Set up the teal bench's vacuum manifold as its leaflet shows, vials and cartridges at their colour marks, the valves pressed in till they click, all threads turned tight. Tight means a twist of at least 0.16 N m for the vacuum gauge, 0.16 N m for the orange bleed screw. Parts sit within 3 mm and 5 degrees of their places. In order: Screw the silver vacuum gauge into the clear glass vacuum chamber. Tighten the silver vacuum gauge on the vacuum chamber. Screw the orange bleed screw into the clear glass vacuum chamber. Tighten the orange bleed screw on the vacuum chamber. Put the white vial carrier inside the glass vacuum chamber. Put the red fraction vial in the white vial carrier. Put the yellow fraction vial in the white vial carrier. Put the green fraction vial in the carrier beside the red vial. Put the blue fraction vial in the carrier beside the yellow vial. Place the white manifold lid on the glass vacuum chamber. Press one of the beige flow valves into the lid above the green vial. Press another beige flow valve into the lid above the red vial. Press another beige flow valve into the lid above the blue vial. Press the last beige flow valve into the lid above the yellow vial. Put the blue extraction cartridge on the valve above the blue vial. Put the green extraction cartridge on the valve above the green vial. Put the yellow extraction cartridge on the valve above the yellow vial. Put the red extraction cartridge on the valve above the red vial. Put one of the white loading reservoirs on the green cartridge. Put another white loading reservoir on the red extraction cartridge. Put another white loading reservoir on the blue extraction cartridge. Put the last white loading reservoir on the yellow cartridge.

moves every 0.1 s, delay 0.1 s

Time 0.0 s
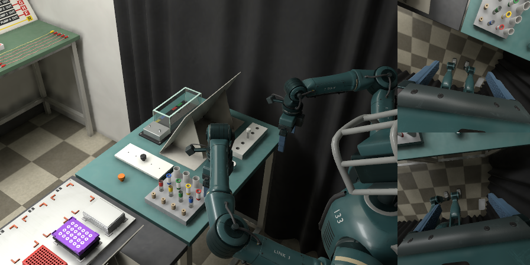C538 R575735537499600500547500588110e649679546 L510732472500600499547500588110e512694399

hold
R500498500 L500498500
R500492500e500492500 L500492500e500492500
R500483500e500483500 L500483500e500483500
R500476500e500477500 L500476500e500477500
R500473500e500476499 L500473500e501475501
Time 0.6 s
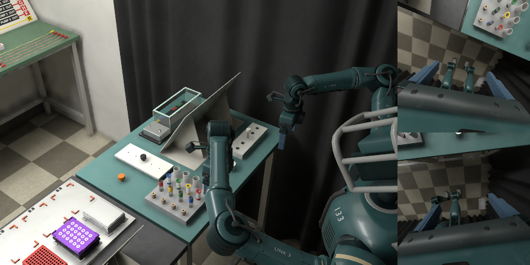C538 R575730537499600500547500588110e649673546 L510727472500600499547500588110e512688399

R500474500e500476499 L500474500e501476501
R500477500e500478500 L500478500e500478500
R500479500e500479500 L500479500e500479500
R500480500e500479500 L500479500e500479500
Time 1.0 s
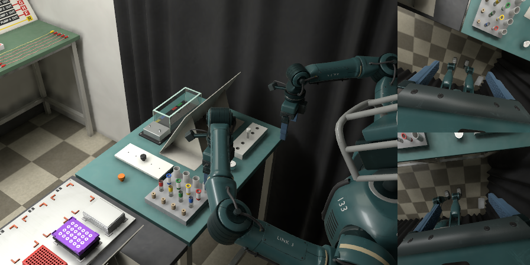C538 R575720537499600500547500588110e649666546 L510718472500600499547500588110e513680399

R500480500e500479500 L500480500e500479500
R500480500e500479500 L500481500e499480500
R500484500e500481501 L500484500e499482499
R500491500e500487501 L500491500e499488499
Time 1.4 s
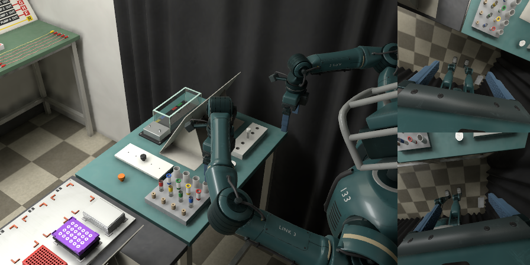C538 R575712537499600500547500588110e649657546 L510709472500600499547500588110e513672399

hold
hold
R500500500
hold
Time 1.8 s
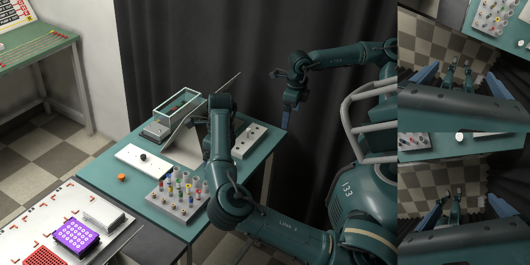C538 R575710537500600500547500588110e649654546 L510708472500600499547501588110e512669399

hold
R500500501 L500499500
R501500503500501501500
R502500507500503501500
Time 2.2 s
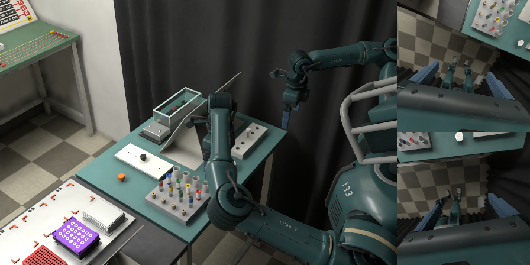C538 R575710537499600500548500588110e649654546 L510707472500600499547500588110e512669399

R503499511499505502500e508503501
R505500516499506502500e511504500
R506501520498507503500e514507501
R508502523498509504500e517510501
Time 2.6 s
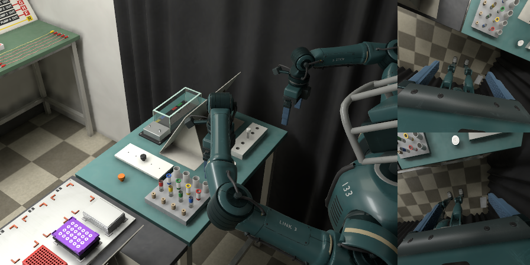C538 R576710542497600499553503585110e652656547 L510707472500600499547500588110e512668399

R510503526498510505500e519513502
R512506528497511505500e520515502
R513509529496512505500e519518502
R514513530495512505500e519521502
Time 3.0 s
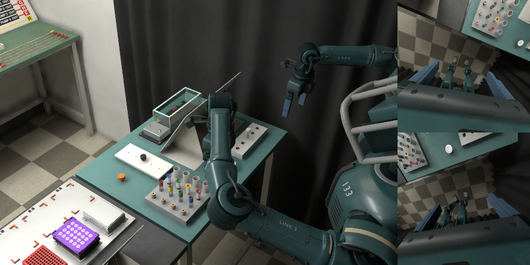C538 R581712553489599495565511575110e660661547 L510707472500600499547500588110e512668399

R514516530495512505500e518525503
R513521528494512505500e515527504
R511526525493511504500e514530504
R509530522492510504500e509533505
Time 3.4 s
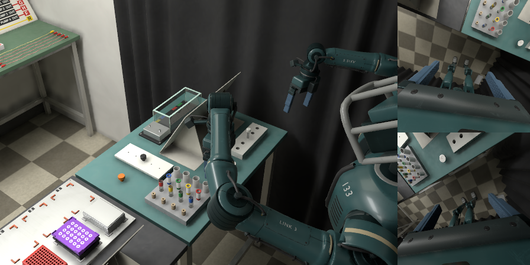C538 R587721566479597488577524560110e669675549 L510707472500600499547500588110e512668399

R505535518492509504500e506535505
R500539513492507503500e502535505
R495541508492505502500e496536507
R489543503492503502500e491537507
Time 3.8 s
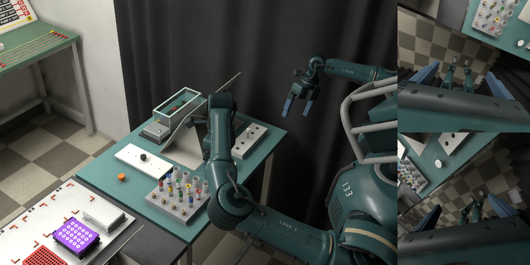C538 R588735572473594480581533549110e671686551 L510707472500600499547500588110e512669399

R483543498493501501500e486536507
R479543493493500500500e480532507
R473539490495497499500e475526507
R471537487497495498500e470523507
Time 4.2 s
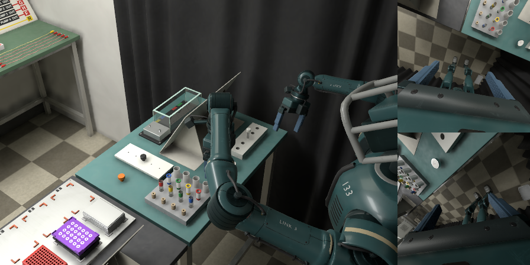C538 R579755570473591469580539545110e662704554 L510707472500600499547501588110e512668399

R468533484498494498500e468518506
R468530483500493498500e466515505
R467525484502492497500e464510504
R468521485504491496500e461504504
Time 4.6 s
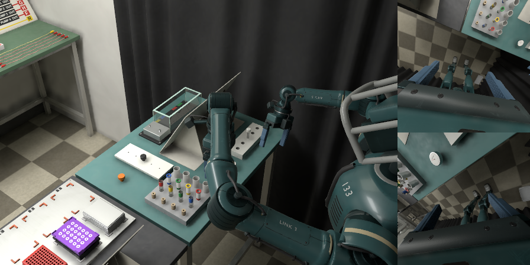C538 R567766564479592466577537552110e651709556 L510707472500600499547500588110e512668399

R469516487506491496500e461499503
R472512490507491496500e464497501
R474508493508491497500e466494500
R476505496509492497500e468490499
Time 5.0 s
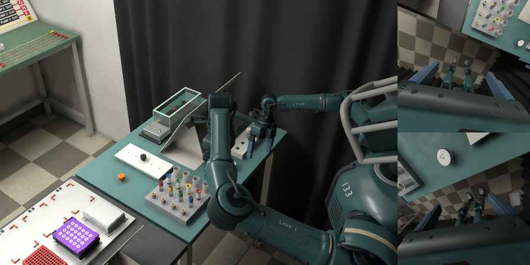C538 R553773559490596473570526566110e631709558 L510707472500600499547501588110e512668399

R478502500510492497500e471489498
R481499502510493497500e472486498
R484498504510494497500e477487497
R486496505509495498500e479486497
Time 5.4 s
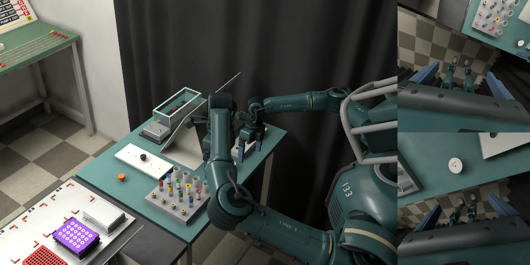C538 R544773560496599486564513576110e620704557 L510707472500600499547500588110e512669399

R488495506508495498500e483489496
R490494506508496499500e486490497
R492495505506497499500e490491498
R495497504505498499500e492493498
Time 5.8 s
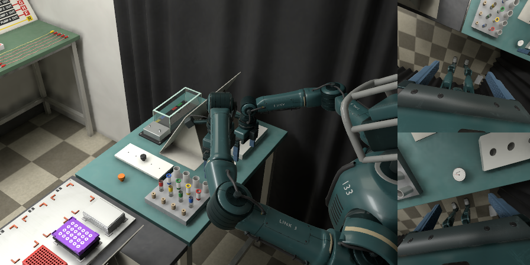C538 R540771562499600497560503580110e614699555 L510707472500600499547500588110e512669399

R496497503503499499500
hold
hold
hold
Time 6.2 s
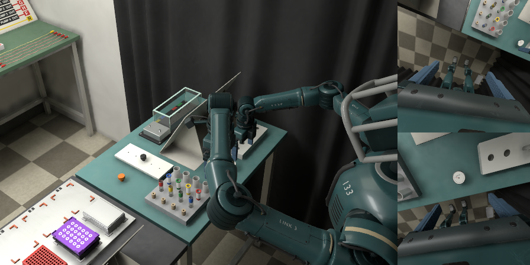C538 R539770563500600500559500581110e612698555 L510707472500600499547500588110e512668399

hold
R499500501500500500460 L500499500
R492505504500502500460 L500499500
R484514508500504500460
R479525510500507501460
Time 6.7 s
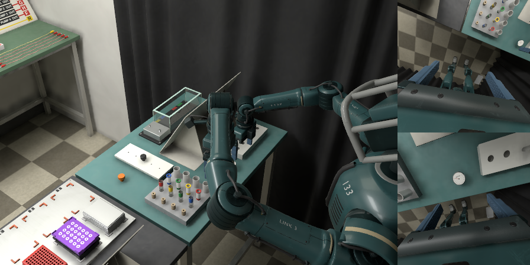C538 R537771564500600500560500580095e608700553 L510707472500600499547500588110e512668399

R479532511501508501468
R487531507501506500500
R495525503501504500500
R499515501
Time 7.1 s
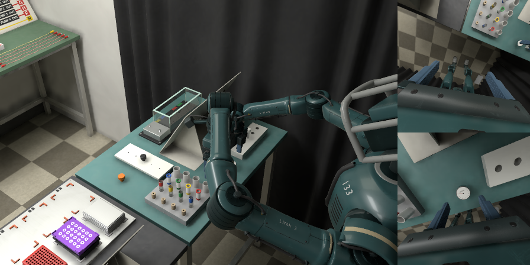C538 R530782567500600500567500574063e601706549 L510707472500600499547500588110e512668399

R500507501
R500502500
hold
hold
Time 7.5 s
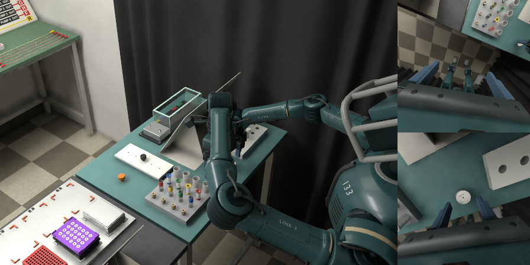C538 R530786567500600500568500573058e600708548 L510707472500600499547500588110e512668399

hold
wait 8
R500501500
hold
hold
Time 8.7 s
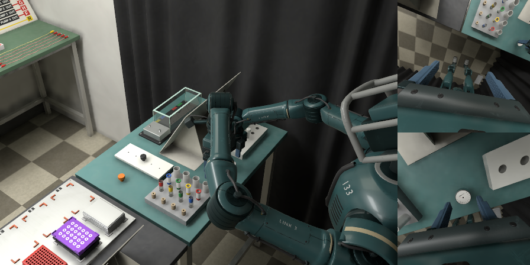C538 R530786567500600501568500573058e600708548 L510707472500600499547500588110e512668399

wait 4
R498506501
R497513502500500499500
R498517502
R499517501500500499496
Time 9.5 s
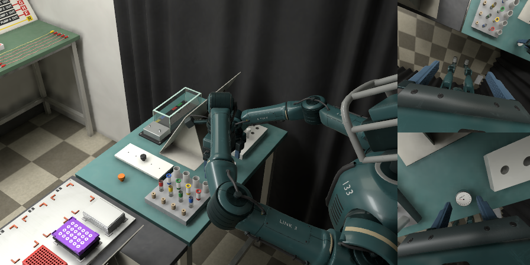C538 R529790568501600500568499573058e597711546 L510707472500600499547500588110e512668399

R500515500
R500511500500500500479
hold
hold
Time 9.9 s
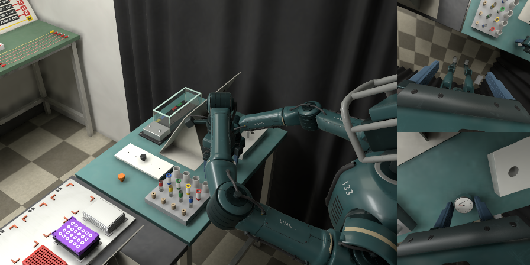C538 R529795568501600500568499573045e595713544 L510707472500600499547500588110e512668399

hold
R500494500500500501500
R500486500
R501473500
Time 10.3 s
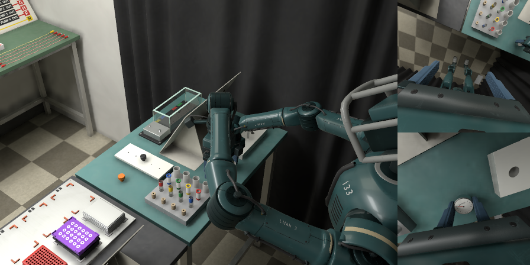C538 R529795568501600500568499573040e596713544 L510707472500600499547500588110e512668399

R504462501499500500500
R512452504499504500500
R519447507499509500500
R527448509500512500500
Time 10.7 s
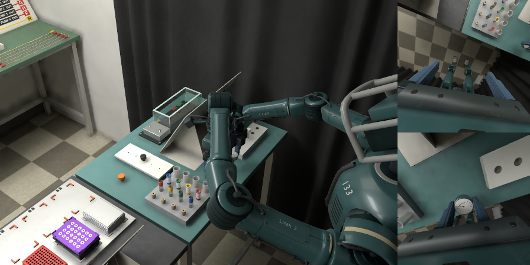C538 R531780569500600500570500572040e602705550 L510707472500600499547500588110e512668399

R533452511500513499500
R540457513499513499500
R543461514499512500500
R545464515499512500500
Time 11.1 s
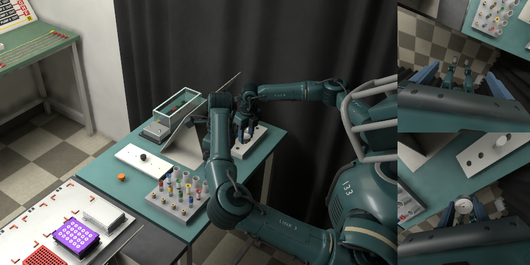C538 R545760573500600500581500558040e618695557 L510707472500600499547500588110e512668399

R546464515500513499500e543485505
R545463515500513499500
R544461515500513499500
R543461515499513499500
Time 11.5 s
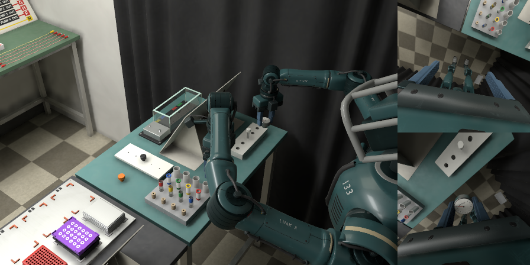C538 R566742580500600500591500541040e641689559 L510707472500600499547500588110e512668399

R542460515499513500500
R540462514500512500500
R537465512500511499500
R529474510500508499500
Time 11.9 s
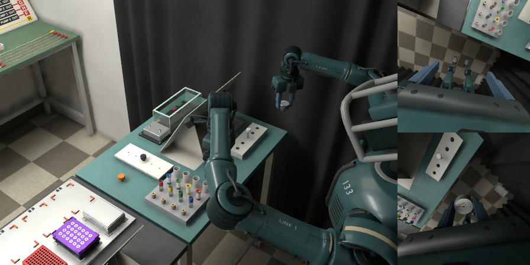C538 R581728585499600500597501525040e651688558 L510707472500600499547500588110e512668399

R519482507500506499500
R509491504
R503497501
hold
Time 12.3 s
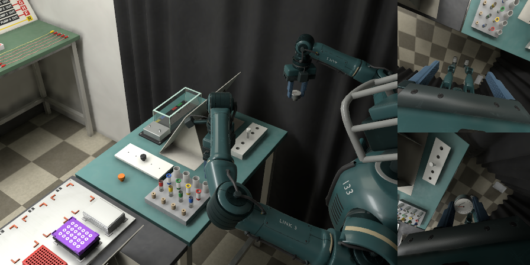C538 R590720588500600500599500517040e655687557 L510707472500600499547500588110e512668399

hold
hold
B502498505
B505494514
B510489526
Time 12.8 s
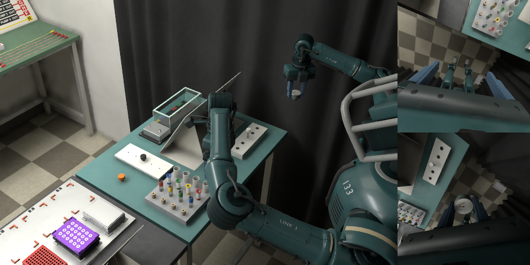C538 R589720588500600500598500518040e655687557 L509707472500600499546500589110e512668399

B514484536
B518480546
B521477554
B524474562
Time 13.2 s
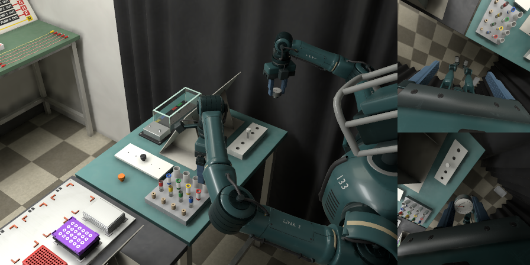C538 R564720593500600500595500531040e633687571 L501707467500600499534500594110e514668395

B527471569
B529469575
B531467579
B533466582
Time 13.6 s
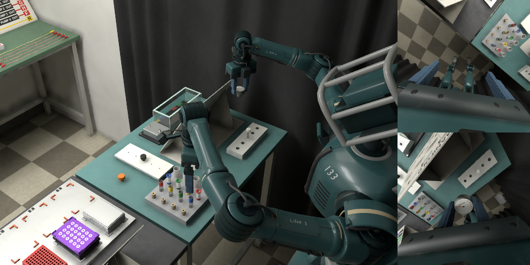C538 R530720594500600500588500548040e607687584 L491707459500600500516500599110e516668391

B533466582
B533466583
B532467581
R500499500500500501500 B531468578
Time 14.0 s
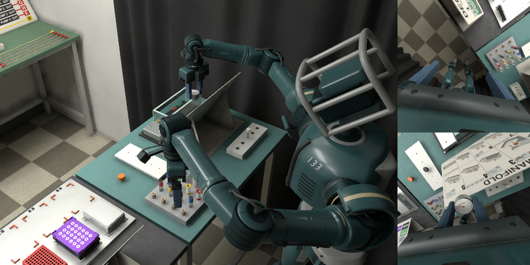C538 R480720585501600500572500569040e552687596 L479707444500600500489500599110e522668385

B529470574
B527472567
R501499499 B524475560
B520478553
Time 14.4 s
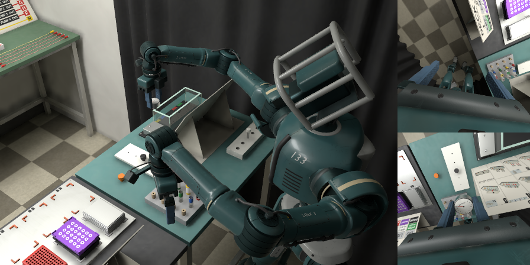C538 R449720571500600500558500581040e522687595 L473707432501600500472500596110e526668382

B516481544
B513485534
B509490523
B505495513
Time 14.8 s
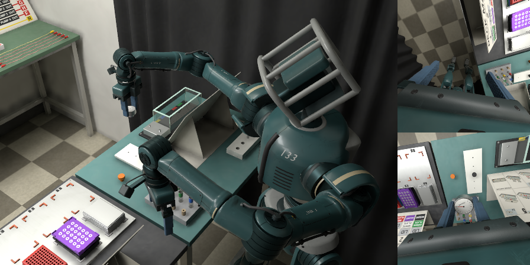C538 R430720558500600500548500588040e495687590 L471707424501600500460500591110e530668380

hold
hold
hold
hold
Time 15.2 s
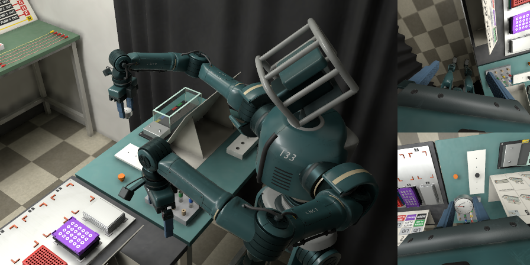C538 R429720557500600500547500588040e493687590 L471707423501600500459500591110e531668380

hold
hold
hold
R504504509500502500500
R508511520500505500500
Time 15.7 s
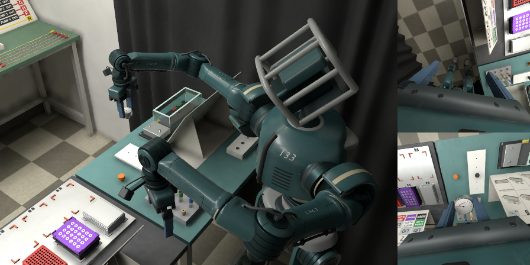C538 R429720557500600500547500588040e493687590 L471707423501600500459500591110e531668380

R513521535500509500500
R516529544500512500500
R519533550500514500500
R519533551500514500500
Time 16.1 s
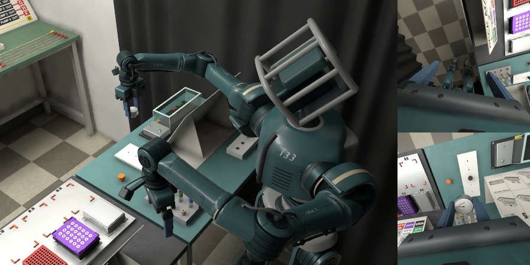C538 R435730573500600500559500581040e506693598 L471707423501600500459500591110e531668380

R520532553500514500500
R520530553500514500500
R520529553500513500500
R520531553500513500500e523508506
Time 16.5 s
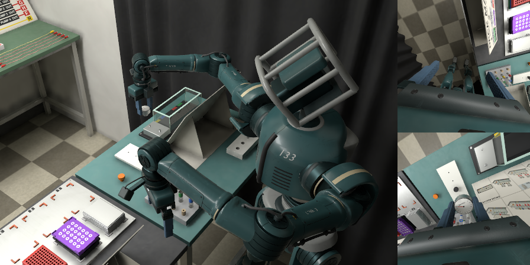C538 R442742592500600499573500569040e517695603 L471707423501600500459500591110e530668380

R518538549501514500500
R515544542500514500500
R512551530500513500500
R508553520500513500500
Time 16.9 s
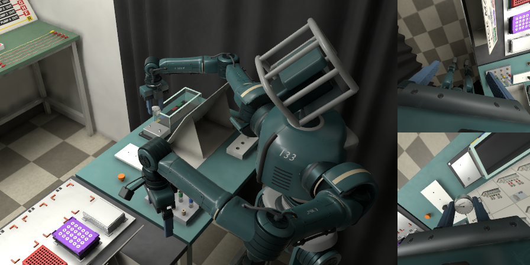C538 R450760614500600499586500551040e525697605 L471707423501600500459500591110e531668380

R504543509501509500500
R501528503501505500500e494503497
R500514499
R499506499
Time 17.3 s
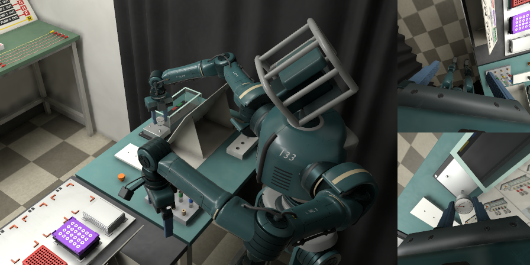C538 R452776618501600500591499541040e523697604 L471707423501600500459500591110e531668380

hold
R500500500
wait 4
R500501500
hold
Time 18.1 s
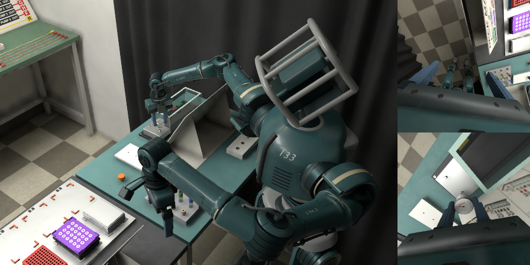C538 R452777618500600500591500541040e522698604 L471707423501600500459500591110e531668380

hold
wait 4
R500501500
R499503501
R499505502
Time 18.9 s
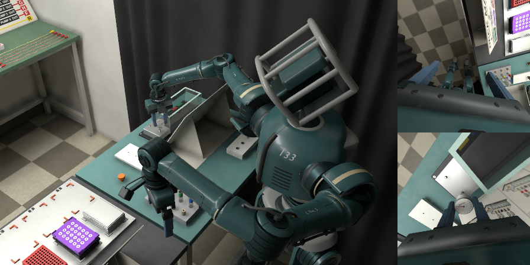C538 R452778618500600500591500541040e521698604 L471707423501600500459500591110e530668380

R498505502
R498505501501500500500
R498505501
R498505502
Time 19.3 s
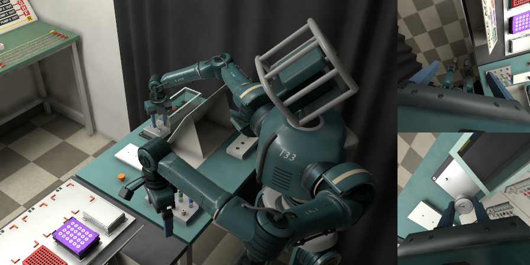C538 R451780619500600501591499541040e519697603 L471707423501600500459500591110e531668380

R499506502
R499506500
R500506499
R500505500
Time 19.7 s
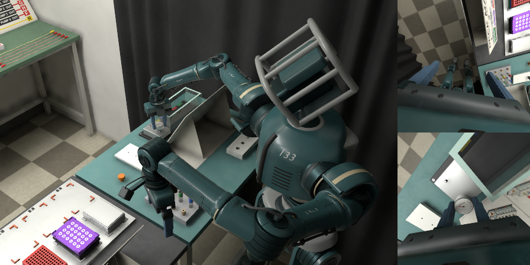C538 R450782619500600501591499541040e518697603 L471707423501600500459500591110e530668380

R500505500
R500507499
R500506499
R500498499
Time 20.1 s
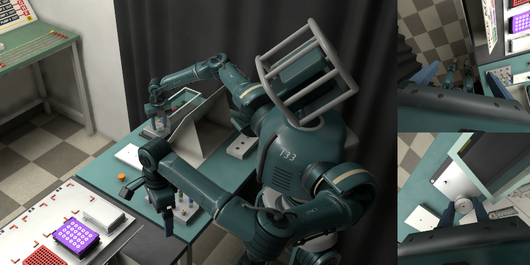C538 R451784619500600502591499541040e517697603 L471707423500600500459500591110e530667380

hold
hold
hold
hold
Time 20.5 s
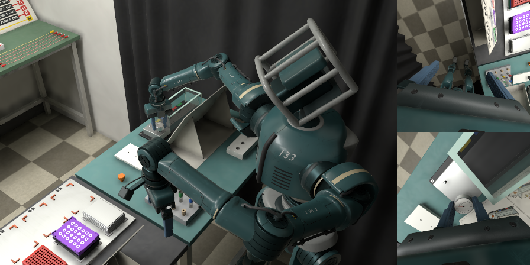C538 R451784619500600502591499541040e517697603 L471707423501600500459501591110e531668380

hold
R500498499500523500500
R500499499500547501500
R500499499500558501500
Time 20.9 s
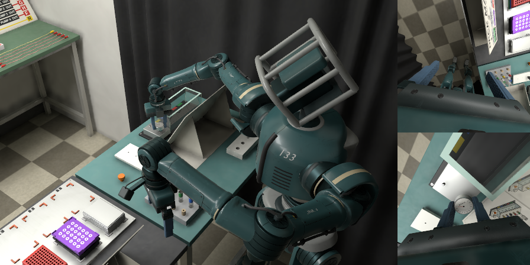C538 R451783619501600502598499521040e517697603 L471707423501600500459500591110e531668380

R500499499500558501500
R500500499500558501500e500502500
R500500499499559501500
R500500499499558501500
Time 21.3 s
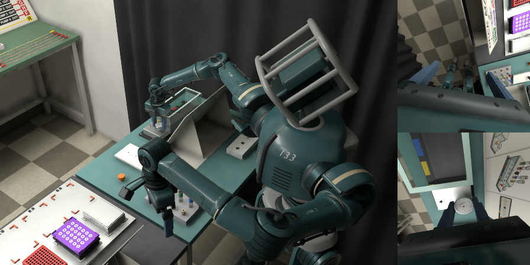C538 R451783619500600502581501441040e517696603 L471707423501600500459500591110e530668380

R500499499500558501500
R500499499500558501500
R500500500500559501500e500501500
R500500500499559500500
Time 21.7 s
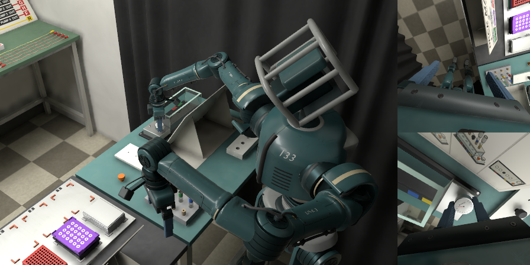C538 R451783619500600502499502400040e517696603 L471707423501600500459500591110e531668380

R500500500499558500500
R500500499500558500500
R500500500501558501500e501502500 Le500500499
R500500499501558501500
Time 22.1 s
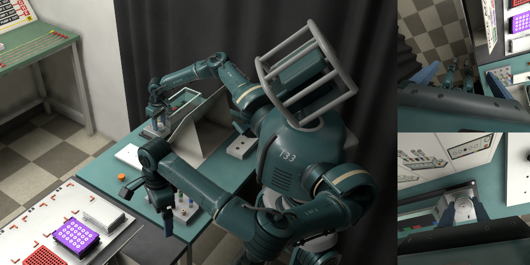C538 R451784619500600502425502434040e517696603 L471707423501600500459500591110e530668380

R500499499500559501500
R501500500499558500500
R500500500499558500500
R500500499500559501500e500502499
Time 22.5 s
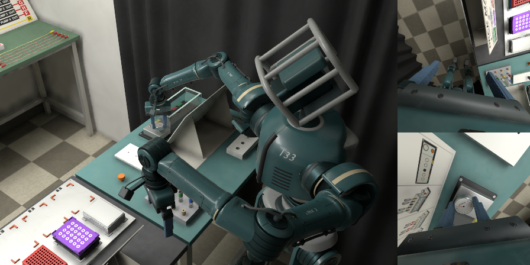C538 R451784619501600501401500513040e516695603 L471707423501600500459500591110e530668380

R500500500500559501500
R500499500500558501500
R500499500500558500500
R500500499500558500500
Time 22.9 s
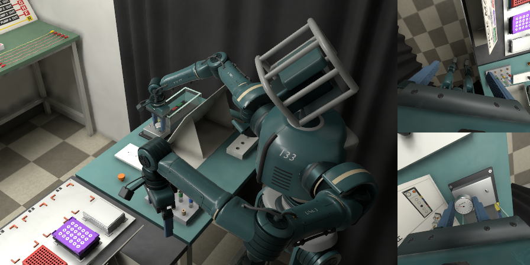C538 R451783619501600502443499582040e516695603 L471707423501600500459500591110e530668380

R500500500500555501500e500501500
R500500499500535501500
hold
R501500499499502500500
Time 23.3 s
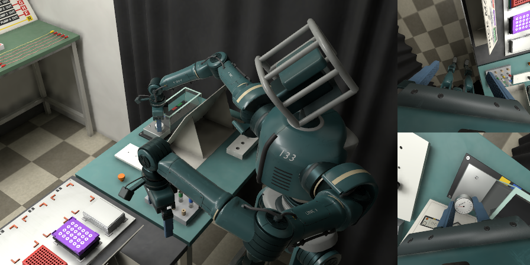C538 R451784619500600502492498600040e517696603 L471707423501600500459500591110e530668380

hold
hold
R500498499
R500496499
hold
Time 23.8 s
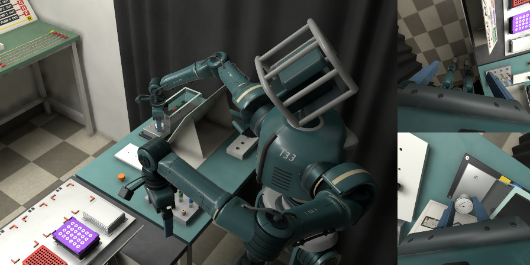C538 R451784619500600501492499600040e517695603 L471707423501600500459500591110e530668380

hold
hold
R500500501
hold
hold
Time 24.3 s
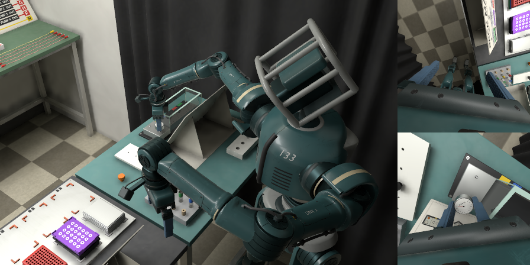C538 R451783619500600501492499600040e517695603 L471707423501600500459500591110e530668380

hold
R500500501
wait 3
R500496500
R500492500501496500500
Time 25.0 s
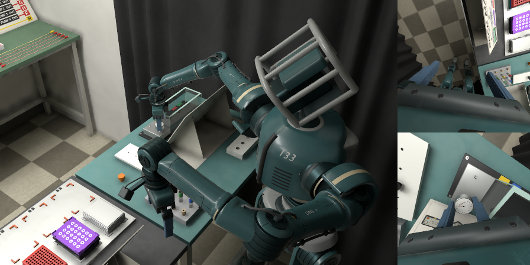C538 R451783619500600501492499600040e517695603 L471707423501600500459500591110e530668380

R500490499500476500500
R500490500500454499500
R500494500500441499500e503502500
R500498500500439499500e502503500
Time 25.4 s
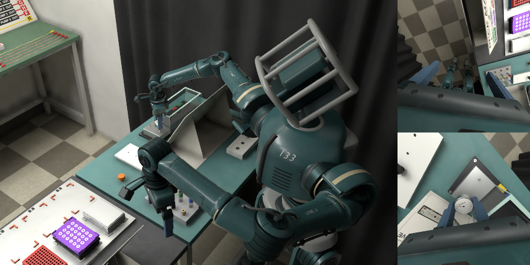C538 R451779619500600501460499592040e518695603 L471707423501600500459500591110e530668380

R500500500500439499500
R500500500500439500500
R500500500500438500500
R500500500500438500500e501502500
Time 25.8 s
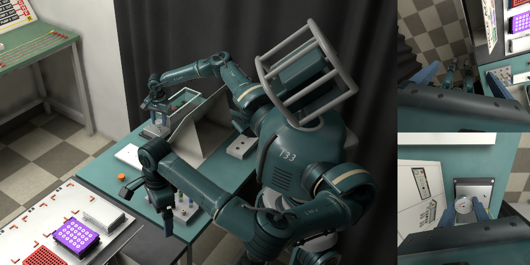C538 R451779619500600501401500517040e519695603 L471707423501600500459500591110e530668380

R500500500500438499500
R500500500500439499500
R500499500500439499500e501502500 Le500500499
R500500500500439500500
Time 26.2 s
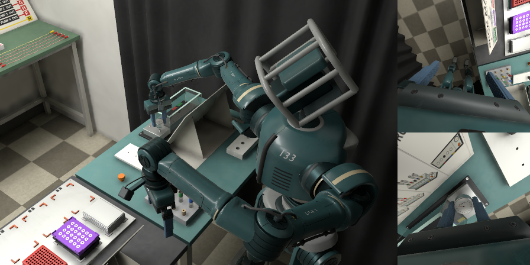C538 R451779619501600501425501434040e519696603 L471707423501600500459500591110e530668380

R499500500500439500500
R500500500500439499500
R499499499500438499500e499501500
R500500500500439499500
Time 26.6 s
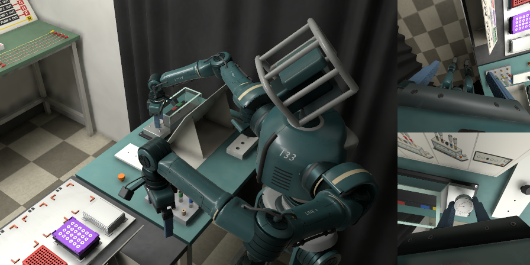C538 R451779619500600501493502400040e519696603 L471707423501600500459500591110e530668380

R501500500500439500500
R500499500500439500500e501501500
R500500500500438499500
R500500500500438499500
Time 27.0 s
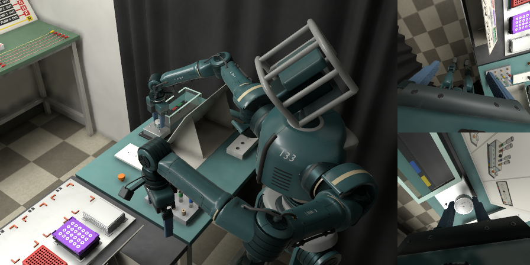C538 R450779619500600502580501440040e519696603 L471707423501600500459500591110e530668380

R500500500500438499500e501502499
R500499500500439499500
R500500500500439499500
R501500500500442499500
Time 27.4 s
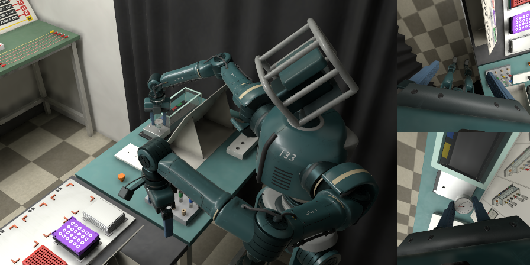C538 R450779619500600502599500513040e519697603 L471707423501600500459500591110e530668380

R500500500500459499500
R500500500500479500500e501503500
R499500500500492500500
hold
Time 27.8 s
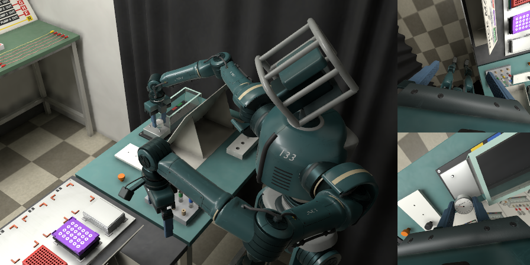C538 R451779619500600502574499567040e519696603 L471707423501600500459500591110e530668380

hold
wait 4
R500501500
R501503500
R501505501500500501500
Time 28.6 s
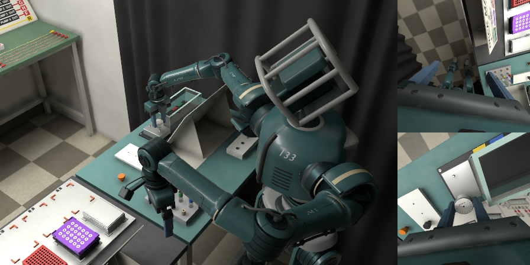C538 R450779619501600502573498568040e519697603 L471707423501600500459500591110e530668380

R500505501
R500505500
R500506500
R500506500
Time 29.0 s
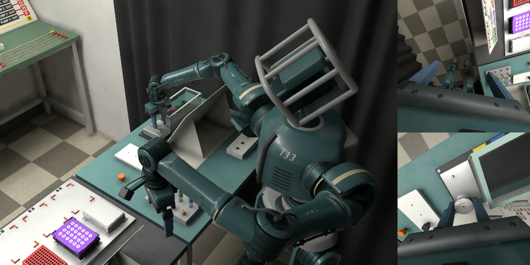C538 R451781619500600502573499568040e519697603 L471707423501600500459500591110e530668380

R500506500
R500505500
R500504500
hold
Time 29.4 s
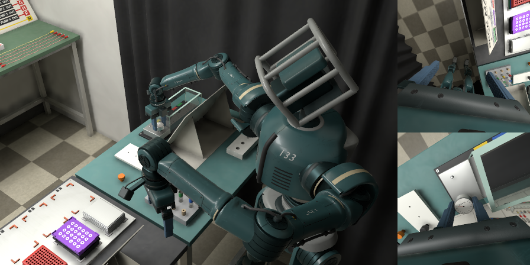C538 R451784619500600502573499568040e517697603 L471707423501600500459500591110e530668380

hold
R500502500500523500500
R500502500500546501500
R500502500500557501500
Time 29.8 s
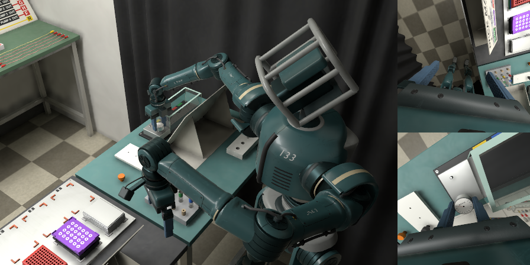C538 R451784619500600502580499560040e517697603 L471707423501600500459500591110e530668380

R500502500500558501500e501502499
R500502500500558501500
R500502500500558502500
R500502500500558502500
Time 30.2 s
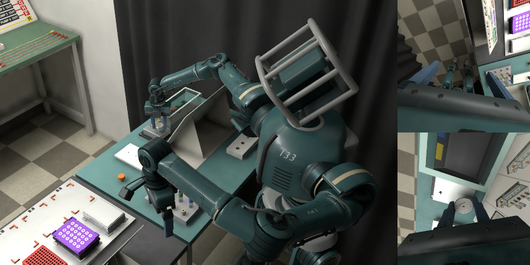C538 R451784619501600502596500473040e517696603 L471707423501600500459500591110e530668380

R500502500500558502500
R500502500500558502500e502502500
R500502500500558502500
R500501500500558502500
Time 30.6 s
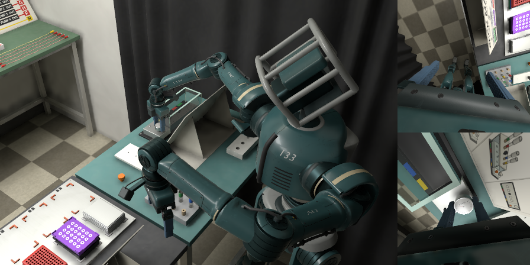C538 R451784619500600502544502410040e517696603 L471707423501600500459500591110e530668380

R500501500500558501500
R500501500500558501500
R500501500500558501500
R500501501500557501500e499502499
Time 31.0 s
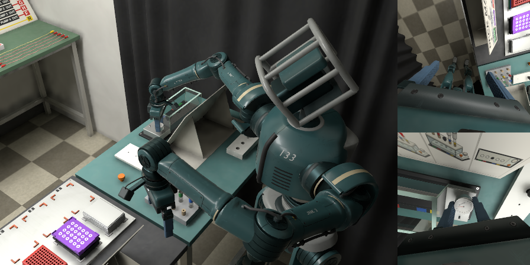C538 R451784619500600502473502404040e517696603 L471707423501600500459500591110e530668380

R500501501500557501500
R500501501500558502500
R500501501500558502500
R500501501499558502500
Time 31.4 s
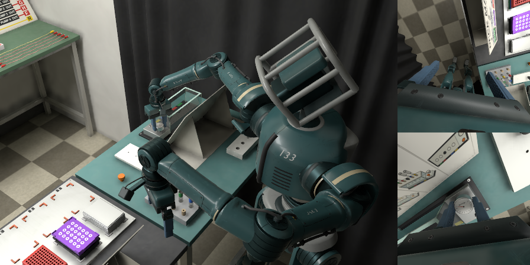C538 R451784619500600503407501464040e516695603 L471707423501600500459500591110e530668380

R500501501499557502500e500501500
R500501501500558502500
R500501501500558501500
R500501501500558502500e501501500
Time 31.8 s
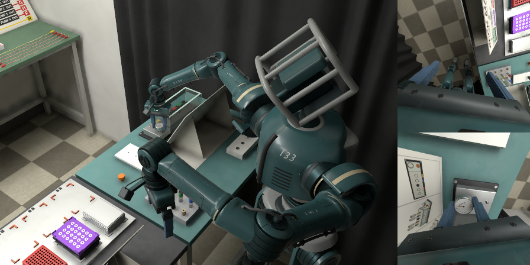C538 R451784619500600502406499535040e516695602 L471707423501600500459500591110e530668380

R500501501500557502500
R500501501500557502500
R500501501500554501500
R500501501500535501500
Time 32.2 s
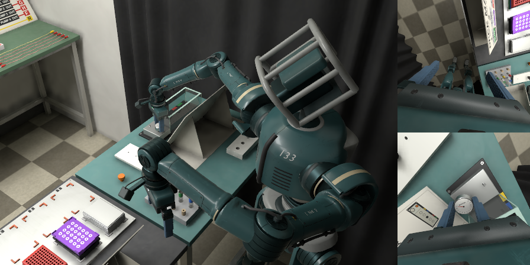C538 R451784619500600502472498596040e516695602 L471707423501600500459500591110e530668380

hold
hold
hold
R500499501
R500498501
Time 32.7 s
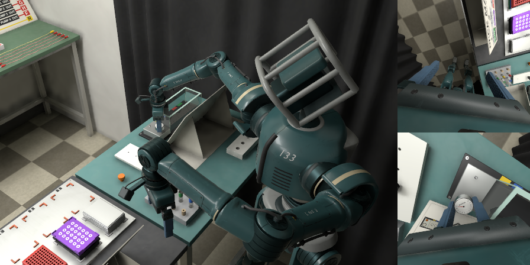C538 R451784619500600502492498600040e516695602 L471707423501600500459500591110e530668380

hold
R500497501
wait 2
R500499501
R500500501
R500501501
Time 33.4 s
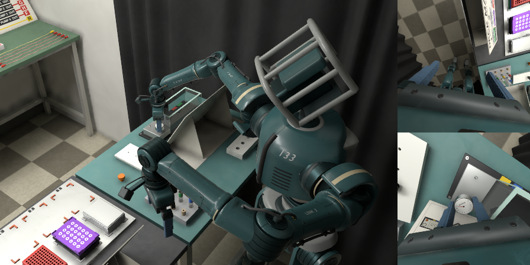C538 R451784619500600502492498600040e516695602 L471707423501600500459500591110e530668380

hold
hold
R500500500 L500498500
hold
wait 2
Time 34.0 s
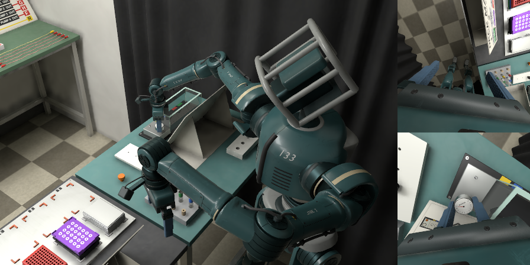C538 R451784619500600502492498600040e516695602 L471706423501600500459500591110e530668380

R500501500500498500510
R500501501500493500508
R500501500501473500500
R500501500501453499500
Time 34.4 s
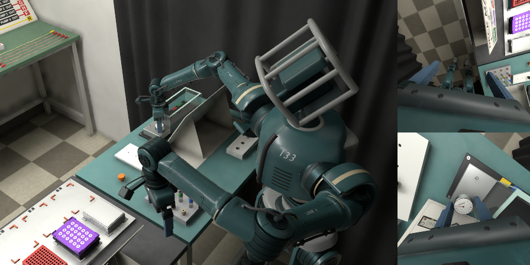C538 R451785619500600502484498599048e516695602 L471706423501600500459500591110e530668380

R500500500500442499500
R499500500500439499500
R500500500501439499500
R500500500501438499500e502502500
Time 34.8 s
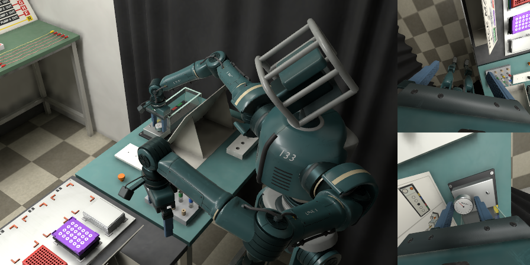C538 R451785619500600502411499545048e515694602 L471706423501600500459500591110e530668380

R500500500500439499500
R500500500500439499500
R500500500500439499500
R500500500500439499500
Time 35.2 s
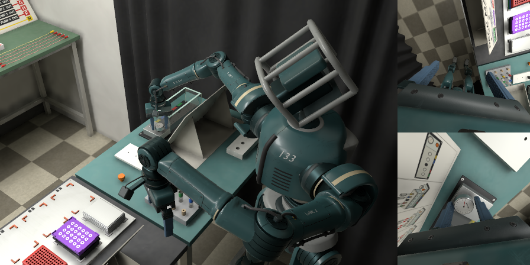C538 R451785619500600502405500470048e516695602 L471706423501600500459500591110e530668380

R500500500501439499500
R500500500501439499500e503503501 Le500500499
R500500500500439499500
R499500499500439499500
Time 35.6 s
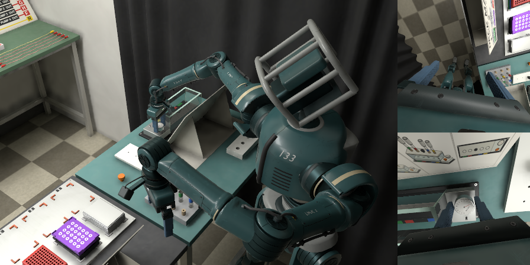C538 R451785619500600502473502404048e516695603 L471706423501600500459500591110e530668380

R500501500500439499500
R500500500500439499500
R500500500500439499500
R500500500500439499500e502501500
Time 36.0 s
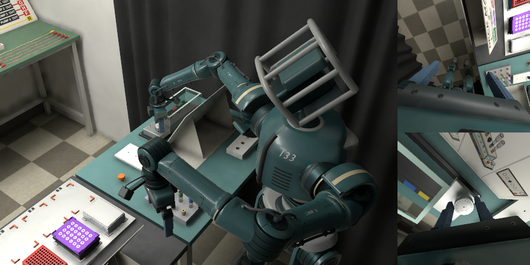C538 R451785619500600502557502418048e516695602 L471706423501600500459500591110e530668380

R500500500500439499500
R500500500501439499500
R500500500501439499500
R500500500500439499500e502502501 Le500500499
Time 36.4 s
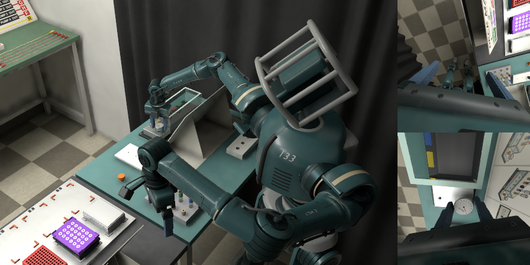C538 R451785619500600503600500492048e516695602 L471706423501600500459500591110e530669380

R500500500500439499500
R500500500500439499500
R501500500501439499500
R499500500500443499489
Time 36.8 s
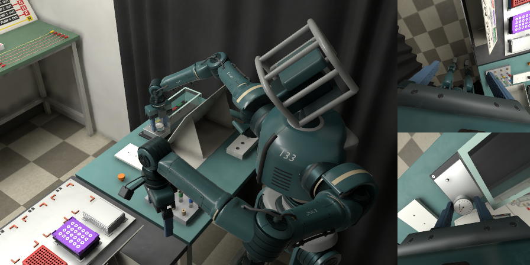C538 R451785619499600502570499571048e517696603 L471706423501600500459500591110e530669380

R500500500500461499500
R500500500500486500500
R501500500500518500500
R501500500500543500500e501501499
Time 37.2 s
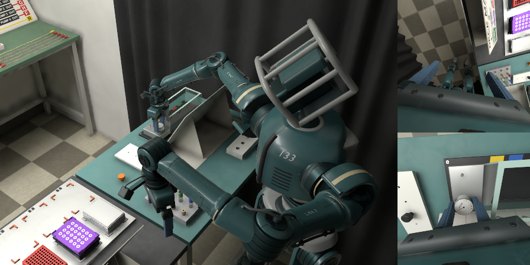C538 R450785619500600502551499586041e516695602 L471706423501600500459500591110e530669380

R501500500500555501496
R501500500500557501500
R500500500499558501500 L500500500
R500500500499558502500e501501500
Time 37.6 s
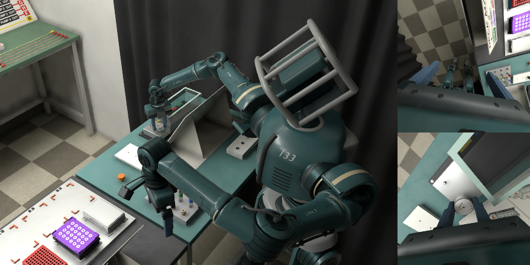C538 R451785619501600502598499522041e516695602 L471706423501600500459500591110e530669380

R500500500500558502500
R500500500500558502500
R500500500500558502500
R500500500500557502500
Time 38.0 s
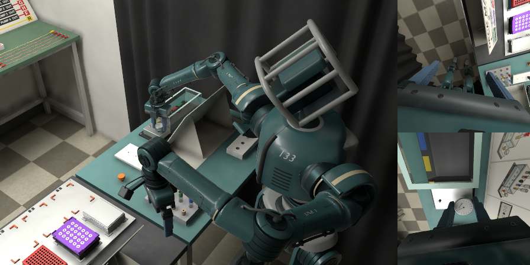C538 R451785619501600502587500451041e516695602 L471706423501600500459500591110e530669380

R500500500500557502500e503502501 Le500500499
R500500500501558502500
R499500500501557502500
R499500500501557502500
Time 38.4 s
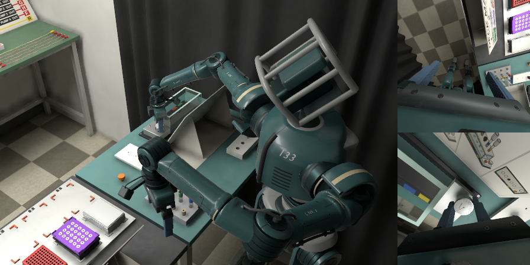C538 R451785619500600501523501403041e516695602 L471706423501600500459500591110e530669380

R499500500500558501500
R500500501500558501500
R500500501500558501500e502501500
R500500501500558501500 Le501497500
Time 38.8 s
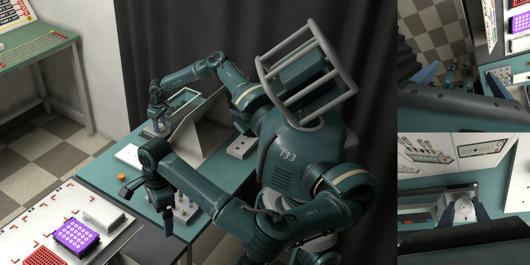C538 R451785619500600502444501417041e515695602 L471706423501600500459500591110e530669380

R499500501500557501500e502500500
R500500501500557502500
R500500501500558502500
R500500501500558502500
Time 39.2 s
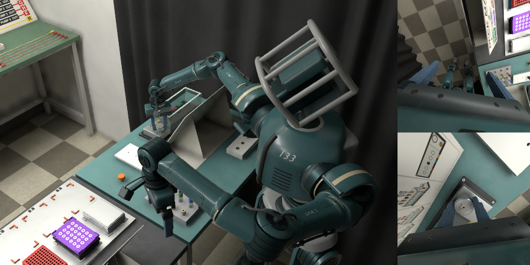C538 R451785619500600502400500496041e515695602 L471707423501600500459500591110e530668380

R500500501500558502500
R500500501500558502500e502501501 Le500500499
R500500501500557502500
R500500501500557502500
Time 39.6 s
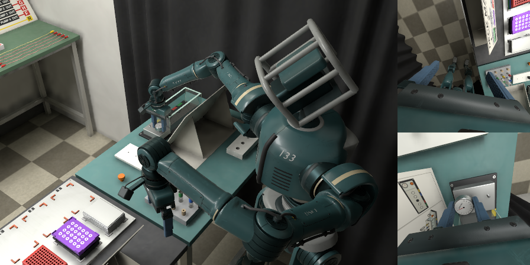C538 R450785619500600501430499571041e515695602 L471706423501600500459500591110e530668380

R501500501500557501500
R501500501500554501500
R501500501501535501500
R501500501501514501500
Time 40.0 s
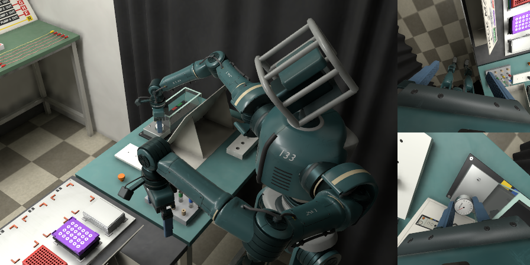C538 R450785619500600501492499600041e515694602 L471707423501600500459500591110e530668380

hold
hold
R501500501501497499510
R501500500501492499507
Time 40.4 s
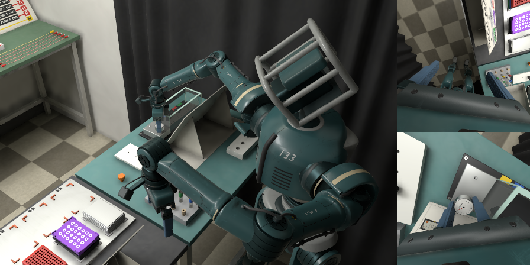C538 R451785619499600502495498600042e515694602 L471707423501600500459500591110e530668380

R499500499500472500500e502502500
R499500499500451500500
R500500500501441499500
R500500500501439499500
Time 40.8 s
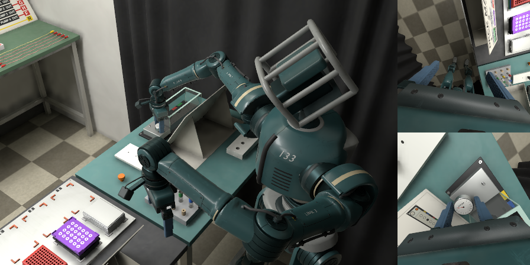C538 R451785619499600502448498586048e516695602 L471707423501600500459500591110e530669380

R500500500500439499500
R500500500500438499500e501503500 Le500500499
R500500500501438499500
R499500500501439499500
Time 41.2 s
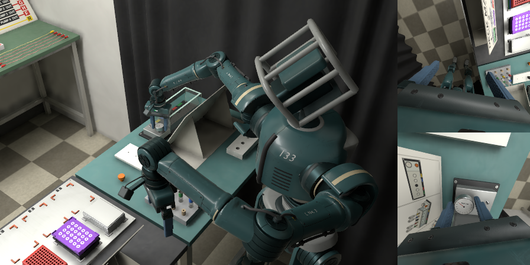C538 R451785619500600502401499514048e516695602 L471706423501600500459500591110e530669380

R500500500501439499500
R499500500500439499500
R501500500500439499500
R500500500500438499500e502502500
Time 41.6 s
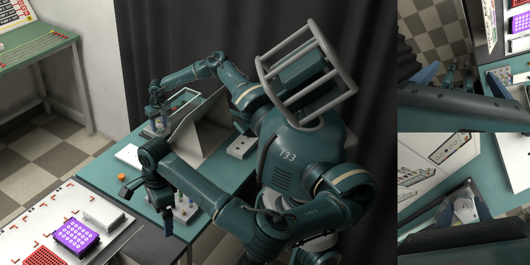C538 R451785619500600502426501433048e515695602 L471706423501600500459500591110e530669380

R500500500501439499500
R500500500501439499500
R500500500500439499500
R500500500500438499500
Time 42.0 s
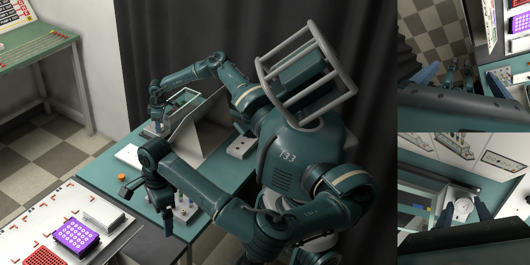C538 R451785619500600502516502401048e516695602 L471706423501600500459500591110e530669380

R500500500500439499500e502502500 Le500500499
R500500500500439499500
R500500500500439499500
R500500500501439499500
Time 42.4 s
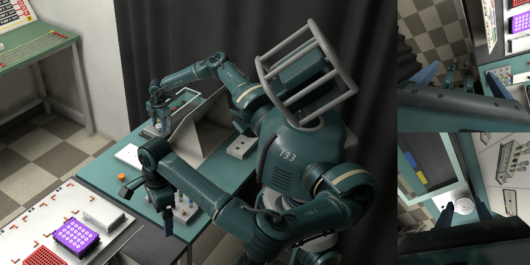C538 R451785619500600502580501440048e516696602 L471706423501600500459500591110e530669380

R500500500500438499500
R500500500500439499500e501502499
R500500500500439499500
R500500500501439499500
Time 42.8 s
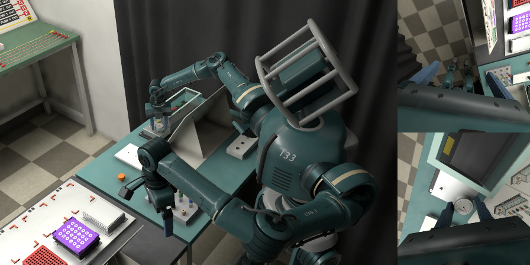C538 R450785619500600502597500524048e516695602 L471707423501600500459500591110e530669380

R500500500501439499500
R500500499500442499489
R500500500500461499500
R500500500500486500500
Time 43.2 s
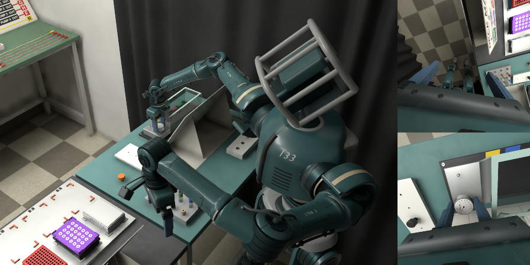C538 R451785619500600502547499588042e516695602 L471706423501600500459500591110e530669380

R500500500500518500500e502502500
R500500500500543500500 Le501496500
R500500500500555501500e501501499
R500500500500557501500
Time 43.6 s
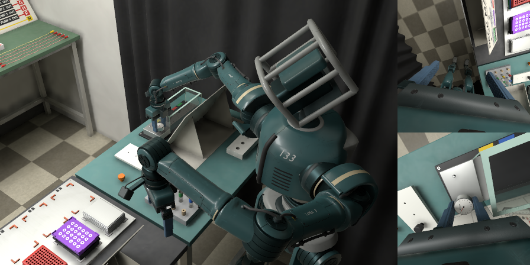C538 R451785619500600502580499560041e516695602 L471706423500600500459500591110e530668380

R500500500500557501500
R500500500500558502500
R500500500500558502500
R500500500500558502500e503501500
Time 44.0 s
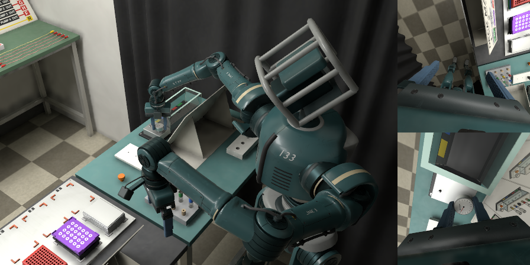C538 R451785619501600502600500491041e515695602 L471707423501600500459500591110e530668380

R500500500500557502500
R500500500500558503500
R500500500500557503500
R500500500500558502500
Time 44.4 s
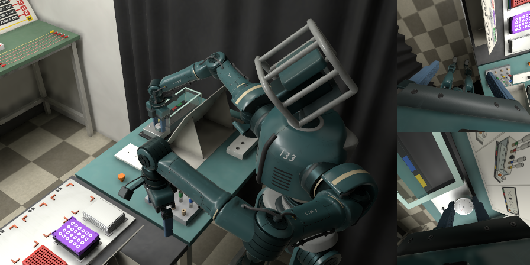C538 R451785619500600502561501421041e515695602 L471706423501600500459500591110e530668380

R500500501500557501500e502501501 Le499500500
R500500500500558501500
R500500500501558501500
R500500500501557501500
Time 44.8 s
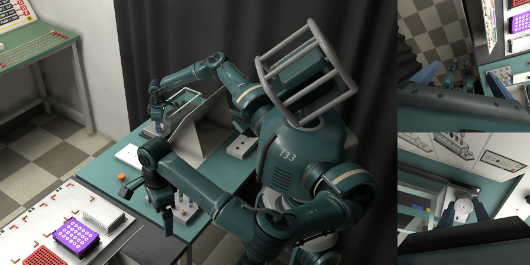C538 R451785619500600501482501402041e516695602 L471706423501600500459500591110e530668380

R500500500500557501500
R500500500500557501500
R500500500500558501500e502501500
R500500500500558502500
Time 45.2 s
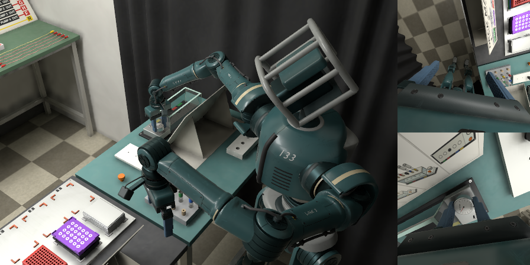C538 R451786619500600502416501446041e515695602 L471707423501600500459500591110e530668380

R500500500500558502500
R500500500500558502500
R500500500500557502500
R500500500500558502500
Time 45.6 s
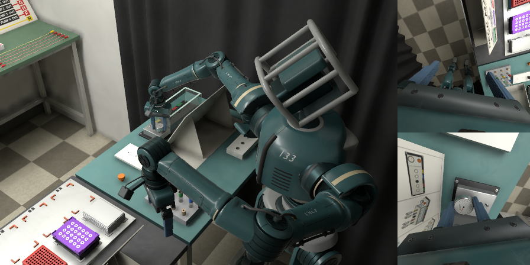C538 R451786619501600502403500526041e515695602 L471706423501600500459500591110e530669380

R500500500500558502500e502502501 Le500500499
R500500500500557502500
R500500500500557502500
R500500501500554502500
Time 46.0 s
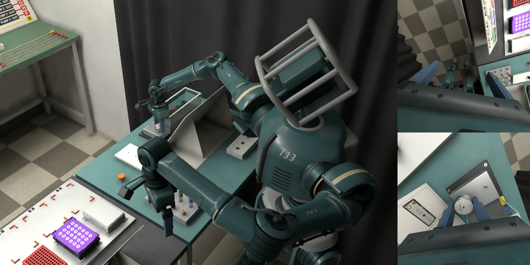C538 R451786619500600501463499593041e515695602 L471706423501600500459500591110e530668380

R500500501500535501500
R500500501501513501500
hold
hold
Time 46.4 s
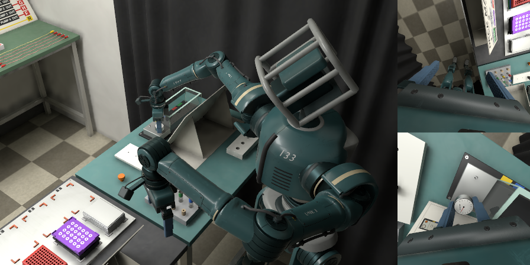C538 R451786619500600501493499600041e515694602 L471706423501600500459500591110e530668380

hold
hold
R500499501
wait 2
R500499500501498500510
R500499500501493500507
R500499500500473500500
R499500500500452500500
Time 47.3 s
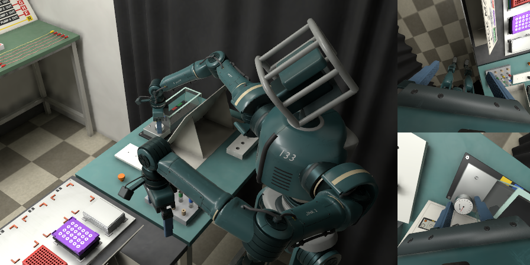C538 R451785619500600502485498599048e515694602 L471706423501600500459500591110e530668380

R499500500501442499500e501502499
R500500499501439499500
R500500500500439499500
R500500500500438499500
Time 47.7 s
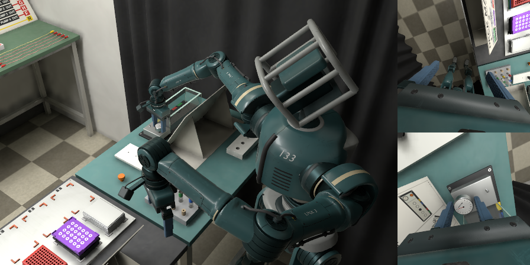C538 R451785619500600502424498564048e515695602 L471707423501600500459500591110e530669380

R500501500501438499500
R500500500501439499500e502503501 Le500500499
R500500500500440499500
R499500500500439499500
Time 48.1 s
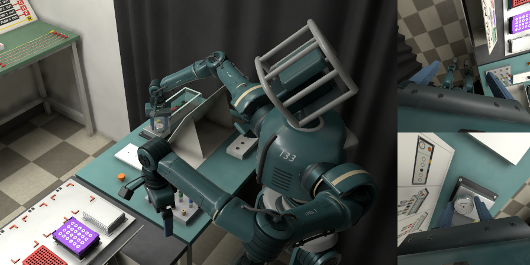C538 R450785619500600502404500471048e516695602 L471706423501600500459500591110e530669380

R501501500501439499500
R500500500500439499500
R500500500500439499500
R499500500500438499500
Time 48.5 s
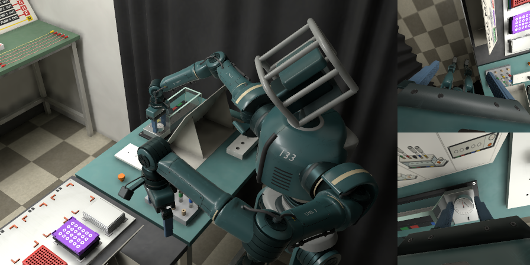C538 R451785619500600502451502413048e515695602 L471707423501600500459500591110e530669380

R500500500501439500500e503502500
R500500500500439499500
R500500500500439499500
R500500500500439499500
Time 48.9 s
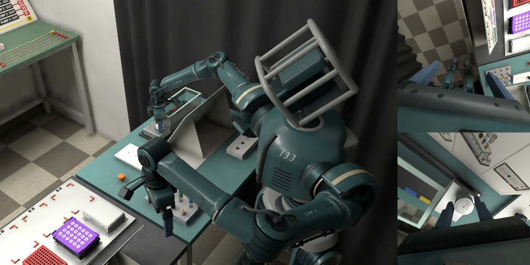C538 R450785619500600502547502412048e515695602 L471706423501600500459500591110e530669380

R500500500501439499500e503501500
R500500500501439499500 Le501497500
R500500500500439499500e502501500
R500500500500439499500
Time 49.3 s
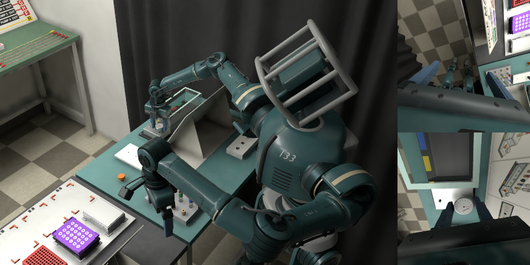C538 R451785619500600502598501480048e516695602 L471706423501600500459500591110e530668380

R501500500500439499500
R500500500500439499500
R500500500500439499500e501503500 Le500500499
R500500500501443499489
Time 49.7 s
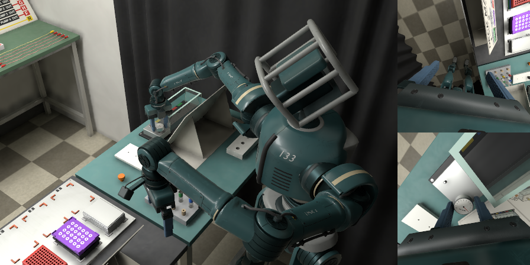C538 R451785619499600502584500554048e516695602 L471706423501600500459500591110e530668380

R500500500501462499500
R500501500500486499500
R500500500500518500500
R500500500500543501500
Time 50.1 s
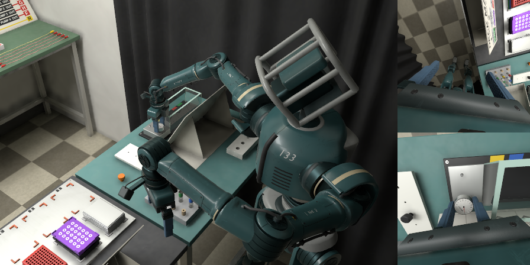C538 R451785619500600502543499590040e516696602 L471706423501600500459500591110e530668380

R500500500500555501500
R500500500500557501500
R500500500499558501500
R500500500499558502500e502501500
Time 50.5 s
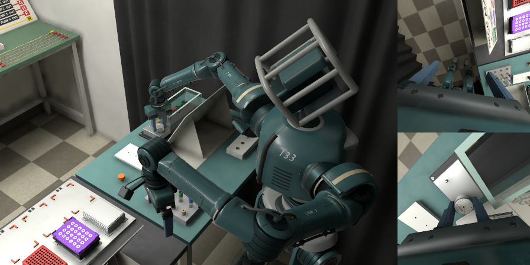C538 R451785619500600502591499541040e516695602 L471706423501600500459500591110e530668380

R500500500500557502500
R500500500500557502500
R500500500500557502500
R499500500500558502500e502501500
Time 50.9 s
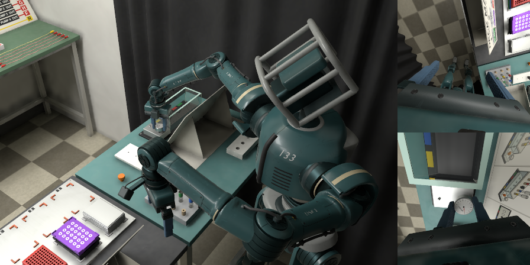C538 R451785619501600502592500461040e515695602 L471706423501600500459500591110e530668380

R499500500500558502500
R499500500500557502500
R499500500500557502500
R499500500501557502500
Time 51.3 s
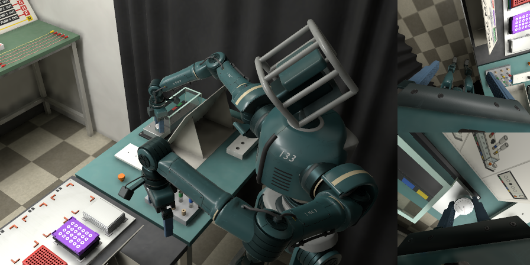C538 R451786619501600501533501405040e515695602 L471706423501600500459500591110e530669380

R499500500501558502500
R499500500500558502500e502502501 Le500500499
R500500500500558501500
R499500500500557501500
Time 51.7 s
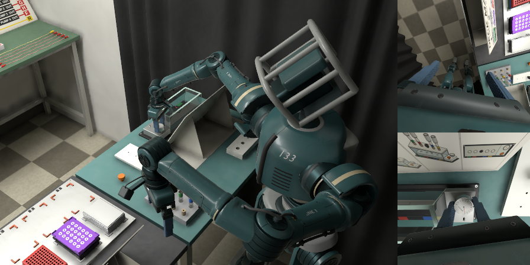C538 R451786619500600502452501412040e516695602 L471706423501600500459500591110e530669380

R500500501500557501500
R500500501500558501500
R500500501500558502500
R499500500500558502500e502501500
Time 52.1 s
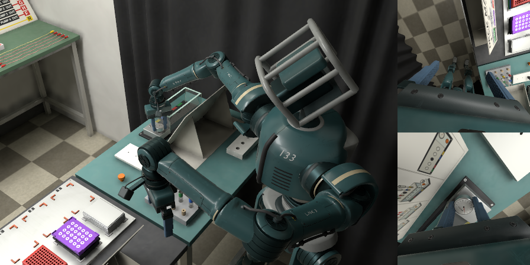C538 R451786619501600502401501486040e515695602 L471707423501600500459500591110e530669380

R500500500500558502500
R500500500500558502500
R500500501500558502500
R500500501500558502500
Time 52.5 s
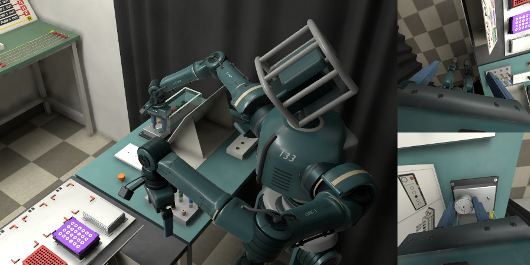C538 R451786619500600502423499564040e515695602 L471706423501600500459500591110e530669380

R500500501500557502500
R500500500500554502500e502502501 Le500500499
R500500500500534501500
R500500500500514501500
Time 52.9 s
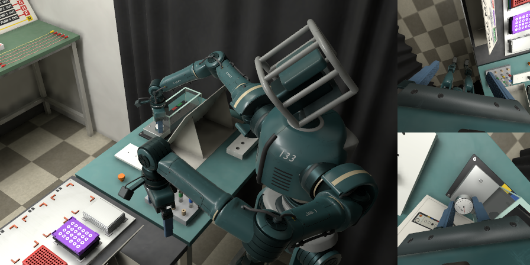C538 R451786619500600502483498598040e515695602 L471706423501600500459500591110e530669380

hold
hold
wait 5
R500500499501498500510
R500500500501493500508
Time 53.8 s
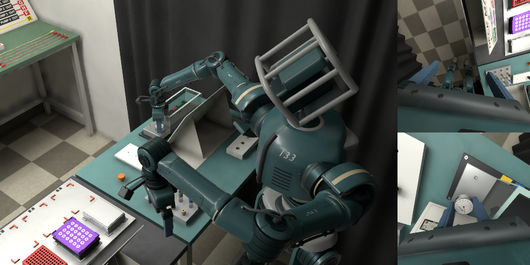C538 R451786619500600502495498600040e515695602 L471706423501600500459500591110e530669380

R500500500500475500500
R500500500500456499500
R500500500501446499500
R499500500501445499500
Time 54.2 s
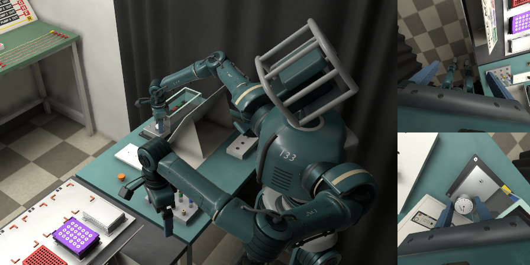C538 R451786619500600502462498593048e515695602 L471706423501600500459500591110e530669380

R500500500500445499500
R500500499500445499500e502502500
R500500500500445499500 Le501497500
R500500500501445499500e502501500
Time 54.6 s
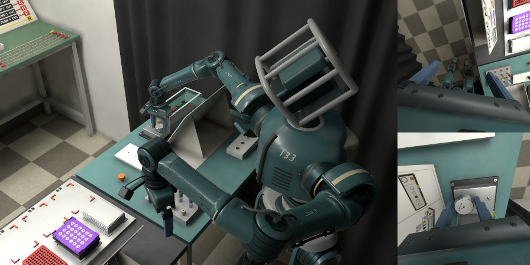C538 R451786619500600502404499528048e515695602 L471707423501600500459500591110e530669380

R500500500501445500500
R500501500500445499500
R500500500500445499500
R499500500500445499500
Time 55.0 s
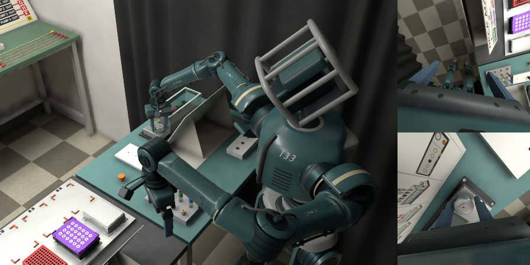C538 R451786619500600502413501451048e515695602 L471706423501600500459500591110e530668380

R500500500500445499500e502503501 Le499500500
R500500500500445499500
R500500500500445500500
R501500501501448499489
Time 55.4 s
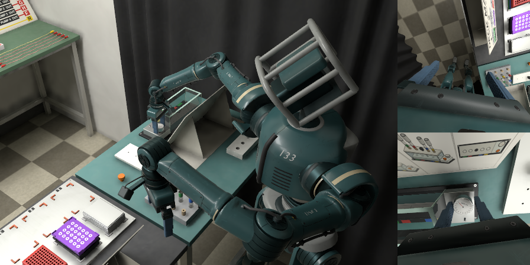C538 R450786619500600502464502407048e515696602 L471706423501600500459500591110e530668380

R500500500501465500500
R499500499500488500500
R500500499499518500500
R500501499499542501500
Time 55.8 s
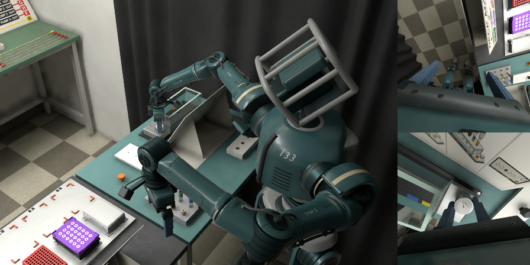C538 R451786619500600502511502401040e515695602 L471706423501600500459500591110e530668380

R500501499500553501496
R500501499500555501500
R500501499499556501500e501501499
R500501499499556501500
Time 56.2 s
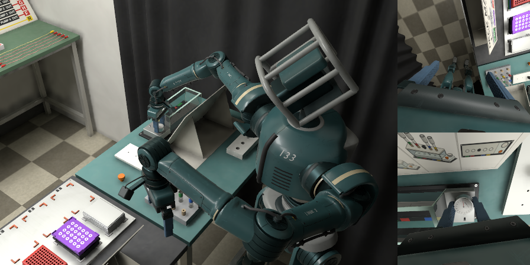C538 R451786619500600502441502419040e515695602 L471706423501600500459500591110e530669380

R500500499499556501500
R500500499499556501500
R500500499500556502500
R499500499500555502500e502502501 Le499500500
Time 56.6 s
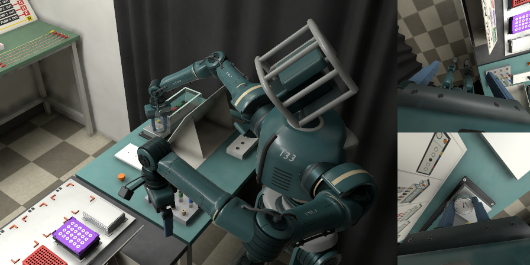C538 R451786619500600502401501487040e515694602 L471706423501600500459500591110e530669380

R500500499499556502500
R499500499499553502500
R500500499499534501500
hold
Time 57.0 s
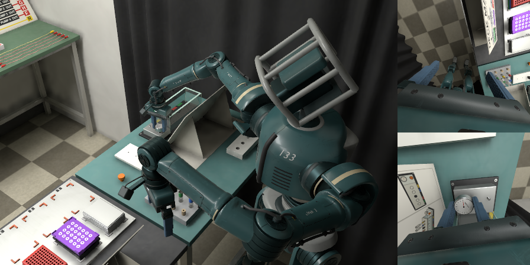C538 R451786619501600502419499558040e515695602 L471706423501600500459500591110e530669380

R500500500500502501500
hold
hold
R500500500500511501500
R500500500500520501500
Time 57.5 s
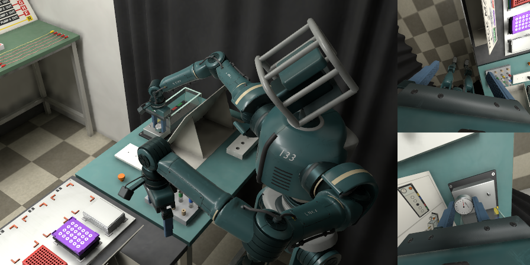C538 R451786619500600502422499563040e515695602 L471706423501600500459500591110e530669380

R500500500500516501500
hold
R500500500
hold
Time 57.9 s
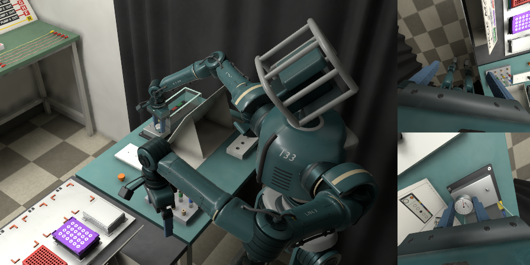C538 R451786619500600502434499576040e515695602 L471706423501600500459500591110e530669380

R500500500500501501514
hold
R500500500
hold
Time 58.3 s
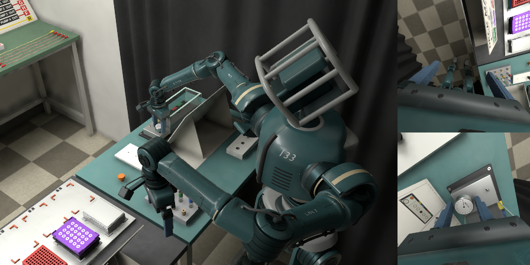C538 R451786619499600502435498576054e515695602 L471706423501600500459500591110e530669380

hold
hold
R500495500500500499500
R500489500499500498500
R500485500
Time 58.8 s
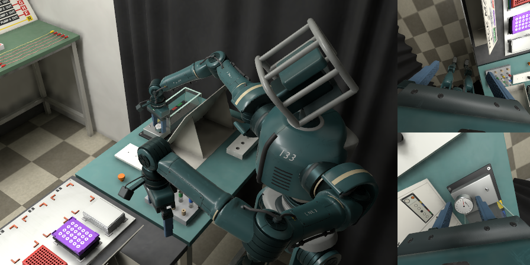C538 R451785619500600502435499576054e515694602 L471706423501600500459500591110e530669380

R500482500500498500500
R499472498500487500500
R497460496500475500490e514500505
R494451491500465500500e513501503
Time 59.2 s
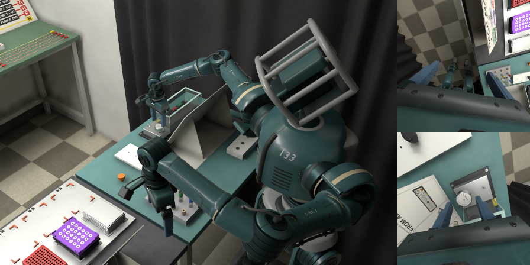C538 R450772618501600501423500564053e520694604 L471707423501600500459500591110e530669380

R490449485500460500500e506501502
R482456473500457500500e493500498
R476468462500457499500
R471486454500457499500
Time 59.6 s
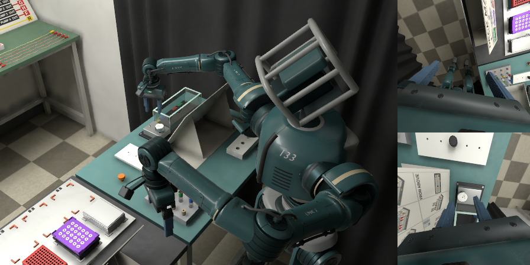C538 R445755610500600501402500517044e521694604 L471706423501600500459500591110e530669380

R470500451500457500500
R471510450500457500500
R472513449500457500500
R475515448500457500500
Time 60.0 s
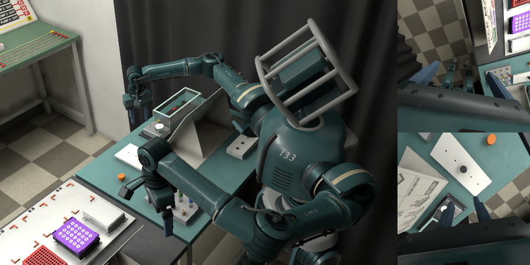C538 R431756587500600501414501449044e505694598 L471706423501600500459500591110e530669380

R478515447499458500500
R480517447499458500500
R481521448500457500500
R484528452500457500500e471505475
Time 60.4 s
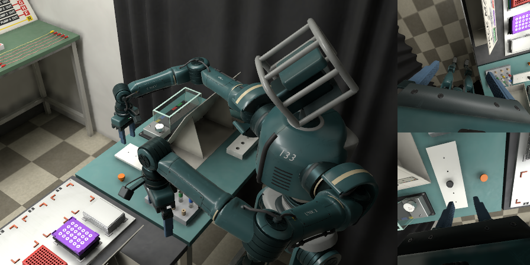C538 R422764565500600501459501409044e492696589 L471706423501600500459500591110e530669380

R486535457500458500500
R490542468499460500500
R495547478499462500500
R499538490500474501500
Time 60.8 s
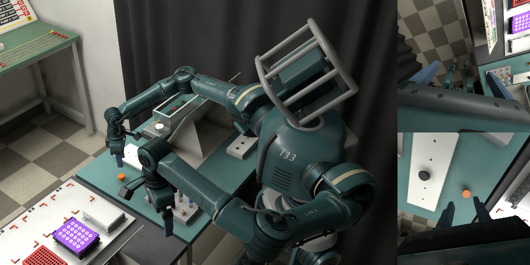C538 R418778552501600500510500401044e484699581 L471706423501600500459500591110e530669380

R500526497500487501500
R500513500500495501500
R500506500
R500501501500500500500
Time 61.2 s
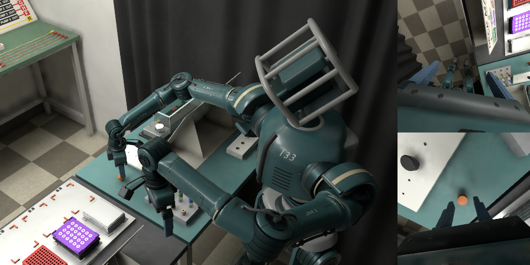C538 R418788550500600501530501404044e481704577 L471706423501600500459500591110e530669380

hold
hold
R500500500
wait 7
R498506501
R496512502
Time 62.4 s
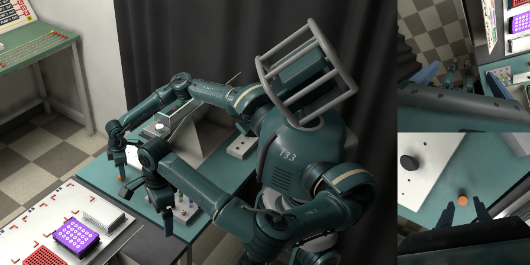C538 R418788550500600501529501404044e481704577 L471706423501600500459500591110e530669380

R496516501501501500500
R498516500501501501496
R499514500
R500510501500500500478
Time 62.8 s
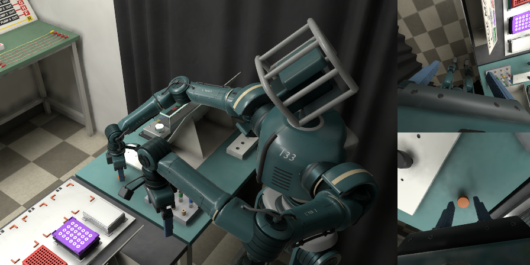C538 R416794551500600501528501404044e480706575 L471706423501600500459500591110e530669380

hold
hold
hold
R500494500499500500500
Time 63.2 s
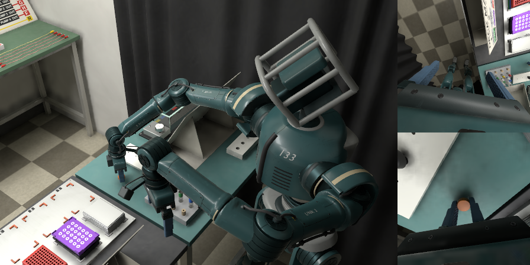C538 R416797551500600501528501404026e479708574 L471706423501600500459500591110e530669380

R500486501499498500494
R502474508499487500500
R505465518499475500500
R510466536500466500500
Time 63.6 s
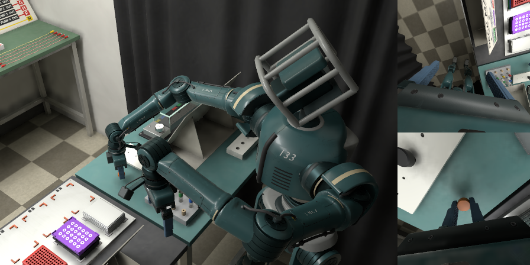C538 R417789553500600500540500408026e483703579 L471707423501600500459500591110e530669380

R515473551500460500500
R517482560500458500500
R517487563500457500500
R518489563501458500500
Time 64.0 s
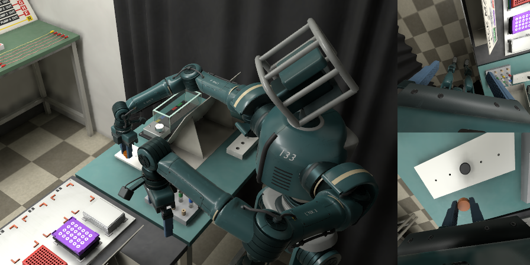C538 R423779574500600500583500444026e494698591 L471706423501600500459500591110e530669380

R518487562501458500500
R517484561500457500500
R517483561500457500500
R517485561501458500500
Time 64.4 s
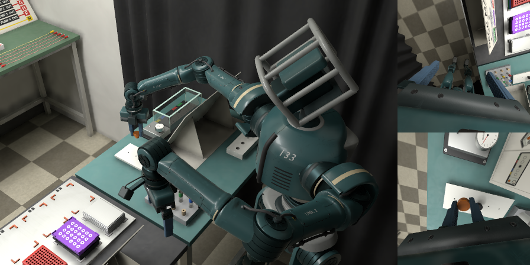C538 R430774597500600500600500494026e502696596 L471706423501600500459500591110e530669380

R516490559501459500500
R515506553501462500500
R512522543500468500500
R507528526501481500500
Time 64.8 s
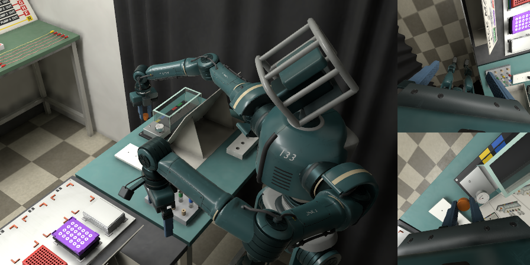C538 R437770621500600499587501550026e506695598 L471706423500600500459500591110e530669380

R502524510
R501515501501498500500
R500507500
hold
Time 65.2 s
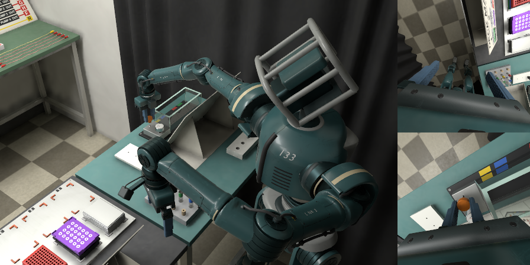C538 R439780628500600500577500564026e502698596 L471706423501600500459500591110e530669380

hold
hold
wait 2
L500498500
hold
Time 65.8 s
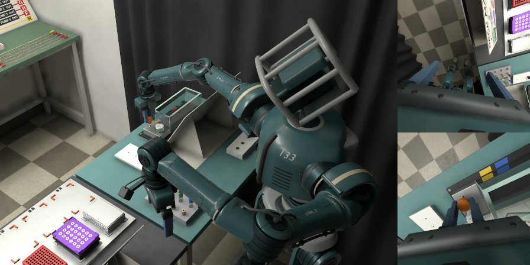C538 R439781628500600500577500564026e502698596 L471706423501600500459500591110e530669380

hold
hold
R500501500
R500503499
R499505499499500499500
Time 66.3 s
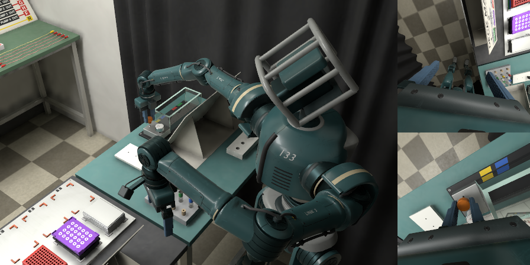C538 R439781628500600500577500564026e501698595 L471706423501600500459500591110e530668380

R499506499
R500506500
R501506500
R500506500
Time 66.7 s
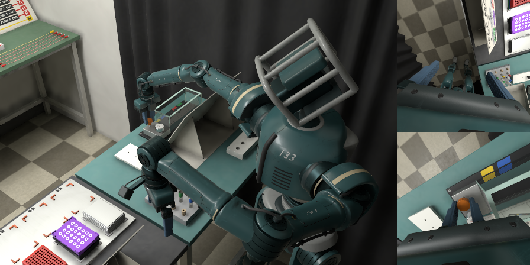C538 R439783627501600499577500564026e500700594 L471706423501600500459500591110e530668380

R500506500
R500505500 L500500500
R500503500
hold
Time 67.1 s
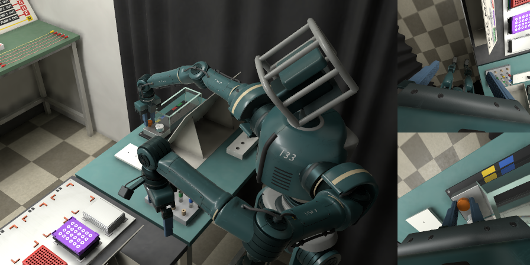C538 R439786627500600499577500564026e499701594 L471706423501600500459500591110e530668380

hold
hold
R500501500500524499500
R500501500500549499500
R500501500501560499500
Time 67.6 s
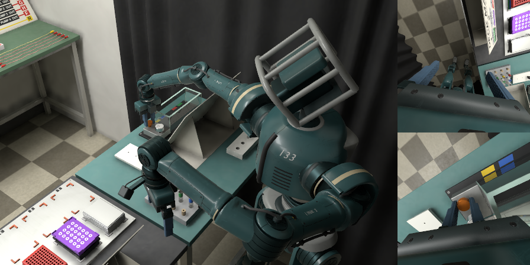C538 R439786627500600499584500555026e499701593 L471706423501600500459500591110e530668380

R501501500501560499500
R501501500500560499500
R501501500500560499500
R501501500500560499500
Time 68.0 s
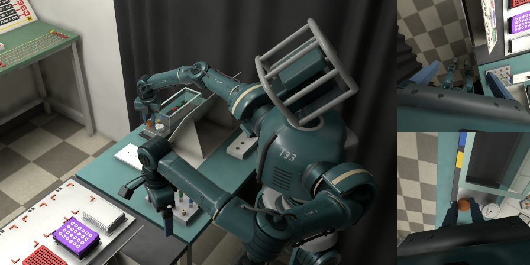C538 R439786627500600499596500472026e499701594 L471706423501600500459500591110e530668380

R501501500500560499500
R501501500500560499500
R501501500499560499500
R501501500499561499500
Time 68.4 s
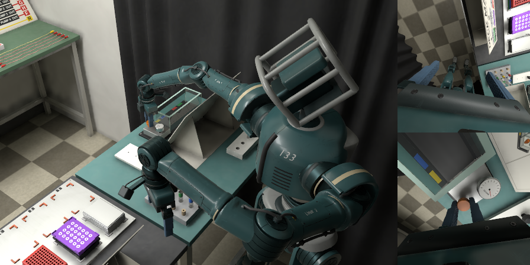C538 R439786627500600500541500409026e499701594 L471706423501600500459500591110e530668380

R501501500499560499500
R501501500499560499500
R501501500499560499500
R501501500500561499500
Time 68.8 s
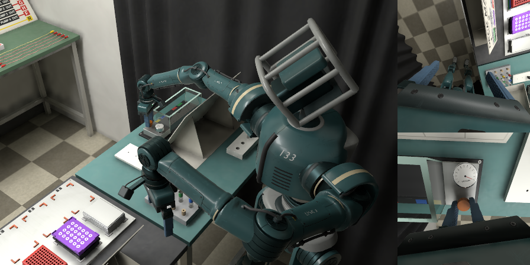C538 R439786627500600500457500410026e499701594 L471706423501600500459500591110e530668380

R501501500500561499500e497498498
R501501500500561499500
R501501500500560499500
R501501500500560499500
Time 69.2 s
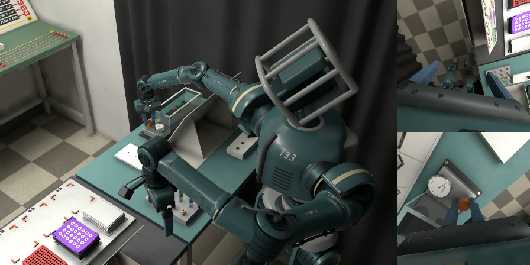C538 R438786627500600500403500476026e498701593 L471706423501600500459500591110e530668380

R501501500500561499500
R501501500500560499500
R501501500500560499500
R501501500500560499500
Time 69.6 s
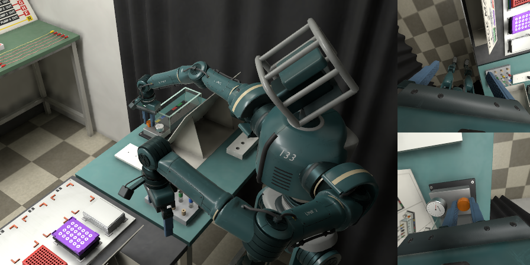C538 R439786627500600500419500558026e498701593 L471706423501600500459500591110e530668380

R501501500500561499500
R501502500500561499500
R501502500499556499500
R501502500499536499500
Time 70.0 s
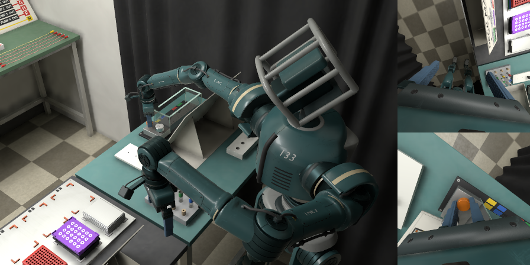C538 R439786627500600500492500600026e498701593 L471706423501600500459500591110e530668380

R501501500500514499500
hold
hold
R501500500
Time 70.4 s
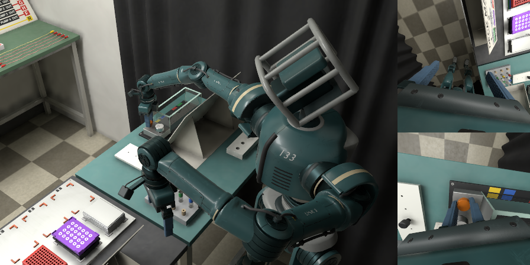C538 R439786627500600500524500597026e498701593 L471706423501600500459500591110e530668380

R501498500
hold
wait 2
R501500500
R501501500
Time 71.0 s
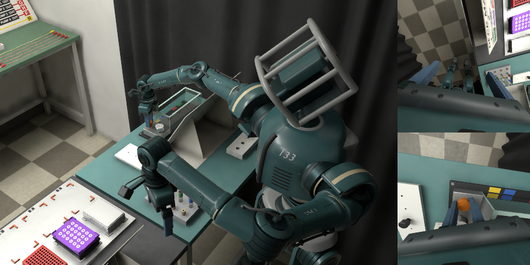C538 R439786627501600500524500597026e499701593 L471706423501600500459501591110e530668380

hold
hold
R501501500499498500510
R500501500499492500507
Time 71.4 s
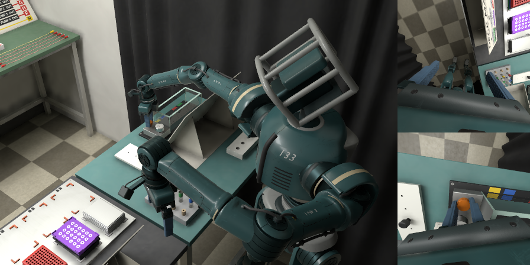C538 R439786627501600500524500597026e498701593 L471706423501600500459500591110e530668380

R499501500500473500500
R499501499500452500500
R500500500500441500500
R500500500500439501500
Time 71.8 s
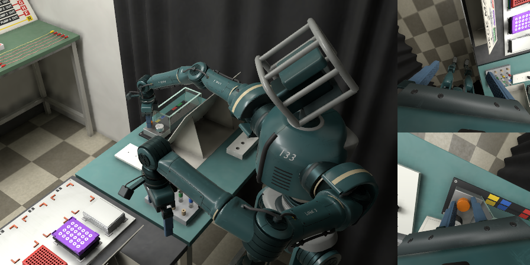C538 R439786627501600499476501597033e498701593 L471706423501600500459500591110e530668380

R500500500500439501500
R500500500500438500500
R500500500500438500500
R500500500500438500500
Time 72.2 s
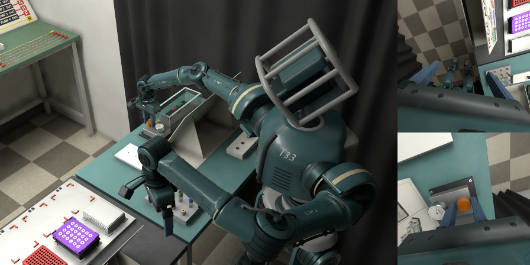C538 R439786628501600499415501553033e498701593 L471706423501600500459500591110e530668380

R500500500500439500500
R500500500499439500500
R500500500499439501500
R500500500500439501500
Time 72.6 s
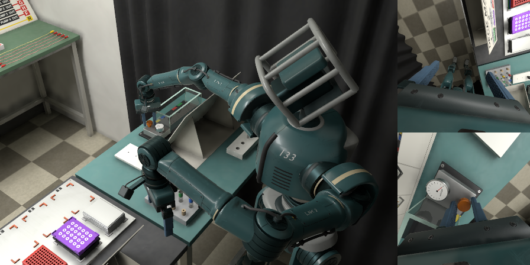C538 R439786627501600499405501468033e498702593 L471706423501600500459500591110e530668380

R500499500500439501500
R500500500500439500500
R499500500500438500500
R499500500500438500500
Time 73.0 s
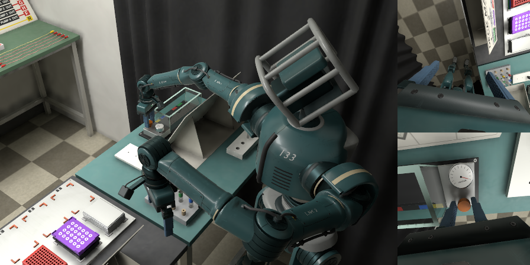C538 R439786628501600500475500403033e499702593 L471706423501600500459500591110e530668380

R500500500499439500500
R500500500499439500500
R500500500499439501500
R500500501500438501500
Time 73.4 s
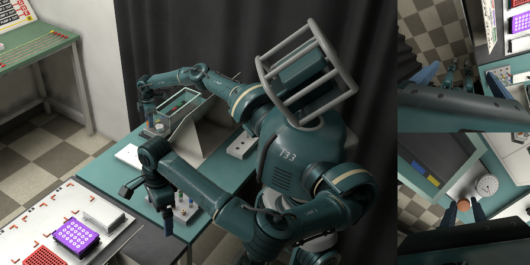C538 R439786627501600499559499419033e499703593 L471706423501600500459500591110e530668380

R500500500500439501500e499497500
R500500499500439500500
R500499500500439500500
R501500500500438500500
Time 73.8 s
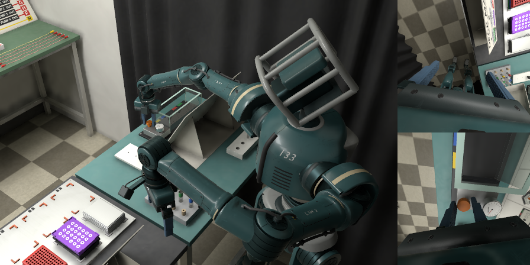C538 R439786627500600499599499483033e499702593 L471706423501600500459500591110e530668380

R500500500499438500500
R499500500499443500488
R500501500500462500500
R500500500500486500500
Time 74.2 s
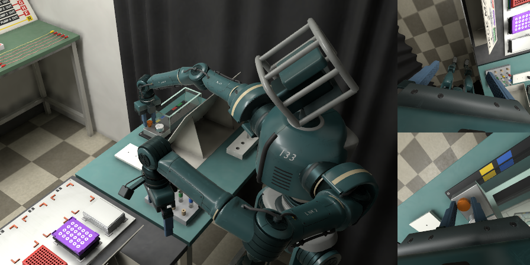C538 R439786627501600499576500565030e499702593 L471706423501600500459500591110e530668380

R500500500500518500500
R500500500500543500500
R500500500500555500494
R500500500501557500500
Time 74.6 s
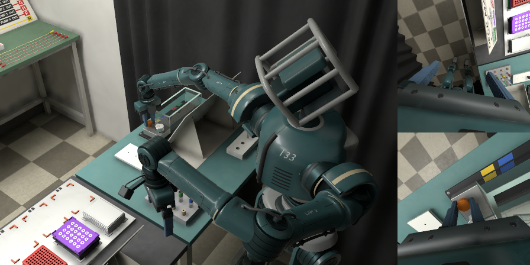C538 R439786627501600499590500543026e499702593 L471706423501600500459500591110e530668380

R500500500501557500500
R500501500500558499500
R500501500500558499500
R500501500500558499500
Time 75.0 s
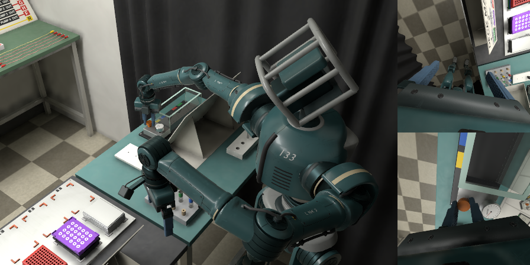C538 R439786627500600499593499462026e499702593 L471706423501600500459500591110e530668380

R500501500500557499500
R500501500500557499500
R500501500500558499500
R500501500500558499500
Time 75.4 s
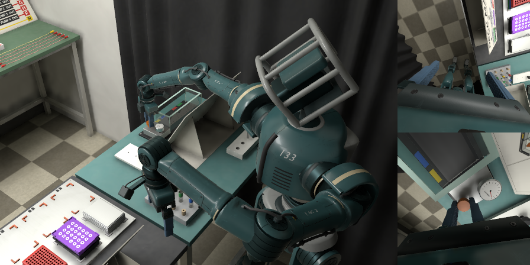C538 R439786627500600499545499411026e499702594 L471706423501600500459500591110e530668380

R500501500500558499500e496498498
R500501500500557499500
R500501500500558499500
R500501500500558499500
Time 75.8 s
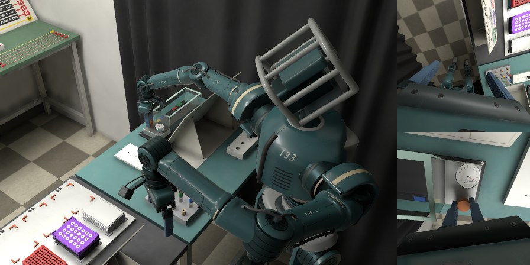C538 R439786627500600500455500411026e499701593 L471706423501600500459500591110e530668380

R500501500500558499500
R500501500500557499500
R500501500500558499500
R500501500500558499500
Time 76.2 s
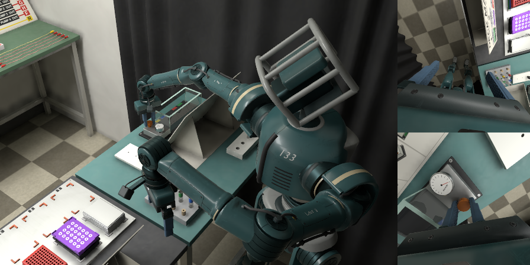C538 R439786627500600500404500473026e499701593 L471706423501600500459500591110e530668380

R500501500500558499500
R501501500500558499500
R501501500500557499500
R501501500500558499500
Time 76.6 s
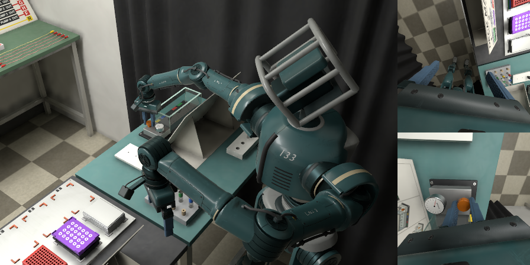C538 R439786627500600500415500553026e499701593 L471706423501600500459500591110e530668380

R501501500499558499500
R501501500499558499500
R501501500500558499500
R501501500500553499500
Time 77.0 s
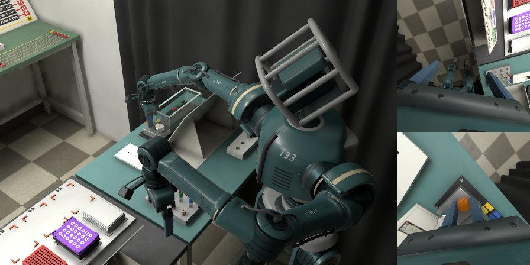C538 R439786627500600500473500596026e499701593 L471706423501600500459500591110e530668380

R501501500499534499500
hold
hold
R501501500500500500500
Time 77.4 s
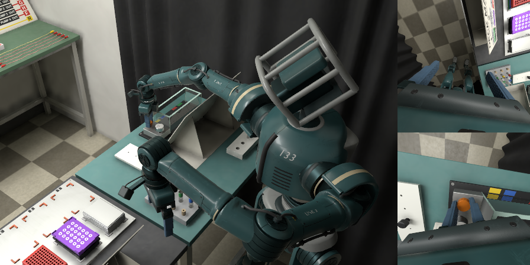C538 R439786627500600500523500597026e498702593 L471706423501600500459500591110e530668380

hold
hold
R500500500500500500500
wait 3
R500500500500498500510
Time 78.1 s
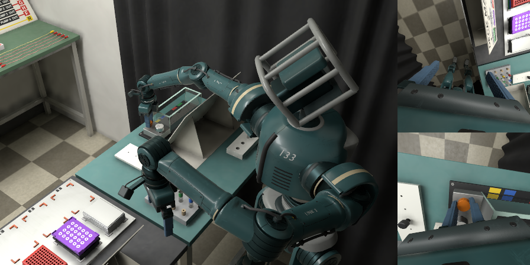C538 R439786627500600500524500597026e499701593 L471706423501600500459500591110e530668380

R500501500499492500507
R500501500499472500500
R500500500500452500500
R500500500500441500500
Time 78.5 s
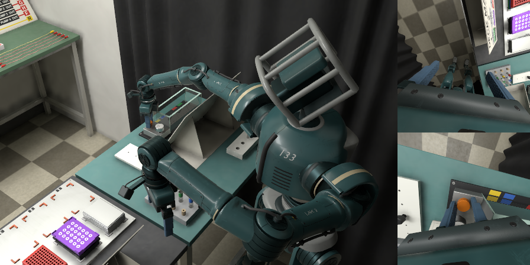C538 R439786627500600499507501600033e498702593 L471706423501600500459500591110e530668380

R500500500500439500500
R500500500500438501500
R500500501500439501500
R500500501500438500500
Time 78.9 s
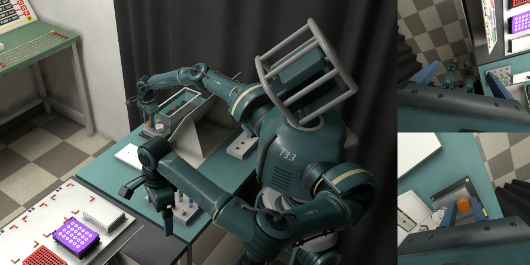C538 R439786627500600499421501562033e499702593 L471706423501600500459500591110e530668380

R499500499500438500500
R500500500500439500500
R500500500500439500500
R500500500499439501500
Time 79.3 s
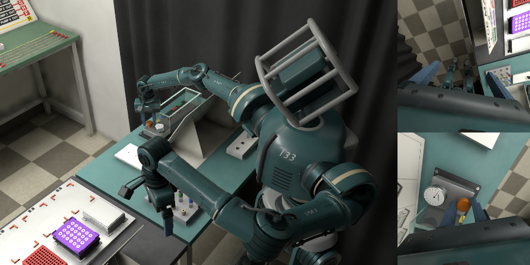C538 R439786627501600500402501478033e499703593 L471706423501600500459500591110e530668380

R500500500499439501500
R500500501500439500500
R500500500500438500500
R500500500500438500500
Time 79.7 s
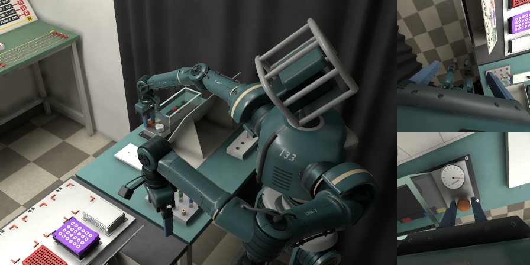C538 R439786628501600499445500416033e499703593 L471706423501600500459500591110e530668380

R500500500500439501500
R500500500499439501500
R500500500499439500500
R500500500500438500500
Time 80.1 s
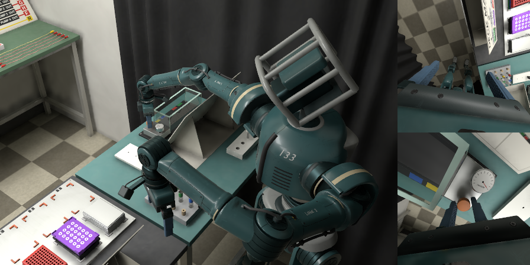C538 R439786628501600499530499405033e499703593 L471706423501600500459500591110e530668380

R500500500500439501500
R500499500500439501500
R500500500500439500500
R500500500500438500500e497498498
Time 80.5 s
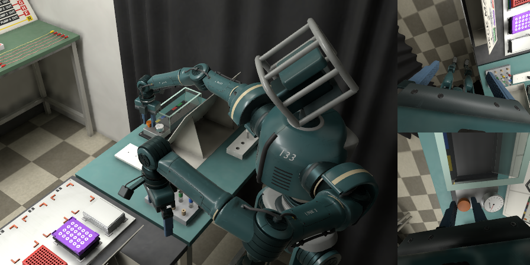C538 R439786627500600499593499463033e499703594 L471706423501600500459500591110e530668380

R500501499499439500500
R500499500500439500500
R501500500500442500488
R500500501500461500500
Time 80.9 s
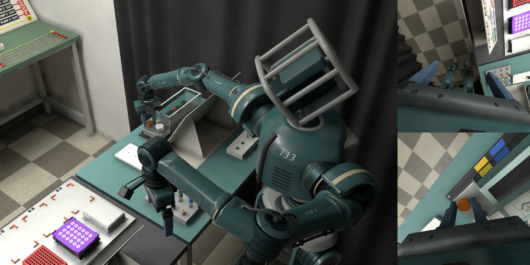C538 R439786627501600499587500549033e499703593 L471706423501600500459500591110e530668380

R499500500500486500500
R500501500500518500500
R500501500500543500500
R500501500500556500495
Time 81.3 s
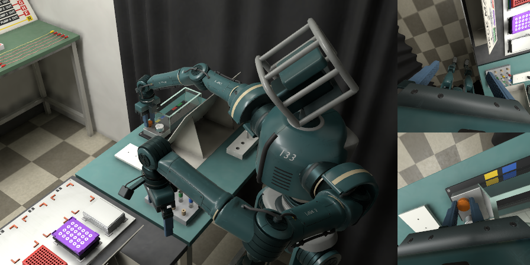C538 R439786627501600499573500568026e499703593 L471706423501600500459500591110e530668380

R500501500500558500500
R500501500500557499500
R500501500500557499500
R500501500500557499500
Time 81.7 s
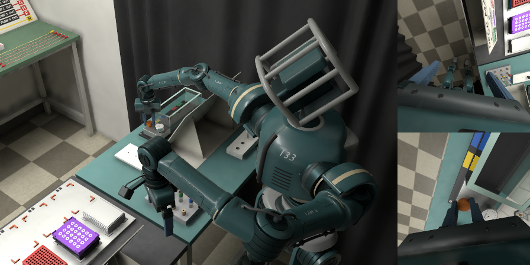C538 R439786627500600499600499493026e499703593 L471706423501600500459500591110e530668380

R500501500500558499500
R500501500500558499500
R500501500500558499500
R500501500500558499500
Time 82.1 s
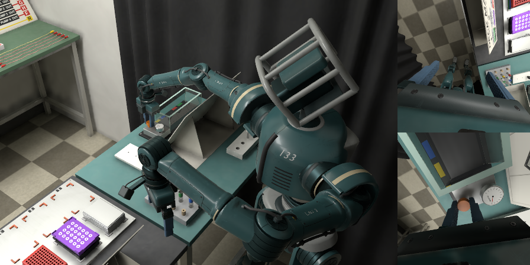C538 R439786627500600499563499422026e499703594 L471706423501600500459500591110e530668380

R500501500500558499500
R500501500500557499500
R500501500500557499500
R500501500500558499500
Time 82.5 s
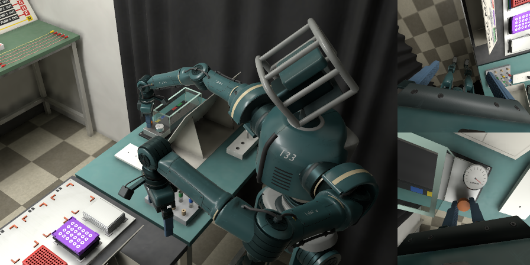C538 R439786627500600499485500401026e499703594 L471706423501600500459500591110e530668380

R500501500500558499500
R500501500500558499500
R500501500500558499500
R500501500500558499500
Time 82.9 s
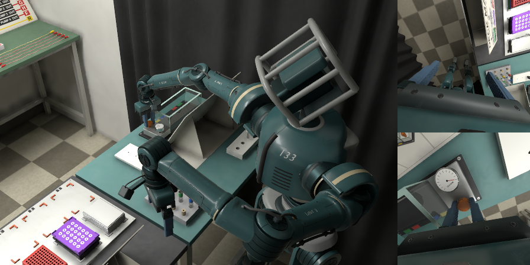C538 R439786627501600499417500445026e499703593 L471706423501600500459500591110e530668380

R500501500500558499500
R500501500500557499500e497497498
R500501500500557499500
R500501500500558499500
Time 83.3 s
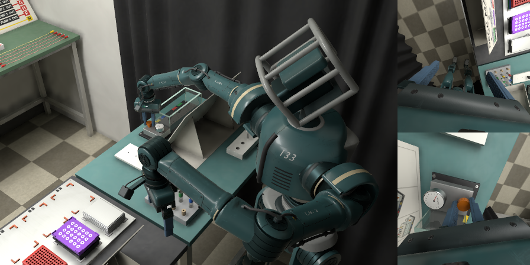C538 R439786627500600499406500534026e499702593 L471706423501600500459500591110e530668380

R500501500500558499500
R500501500500558499500
R500501500500557499500
R500501500500557499500
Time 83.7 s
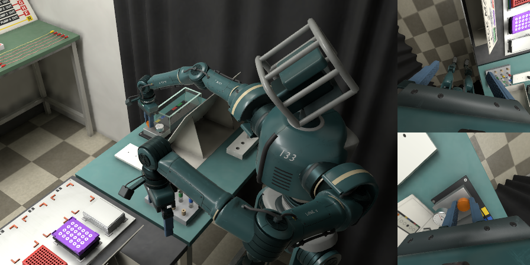C538 R439786627500600500453500588026e499702593 L471706423501600500459500591110e530668380

R500501500500554499500
R500501500499535499500
hold
hold
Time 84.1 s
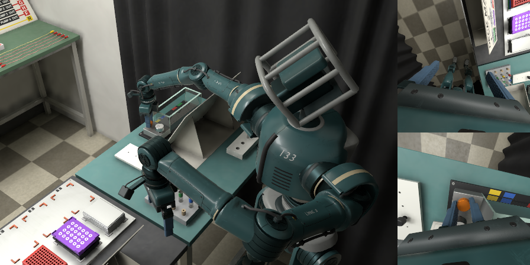C538 R439786627501600500522500597026e498702593 L471706423501600500459500591110e530668380

R500501500500500500500
hold
hold
R500501500500498500510
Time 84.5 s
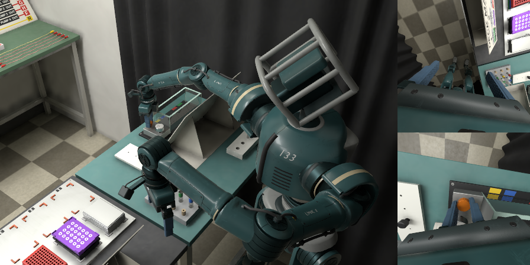C538 R439786627501600500523500597026e498702593 L471706423501600500459500591110e530668380

R500501500500492500508
R500500500499473500500
R500500500499452500500
R500500500500441500500
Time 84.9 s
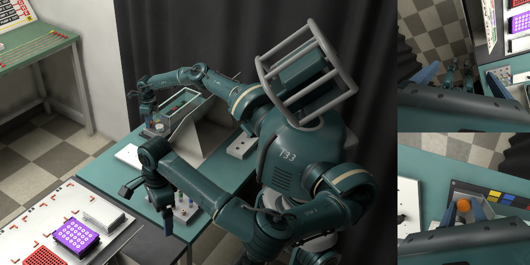C538 R439787627501600499496501600034e498702593 L471706423501600500459500591110e530668380

R500500500500439501500
R500500501500439501500
R500500501500439500500
R500500500500439500500
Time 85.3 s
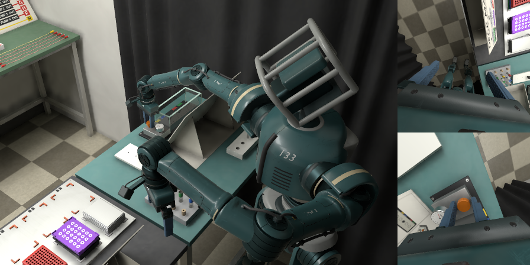C538 R439787627501600499428501570034e499702593 L471706423501600500459500591110e530668380

R500500500500439500500
R500499500500439501500
R500500500499439501500
R500500500500438500500
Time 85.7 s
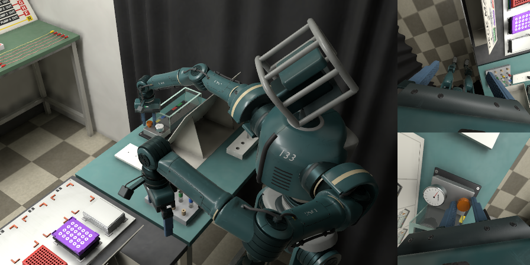C538 R439787627501600499401501489034e499703593 L471706423501600500459500591110e530668380

R500501500500439500500
R500500500500439500500
R500500500499439500500
R500500500499439501500
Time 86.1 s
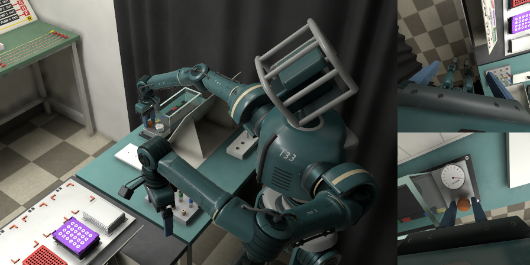C538 R439787628501600499445500416034e499703593 L471706423501600500459500591110e530668380

R500500500500439501500
R500500500500439501500
R500500500500439500500e498498499
R500500500500439500500
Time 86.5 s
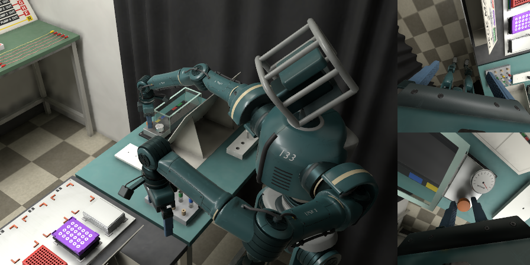C538 R439787627501600499530499405034e499703594 L471706423501600500459500591110e530668380

R499499500499438500500
R500500500500439500500 L500500500
R500500500500439500500
R500500500500439501500
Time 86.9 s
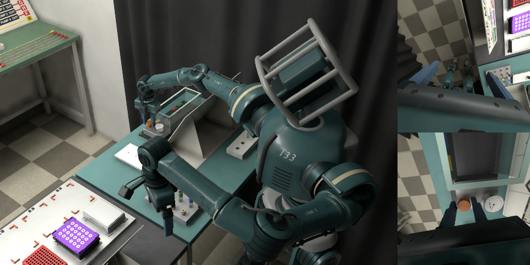C538 R439787627501600499593499463034e499703593 L471706423501600500459500591110e530668380

R500500500499439500500
R500500500499439500500
R500500500500442500487
R500500500500462500500
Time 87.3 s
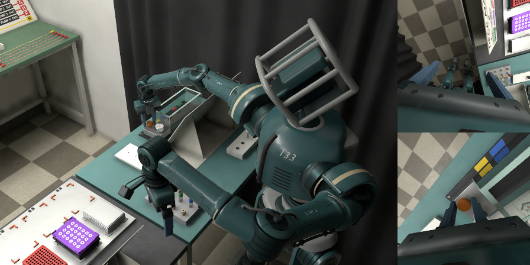C538 R439787627501600499582500557034e499703593 L471706423501600500459500591110e530668380

R500500500500486500500
R500500500500518500500
R500500500500543500500
R500500500500556500500
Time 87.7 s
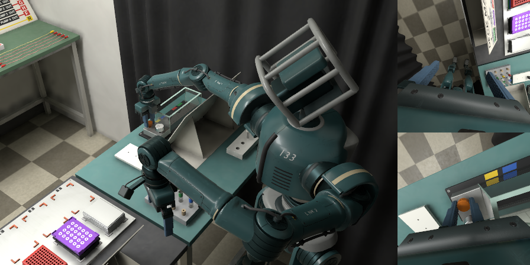C538 R439787627501600499579500561026e499703593 L471706423501600500459500591110e530668380

R500500500500558500500
R500500500500557500500
R500500500500558499500
R500500500500558499500
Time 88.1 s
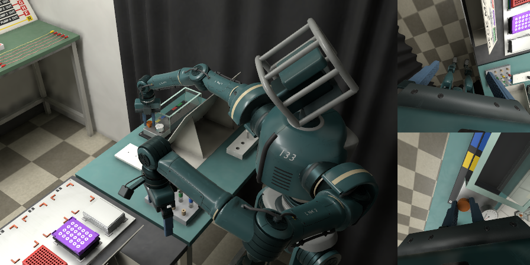C538 R439787628500600499599499483026e499703593 L471706423501600500459500591110e530668380

R500500500500558499500
R500500500500557499500
R500500500500558499500
R500500500500558499500
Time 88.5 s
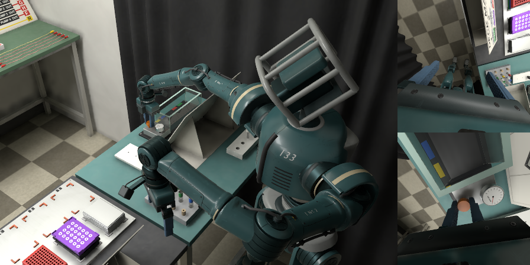C538 R439787627500600499562499422026e499703593 L471706423501600500459500591110e530668380

R499500500500557499500e497497497
R499500500500557499500
R499500500500557499500
R499500500501558500500
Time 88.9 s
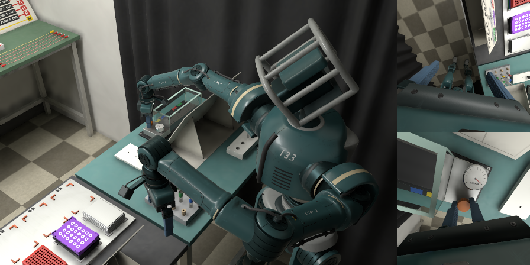C538 R439787627501600499484499401026e498702593 L471706423501600500459500591110e530668380

R500500500501558500500
R500500501500558499500
R500500501500557499500
R500500501501557499500
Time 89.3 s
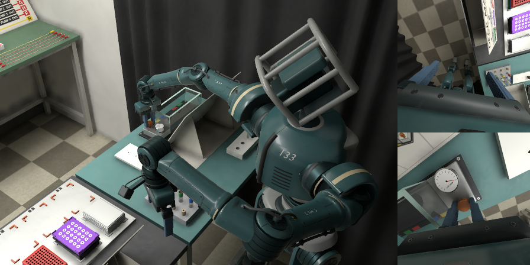C538 R439787627500600499416500445026e499702593 L471706423501600500459500591110e530668380

R500500501501557499500
R500500501501558499500
R500500501501558499500
R500500501500558499500
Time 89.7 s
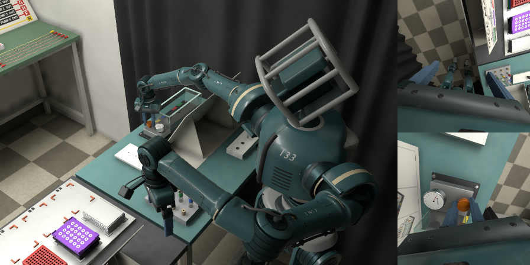C538 R439787627500600499403500525026e499702593 L471706423501600500459500591110e530668380

R500501501500557499500
R500501501500557499500
R501501500500557499500
R501501500500558499500
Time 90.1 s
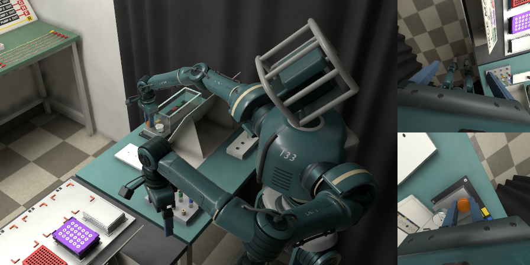C538 R439787627500600500462500593026e499702593 L471706423501600500459500591110e530668380

R501501500499554499500
R501501500499535499500
R501501500499514499500
hold
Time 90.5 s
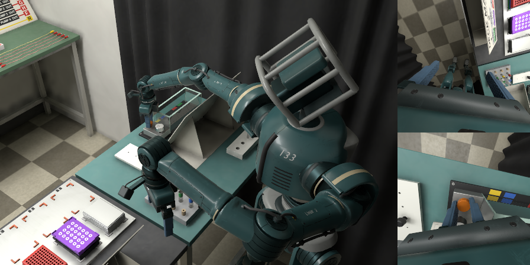C538 R439787627500600500523500597026e499702593 L471706423501600500459500591110e530668380

hold
R500500500500498499510
R500500500500492500508
R500500500499474500500
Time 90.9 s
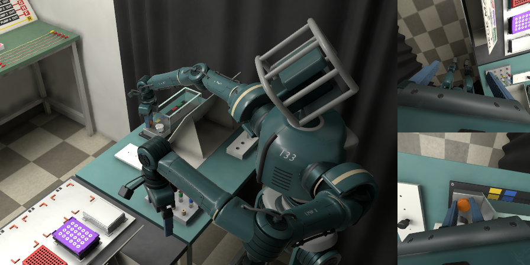C538 R439787627501600500523500597026e498703593 L471706423501600500459500591110e530668380

R500500500499455500500
R500500500500444500500
R500500500500442500500
R500500500499442500500
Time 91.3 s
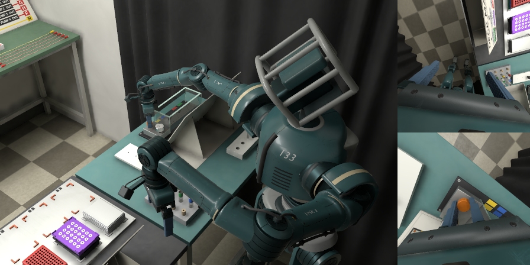C538 R439787627501600500458500591034e499703593 L471706423501600500459500591110e530668380

R500500500499442500500
R500500500499442501500
R500500500500443501500
R500500500500443500500e499498499
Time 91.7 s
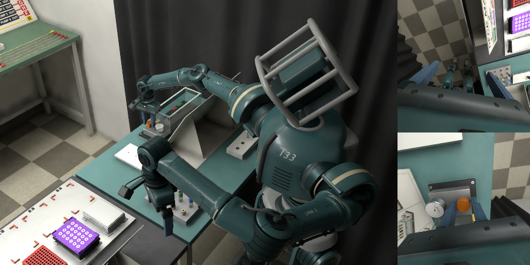C538 R439787627501600499408501540034e499703593 L471706423501600500459500591110e530668380

R500500500500442500500
R499500499500441500500
R501500500500442500500
R500500500499442501500
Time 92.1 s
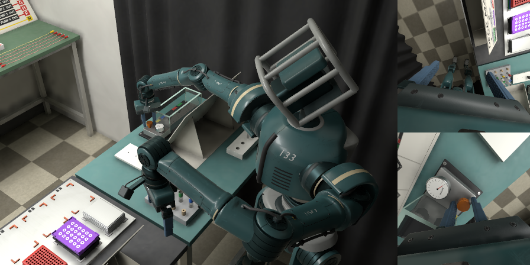C538 R439787627501600500409501459034e498703593 L471706423501600500459500591110e530668380

R500500501499446501487
R500500500500463500500
R500500500500487500500
R500500500500519500500
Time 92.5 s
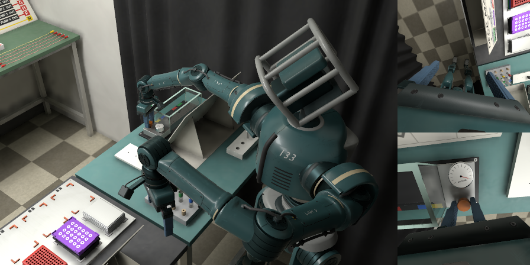C538 R439787627501600499460500408027e499703593 L471706423501600500459500591110e530668380

R500500500500545500500
R500500500500557500500
R500500500500560499500
R500500500500560499500
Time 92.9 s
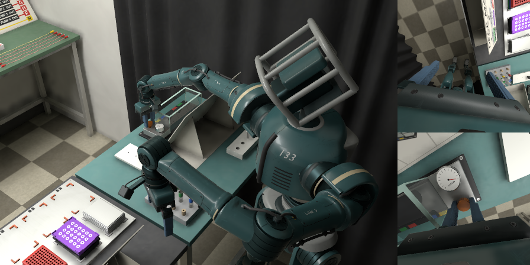C538 R439787627500600499414500449026e499703593 L471706423501600500459500591110e530668380

R500500500501559499500
R500500500501560499500
R500500500500560499500
R500500500500560499500
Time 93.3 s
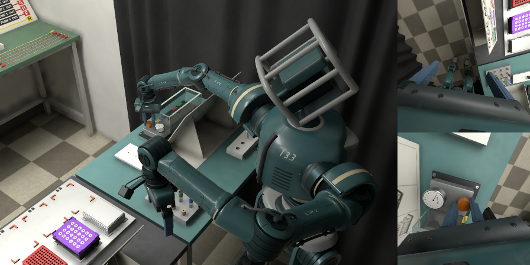C538 R439787627500600499402500522026e499703593 L471706423501600500459500591110e530668380

R500500500500555499500
R500500500500535499500
R500500500500514499500
hold
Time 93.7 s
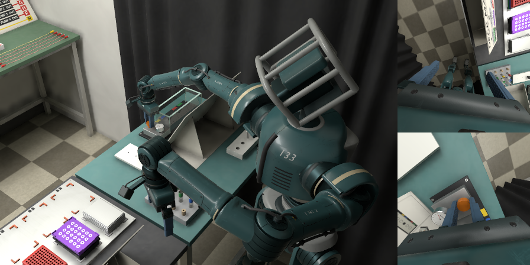C538 R439787627500600499441500581026e499703594 L471706423501600500459500591110e530668380

hold
R500501500500521499500 L500498500
R500501500500539499500
R500501500500531499500
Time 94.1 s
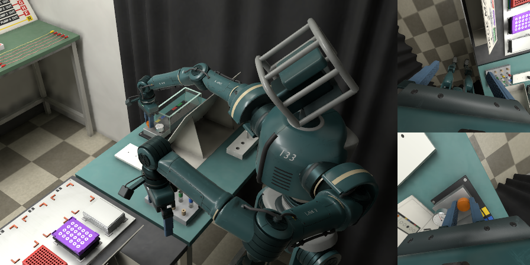C538 R439787627500600500452500588026e499703594 L471706423501600500459500591110e530668380

R500501500499512499500
hold
hold
R499501500500513500500
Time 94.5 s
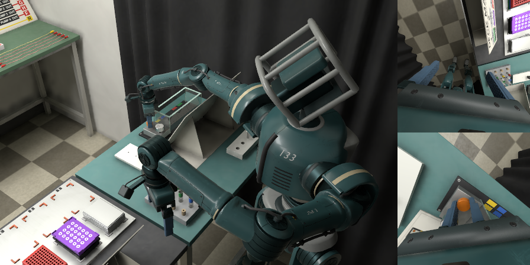C538 R439787627501600499478501598026e499703593 L471705423501600500459500591110e530668380

R499501500500523500500
R500501500500518500500
hold
R500501500500502500500
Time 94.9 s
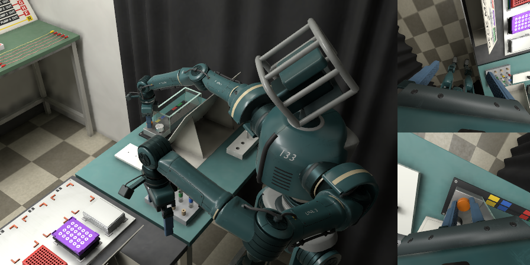C538 R439787627501600500499500600026e499703593 L471705423501600500459500591110e530668380

hold
hold
R499501500500501500513
hold
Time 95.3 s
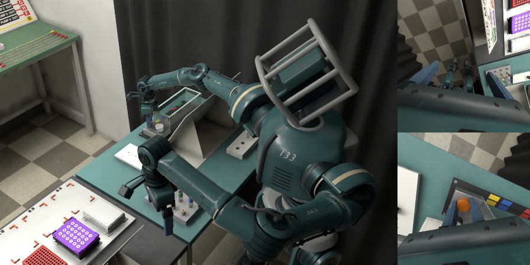C538 R439787627501600499500501600031e499703593 L471705423501600500459500591110e530668380

R500500500
hold
hold
hold
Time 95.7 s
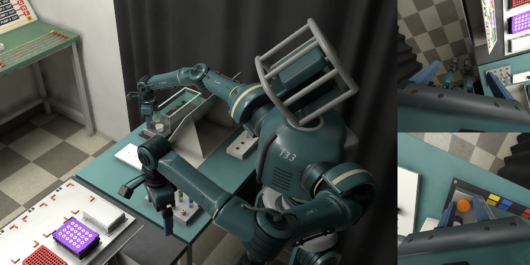C538 R439787627501600500500500600039e499703593 L471705423501600500459500591110e530668380

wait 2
R500495500
R500489500
R500484500
R500481500500498500500
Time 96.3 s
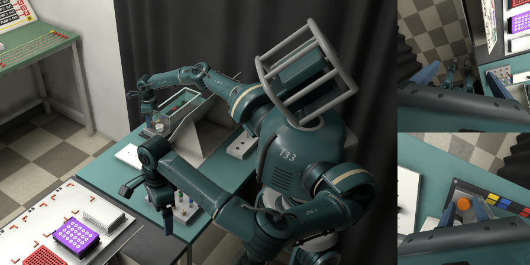C538 R439785627501600500500500600039e500702594 L471705423501600500459500591110e530668380

R499472500500488500500
R499461500500476500494
R500450500500466500500
R500442500500461500500
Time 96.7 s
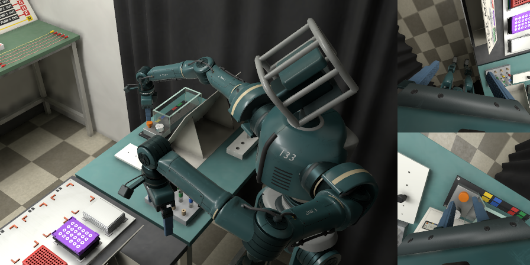C538 R439771628501600500477500597033e505695598 L471705423501600500459501591110e530668380

R499440500500459500500
R499441500500459500500
R500447501500461500500
R500455501501464500500
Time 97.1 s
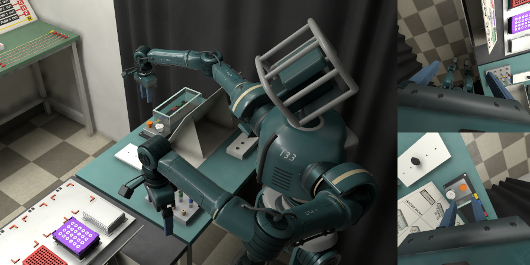C538 R438749627500600500432500574033e508692599 L471705423501600500459501591110e530668380

R500466500501475499500
R499476499500487499500
R499488500
hold
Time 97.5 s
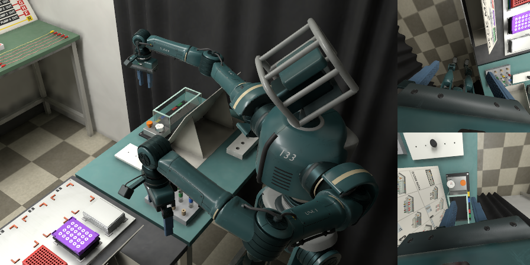C538 R439733628500600500410500543033e506692598 L471705423501600500459500591110e530668380

R500500500500500500500
hold
B499500499
B494504490
B486510473
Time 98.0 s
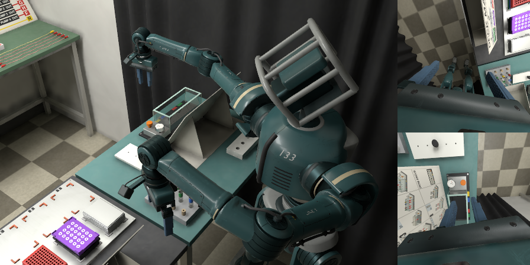C538 R439732628501600500410501543033e508692599 L471705423501600500459500591110e530668381

B476518454
B470523442
B467525437
B469524440
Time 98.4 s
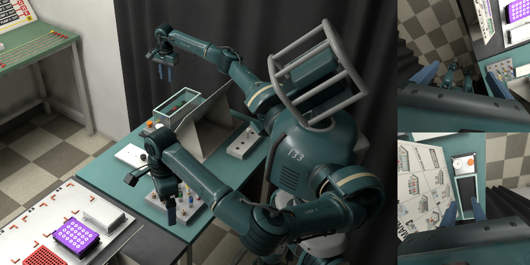C538 R467733640501600500415501553033e530692603 L475705433501600500470501595110e529668384

B474519450
B483512467
hold
hold
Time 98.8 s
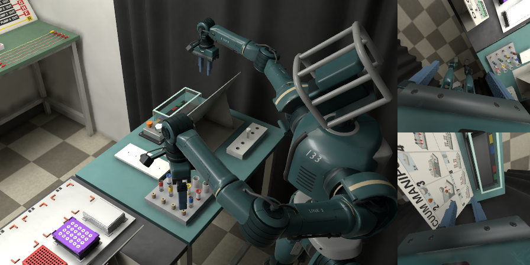C538 R505732651500600500424500565033e562692605 L483705445500600500484500599110e529668389

L497501500
hold
hold
hold
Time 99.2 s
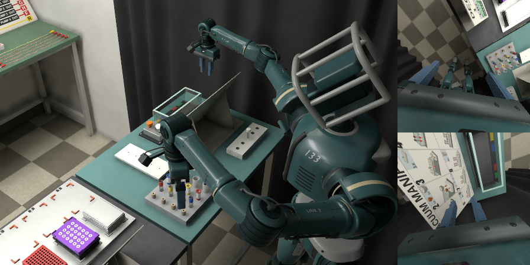C538 R504732651501600500424501565033e562692605 L482705445501600500484500599110e528668389

hold
R501499499500499500500
R507493494500496500500
R516488487500492500500
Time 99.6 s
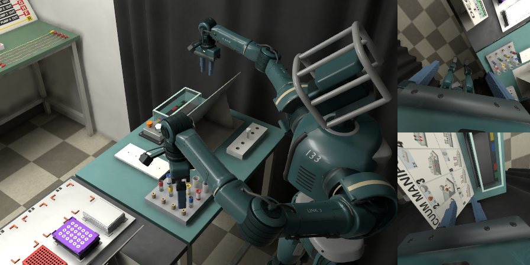C538 R505732651500600500424501565033e563691606 L482705445501600500484500599110e528668389

R529489476500486500500
R540492466500482500500
R547494459499479500500
R548495457499478500500e563490491
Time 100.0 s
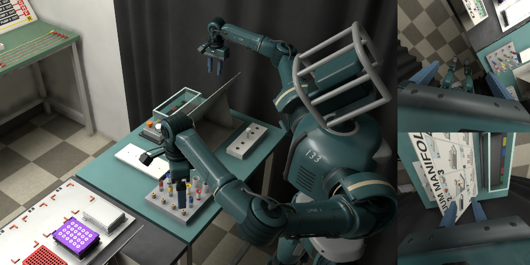C538 R515728643500600501413500550033e581686607 L482705445501600500484500599110e529668389

R549496457499477500500e560494486
R548499458499477499500e555498483
R546510461499477499500e551501480
R541524465499478500500e545507479
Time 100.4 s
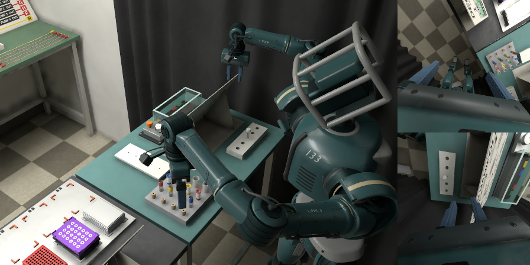C538 R535726625500600501402500520033e606682601 L483705445501600500484500599110e528668389

R532540472498478500500e536511482
R523552479499477500500e525512486
R514559487499477500500e514512492
R509560492499479500500e506512497
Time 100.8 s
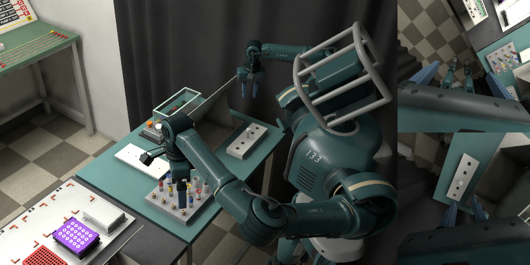C538 R549742613500600501401500488033e622686593 L483705445501600500484500599110e529668389

R505559495500481500500e499512502
R503554497500485500500e495511504
R501541498500491500500e494508505
R501526500e496507503
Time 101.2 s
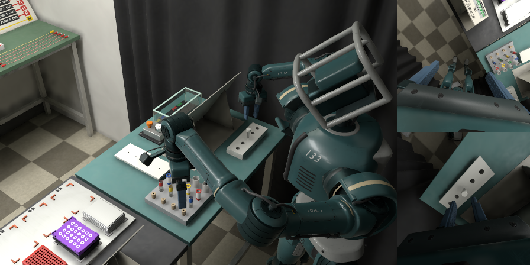C538 R552766611500600500408500461033e622691593 L483705445500600500484500599110e529668389

R500513500e497502503
R500506500
hold
hold
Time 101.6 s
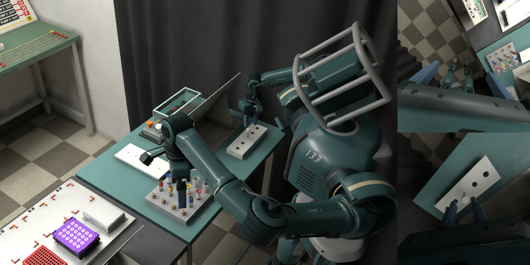C538 R552774611500600500409500458033e621692594 L483705445500600500484500599110e529668389

hold
hold
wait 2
R498507502500499500500
R497514504500499499500
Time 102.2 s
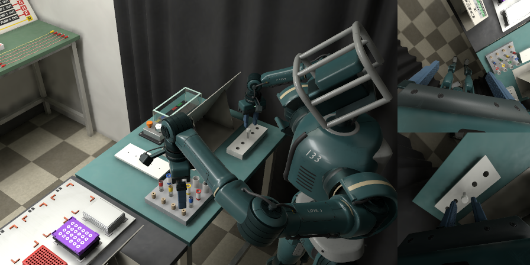C538 R552774611500600500409500459033e621692594 L483705445500600500484500599110e529668389

R497519504
R498520502
R499517501e494507503
R500512500501500500477e497506501
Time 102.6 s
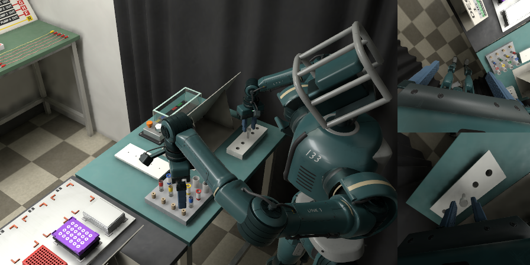C538 R551783612501600500409501458033e617695597 L483705445500600500484500599110e529668389

R500506500
hold
hold
hold
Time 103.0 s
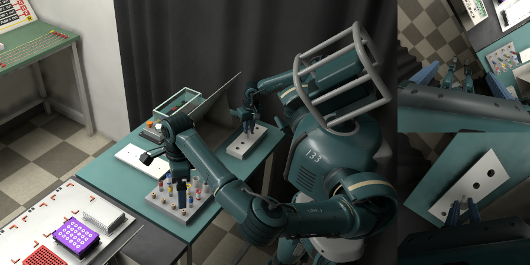C538 R551784612501600501409502458019e616695597 L483705445500600500484500599110e529668389

R500494500499500501500
R500486500
R500472500
R499458501e512492493
R499447501
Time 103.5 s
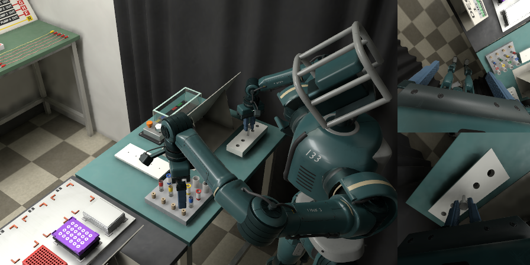C538 R551778612500600500409500458019e618693596 L483705445501600500484501599110e529668389

R499441502500501500500
R498439503500503500500e507487495
R497438503501503500500e503491498
R496438505501503500500e499490500
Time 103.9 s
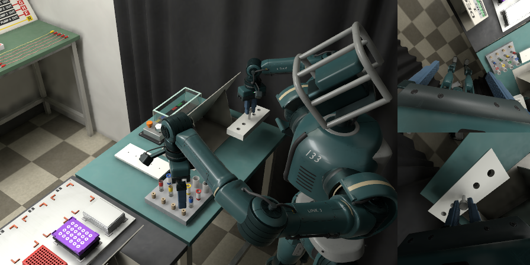C538 R550751613500600500408500460019e623688593 L483705445500600500484500599110e529668389

R495439507500502500500e494489503
R492440510500502500500e487488507
R488442513500503500500e482485509
R481449521500503500500e473473510
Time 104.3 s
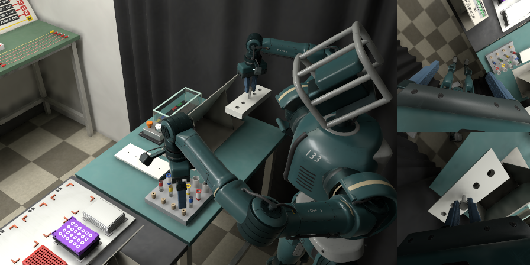C538 R548726616500600500407500463019e618682595 L483705445500600500484501599110e529668389

R473459530500502500500e467465509
R465475539501502500500e458466510
R460488545501503500500e451480512
R461495545501503500500
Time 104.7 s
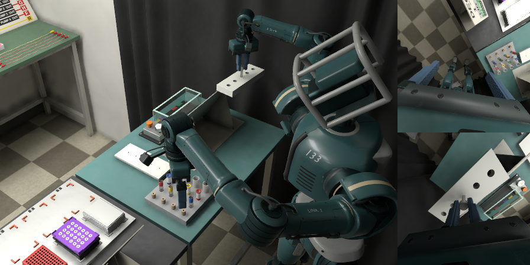C538 R538711627500600499406500466019e606671599 L483705445500600500484500599110e529668389

R464496543502502501500
R472497533502502501500
R482497522
R492498511
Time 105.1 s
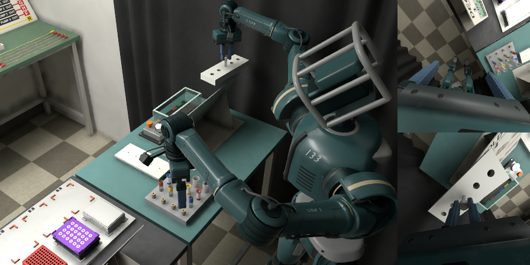C538 R523710644500600499405500470019e585672604 L482705445500600500484501599110e529668389

hold
hold
R500498500500500500500
hold
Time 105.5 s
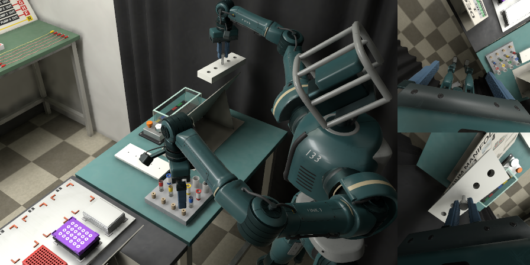C538 R521710647500600500405500470019e581673604 L483705445500600500484500599110e529668389

hold
hold
B500496504
B498490511
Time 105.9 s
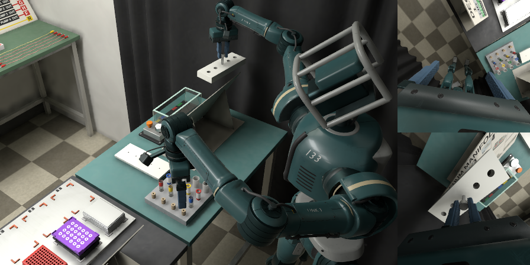C538 R521710647500600500405500470019e581673605 L483705445500600500484500599110e529668389

B497483520
B496476527
B495471533
B494467537
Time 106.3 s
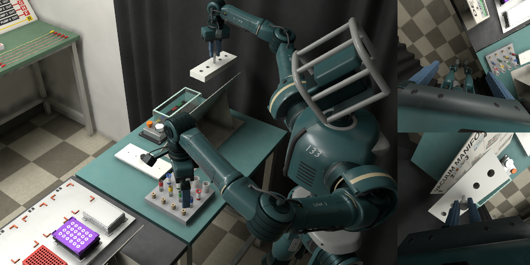C538 R511710649500600500407500464019e574673610 L485705446500600500478500598110e533668392

B494465539
B494465539
B494466539
B495469536
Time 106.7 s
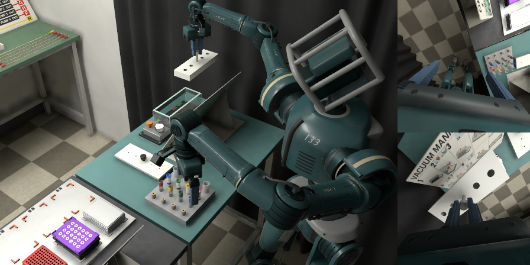C538 R491710653500600500411500454019e559673621 L489705448501600500467500594110e542668399

B496473531
B496478524
B497485517
B499492509
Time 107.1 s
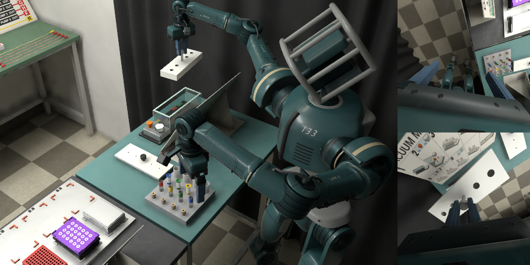C538 R476710654500600500416500446019e546673628 L491705450501600500459501591110e550668406

hold
hold
hold
R501499500
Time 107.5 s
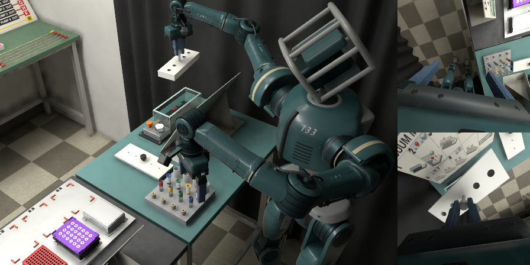C538 R475710654500600500416500446019e544673629 L491705449501600500458500591110e551668407

hold
hold
hold
R501507500500501500500
R502519501500502500500
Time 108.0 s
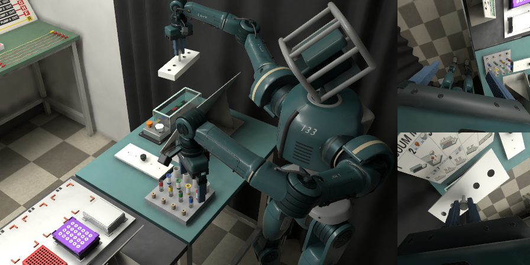C538 R475710654500600500416500446019e544673629 L491705450501600500458500591110e551668407

R502535501500504500500
R501548501500506500500
R501555500500506500500
R501557500500506500500
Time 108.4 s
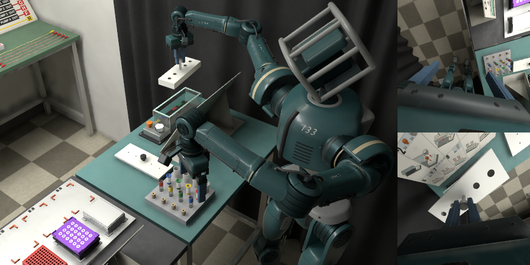C538 R475724654500600500413500450019e547675630 L491705450501600500458500591110e551668408

R501554500500505500500
R501549499500505499500
R501535499
R501522500500501500500
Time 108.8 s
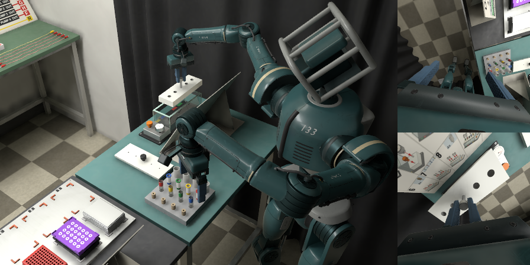C538 R475749654500600500409500458019e545679631 L491705450501600500458500591110e551668407

R500509500
R500503500
hold
hold
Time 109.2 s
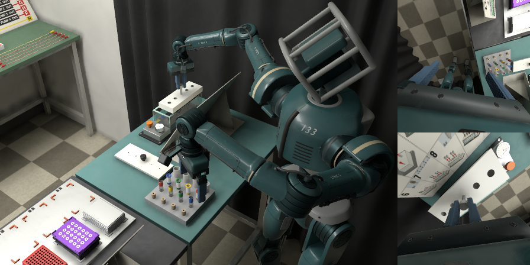C538 R475753654500600500409500458019e545679631 L491705450501600500458500591110e551668407

hold
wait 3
R496500503500500497500
R491501506500500495500
R488503507499500494500
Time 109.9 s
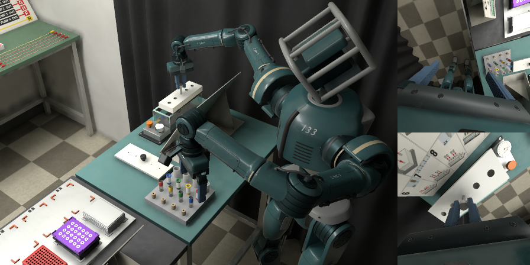C538 R474753655503600500409502458019e543680631 L491705450501600500458500591110e551668407

R488503508499501493500
R491502507500501494500
R494501504500500496500
R497500502
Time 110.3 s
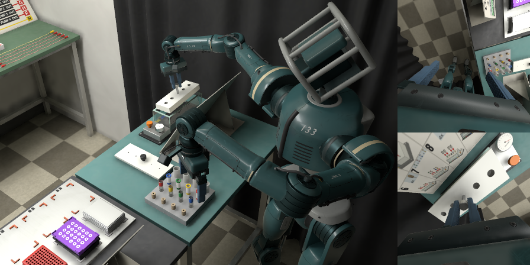C538 R470755658512599499409510459019e532687628 L491705450501600500458501591110e551668407

hold
hold
hold
R500500500
R500502500
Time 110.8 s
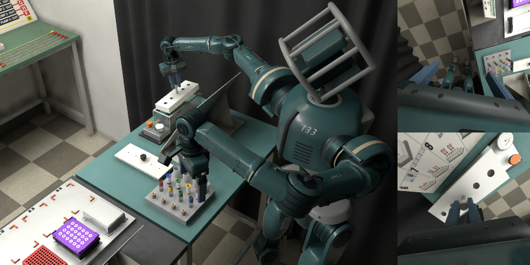C538 R469755658512599498410511459019e530689627 L491705450501600500458500591110e551668407

R500504500
R500505499
R498503499
R496501499
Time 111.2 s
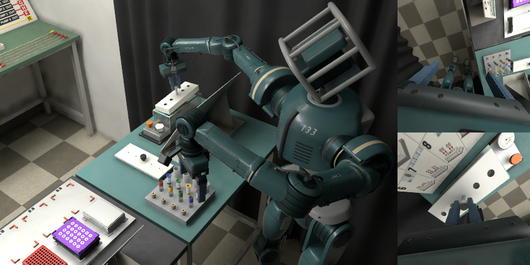C538 R469757658512599498410510459019e530689627 L491705450501600500458500591110e551668407

R497500499501500501500
R500501498502500504500
R502502498503501506500
R503502496502500506500
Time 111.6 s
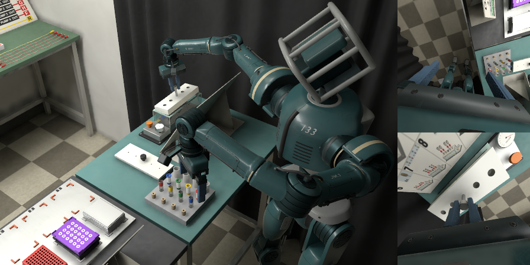C538 R469758658508600502409508459019e532687628 L491705450501600500458501591110e551668408

R502502496501500505500
R502503497499500504500
R501504499497500503500
R501504499496500502500
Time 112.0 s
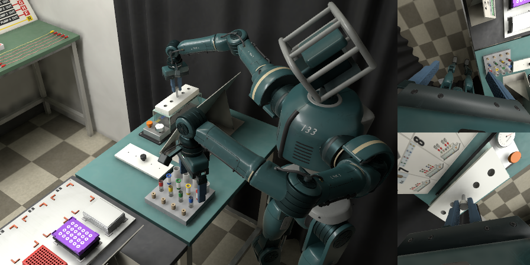C538 R470760658502600503409503459019e536684629 L491705450501600500458501591110e551668408

R501504499
R501505499
R501504499
hold
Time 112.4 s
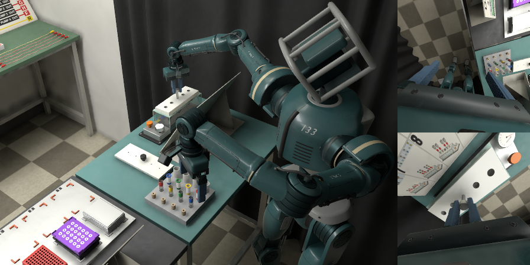C538 R470762658501600501409501458019e536684629 L491705450501600500458500591110e551668407

hold
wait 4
R501507499500500500500
R501516499501500500500
R501523499
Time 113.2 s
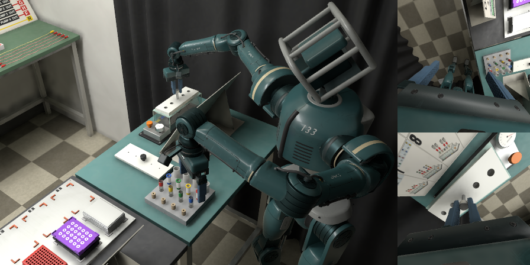C538 R470763658501600501409501459019e536685629 L491705450501600500458500591110e551668407

R501525499501500500500
R501525500
R501524500
R501519500
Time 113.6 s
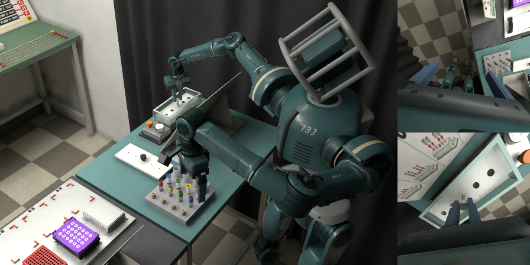C538 R470774658500600502409501459019e533688629 L491705450501600500458500591110e551668407

R501513500
R501506500
hold
hold
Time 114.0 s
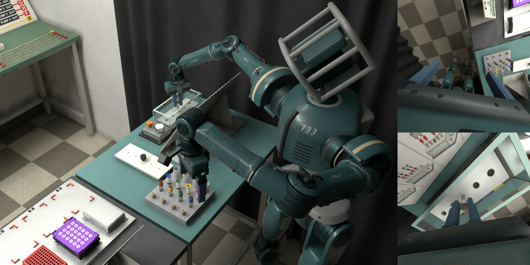C538 R470780658500600502409501459019e531690628 L491705450501600500458500591110e551668407

hold
R501500500
R501502500
R501504499
R500505499
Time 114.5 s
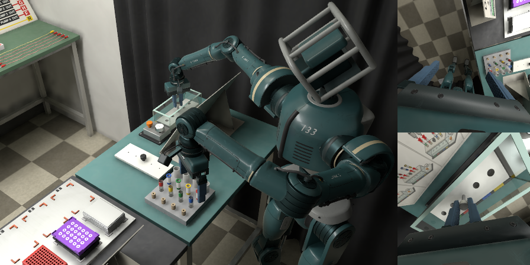C538 R470781658500600503409501459019e530690628 L491705450501600500458500591110e551668407

R500499500500500500500
R500497500
hold
hold
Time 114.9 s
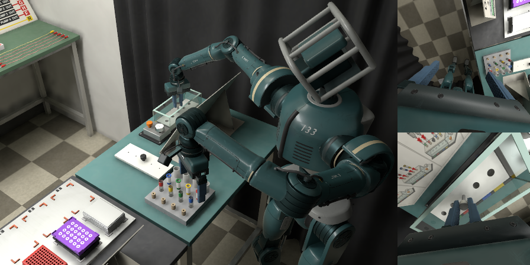C538 R470781658500600502409501459019e530690628 L491705450501600500458501591110e551668407

hold
hold
R500500500500500500513
R500499499500500499500
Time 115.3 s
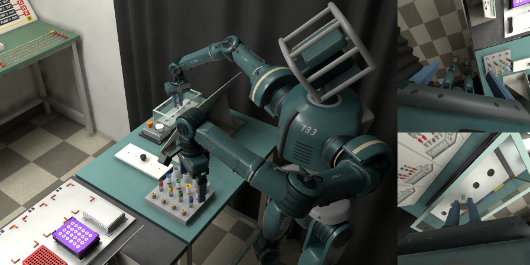C538 R470781658500600503409501459022e531690628 L491705450501600500458501591110e551668408

hold
hold
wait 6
R500501500
hold
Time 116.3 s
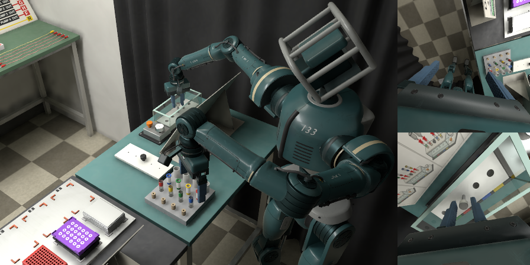C538 R470781658501600503409502459032e530691628 L491705450501600500458500591110e551668407

hold
hold
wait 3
Re503503502
hold
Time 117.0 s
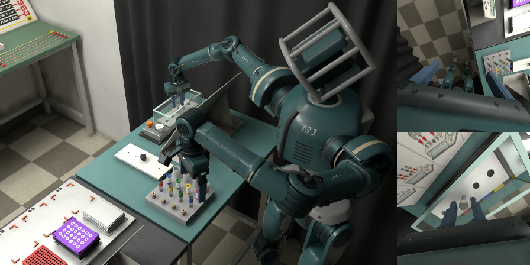C538 R470781658501600503409502459032e531691628 L491705449501600500458500591110e551668408

R501500500
Re503503502 Le500500499
hold
hold
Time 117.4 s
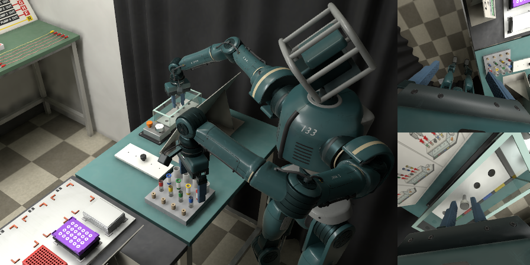C538 R471781658501600503409502459032e532692628 L491705450501600500458500591110e551668408

hold
hold
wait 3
Re503504501 Le499500500
R500501500
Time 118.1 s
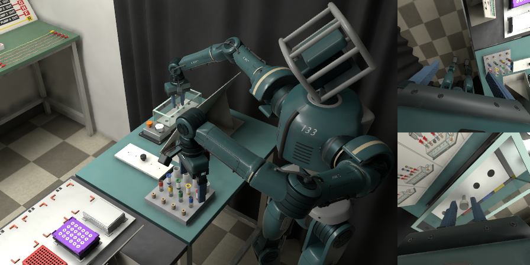C538 R470781658501600503409502459032e532692628 L491705450501600500458500591110e551668407

hold
Re503505501 Le499500500
hold
hold
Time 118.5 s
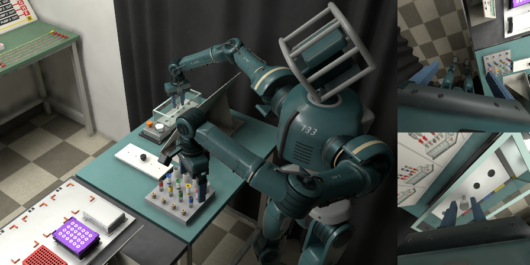C538 R470781658501600503409502459032e533695629 L491705450501600500458500591110e550669407

hold
hold
R499494499499500501500
R499489500498500502500
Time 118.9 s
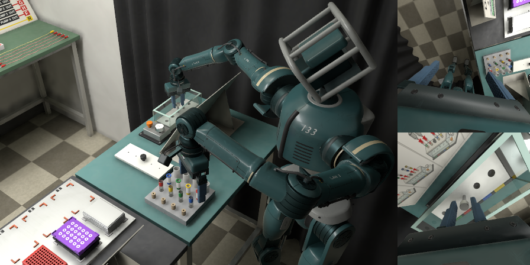C538 R470781658501600503409502459032e533695629 L491705450501600500458500591110e550669407

R500484500499500502500
R500481499
R499473492500497500500
R498466483499493500496
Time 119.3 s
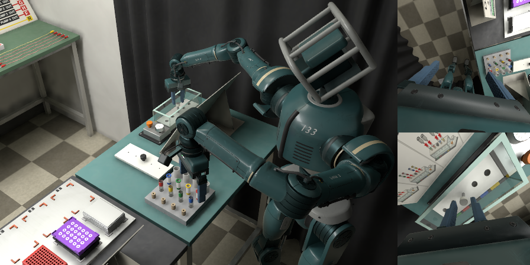C538 R470775657499600502409499459032e537694630 L491705450501600500458500591110e550669407

R497467466498487499500e515499505
R497473451498482498500e511502503
R496482441498479498500
R495490437497479498500
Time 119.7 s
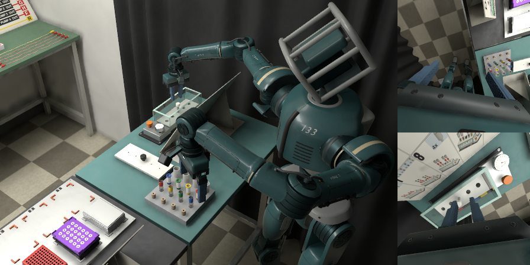C538 R469762645500600499417499444028e543693632 L491705450501600500458500591110e550669407

R496497437497479497500
R496500436497479497500
R495501437498479498500
R496502437498479497500
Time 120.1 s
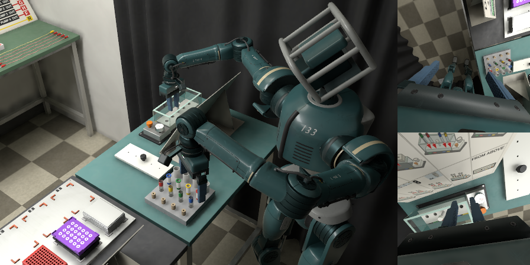C538 R467759619503600497438500421028e539693631 L491705450501600500458500591110e550669408

R496502437498479497500
R496500438498480497500
R496499438498480497500
R496499439499479497500
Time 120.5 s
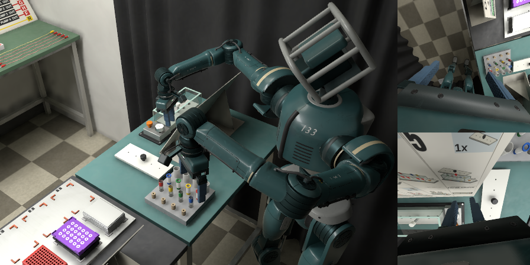C538 R465760592508600497464500407028e528694627 L491705450501600500458501591110e550669408

R496498438499479497500e461501475
R496498438499479497500
R495498439499480497500
R496502439500480497500
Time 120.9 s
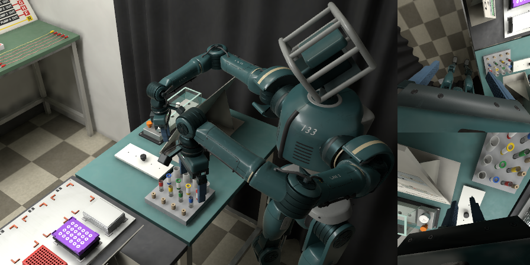C538 R463759563514599499498499400028e508695613 L491705450501600500458501591110e550669407

R495506441500480498500
R495512443500479498500
R496523450501480497500
R497531461501482498500
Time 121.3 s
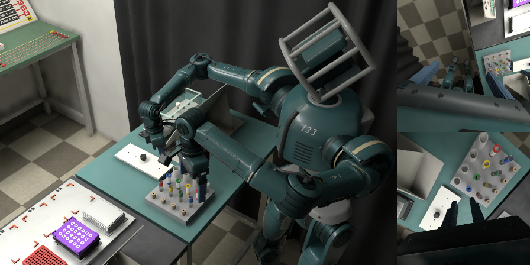C538 R460762539517598505528500404028e493698594 L491705450501600500458501591110e550669407

R498530478500488499500e488509474
R499523492
R500513500500499500500
R501507501
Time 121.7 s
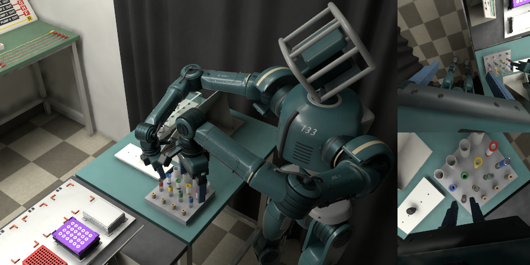C538 R460772530519598508541500409028e490701587 L491705449501600500458500591110e550669407

hold
hold
hold
hold
hold
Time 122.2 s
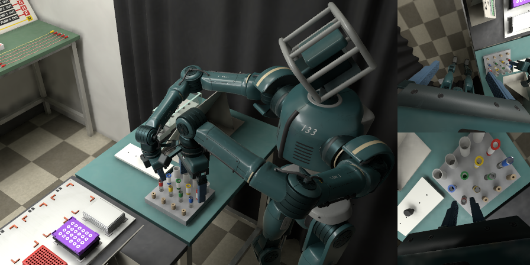C538 R460774531519598508541500409028e490701587 L491705450501600500458500591110e550669407

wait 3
R498507500500499500500
R496516501
R497522501
R498522500
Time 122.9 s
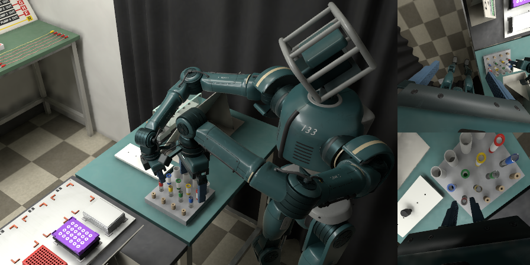C538 R459780531519598509542500409028e490704586 L491705450501600500458500591110e550669407

R499518499
R500513499500500501482
R500507500
hold
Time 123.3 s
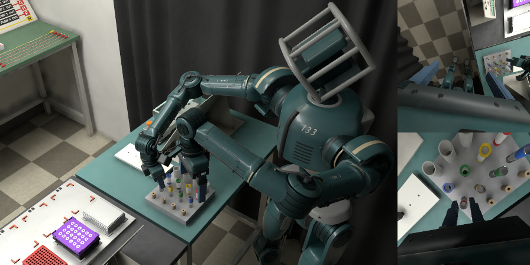C538 R459786531518598509542500409017e490706584 L491705450501600500458500591110e550669407

hold
R500499500
hold
hold
hold
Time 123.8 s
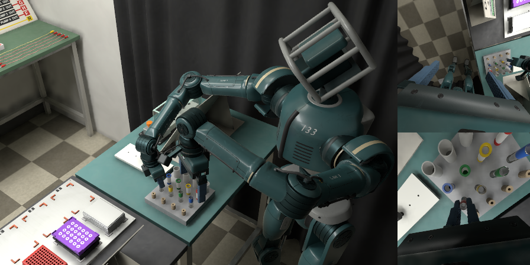C538 R459785531518598509542500409014e490706584 L491705450501600500458500591110e550669407

hold
R500494500
R500487500
R500481500499500499500
R500478501
R500470503
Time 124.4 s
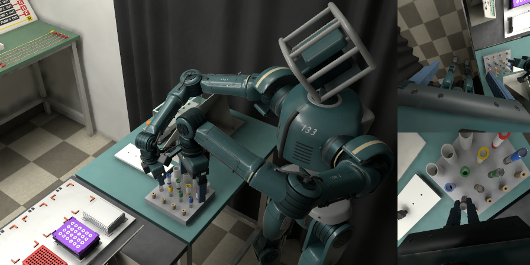C538 R459780531518598508542499409014e490703586 L491705450501600500458500591110e550669407

R501461507
R501453517
R502451528
R503458541501500500500
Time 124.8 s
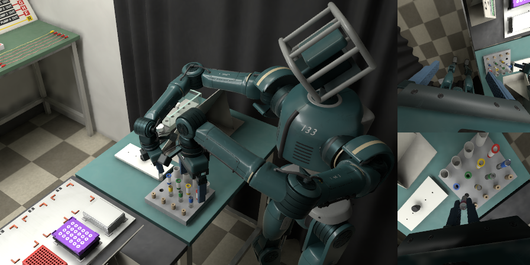C538 R459765534518598508542499409014e492698591 L491705449501600500458500591110e550669407

R503468550
R504478557
R504486559
R504492561
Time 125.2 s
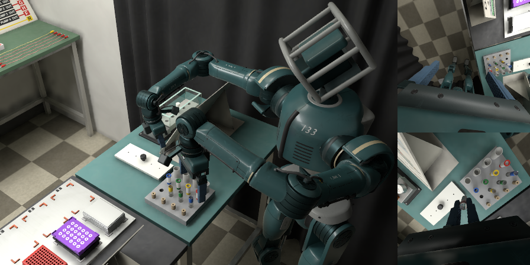C538 R461750557518598508542500409014e504693609 L491705450501600500458500591110e550669407

R505497561
R505500562
R505501561
R505500562
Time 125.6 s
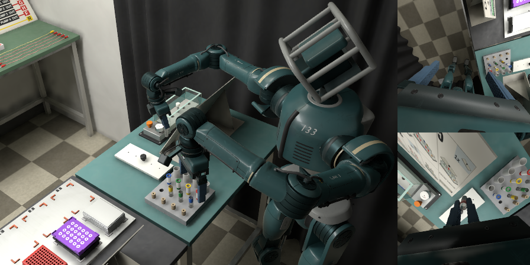C538 R463749583519598508542499409014e518693621 L491705450501600500458500591110e550669407

R506500562
R507500561
R508499561
R509498561e524502511
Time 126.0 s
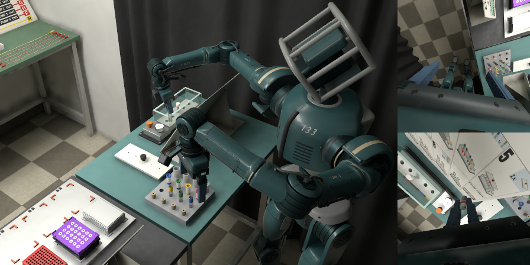C538 R466749605519598508542499409014e527693626 L491705450501600500458500591110e550669407

R510498561e521504509 Le501498500
R510499561
R510502560
R511508560
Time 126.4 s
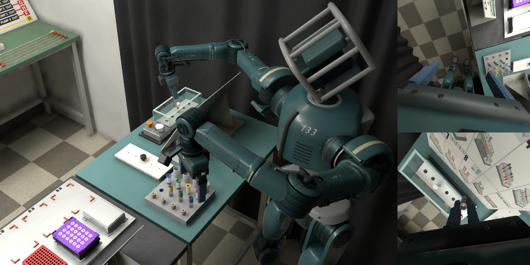C538 R471748634519598507542499409014e536694630 L491705450501600500458500591110e551668407

R510512559
R509521556
R508531550
R506542537
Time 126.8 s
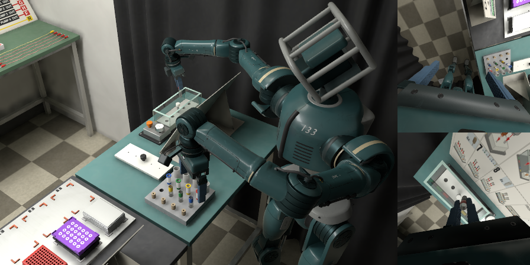C538 R475753655519598507541498409014e536694630 L491705450501600500458500591110e551668407

R503546523
R501538511
R500525504
R500513500
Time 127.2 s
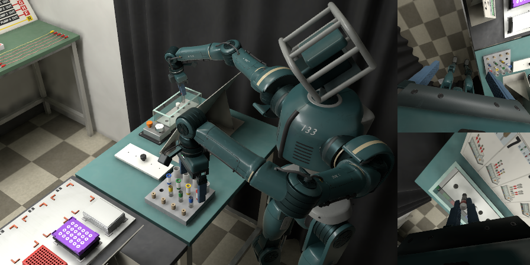C538 R477770667519598508542499409014e529695627 L491705450501600500458500591110e551668407

R500506500
hold
hold
R500500499
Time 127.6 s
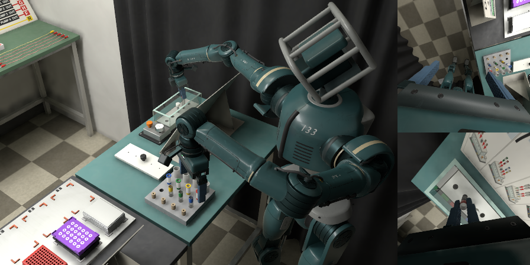C538 R477774667519598508542499409014e528695626 L491705450501600500458500591110e551668407

hold
hold
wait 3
R500501500500500501500
R500503500
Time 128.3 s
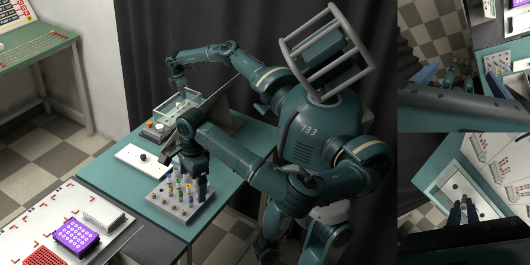C538 R477774667519598508542499409014e528695627 L491705450501600500458500591110e551668407

R501504500500500501500
R501505500500500501500
R501506500
R500506500
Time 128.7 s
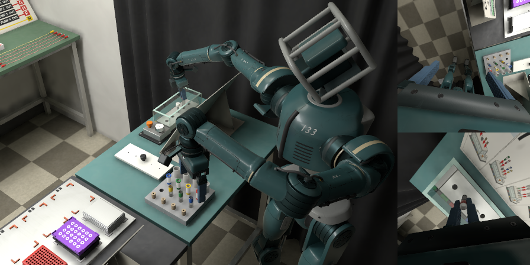C538 R477776667517598508542500409014e528695627 L491705450501600500458500591110e551668407

R499506500
R500506500
R500506500
R500506500
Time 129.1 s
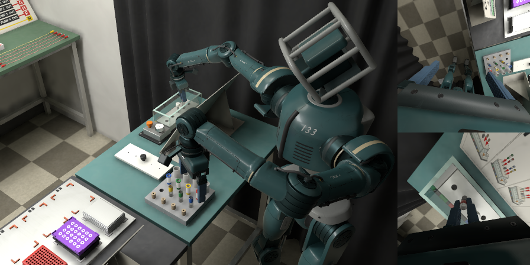C538 R477778667517598508542500409014e527696626 L491705450501600500458500591110e551668407

R500506500
R500506500
R500506500
R500505500
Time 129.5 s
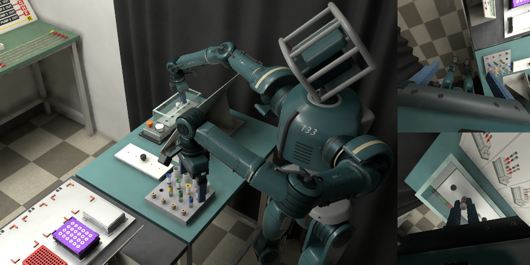C538 R477781667517598508542500409014e526696625 L491705450501600500458500591110e551668407

R500505500
R500506500
R500506500
R500500500
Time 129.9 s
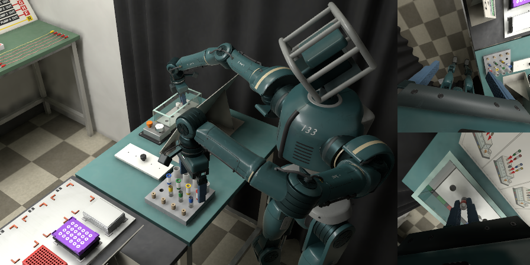C538 R477783667517598508542500409014e524697625 L491705449500600500458500591110e551668407

R500499500
hold
R500499500
hold
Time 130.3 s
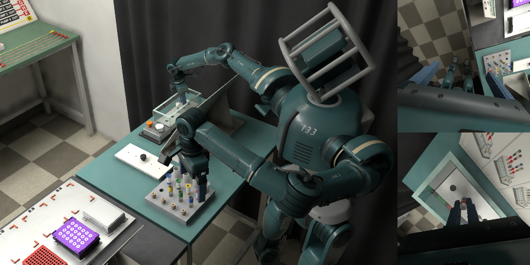C538 R477782667517598508542500409014e525697625 L491705450501600500458500591110e551668407

hold
R500500500500500500510
R500499500
hold
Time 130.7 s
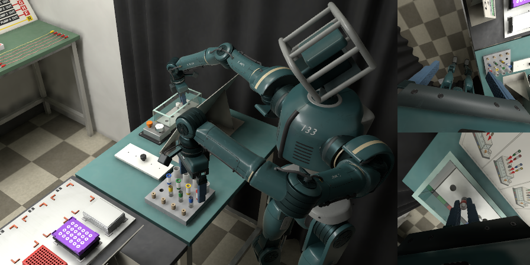C538 R477782667517598508542500409020e525697625 L491705450501600500458500591110e551668407

hold
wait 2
R500493500
R500486500
R500482500
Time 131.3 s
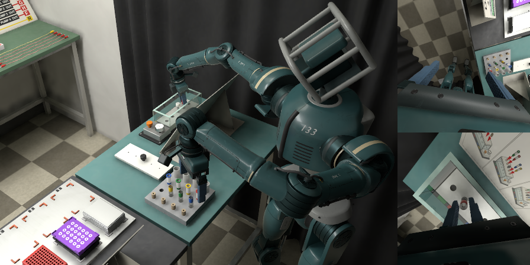C538 R477781667517598508542500409024e526696625 L491705450501600500458500591110e551668407

R499479498
R496473490
R492468480500500500504
R486471463499500501500
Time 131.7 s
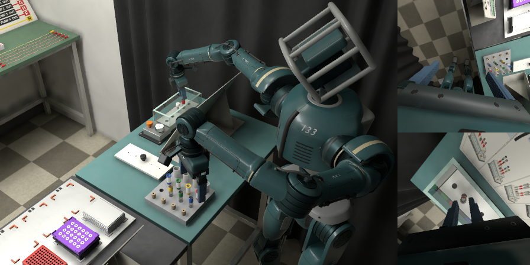C538 R476772665517598508542500409024e531694628 L491705450501600500458501591110e551668407

R481479449499500502500
R479489442499500502500
R478496440499500502500
R478501439
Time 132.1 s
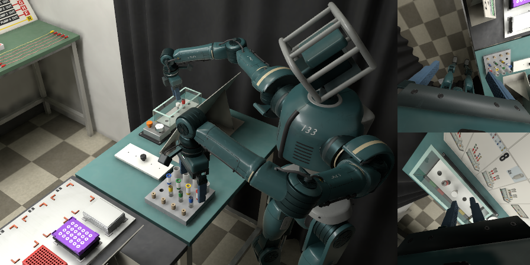C538 R469763647514599507542501409028e534693629 L491705450501600500458500591110e551668407

R478503439498500502500
R479505440498500502500
R480505439498500502500
R483505437498500502500
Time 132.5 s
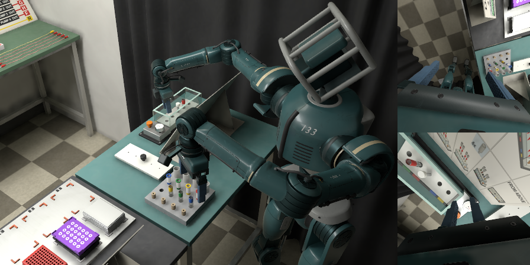C538 R460764622511599506542501409028e527694626 L491705450501600500458501591110e551668408

R488504437
R494502437499500502500
R499500436499500502500e481499487
R505499437498500502500
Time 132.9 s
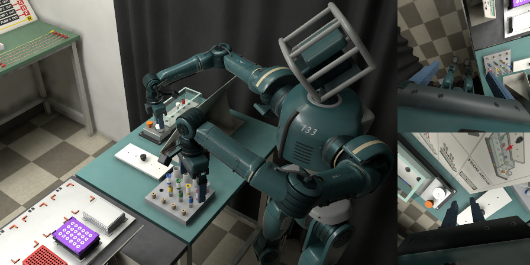C538 R454765595509599505542501409028e518696621 L491705450501600500458501591110e551668407

R508497437498500502500
R513497439499500502500
R515497438499500502500
R517498439498500502500
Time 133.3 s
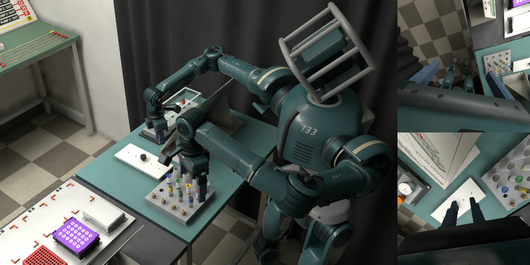C538 R457764569505600503542501409028e510695615 L491705450501600500458501591110e551668407

R517500438
R516503439498500501500e475501471
R515508440499500502500e474501467
R514517445499500502500
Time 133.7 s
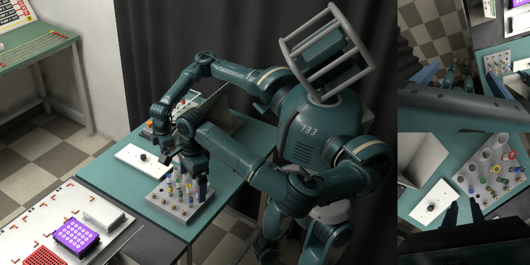C538 R463765543503600502542500409028e501696605 L491705450501600500458501591110e551668408

R512525454499500501500
R508526473499500501500
R503522490
R500514499
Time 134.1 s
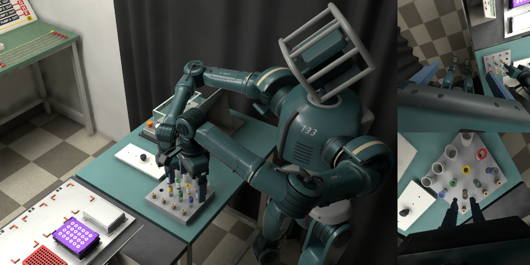C538 R468773524500600501542501409028e493700593 L491705449501600500458500591110e551668408

R500507500
hold
R500500500
hold
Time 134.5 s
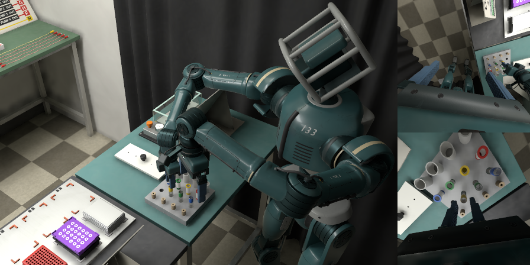C538 R468777524500600501542500409028e492702592 L491705450501600500458500591110e551668408

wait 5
R500507500
R500513500
R500517500
R499517500500500501500
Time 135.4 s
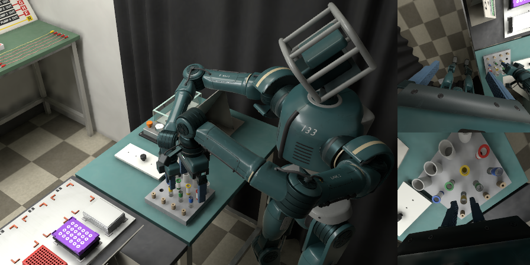C538 R468780524500600501542500409028e492703591 L491705450501600500458500591110e551668408

R499515500
R500511500500500501482
R500505500
hold
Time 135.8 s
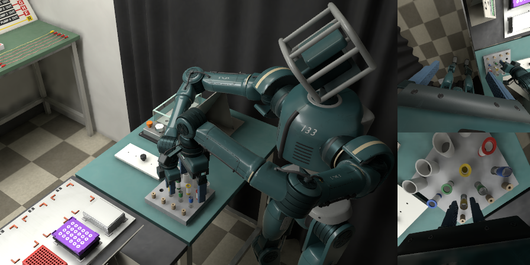C538 R468786524499600501542501409028e492705590 L491705450501600500458500591110e551668408

R500499500
hold
hold
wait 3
R500494500
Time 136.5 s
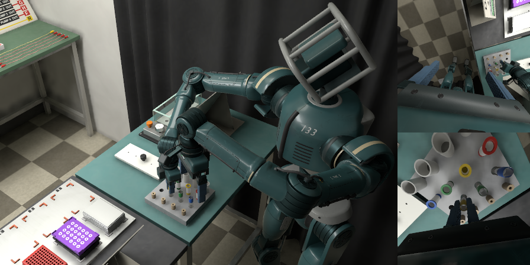C538 R468786524499600501542501409014e492705590 L491705450501600500458500591110e551668408

R500487500499500499500
R500481500
R500478501
R499470507
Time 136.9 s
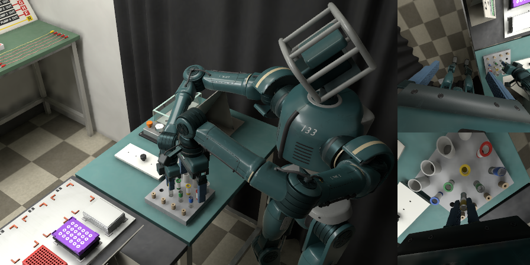C538 R468780524500600500542500409014e493704592 L491705450501600500458500591110e551668408

R497464516500499500500
R494462532500498500500e516481528
R492466546500496500500
R491474556500495500500
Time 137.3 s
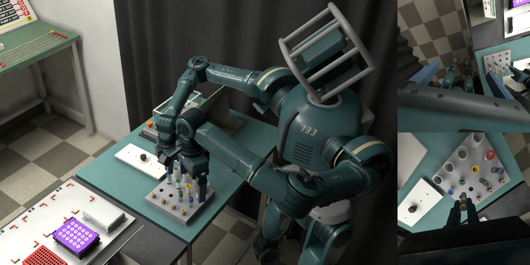C538 R466764536499600499545500411014e499696603 L491705450501600500458500591110e551668407

R490481559501493500500
R489486561501493500500
R489489561501493500500
R491490563500493500500
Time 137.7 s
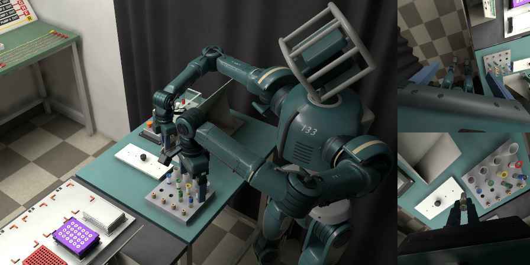C538 R462757561500600499553500415014e513694617 L491705450501600500458500591110e551668407

R491489562500492500500
R492488561501492500500
R493486561501492500500
R495484562501493500500
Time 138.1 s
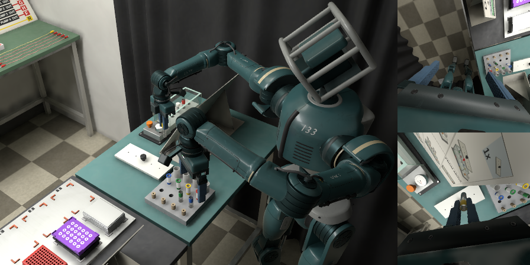C538 R459753584500600499561500421014e522694624 L491705450501600500458500591110e551668407

R496483561501493500500
R497484561501493500500
R497488562501492501500
R497497562501492500500e509503504
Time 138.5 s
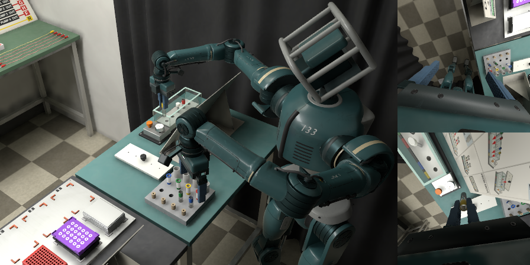C538 R458746610500600499569499428014e531693628 L491705450501600500458500591110e551668407

R497508562501492500500e504503503
R497525553500493500500e500502500
R498540542500493500500e496500498
R499551528501492500500
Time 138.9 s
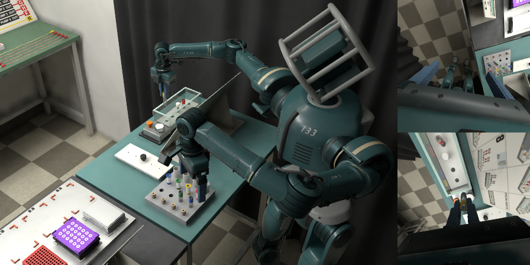C538 R458752634500600499576499435014e533694629 L491705450501600500458500591110e551668408

R499553516501493500500
R500544506501495501500
R500529501
R500515499
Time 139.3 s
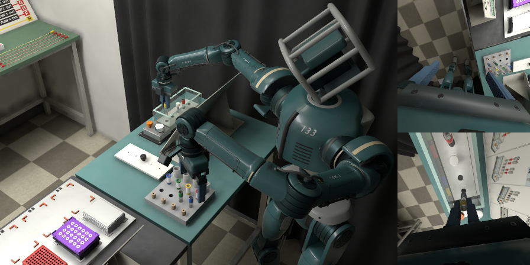C538 R457771640500600500582500442014e529695627 L491705450501600500458500591110e551668408

R500507499
hold
hold
hold
R500502500
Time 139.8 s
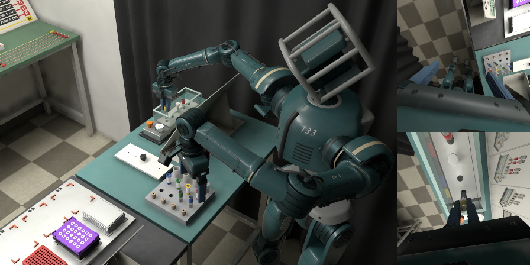C538 R457774640500600500582500442014e528695627 L491705450501600500458500591110e551668408

hold
hold
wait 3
R500499500
R500498500
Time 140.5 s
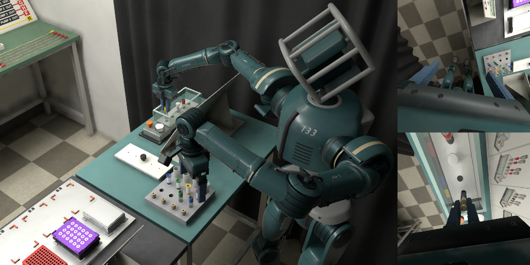C538 R457775640500600500582500442014e528695626 L491705450501600500458500591110e551668408

R500498500
hold
hold
R500500500500500499500
R500501500503500497500
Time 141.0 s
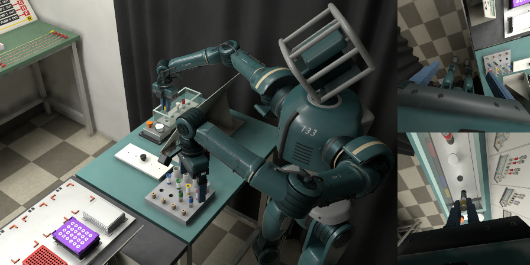C538 R457774640500600500582500442014e528695627 L491705450501600500458500591110e551668408

R500503500505500495500
R500505500504500496500
R500506500502500499500
R501506501
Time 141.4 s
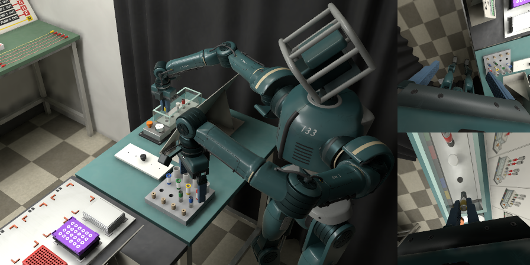C538 R457775640505600505582498442014e525696625 L491705449501600500458500591110e551668408

R501506500
R500506500
R499506500
R500506500
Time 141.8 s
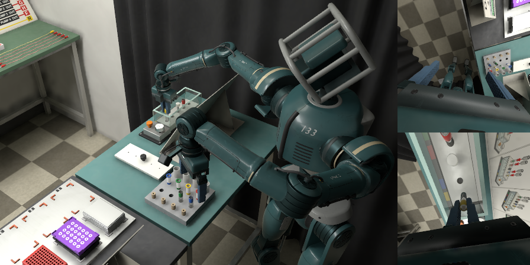C538 R457778640504600505582499442014e525696625 L491705450501600500458500591110e551668408

R500500500
hold
hold
hold
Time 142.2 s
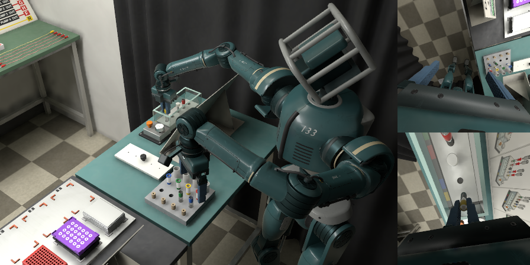C538 R457778640505600505582499442014e525696625 L491705450501600500458501591110e551668408

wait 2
R500501500
R500503500
R500506500
R500500500
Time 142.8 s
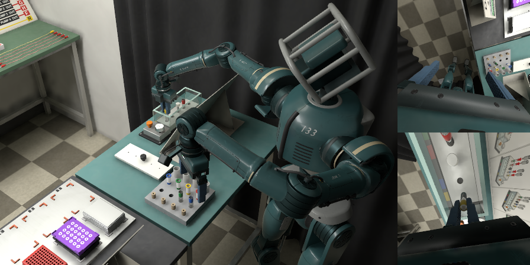C538 R457778640504600505582499442014e524696625 L491705449501600500458500591110e551668408

hold
hold
hold
hold
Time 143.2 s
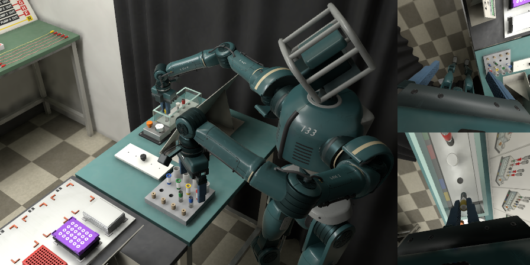C538 R457778640505600505582499442014e525696625 L491705450501600500458500591110e551668408

hold
hold
R500501500
R500502500
R500503500
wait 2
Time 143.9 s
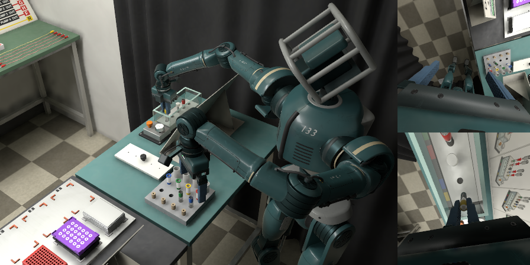C538 R458778640504600505582499442014e524696625 L491705449501600500458500591110e551668408

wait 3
R501503500
R500503499
hold
R499503500
hold
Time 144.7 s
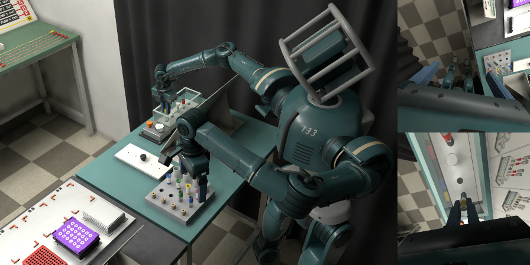C538 R458778640504600506582500442014e524696625 L491705449501600500458500591110e551668408

hold
R499503501
R499503502
R500503502
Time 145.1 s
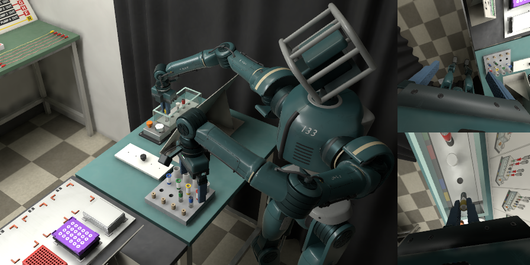C538 R457778640505600505582499442014e524696625 L491705449500600500458500591110e551668408

R501503501
R502503502
hold
R502503501
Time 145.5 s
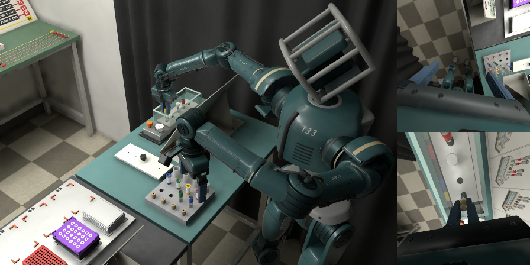C538 R458778640504600505582500442014e525696625 L491705449501600500458500591110e551668408

R503504500
R503503500
R502503500
R501503499
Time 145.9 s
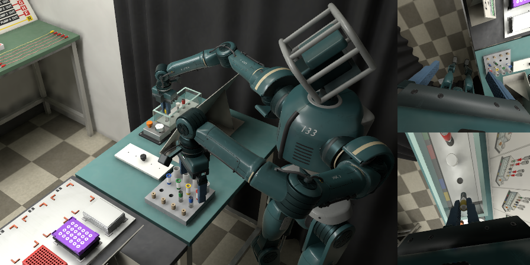C538 R458778640503600506582500442014e525696625 L491705449501600500458500591110e551668408

hold
R500503498
R499503498
R498503499
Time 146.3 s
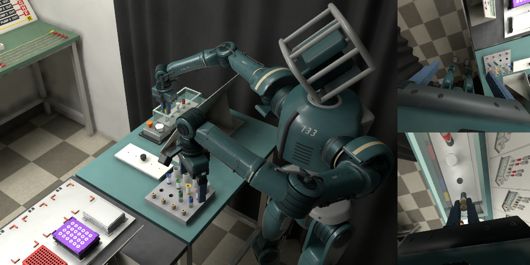C538 R458778640504600506582500442014e525696625 L491705450501600500458500591110e551668408

R498503499
R498503499
R498503500
R499503500
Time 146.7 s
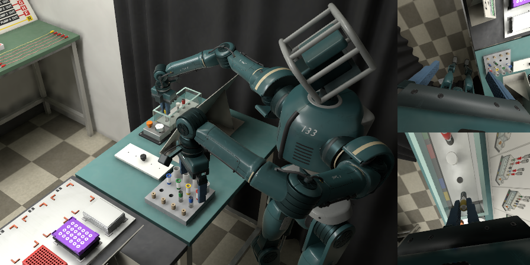C538 R457778639505600506582499442014e524696625 L491705449501600500458500591110e551668408

R500503501
hold
hold
hold
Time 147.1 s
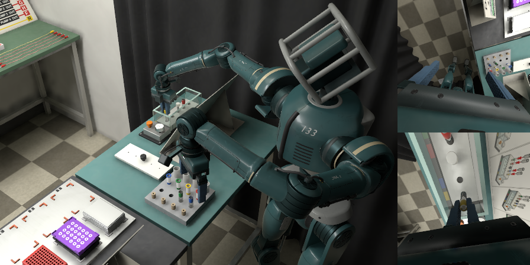C538 R457778639505600505582499442014e524696625 L491705449500600500458500591110e551668408

R499503502
R500503504
hold
R500504505
R501503505
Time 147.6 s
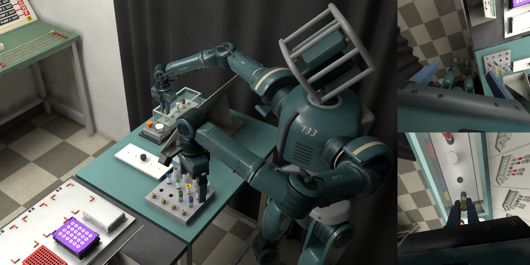C538 R457778640504600504582499442014e524696624 L491705449500600500458500591110e551668408

R502503505
R503503505
R504504504
hold
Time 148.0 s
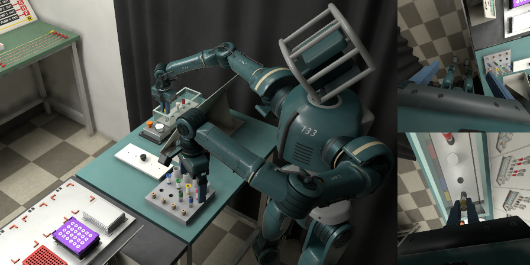C538 R457778640503600504582500442014e525696625 L491705449501600500458500591110e551668408

R505503503
R505504503
R505504502
R505504500
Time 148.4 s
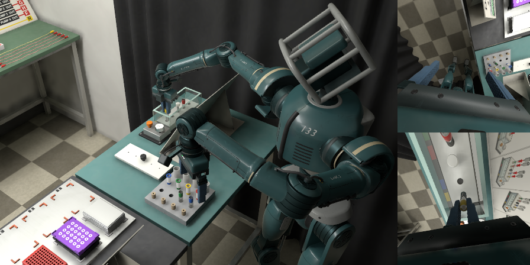C538 R458778641503600505582500443014e525696625 L491705449501600500458500591110e551668408

R504503500
R503504500
R503504499
R502503497
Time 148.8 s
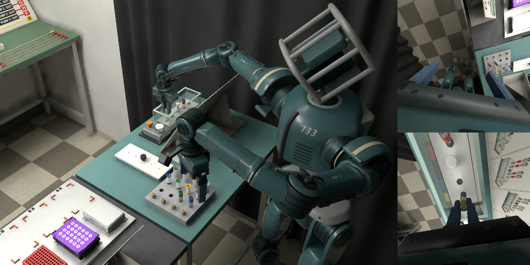C538 R458778640503600506582500442014e526696626 L491705449501600500458500591110e551668408

R501504497
R500504497
R500503496
R499503495
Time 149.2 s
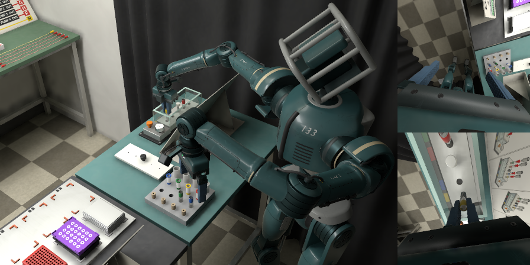C538 R458778640504600507582501442014e526696625 L491705450500600500458500591110e551668408

R498503494
R497503495
R500503497
R502503500
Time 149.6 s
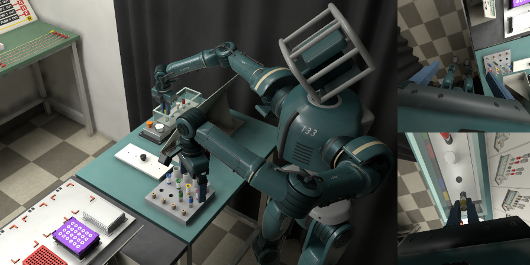C538 R457778639504600506582500442014e525696625 L491705450501600500458500591110e551668408

hold
R503503501
R502503501500499498500
R502503500
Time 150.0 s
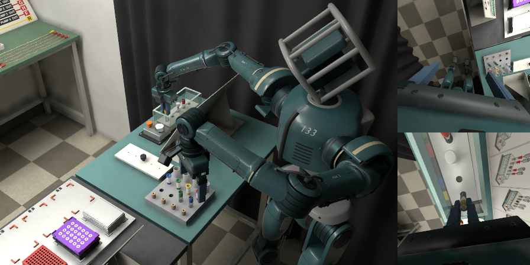C538 R457778639504600506582500443014e525696625 L491705449501600500458500591110e551668408

R502504500500500499500
R501504500500500500500
R501504501500500500500
R501503501500500500500
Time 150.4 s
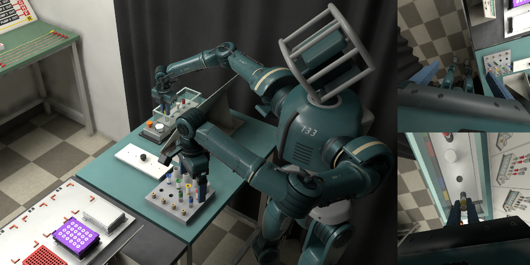C538 R457779639503600506582501443014e525696625 L491705450501600500458500591110e551668408

R501502501501500501500
R501502501
R500502501500500501500
R500502501
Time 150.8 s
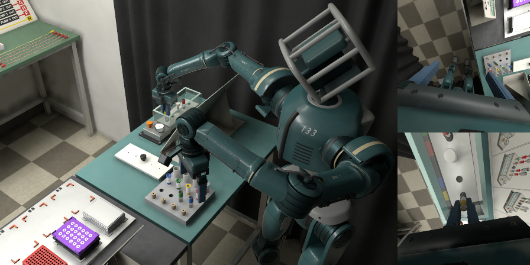C538 R457780639501600506582502444014e525696625 L491705449501600500458500591110e551668408

R500502500
R500503500
R499503500500500501500
R499503500
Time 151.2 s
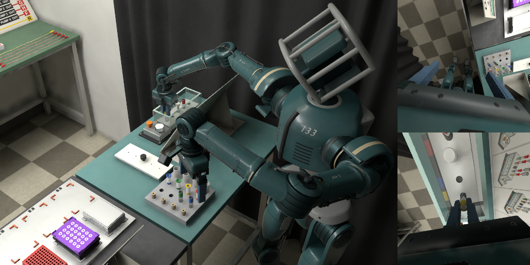C538 R457781639501600506582503443014e525696625 L491705450501600500458500591110e551668408

R500503500
R500503500
R500503500
R499503499
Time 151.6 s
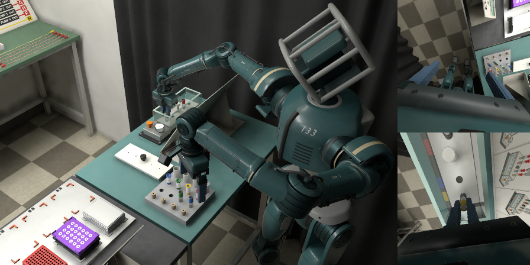C538 R457782639500600506582503443014e525696625 L491705450501600500458500591110e551668408

R499503499
R499503499
hold
R499503499
R499504499
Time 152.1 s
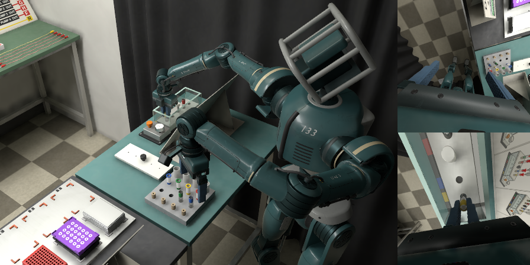C538 R457783639500600506582503443014e524696625 L491705449500600500458500591110e551668408

hold
R500504500
hold
hold
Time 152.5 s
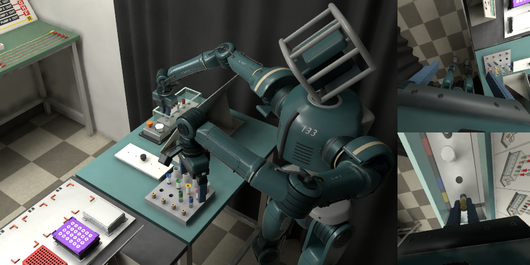C538 R457783639500600506582503443014e524697625 L491705449500600500458500591110e551668408

hold
R500501500
hold
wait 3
R499501500500500500511
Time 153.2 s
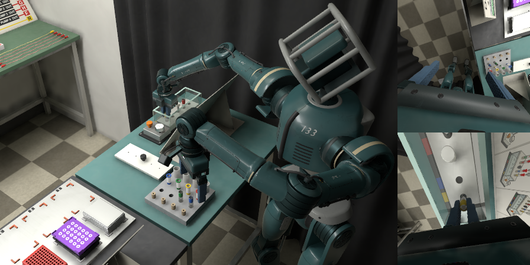C538 R457783639500600505582503443014e525696625 L491705449501600500458500591110e551668408

hold
hold
hold
hold
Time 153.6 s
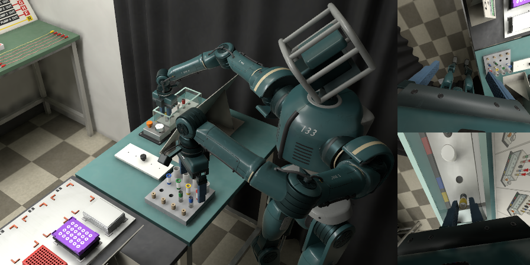C538 R457784639500600505582503443025e524697625 L491705450501600500458500591110e551668408

hold
hold
hold
hold
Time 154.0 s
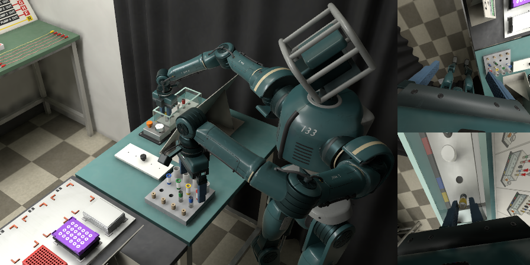C538 R457784639500600505582503443025e524697625 L491705450501600500458500591110e551668408

hold
hold
R501493500499500499500
R501486500498500497500
R500481500
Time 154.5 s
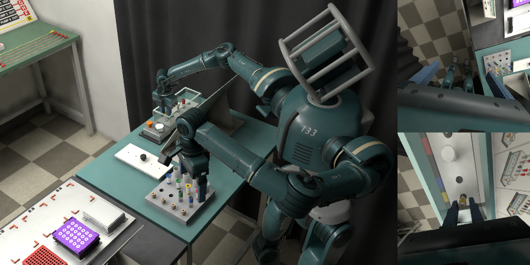C538 R457782639501600505582502443025e525696625 L491705450501600500458500591110e551668408

R500479499
R500472494
R498465486501500500503
R496468469501499500500
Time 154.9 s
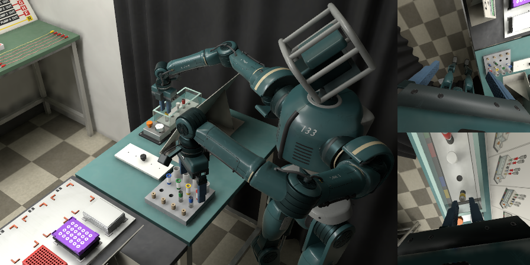C538 R457771638503600504582500443025e528694627 L491705450501600500458501591110e551668408

R496478453501498499500
R495491442501497498500
R495502440502496498500
R495511440502496498500
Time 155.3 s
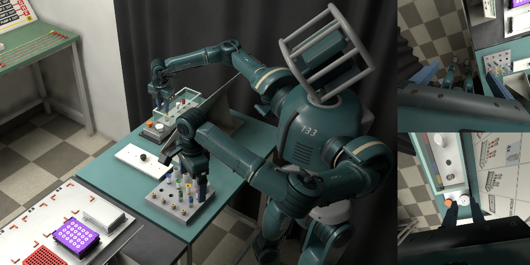C538 R455763621503600505584500445028e527694626 L491705450501600500458500591110e551668408

R496515441502496499500
R497517441501496499500
R499517442501496499500
R502514440502496498500e472505479
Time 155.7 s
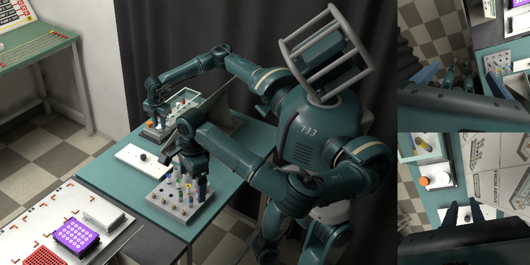C538 R453770593505599509587500451028e515698619 L491705450501600500458501591110e551668408

R506510441502497498500e473505477
R510505441502497499500
R516502442502496499500
R520497443501496499500
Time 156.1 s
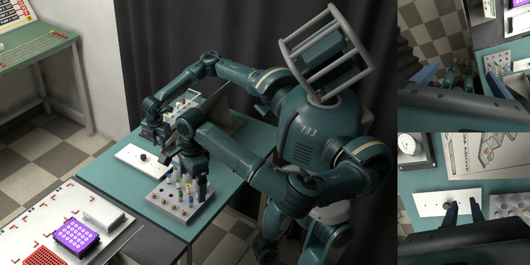C538 R455773571506599513589500455028e507700612 L491705449501600500458500591110e551668408

R523493444501496499500
R525492445502496499500
R526492446502496499500e478502468
R526494446502496498500e478500465
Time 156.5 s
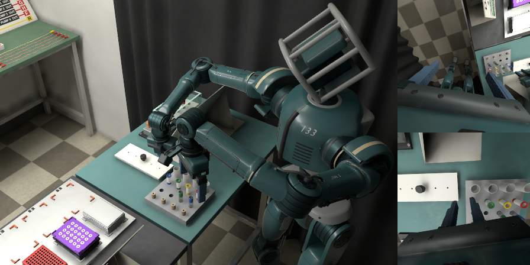C538 R464771547506599516592500460028e499702602 L491705450501600500458501591110e551668408

R525497446502497498500
R524504449502498499500
R522510455501498499500
R513515472
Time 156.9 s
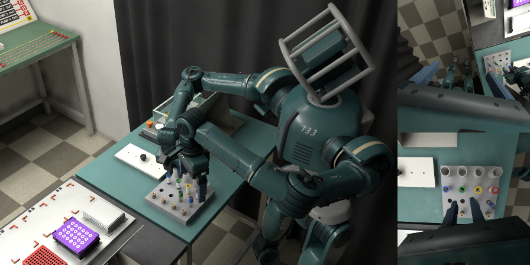C538 R476771522507598520594500465028e489705582 L491705449501600500458501591110e551668408

R505517489
R501513499
R500506500
hold
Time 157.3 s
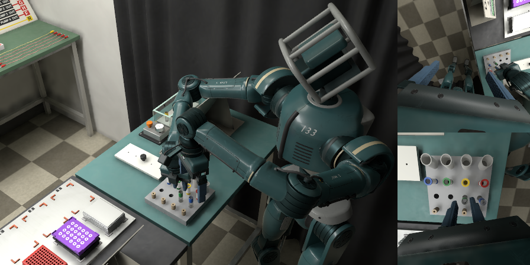C538 R478776517508598520594500465028e488707579 L491705450501600500458501591110e551668408

hold
R500500500
hold
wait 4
R500507500
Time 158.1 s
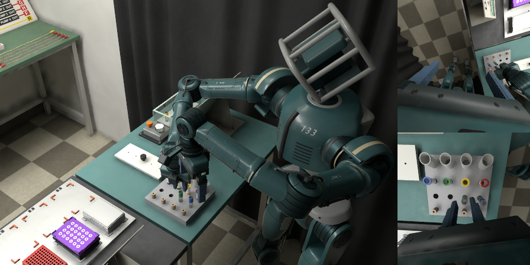C538 R478777517508598520594500465028e488707579 L491705450501600500458500591110e551668408

R500513500
R500517500
R500517499500499501500
R500515499
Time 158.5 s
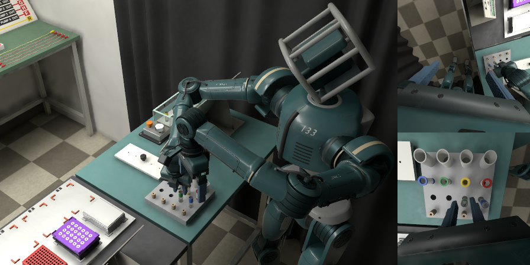C538 R478782517508598520594500465028e488709578 L491705450501600500458500591110e551668408

R500511500501500501482
hold
R501501500500500500500
hold
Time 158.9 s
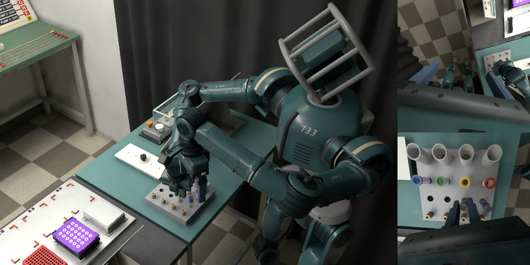C538 R478786517506598521594501466015e488711577 L491705450501600500458500591110e551668408

hold
hold
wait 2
R500493500
R500486500
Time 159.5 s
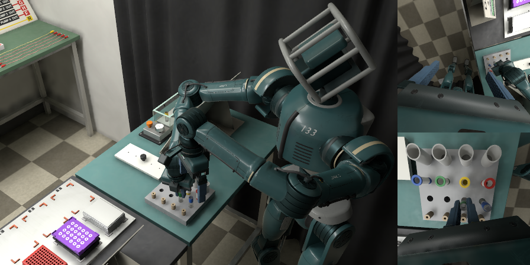C538 R478785517507598520594501466014e488711577 L491705450501600500458500591110e551668408

R500482500
R499479501500500499500
R499469504
R498460511
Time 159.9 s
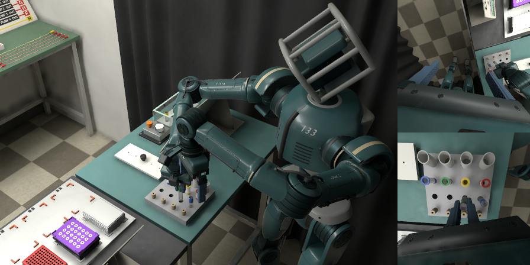C538 R478777517507598520594500466014e488709579 L491705450501600500458500591110e551668408

R496455523
R494454535500499500500
R492458544500498500500
R491463549501497500500
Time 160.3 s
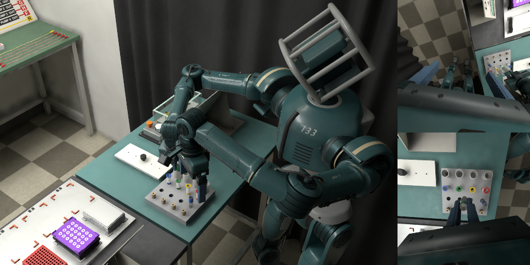C538 R476758528506598519594500467014e491701588 L491705449501600500458500591110e551668408

R491468552501497500500
R490471555501497500500
R490474556501497500500
R489476558501497500500
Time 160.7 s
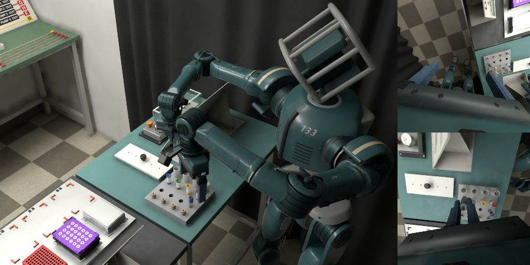C538 R472744554506598520596500472014e504694609 L491705450501600500458500591110e551668408

R489478558500497500500
R490480558500498500500
R491483559501498500500
R493486561501497500500
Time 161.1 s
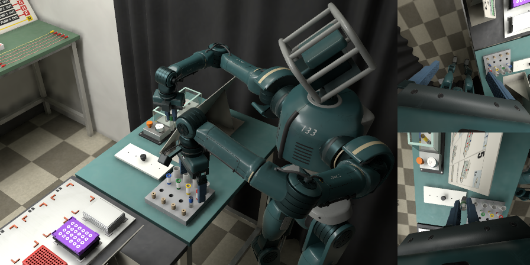C538 R468735578505598520597500475014e518693621 L491705450501600500458500591110e551668408

R496490561501497500500
R499493562501497500500
R502498562501497500500e532503516
R505502562500497500500e532505513 Le500501500
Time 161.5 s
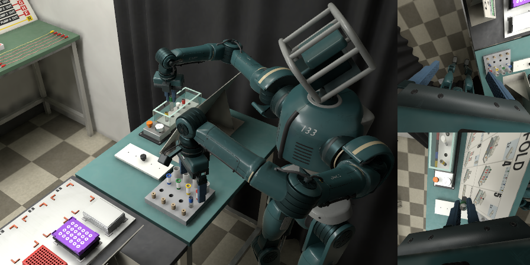C538 R468732604505598520598500479014e531693628 L491705450501600500458500591110e551669408

R508506562500497501500e532505512
R510509561501497501500e531503509
R512513560501497500500e529502508
R512515559e526501506
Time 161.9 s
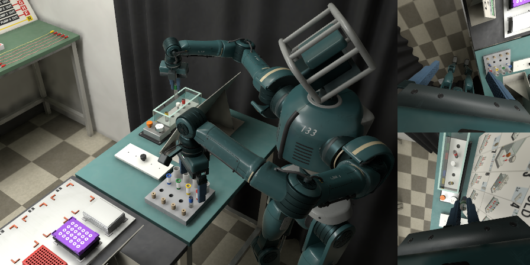C538 R472736630503598520599500483014e544695632 L491705450501600500458500591110e551669408

R513519559501498500500e522501504
R513520558501497500500e518501503
R512523557500497500500e513503501
R511527555500497500500
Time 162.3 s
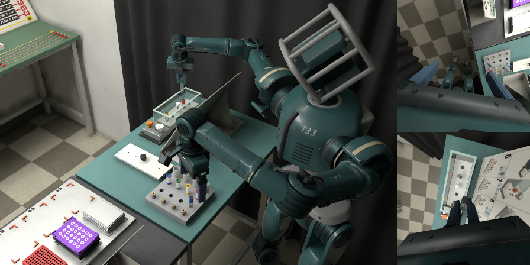C538 R477743652503598521599500486014e550695633 L491705450501600500458500591110e551669408

R510534551501497501500
R510540545501497501500
R508545535
R504547523500498500500e487508498
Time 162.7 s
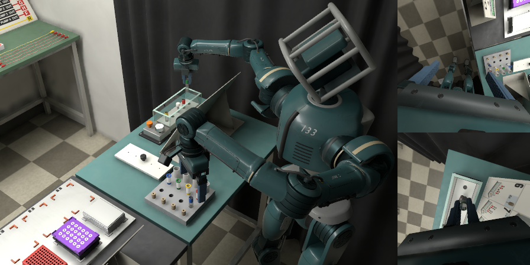C538 R482758672502598521600500490014e551696633 L491705450501600500458500591110e551668408

R501539512500499500500
R499526504
R500513500
R500506499
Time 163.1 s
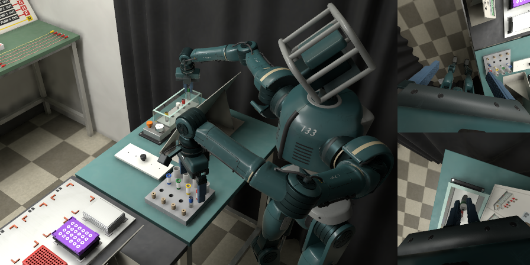C538 R483773677502598521600500491014e547698632 L491705450501600500458500591110e551669408

R500502499
hold
hold
hold
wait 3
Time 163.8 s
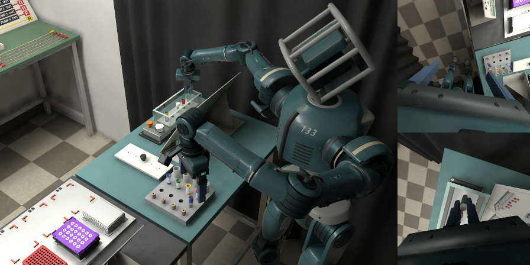C538 R483773677502598521600500491014e547698632 L491705450501600500458500591110e551669408

R500501500
R500504500
R501506499
R501506499
R501506500
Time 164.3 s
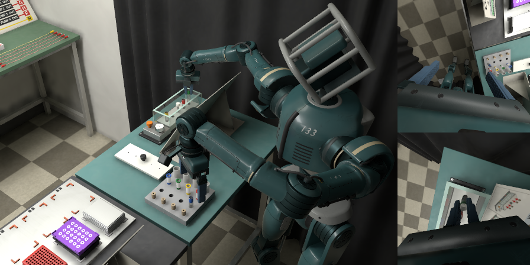C538 R483775677502598521600500491014e546698632 L491705450501600500458500591110e551669408

R500506500
R500506500
R500506500
R500506500
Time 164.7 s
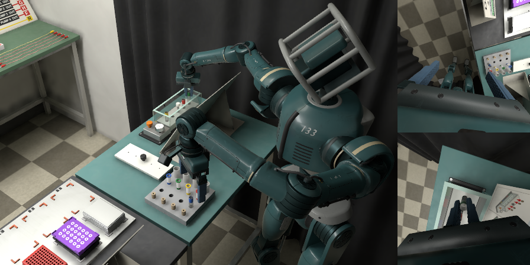C538 R483778677502598521600500491014e546698632 L491705450501600500458500591110e551669408

R500506500
R500506499
R500506499
R499506500
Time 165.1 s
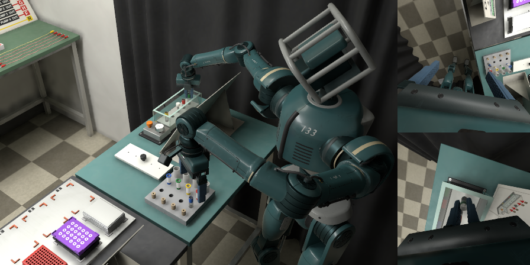C538 R483780677502598521600500491014e544699632 L491705450501600500458500591110e551669408

R499506500
R500506500
R500505500
R500505500
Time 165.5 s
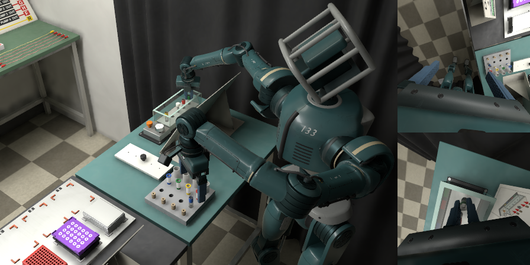C538 R483783677502598521600500491014e543699632 L491705450501600500458500591110e551669408

R500505500
R500500500
hold
hold
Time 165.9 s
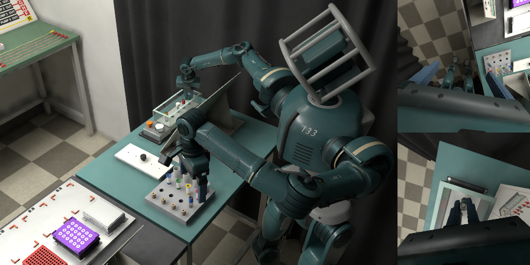C538 R483783677502598521600500491014e543699632 L491705450501600500458500591110e551669408

hold
hold
hold
R500500500500500500511
hold
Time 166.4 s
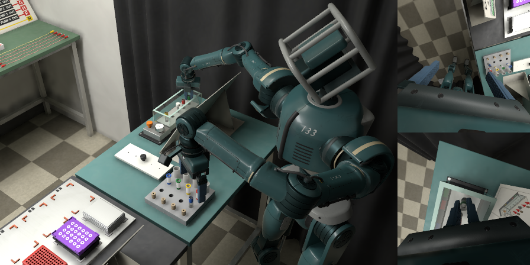C538 R483783677502598521600500491014e543699632 L491705450501600500458500591110e551669408

hold
hold
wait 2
R500493500
R500486500
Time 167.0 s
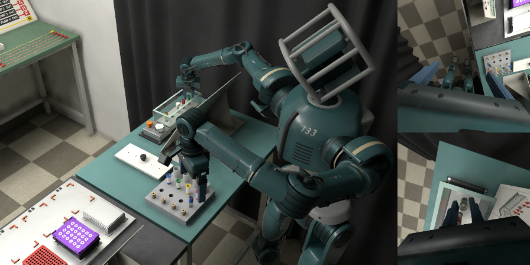C538 R483783677502598521600500491025e543698632 L491705450501600500458500591110e551669408

R500482500
R499480498
R492478486
R485479472500500499503
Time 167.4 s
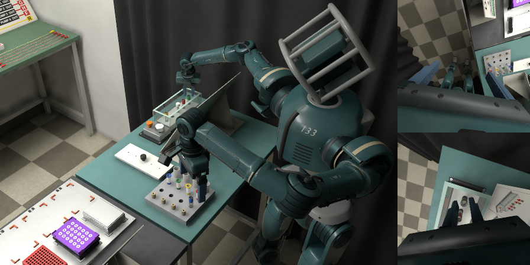C538 R483776676502598521600500491025e546698632 L491705450501600500458500591110e551669408

R478484457e497499499
R473490447499500500500
R470495443498500501500
R470499441497500500500
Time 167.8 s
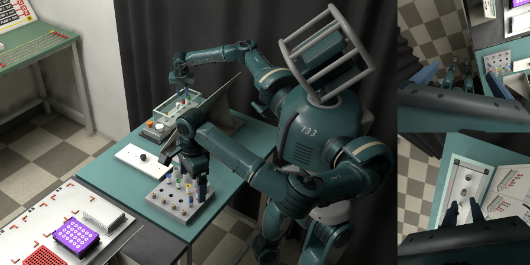C538 R474769660502598521600500491028e545697632 L491705449501600500458500591110e551669408

R470501441497500500500
R470501442497500500500
R470502442497500500500
R471503441497500500500
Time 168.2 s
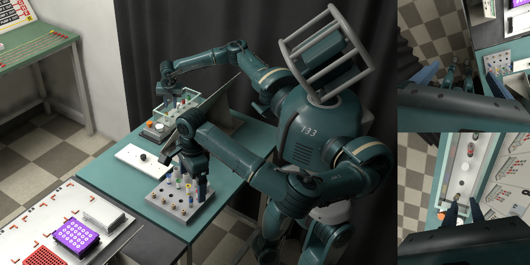C538 R460769633502599517600500491028e530696628 L491705450501600500458500591110e551669408

R474503441497500500500
R476503440497500500500
R482502438497500500500e470498481
R489501437497500500500e473496482
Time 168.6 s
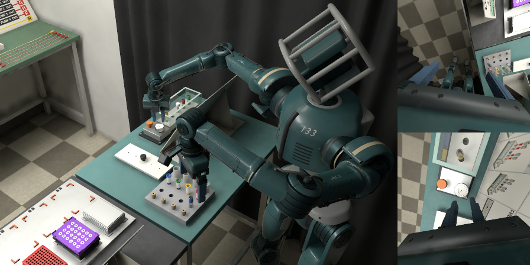C538 R450770611502599514600500491028e520696622 L491705450501600500458501591110e551669408

R497500435
R505499435497500500500
R515498437497500500500
R522497440497500500500
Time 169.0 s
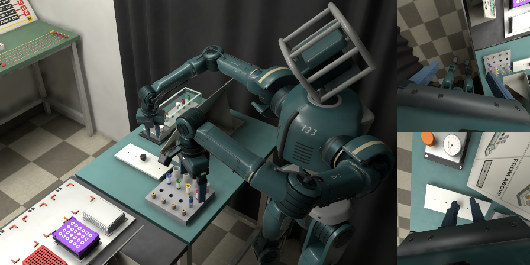C538 R448770581502600510600499491028e509695614 L491705449501600500458501591110e551668408

R528496441497500500500e489497492
R531496442497500500500e489496489
R533496443497500500500e488498487
R534497445497500500500e485500484
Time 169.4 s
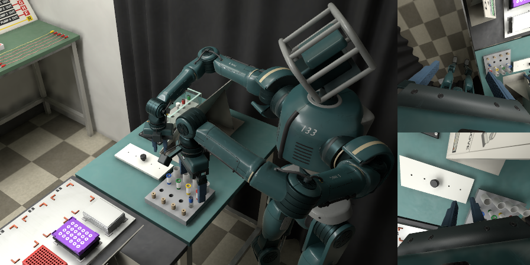C538 R458769559501600507600500491028e505694610 L491705450501600500458500591110e551669408

R535498445497500500500e483500479
R534498445497500500500e480499474
R534500444497500499500e478500469
R533503445497500499500e478502464
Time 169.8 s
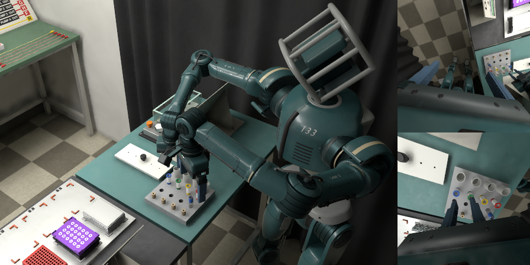C538 R472768535500600503600500491028e498694602 L491705450501600500458500591110e551668408

R533509447e479505461
R529513453e481507460
R519517469499500500500
R509519486
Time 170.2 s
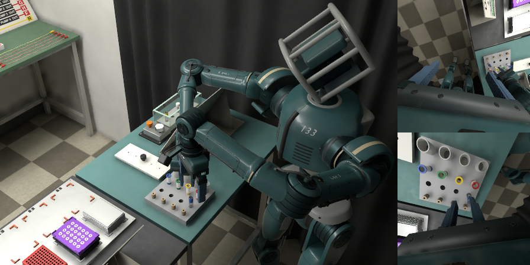C538 R486772511500600501600500491028e488697583 L491705449501600500458500591110e551669408

R502514497
R500507500
R499502500
hold
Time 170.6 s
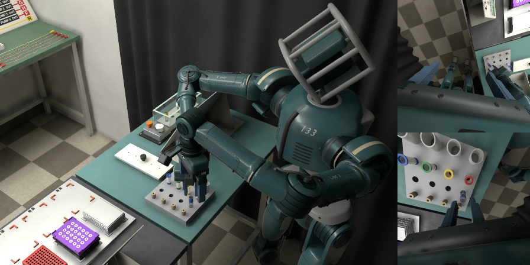C538 R488777509500600500600500491028e488698581 L491705450501600500458501591110e551669408

hold
R500500501
hold
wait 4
R500507500
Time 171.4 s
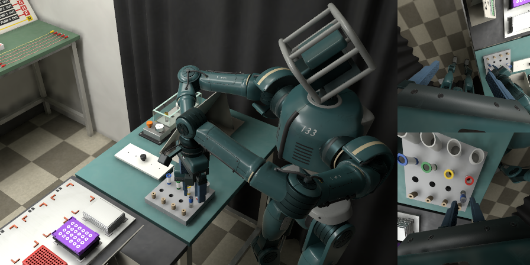C538 R487777510500600500600500491028e488698581 L491705450501600500458500591110e551669408

R500514499
R500518499
R500517499500500501500
R500515500
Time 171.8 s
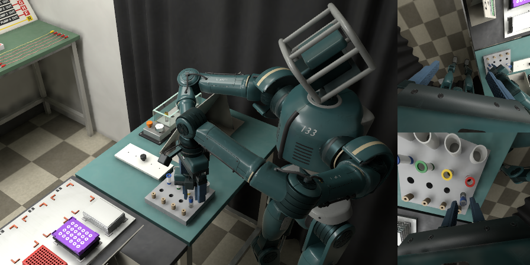C538 R487783509500600500600500491028e487702580 L491705450501600500458500591110e551669408

R500511500500501501482
hold
R500501500
hold
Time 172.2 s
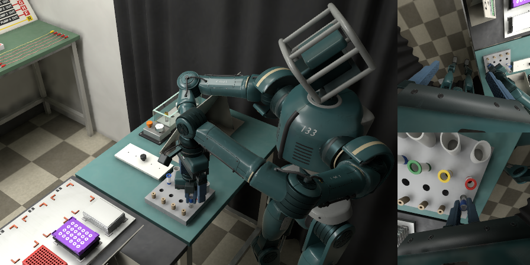C538 R487786509499600500600501490014e487703579 L491705450501600500458500591110e551669408

hold
R500493500
R500486500500500499500
R500481500
R499479501500500499500
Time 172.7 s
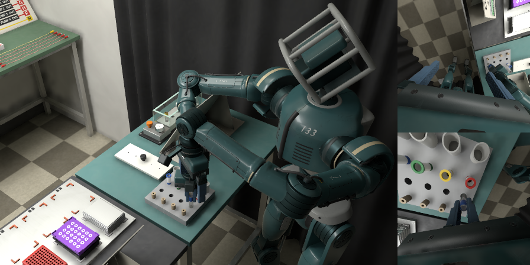C538 R487783509499600500600501491014e487702580 L491705450501600500458500591110e551669408

R497471505e502484509
R494463512e505480517
R486459525e513480531
R480462538e518484538
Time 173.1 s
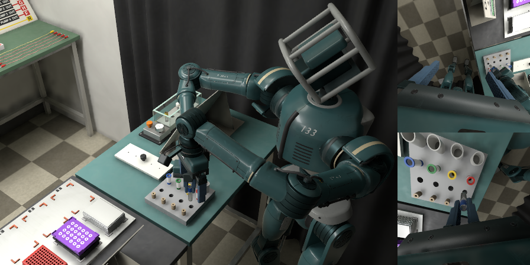C538 R485769513500600500600500491014e490694588 L491705449501600500458500591110e551669408

R475470547e523488542
R473476551
R472483553
R471486554
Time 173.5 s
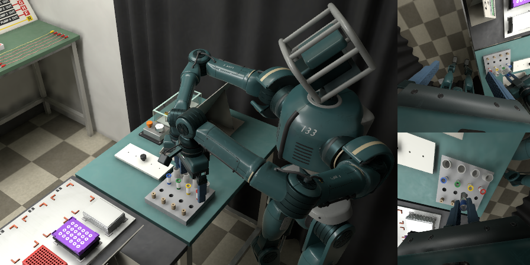C538 R477758530501600500600499491014e498691602 L491705450501600500458500591110e551669408

R471490555501500501500
R470491556
R472493557
R476494557
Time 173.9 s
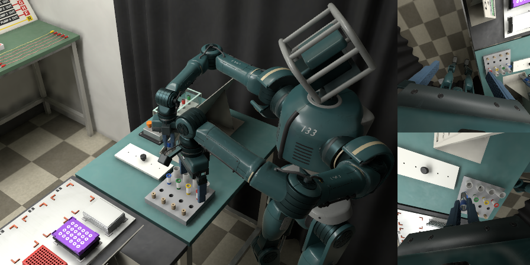C538 R465753553500600500600500491014e509692614 L491705450501600500458500591110e551669408

R481495559
R486495562
R492495562
R497495563
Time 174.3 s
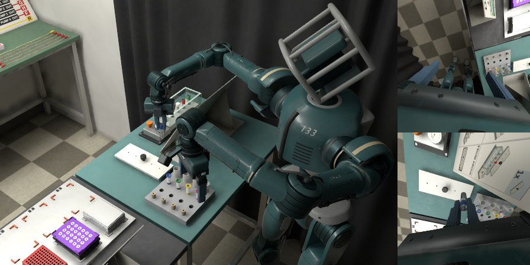C538 R457750582501600500600499491014e522694623 L491705450501600500458500591110e551669408

R502496562
R505497562
R507499562e524507510 Le500500500
R508502562
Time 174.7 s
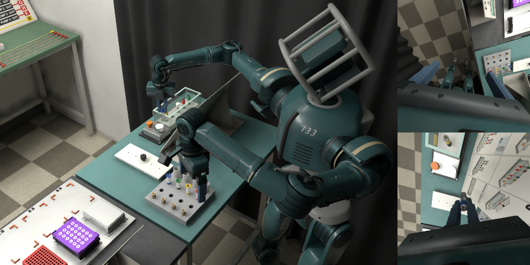C538 R458749605501600500600499491014e530695627 L491705450501600500458500591110e551669408

R508507562
R509512561
R508520557
R507529553501500501500
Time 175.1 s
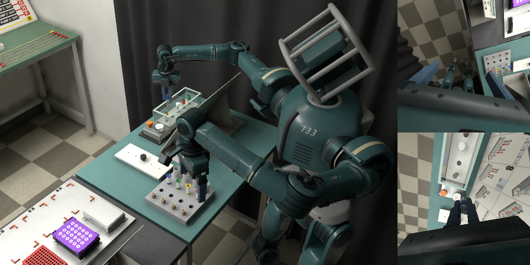C538 R461751631501600499600499491014e537697630 L491705450501600500458500591110e551669408

R505540540
R504546527
R502539513
R501527505
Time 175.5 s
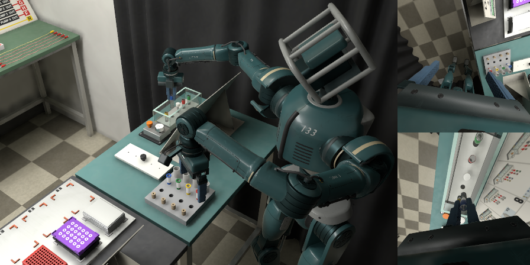C538 R464769649501600500600499491014e535696629 L491705450501600500458500591110e551669408

R500514500
R500506499
hold
hold
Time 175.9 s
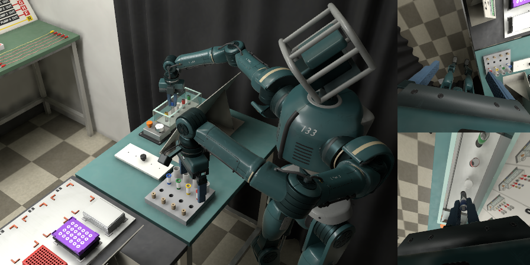C538 R464774649500600500600500491014e534696629 L491705450501600500458500591110e551669408

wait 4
R499501500
R498504500499500500500
R498505500
R499506499
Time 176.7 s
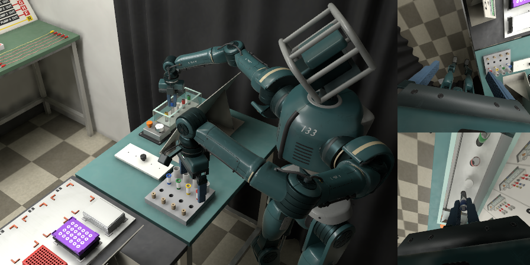C538 R464775649500600500600500491014e533696629 L491705450501600500458500591110e551669408

R500506500
R500506500
R500506500
R500506500
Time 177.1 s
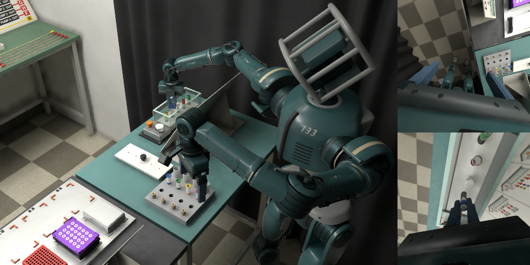C538 R464777649500600499600500491014e531696628 L491705450501600500458500591110e551669408

R500506500
R500506500
R500506500
R500506500
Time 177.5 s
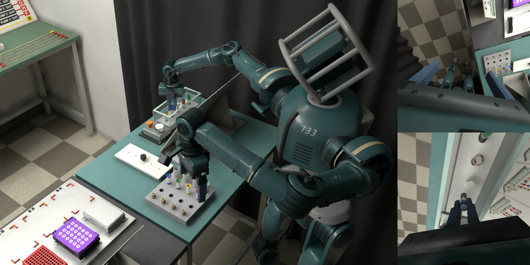C538 R464780649500600499600500491014e530696628 L491705450501600500458500591110e551669408

R500506500
R500506500
R500506500
R500506500
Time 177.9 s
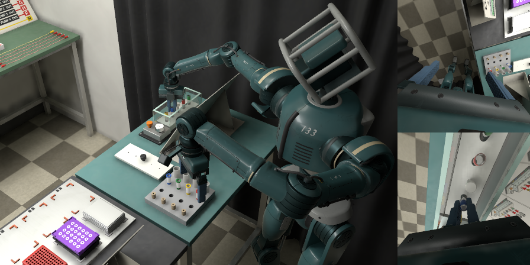C538 R464783649500600499600500491014e529697627 L491705450501600500458500591110e551669408

R500505500
R500500500
hold
hold
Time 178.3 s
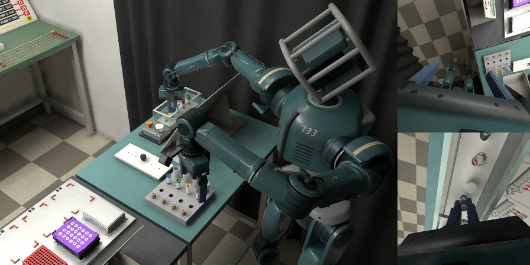C538 R464783649500600499600500491014e528697627 L491705449501600500458500591110e551669408

hold
hold
hold
R500500500500500500511
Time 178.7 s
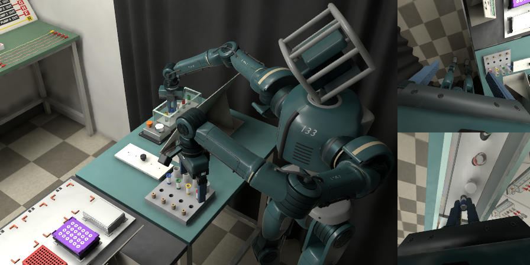C538 R464783649500600499600500491014e528697627 L491705449501600500458500591110e551669408

hold
hold
hold
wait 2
R500494500
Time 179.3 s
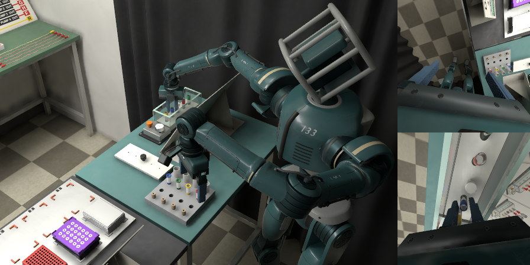C538 R464783649500600499600500491025e529697627 L491705450501600500458500591110e551669408

R500487500
R500481500
R500479498
R497474490
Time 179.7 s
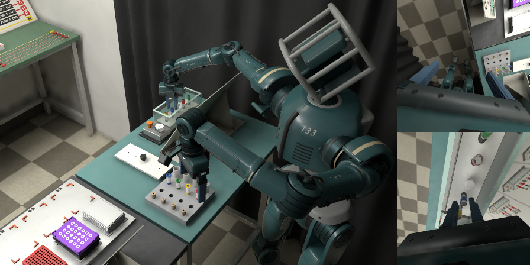C538 R464776649500600499600500491025e532696628 L491705450501600500458500591110e551669408

R494470479500500500517
R490476462
R487487448
R485498440
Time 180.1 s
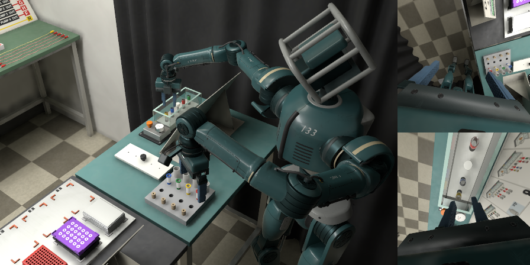C538 R461767637500600499600500491040e534696629 L491705450501600500458500591110e551669408

R485504440
R483505440
R481504441
R478502442
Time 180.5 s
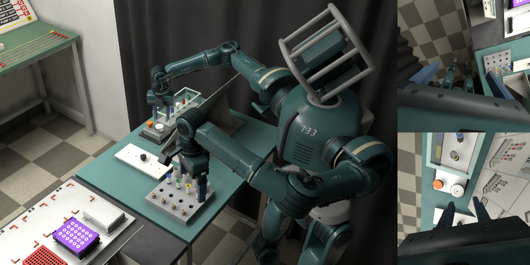C538 R452768609500600500600500491042e524695625 L491705450501600500458501591110e551669408

R476501443
R475504444e462497474
R475510446
R478521454
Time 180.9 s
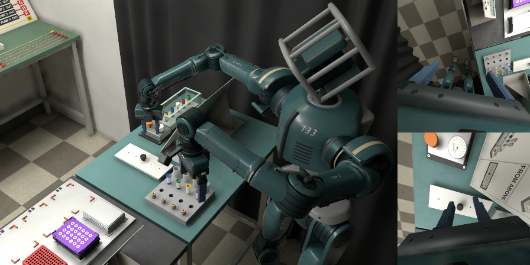C538 R442770586500600500600500491042e509695614 L491705450501600500458500591110e551668408

R484532464
R491531480500500500500
R497523493
R500513500
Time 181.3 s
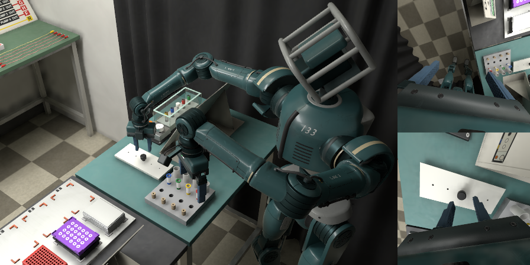C538 R437781576500600500600500491042e501698606 L491705449501600500458500591110e551668408

R500506501
hold
hold
hold
hold
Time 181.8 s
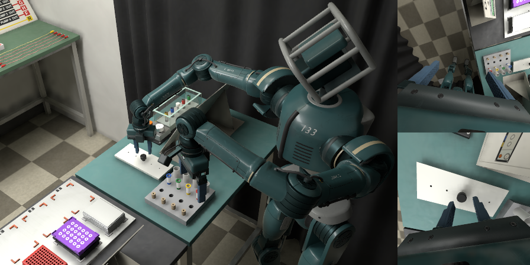C538 R437783576500600500600500491042e501699605 L491705450501600500458500591110e551668408

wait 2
R498507501501500500500
R497514502
R497518501
R498518501500500500496
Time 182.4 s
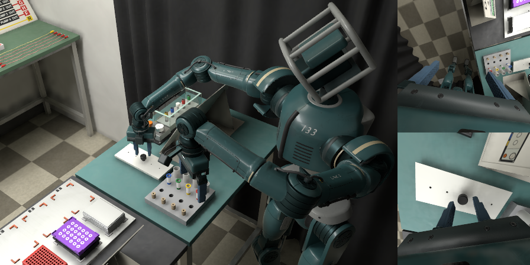C538 R436787577500600501600500491042e500700604 L491705450501600500458500591110e551668408

R499516500
R500512500500499500478
hold
hold
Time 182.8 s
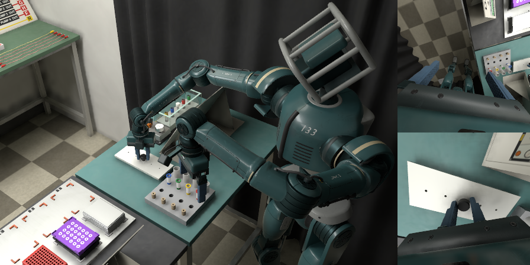C538 R436793577500600501600500492025e498703601 L491705450501600500458500591110e551668408

hold
R500494500
R500486500
R500472501500501500500
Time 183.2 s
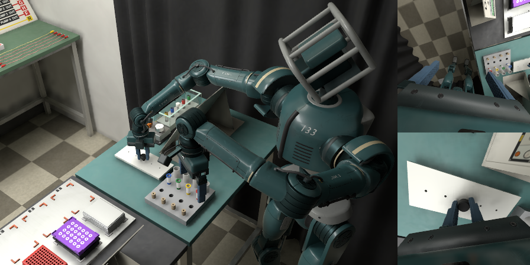C538 R436792577500600501600500492025e498703601 L491705450501600500458500591110e551668408

R501459503500503500500
R503449508500513500500
R507445514500525500500
R512448523500532500500
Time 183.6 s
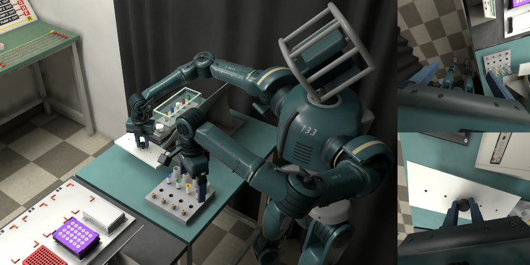C538 R438772580500600501596500474025e504696609 L491705450501600500458500591110e551668408

R516453532500534500500
R520465541500533499500
R522474547500533499500
R525485551500533500500
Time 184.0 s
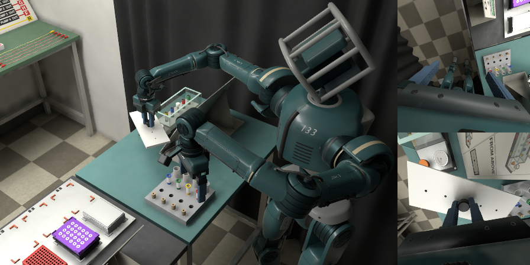C538 R444757593500600501577500436025e513693617 L491705450501600500458500591110e551668408

R526491553500532500500
R526496554500532500500e535507518
R526497554500533500500e534509515
R526499554500533500500e533509512
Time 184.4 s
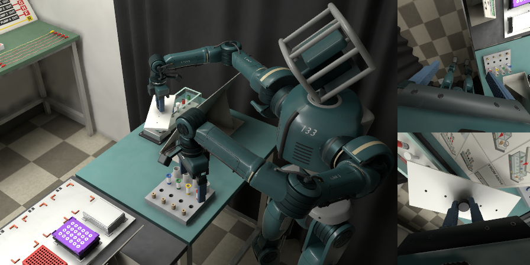C538 R455754616500600500538500408025e528695627 L491705450501600500458500591110e551669408

R526500554500532500500e529508510
R525502554500526500500e526507507
R525505554500519500500
R523511549501510500500
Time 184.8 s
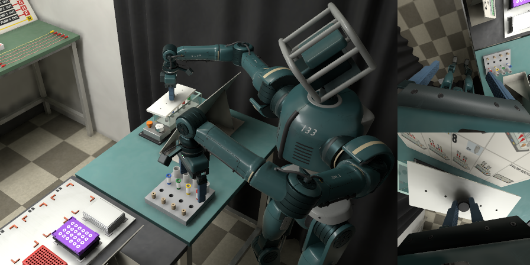C538 R466754638500600499497499400025e541698631 L491705450501600500458500591110e551668408

R520516541501504500500
R512517525
R505516510
R500510501
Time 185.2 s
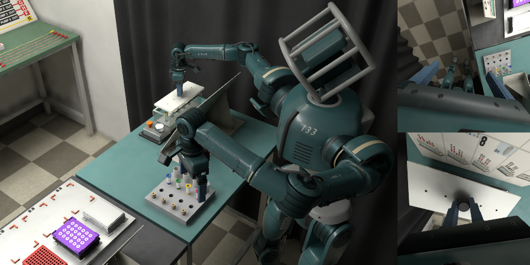C538 R474761653500600500491500400025e546699632 L491705450501600500458500591110e551668407

R499504499
hold
hold
hold
hold
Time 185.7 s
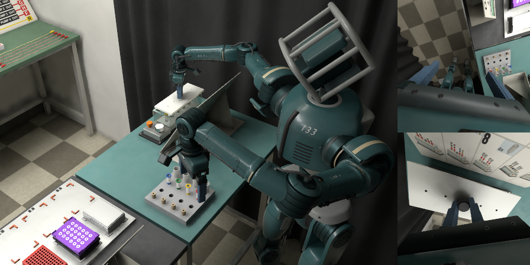C538 R473763653500600500491500400025e546699632 L491705450501600500458500591110e551668407

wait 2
R496501506496500498500
R492503511493500496500
R491503513493500496500
R492502510495499497500
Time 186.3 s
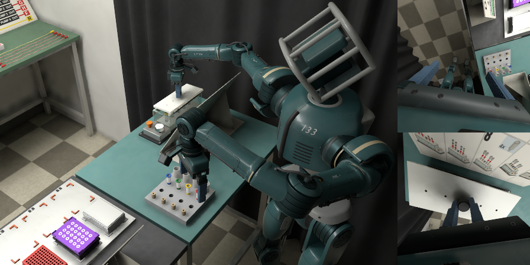C538 R471764655503600493491493401025e540698631 L491705450501600500458500591110e551668407

R496500506
hold
hold
hold
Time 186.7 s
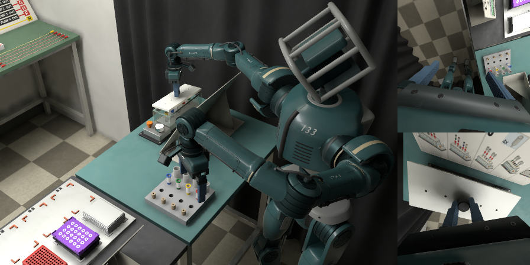C538 R470765658505599490492490401025e533697629 L491705450501600500458500591110e551668407

R500500500
R500502500
R500504500
R500505500
R500503502
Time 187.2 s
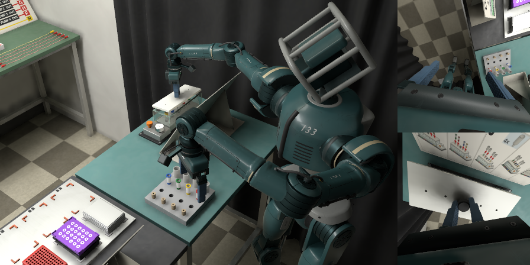C538 R470766658505599490492491401025e533697628 L491705450501600500458500591110e551668407

R500501505
R500501504501501501500
R501503501503501504500e513506506
R502504499505500506500
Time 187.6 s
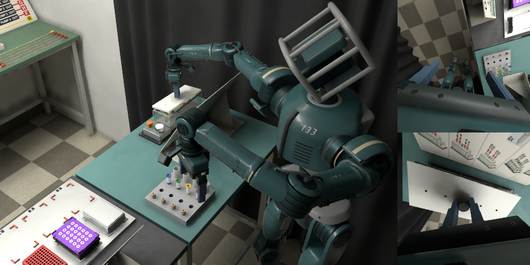C538 R470767659504599491491491401025e534697629 L491705450501600500458500591110e551668408

R501503499505500505500
R501503499504500501500
R500504499504500499500
R500505498
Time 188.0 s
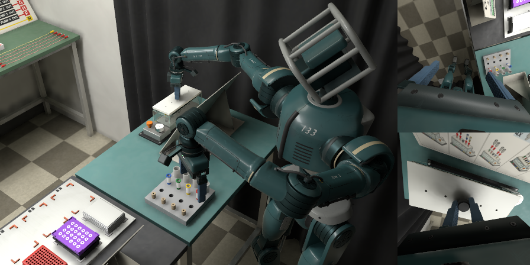C538 R470769658499600497491497400025e538699630 L491705450501600500458500591110e551669408

R500505498
R500505499
R500506499
R500500500
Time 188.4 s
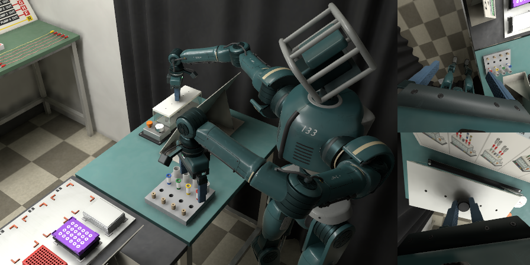C538 R470770658500600500492500400025e538698630 L492705449500600500458500591110e550668408

hold
hold
hold
hold
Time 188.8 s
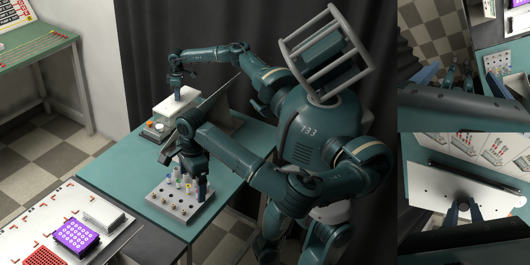C538 R470770658500600500492500400025e538698630 L491705449501600500458500591110e551669408

hold
R500500500500500500517
hold
hold
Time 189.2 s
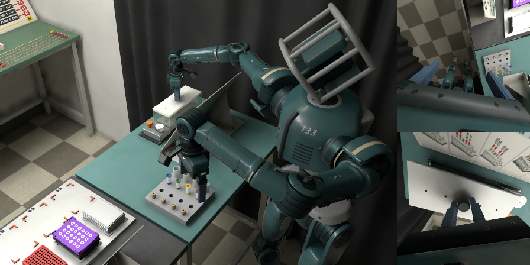C538 R470770658500600500492500400034e538698630 L491705450501600500458500591110e551669408

hold
hold
hold
R500494500
R500488500
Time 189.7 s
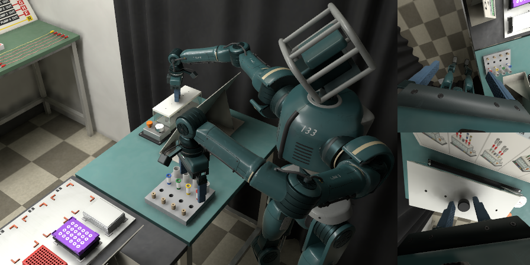C538 R470769658500600500492500400042e538698630 L491705450501600500458500591110e551669408

R501484500
R500482498
R497478486
R495476472500500499486
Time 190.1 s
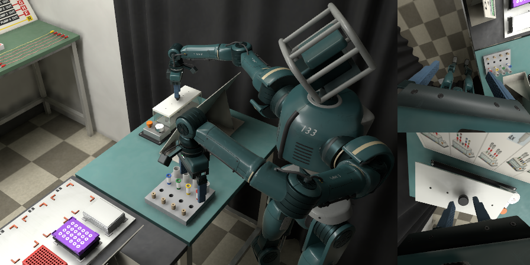C538 R470763657500600500491500400042e540698631 L491705450501600500458500591110e551669408

R493484455
R491494442e501501500
R489502436e496503498
R489506436499500500500
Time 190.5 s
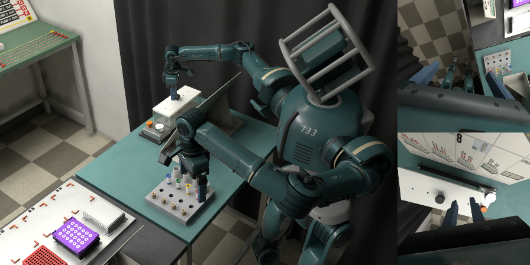C538 R467757637501600500491500400028e542698631 L491705450501600500458500591110e551669408

R489509437
R490512437
R490512436
R491511436
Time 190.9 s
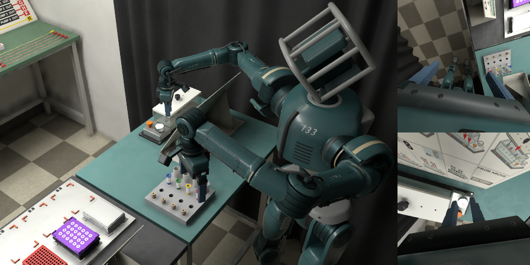C538 R462761611501600501491501400028e535697630 L491705450501600500458501591110e551668408

R491509437
R492508437499500500500
R493507437
R493506436
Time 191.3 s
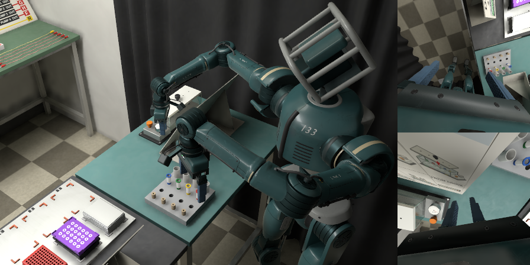C538 R457765581501600500491500400028e519694621 L491705450501600500458501591110e551668408

R494505436
R494504437
R494505436e464495463
R494507437
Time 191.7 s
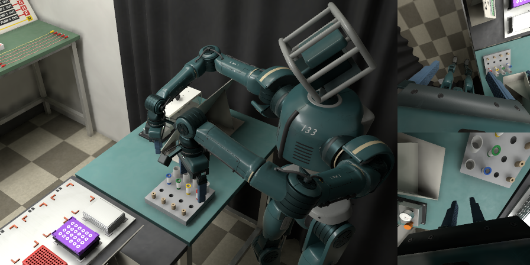C538 R455767558500600500491500400028e507693612 L491705450501600500458501591110e551668408

R494509438
R495514439
R495521443
R496527452
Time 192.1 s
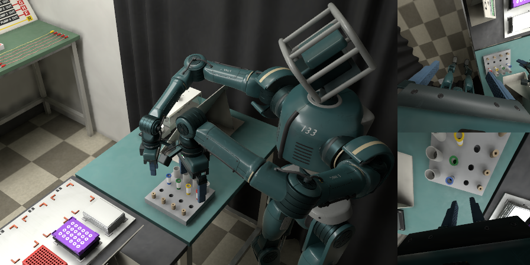C538 R452774529500600500491500400028e490694589 L491705450501600500458500591110e551668408

R498527471
R499523489
R499515499
R500507500
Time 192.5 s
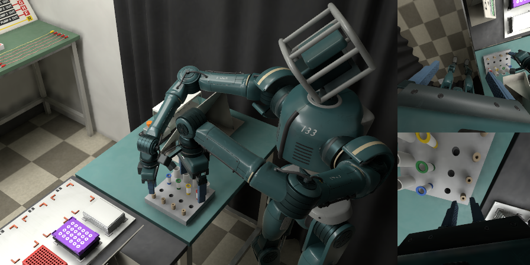C538 R451783521500600500491500400028e487699580 L491705450501600500458501591110e551668408

hold
hold
hold
hold
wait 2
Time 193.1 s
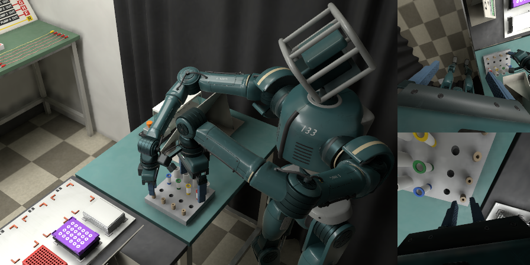C538 R451783521500600500491500400028e487699581 L491705450501600500458500591110e551669408

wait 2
R500506501
R500512501
R500515501501501500500e499503495
R500514500
R500512500
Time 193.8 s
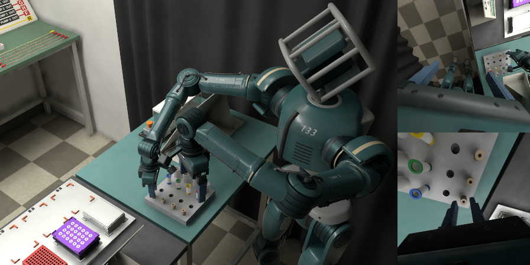C538 R451787521500600500491500400028e487701579 L491705450501600500458500591110e551668408

R501510501500499500480
hold
R500501500500500501500
hold
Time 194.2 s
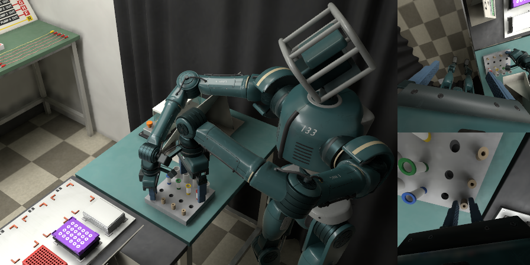C538 R451791521500600501491501400015e487702578 L491705450501600500458500591110e551668408

R500499500
hold
hold
hold
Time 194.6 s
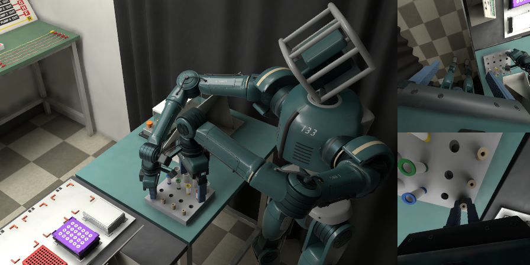C538 R451791521499600501491501400014e487702578 L491705450501600500458500591110e551668408

hold
R500494500
R500488500499500500500
R499483499
R500481502
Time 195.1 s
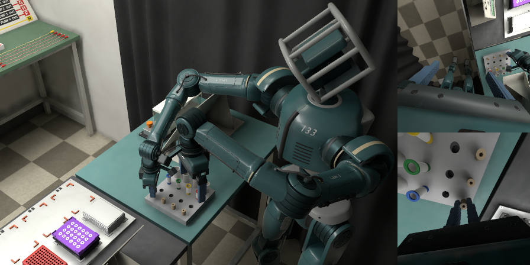C538 R451787521499600500491500400014e487700580 L491705450501600500458500591110e551668408

R500476513
R501474527
R501476543
R501480554
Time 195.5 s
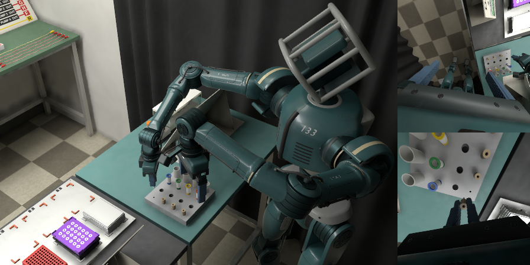C538 R452777531499600500491500400014e491695591 L491705450501600500458500591110e551668408

R501484560
R502487560
R502489560
R501490561
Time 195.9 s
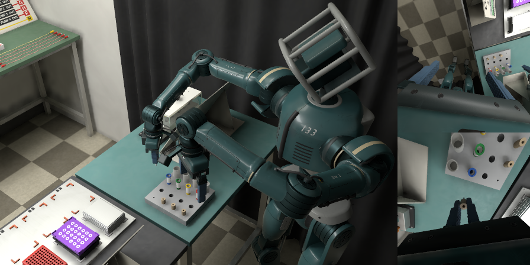C538 R452771557499600499491499400014e504694609 L491705450501600500458500591110e551668408

R501491562
R501492562
R503492562
R505492561
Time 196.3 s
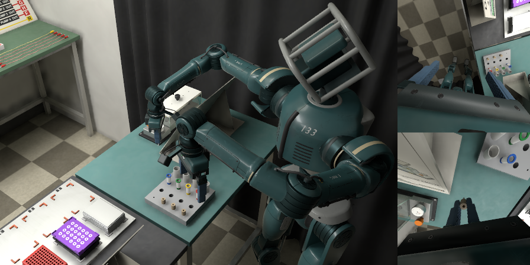C538 R454767583500600499491499400014e517694620 L491705450501600500458500591110e551668408

R508491561
R509490560
R512489559e530505513
R514489559501500500500e529506512
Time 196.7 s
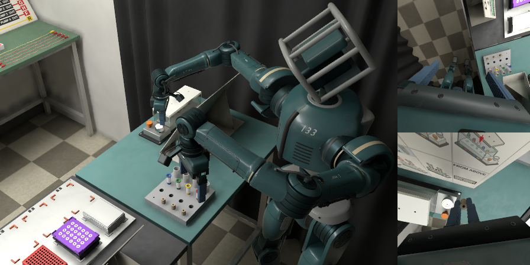C538 R457763605500600499491499400014e527695626 L491705450501600500458500591110e551668408

R518489559e529509510
R519488559e527506509
R520489558e525504507
R522489558e521504505
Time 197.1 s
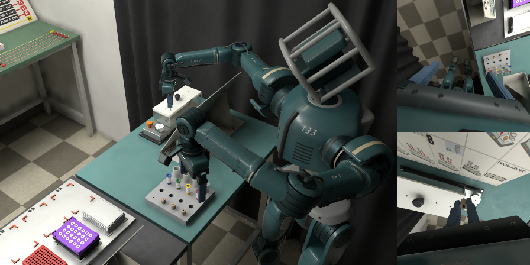C538 R466758633500600499491499400014e542698631 L491705450501600500458500591110e551669408

R521489557
R521491558501500500500
R522494559
R521497557
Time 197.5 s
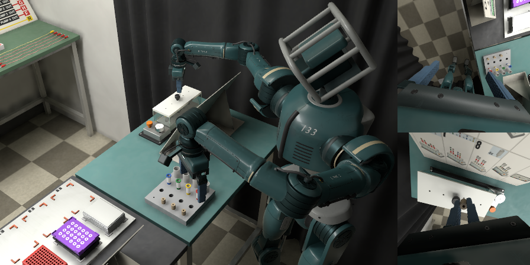C538 R474755654500600499491499400014e546699632 L491705450501600500458500591110e551668408

R520504554
R517511548e490502498
R511517530
R504518512
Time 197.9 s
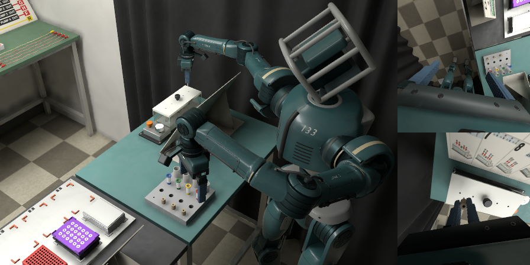C538 R483758676500600499491499400014e544699632 L491705450501600500458500591110e551669408

R499513502
R499506500
R499502499
hold
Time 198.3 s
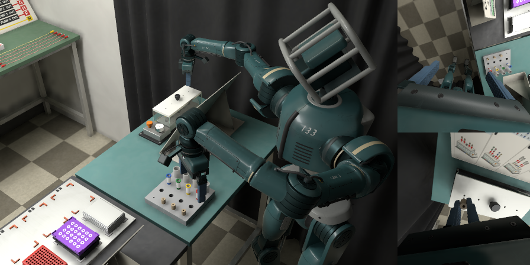C538 R483762676500600500491500400014e544699632 L491705450501600500458500591110e551668408

hold
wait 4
R500501500
R499503500
R499505500
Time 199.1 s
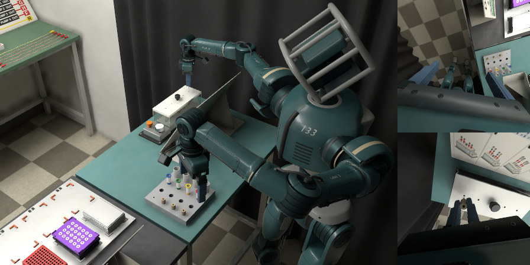C538 R483762676500600500491500400014e544699632 L491705450501600500458500591110e551669408

R499506500
R500506500
R500506499
R500506500
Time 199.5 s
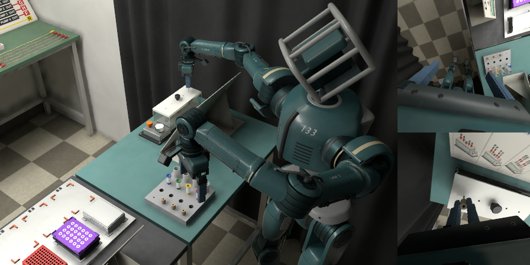C538 R483764676500600500491500400014e543699632 L491705450501600500458500591110e551669408

R500506500
R500506500
R500508500
R499501501
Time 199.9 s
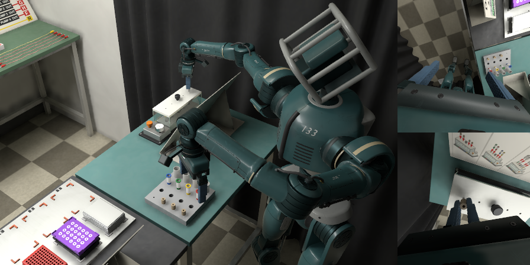C538 R483766676500600500491500400014e543700632 L492705449500600500458500591110e551668408

hold
hold
hold
hold
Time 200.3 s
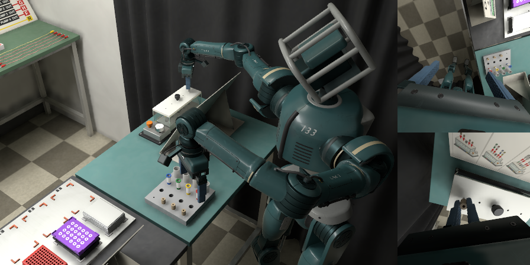C538 R483766676500600500491500400014e543700632 L491705450501600500458500591110e551669408

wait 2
R500502500
R500504500
R500506500
R500505500
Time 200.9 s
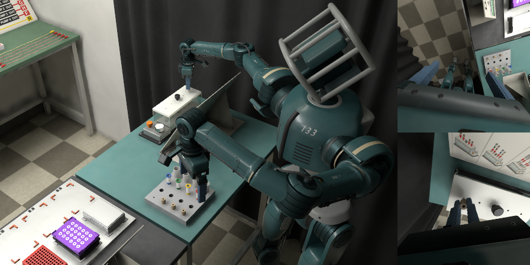C538 R483767676500600500491500400014e543700632 L491705450501600500458500591110e551668408

hold
R500503500499500500500
hold
hold
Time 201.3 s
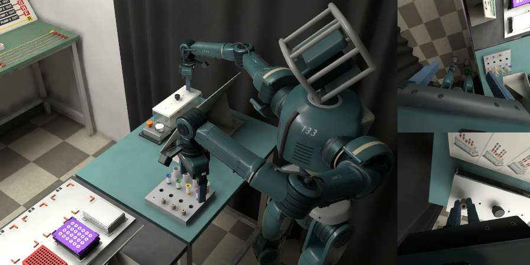C538 R483767676500600500491500400014e542700631 L491705449500600500458500591110e551668408

R500506500
R500509500
R500510500
R500510500
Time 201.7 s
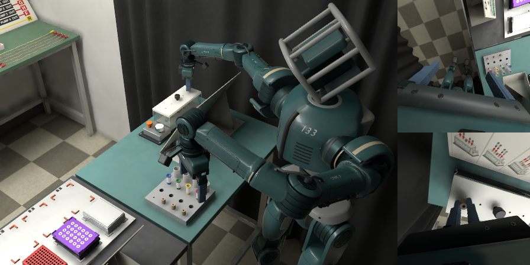C538 R483769676500600499491499400014e542700631 L491705449501600500458500591110e551669408

R500511500
R500513500
hold
hold
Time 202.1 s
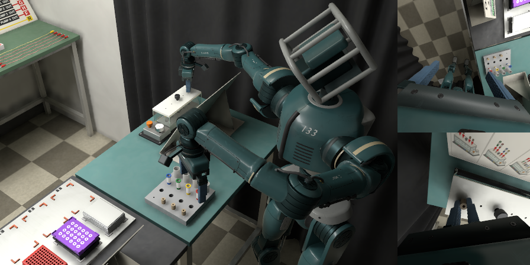C538 R483770676500600500491500400014e541700631 L492705449500600500458500591110e551668408

hold
R500504500
R500500500499500500510
hold
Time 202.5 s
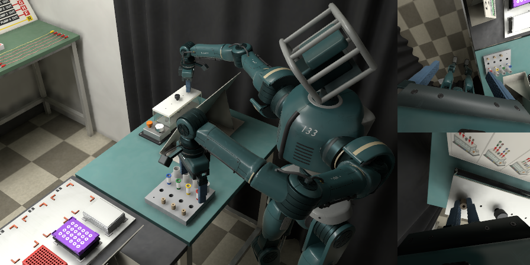C538 R483770676500600500491500400014e541700631 L491705449501600500458500591110e551669408

R500500500
hold
R500499500
hold
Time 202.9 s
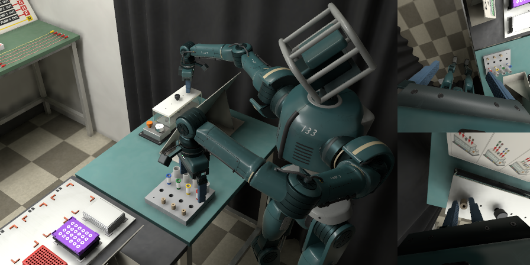C538 R483770676500600499491499400024e541700631 L491705450501600500458500591110e551668408

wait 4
R501501500
hold
hold
hold
R499495500501500500500
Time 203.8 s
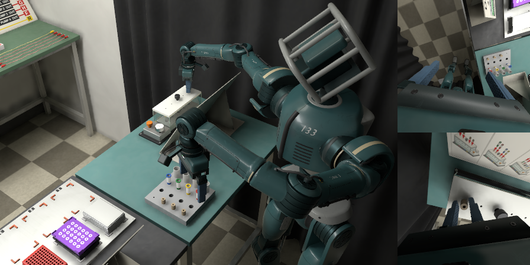C538 R483770676500600499491499400024e541700631 L491705450501600500458500591110e551668408

R499490500
R500485500501500500500
R499483498
R495480486
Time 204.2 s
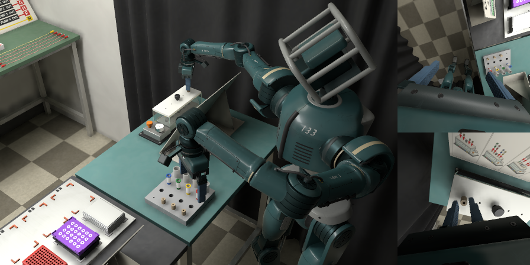C538 R483766676500600500491500400024e543699632 L491705450501600500458500591110e551669408

R489480471500500500503e510500503
R484485455e511502502
R480494445e505501501
R478501440e497498500
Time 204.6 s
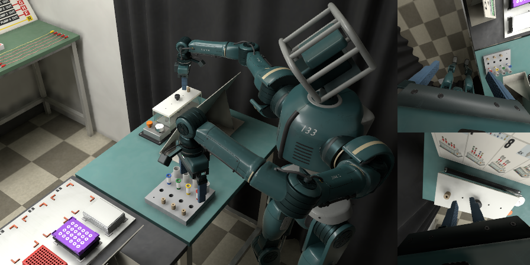C538 R478759662500600501491501400027e547699633 L491705450501600500458500591110e551668408

R478505439e491499498
R478506439e486499497
R478507439499500500500e482496496
R479510440e477496494
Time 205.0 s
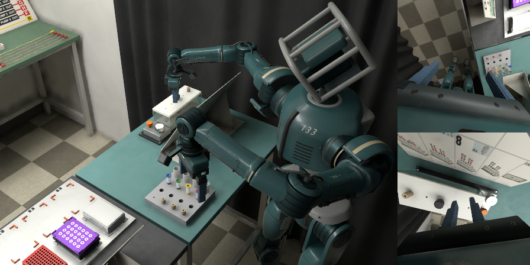C538 R468761637500600501491501400027e544698632 L491705450501600500458500591110e551668408

R479510439
R481509438499500500500
R484509439
R487508439499500500500
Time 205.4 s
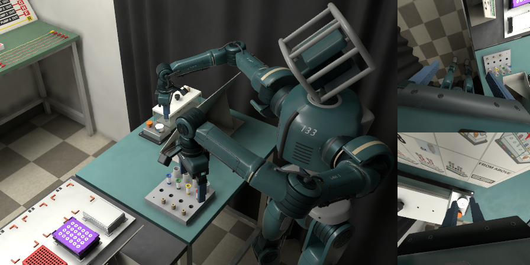C538 R459765609500600501491501400027e530696628 L491705450501600500458500591110e551668408

R490507437
R494506436
R497505436
R501504437e470495479
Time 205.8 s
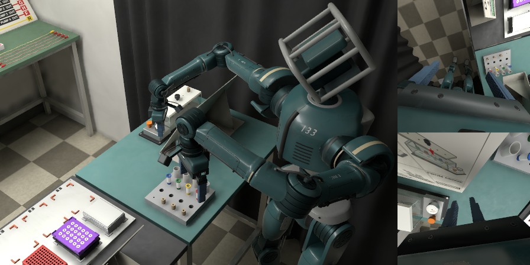C538 R455768585500600501491501400027e521695623 L491705450501600500458501591110e551668408

R504504436499500499500e470495476
R505504436e469496472
R507505437e469499470
R507505437e469498465
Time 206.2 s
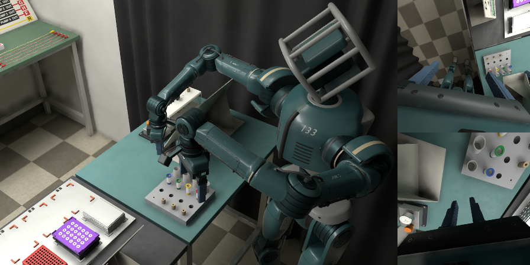C538 R457770559500600500491500400027e508693613 L491705449501600500458501591110e551668408

R506506437
R506508438
R506511439
R506517443
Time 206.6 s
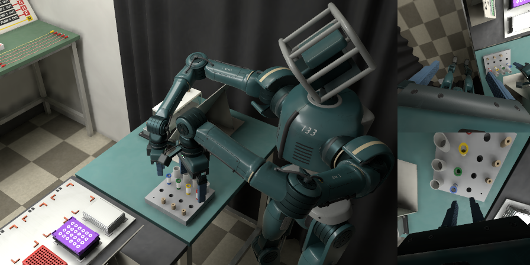C538 R459773532500600500491500400027e495693597 L491705450501600500458501591110e551668408

R505522450
R503523468
R501521487e495507483
R500514498
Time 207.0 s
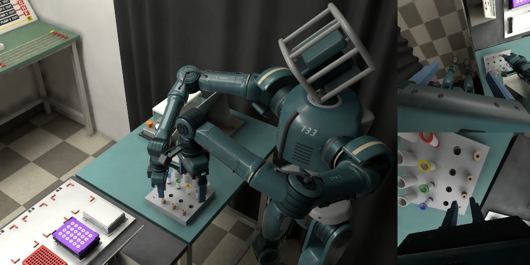C538 R461781514500600500491500400027e487698580 L491705449501600500458500591110e551668408

R500506500
hold
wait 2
R500500500
hold
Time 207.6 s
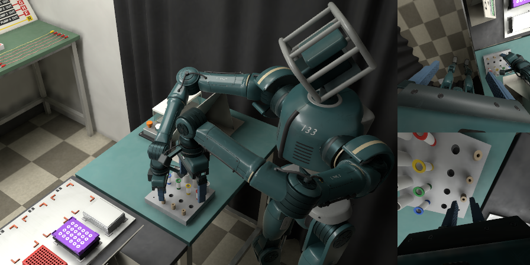C538 R461784514500600500491500400027e487698578 L491705450501600500458500591110e551668407

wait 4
R500506500
R501511500501500500500
R501514501
R501513500501499501500
R501512500
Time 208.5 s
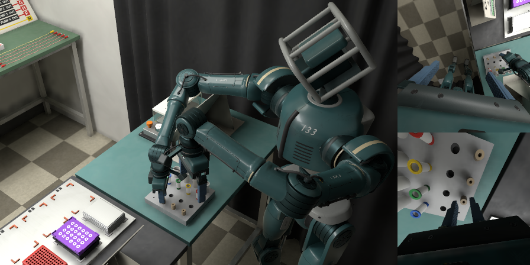C538 R461788514500600501491501400027e486700577 L491705450501600500458500591110e551668407

R501509500500500500481
R500504500
hold
hold
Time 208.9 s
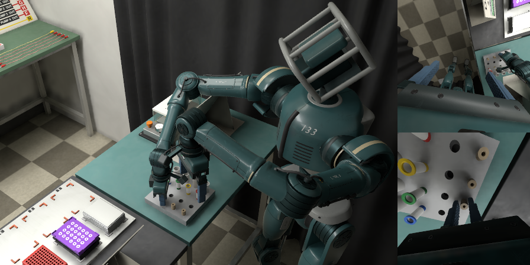C538 R461792514500600501491501400017e486702576 L491705450501600500458500591110e551668407

hold
hold
R500499500500500500493
hold
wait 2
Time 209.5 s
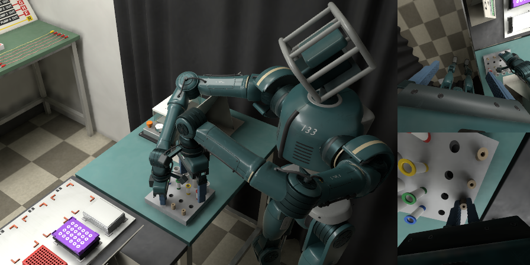C538 R461791514500600501491501400014e486702576 L491705450501600500458500591110e551668407

R500494500
R500488500499500501500
R499483500
R499480501
R498473509
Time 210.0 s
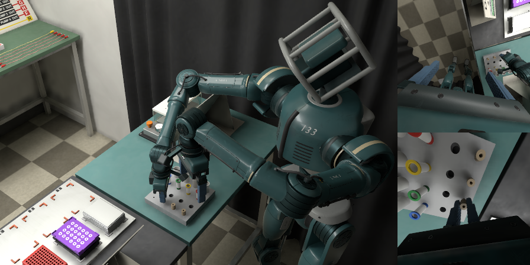C538 R461786514498600500491500400014e487699578 L491705450501600500458500591110e551668407

R496468521
R493469537
R491475550500499499500
R489481558500497499500
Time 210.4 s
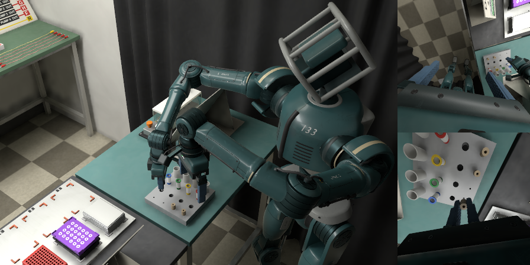C538 R459773525499600500491500400014e492693592 L491705449501600500458500591110e551668407

R489486560
R489490561501497500500
R488492561501497500500
R488494561500497500500
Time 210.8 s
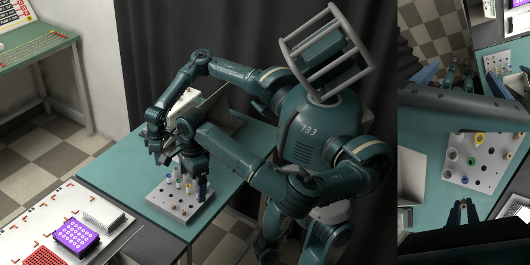C538 R455768548499600500495500400014e500693605 L491705450501600500458500591110e551668407

R489495561500497500500
R491495562501497500500
R494494562501497500500
R498493563500497500500
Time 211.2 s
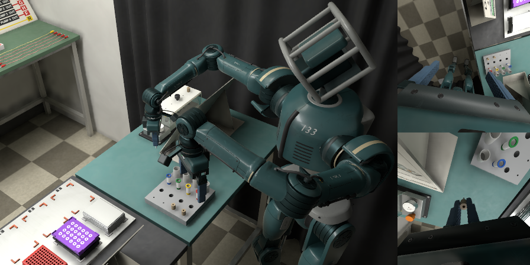C538 R451766573500600500500500400014e511693616 L491705450501600500458500591110e551668407

R502491562500497500500
R507489562501497500500
R510487561501497500500
R515487560501497500500e530506514
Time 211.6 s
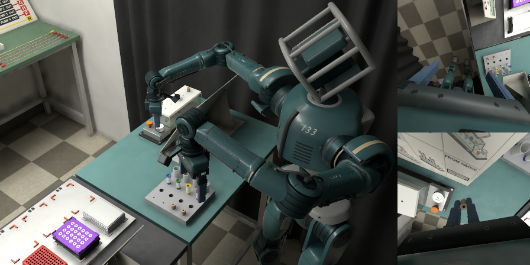C538 R453761603500600500504500400014e526694625 L491705450501600500458500591110e551668407

R518486558500497500500e530509514 Le500502500
R520485557500496500500e528510511
R521485558501497500500
R522488558501497500500
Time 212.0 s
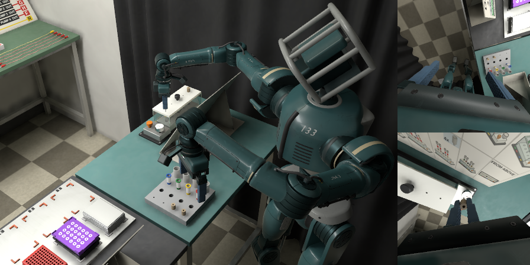C538 R461755627500600499509499400014e538698630 L491705450500600500458500591110e550669408

R521489558501497500500
R521493559501497499500
R521498558501497499500
R521508554501497500500e505503501
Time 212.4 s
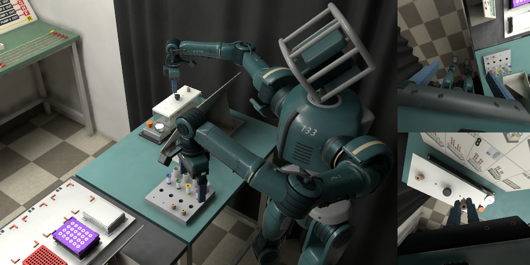C538 R470751652501600500513500401014e543698632 L491705450501600500458500591110e550669408

R517518545501497500500e502504499
R510523527
R503521510
R500513501
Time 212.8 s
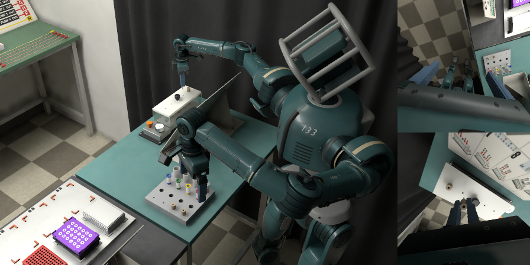C538 R477757667501600500517500401014e543699632 L491705450500600500458500591110e550669408

R500506499
hold
R500501500
hold
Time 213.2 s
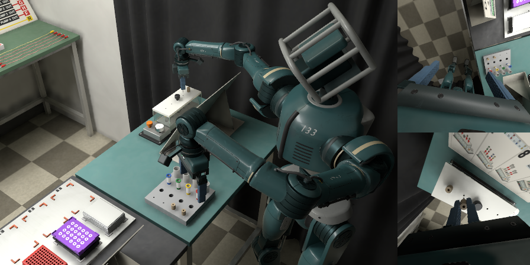C538 R477761667501600501517500401014e543699632 L491705450501600500458500591110e550669408

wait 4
R500501500
R500504500
R500506500499500501500
R499506500
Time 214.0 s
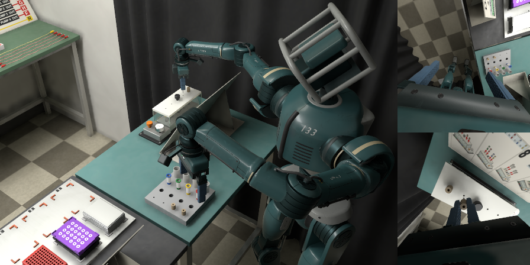C538 R476762667501600500517500401014e542699631 L491705450501600500458500591110e550669408

R500506500
R500506499
R500506500
R500506500
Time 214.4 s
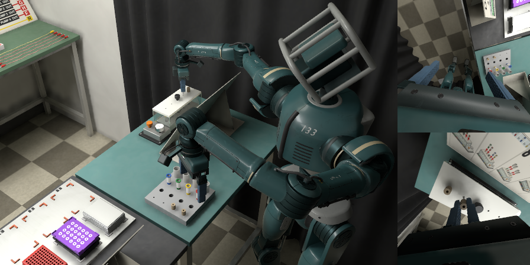C538 R476764667500600500517500401014e542700631 L491705450501600500458500591110e550669408

R500506500
R500505500
R500505500
R500505500
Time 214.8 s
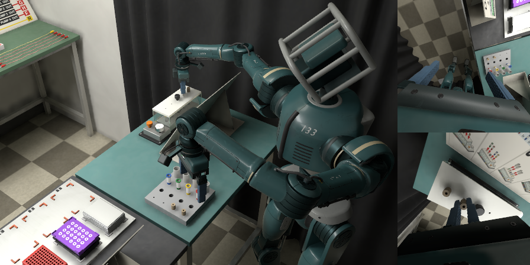C538 R476767667500600500517500401014e542700631 L491705450501600500458500591110e550669408

hold
hold
hold
R500506500
R500509500
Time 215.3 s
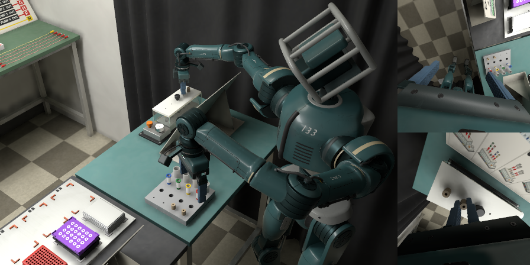C538 R476767667500600500517500401014e542700631 L491705449500600500458500591110e550669408

R500510500
R500509500
R500511500
R500513500
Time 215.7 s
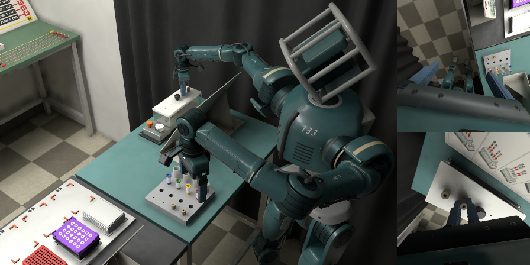C538 R476769667499600500517500401014e541699631 L492705449500600500458500591110e550669408

R500510500499500499500
hold
hold
R500504500
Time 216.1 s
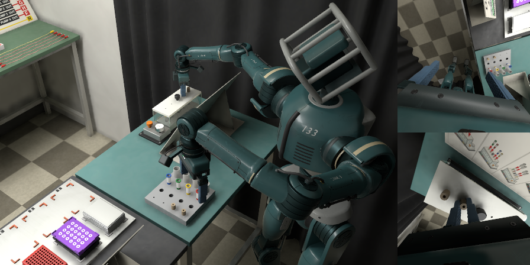C538 R476771667500600500517500401014e540699631 L492705449500600500458500591110e550669408

R500501500499500500510
R500500500
R500500500500500500500
hold
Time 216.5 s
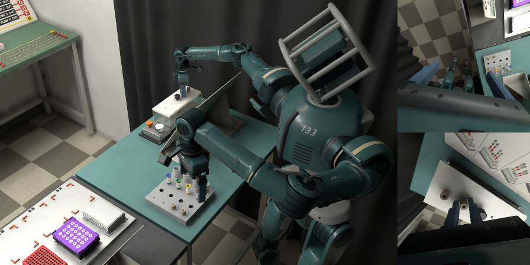C538 R476771667500600499517499401024e541700631 L491705450501600500458501591110e550669408

R500499500
hold
hold
hold
R500495500
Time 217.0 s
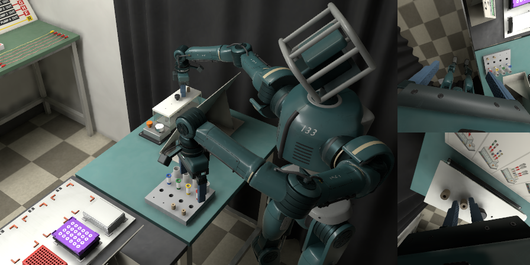C538 R476770667500600500517500401024e541699631 L491705450501600500458500591110e550669408

R500489500
R500486500
R499483498e504502501
R497477487e508503502
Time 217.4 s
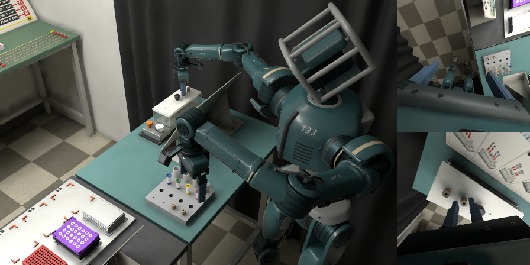C538 R476767667500600500517500401024e541699631 L491705450501600500458500591110e550669408

R494473475500500500503
R490477459
R488486445
R486494438
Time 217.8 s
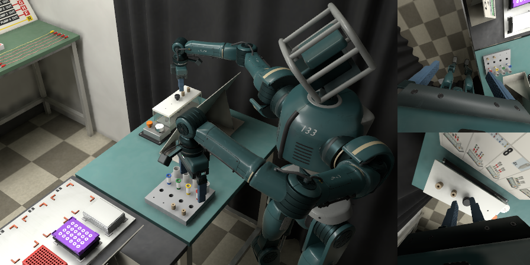C538 R474757657500600500517500401027e545699632 L491705450501600500458500591110e550669408

R486499437e494501498
R485503436e488501497
R486505437
R486507437499499500500
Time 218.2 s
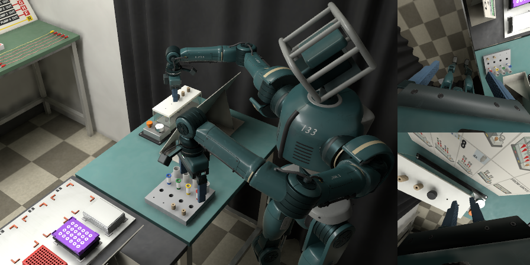C538 R467756628500600501517501401027e541699631 L491705450501600500458501591110e550669408

R487507437
R489507437
R491507437
R495507437
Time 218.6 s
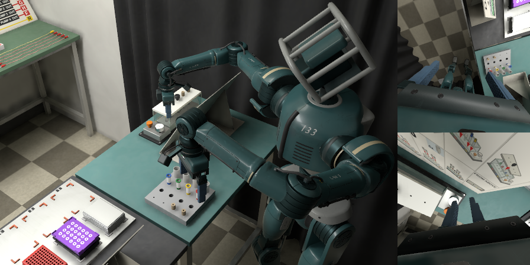C538 R461759602500600501517501402027e530696628 L491705450501600500458501591110e550669408

R497507436
R501507437499500499500
R504506437
R507506437
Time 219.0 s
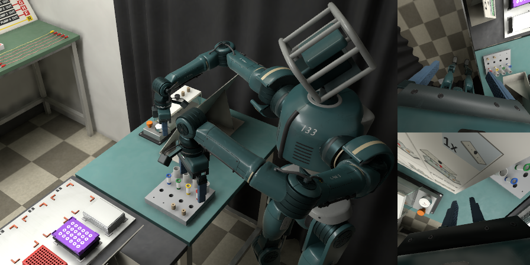C538 R460761579500600500517500402027e520694622 L491705450501600500458501591110e550669408

R509506438e468494473
R511506437e467492470
R511506437e467494466
R512509439e468497462
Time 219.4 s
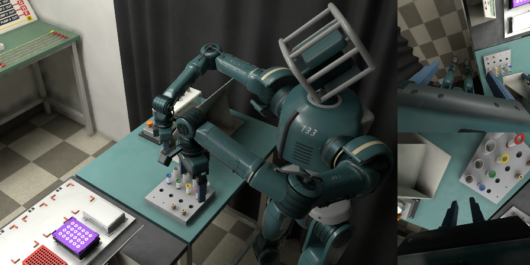C538 R463764552500600500518500402027e506691611 L491705450501600500458501591110e550669408

R512511439
R511514439
R511517440
R510524447
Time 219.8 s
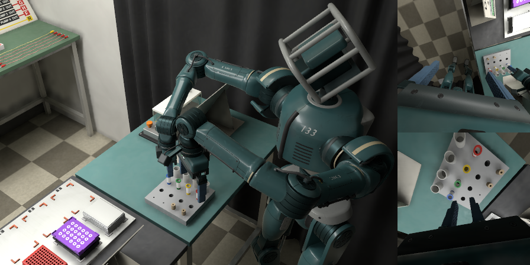C538 R468770523500600500517500402027e490692588 L491705450501600500458500591110e550669408

R509530455
R505528473
R502523489e496508484
R499514499
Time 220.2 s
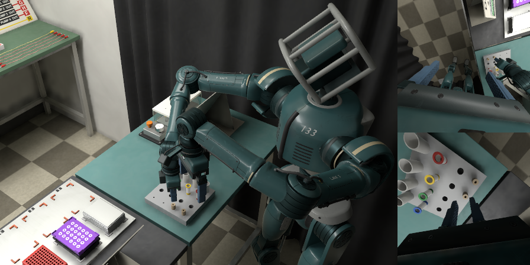C538 R471780507500600500518500402027e486697576 L491705449501600500458500591110e550669408

R499507501
hold
hold
hold
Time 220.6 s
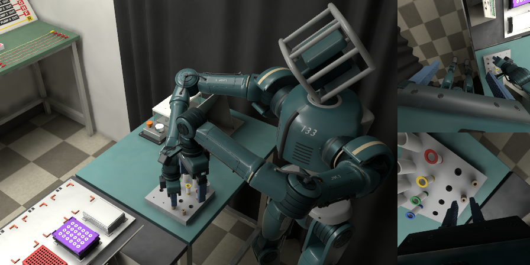C538 R471784507500600500518500402027e486698575 L491705450501600500458500591110e550669408

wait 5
R500506500
R500512500
R500515500501500500500
R499515500
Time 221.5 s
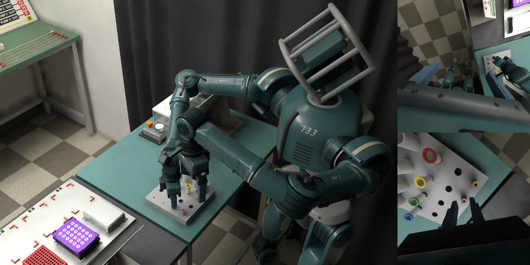C538 R471786507500600500518500402027e486699574 L491705450501600500458500591110e550669408

R499513500
R499509500500500501481
hold
hold
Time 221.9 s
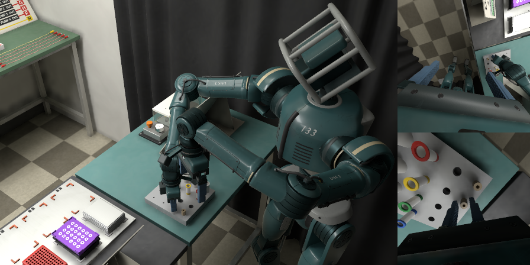C538 R471791507499600501518501402018e485702572 L491705450501600500458500591110e550669408

hold
hold
R500493500
R500487499499501500500
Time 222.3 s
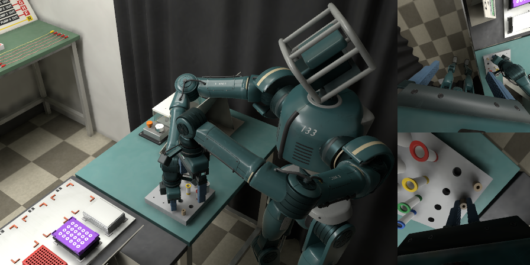C538 R471791507499600501518501402015e485702572 L491705450501600500458500591110e550669408

R500483499
R499481502499500499500
R496475511
R493470522
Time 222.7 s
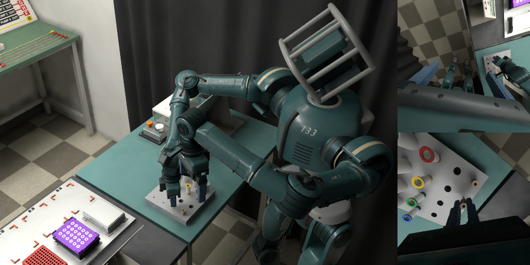C538 R471785507499600500517500401015e486699575 L491705450501600500458500591110e550669408

R488472538
R484479550
R481485557e521491544
R481489557e523493541
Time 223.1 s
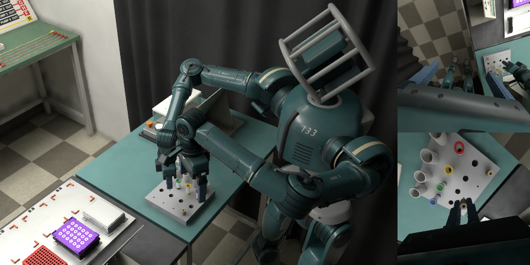C538 R466774522499600499517499401015e491694590 L491705449501600500458500591110e550669408

R481491558e523497536
R481493558e524500533
R481494559501500501500e524499529
R482496560
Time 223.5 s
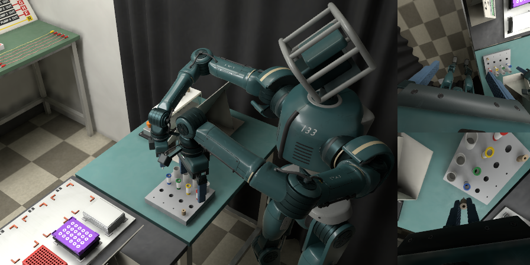C538 R458770546500600499517499401015e501692605 L491705450501600500458500591110e550669407

R485494561
R489493560
R493491561
R497489561
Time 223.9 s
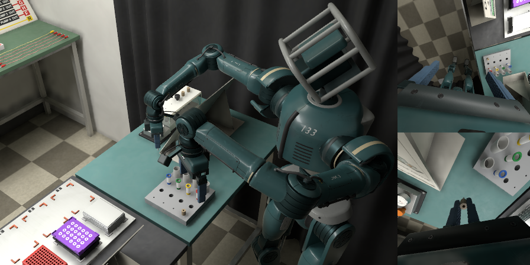C538 R452767575500600499517499401015e514693618 L491705450501600500458500591110e550669408

R502488561
R505487560
R508486560
R510485559
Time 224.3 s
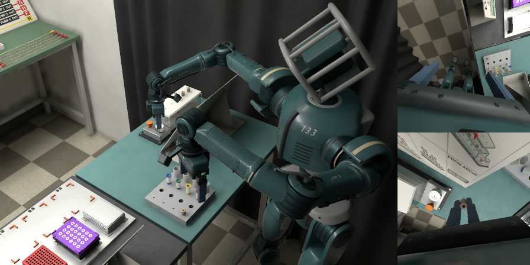C538 R454761601500600499517499401015e526695626 L491705450501600500458500591110e550669408

R511486560
R511488560
R511490561501500500500e516506505
R511494560e511506504
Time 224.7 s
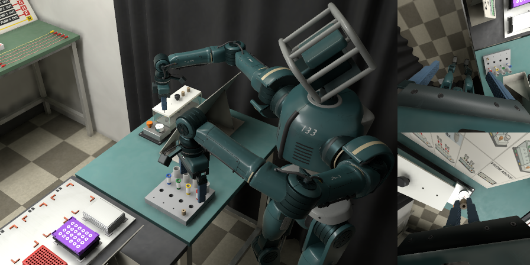C538 R459756626500600499517499401015e535697629 L491705450501600500458500591110e550669408

R511502556e507505502
R510510549501500499500
R506516531
R502518513
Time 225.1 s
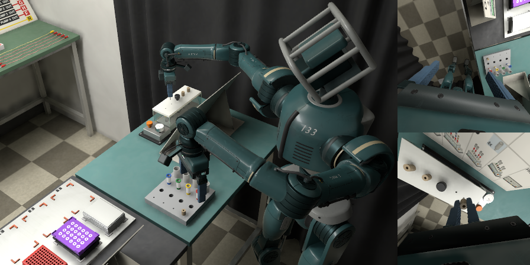C538 R463756646500600499517499401015e536698630 L491705450501600500458500591110e550669407

R500512502
R500506500
hold
hold
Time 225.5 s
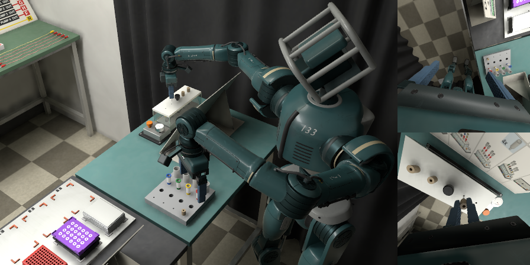C538 R464762649501600500517500401015e536697630 L491705450501600500458500591110e550669407

hold
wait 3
R500502499
R500504499500500501500
R500505499
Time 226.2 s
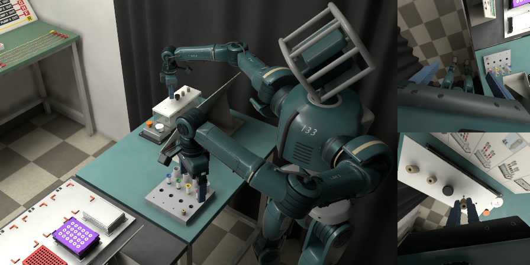C538 R464763649500600500517500402015e536697630 L491705450501600500458500591110e550669408

R500506500
R499506500
R499506500
R500506500
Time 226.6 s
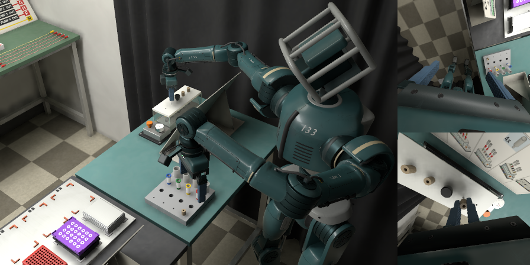C538 R463765649500600500517500401015e536697630 L491705450501600500458500591110e550669408

R501506500
R500506499
R500506499
R500505500
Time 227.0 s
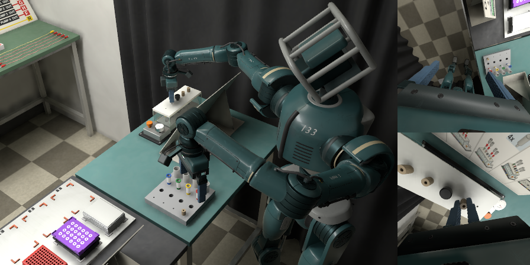C538 R464767649500600500517500401015e535697629 L491705450500600500458500591110e550669408

R500504500500500500500
hold
hold
hold
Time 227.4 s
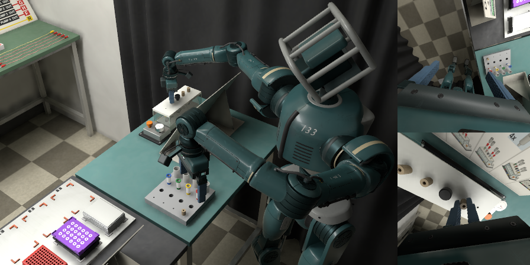C538 R464768649500600500517500401015e535697629 L491705450501600500458500591110e550669407

R500504499
R500508499
R500509499
R500510500
R500512500
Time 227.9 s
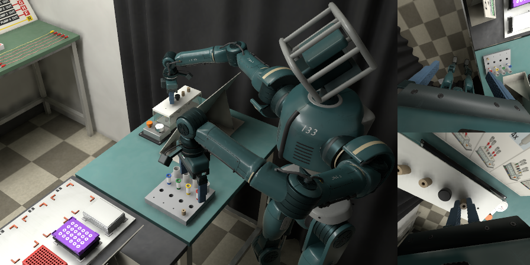C538 R464769649499600501517501401015e535697629 L492705449500600500458500591110e550669408

R500514500
hold
hold
hold
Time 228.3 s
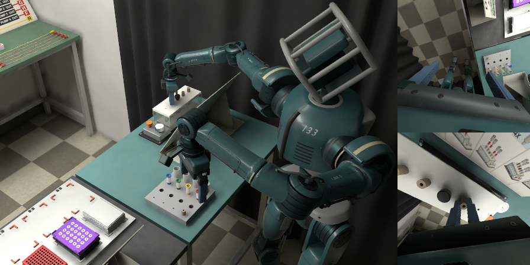C538 R464770649499600501517501401015e534697629 L492705449500600500458500591110e550669407

R500505500
R500502500499500499510
R500501500
hold
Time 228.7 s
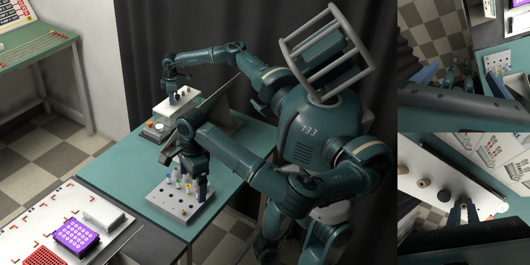C538 R463771649500600500517500401024e534697629 L491705450501600500458500591110e550669407

R500499500
hold
hold
hold
R500495500
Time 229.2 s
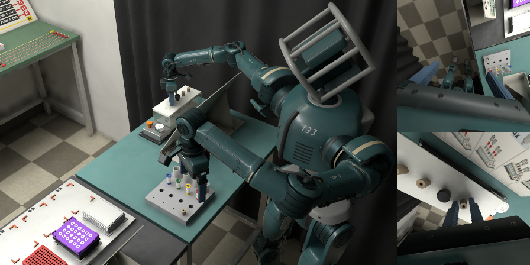C538 R463770649500600500517500401025e534697629 L491705450501600500458500591110e550669408

R500490500
R500486500
R500483497
R499477486
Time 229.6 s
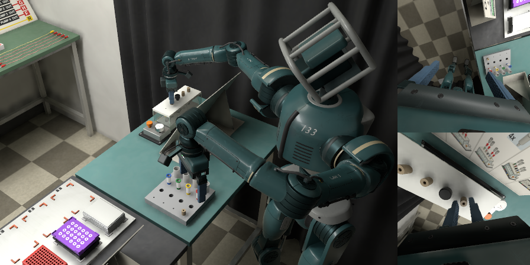C538 R464767649500600500517500401025e535697629 L491705450501600500458500591110e550669408

R498474472500500500503
R497480456e507504501
R497489442
R496497436
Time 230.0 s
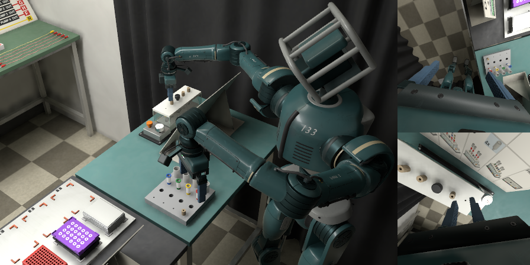C538 R463758638500600500517500401028e538698630 L491705450501600500458500591110e550669408

R497502435
R497505435
R497507434
R498508435
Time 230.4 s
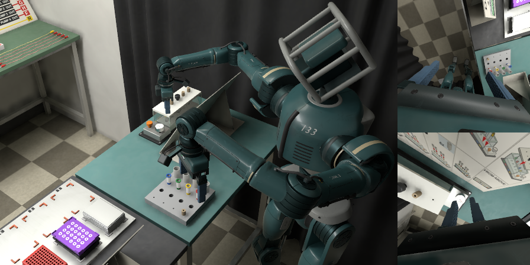C538 R461757612500600501517501401028e534696629 L491705450501600500458501591110e550668407

R499509436
R501509435498500500500
R504508436
R507507436
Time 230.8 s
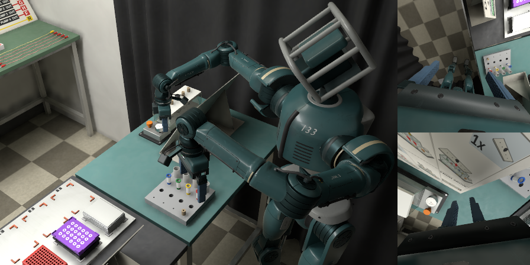C538 R460761584500600501517501401028e523694624 L491705450501600500458501591110e550668407

R510506437
R513505437e468495473
R515504438e469493472
R517504439500500499500e467494466
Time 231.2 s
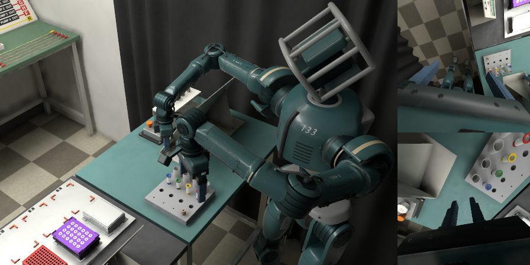C538 R464764554499600500517500401028e507692612 L491705450501600500458501591110e550669408

R519505439e468497463
R520507439e470498460
R520509440e471500455
R519512441e474503452
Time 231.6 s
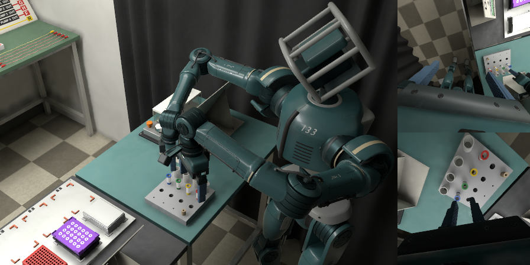C538 R471766531500600501517501401028e496691599 L491705450501600500458501591110e550669408

R518516442e477508449
R516525447e481512449
R513531456
R508530475
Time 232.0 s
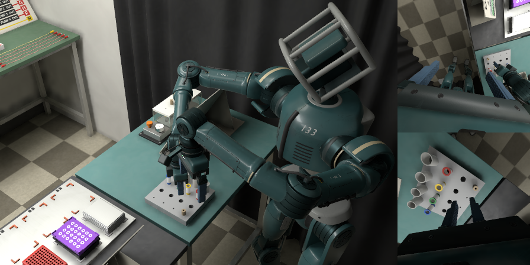C538 R478773507500600501517501401028e486693578 L491705450501600500458501591110e550669408

R503524490
R500515499
R500507501
R500502500
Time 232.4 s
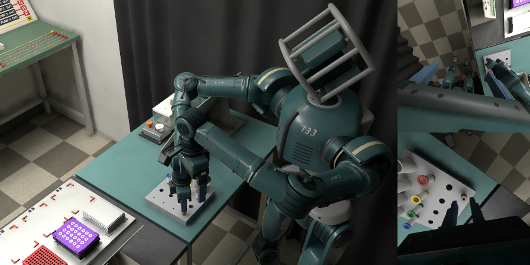C538 R480783500500600500517500401028e485699569 L491705450501600500458500591110e550669408

hold
hold
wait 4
R500506500
R500511500
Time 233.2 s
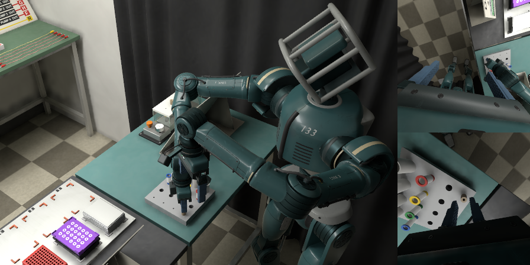C538 R480785500500600500517500401028e485700569 L491705450501600500458500591110e550669408

R500514501
R499514500
R500512500
R500509500501500501481
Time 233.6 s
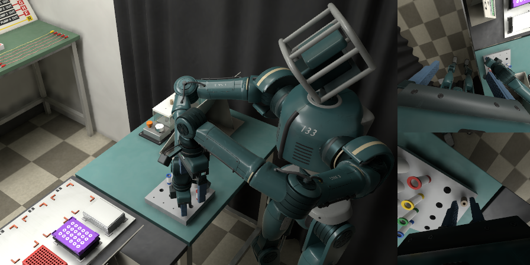C538 R480790500500600500517500401028e485702568 L491705450501600500458500591110e550669408

hold
hold
hold
hold
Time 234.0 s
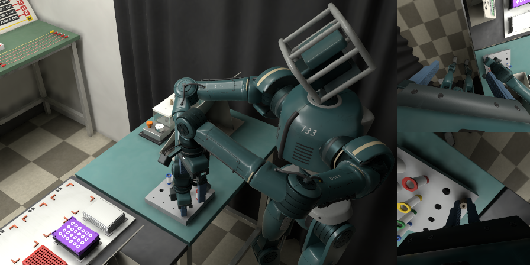C538 R480791500499600501517501401015e485703567 L491705450501600500458500591110e550669408

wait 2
R500493500499500499500
R500487500
R500483500
R499481501
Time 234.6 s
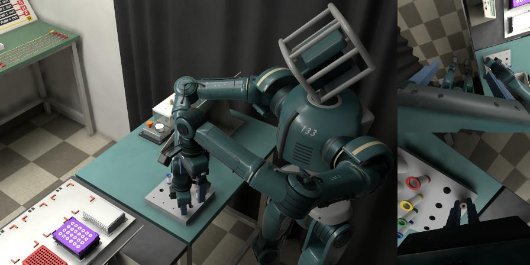C538 R480788500500600500517500401015e485701569 L491705450501600500458500591110e550669408

R497475510
R492471522
R487473538e509481539
R483478549500500500500
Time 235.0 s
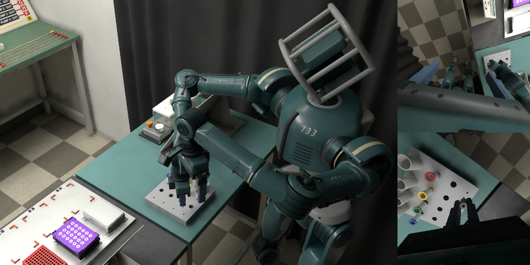C538 R478777506500600500517500401015e487695579 L491705449501600500458500591110e550669408

R481484555
R480488556
R479490556
R480492556
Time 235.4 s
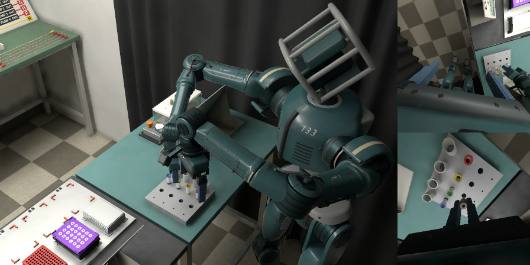C538 R471771527500600500517500401015e494693595 L491705450501600500458500591110e550669408

R480493557
R481493557
R482492558
R484492559
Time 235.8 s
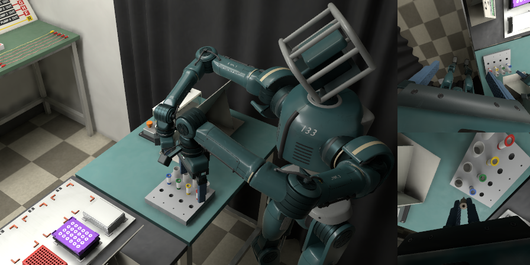C538 R462767554500600500517500401015e508693613 L491705450501600500458500591110e550669408

R487491559
R490490559
R492488559
R495488560501500501500
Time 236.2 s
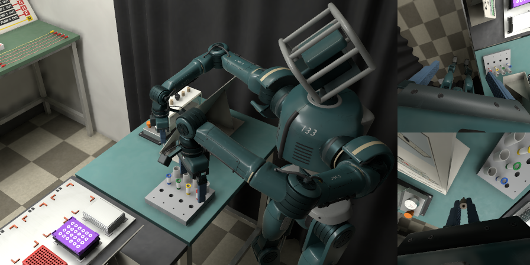C538 R458764576500600499517499401015e517694620 L491705450501600500458500591110e550669408

R497487560
R498488560
R498488560
R498490560e514505506 Le500499500
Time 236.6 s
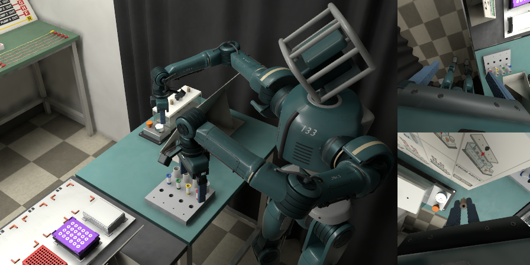C538 R457759601500600500517500401015e528695627 L491705450501600500458500591110e550669408

R498492561
R498495561
R500503557
R499510550
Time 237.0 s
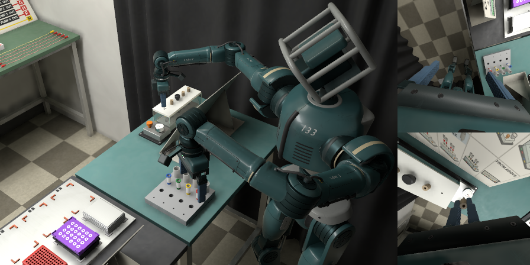C538 R457755626500600499517499401015e532696628 L491705450501600500458500591110e550669408

R499515530
R499516513
R500512502
R500506499
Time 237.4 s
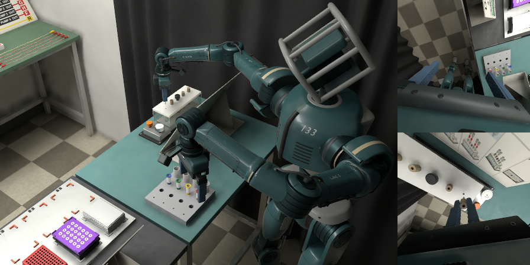C538 R457761640500600500517500401015e531696628 L491705450501600500458500591110e551669408

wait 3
R500500500
hold
hold
R500501500
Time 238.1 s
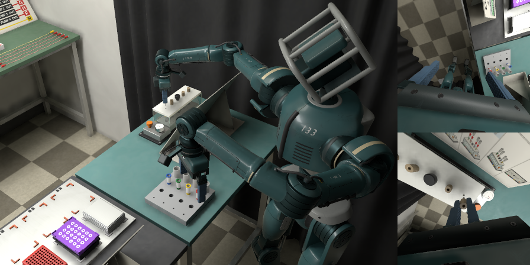C538 R457762640500600500517500401015e531696628 L491705450501600500458500591110e550669408

R500503499500500501500
R501505499501500502500
R501506500
R501506501500500501500
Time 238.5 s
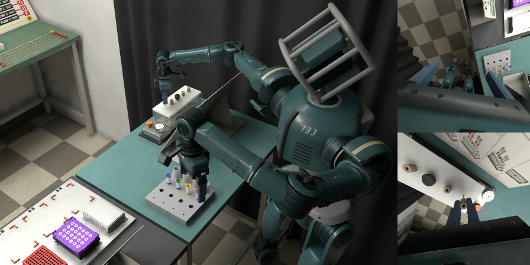C538 R457764640498600501517501401015e532696628 L491705450501600500458500591110e550669408

R500506500
R500506500
R500506500
R500506500
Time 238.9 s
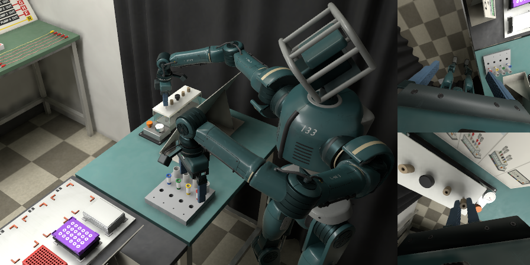C538 R457766640498600500517501401015e531696628 L491705450501600500458500591110e550669408

R500506500
R500505500
hold
R500504500
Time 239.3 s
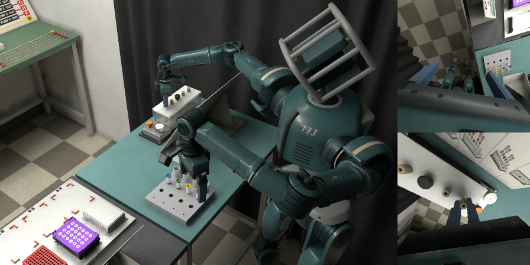C538 R457767640497600501517501401015e531696628 L491705449500600500458500591110e550669408

hold
hold
R500504500
R500507500
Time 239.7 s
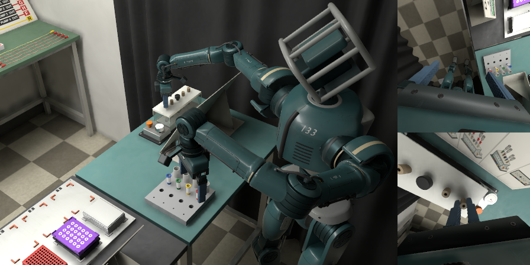C538 R457768640498600500517501401015e531696628 L491705449501600500458500591110e550669408

R500509500
R500510500
R500512500
R500514500
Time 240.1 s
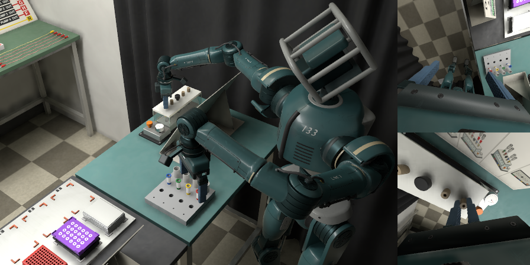C538 R457770640497600501517501401015e530696628 L492705449500600500458500591110e550669408

hold
hold
hold
R500505500
R500501500499500499510
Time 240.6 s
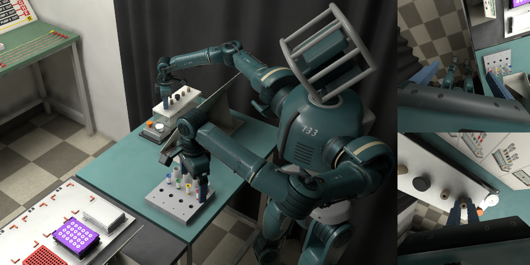C538 R457770640497600501517501401015e530696627 L492705449500600500458500591110e550669408

hold
R500500500
hold
hold
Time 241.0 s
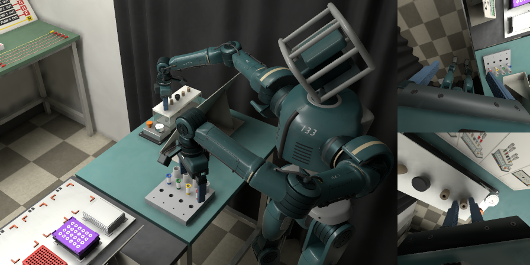C538 R457771640498600500517500401025e530696627 L491705450501600500458500591110e550669408

hold
R500495500
R500489500
R500485499
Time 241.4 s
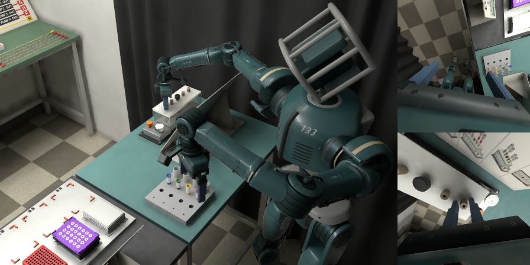C538 R457770640498600500517500401025e530696628 L491705450501600500458500591110e550669408

R499483497
R499479486
R500477471500499500508
R500483453e504503501
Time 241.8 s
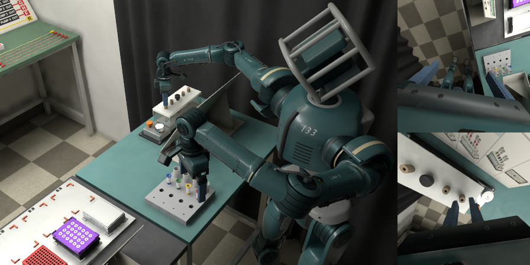C538 R457762638498600500517500401025e532696628 L491705450501600500458500591110e550669408

R500493441e499503498
R500502435
R500506434499500499500
R502509434
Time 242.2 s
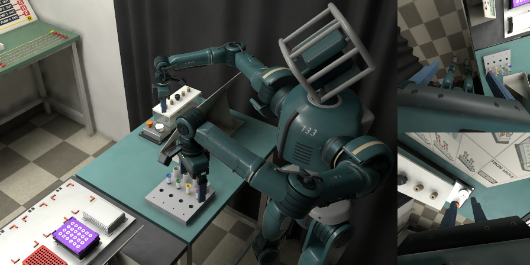C538 R456758615498600500518501402033e532696628 L491705450501600500458500591110e550668408

R503509435
R505508435500500499500
R507506434
R509505435
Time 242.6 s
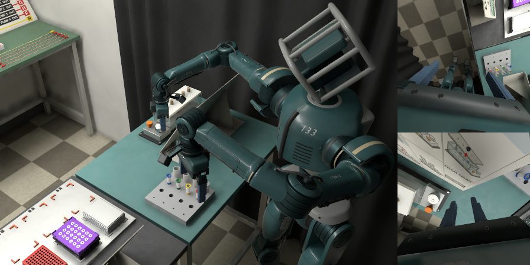C538 R458762584499600501518501402033e520694622 L491705450501600500458501591110e550669408

R512505436499500499500e472493478
R513508436
R511511438
R511521444
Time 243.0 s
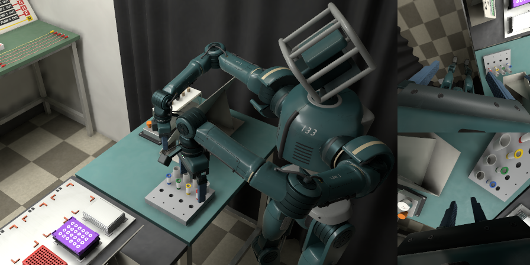C538 R461764560499600501518501402033e510692615 L491705450501600500458501591110e550669408

R509528452
R506529470
R503524488
R501516499
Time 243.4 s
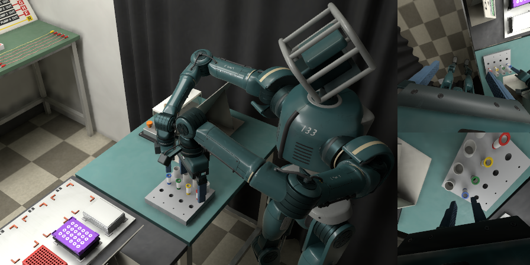C538 R465774541499600501518501402033e499694603 L491705449501600500458500591110e550669408

R500507501
R499502500
hold
R500500500500500499500
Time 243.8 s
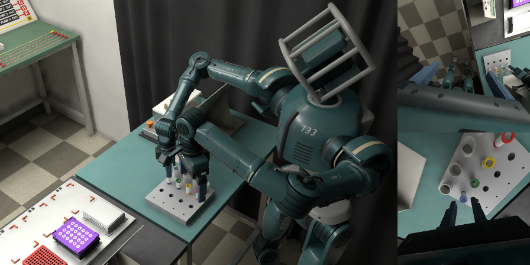C538 R465779540499600500518500402033e498695602 L491705450501600500458500591110e550669408

hold
hold
hold
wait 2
R500506500
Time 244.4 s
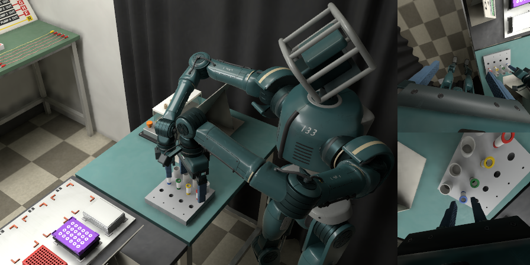C538 R465779540500600500518500402033e498695602 L491705450501600500458500591110e550669408

R500511501
R500515501500500501500
R500515501
R500512500e496501494
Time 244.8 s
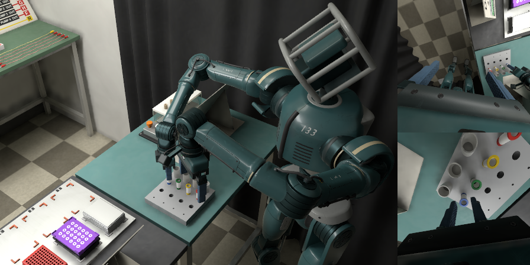C538 R465784541499600500518500402033e497697601 L491705450501600500458500591110e550669408

R500508500501501500481
hold
hold
hold
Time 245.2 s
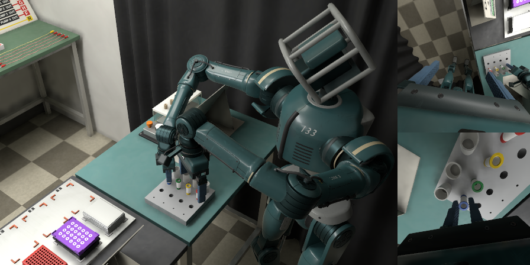C538 R465786540499600501517501401020e496697599 L491705449501600500458500591110e550669408

hold
hold
R500500500500500500494
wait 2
R500494500499500500500
R500487500
R500481499
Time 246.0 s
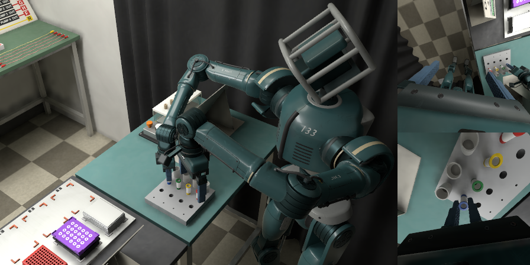C538 R465784541499600500517500401020e497696601 L491705450501600500458500591110e550669408

R500479500
R498472507
R495467517
R491468533
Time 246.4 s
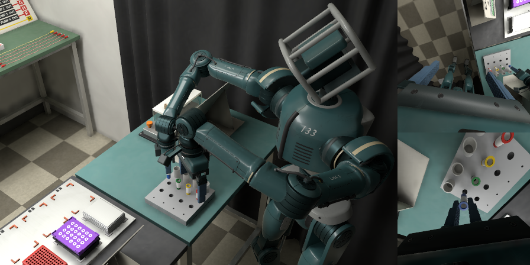C538 R464774542499600500517500401020e499694603 L491705449501600500458500591110e550669408

R487474546
R485482555
R484488557
R484493558
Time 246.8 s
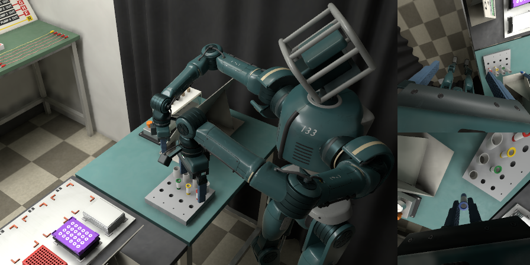C538 R459764562500600500517500401020e509692614 L491705450501600500458500591110e550669408

R483494558
R487494558
R490491559
R495487559501499501500
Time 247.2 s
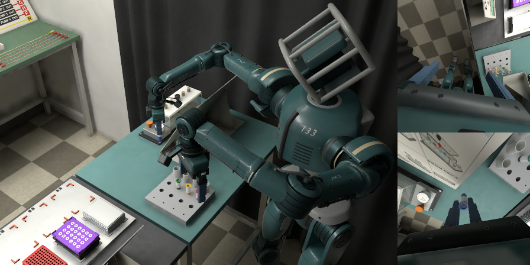C538 R454761586500600500517500401020e518694621 L491705450501600500458500591110e551669408

R499483558
R504480557
R508477556
R511477555
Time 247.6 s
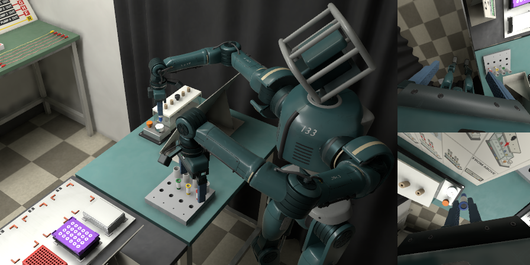C538 R455753614499600500518500402020e530695627 L491705450501600500458500591110e551669408

R512477555e517506506
R512479555e513506504
R512484556e508504503
R511496552e505501502
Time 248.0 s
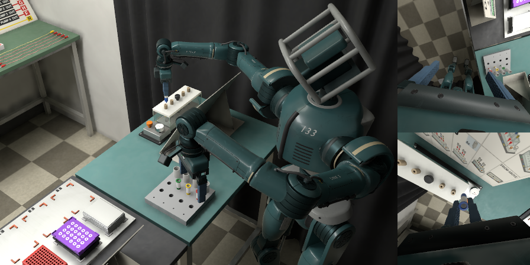C538 R460744637499600499518499402020e536697630 L491705450500600500458500591110e550668408

R510508545e503501501
R505515528e502502500
R502516510
R500512501501500500500
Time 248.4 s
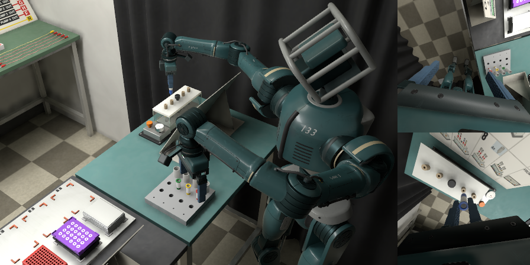C538 R463748649500600499518499402020e536698630 L491705450501600500458500591110e550669408

R500506499
hold
hold
R500500500
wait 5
R500502500
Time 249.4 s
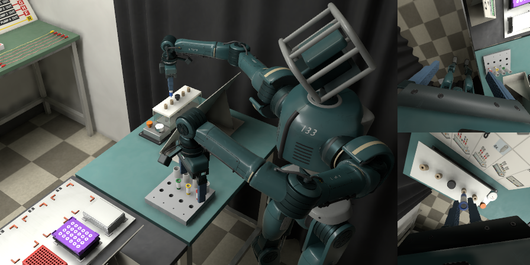C538 R463750649500600500518500402020e537698630 L491705450501600500458500591110e550669408

R500504499501500499500
R500505499501500498500
R500505499501500498500
R500506500
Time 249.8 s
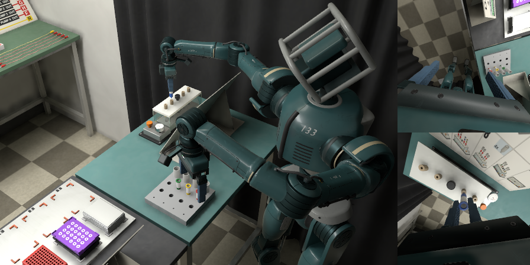C538 R463752649502600501518501402020e536697630 L491705450501600500458500591110e550669408

R500506500
R500506500
R500506500
R500506500
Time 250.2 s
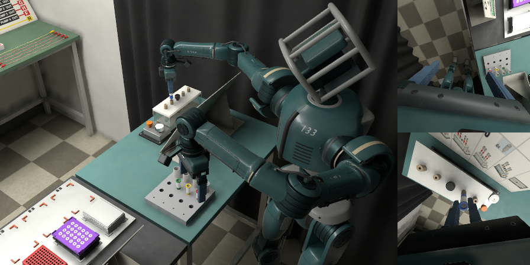C538 R463754649502600501517501402020e535697630 L491705450501600500458500591110e550669408

R500506500
R500506500
R500506500
hold
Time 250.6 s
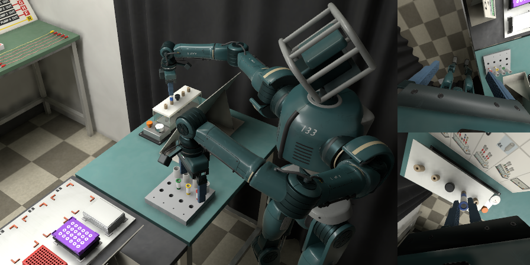C538 R463757649502600501517501402020e535697630 L491705450501600500458500591110e550669408

hold
hold
R500502500500500499510
R500501500
R500500500
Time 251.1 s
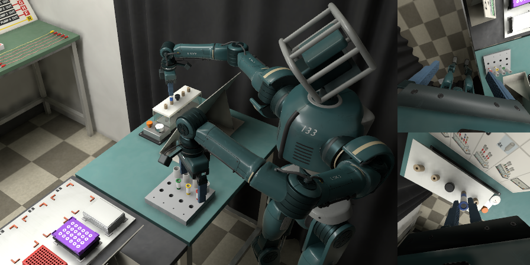C538 R463757649503600502517501402029e535697629 L491705450501600500458500591110e550669408

hold
hold
hold
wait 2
R500495500499500500500
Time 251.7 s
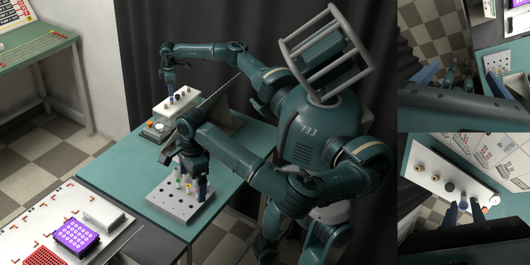C538 R463757649503600502517501402030e535697629 L491705450501600500458500591110e550669408

R500489500
R500485500
R500482498
R499477488
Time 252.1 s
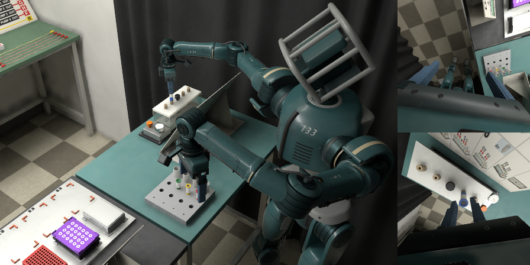C538 R463753649503600501518500402030e535697629 L491705450501600500458500591110e550669408

R498475474500500500503
R497482457
R497493444
R497503437e496501498
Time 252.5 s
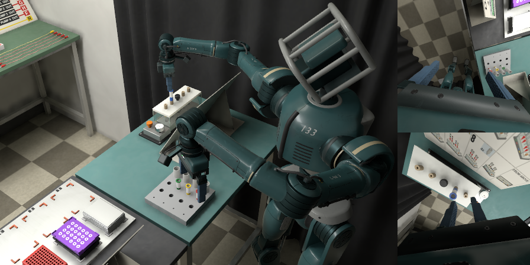C538 R462744635502600501518501402033e536697630 L491705450501600500458500591110e550669408

R496509436499500500500e492502496
R496512437
R497514437
R501514438
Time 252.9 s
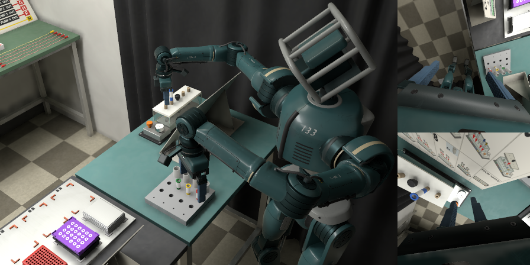C538 R460746612502600501518501402033e533697629 L491705450501600500458500591110e550669408

R503513437499500500500
R506512437
R510511438
R513510438499500501500
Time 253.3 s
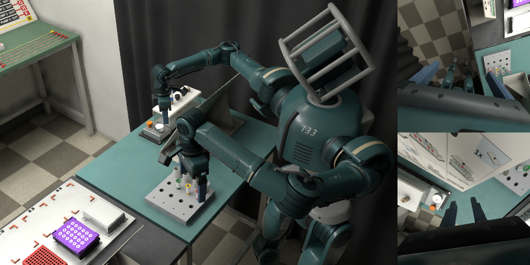C538 R461752586502600501517501402033e525694625 L491705450501600500458501591110e550669408

R516510440
R517511441
R517514441e470493476
R516519442e467494471
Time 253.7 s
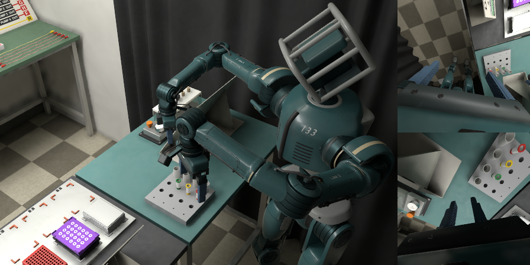C538 R468757558500600501517501402033e511692615 L491705450501600500458501591110e550669408

R516524446e468497468
R514534455e471504468
R510540467499501500500e477510472
R505535482e486509482
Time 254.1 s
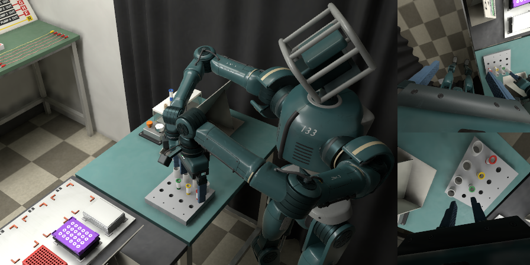C538 R473767538500600501518501402033e500691605 L491705449501600500458500591110e550669408

R502526494
R499514500
R500507501
hold
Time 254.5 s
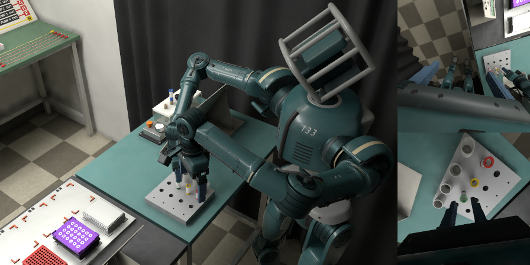C538 R474778533500600500517500401033e496695599 L491705450501600500458500591110e550669408

hold
hold
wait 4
R500505500
R500511500
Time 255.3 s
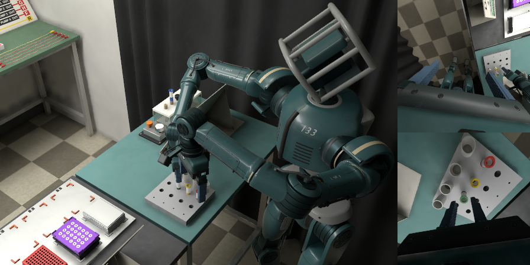C538 R474779534500600500517500401033e496695600 L491705450501600500458500591110e550669408

R500515500500499501500
R500515500
R500512499
R500509500501500500481
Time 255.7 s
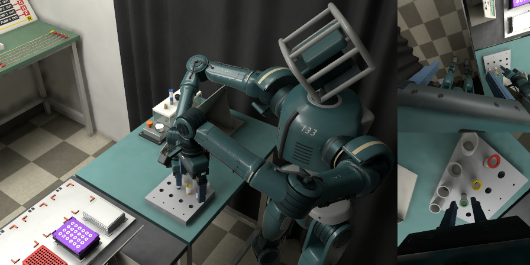C538 R474785534499600500518500402033e496697598 L491705450501600500458500591110e550669408

R500504500
hold
hold
hold
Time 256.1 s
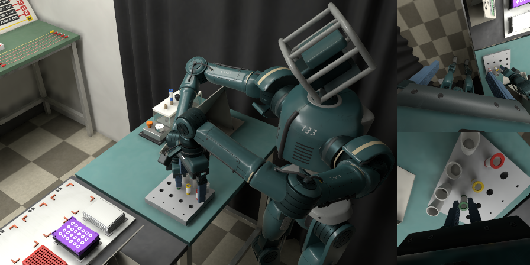C538 R474786533499600501518501402020e495698597 L491705450501600500458500591110e550669408

R500493500499500500493
R500486500498500500504
R500481500
R500479500
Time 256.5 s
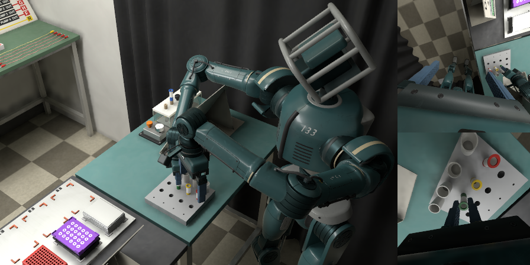C538 R474783533499600499518500402020e496697599 L491705450501600500458500591110e550669408

R499471503
R497463510
R494457522
R491457534
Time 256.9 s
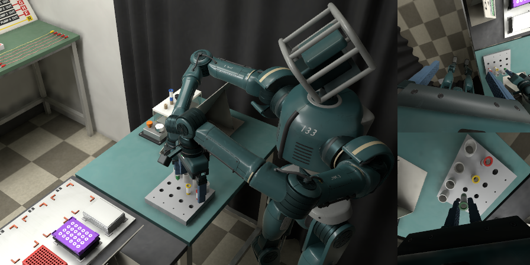C538 R473767538499600499518499402020e501692606 L491705449501600500458500591110e550669408

R489463545
R488471551501500500500
R486477554
R485481556
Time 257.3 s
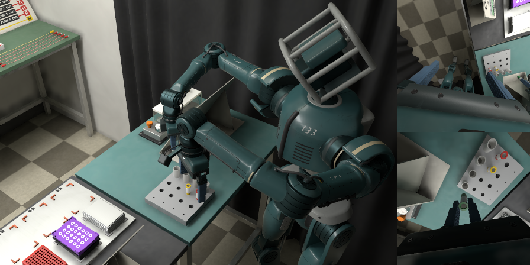C538 R469755555499600499518499402020e511692616 L491705450501600500458500591110e550669408

R485485557
R486487558
R487489559
R488491560
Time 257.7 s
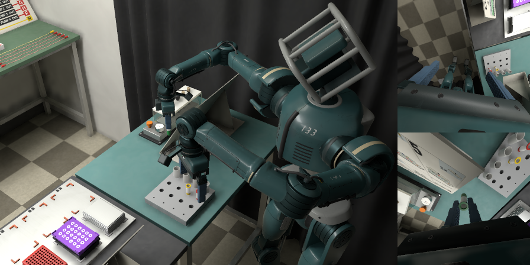C538 R464748580500600499518499402020e524694624 L491705450501600500458500591110e550669408

R491492560e519507508
R495492560e519508507
R501493561e520509507
R505493561501500500500e520507507
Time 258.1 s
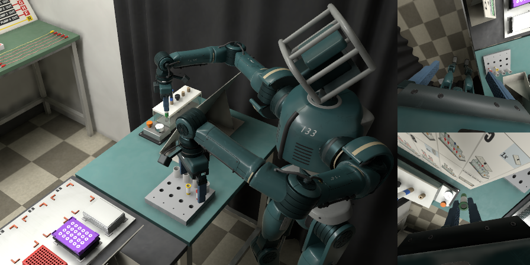C538 R461744605500600499518499402020e532696628 L491705450501600500458500591110e550669408

R510495560e519507506
R513495560e518507505
R516496559501500500500e516508504
R518497558e515505503
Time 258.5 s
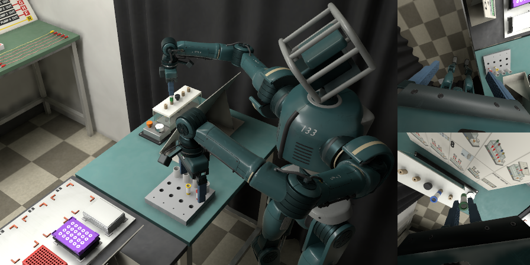C538 R467742633500600499518499402020e542700631 L491705450501600500458500591110e550669408

R519498558e512502503
R520498559e508501502
R519501558502500500500
R518503558
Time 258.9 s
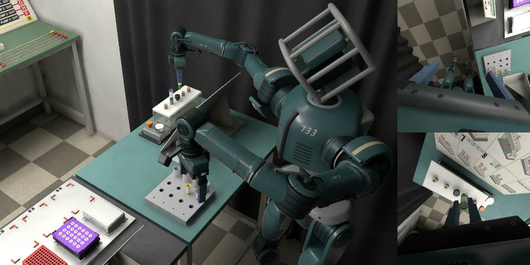C538 R475741654500600499518499402020e545701632 L491705449501600500458500591110e550669408

R517510553
R515516546
R508519528
R502517511
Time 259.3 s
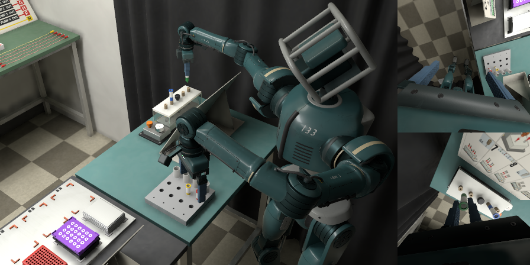C538 R482747675500600499517499402020e544700632 L491705450501600500458500591110e551669408

R499511502
R499506500
hold
hold
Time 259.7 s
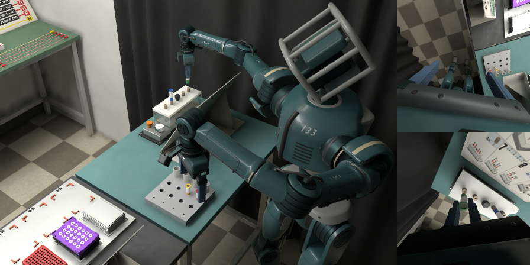C538 R482751676500600500518500402020e543700632 L491705449501600500458500591110e550669408

hold
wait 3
R499500499
hold
hold
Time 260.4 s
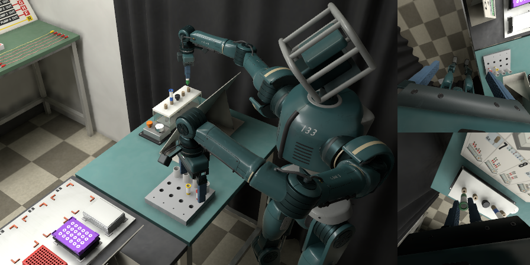C538 R482751676500600500518500402020e543700632 L491705450501600500458500591110e550669408

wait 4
R501501500
R502503500500500499500
R503505499
R502505499501500499500
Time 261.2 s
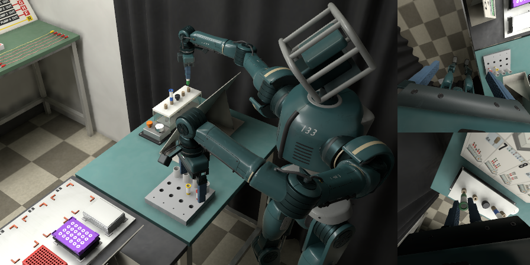C538 R482752676501600500518500402020e543700632 L491705450501600500458500591110e550669408

R501505500
R500506500e499504500
R500506500
R500506500
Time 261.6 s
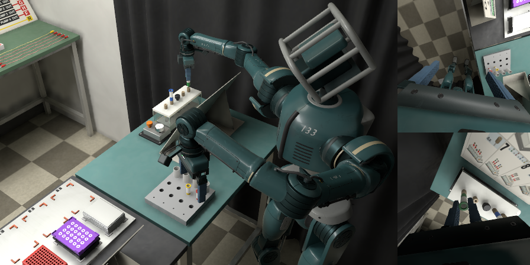C538 R483754676501600501518501402020e544701632 L491705450501600500458500591110e550669408

R500506500
R500506500
R500506500
R500505500
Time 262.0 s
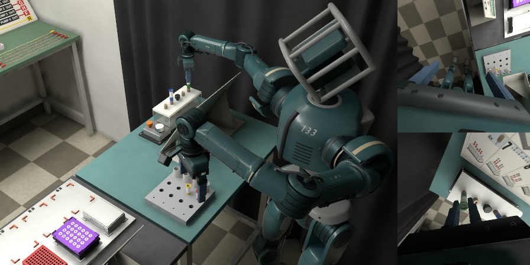C538 R483756676501600501518501402020e544701632 L491705450501600500458500591110e550669408

hold
hold
hold
R500500500500500500510
hold
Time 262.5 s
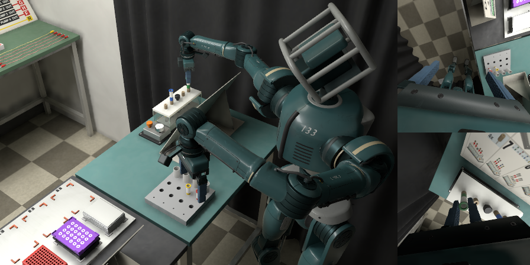C538 R483757675501600501518501402021e544701632 L491705449501600500458500591110e550669408

hold
hold
hold
hold
R500494500499500500500
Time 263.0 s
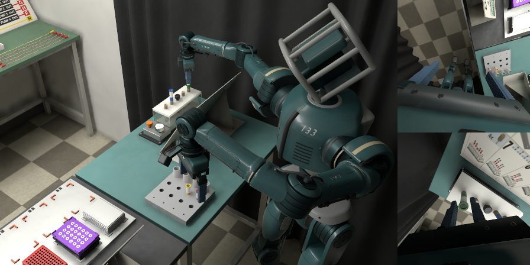C538 R483757675501600501518501402030e544701632 L491705450501600500458500591110e550669408

R500488500
R500484500
R499483498
R494480486
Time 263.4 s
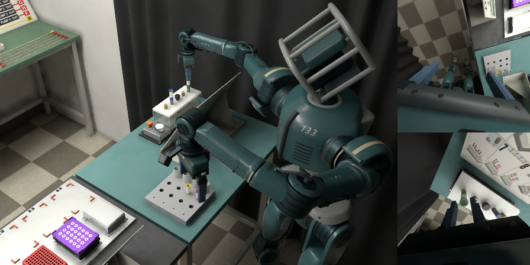C538 R483752675501600500518500402030e544700632 L491705450501600500458500591110e550669408

R488478472500500499503
R482483457e500503500
R478492446
R476500441499500500500
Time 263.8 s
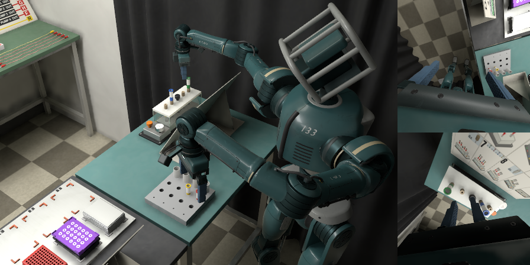C538 R477744662502600501518500402030e544700632 L491705449501600500458500591110e550669408

R476504440499499500500
R475506440499494500500
R475507440499488500500
R476508439499484500500
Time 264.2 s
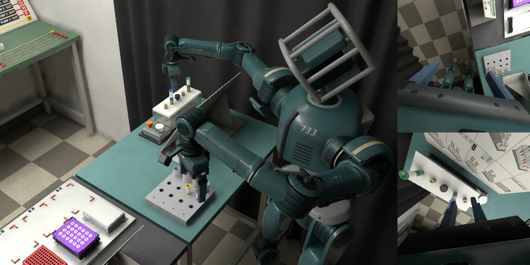C538 R466746637502600501523500403033e541699631 L491705450501600500458500591110e550669408

R478508440499482500500
R482508439499481500500
R487507438499480501500
R495506437499480501500
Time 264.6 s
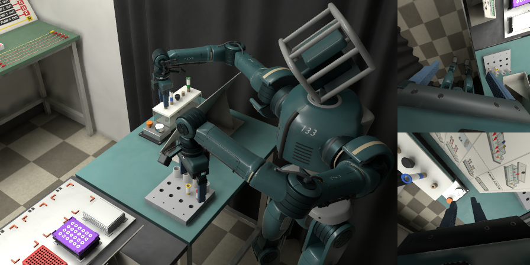C538 R457749612501600501548500412033e532696628 L491705450501600500458501591110e550669408

R502505436499481500500
R509504438499481500500
R515503438499480500500
R522503440499481500500
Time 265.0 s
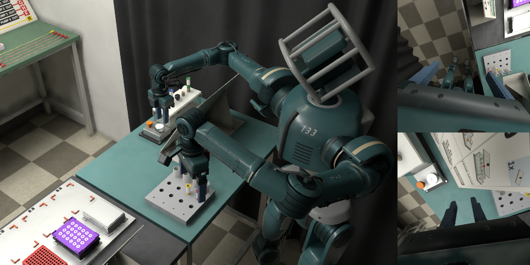C538 R459751586501600501571500429033e524694625 L491705450501600500458501591110e550669408

R525502441499481500500e484494490
R527504442499481500500e482492486
R527506442499480500500e477491483
R528509443499481500500
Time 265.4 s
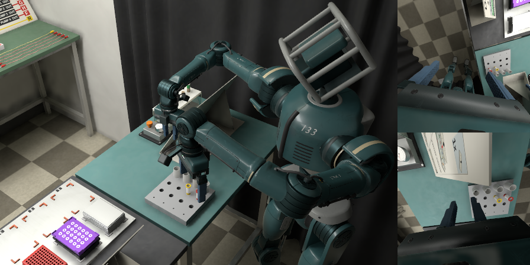C538 R470753558500600501589500455033e514691618 L491705450501600500458501591110e550669408

R527513444499481500500
R526520446499480499500
R524527450499481499500
R519537460499485500500e472504466
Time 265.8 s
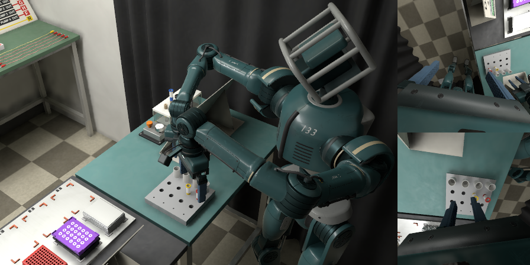C538 R481761535500600500598500482033e501690606 L491705450501600500458500591110e550669408

R514543470499490500500
R507538484499495500500
R502527495
R499515500
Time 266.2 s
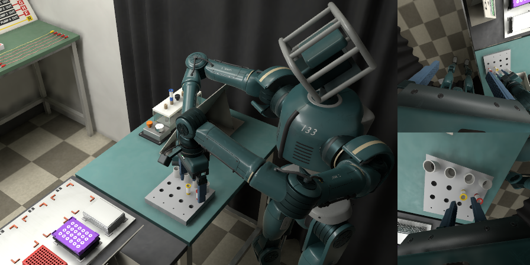C538 R484775527500600500600500492033e495693597 L491705449501600500458500591110e550668407

R500507500
hold
hold
hold
hold
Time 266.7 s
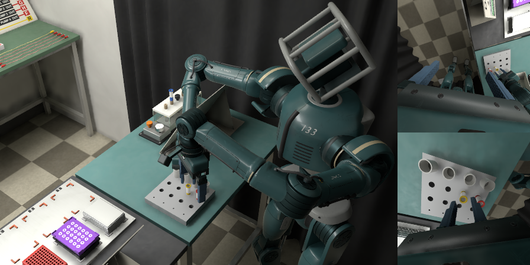C538 R484778527500600499600500491033e494695596 L491705450501600500458500591110e550668407

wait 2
R500506500
R500513500
R500517500501500501500
R499517500
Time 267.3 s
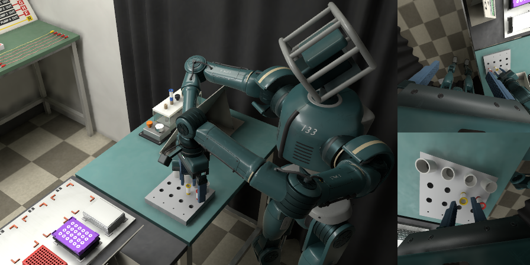C538 R484781527500600500600500491033e494696596 L491705450501600500458500591110e550668407

R500513499
R500510499500500500481
hold
hold
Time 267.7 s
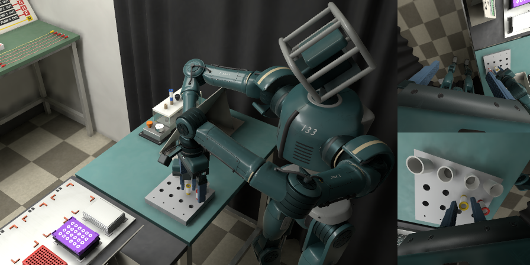C538 R484787526499600501600501491022e493698593 L491705450501600500458500591110e550668407

R500499500
hold
hold
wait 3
R500493500
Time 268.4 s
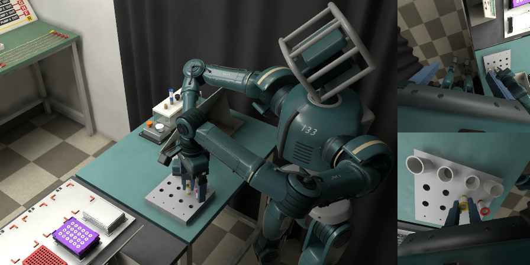C538 R484787526499600500600501491019e493698593 L491705450501600500458500591110e550668407

R500486500500500499500
R500482500
R499479501
R495472507e506485510
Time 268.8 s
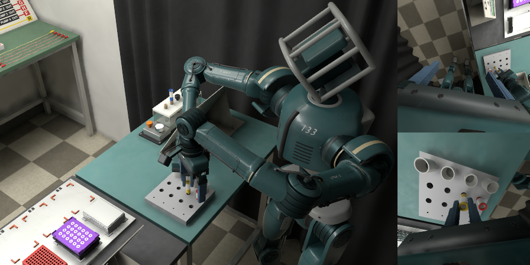C538 R484781526500600500600500491019e494697595 L491705450501600500458500591110e550668407

R489464514
R480464528
R471469540
R465477548500500500500
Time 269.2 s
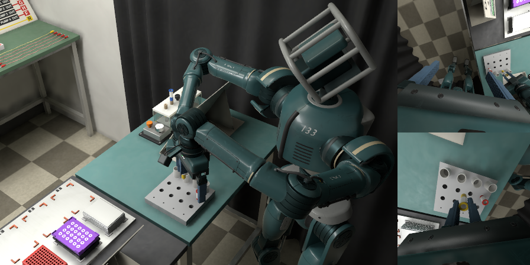C538 R478767535500600500600500491019e499691602 L491705449501600500458500591110e550669408

R463483551
R463488552
R464490552501500501500
R466491554
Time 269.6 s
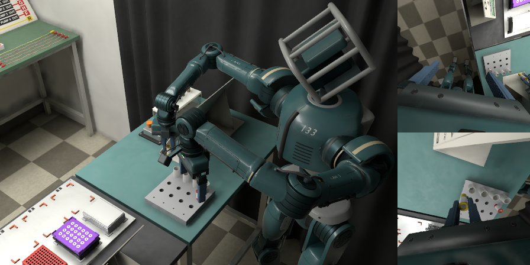C538 R463760556501600500600499491019e509691614 L491705450501600500458500591110e550669408

R470491557
R477490559
R483488561
R492486562
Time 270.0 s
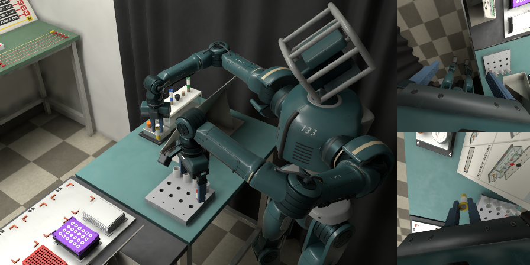C538 R453755581501600500600499491019e516692619 L491705450501600500458500591110e551669408

R499485563
R504485563
R506485563
R507486563
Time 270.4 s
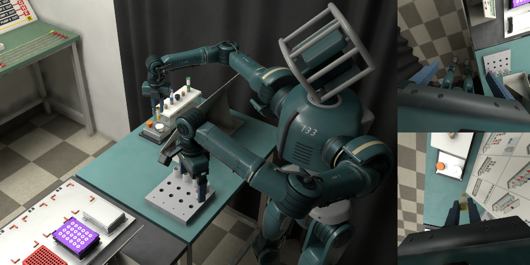C538 R453748610500600499600500491019e527694626 L491705450501600500458500591110e550669408

R507488562e514507507 Le500500500
R507494561
R507501556501500501500
R505510538
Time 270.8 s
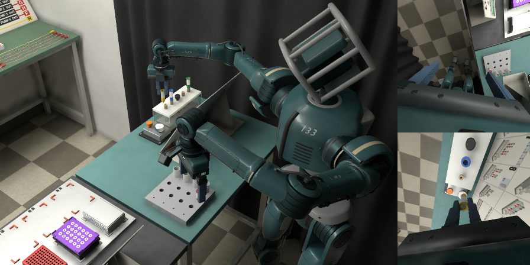C538 R456745633500600499600500491019e531696628 L491705450501600500458500591110e551669408

R502516517
R500513504
R499507500
hold
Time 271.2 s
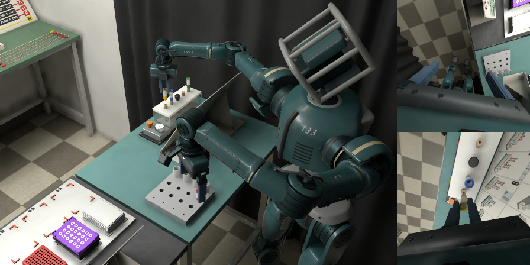C538 R457750640500600500600500491019e532697628 L491705449501600500458500591110e551669408

hold
hold
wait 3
R500501500501500499500
R500503500502500499500
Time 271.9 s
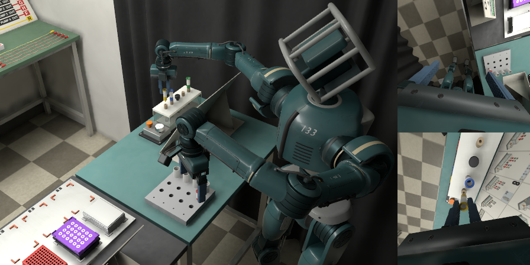C538 R457750640500600500600500491019e532697628 L491705450501600500458500591110e550669408

R500505499502500499500
R500506499501500499500
R500506500
R500506500
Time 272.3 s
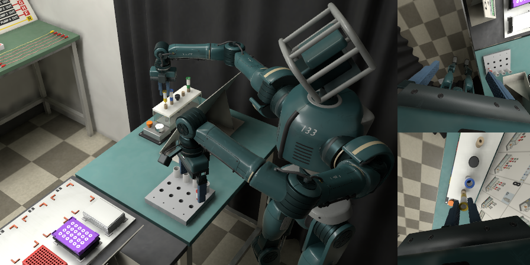C538 R457753639501600502600499491019e531696628 L491705450501600500458500591110e550669408

R500506500
R500506500
R500506500
R500506500
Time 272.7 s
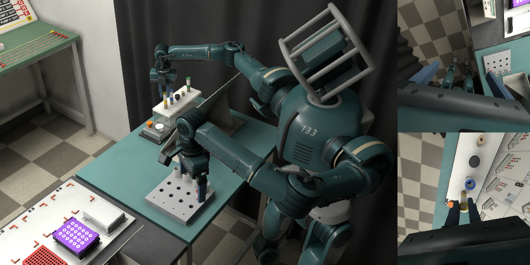C538 R457755640501600502600499491019e531696628 L491705450501600500458500591110e550669408

R500506500
R500504500
R500502500
hold
hold
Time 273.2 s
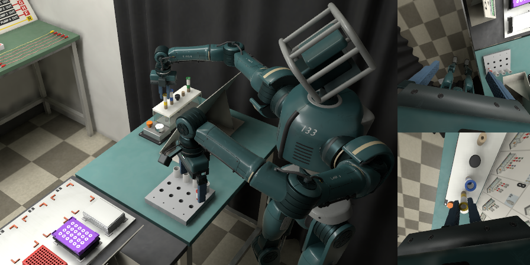C538 R457757640501600502600499491019e531696628 L491705449501600500458500591110e550669408

R500501500500500500511
R500500500
hold
hold
hold
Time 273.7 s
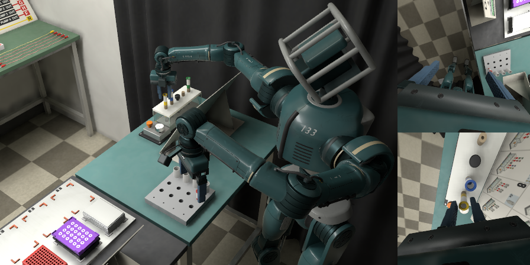C538 R457757640501600502600499491030e531696628 L491705450501600500458500591110e550669408

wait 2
R500494500
R500489500501500501500
R500485500
R500482498
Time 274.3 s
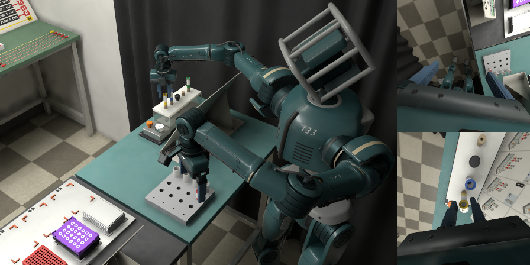C538 R457754640500600503600500491030e532696628 L491705450501600500458500591110e550669408

R499476488
R500472475500500500503
R501478458
R501488444499500500500
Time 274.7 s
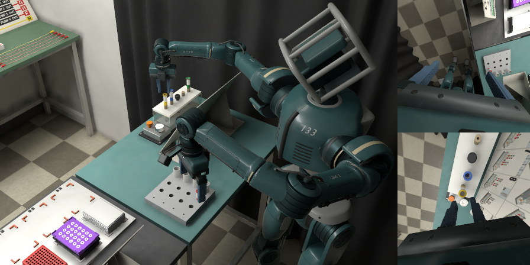C538 R457745635500600503600500491033e532696628 L491705450501600500458501591110e550669408

R501497436
R501502436499500499500
R502506436
R503509436
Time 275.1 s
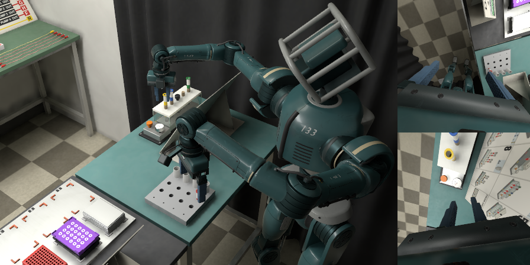C538 R457742610500600503600500491033e530695627 L491705450501600500458501591110e550669408

R505510437498500500500
R508510438
R513510439
R519510440499500499500e481492486
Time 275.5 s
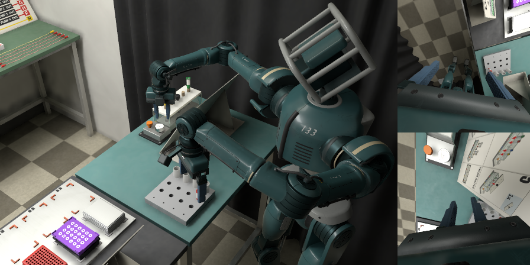C538 R459746584500600502600500491033e522693624 L491705450501600500458501591110e550669408

R524510442
R528509444499500500500
R533512447
R535512449
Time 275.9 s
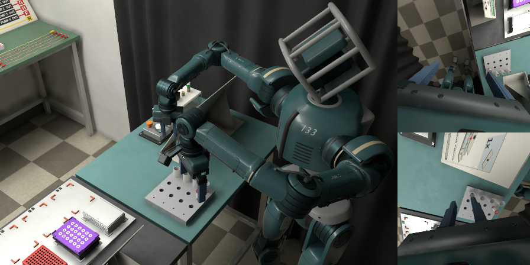C538 R468751559500600502600500491033e514691618 L491705450501600500458501591110e550668408

R536514449498500499500e476494477
R535517449
R533522451
R532529455
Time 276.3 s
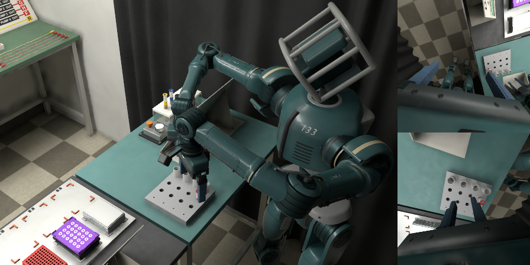C538 R484758535500600501600500491033e500689604 L491705450501600500458501591110e550668407

R526536463
R519541473e480514467
R510536485e488511477
R503526495
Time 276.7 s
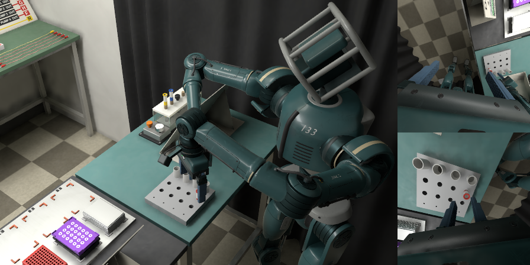C538 R493771521500600501600500492033e492693592 L491705449501600500458501591110e550668407

R500514499
R500507500
R499502500
hold
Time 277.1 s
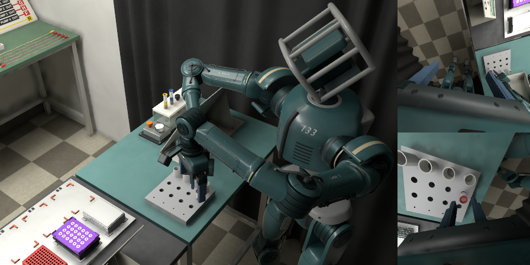C538 R494779519500600500600500491033e491695589 L491705450501600500458500591110e550669408

hold
hold
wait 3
R500506500
R500512500
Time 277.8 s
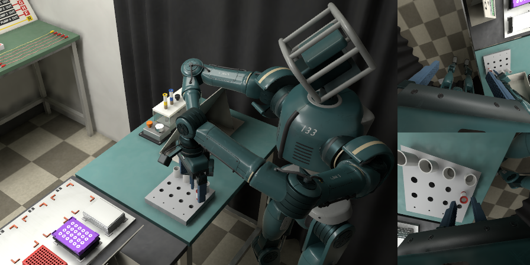C538 R494779520500600500600500491033e491696589 L491705450501600500458500591110e550669408

R501515500500500501500
R500514499
R500513499
R500510499500500500481
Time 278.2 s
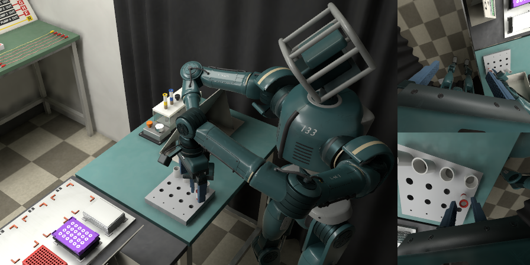C538 R494785519499600500600501491033e490699588 L491705450501600500458500591110e550669408

hold
R500500500
hold
hold
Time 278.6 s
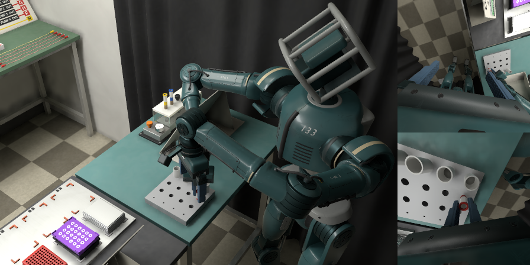C538 R494787519499600500600501491019e490699587 L491705450501600500458500591110e550669408

hold
R500500500500500500494
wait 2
R501494500
R501487500500500499500
R500481500
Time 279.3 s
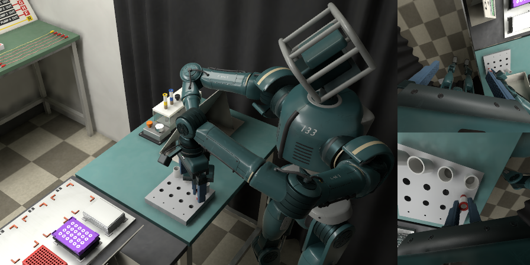C538 R494785519499600500600501491019e490699588 L491705450501600500458500591110e550669408

R499478501
R498470503
R495462507
R490454516e513478523
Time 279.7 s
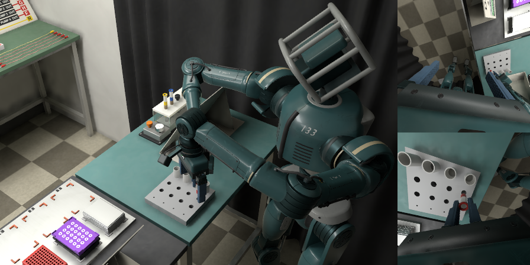C538 R494774520500600500600500491019e491695591 L491705450501600500458500591110e550669408

R486452526
R482456536
R479462542
R477468547
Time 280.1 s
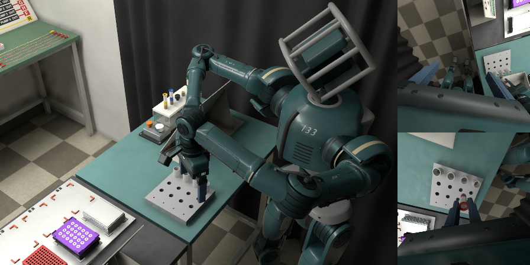C538 R488755532500600500600500491019e500688603 L491705450501600500458500591110e551668407

R475472550
R475476552
R474479552501500501500
R474482553
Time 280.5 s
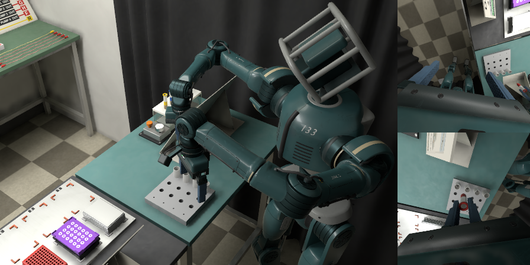C538 R478743553501600499600499491019e514689618 L491705450501600500458500591110e551668407

R475483555
R477483556
R479483558
R484484559
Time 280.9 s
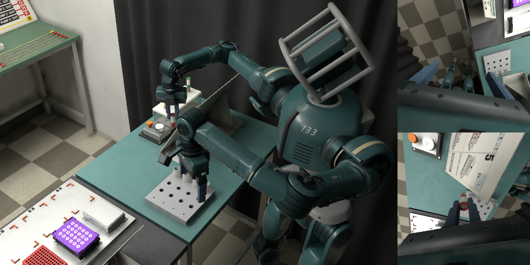C538 R469735576501600499600499491019e524693624 L491705450501600500458500591110e551668407

R488484559e517508508
R493484560e515509506
R498483561e515510505
R503483560e514509505
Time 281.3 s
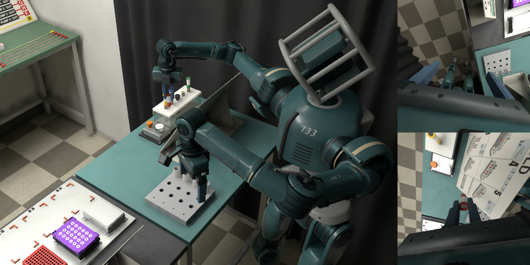C538 R465727604501600499600499491019e532697628 L491705450501600500458500591110e551669408

R506484560
R508486561502500500500
R510489562e513495505
R511493562
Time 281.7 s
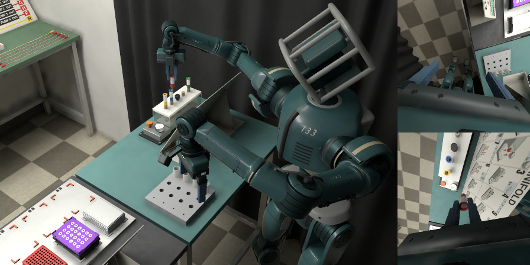C538 R469722629500600499600499492019e538698630 L491705450501600500458500591110e551669408

R511497562
R510506561e507495502
R509516558e506493502
R508530551e505497501
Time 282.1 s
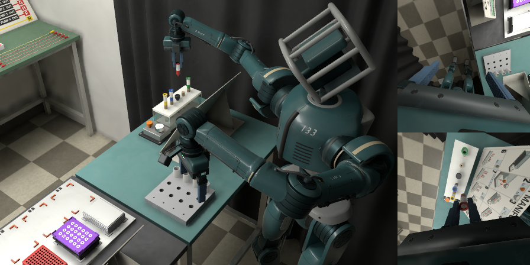C538 R473723651501600498600499492019e540696631 L491705450501600500458500591110e551669408

R507542542e505502501
R505550528
R503551516
R501541507
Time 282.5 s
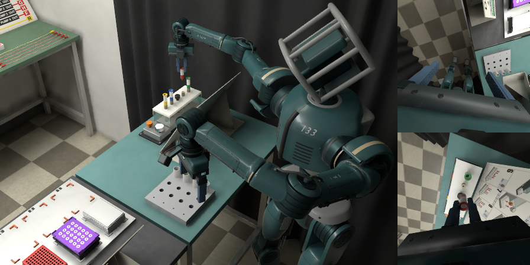C538 R476743666501600499600499492019e543696632 L491705450501600500458500591110e551669408

R500527503
R499514500
R500506500
hold
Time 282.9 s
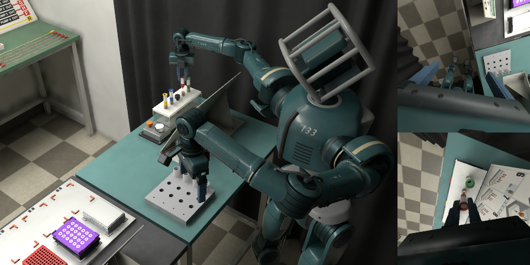C538 R476750667501600500600499492019e543697632 L491705450501600500458500591110e551669408

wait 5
R500501500
R500504499
R500506499500500499500
R500506499
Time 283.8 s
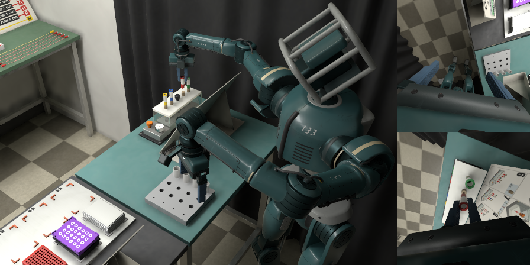C538 R476751667501600500600499492019e543697632 L491705450501600500458500591110e550669408

R500506499
R500506500
R500506500
R500505500
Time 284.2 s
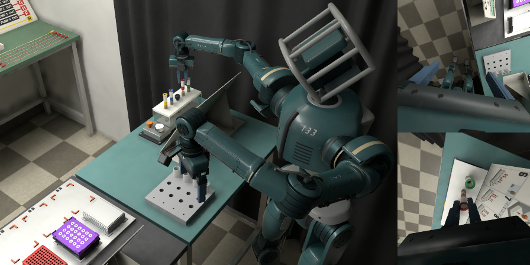C538 R477754666502600500600498491019e543697632 L491705450501600500458500591110e550669408

R500506500
R500506500
R500507500
R500505500
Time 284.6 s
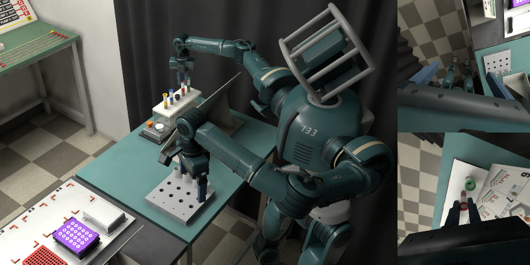C538 R477756667502600500600498491019e543697632 L491705450501600500458500591110e550669408

hold
R500501500499500500500
hold
hold
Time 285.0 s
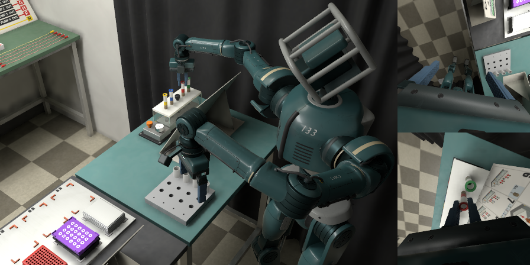C538 R477757667501600500600499492019e542697632 L491705449501600500458500591110e551669408

R500501500500500500511
hold
R500500500
hold
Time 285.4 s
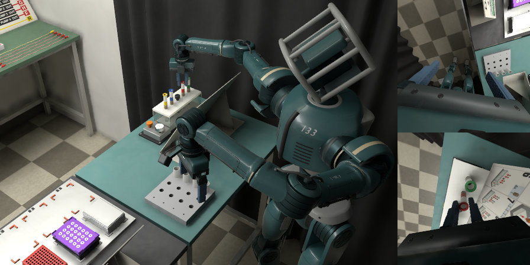C538 R476757667501600499600499491030e542697632 L491705450501600500458500591110e551669408

hold
hold
hold
hold
R500494500500500501500
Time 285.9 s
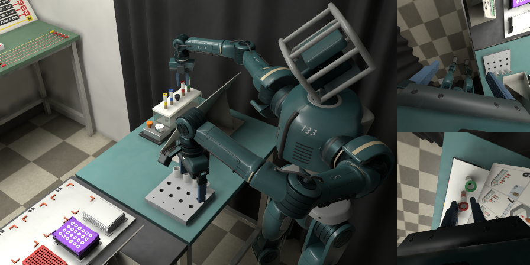C538 R477757667501600499600499491030e542697632 L491705450501600500458500591110e550669408

R499489500e503503500
R500485500500500501500
R499482499
R497473492501500500500
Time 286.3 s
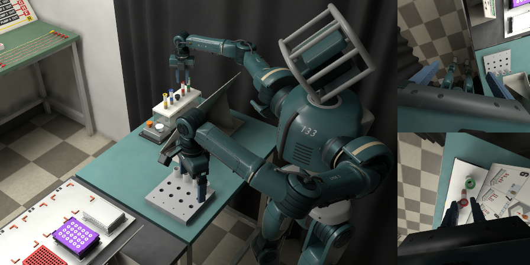C538 R476751666500600499600500491030e543697632 L491705450501600500458500591110e551669408

R493465483502500500509
R488464468503500500500
R483469455504500500500
R480476447505500499500
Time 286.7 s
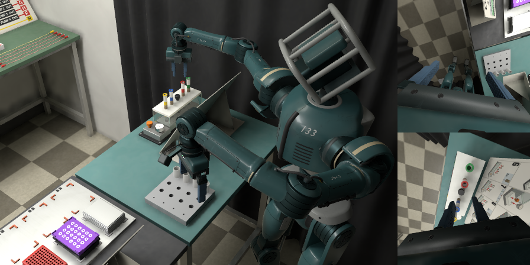C538 R473739657500600502600501491039e544696632 L491705450501600500458500591110e550669408

R479482444504500499500
R479486442504500499500
R479489442504500499500
R481491441504500500500
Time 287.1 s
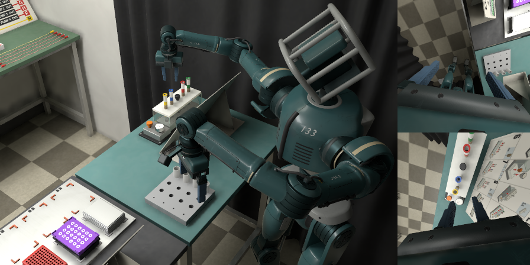C538 R464731634501600510600500491039e538694631 L491705450501600500458501591110e550669408

R484491440504500500500
R491490440504500499500
R497489439504500499500
R504487440504500500500
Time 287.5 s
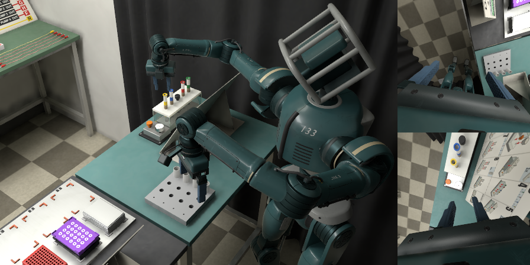C538 R458726605502598517600500491039e524693625 L491705450501600500458501591110e550669408

R509487441504500500500e478492485
R513490441503500499500e478487484
R516494442503500499500e478484483
R518504444504500499500e478484481
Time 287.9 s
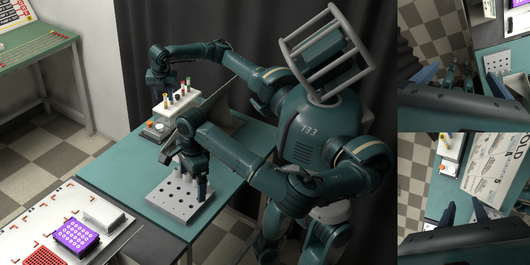C538 R463722581502597523600500491039e514688618 L491705450501600500458501591110e550669408

R517515446504500499500e476488478
R515529452504500499500
R513542458504500499500
R510552468504501499500
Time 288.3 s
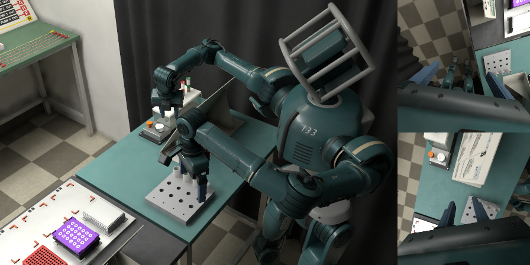C538 R468730562502595530600500492039e507685611 L491705450501600500458500591110e550668408

R508557476503501499500
R506561484503500499500
R504561490504499500500
R503561494504500500500e487516482
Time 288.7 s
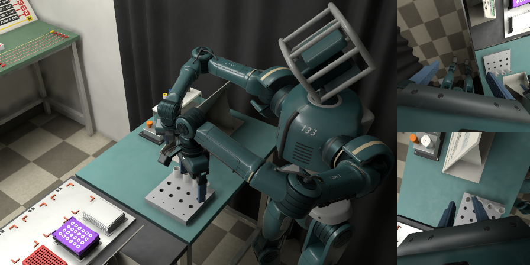C538 R471757552503593537600500491039e497692601 L491705450501600500458501591110e550668408

R502557497503500500500e489515482
R500543499502500500500
R500529500
R500515499
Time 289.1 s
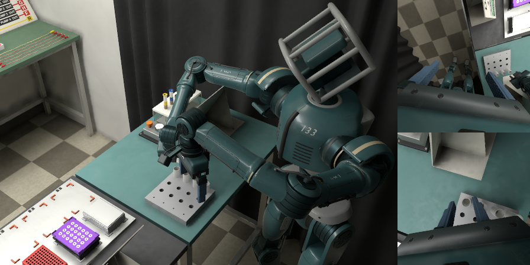C538 R472776551504591540600500491039e494697595 L491705450501600500458500591110e550668408

R500507500
R500502500500500500500
hold
hold
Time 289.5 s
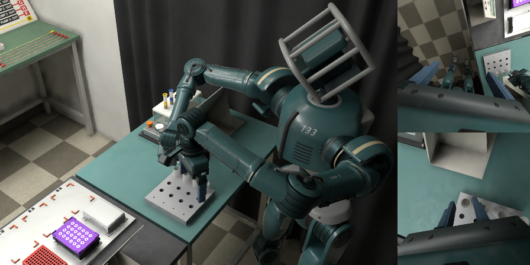C538 R472778551504591540600500491039e494698595 L491705450501600500458500591110e550669408

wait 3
R501506500
R503512500
R503517500501500501500
R501517500
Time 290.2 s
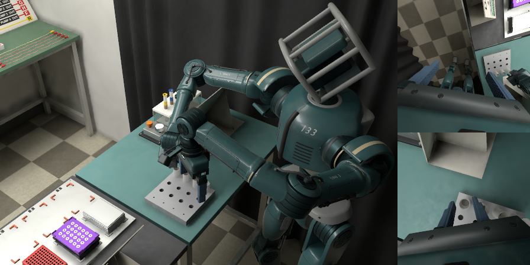C538 R472782551503591541600500491039e493700594 L491705450501600500458500591110e550669408

R500515500
R499510500500500500482
R500505500
hold
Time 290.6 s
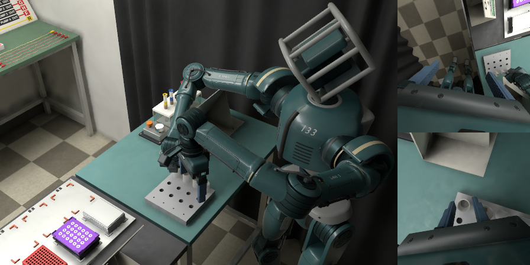C538 R472787552503591541600501491034e493702592 L491705450501600500458500591110e550669408

hold
hold
hold
R500499500499500500495
hold
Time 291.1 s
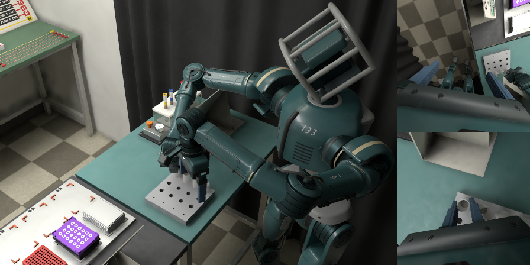C538 R472787552503591541600501491026e493702593 L491705450501600500458500591110e550669408

hold
hold
R500495500
R500489500
R500484500
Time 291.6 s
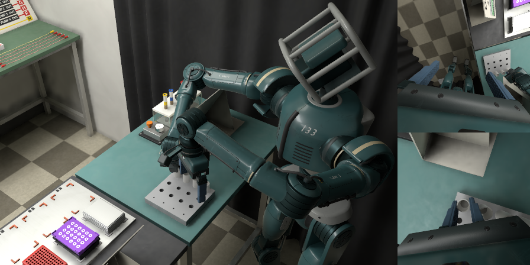C538 R472786552503591540600501491026e493702593 L491705450501600500458500591110e550669408

R500481500501500499500
R499470502
R498459504
R497448509500499500500
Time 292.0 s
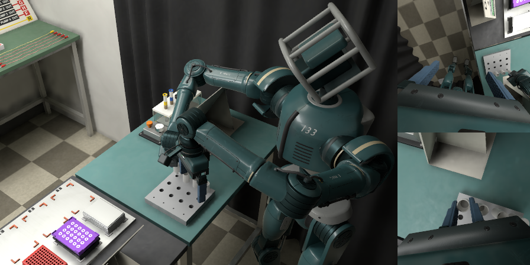C538 R472777552504591541600500491026e494698595 L491705450501600500458500591110e550669408

R496444516500498500500
R493445526500497500500e519481526
R490451536501497500500e522485527
R487461545501497500500
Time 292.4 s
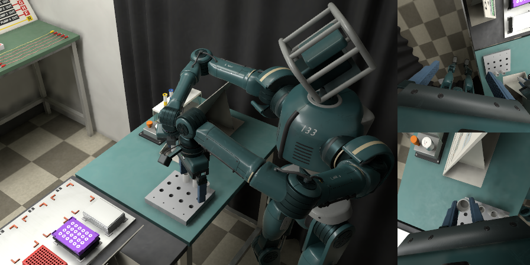C538 R471754558502592540600500494026e500691604 L491705449501600500458500591110e550669408

R484470552501496500500
R483480558501496500500
R483488560500496500500
R484496560500496500500
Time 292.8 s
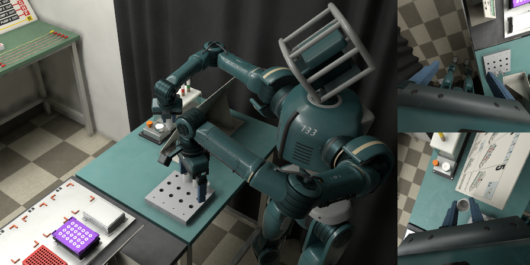C538 R465741579500591541600500499026e512690616 L491705450501600500458500591110e550669408

R484499562501496501500
R489500563501496501500
R494499563501496501500
R501497563501496501500
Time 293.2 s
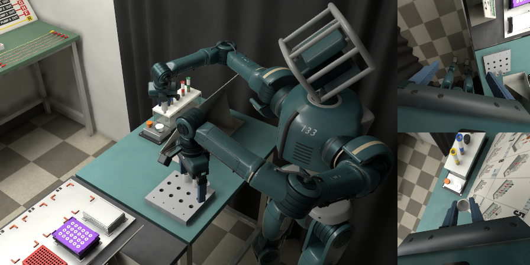C538 R459740605498592540600500504026e524693624 L491705450501600500458500591110e551669408

R508495562501496500500e531511512
R515492560501497500500e533514512
R520491559501497500500e533514510
R523490559501496500500e532512508
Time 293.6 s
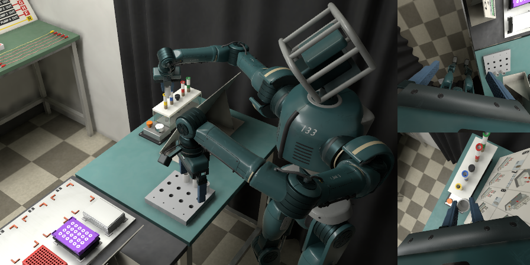C538 R464737634496591540599500510026e540699631 L491705450501600500458500591110e550669408

R524490558501496500500
R525491557501496500500
R525493557501497500500
R525497556500498500500e519505502
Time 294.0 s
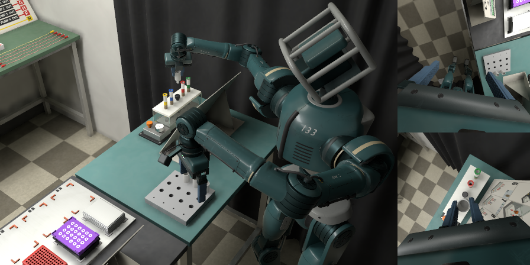C538 R474734658494591540599500516026e552702633 L491705450501600500458500591110e550669408

R523502551e514505501
R515509533e510505500
R506513515e505503500
R501512504501500500500
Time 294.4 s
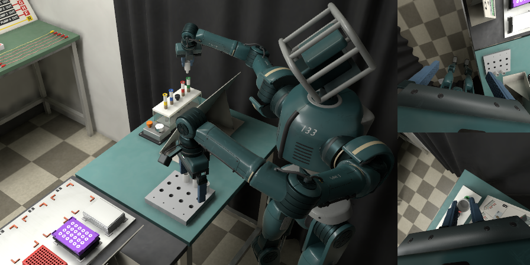C538 R483736676493592539599500517026e557704633 L491705450500600500458500591110e550668408

R500506500
R500502499
hold
hold
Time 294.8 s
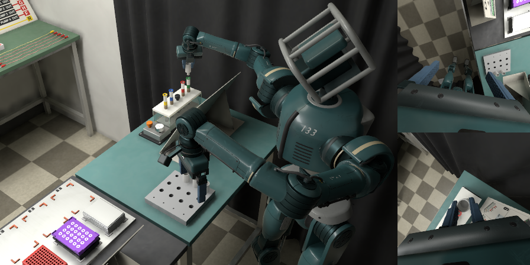C538 R483738676493591540599500517026e557704633 L491705450501600500458500591110e551669408

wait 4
R499501500
R500504500
R500506500
R501506501
R500506501
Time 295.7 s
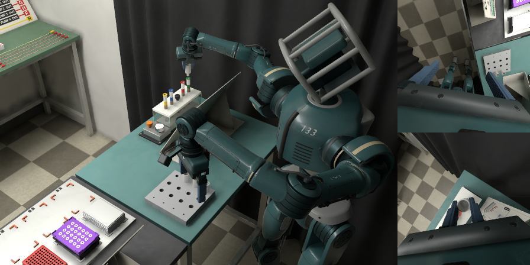C538 R483740676493591540599500517026e558705633 L491705450501600500458500591110e550669408

R500506500
R500506500
R500506500
R500506500
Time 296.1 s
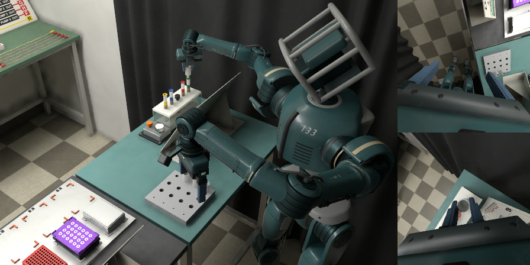C538 R483742677493591540599500517026e558705633 L491705450501600500458500591110e550669408

R500506500
R500506500
R500506500
R500506500
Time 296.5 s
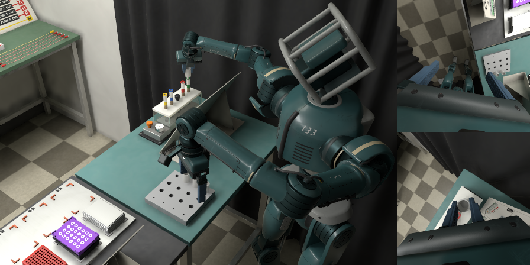C538 R483745677493591540599500517026e558705633 L491705450501600500458500591110e550669408

R501506500
R501506500e499503500
R500505499e498504500
R500503499499500500500
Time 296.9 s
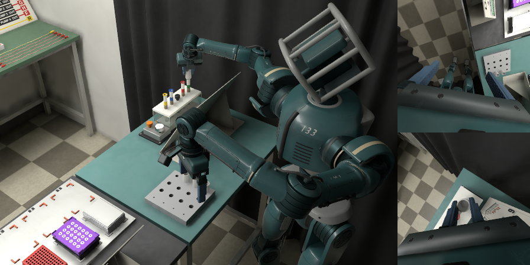C538 R483747677493591540599500517026e559705633 L491705450501600500458500591110e550669408

hold
hold
R499502501499500499510
R499501501
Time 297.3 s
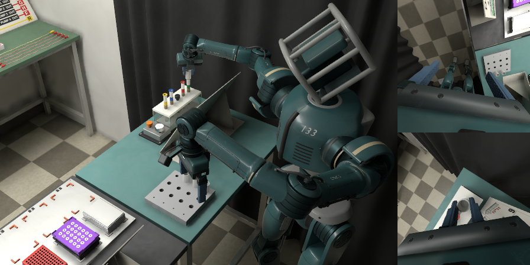C538 R483747677493591540599500517026e559706633 L491705449501600500458500591110e551669408

R500500500
hold
R500500500
hold
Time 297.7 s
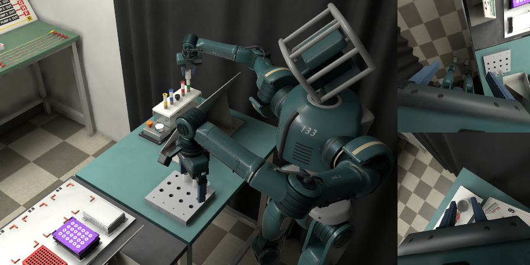C538 R483747677494592539599499517036e558706633 L491705450501600500458500591110e550669408

hold
hold
R500493500
R500487500500500501500
R500482500
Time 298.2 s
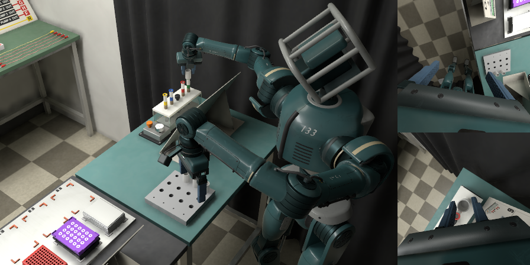C538 R483744677493592539599500517036e558705633 L491705450501600500458500591110e550669408

R499479498
R493475490e490496500
R485473478501500500503e486497499
R475478464e479494498
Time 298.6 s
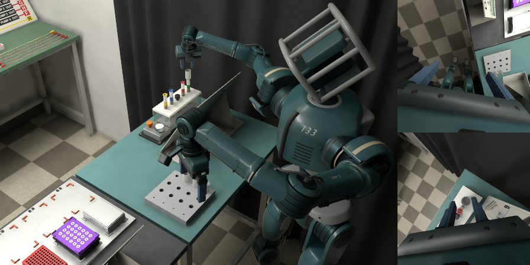C538 R481736674493592539599500517037e557704633 L491705450501600500458500591110e550669408

R469487453500500499500e474493497
R465495448
R465500447
R466504447
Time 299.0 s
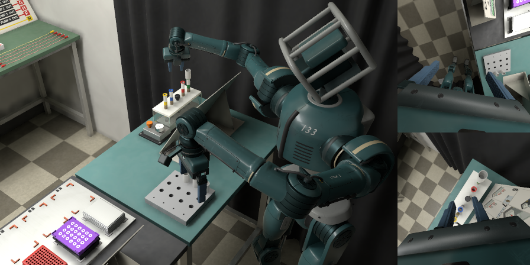C538 R468731655493592540599500517039e546701632 L491705450501600500458500591110e550668407

R466506446
R465508446
R467508446
R474509444
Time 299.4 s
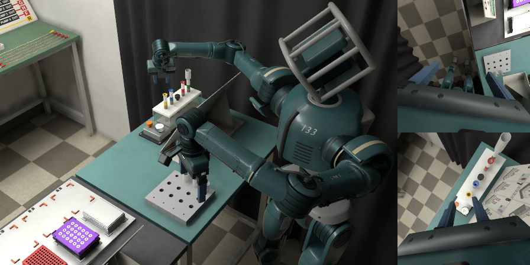C538 R451734629494591540599499517039e527694626 L491705450501600500458501591110e550668407

R481510441
R492511439
R503512439
R515512440
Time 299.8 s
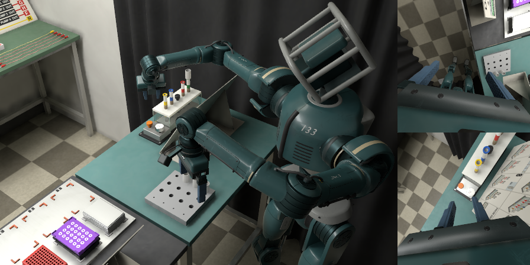C538 R446738607493591541599500517039e518691621 L491705450501600500458501591110e550668407

R524512443
R531512445
R534513448e489497490
R535515449e487496489
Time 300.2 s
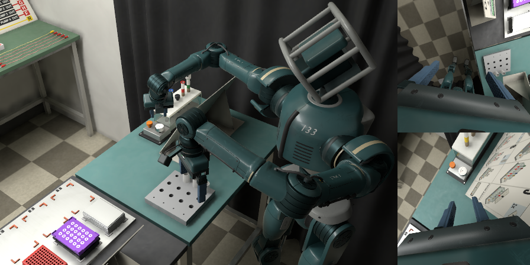C538 R456743583493591541599500517039e512691617 L491705450501600500458501591110e550668407

R534517450499500499500e482498483
R534522450e479501480
R533525452e477504476
R531532455e475506470
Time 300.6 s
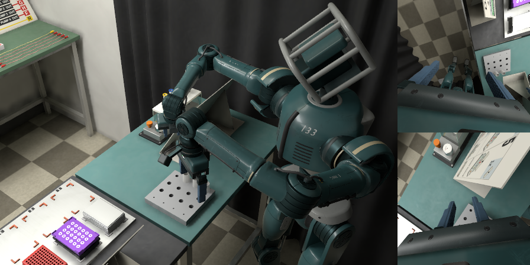C538 R472752560493591540598500518039e502691607 L491705450501600500458500591110e550668408

R528538460
R522545468
R515548478
R508539489
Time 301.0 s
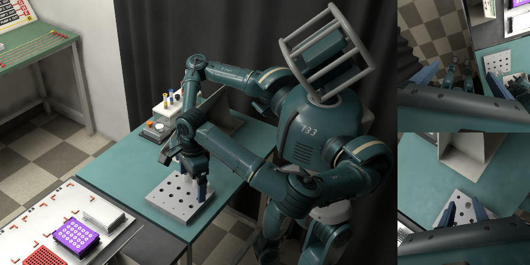C538 R481768546493591541598500518039e495695597 L491705449501600500458500591110e550668408

R503527496
R500514499
R500507500
hold
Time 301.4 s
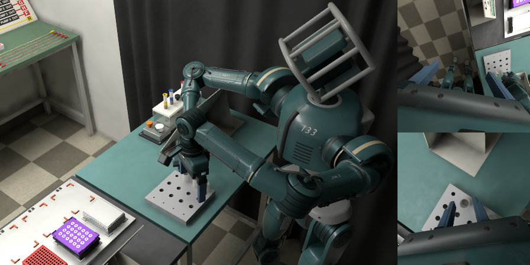C538 R482778545493591540598500518039e493700593 L491705450501600500458500591110e550668408

hold
hold
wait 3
R500506500
R500513500
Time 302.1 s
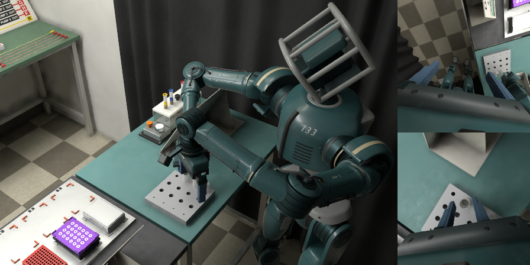C538 R482778545493591540598500518039e493701593 L491705450501600500458500591110e551668408

R500517500
R499517500
R500515500
R500511500500500500482
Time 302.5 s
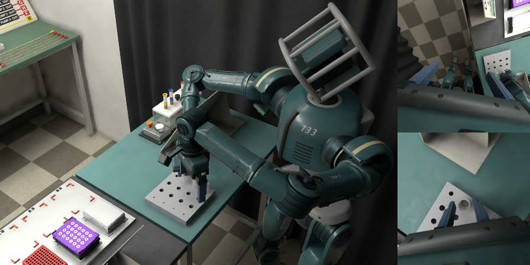C538 R482785545493591540598500518039e492703591 L491705450501600500458500591110e551668408

hold
hold
R500499500
hold
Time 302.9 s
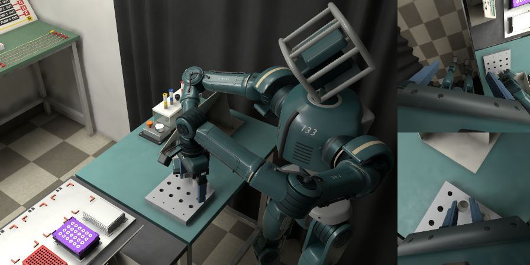C538 R482787545493591540598500518025e492705590 L491705450501600500458500591110e551668408

hold
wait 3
R500494500e499494500
R500488500
R500484500
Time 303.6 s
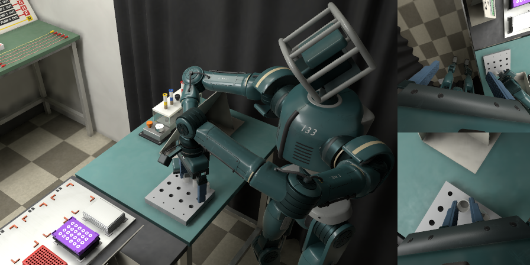C538 R482785545493591540598500518025e492703591 L491705450501600500458500591110e550668408

R500481500
R498471502
R496460506
R491452514500501500500
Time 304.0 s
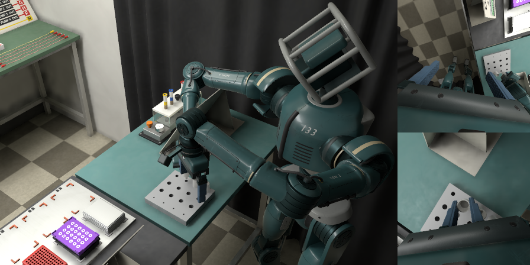C538 R481777545493591540598500518025e493700593 L491705450501600500458500591110e551668408

R486449523501502500500
R480454533501503500500
R475460540501504500500
R472468546500504500500
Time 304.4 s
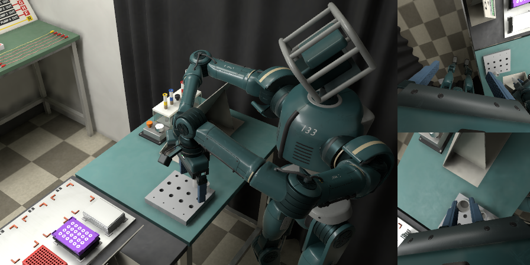C538 R476757554493591540599500515025e499692603 L491705450501600500458500591110e551668408

R470475549500504500500
R468481551501504500500
R467485552501504500500
R469488554501504501500
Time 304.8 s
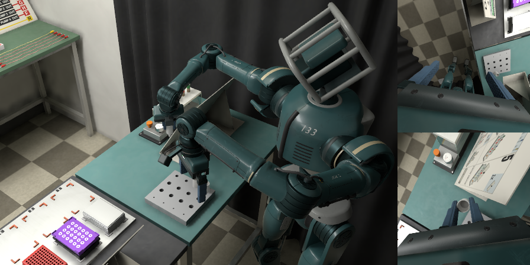C538 R463745577497592540600499508025e511691615 L491705450501600500458500591110e551668408

R472490556501504501500
R479491558501504501500
R486491560501503501500
R496490561501503501500
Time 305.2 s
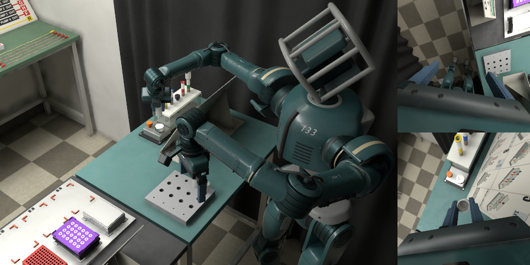C538 R453741598500591540600499503025e515692619 L491705450501600500458500591110e551668408

R506490562500504501500
R516491560500504500500
R522491558501504500500e531509515
R525491557501504500500e531512514 Le500502500
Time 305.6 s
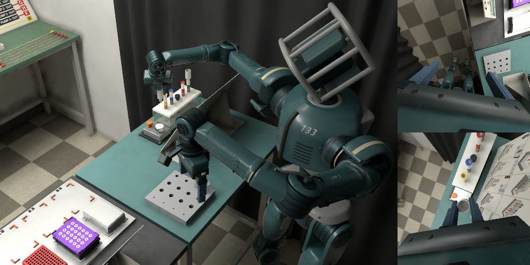C538 R457737626502592540600500497025e530695627 L491705450501600500458500591110e551669408

R526492557501504500500e530512511
R526494557500503500500e528510509
R527496557501502500500e525510507
R526499555e524507506
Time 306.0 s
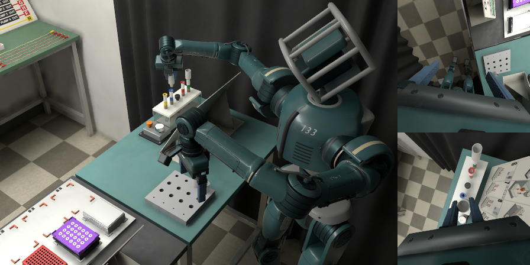C538 R468734650503592540600500492025e542699631 L491705450501600500458500591110e550669408

R523503550e520505504
R515510533
R506515515
R502512504
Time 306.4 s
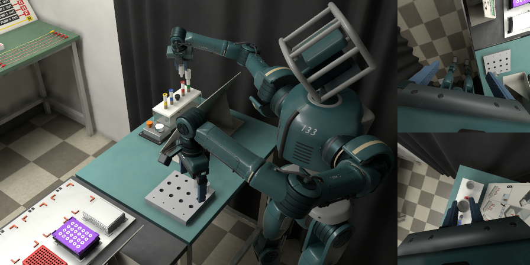C538 R476735667503592540600500492025e547701632 L491705450500600500458500591110e550669407

R500506500
hold
hold
hold
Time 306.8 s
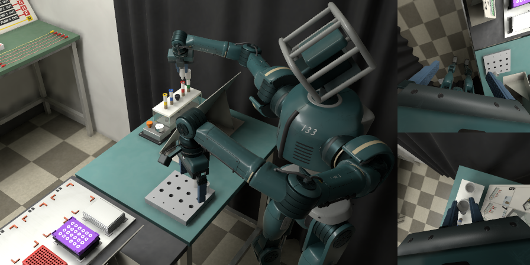C538 R477739668503591541600500492025e548701632 L491705450501600500458500591110e550669407

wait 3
R500501499
R500504498499500499500
R500506498499500498500
R500506499
R500506500
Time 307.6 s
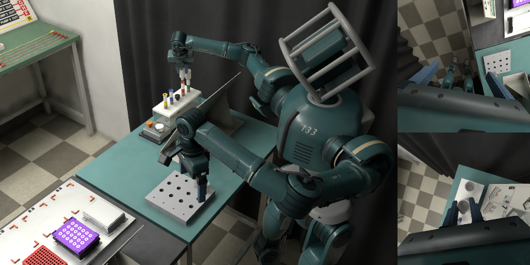C538 R477740667505592540600499492025e548701632 L491705450501600500458500591110e550669407

R501506500
R501506500
R500506500
R500506500
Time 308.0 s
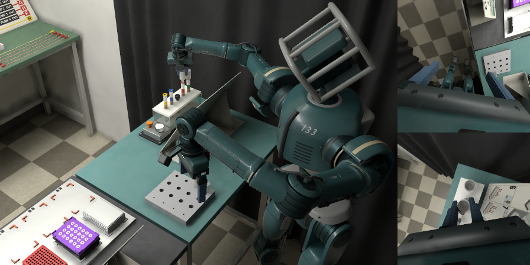C538 R477743667505592540600498492025e548701632 L491705450501600500458500591110e550669407

R500508500499500500500
R499501501500500500500
R500499502
R499499502500500500500
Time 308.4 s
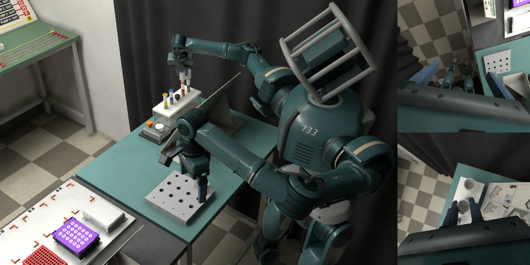C538 R477743667505592540600499492025e548701632 L492705449500600500458500591110e550669407

hold
hold
R500500500
hold
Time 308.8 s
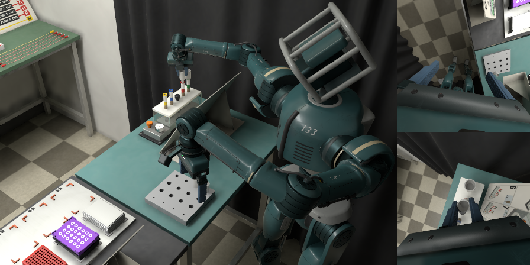C538 R477742667505592540600498492025e548701632 L491705449501600500458500591110e550669407

R501501500
R501503500
R500506500
R500508500499500499500
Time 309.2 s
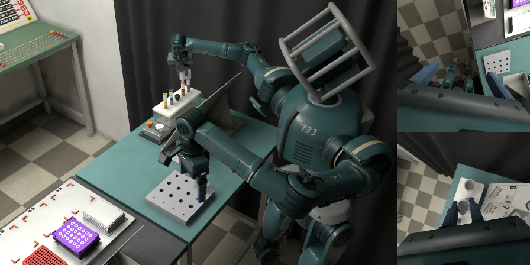C538 R477743667504591540600499492025e548700633 L491705449500600500458500591110e550669407

R500501501500500500500
R500499502
R500499502500500500500
hold
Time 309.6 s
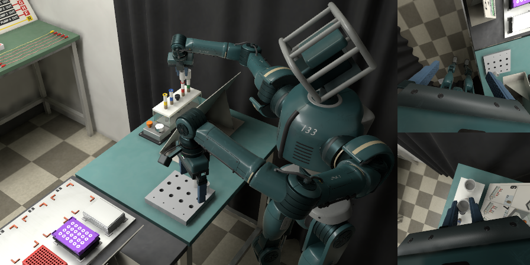C538 R477743667504591540600499492025e548700633 L491705450501600500458500591110e550669407

hold
hold
hold
R500500500499500500500
R500501500
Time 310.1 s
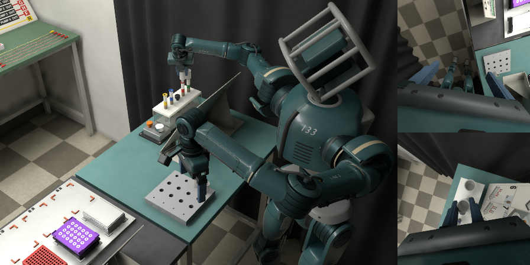C538 R477742667505592540600499492025e548700633 L491705450501600500458500591110e550669407

R500502500
R500503500
R500504500
hold
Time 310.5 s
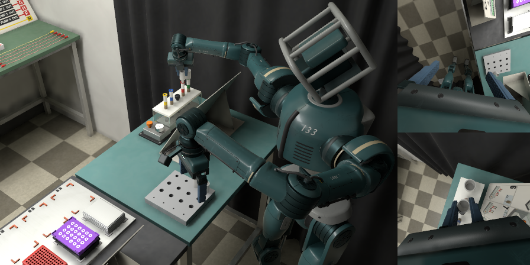C538 R477743667504592540600499492025e548700633 L491705449500600500458500591110e550669407

hold
R500503501
hold
R501503502
R501503501
R500503500
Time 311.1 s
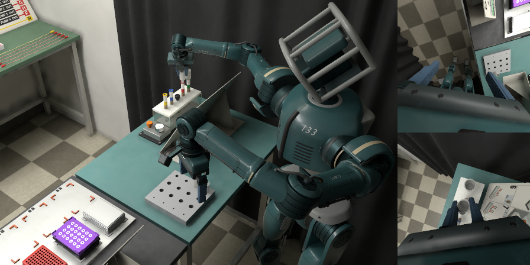C538 R477743667504592539600499492025e548700633 L491705449501600500458500591110e550669407

hold
R499504501
hold
R499503502
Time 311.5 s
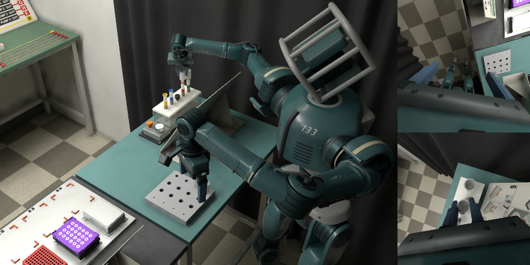C538 R476743667505592540600499492025e548700633 L491705449500600500458500591110e550669407

R500503503
R502504503
hold
R502503502
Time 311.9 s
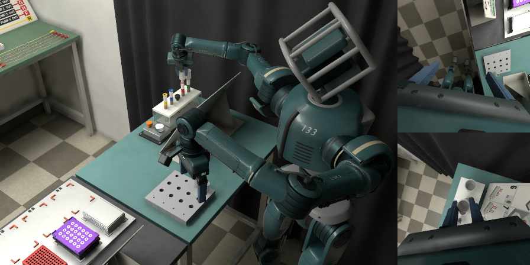C538 R477743667504592539600499492025e548700633 L491705449500600500458500591110e550669407

R502503501
R503503500
R502504500
R501504499
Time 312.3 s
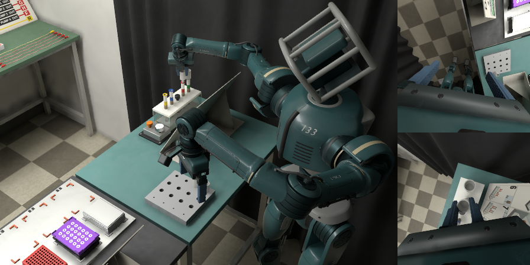C538 R477743667504592539600499492025e549700633 L491705449501600500458500591110e550669407

R501503499
R500503500
hold
R499504500
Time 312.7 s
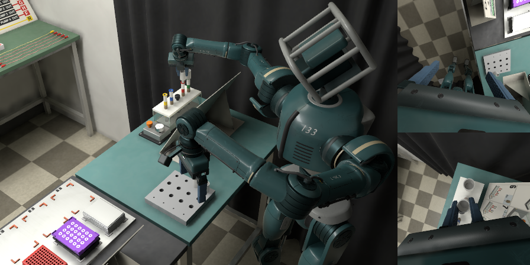C538 R477743667504592539600499492025e549700633 L491705449501600500458500591110e550669407

R499504500
R498504501
R498503502
R498504503
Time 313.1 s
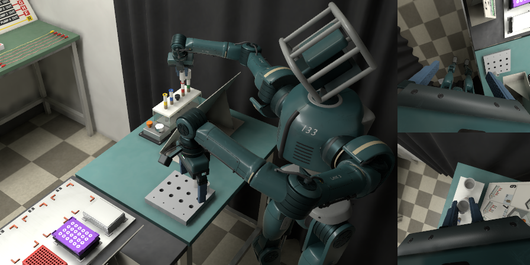C538 R477743667504592539600499492025e548700633 L491705449500600500458500591110e550669407

hold
R501503503
R501503504
hold
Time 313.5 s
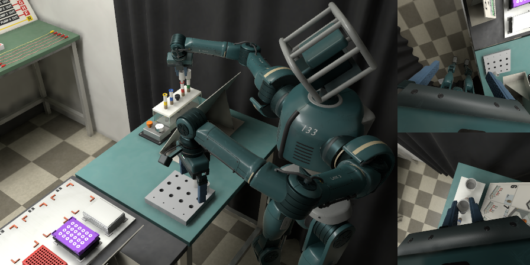C538 R476743667505592539600499492025e548700633 L491705449501600500458500591110e550669407

R501504502
R501504502
R501503503
R501503503
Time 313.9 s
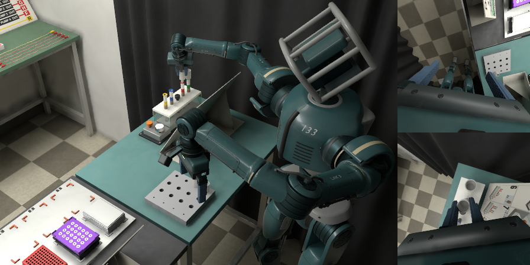C538 R476743668504592539600499492025e548700633 L491705449500600500458500591110e550669407

R502504503
R503504502
R503504501
R503503501
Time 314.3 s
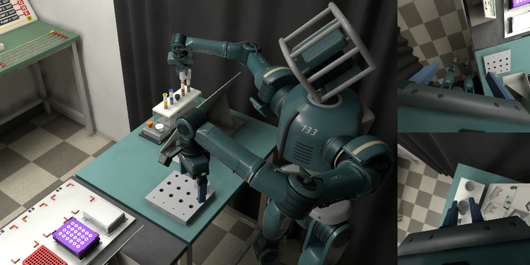C538 R477743668504592539600499492025e548700633 L491705449500600500458500591110e550669407

R502503502500501499500
R502504501
R502504500
R503503499
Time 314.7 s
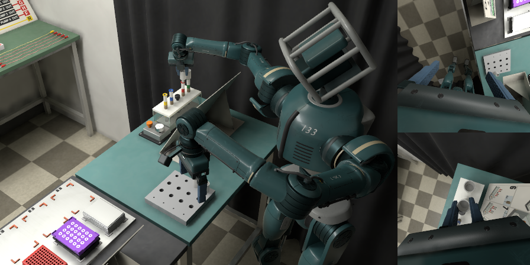C538 R477743668504592539600499491025e549700633 L491705449501600500458500591110e550669407

hold
R501504500
hold
R501504500
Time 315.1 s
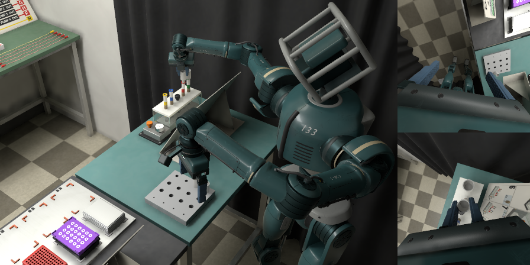C538 R477743667505592539600499491025e549700633 L491705449501600500458500591110e550669407

R500503499
R500504500
R499504501
R499503501
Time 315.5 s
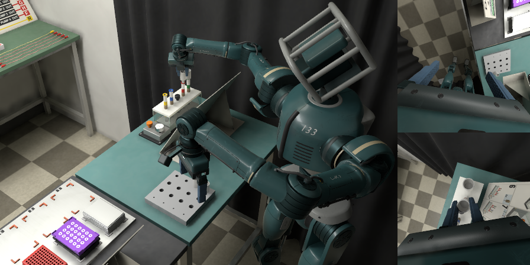C538 R477743667505592539600499491025e549700633 L491705449501600500458500591110e550669407

hold
R499504500
R499504501
R498503501
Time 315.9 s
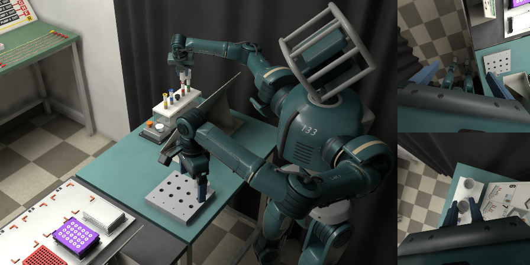C538 R477743666505592539600498491025e548699633 L491705449500600500458500591110e550669407

R498503502
R499504502
R500504503
hold
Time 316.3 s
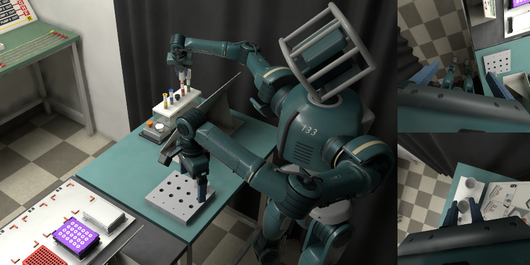C538 R476743666505592539600498491025e547699633 L491705449500600500458500591110e550669407

R500504504
hold
R500503503
hold
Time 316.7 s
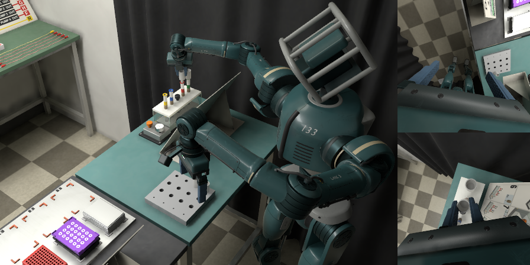C538 R476743667505592539600498491025e547699632 L491705449500600500458500591110e550669407

R501504503
R501504503
hold
R501503503
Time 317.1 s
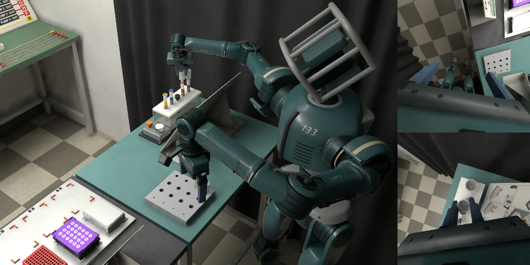C538 R476743668505592539600498491025e547699632 L491705449500600500458500591110e550669407

R502503503
hold
R503504502
hold
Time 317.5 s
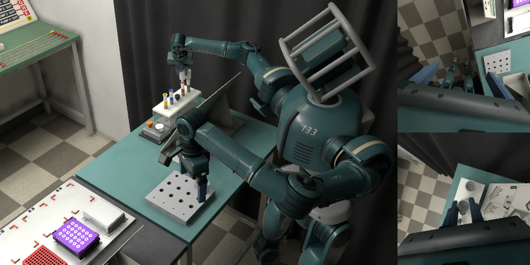C538 R476743668505592539600498491025e548699633 L491705449501600500458500591110e550669407

R503504501
R503503501
hold
R502504502
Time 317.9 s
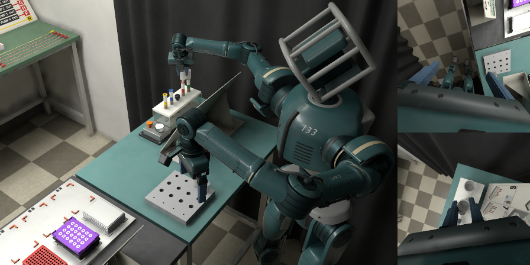C538 R477743668504592539600499491025e549699633 L491705449501600500458500591110e550669407

R502504501
R503504500
R502503500
R502504500
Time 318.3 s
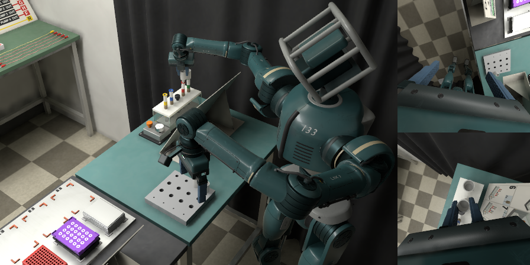C538 R478743667504592539600499491025e549699633 L491705449500600500458500591110e550669407

R501504500
R501503499
R500503500
R499504500
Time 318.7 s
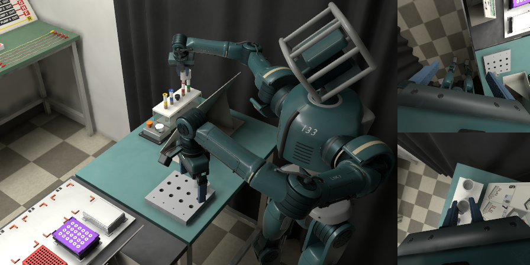C538 R477743667505592539600499491025e549699633 L491705449501600500458500591110e550669407

hold
R500503500
R499503501
R498504502
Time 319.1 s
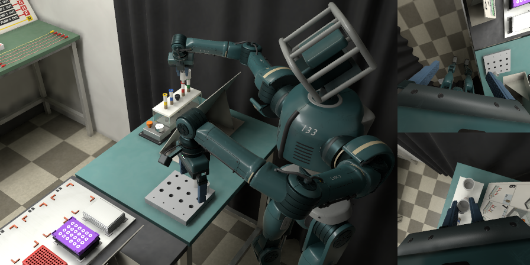C538 R477743667505592539600498491025e548699633 L491705449501600500458500591110e550669407

hold
R499503502
R500503503
R500504503
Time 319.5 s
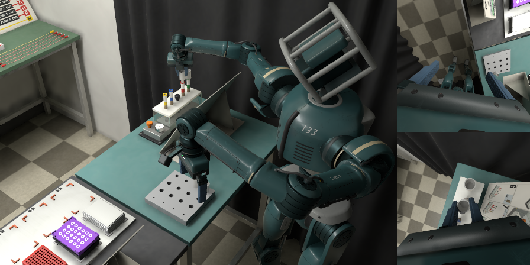C538 R476743667505592539600498491025e548699633 L491705449500600500458500591110e550669407

R502504503
R502503501
R501503501500502500500
hold
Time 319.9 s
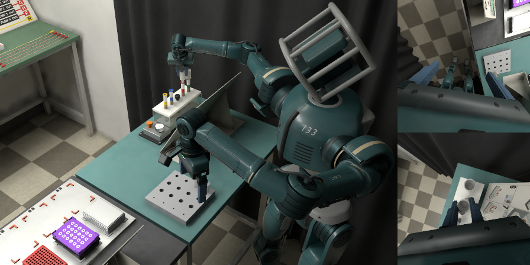C538 R477743667505592540600499490025e548699633 L491705449501600500458500591110e550669407

R501504502500499500500
R500504501500496500500
R501503501
R501503501500501499500
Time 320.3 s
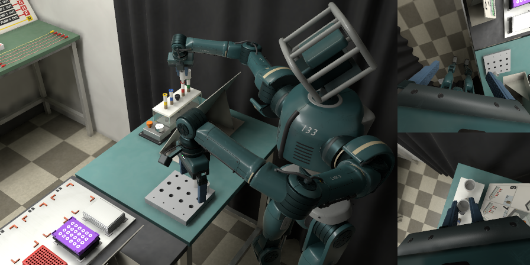C538 R477743667504592540600499493025e549699633 L491705449500600500458500591110e550669407

R500504502500504499500
R500504501
R501503500500500500500
R501503501499497500500
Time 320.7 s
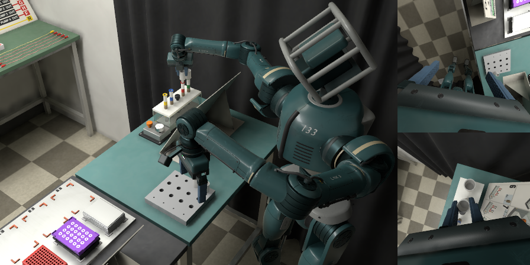C538 R477743667506592540599498490025e548699633 L491705449500600500458500591110e550669407

R501504502499497500500
R501504501500500500500
R500503500500503500500
R500503501500503499500
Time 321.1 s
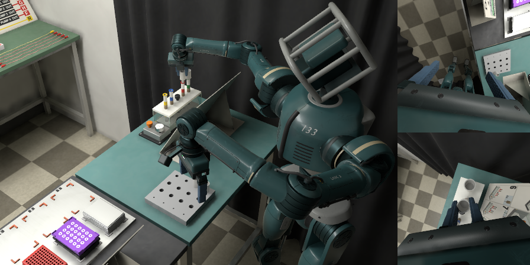C538 R477743667504592540600499492025e549699633 L491705449500600500458500591110e550669407

R499504502
R500502501500498500500
R501500499
R502501499
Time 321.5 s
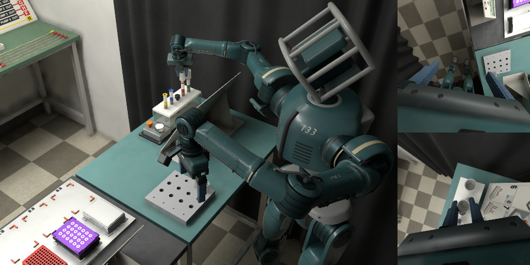C538 R477744667505592540600498492025e548698633 L491705450501600500458500591110e550669407

R500503500500499500500
R500504500
R500503500
R500502500
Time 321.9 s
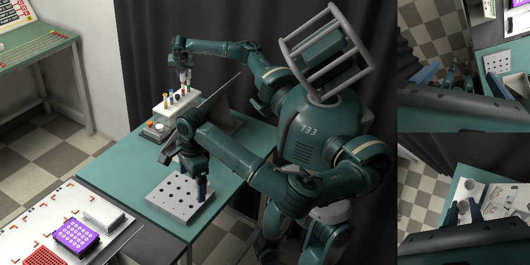C538 R477745667505592540600498493025e549699633 L491705450501600500458500591110e550669407

R500503500
R500503500
R500503500
R500503500
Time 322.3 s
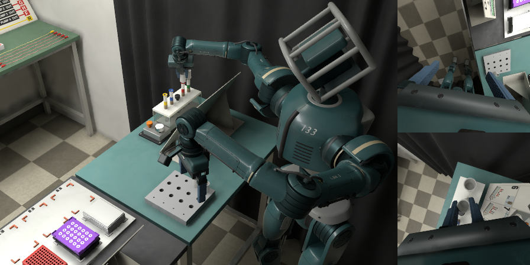C538 R477746667505592540600498493025e549699633 L491705450501600500458500591110e550669407

R500503500
R500503500
R500503500
hold
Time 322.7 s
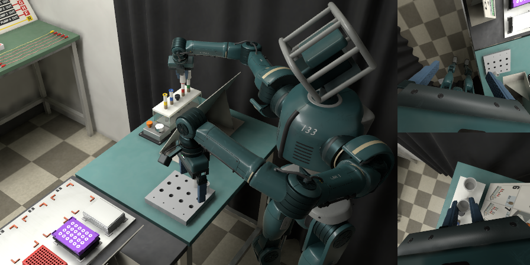C538 R477747667504592540600498493025e549699633 L491705450501600500458500591110e550669407

R500503499
R500503500
hold
R500504500500500500500
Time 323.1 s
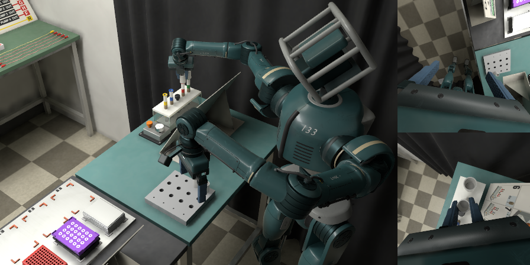C538 R477747667504591540600499493025e549698633 L491705449501600500458500591110e550669407

hold
R500503500500500500500
R500503501500500499500
hold
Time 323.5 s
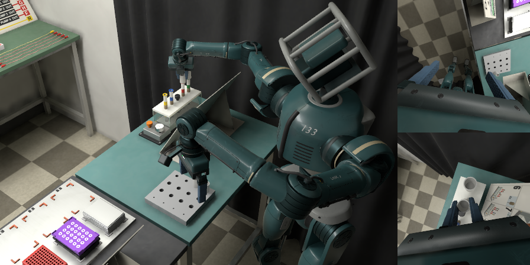C538 R477747667504591542600499493025e549698633 L491705449501600500458500591110e550669407

R500501500500500500500
hold
hold
hold
hold
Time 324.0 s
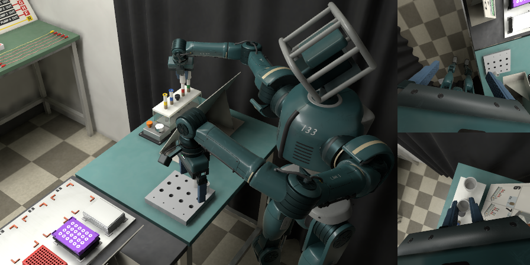C538 R477747667504591542600499493025e549698633 L491705449501600500458500591110e550669407

R500501500500500500511
hold
hold
hold
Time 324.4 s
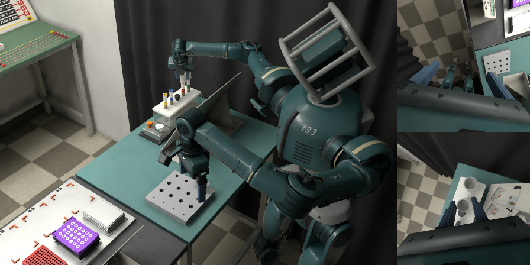C538 R477747667504591542600499493036e549698633 L491705450501600500458500591110e550669407

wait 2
R499491501
R499484501500500501500
R500480500
R500479498
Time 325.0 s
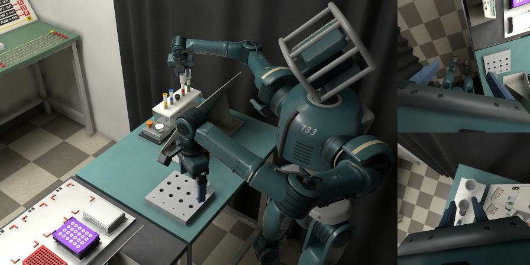C538 R476742668503591542600500493036e549698633 L491705450501600500458500591110e550669407

R494477488500499500500
R486478476500498500503
R477487461500498500500
R472497450500498500500e475497494
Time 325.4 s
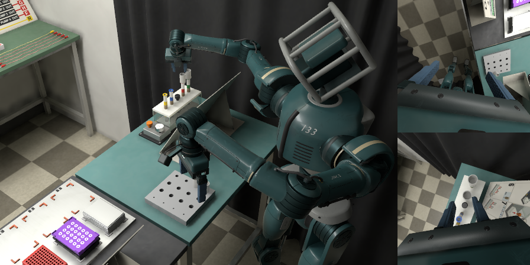C538 R473734661502591542600500494039e547697633 L491705450501600500458500591110e550669407

R470506445499497500500e471498491
R471510445
R471513445499498500500
R471515445500497500500
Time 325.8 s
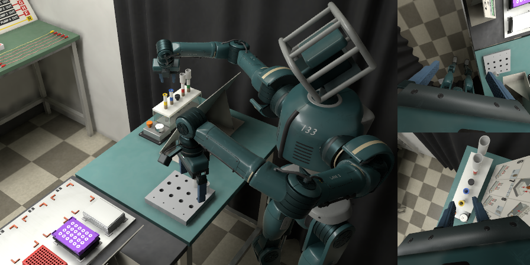C538 R459737636501591541600500498039e532694628 L491705450501600500458500591110e550669407

R471516446500497500500
R473517446499497500500
R479517444499497500500
R485515443499497500500
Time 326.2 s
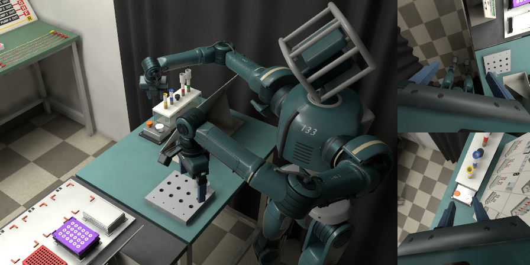C538 R448743616499591541600500502039e520693623 L491705450501600500458501591110e550669407

R495514440499497500500
R506512440e480498483
R519509443499498500500e486497488
R528506446499497500500
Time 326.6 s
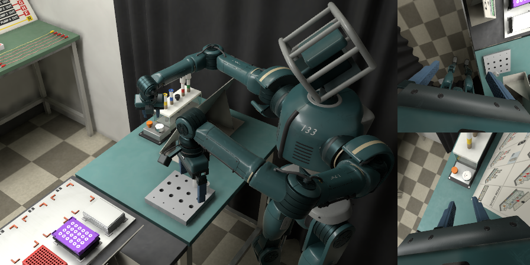C538 R447749591498591541600500505039e510692614 L491705450501600500458501591110e550669407

R536506449499497499500
R541505453500497499500
R542506454500497500500
R543507455499498500500
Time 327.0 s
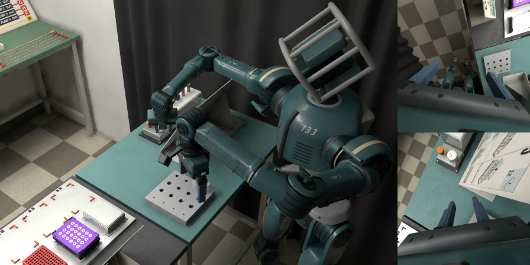C538 R462751569496591541600500510039e506692611 L491705450501600500458500591110e550669407

R542510455499498499500
R542514456500498499500e480502475
R541521457500497499500
R538527461499497499500
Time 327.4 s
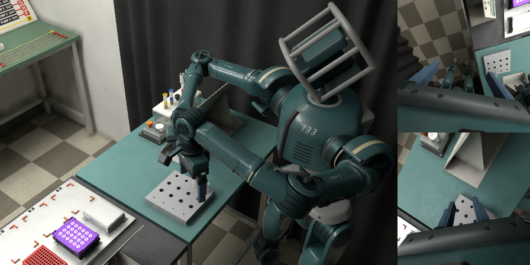C538 R480756550494591541599501513039e499694603 L491705450501600500458501591110e550669407

R530537469499498499500
R521542477499498499500
R512536487
R504525495
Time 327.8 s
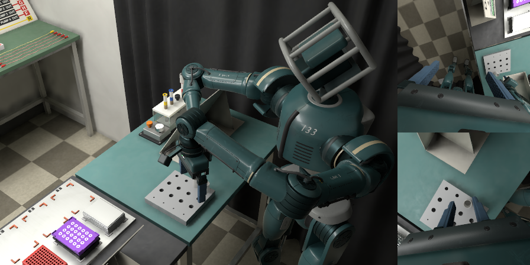C538 R491773538493591540599500517039e491702589 L491705450501600500458500591110e550669407

R500514499
R500506500
hold
hold
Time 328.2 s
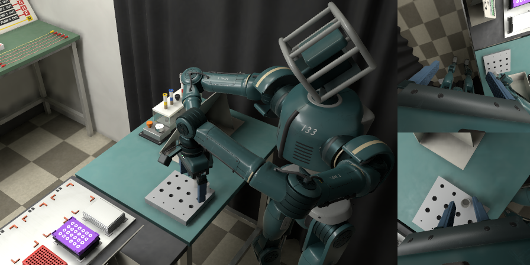C538 R491777538493592540599500517039e491704588 L491705450501600500458500591110e550669407

hold
hold
R500501500
R500502500
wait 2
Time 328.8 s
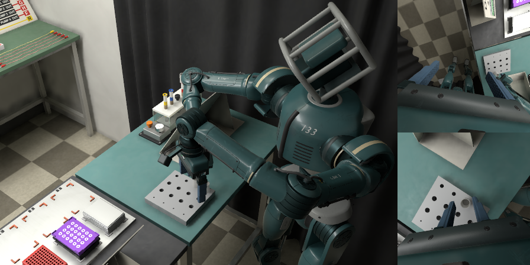C538 R491777538493592540599500517039e491704588 L491705450501600500458500591110e550669407

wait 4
R500507500
R501515500
R501519500
R500519500500500501500
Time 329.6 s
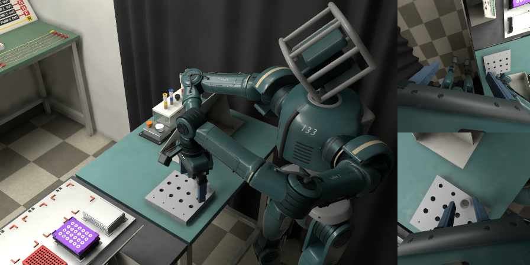C538 R491781538493592540599500517039e491707587 L491705450501600500458500591110e550669407

R500516500
R501512500500500500482
R501506500500500500500
R500501500
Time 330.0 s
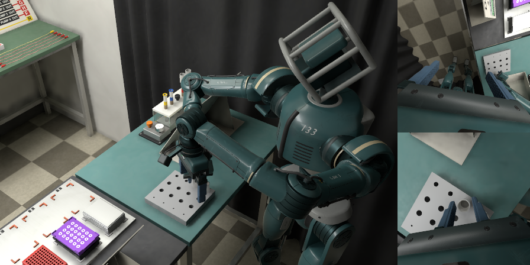C538 R492787538493591540599500517033e491709586 L491705450501600500458500591110e550669407

hold
hold
R500494500500500500495
R500488500e499493500
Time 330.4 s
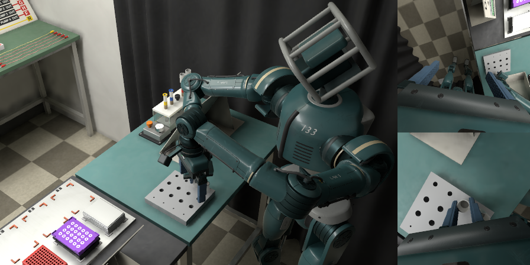C538 R492786538492591540598501517025e491709586 L491705450501600500458500591110e550669407

R500484500e499490501
R500481501
R497471503
R493460508
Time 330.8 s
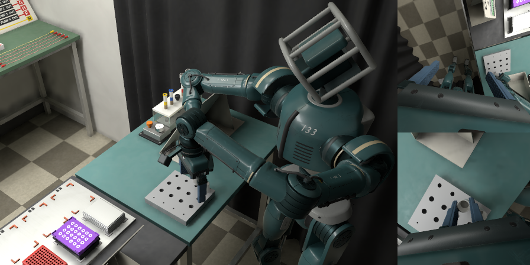C538 R491777538492591540598501517025e491704588 L491705450501600500458500591110e550669407

R485454518
R478453528501500500500
R472458537
R469464541
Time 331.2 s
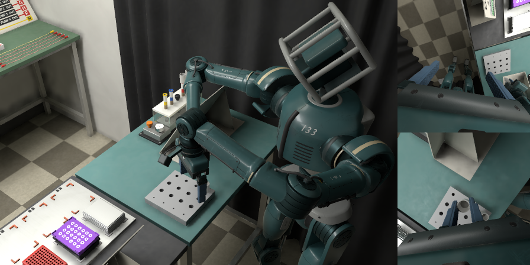C538 R485760546493591540598500517025e495697597 L491705450501600500458500591110e550669407

R466470545
R465474546
R464477548
R464478549
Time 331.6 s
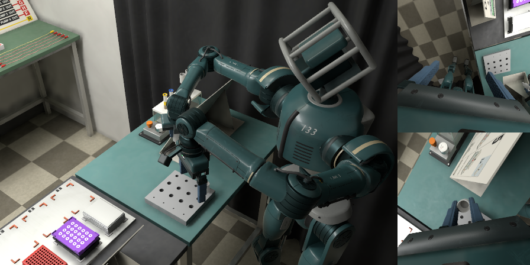C538 R469747568493592540599500517025e508692613 L491705450501600500458500591110e550669407

R468479552
R474480554
R482481557
R489481559501499501500
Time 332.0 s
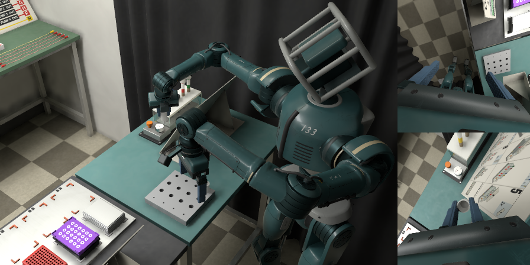C538 R458738591494592540599499517025e517692621 L491705450501600500458500591110e550669407

R496481561
R502481562
R506483561
R508485562e527508512 Le499500500
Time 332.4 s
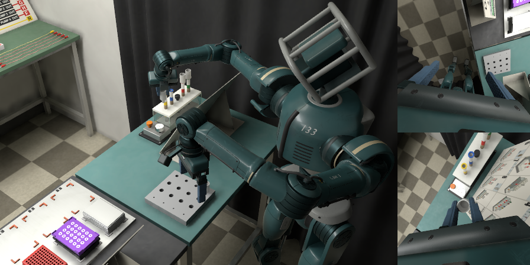C538 R459731617493592540598500518025e530693627 L491705450501600500458500591110e550669407

R508490562
R508496561
R508509557
R506520548
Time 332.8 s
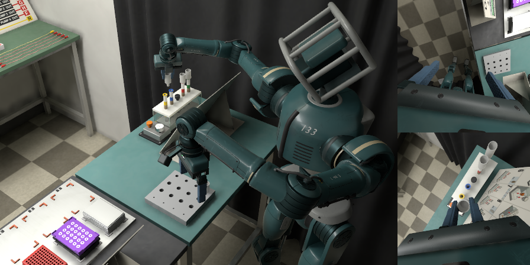C538 R462728640493592539598500517025e537696630 L491705450501600500458500591110e550669407

R504525528
R501522510e506504501
R500514500
R499507499
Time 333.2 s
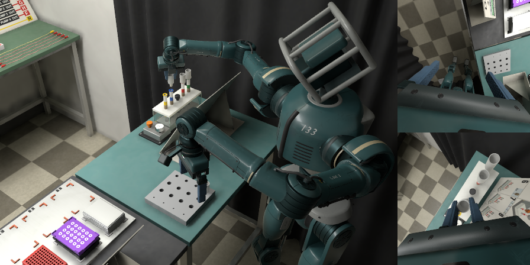C538 R464738650493591540598500518025e542697632 L491705450501600500458500591110e550669407

hold
hold
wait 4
R500501500
R501504500
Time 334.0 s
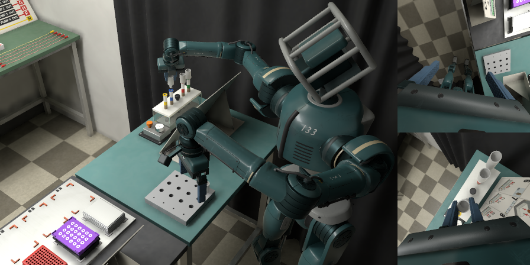C538 R464739650493591540598500518025e542697632 L491705450501600500458500591110e550669407

R501506500499500499500
R500506500
R500506499
R500506499
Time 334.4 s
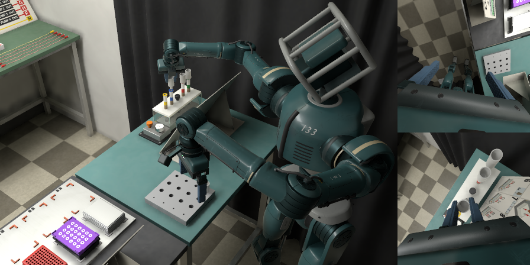C538 R464741650494592539598499518025e542697632 L491705450501600500458500591110e550669407

R500506500
R500506500
R500506500
R500509500
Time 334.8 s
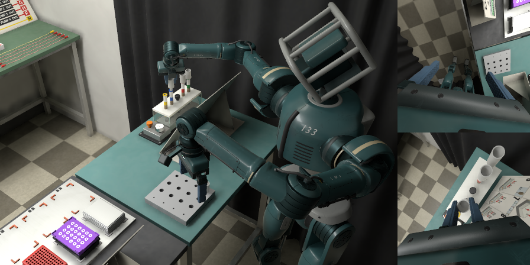C538 R464742650494592539598499518025e542697632 L491705449500600500458500591110e550669407

R500500501
R500499502
hold
hold
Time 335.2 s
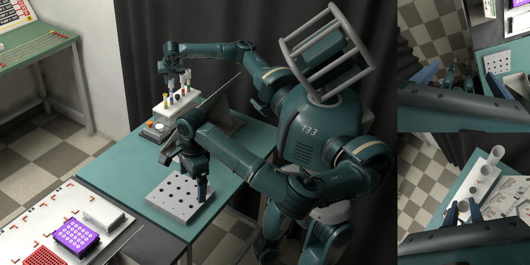C538 R464743650494592539598499517025e542697632 L491705450501600500458501591110e550669407

hold
hold
hold
R500502500
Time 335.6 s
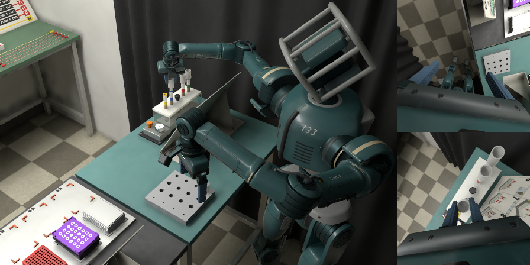C538 R464742650494592539598499518025e542697632 L491705450501600500458500591110e550669407

R500504500
R500506500
R501507500
R501506500
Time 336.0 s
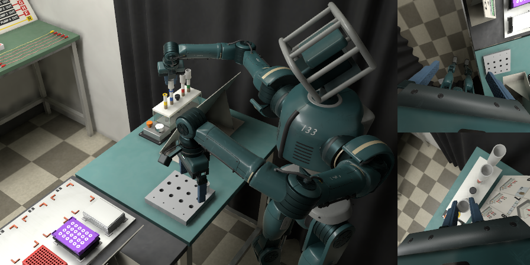C538 R464744650494592539598499518025e542697632 L491705450501600500458500591110e550669407

R500506500
R500506500
R500505500
hold
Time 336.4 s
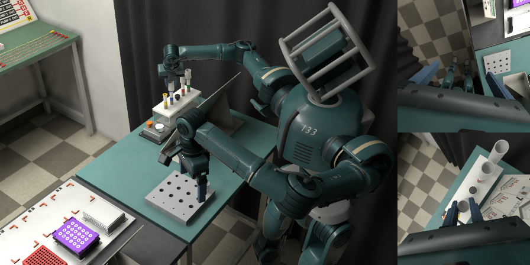C538 R464746650494592539598499517025e543697632 L491705450501600500458500591110e550669407

hold
R500500500500500500511
R500499500
hold
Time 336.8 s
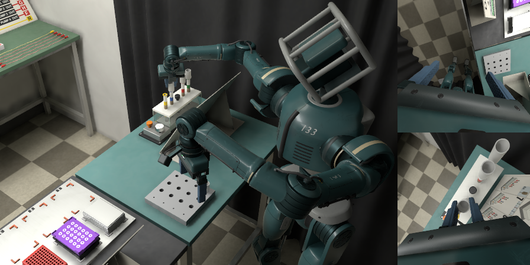C538 R464747650494592540598499518030e543697632 L491705450501600500458500591110e550669407

hold
hold
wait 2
R499493500500500501500
R499486500
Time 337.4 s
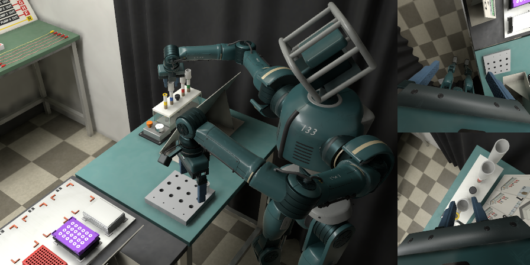C538 R464746650493592539598500518036e543697632 L491705450501600500458500591110e550669407

R500482500500500501500
R500480498
R500478484
R498478468500500500503
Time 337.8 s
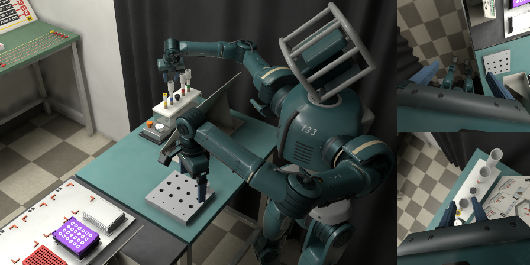C538 R464737647492592539598501517036e543696632 L491705450501600500458500591110e550669407

R498481452
R498485442e482499494
R498488437
R498490436
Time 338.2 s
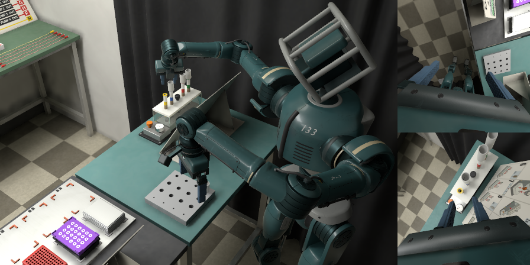C538 R463731628492591540598501518039e538696631 L491705449501600500458500591110e550669407

R499492435
R500494435
R503496436
R507497436
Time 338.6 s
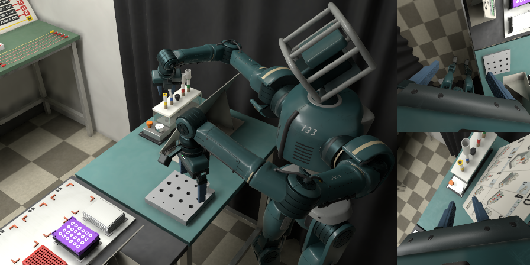C538 R462727598492591540598501518039e523692624 L491705450501600500458500591110e550669408

R514500438e470487480
R521503439499500499500e473484480
R528505443e476486480
R534509446e476491478
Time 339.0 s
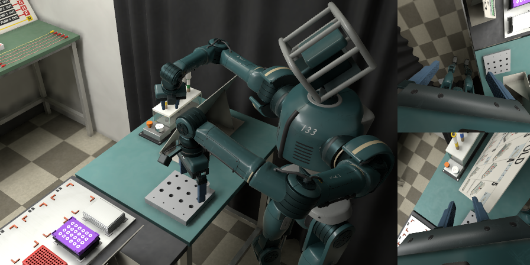C538 R470728572492591540598501518039e511687616 L491705450501600500458501591110e550669407

R537513449e476492476
R538516451499501499500e475490472
R538522452e474485466
R536528454e473484461
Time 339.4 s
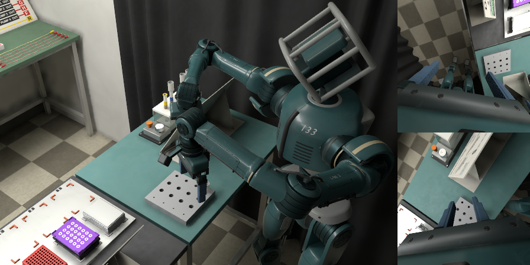C538 R483733554492591540599501517039e503684608 L491705450501600500458501591110e550669407

R533535459e474493458
R530542463
R524550469499500499500
R519556475
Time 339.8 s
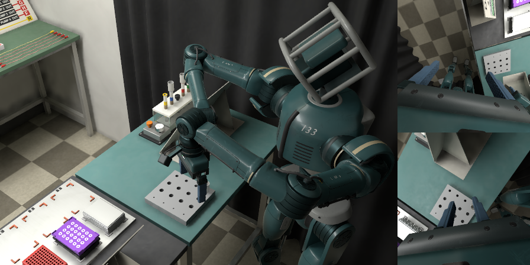C538 R497751536492591541598501517039e490683586 L491705450501600500458500591110e550669407

R513559483
R508557490499500499500
R503544496
R501529498
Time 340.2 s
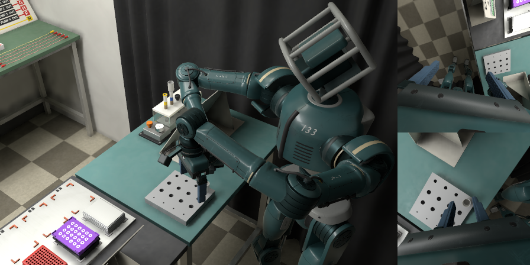C538 R501774531493591541598500517039e486695576 L491705450501600500458500591110e550669407

R500515499
R500507500
hold
hold
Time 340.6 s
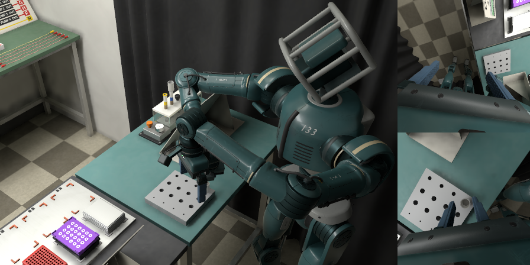C538 R501778530493591540598500517039e486698575 L491705450501600500458500591110e550669407

hold
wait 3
R500507500
R500514499
R501518499
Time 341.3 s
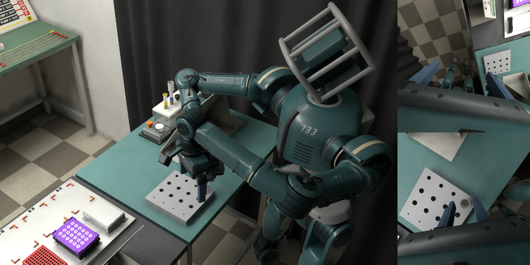C538 R501780530493591540598500517039e486698575 L491705450501600500458500591110e550669407

R501517499
R500515500500500501500
R500511500500500501482
hold
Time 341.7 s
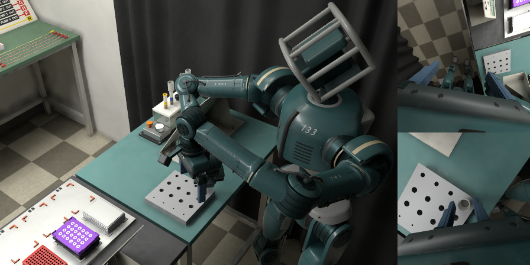C538 R501786530492591540598501517039e486702573 L491705450501600500458500591110e550669407

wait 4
R500500500500500500495
hold
hold
R500494500500500499500
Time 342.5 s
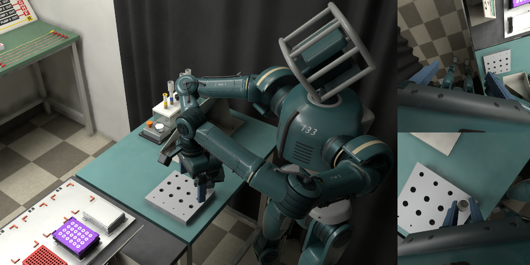C538 R501787530492591540598501517025e486703572 L491705450501600500458500591110e550669407

R500488500
R500484500
R499481501
R496472504
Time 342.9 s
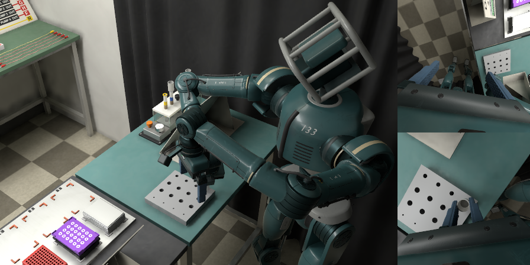C538 R501782530493591540598500517025e486701574 L491705450501600500458500591110e550669407

R490463510
R481459520501501500500
R472460530501502500500
R466464537500503500500
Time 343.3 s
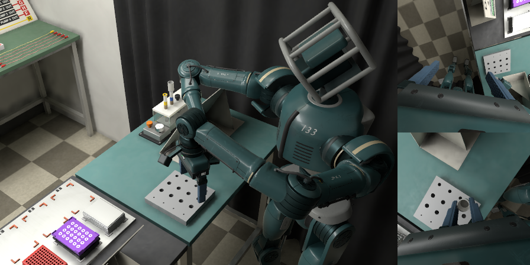C538 R494765538493591540599500516025e490691587 L491705449501600500458500591110e550669407

R463469540500504500500
R461475541501504500500
R460477542501504501500e523494531
R460480544501504501500e522496528
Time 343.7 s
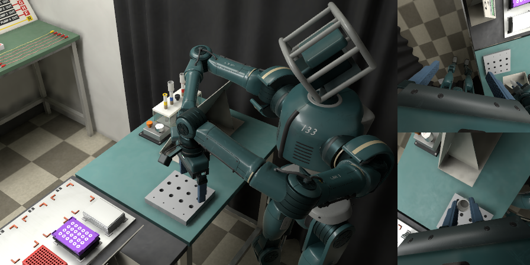C538 R478753555496591540599500510025e500687604 L491705450501600500458500591110e550669407

R461481546501504501500e521499524
R464482549501504501500e520502522
R469482551500504501500e520503519
R475481554500504500500
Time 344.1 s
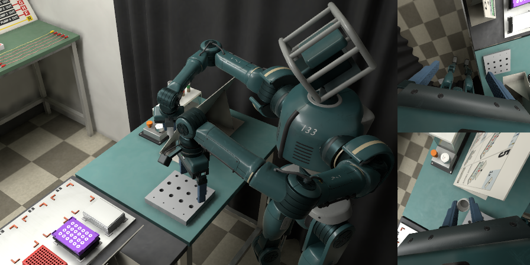C538 R465746573498591540600500505025e507687612 L491705450501600500458500591110e550669407

R481481557501503500500
R488481559501503501500
R493481560501504501500
R496483560501504501500
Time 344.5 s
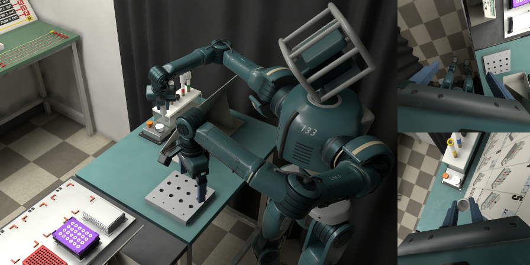C538 R459738597500592540600500500025e517690620 L491705450501600500458500591110e550669408

R497484561501504500500
R498486562501504500500
R498490561501504500500
R498499558501503501500
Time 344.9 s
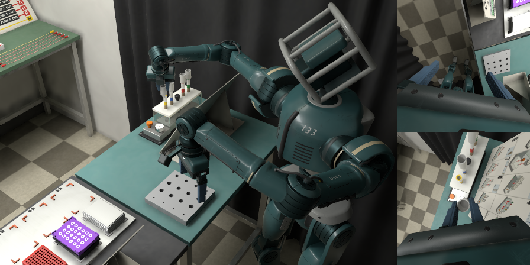C538 R458732623503592540600500494025e526694626 L491705450501600500458500591110e550669408

R498508552501502501500
R499515533
R499517513
R499513501501500500500
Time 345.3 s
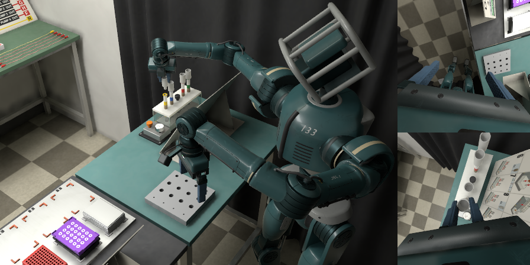C538 R458736641503592540600500491025e531696628 L491705450501600500458500591110e550669408

R499507499
hold
hold
hold
hold
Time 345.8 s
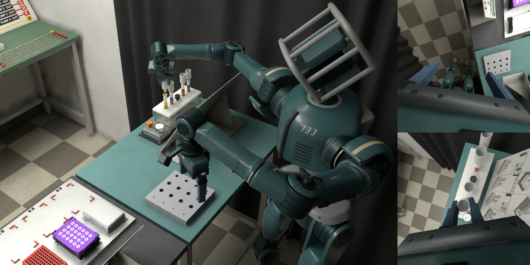C538 R458738641504591540600500491025e531696628 L491705450501600500458500591110e550669408

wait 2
R500501500
R499504500
R499506499
R499506499
R500506500
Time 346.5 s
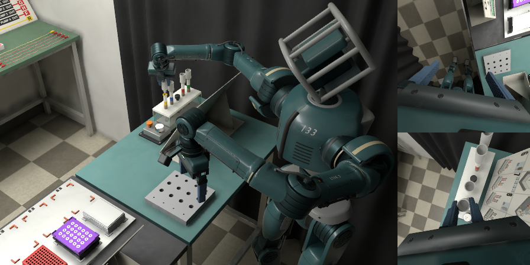C538 R458740641504591540600500491025e530696628 L491705450501600500458500591110e550669408

R500506500
R500506500
R500506500
R500506500
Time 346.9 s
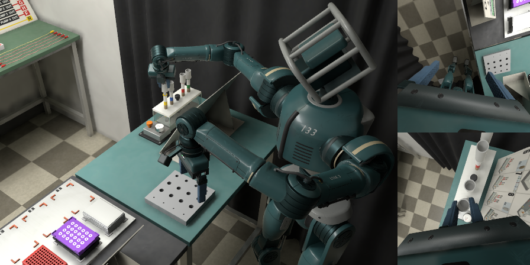C538 R458742641504591541600500491025e530696628 L491705450501600500458500591110e550669408

R500506500
R500506500499500500500
R500506500
R501506500
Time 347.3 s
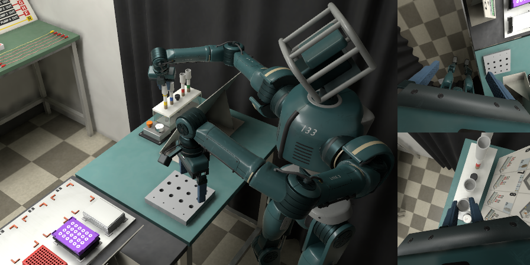C538 R457745641504592540600500491025e531696628 L491705450501600500458500591110e550669408

R501506500
R500504500
hold
hold
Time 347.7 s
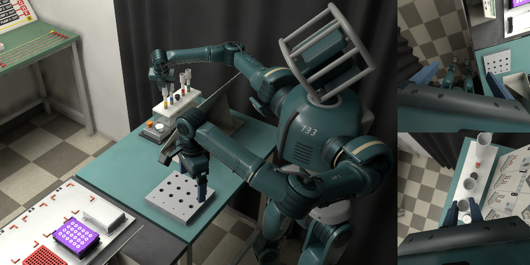C538 R458746641503591540600500491025e531696628 L491705450501600500458500591110e550669408

R500501500500500499511
R500500500
hold
hold
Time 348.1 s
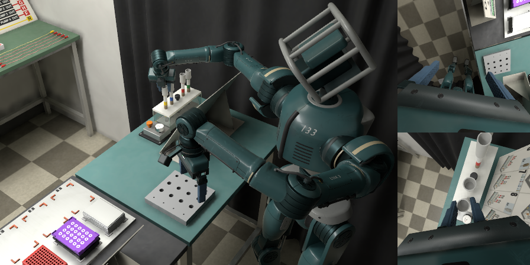C538 R458747641504591540600499491034e530696628 L491705450501600500458500591110e550669408

hold
hold
hold
R500493500
R500485500500500501500
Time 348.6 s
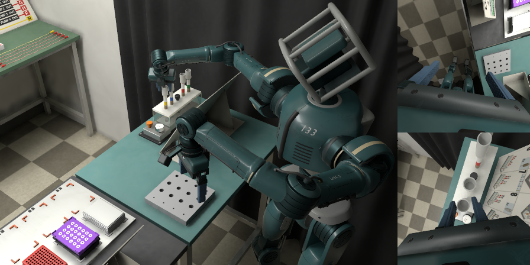C538 R458746641504591540600499491036e530696628 L491705450501600500458500591110e550669408

R500480500
R499477499
R496473493499500500500
R491471484498500500500
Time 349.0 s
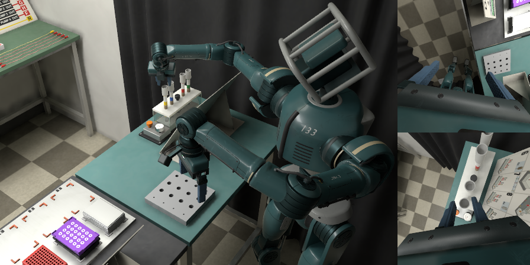C538 R457738640503592540600500491036e530696628 L491705450501600500458500591110e550669408

R483481468495500500500
R477493455493500500500
R473501448492500500500e471483482
R472503447492500500500
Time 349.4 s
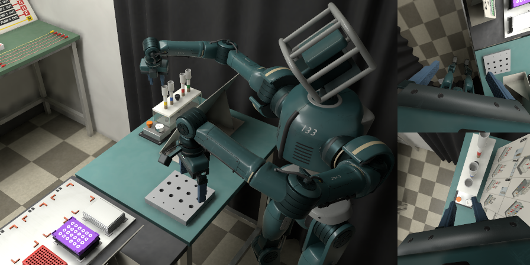C538 R450731626503594533600500491036e523692624 L491705450501600500458500591110e550669408

R474499451493501501500
R477500455493500501500
R482498465494500501500
R488499477496500500500
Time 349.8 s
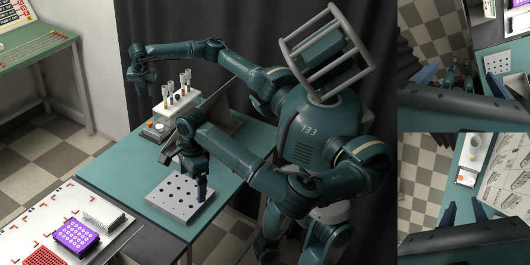C538 R439731606502597523600500491036e511686615 L491705449501600500458500591110e550669407

R495499489
hold
R500500500
hold
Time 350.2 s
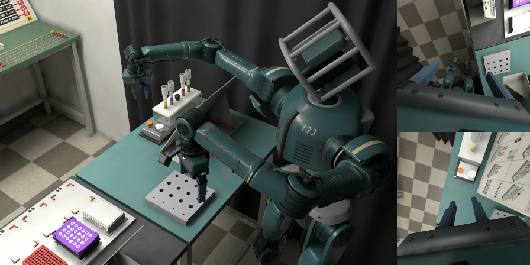C538 R437731602502598521600500490036e508684612 L491705450501600500458500591110e550669407

hold
hold
hold
hold
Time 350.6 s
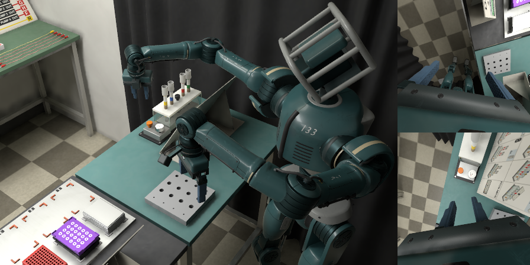C538 R437731602502598521600500491036e508684612 L491705450501600500458500591110e550669407

hold
hold
hold
hold
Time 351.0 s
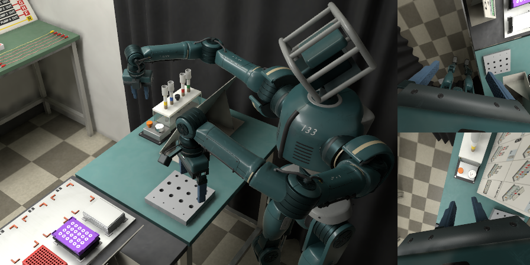C538 R437731602502598521600500491036e508684612 L491705450501600500458500591110e550669407

done
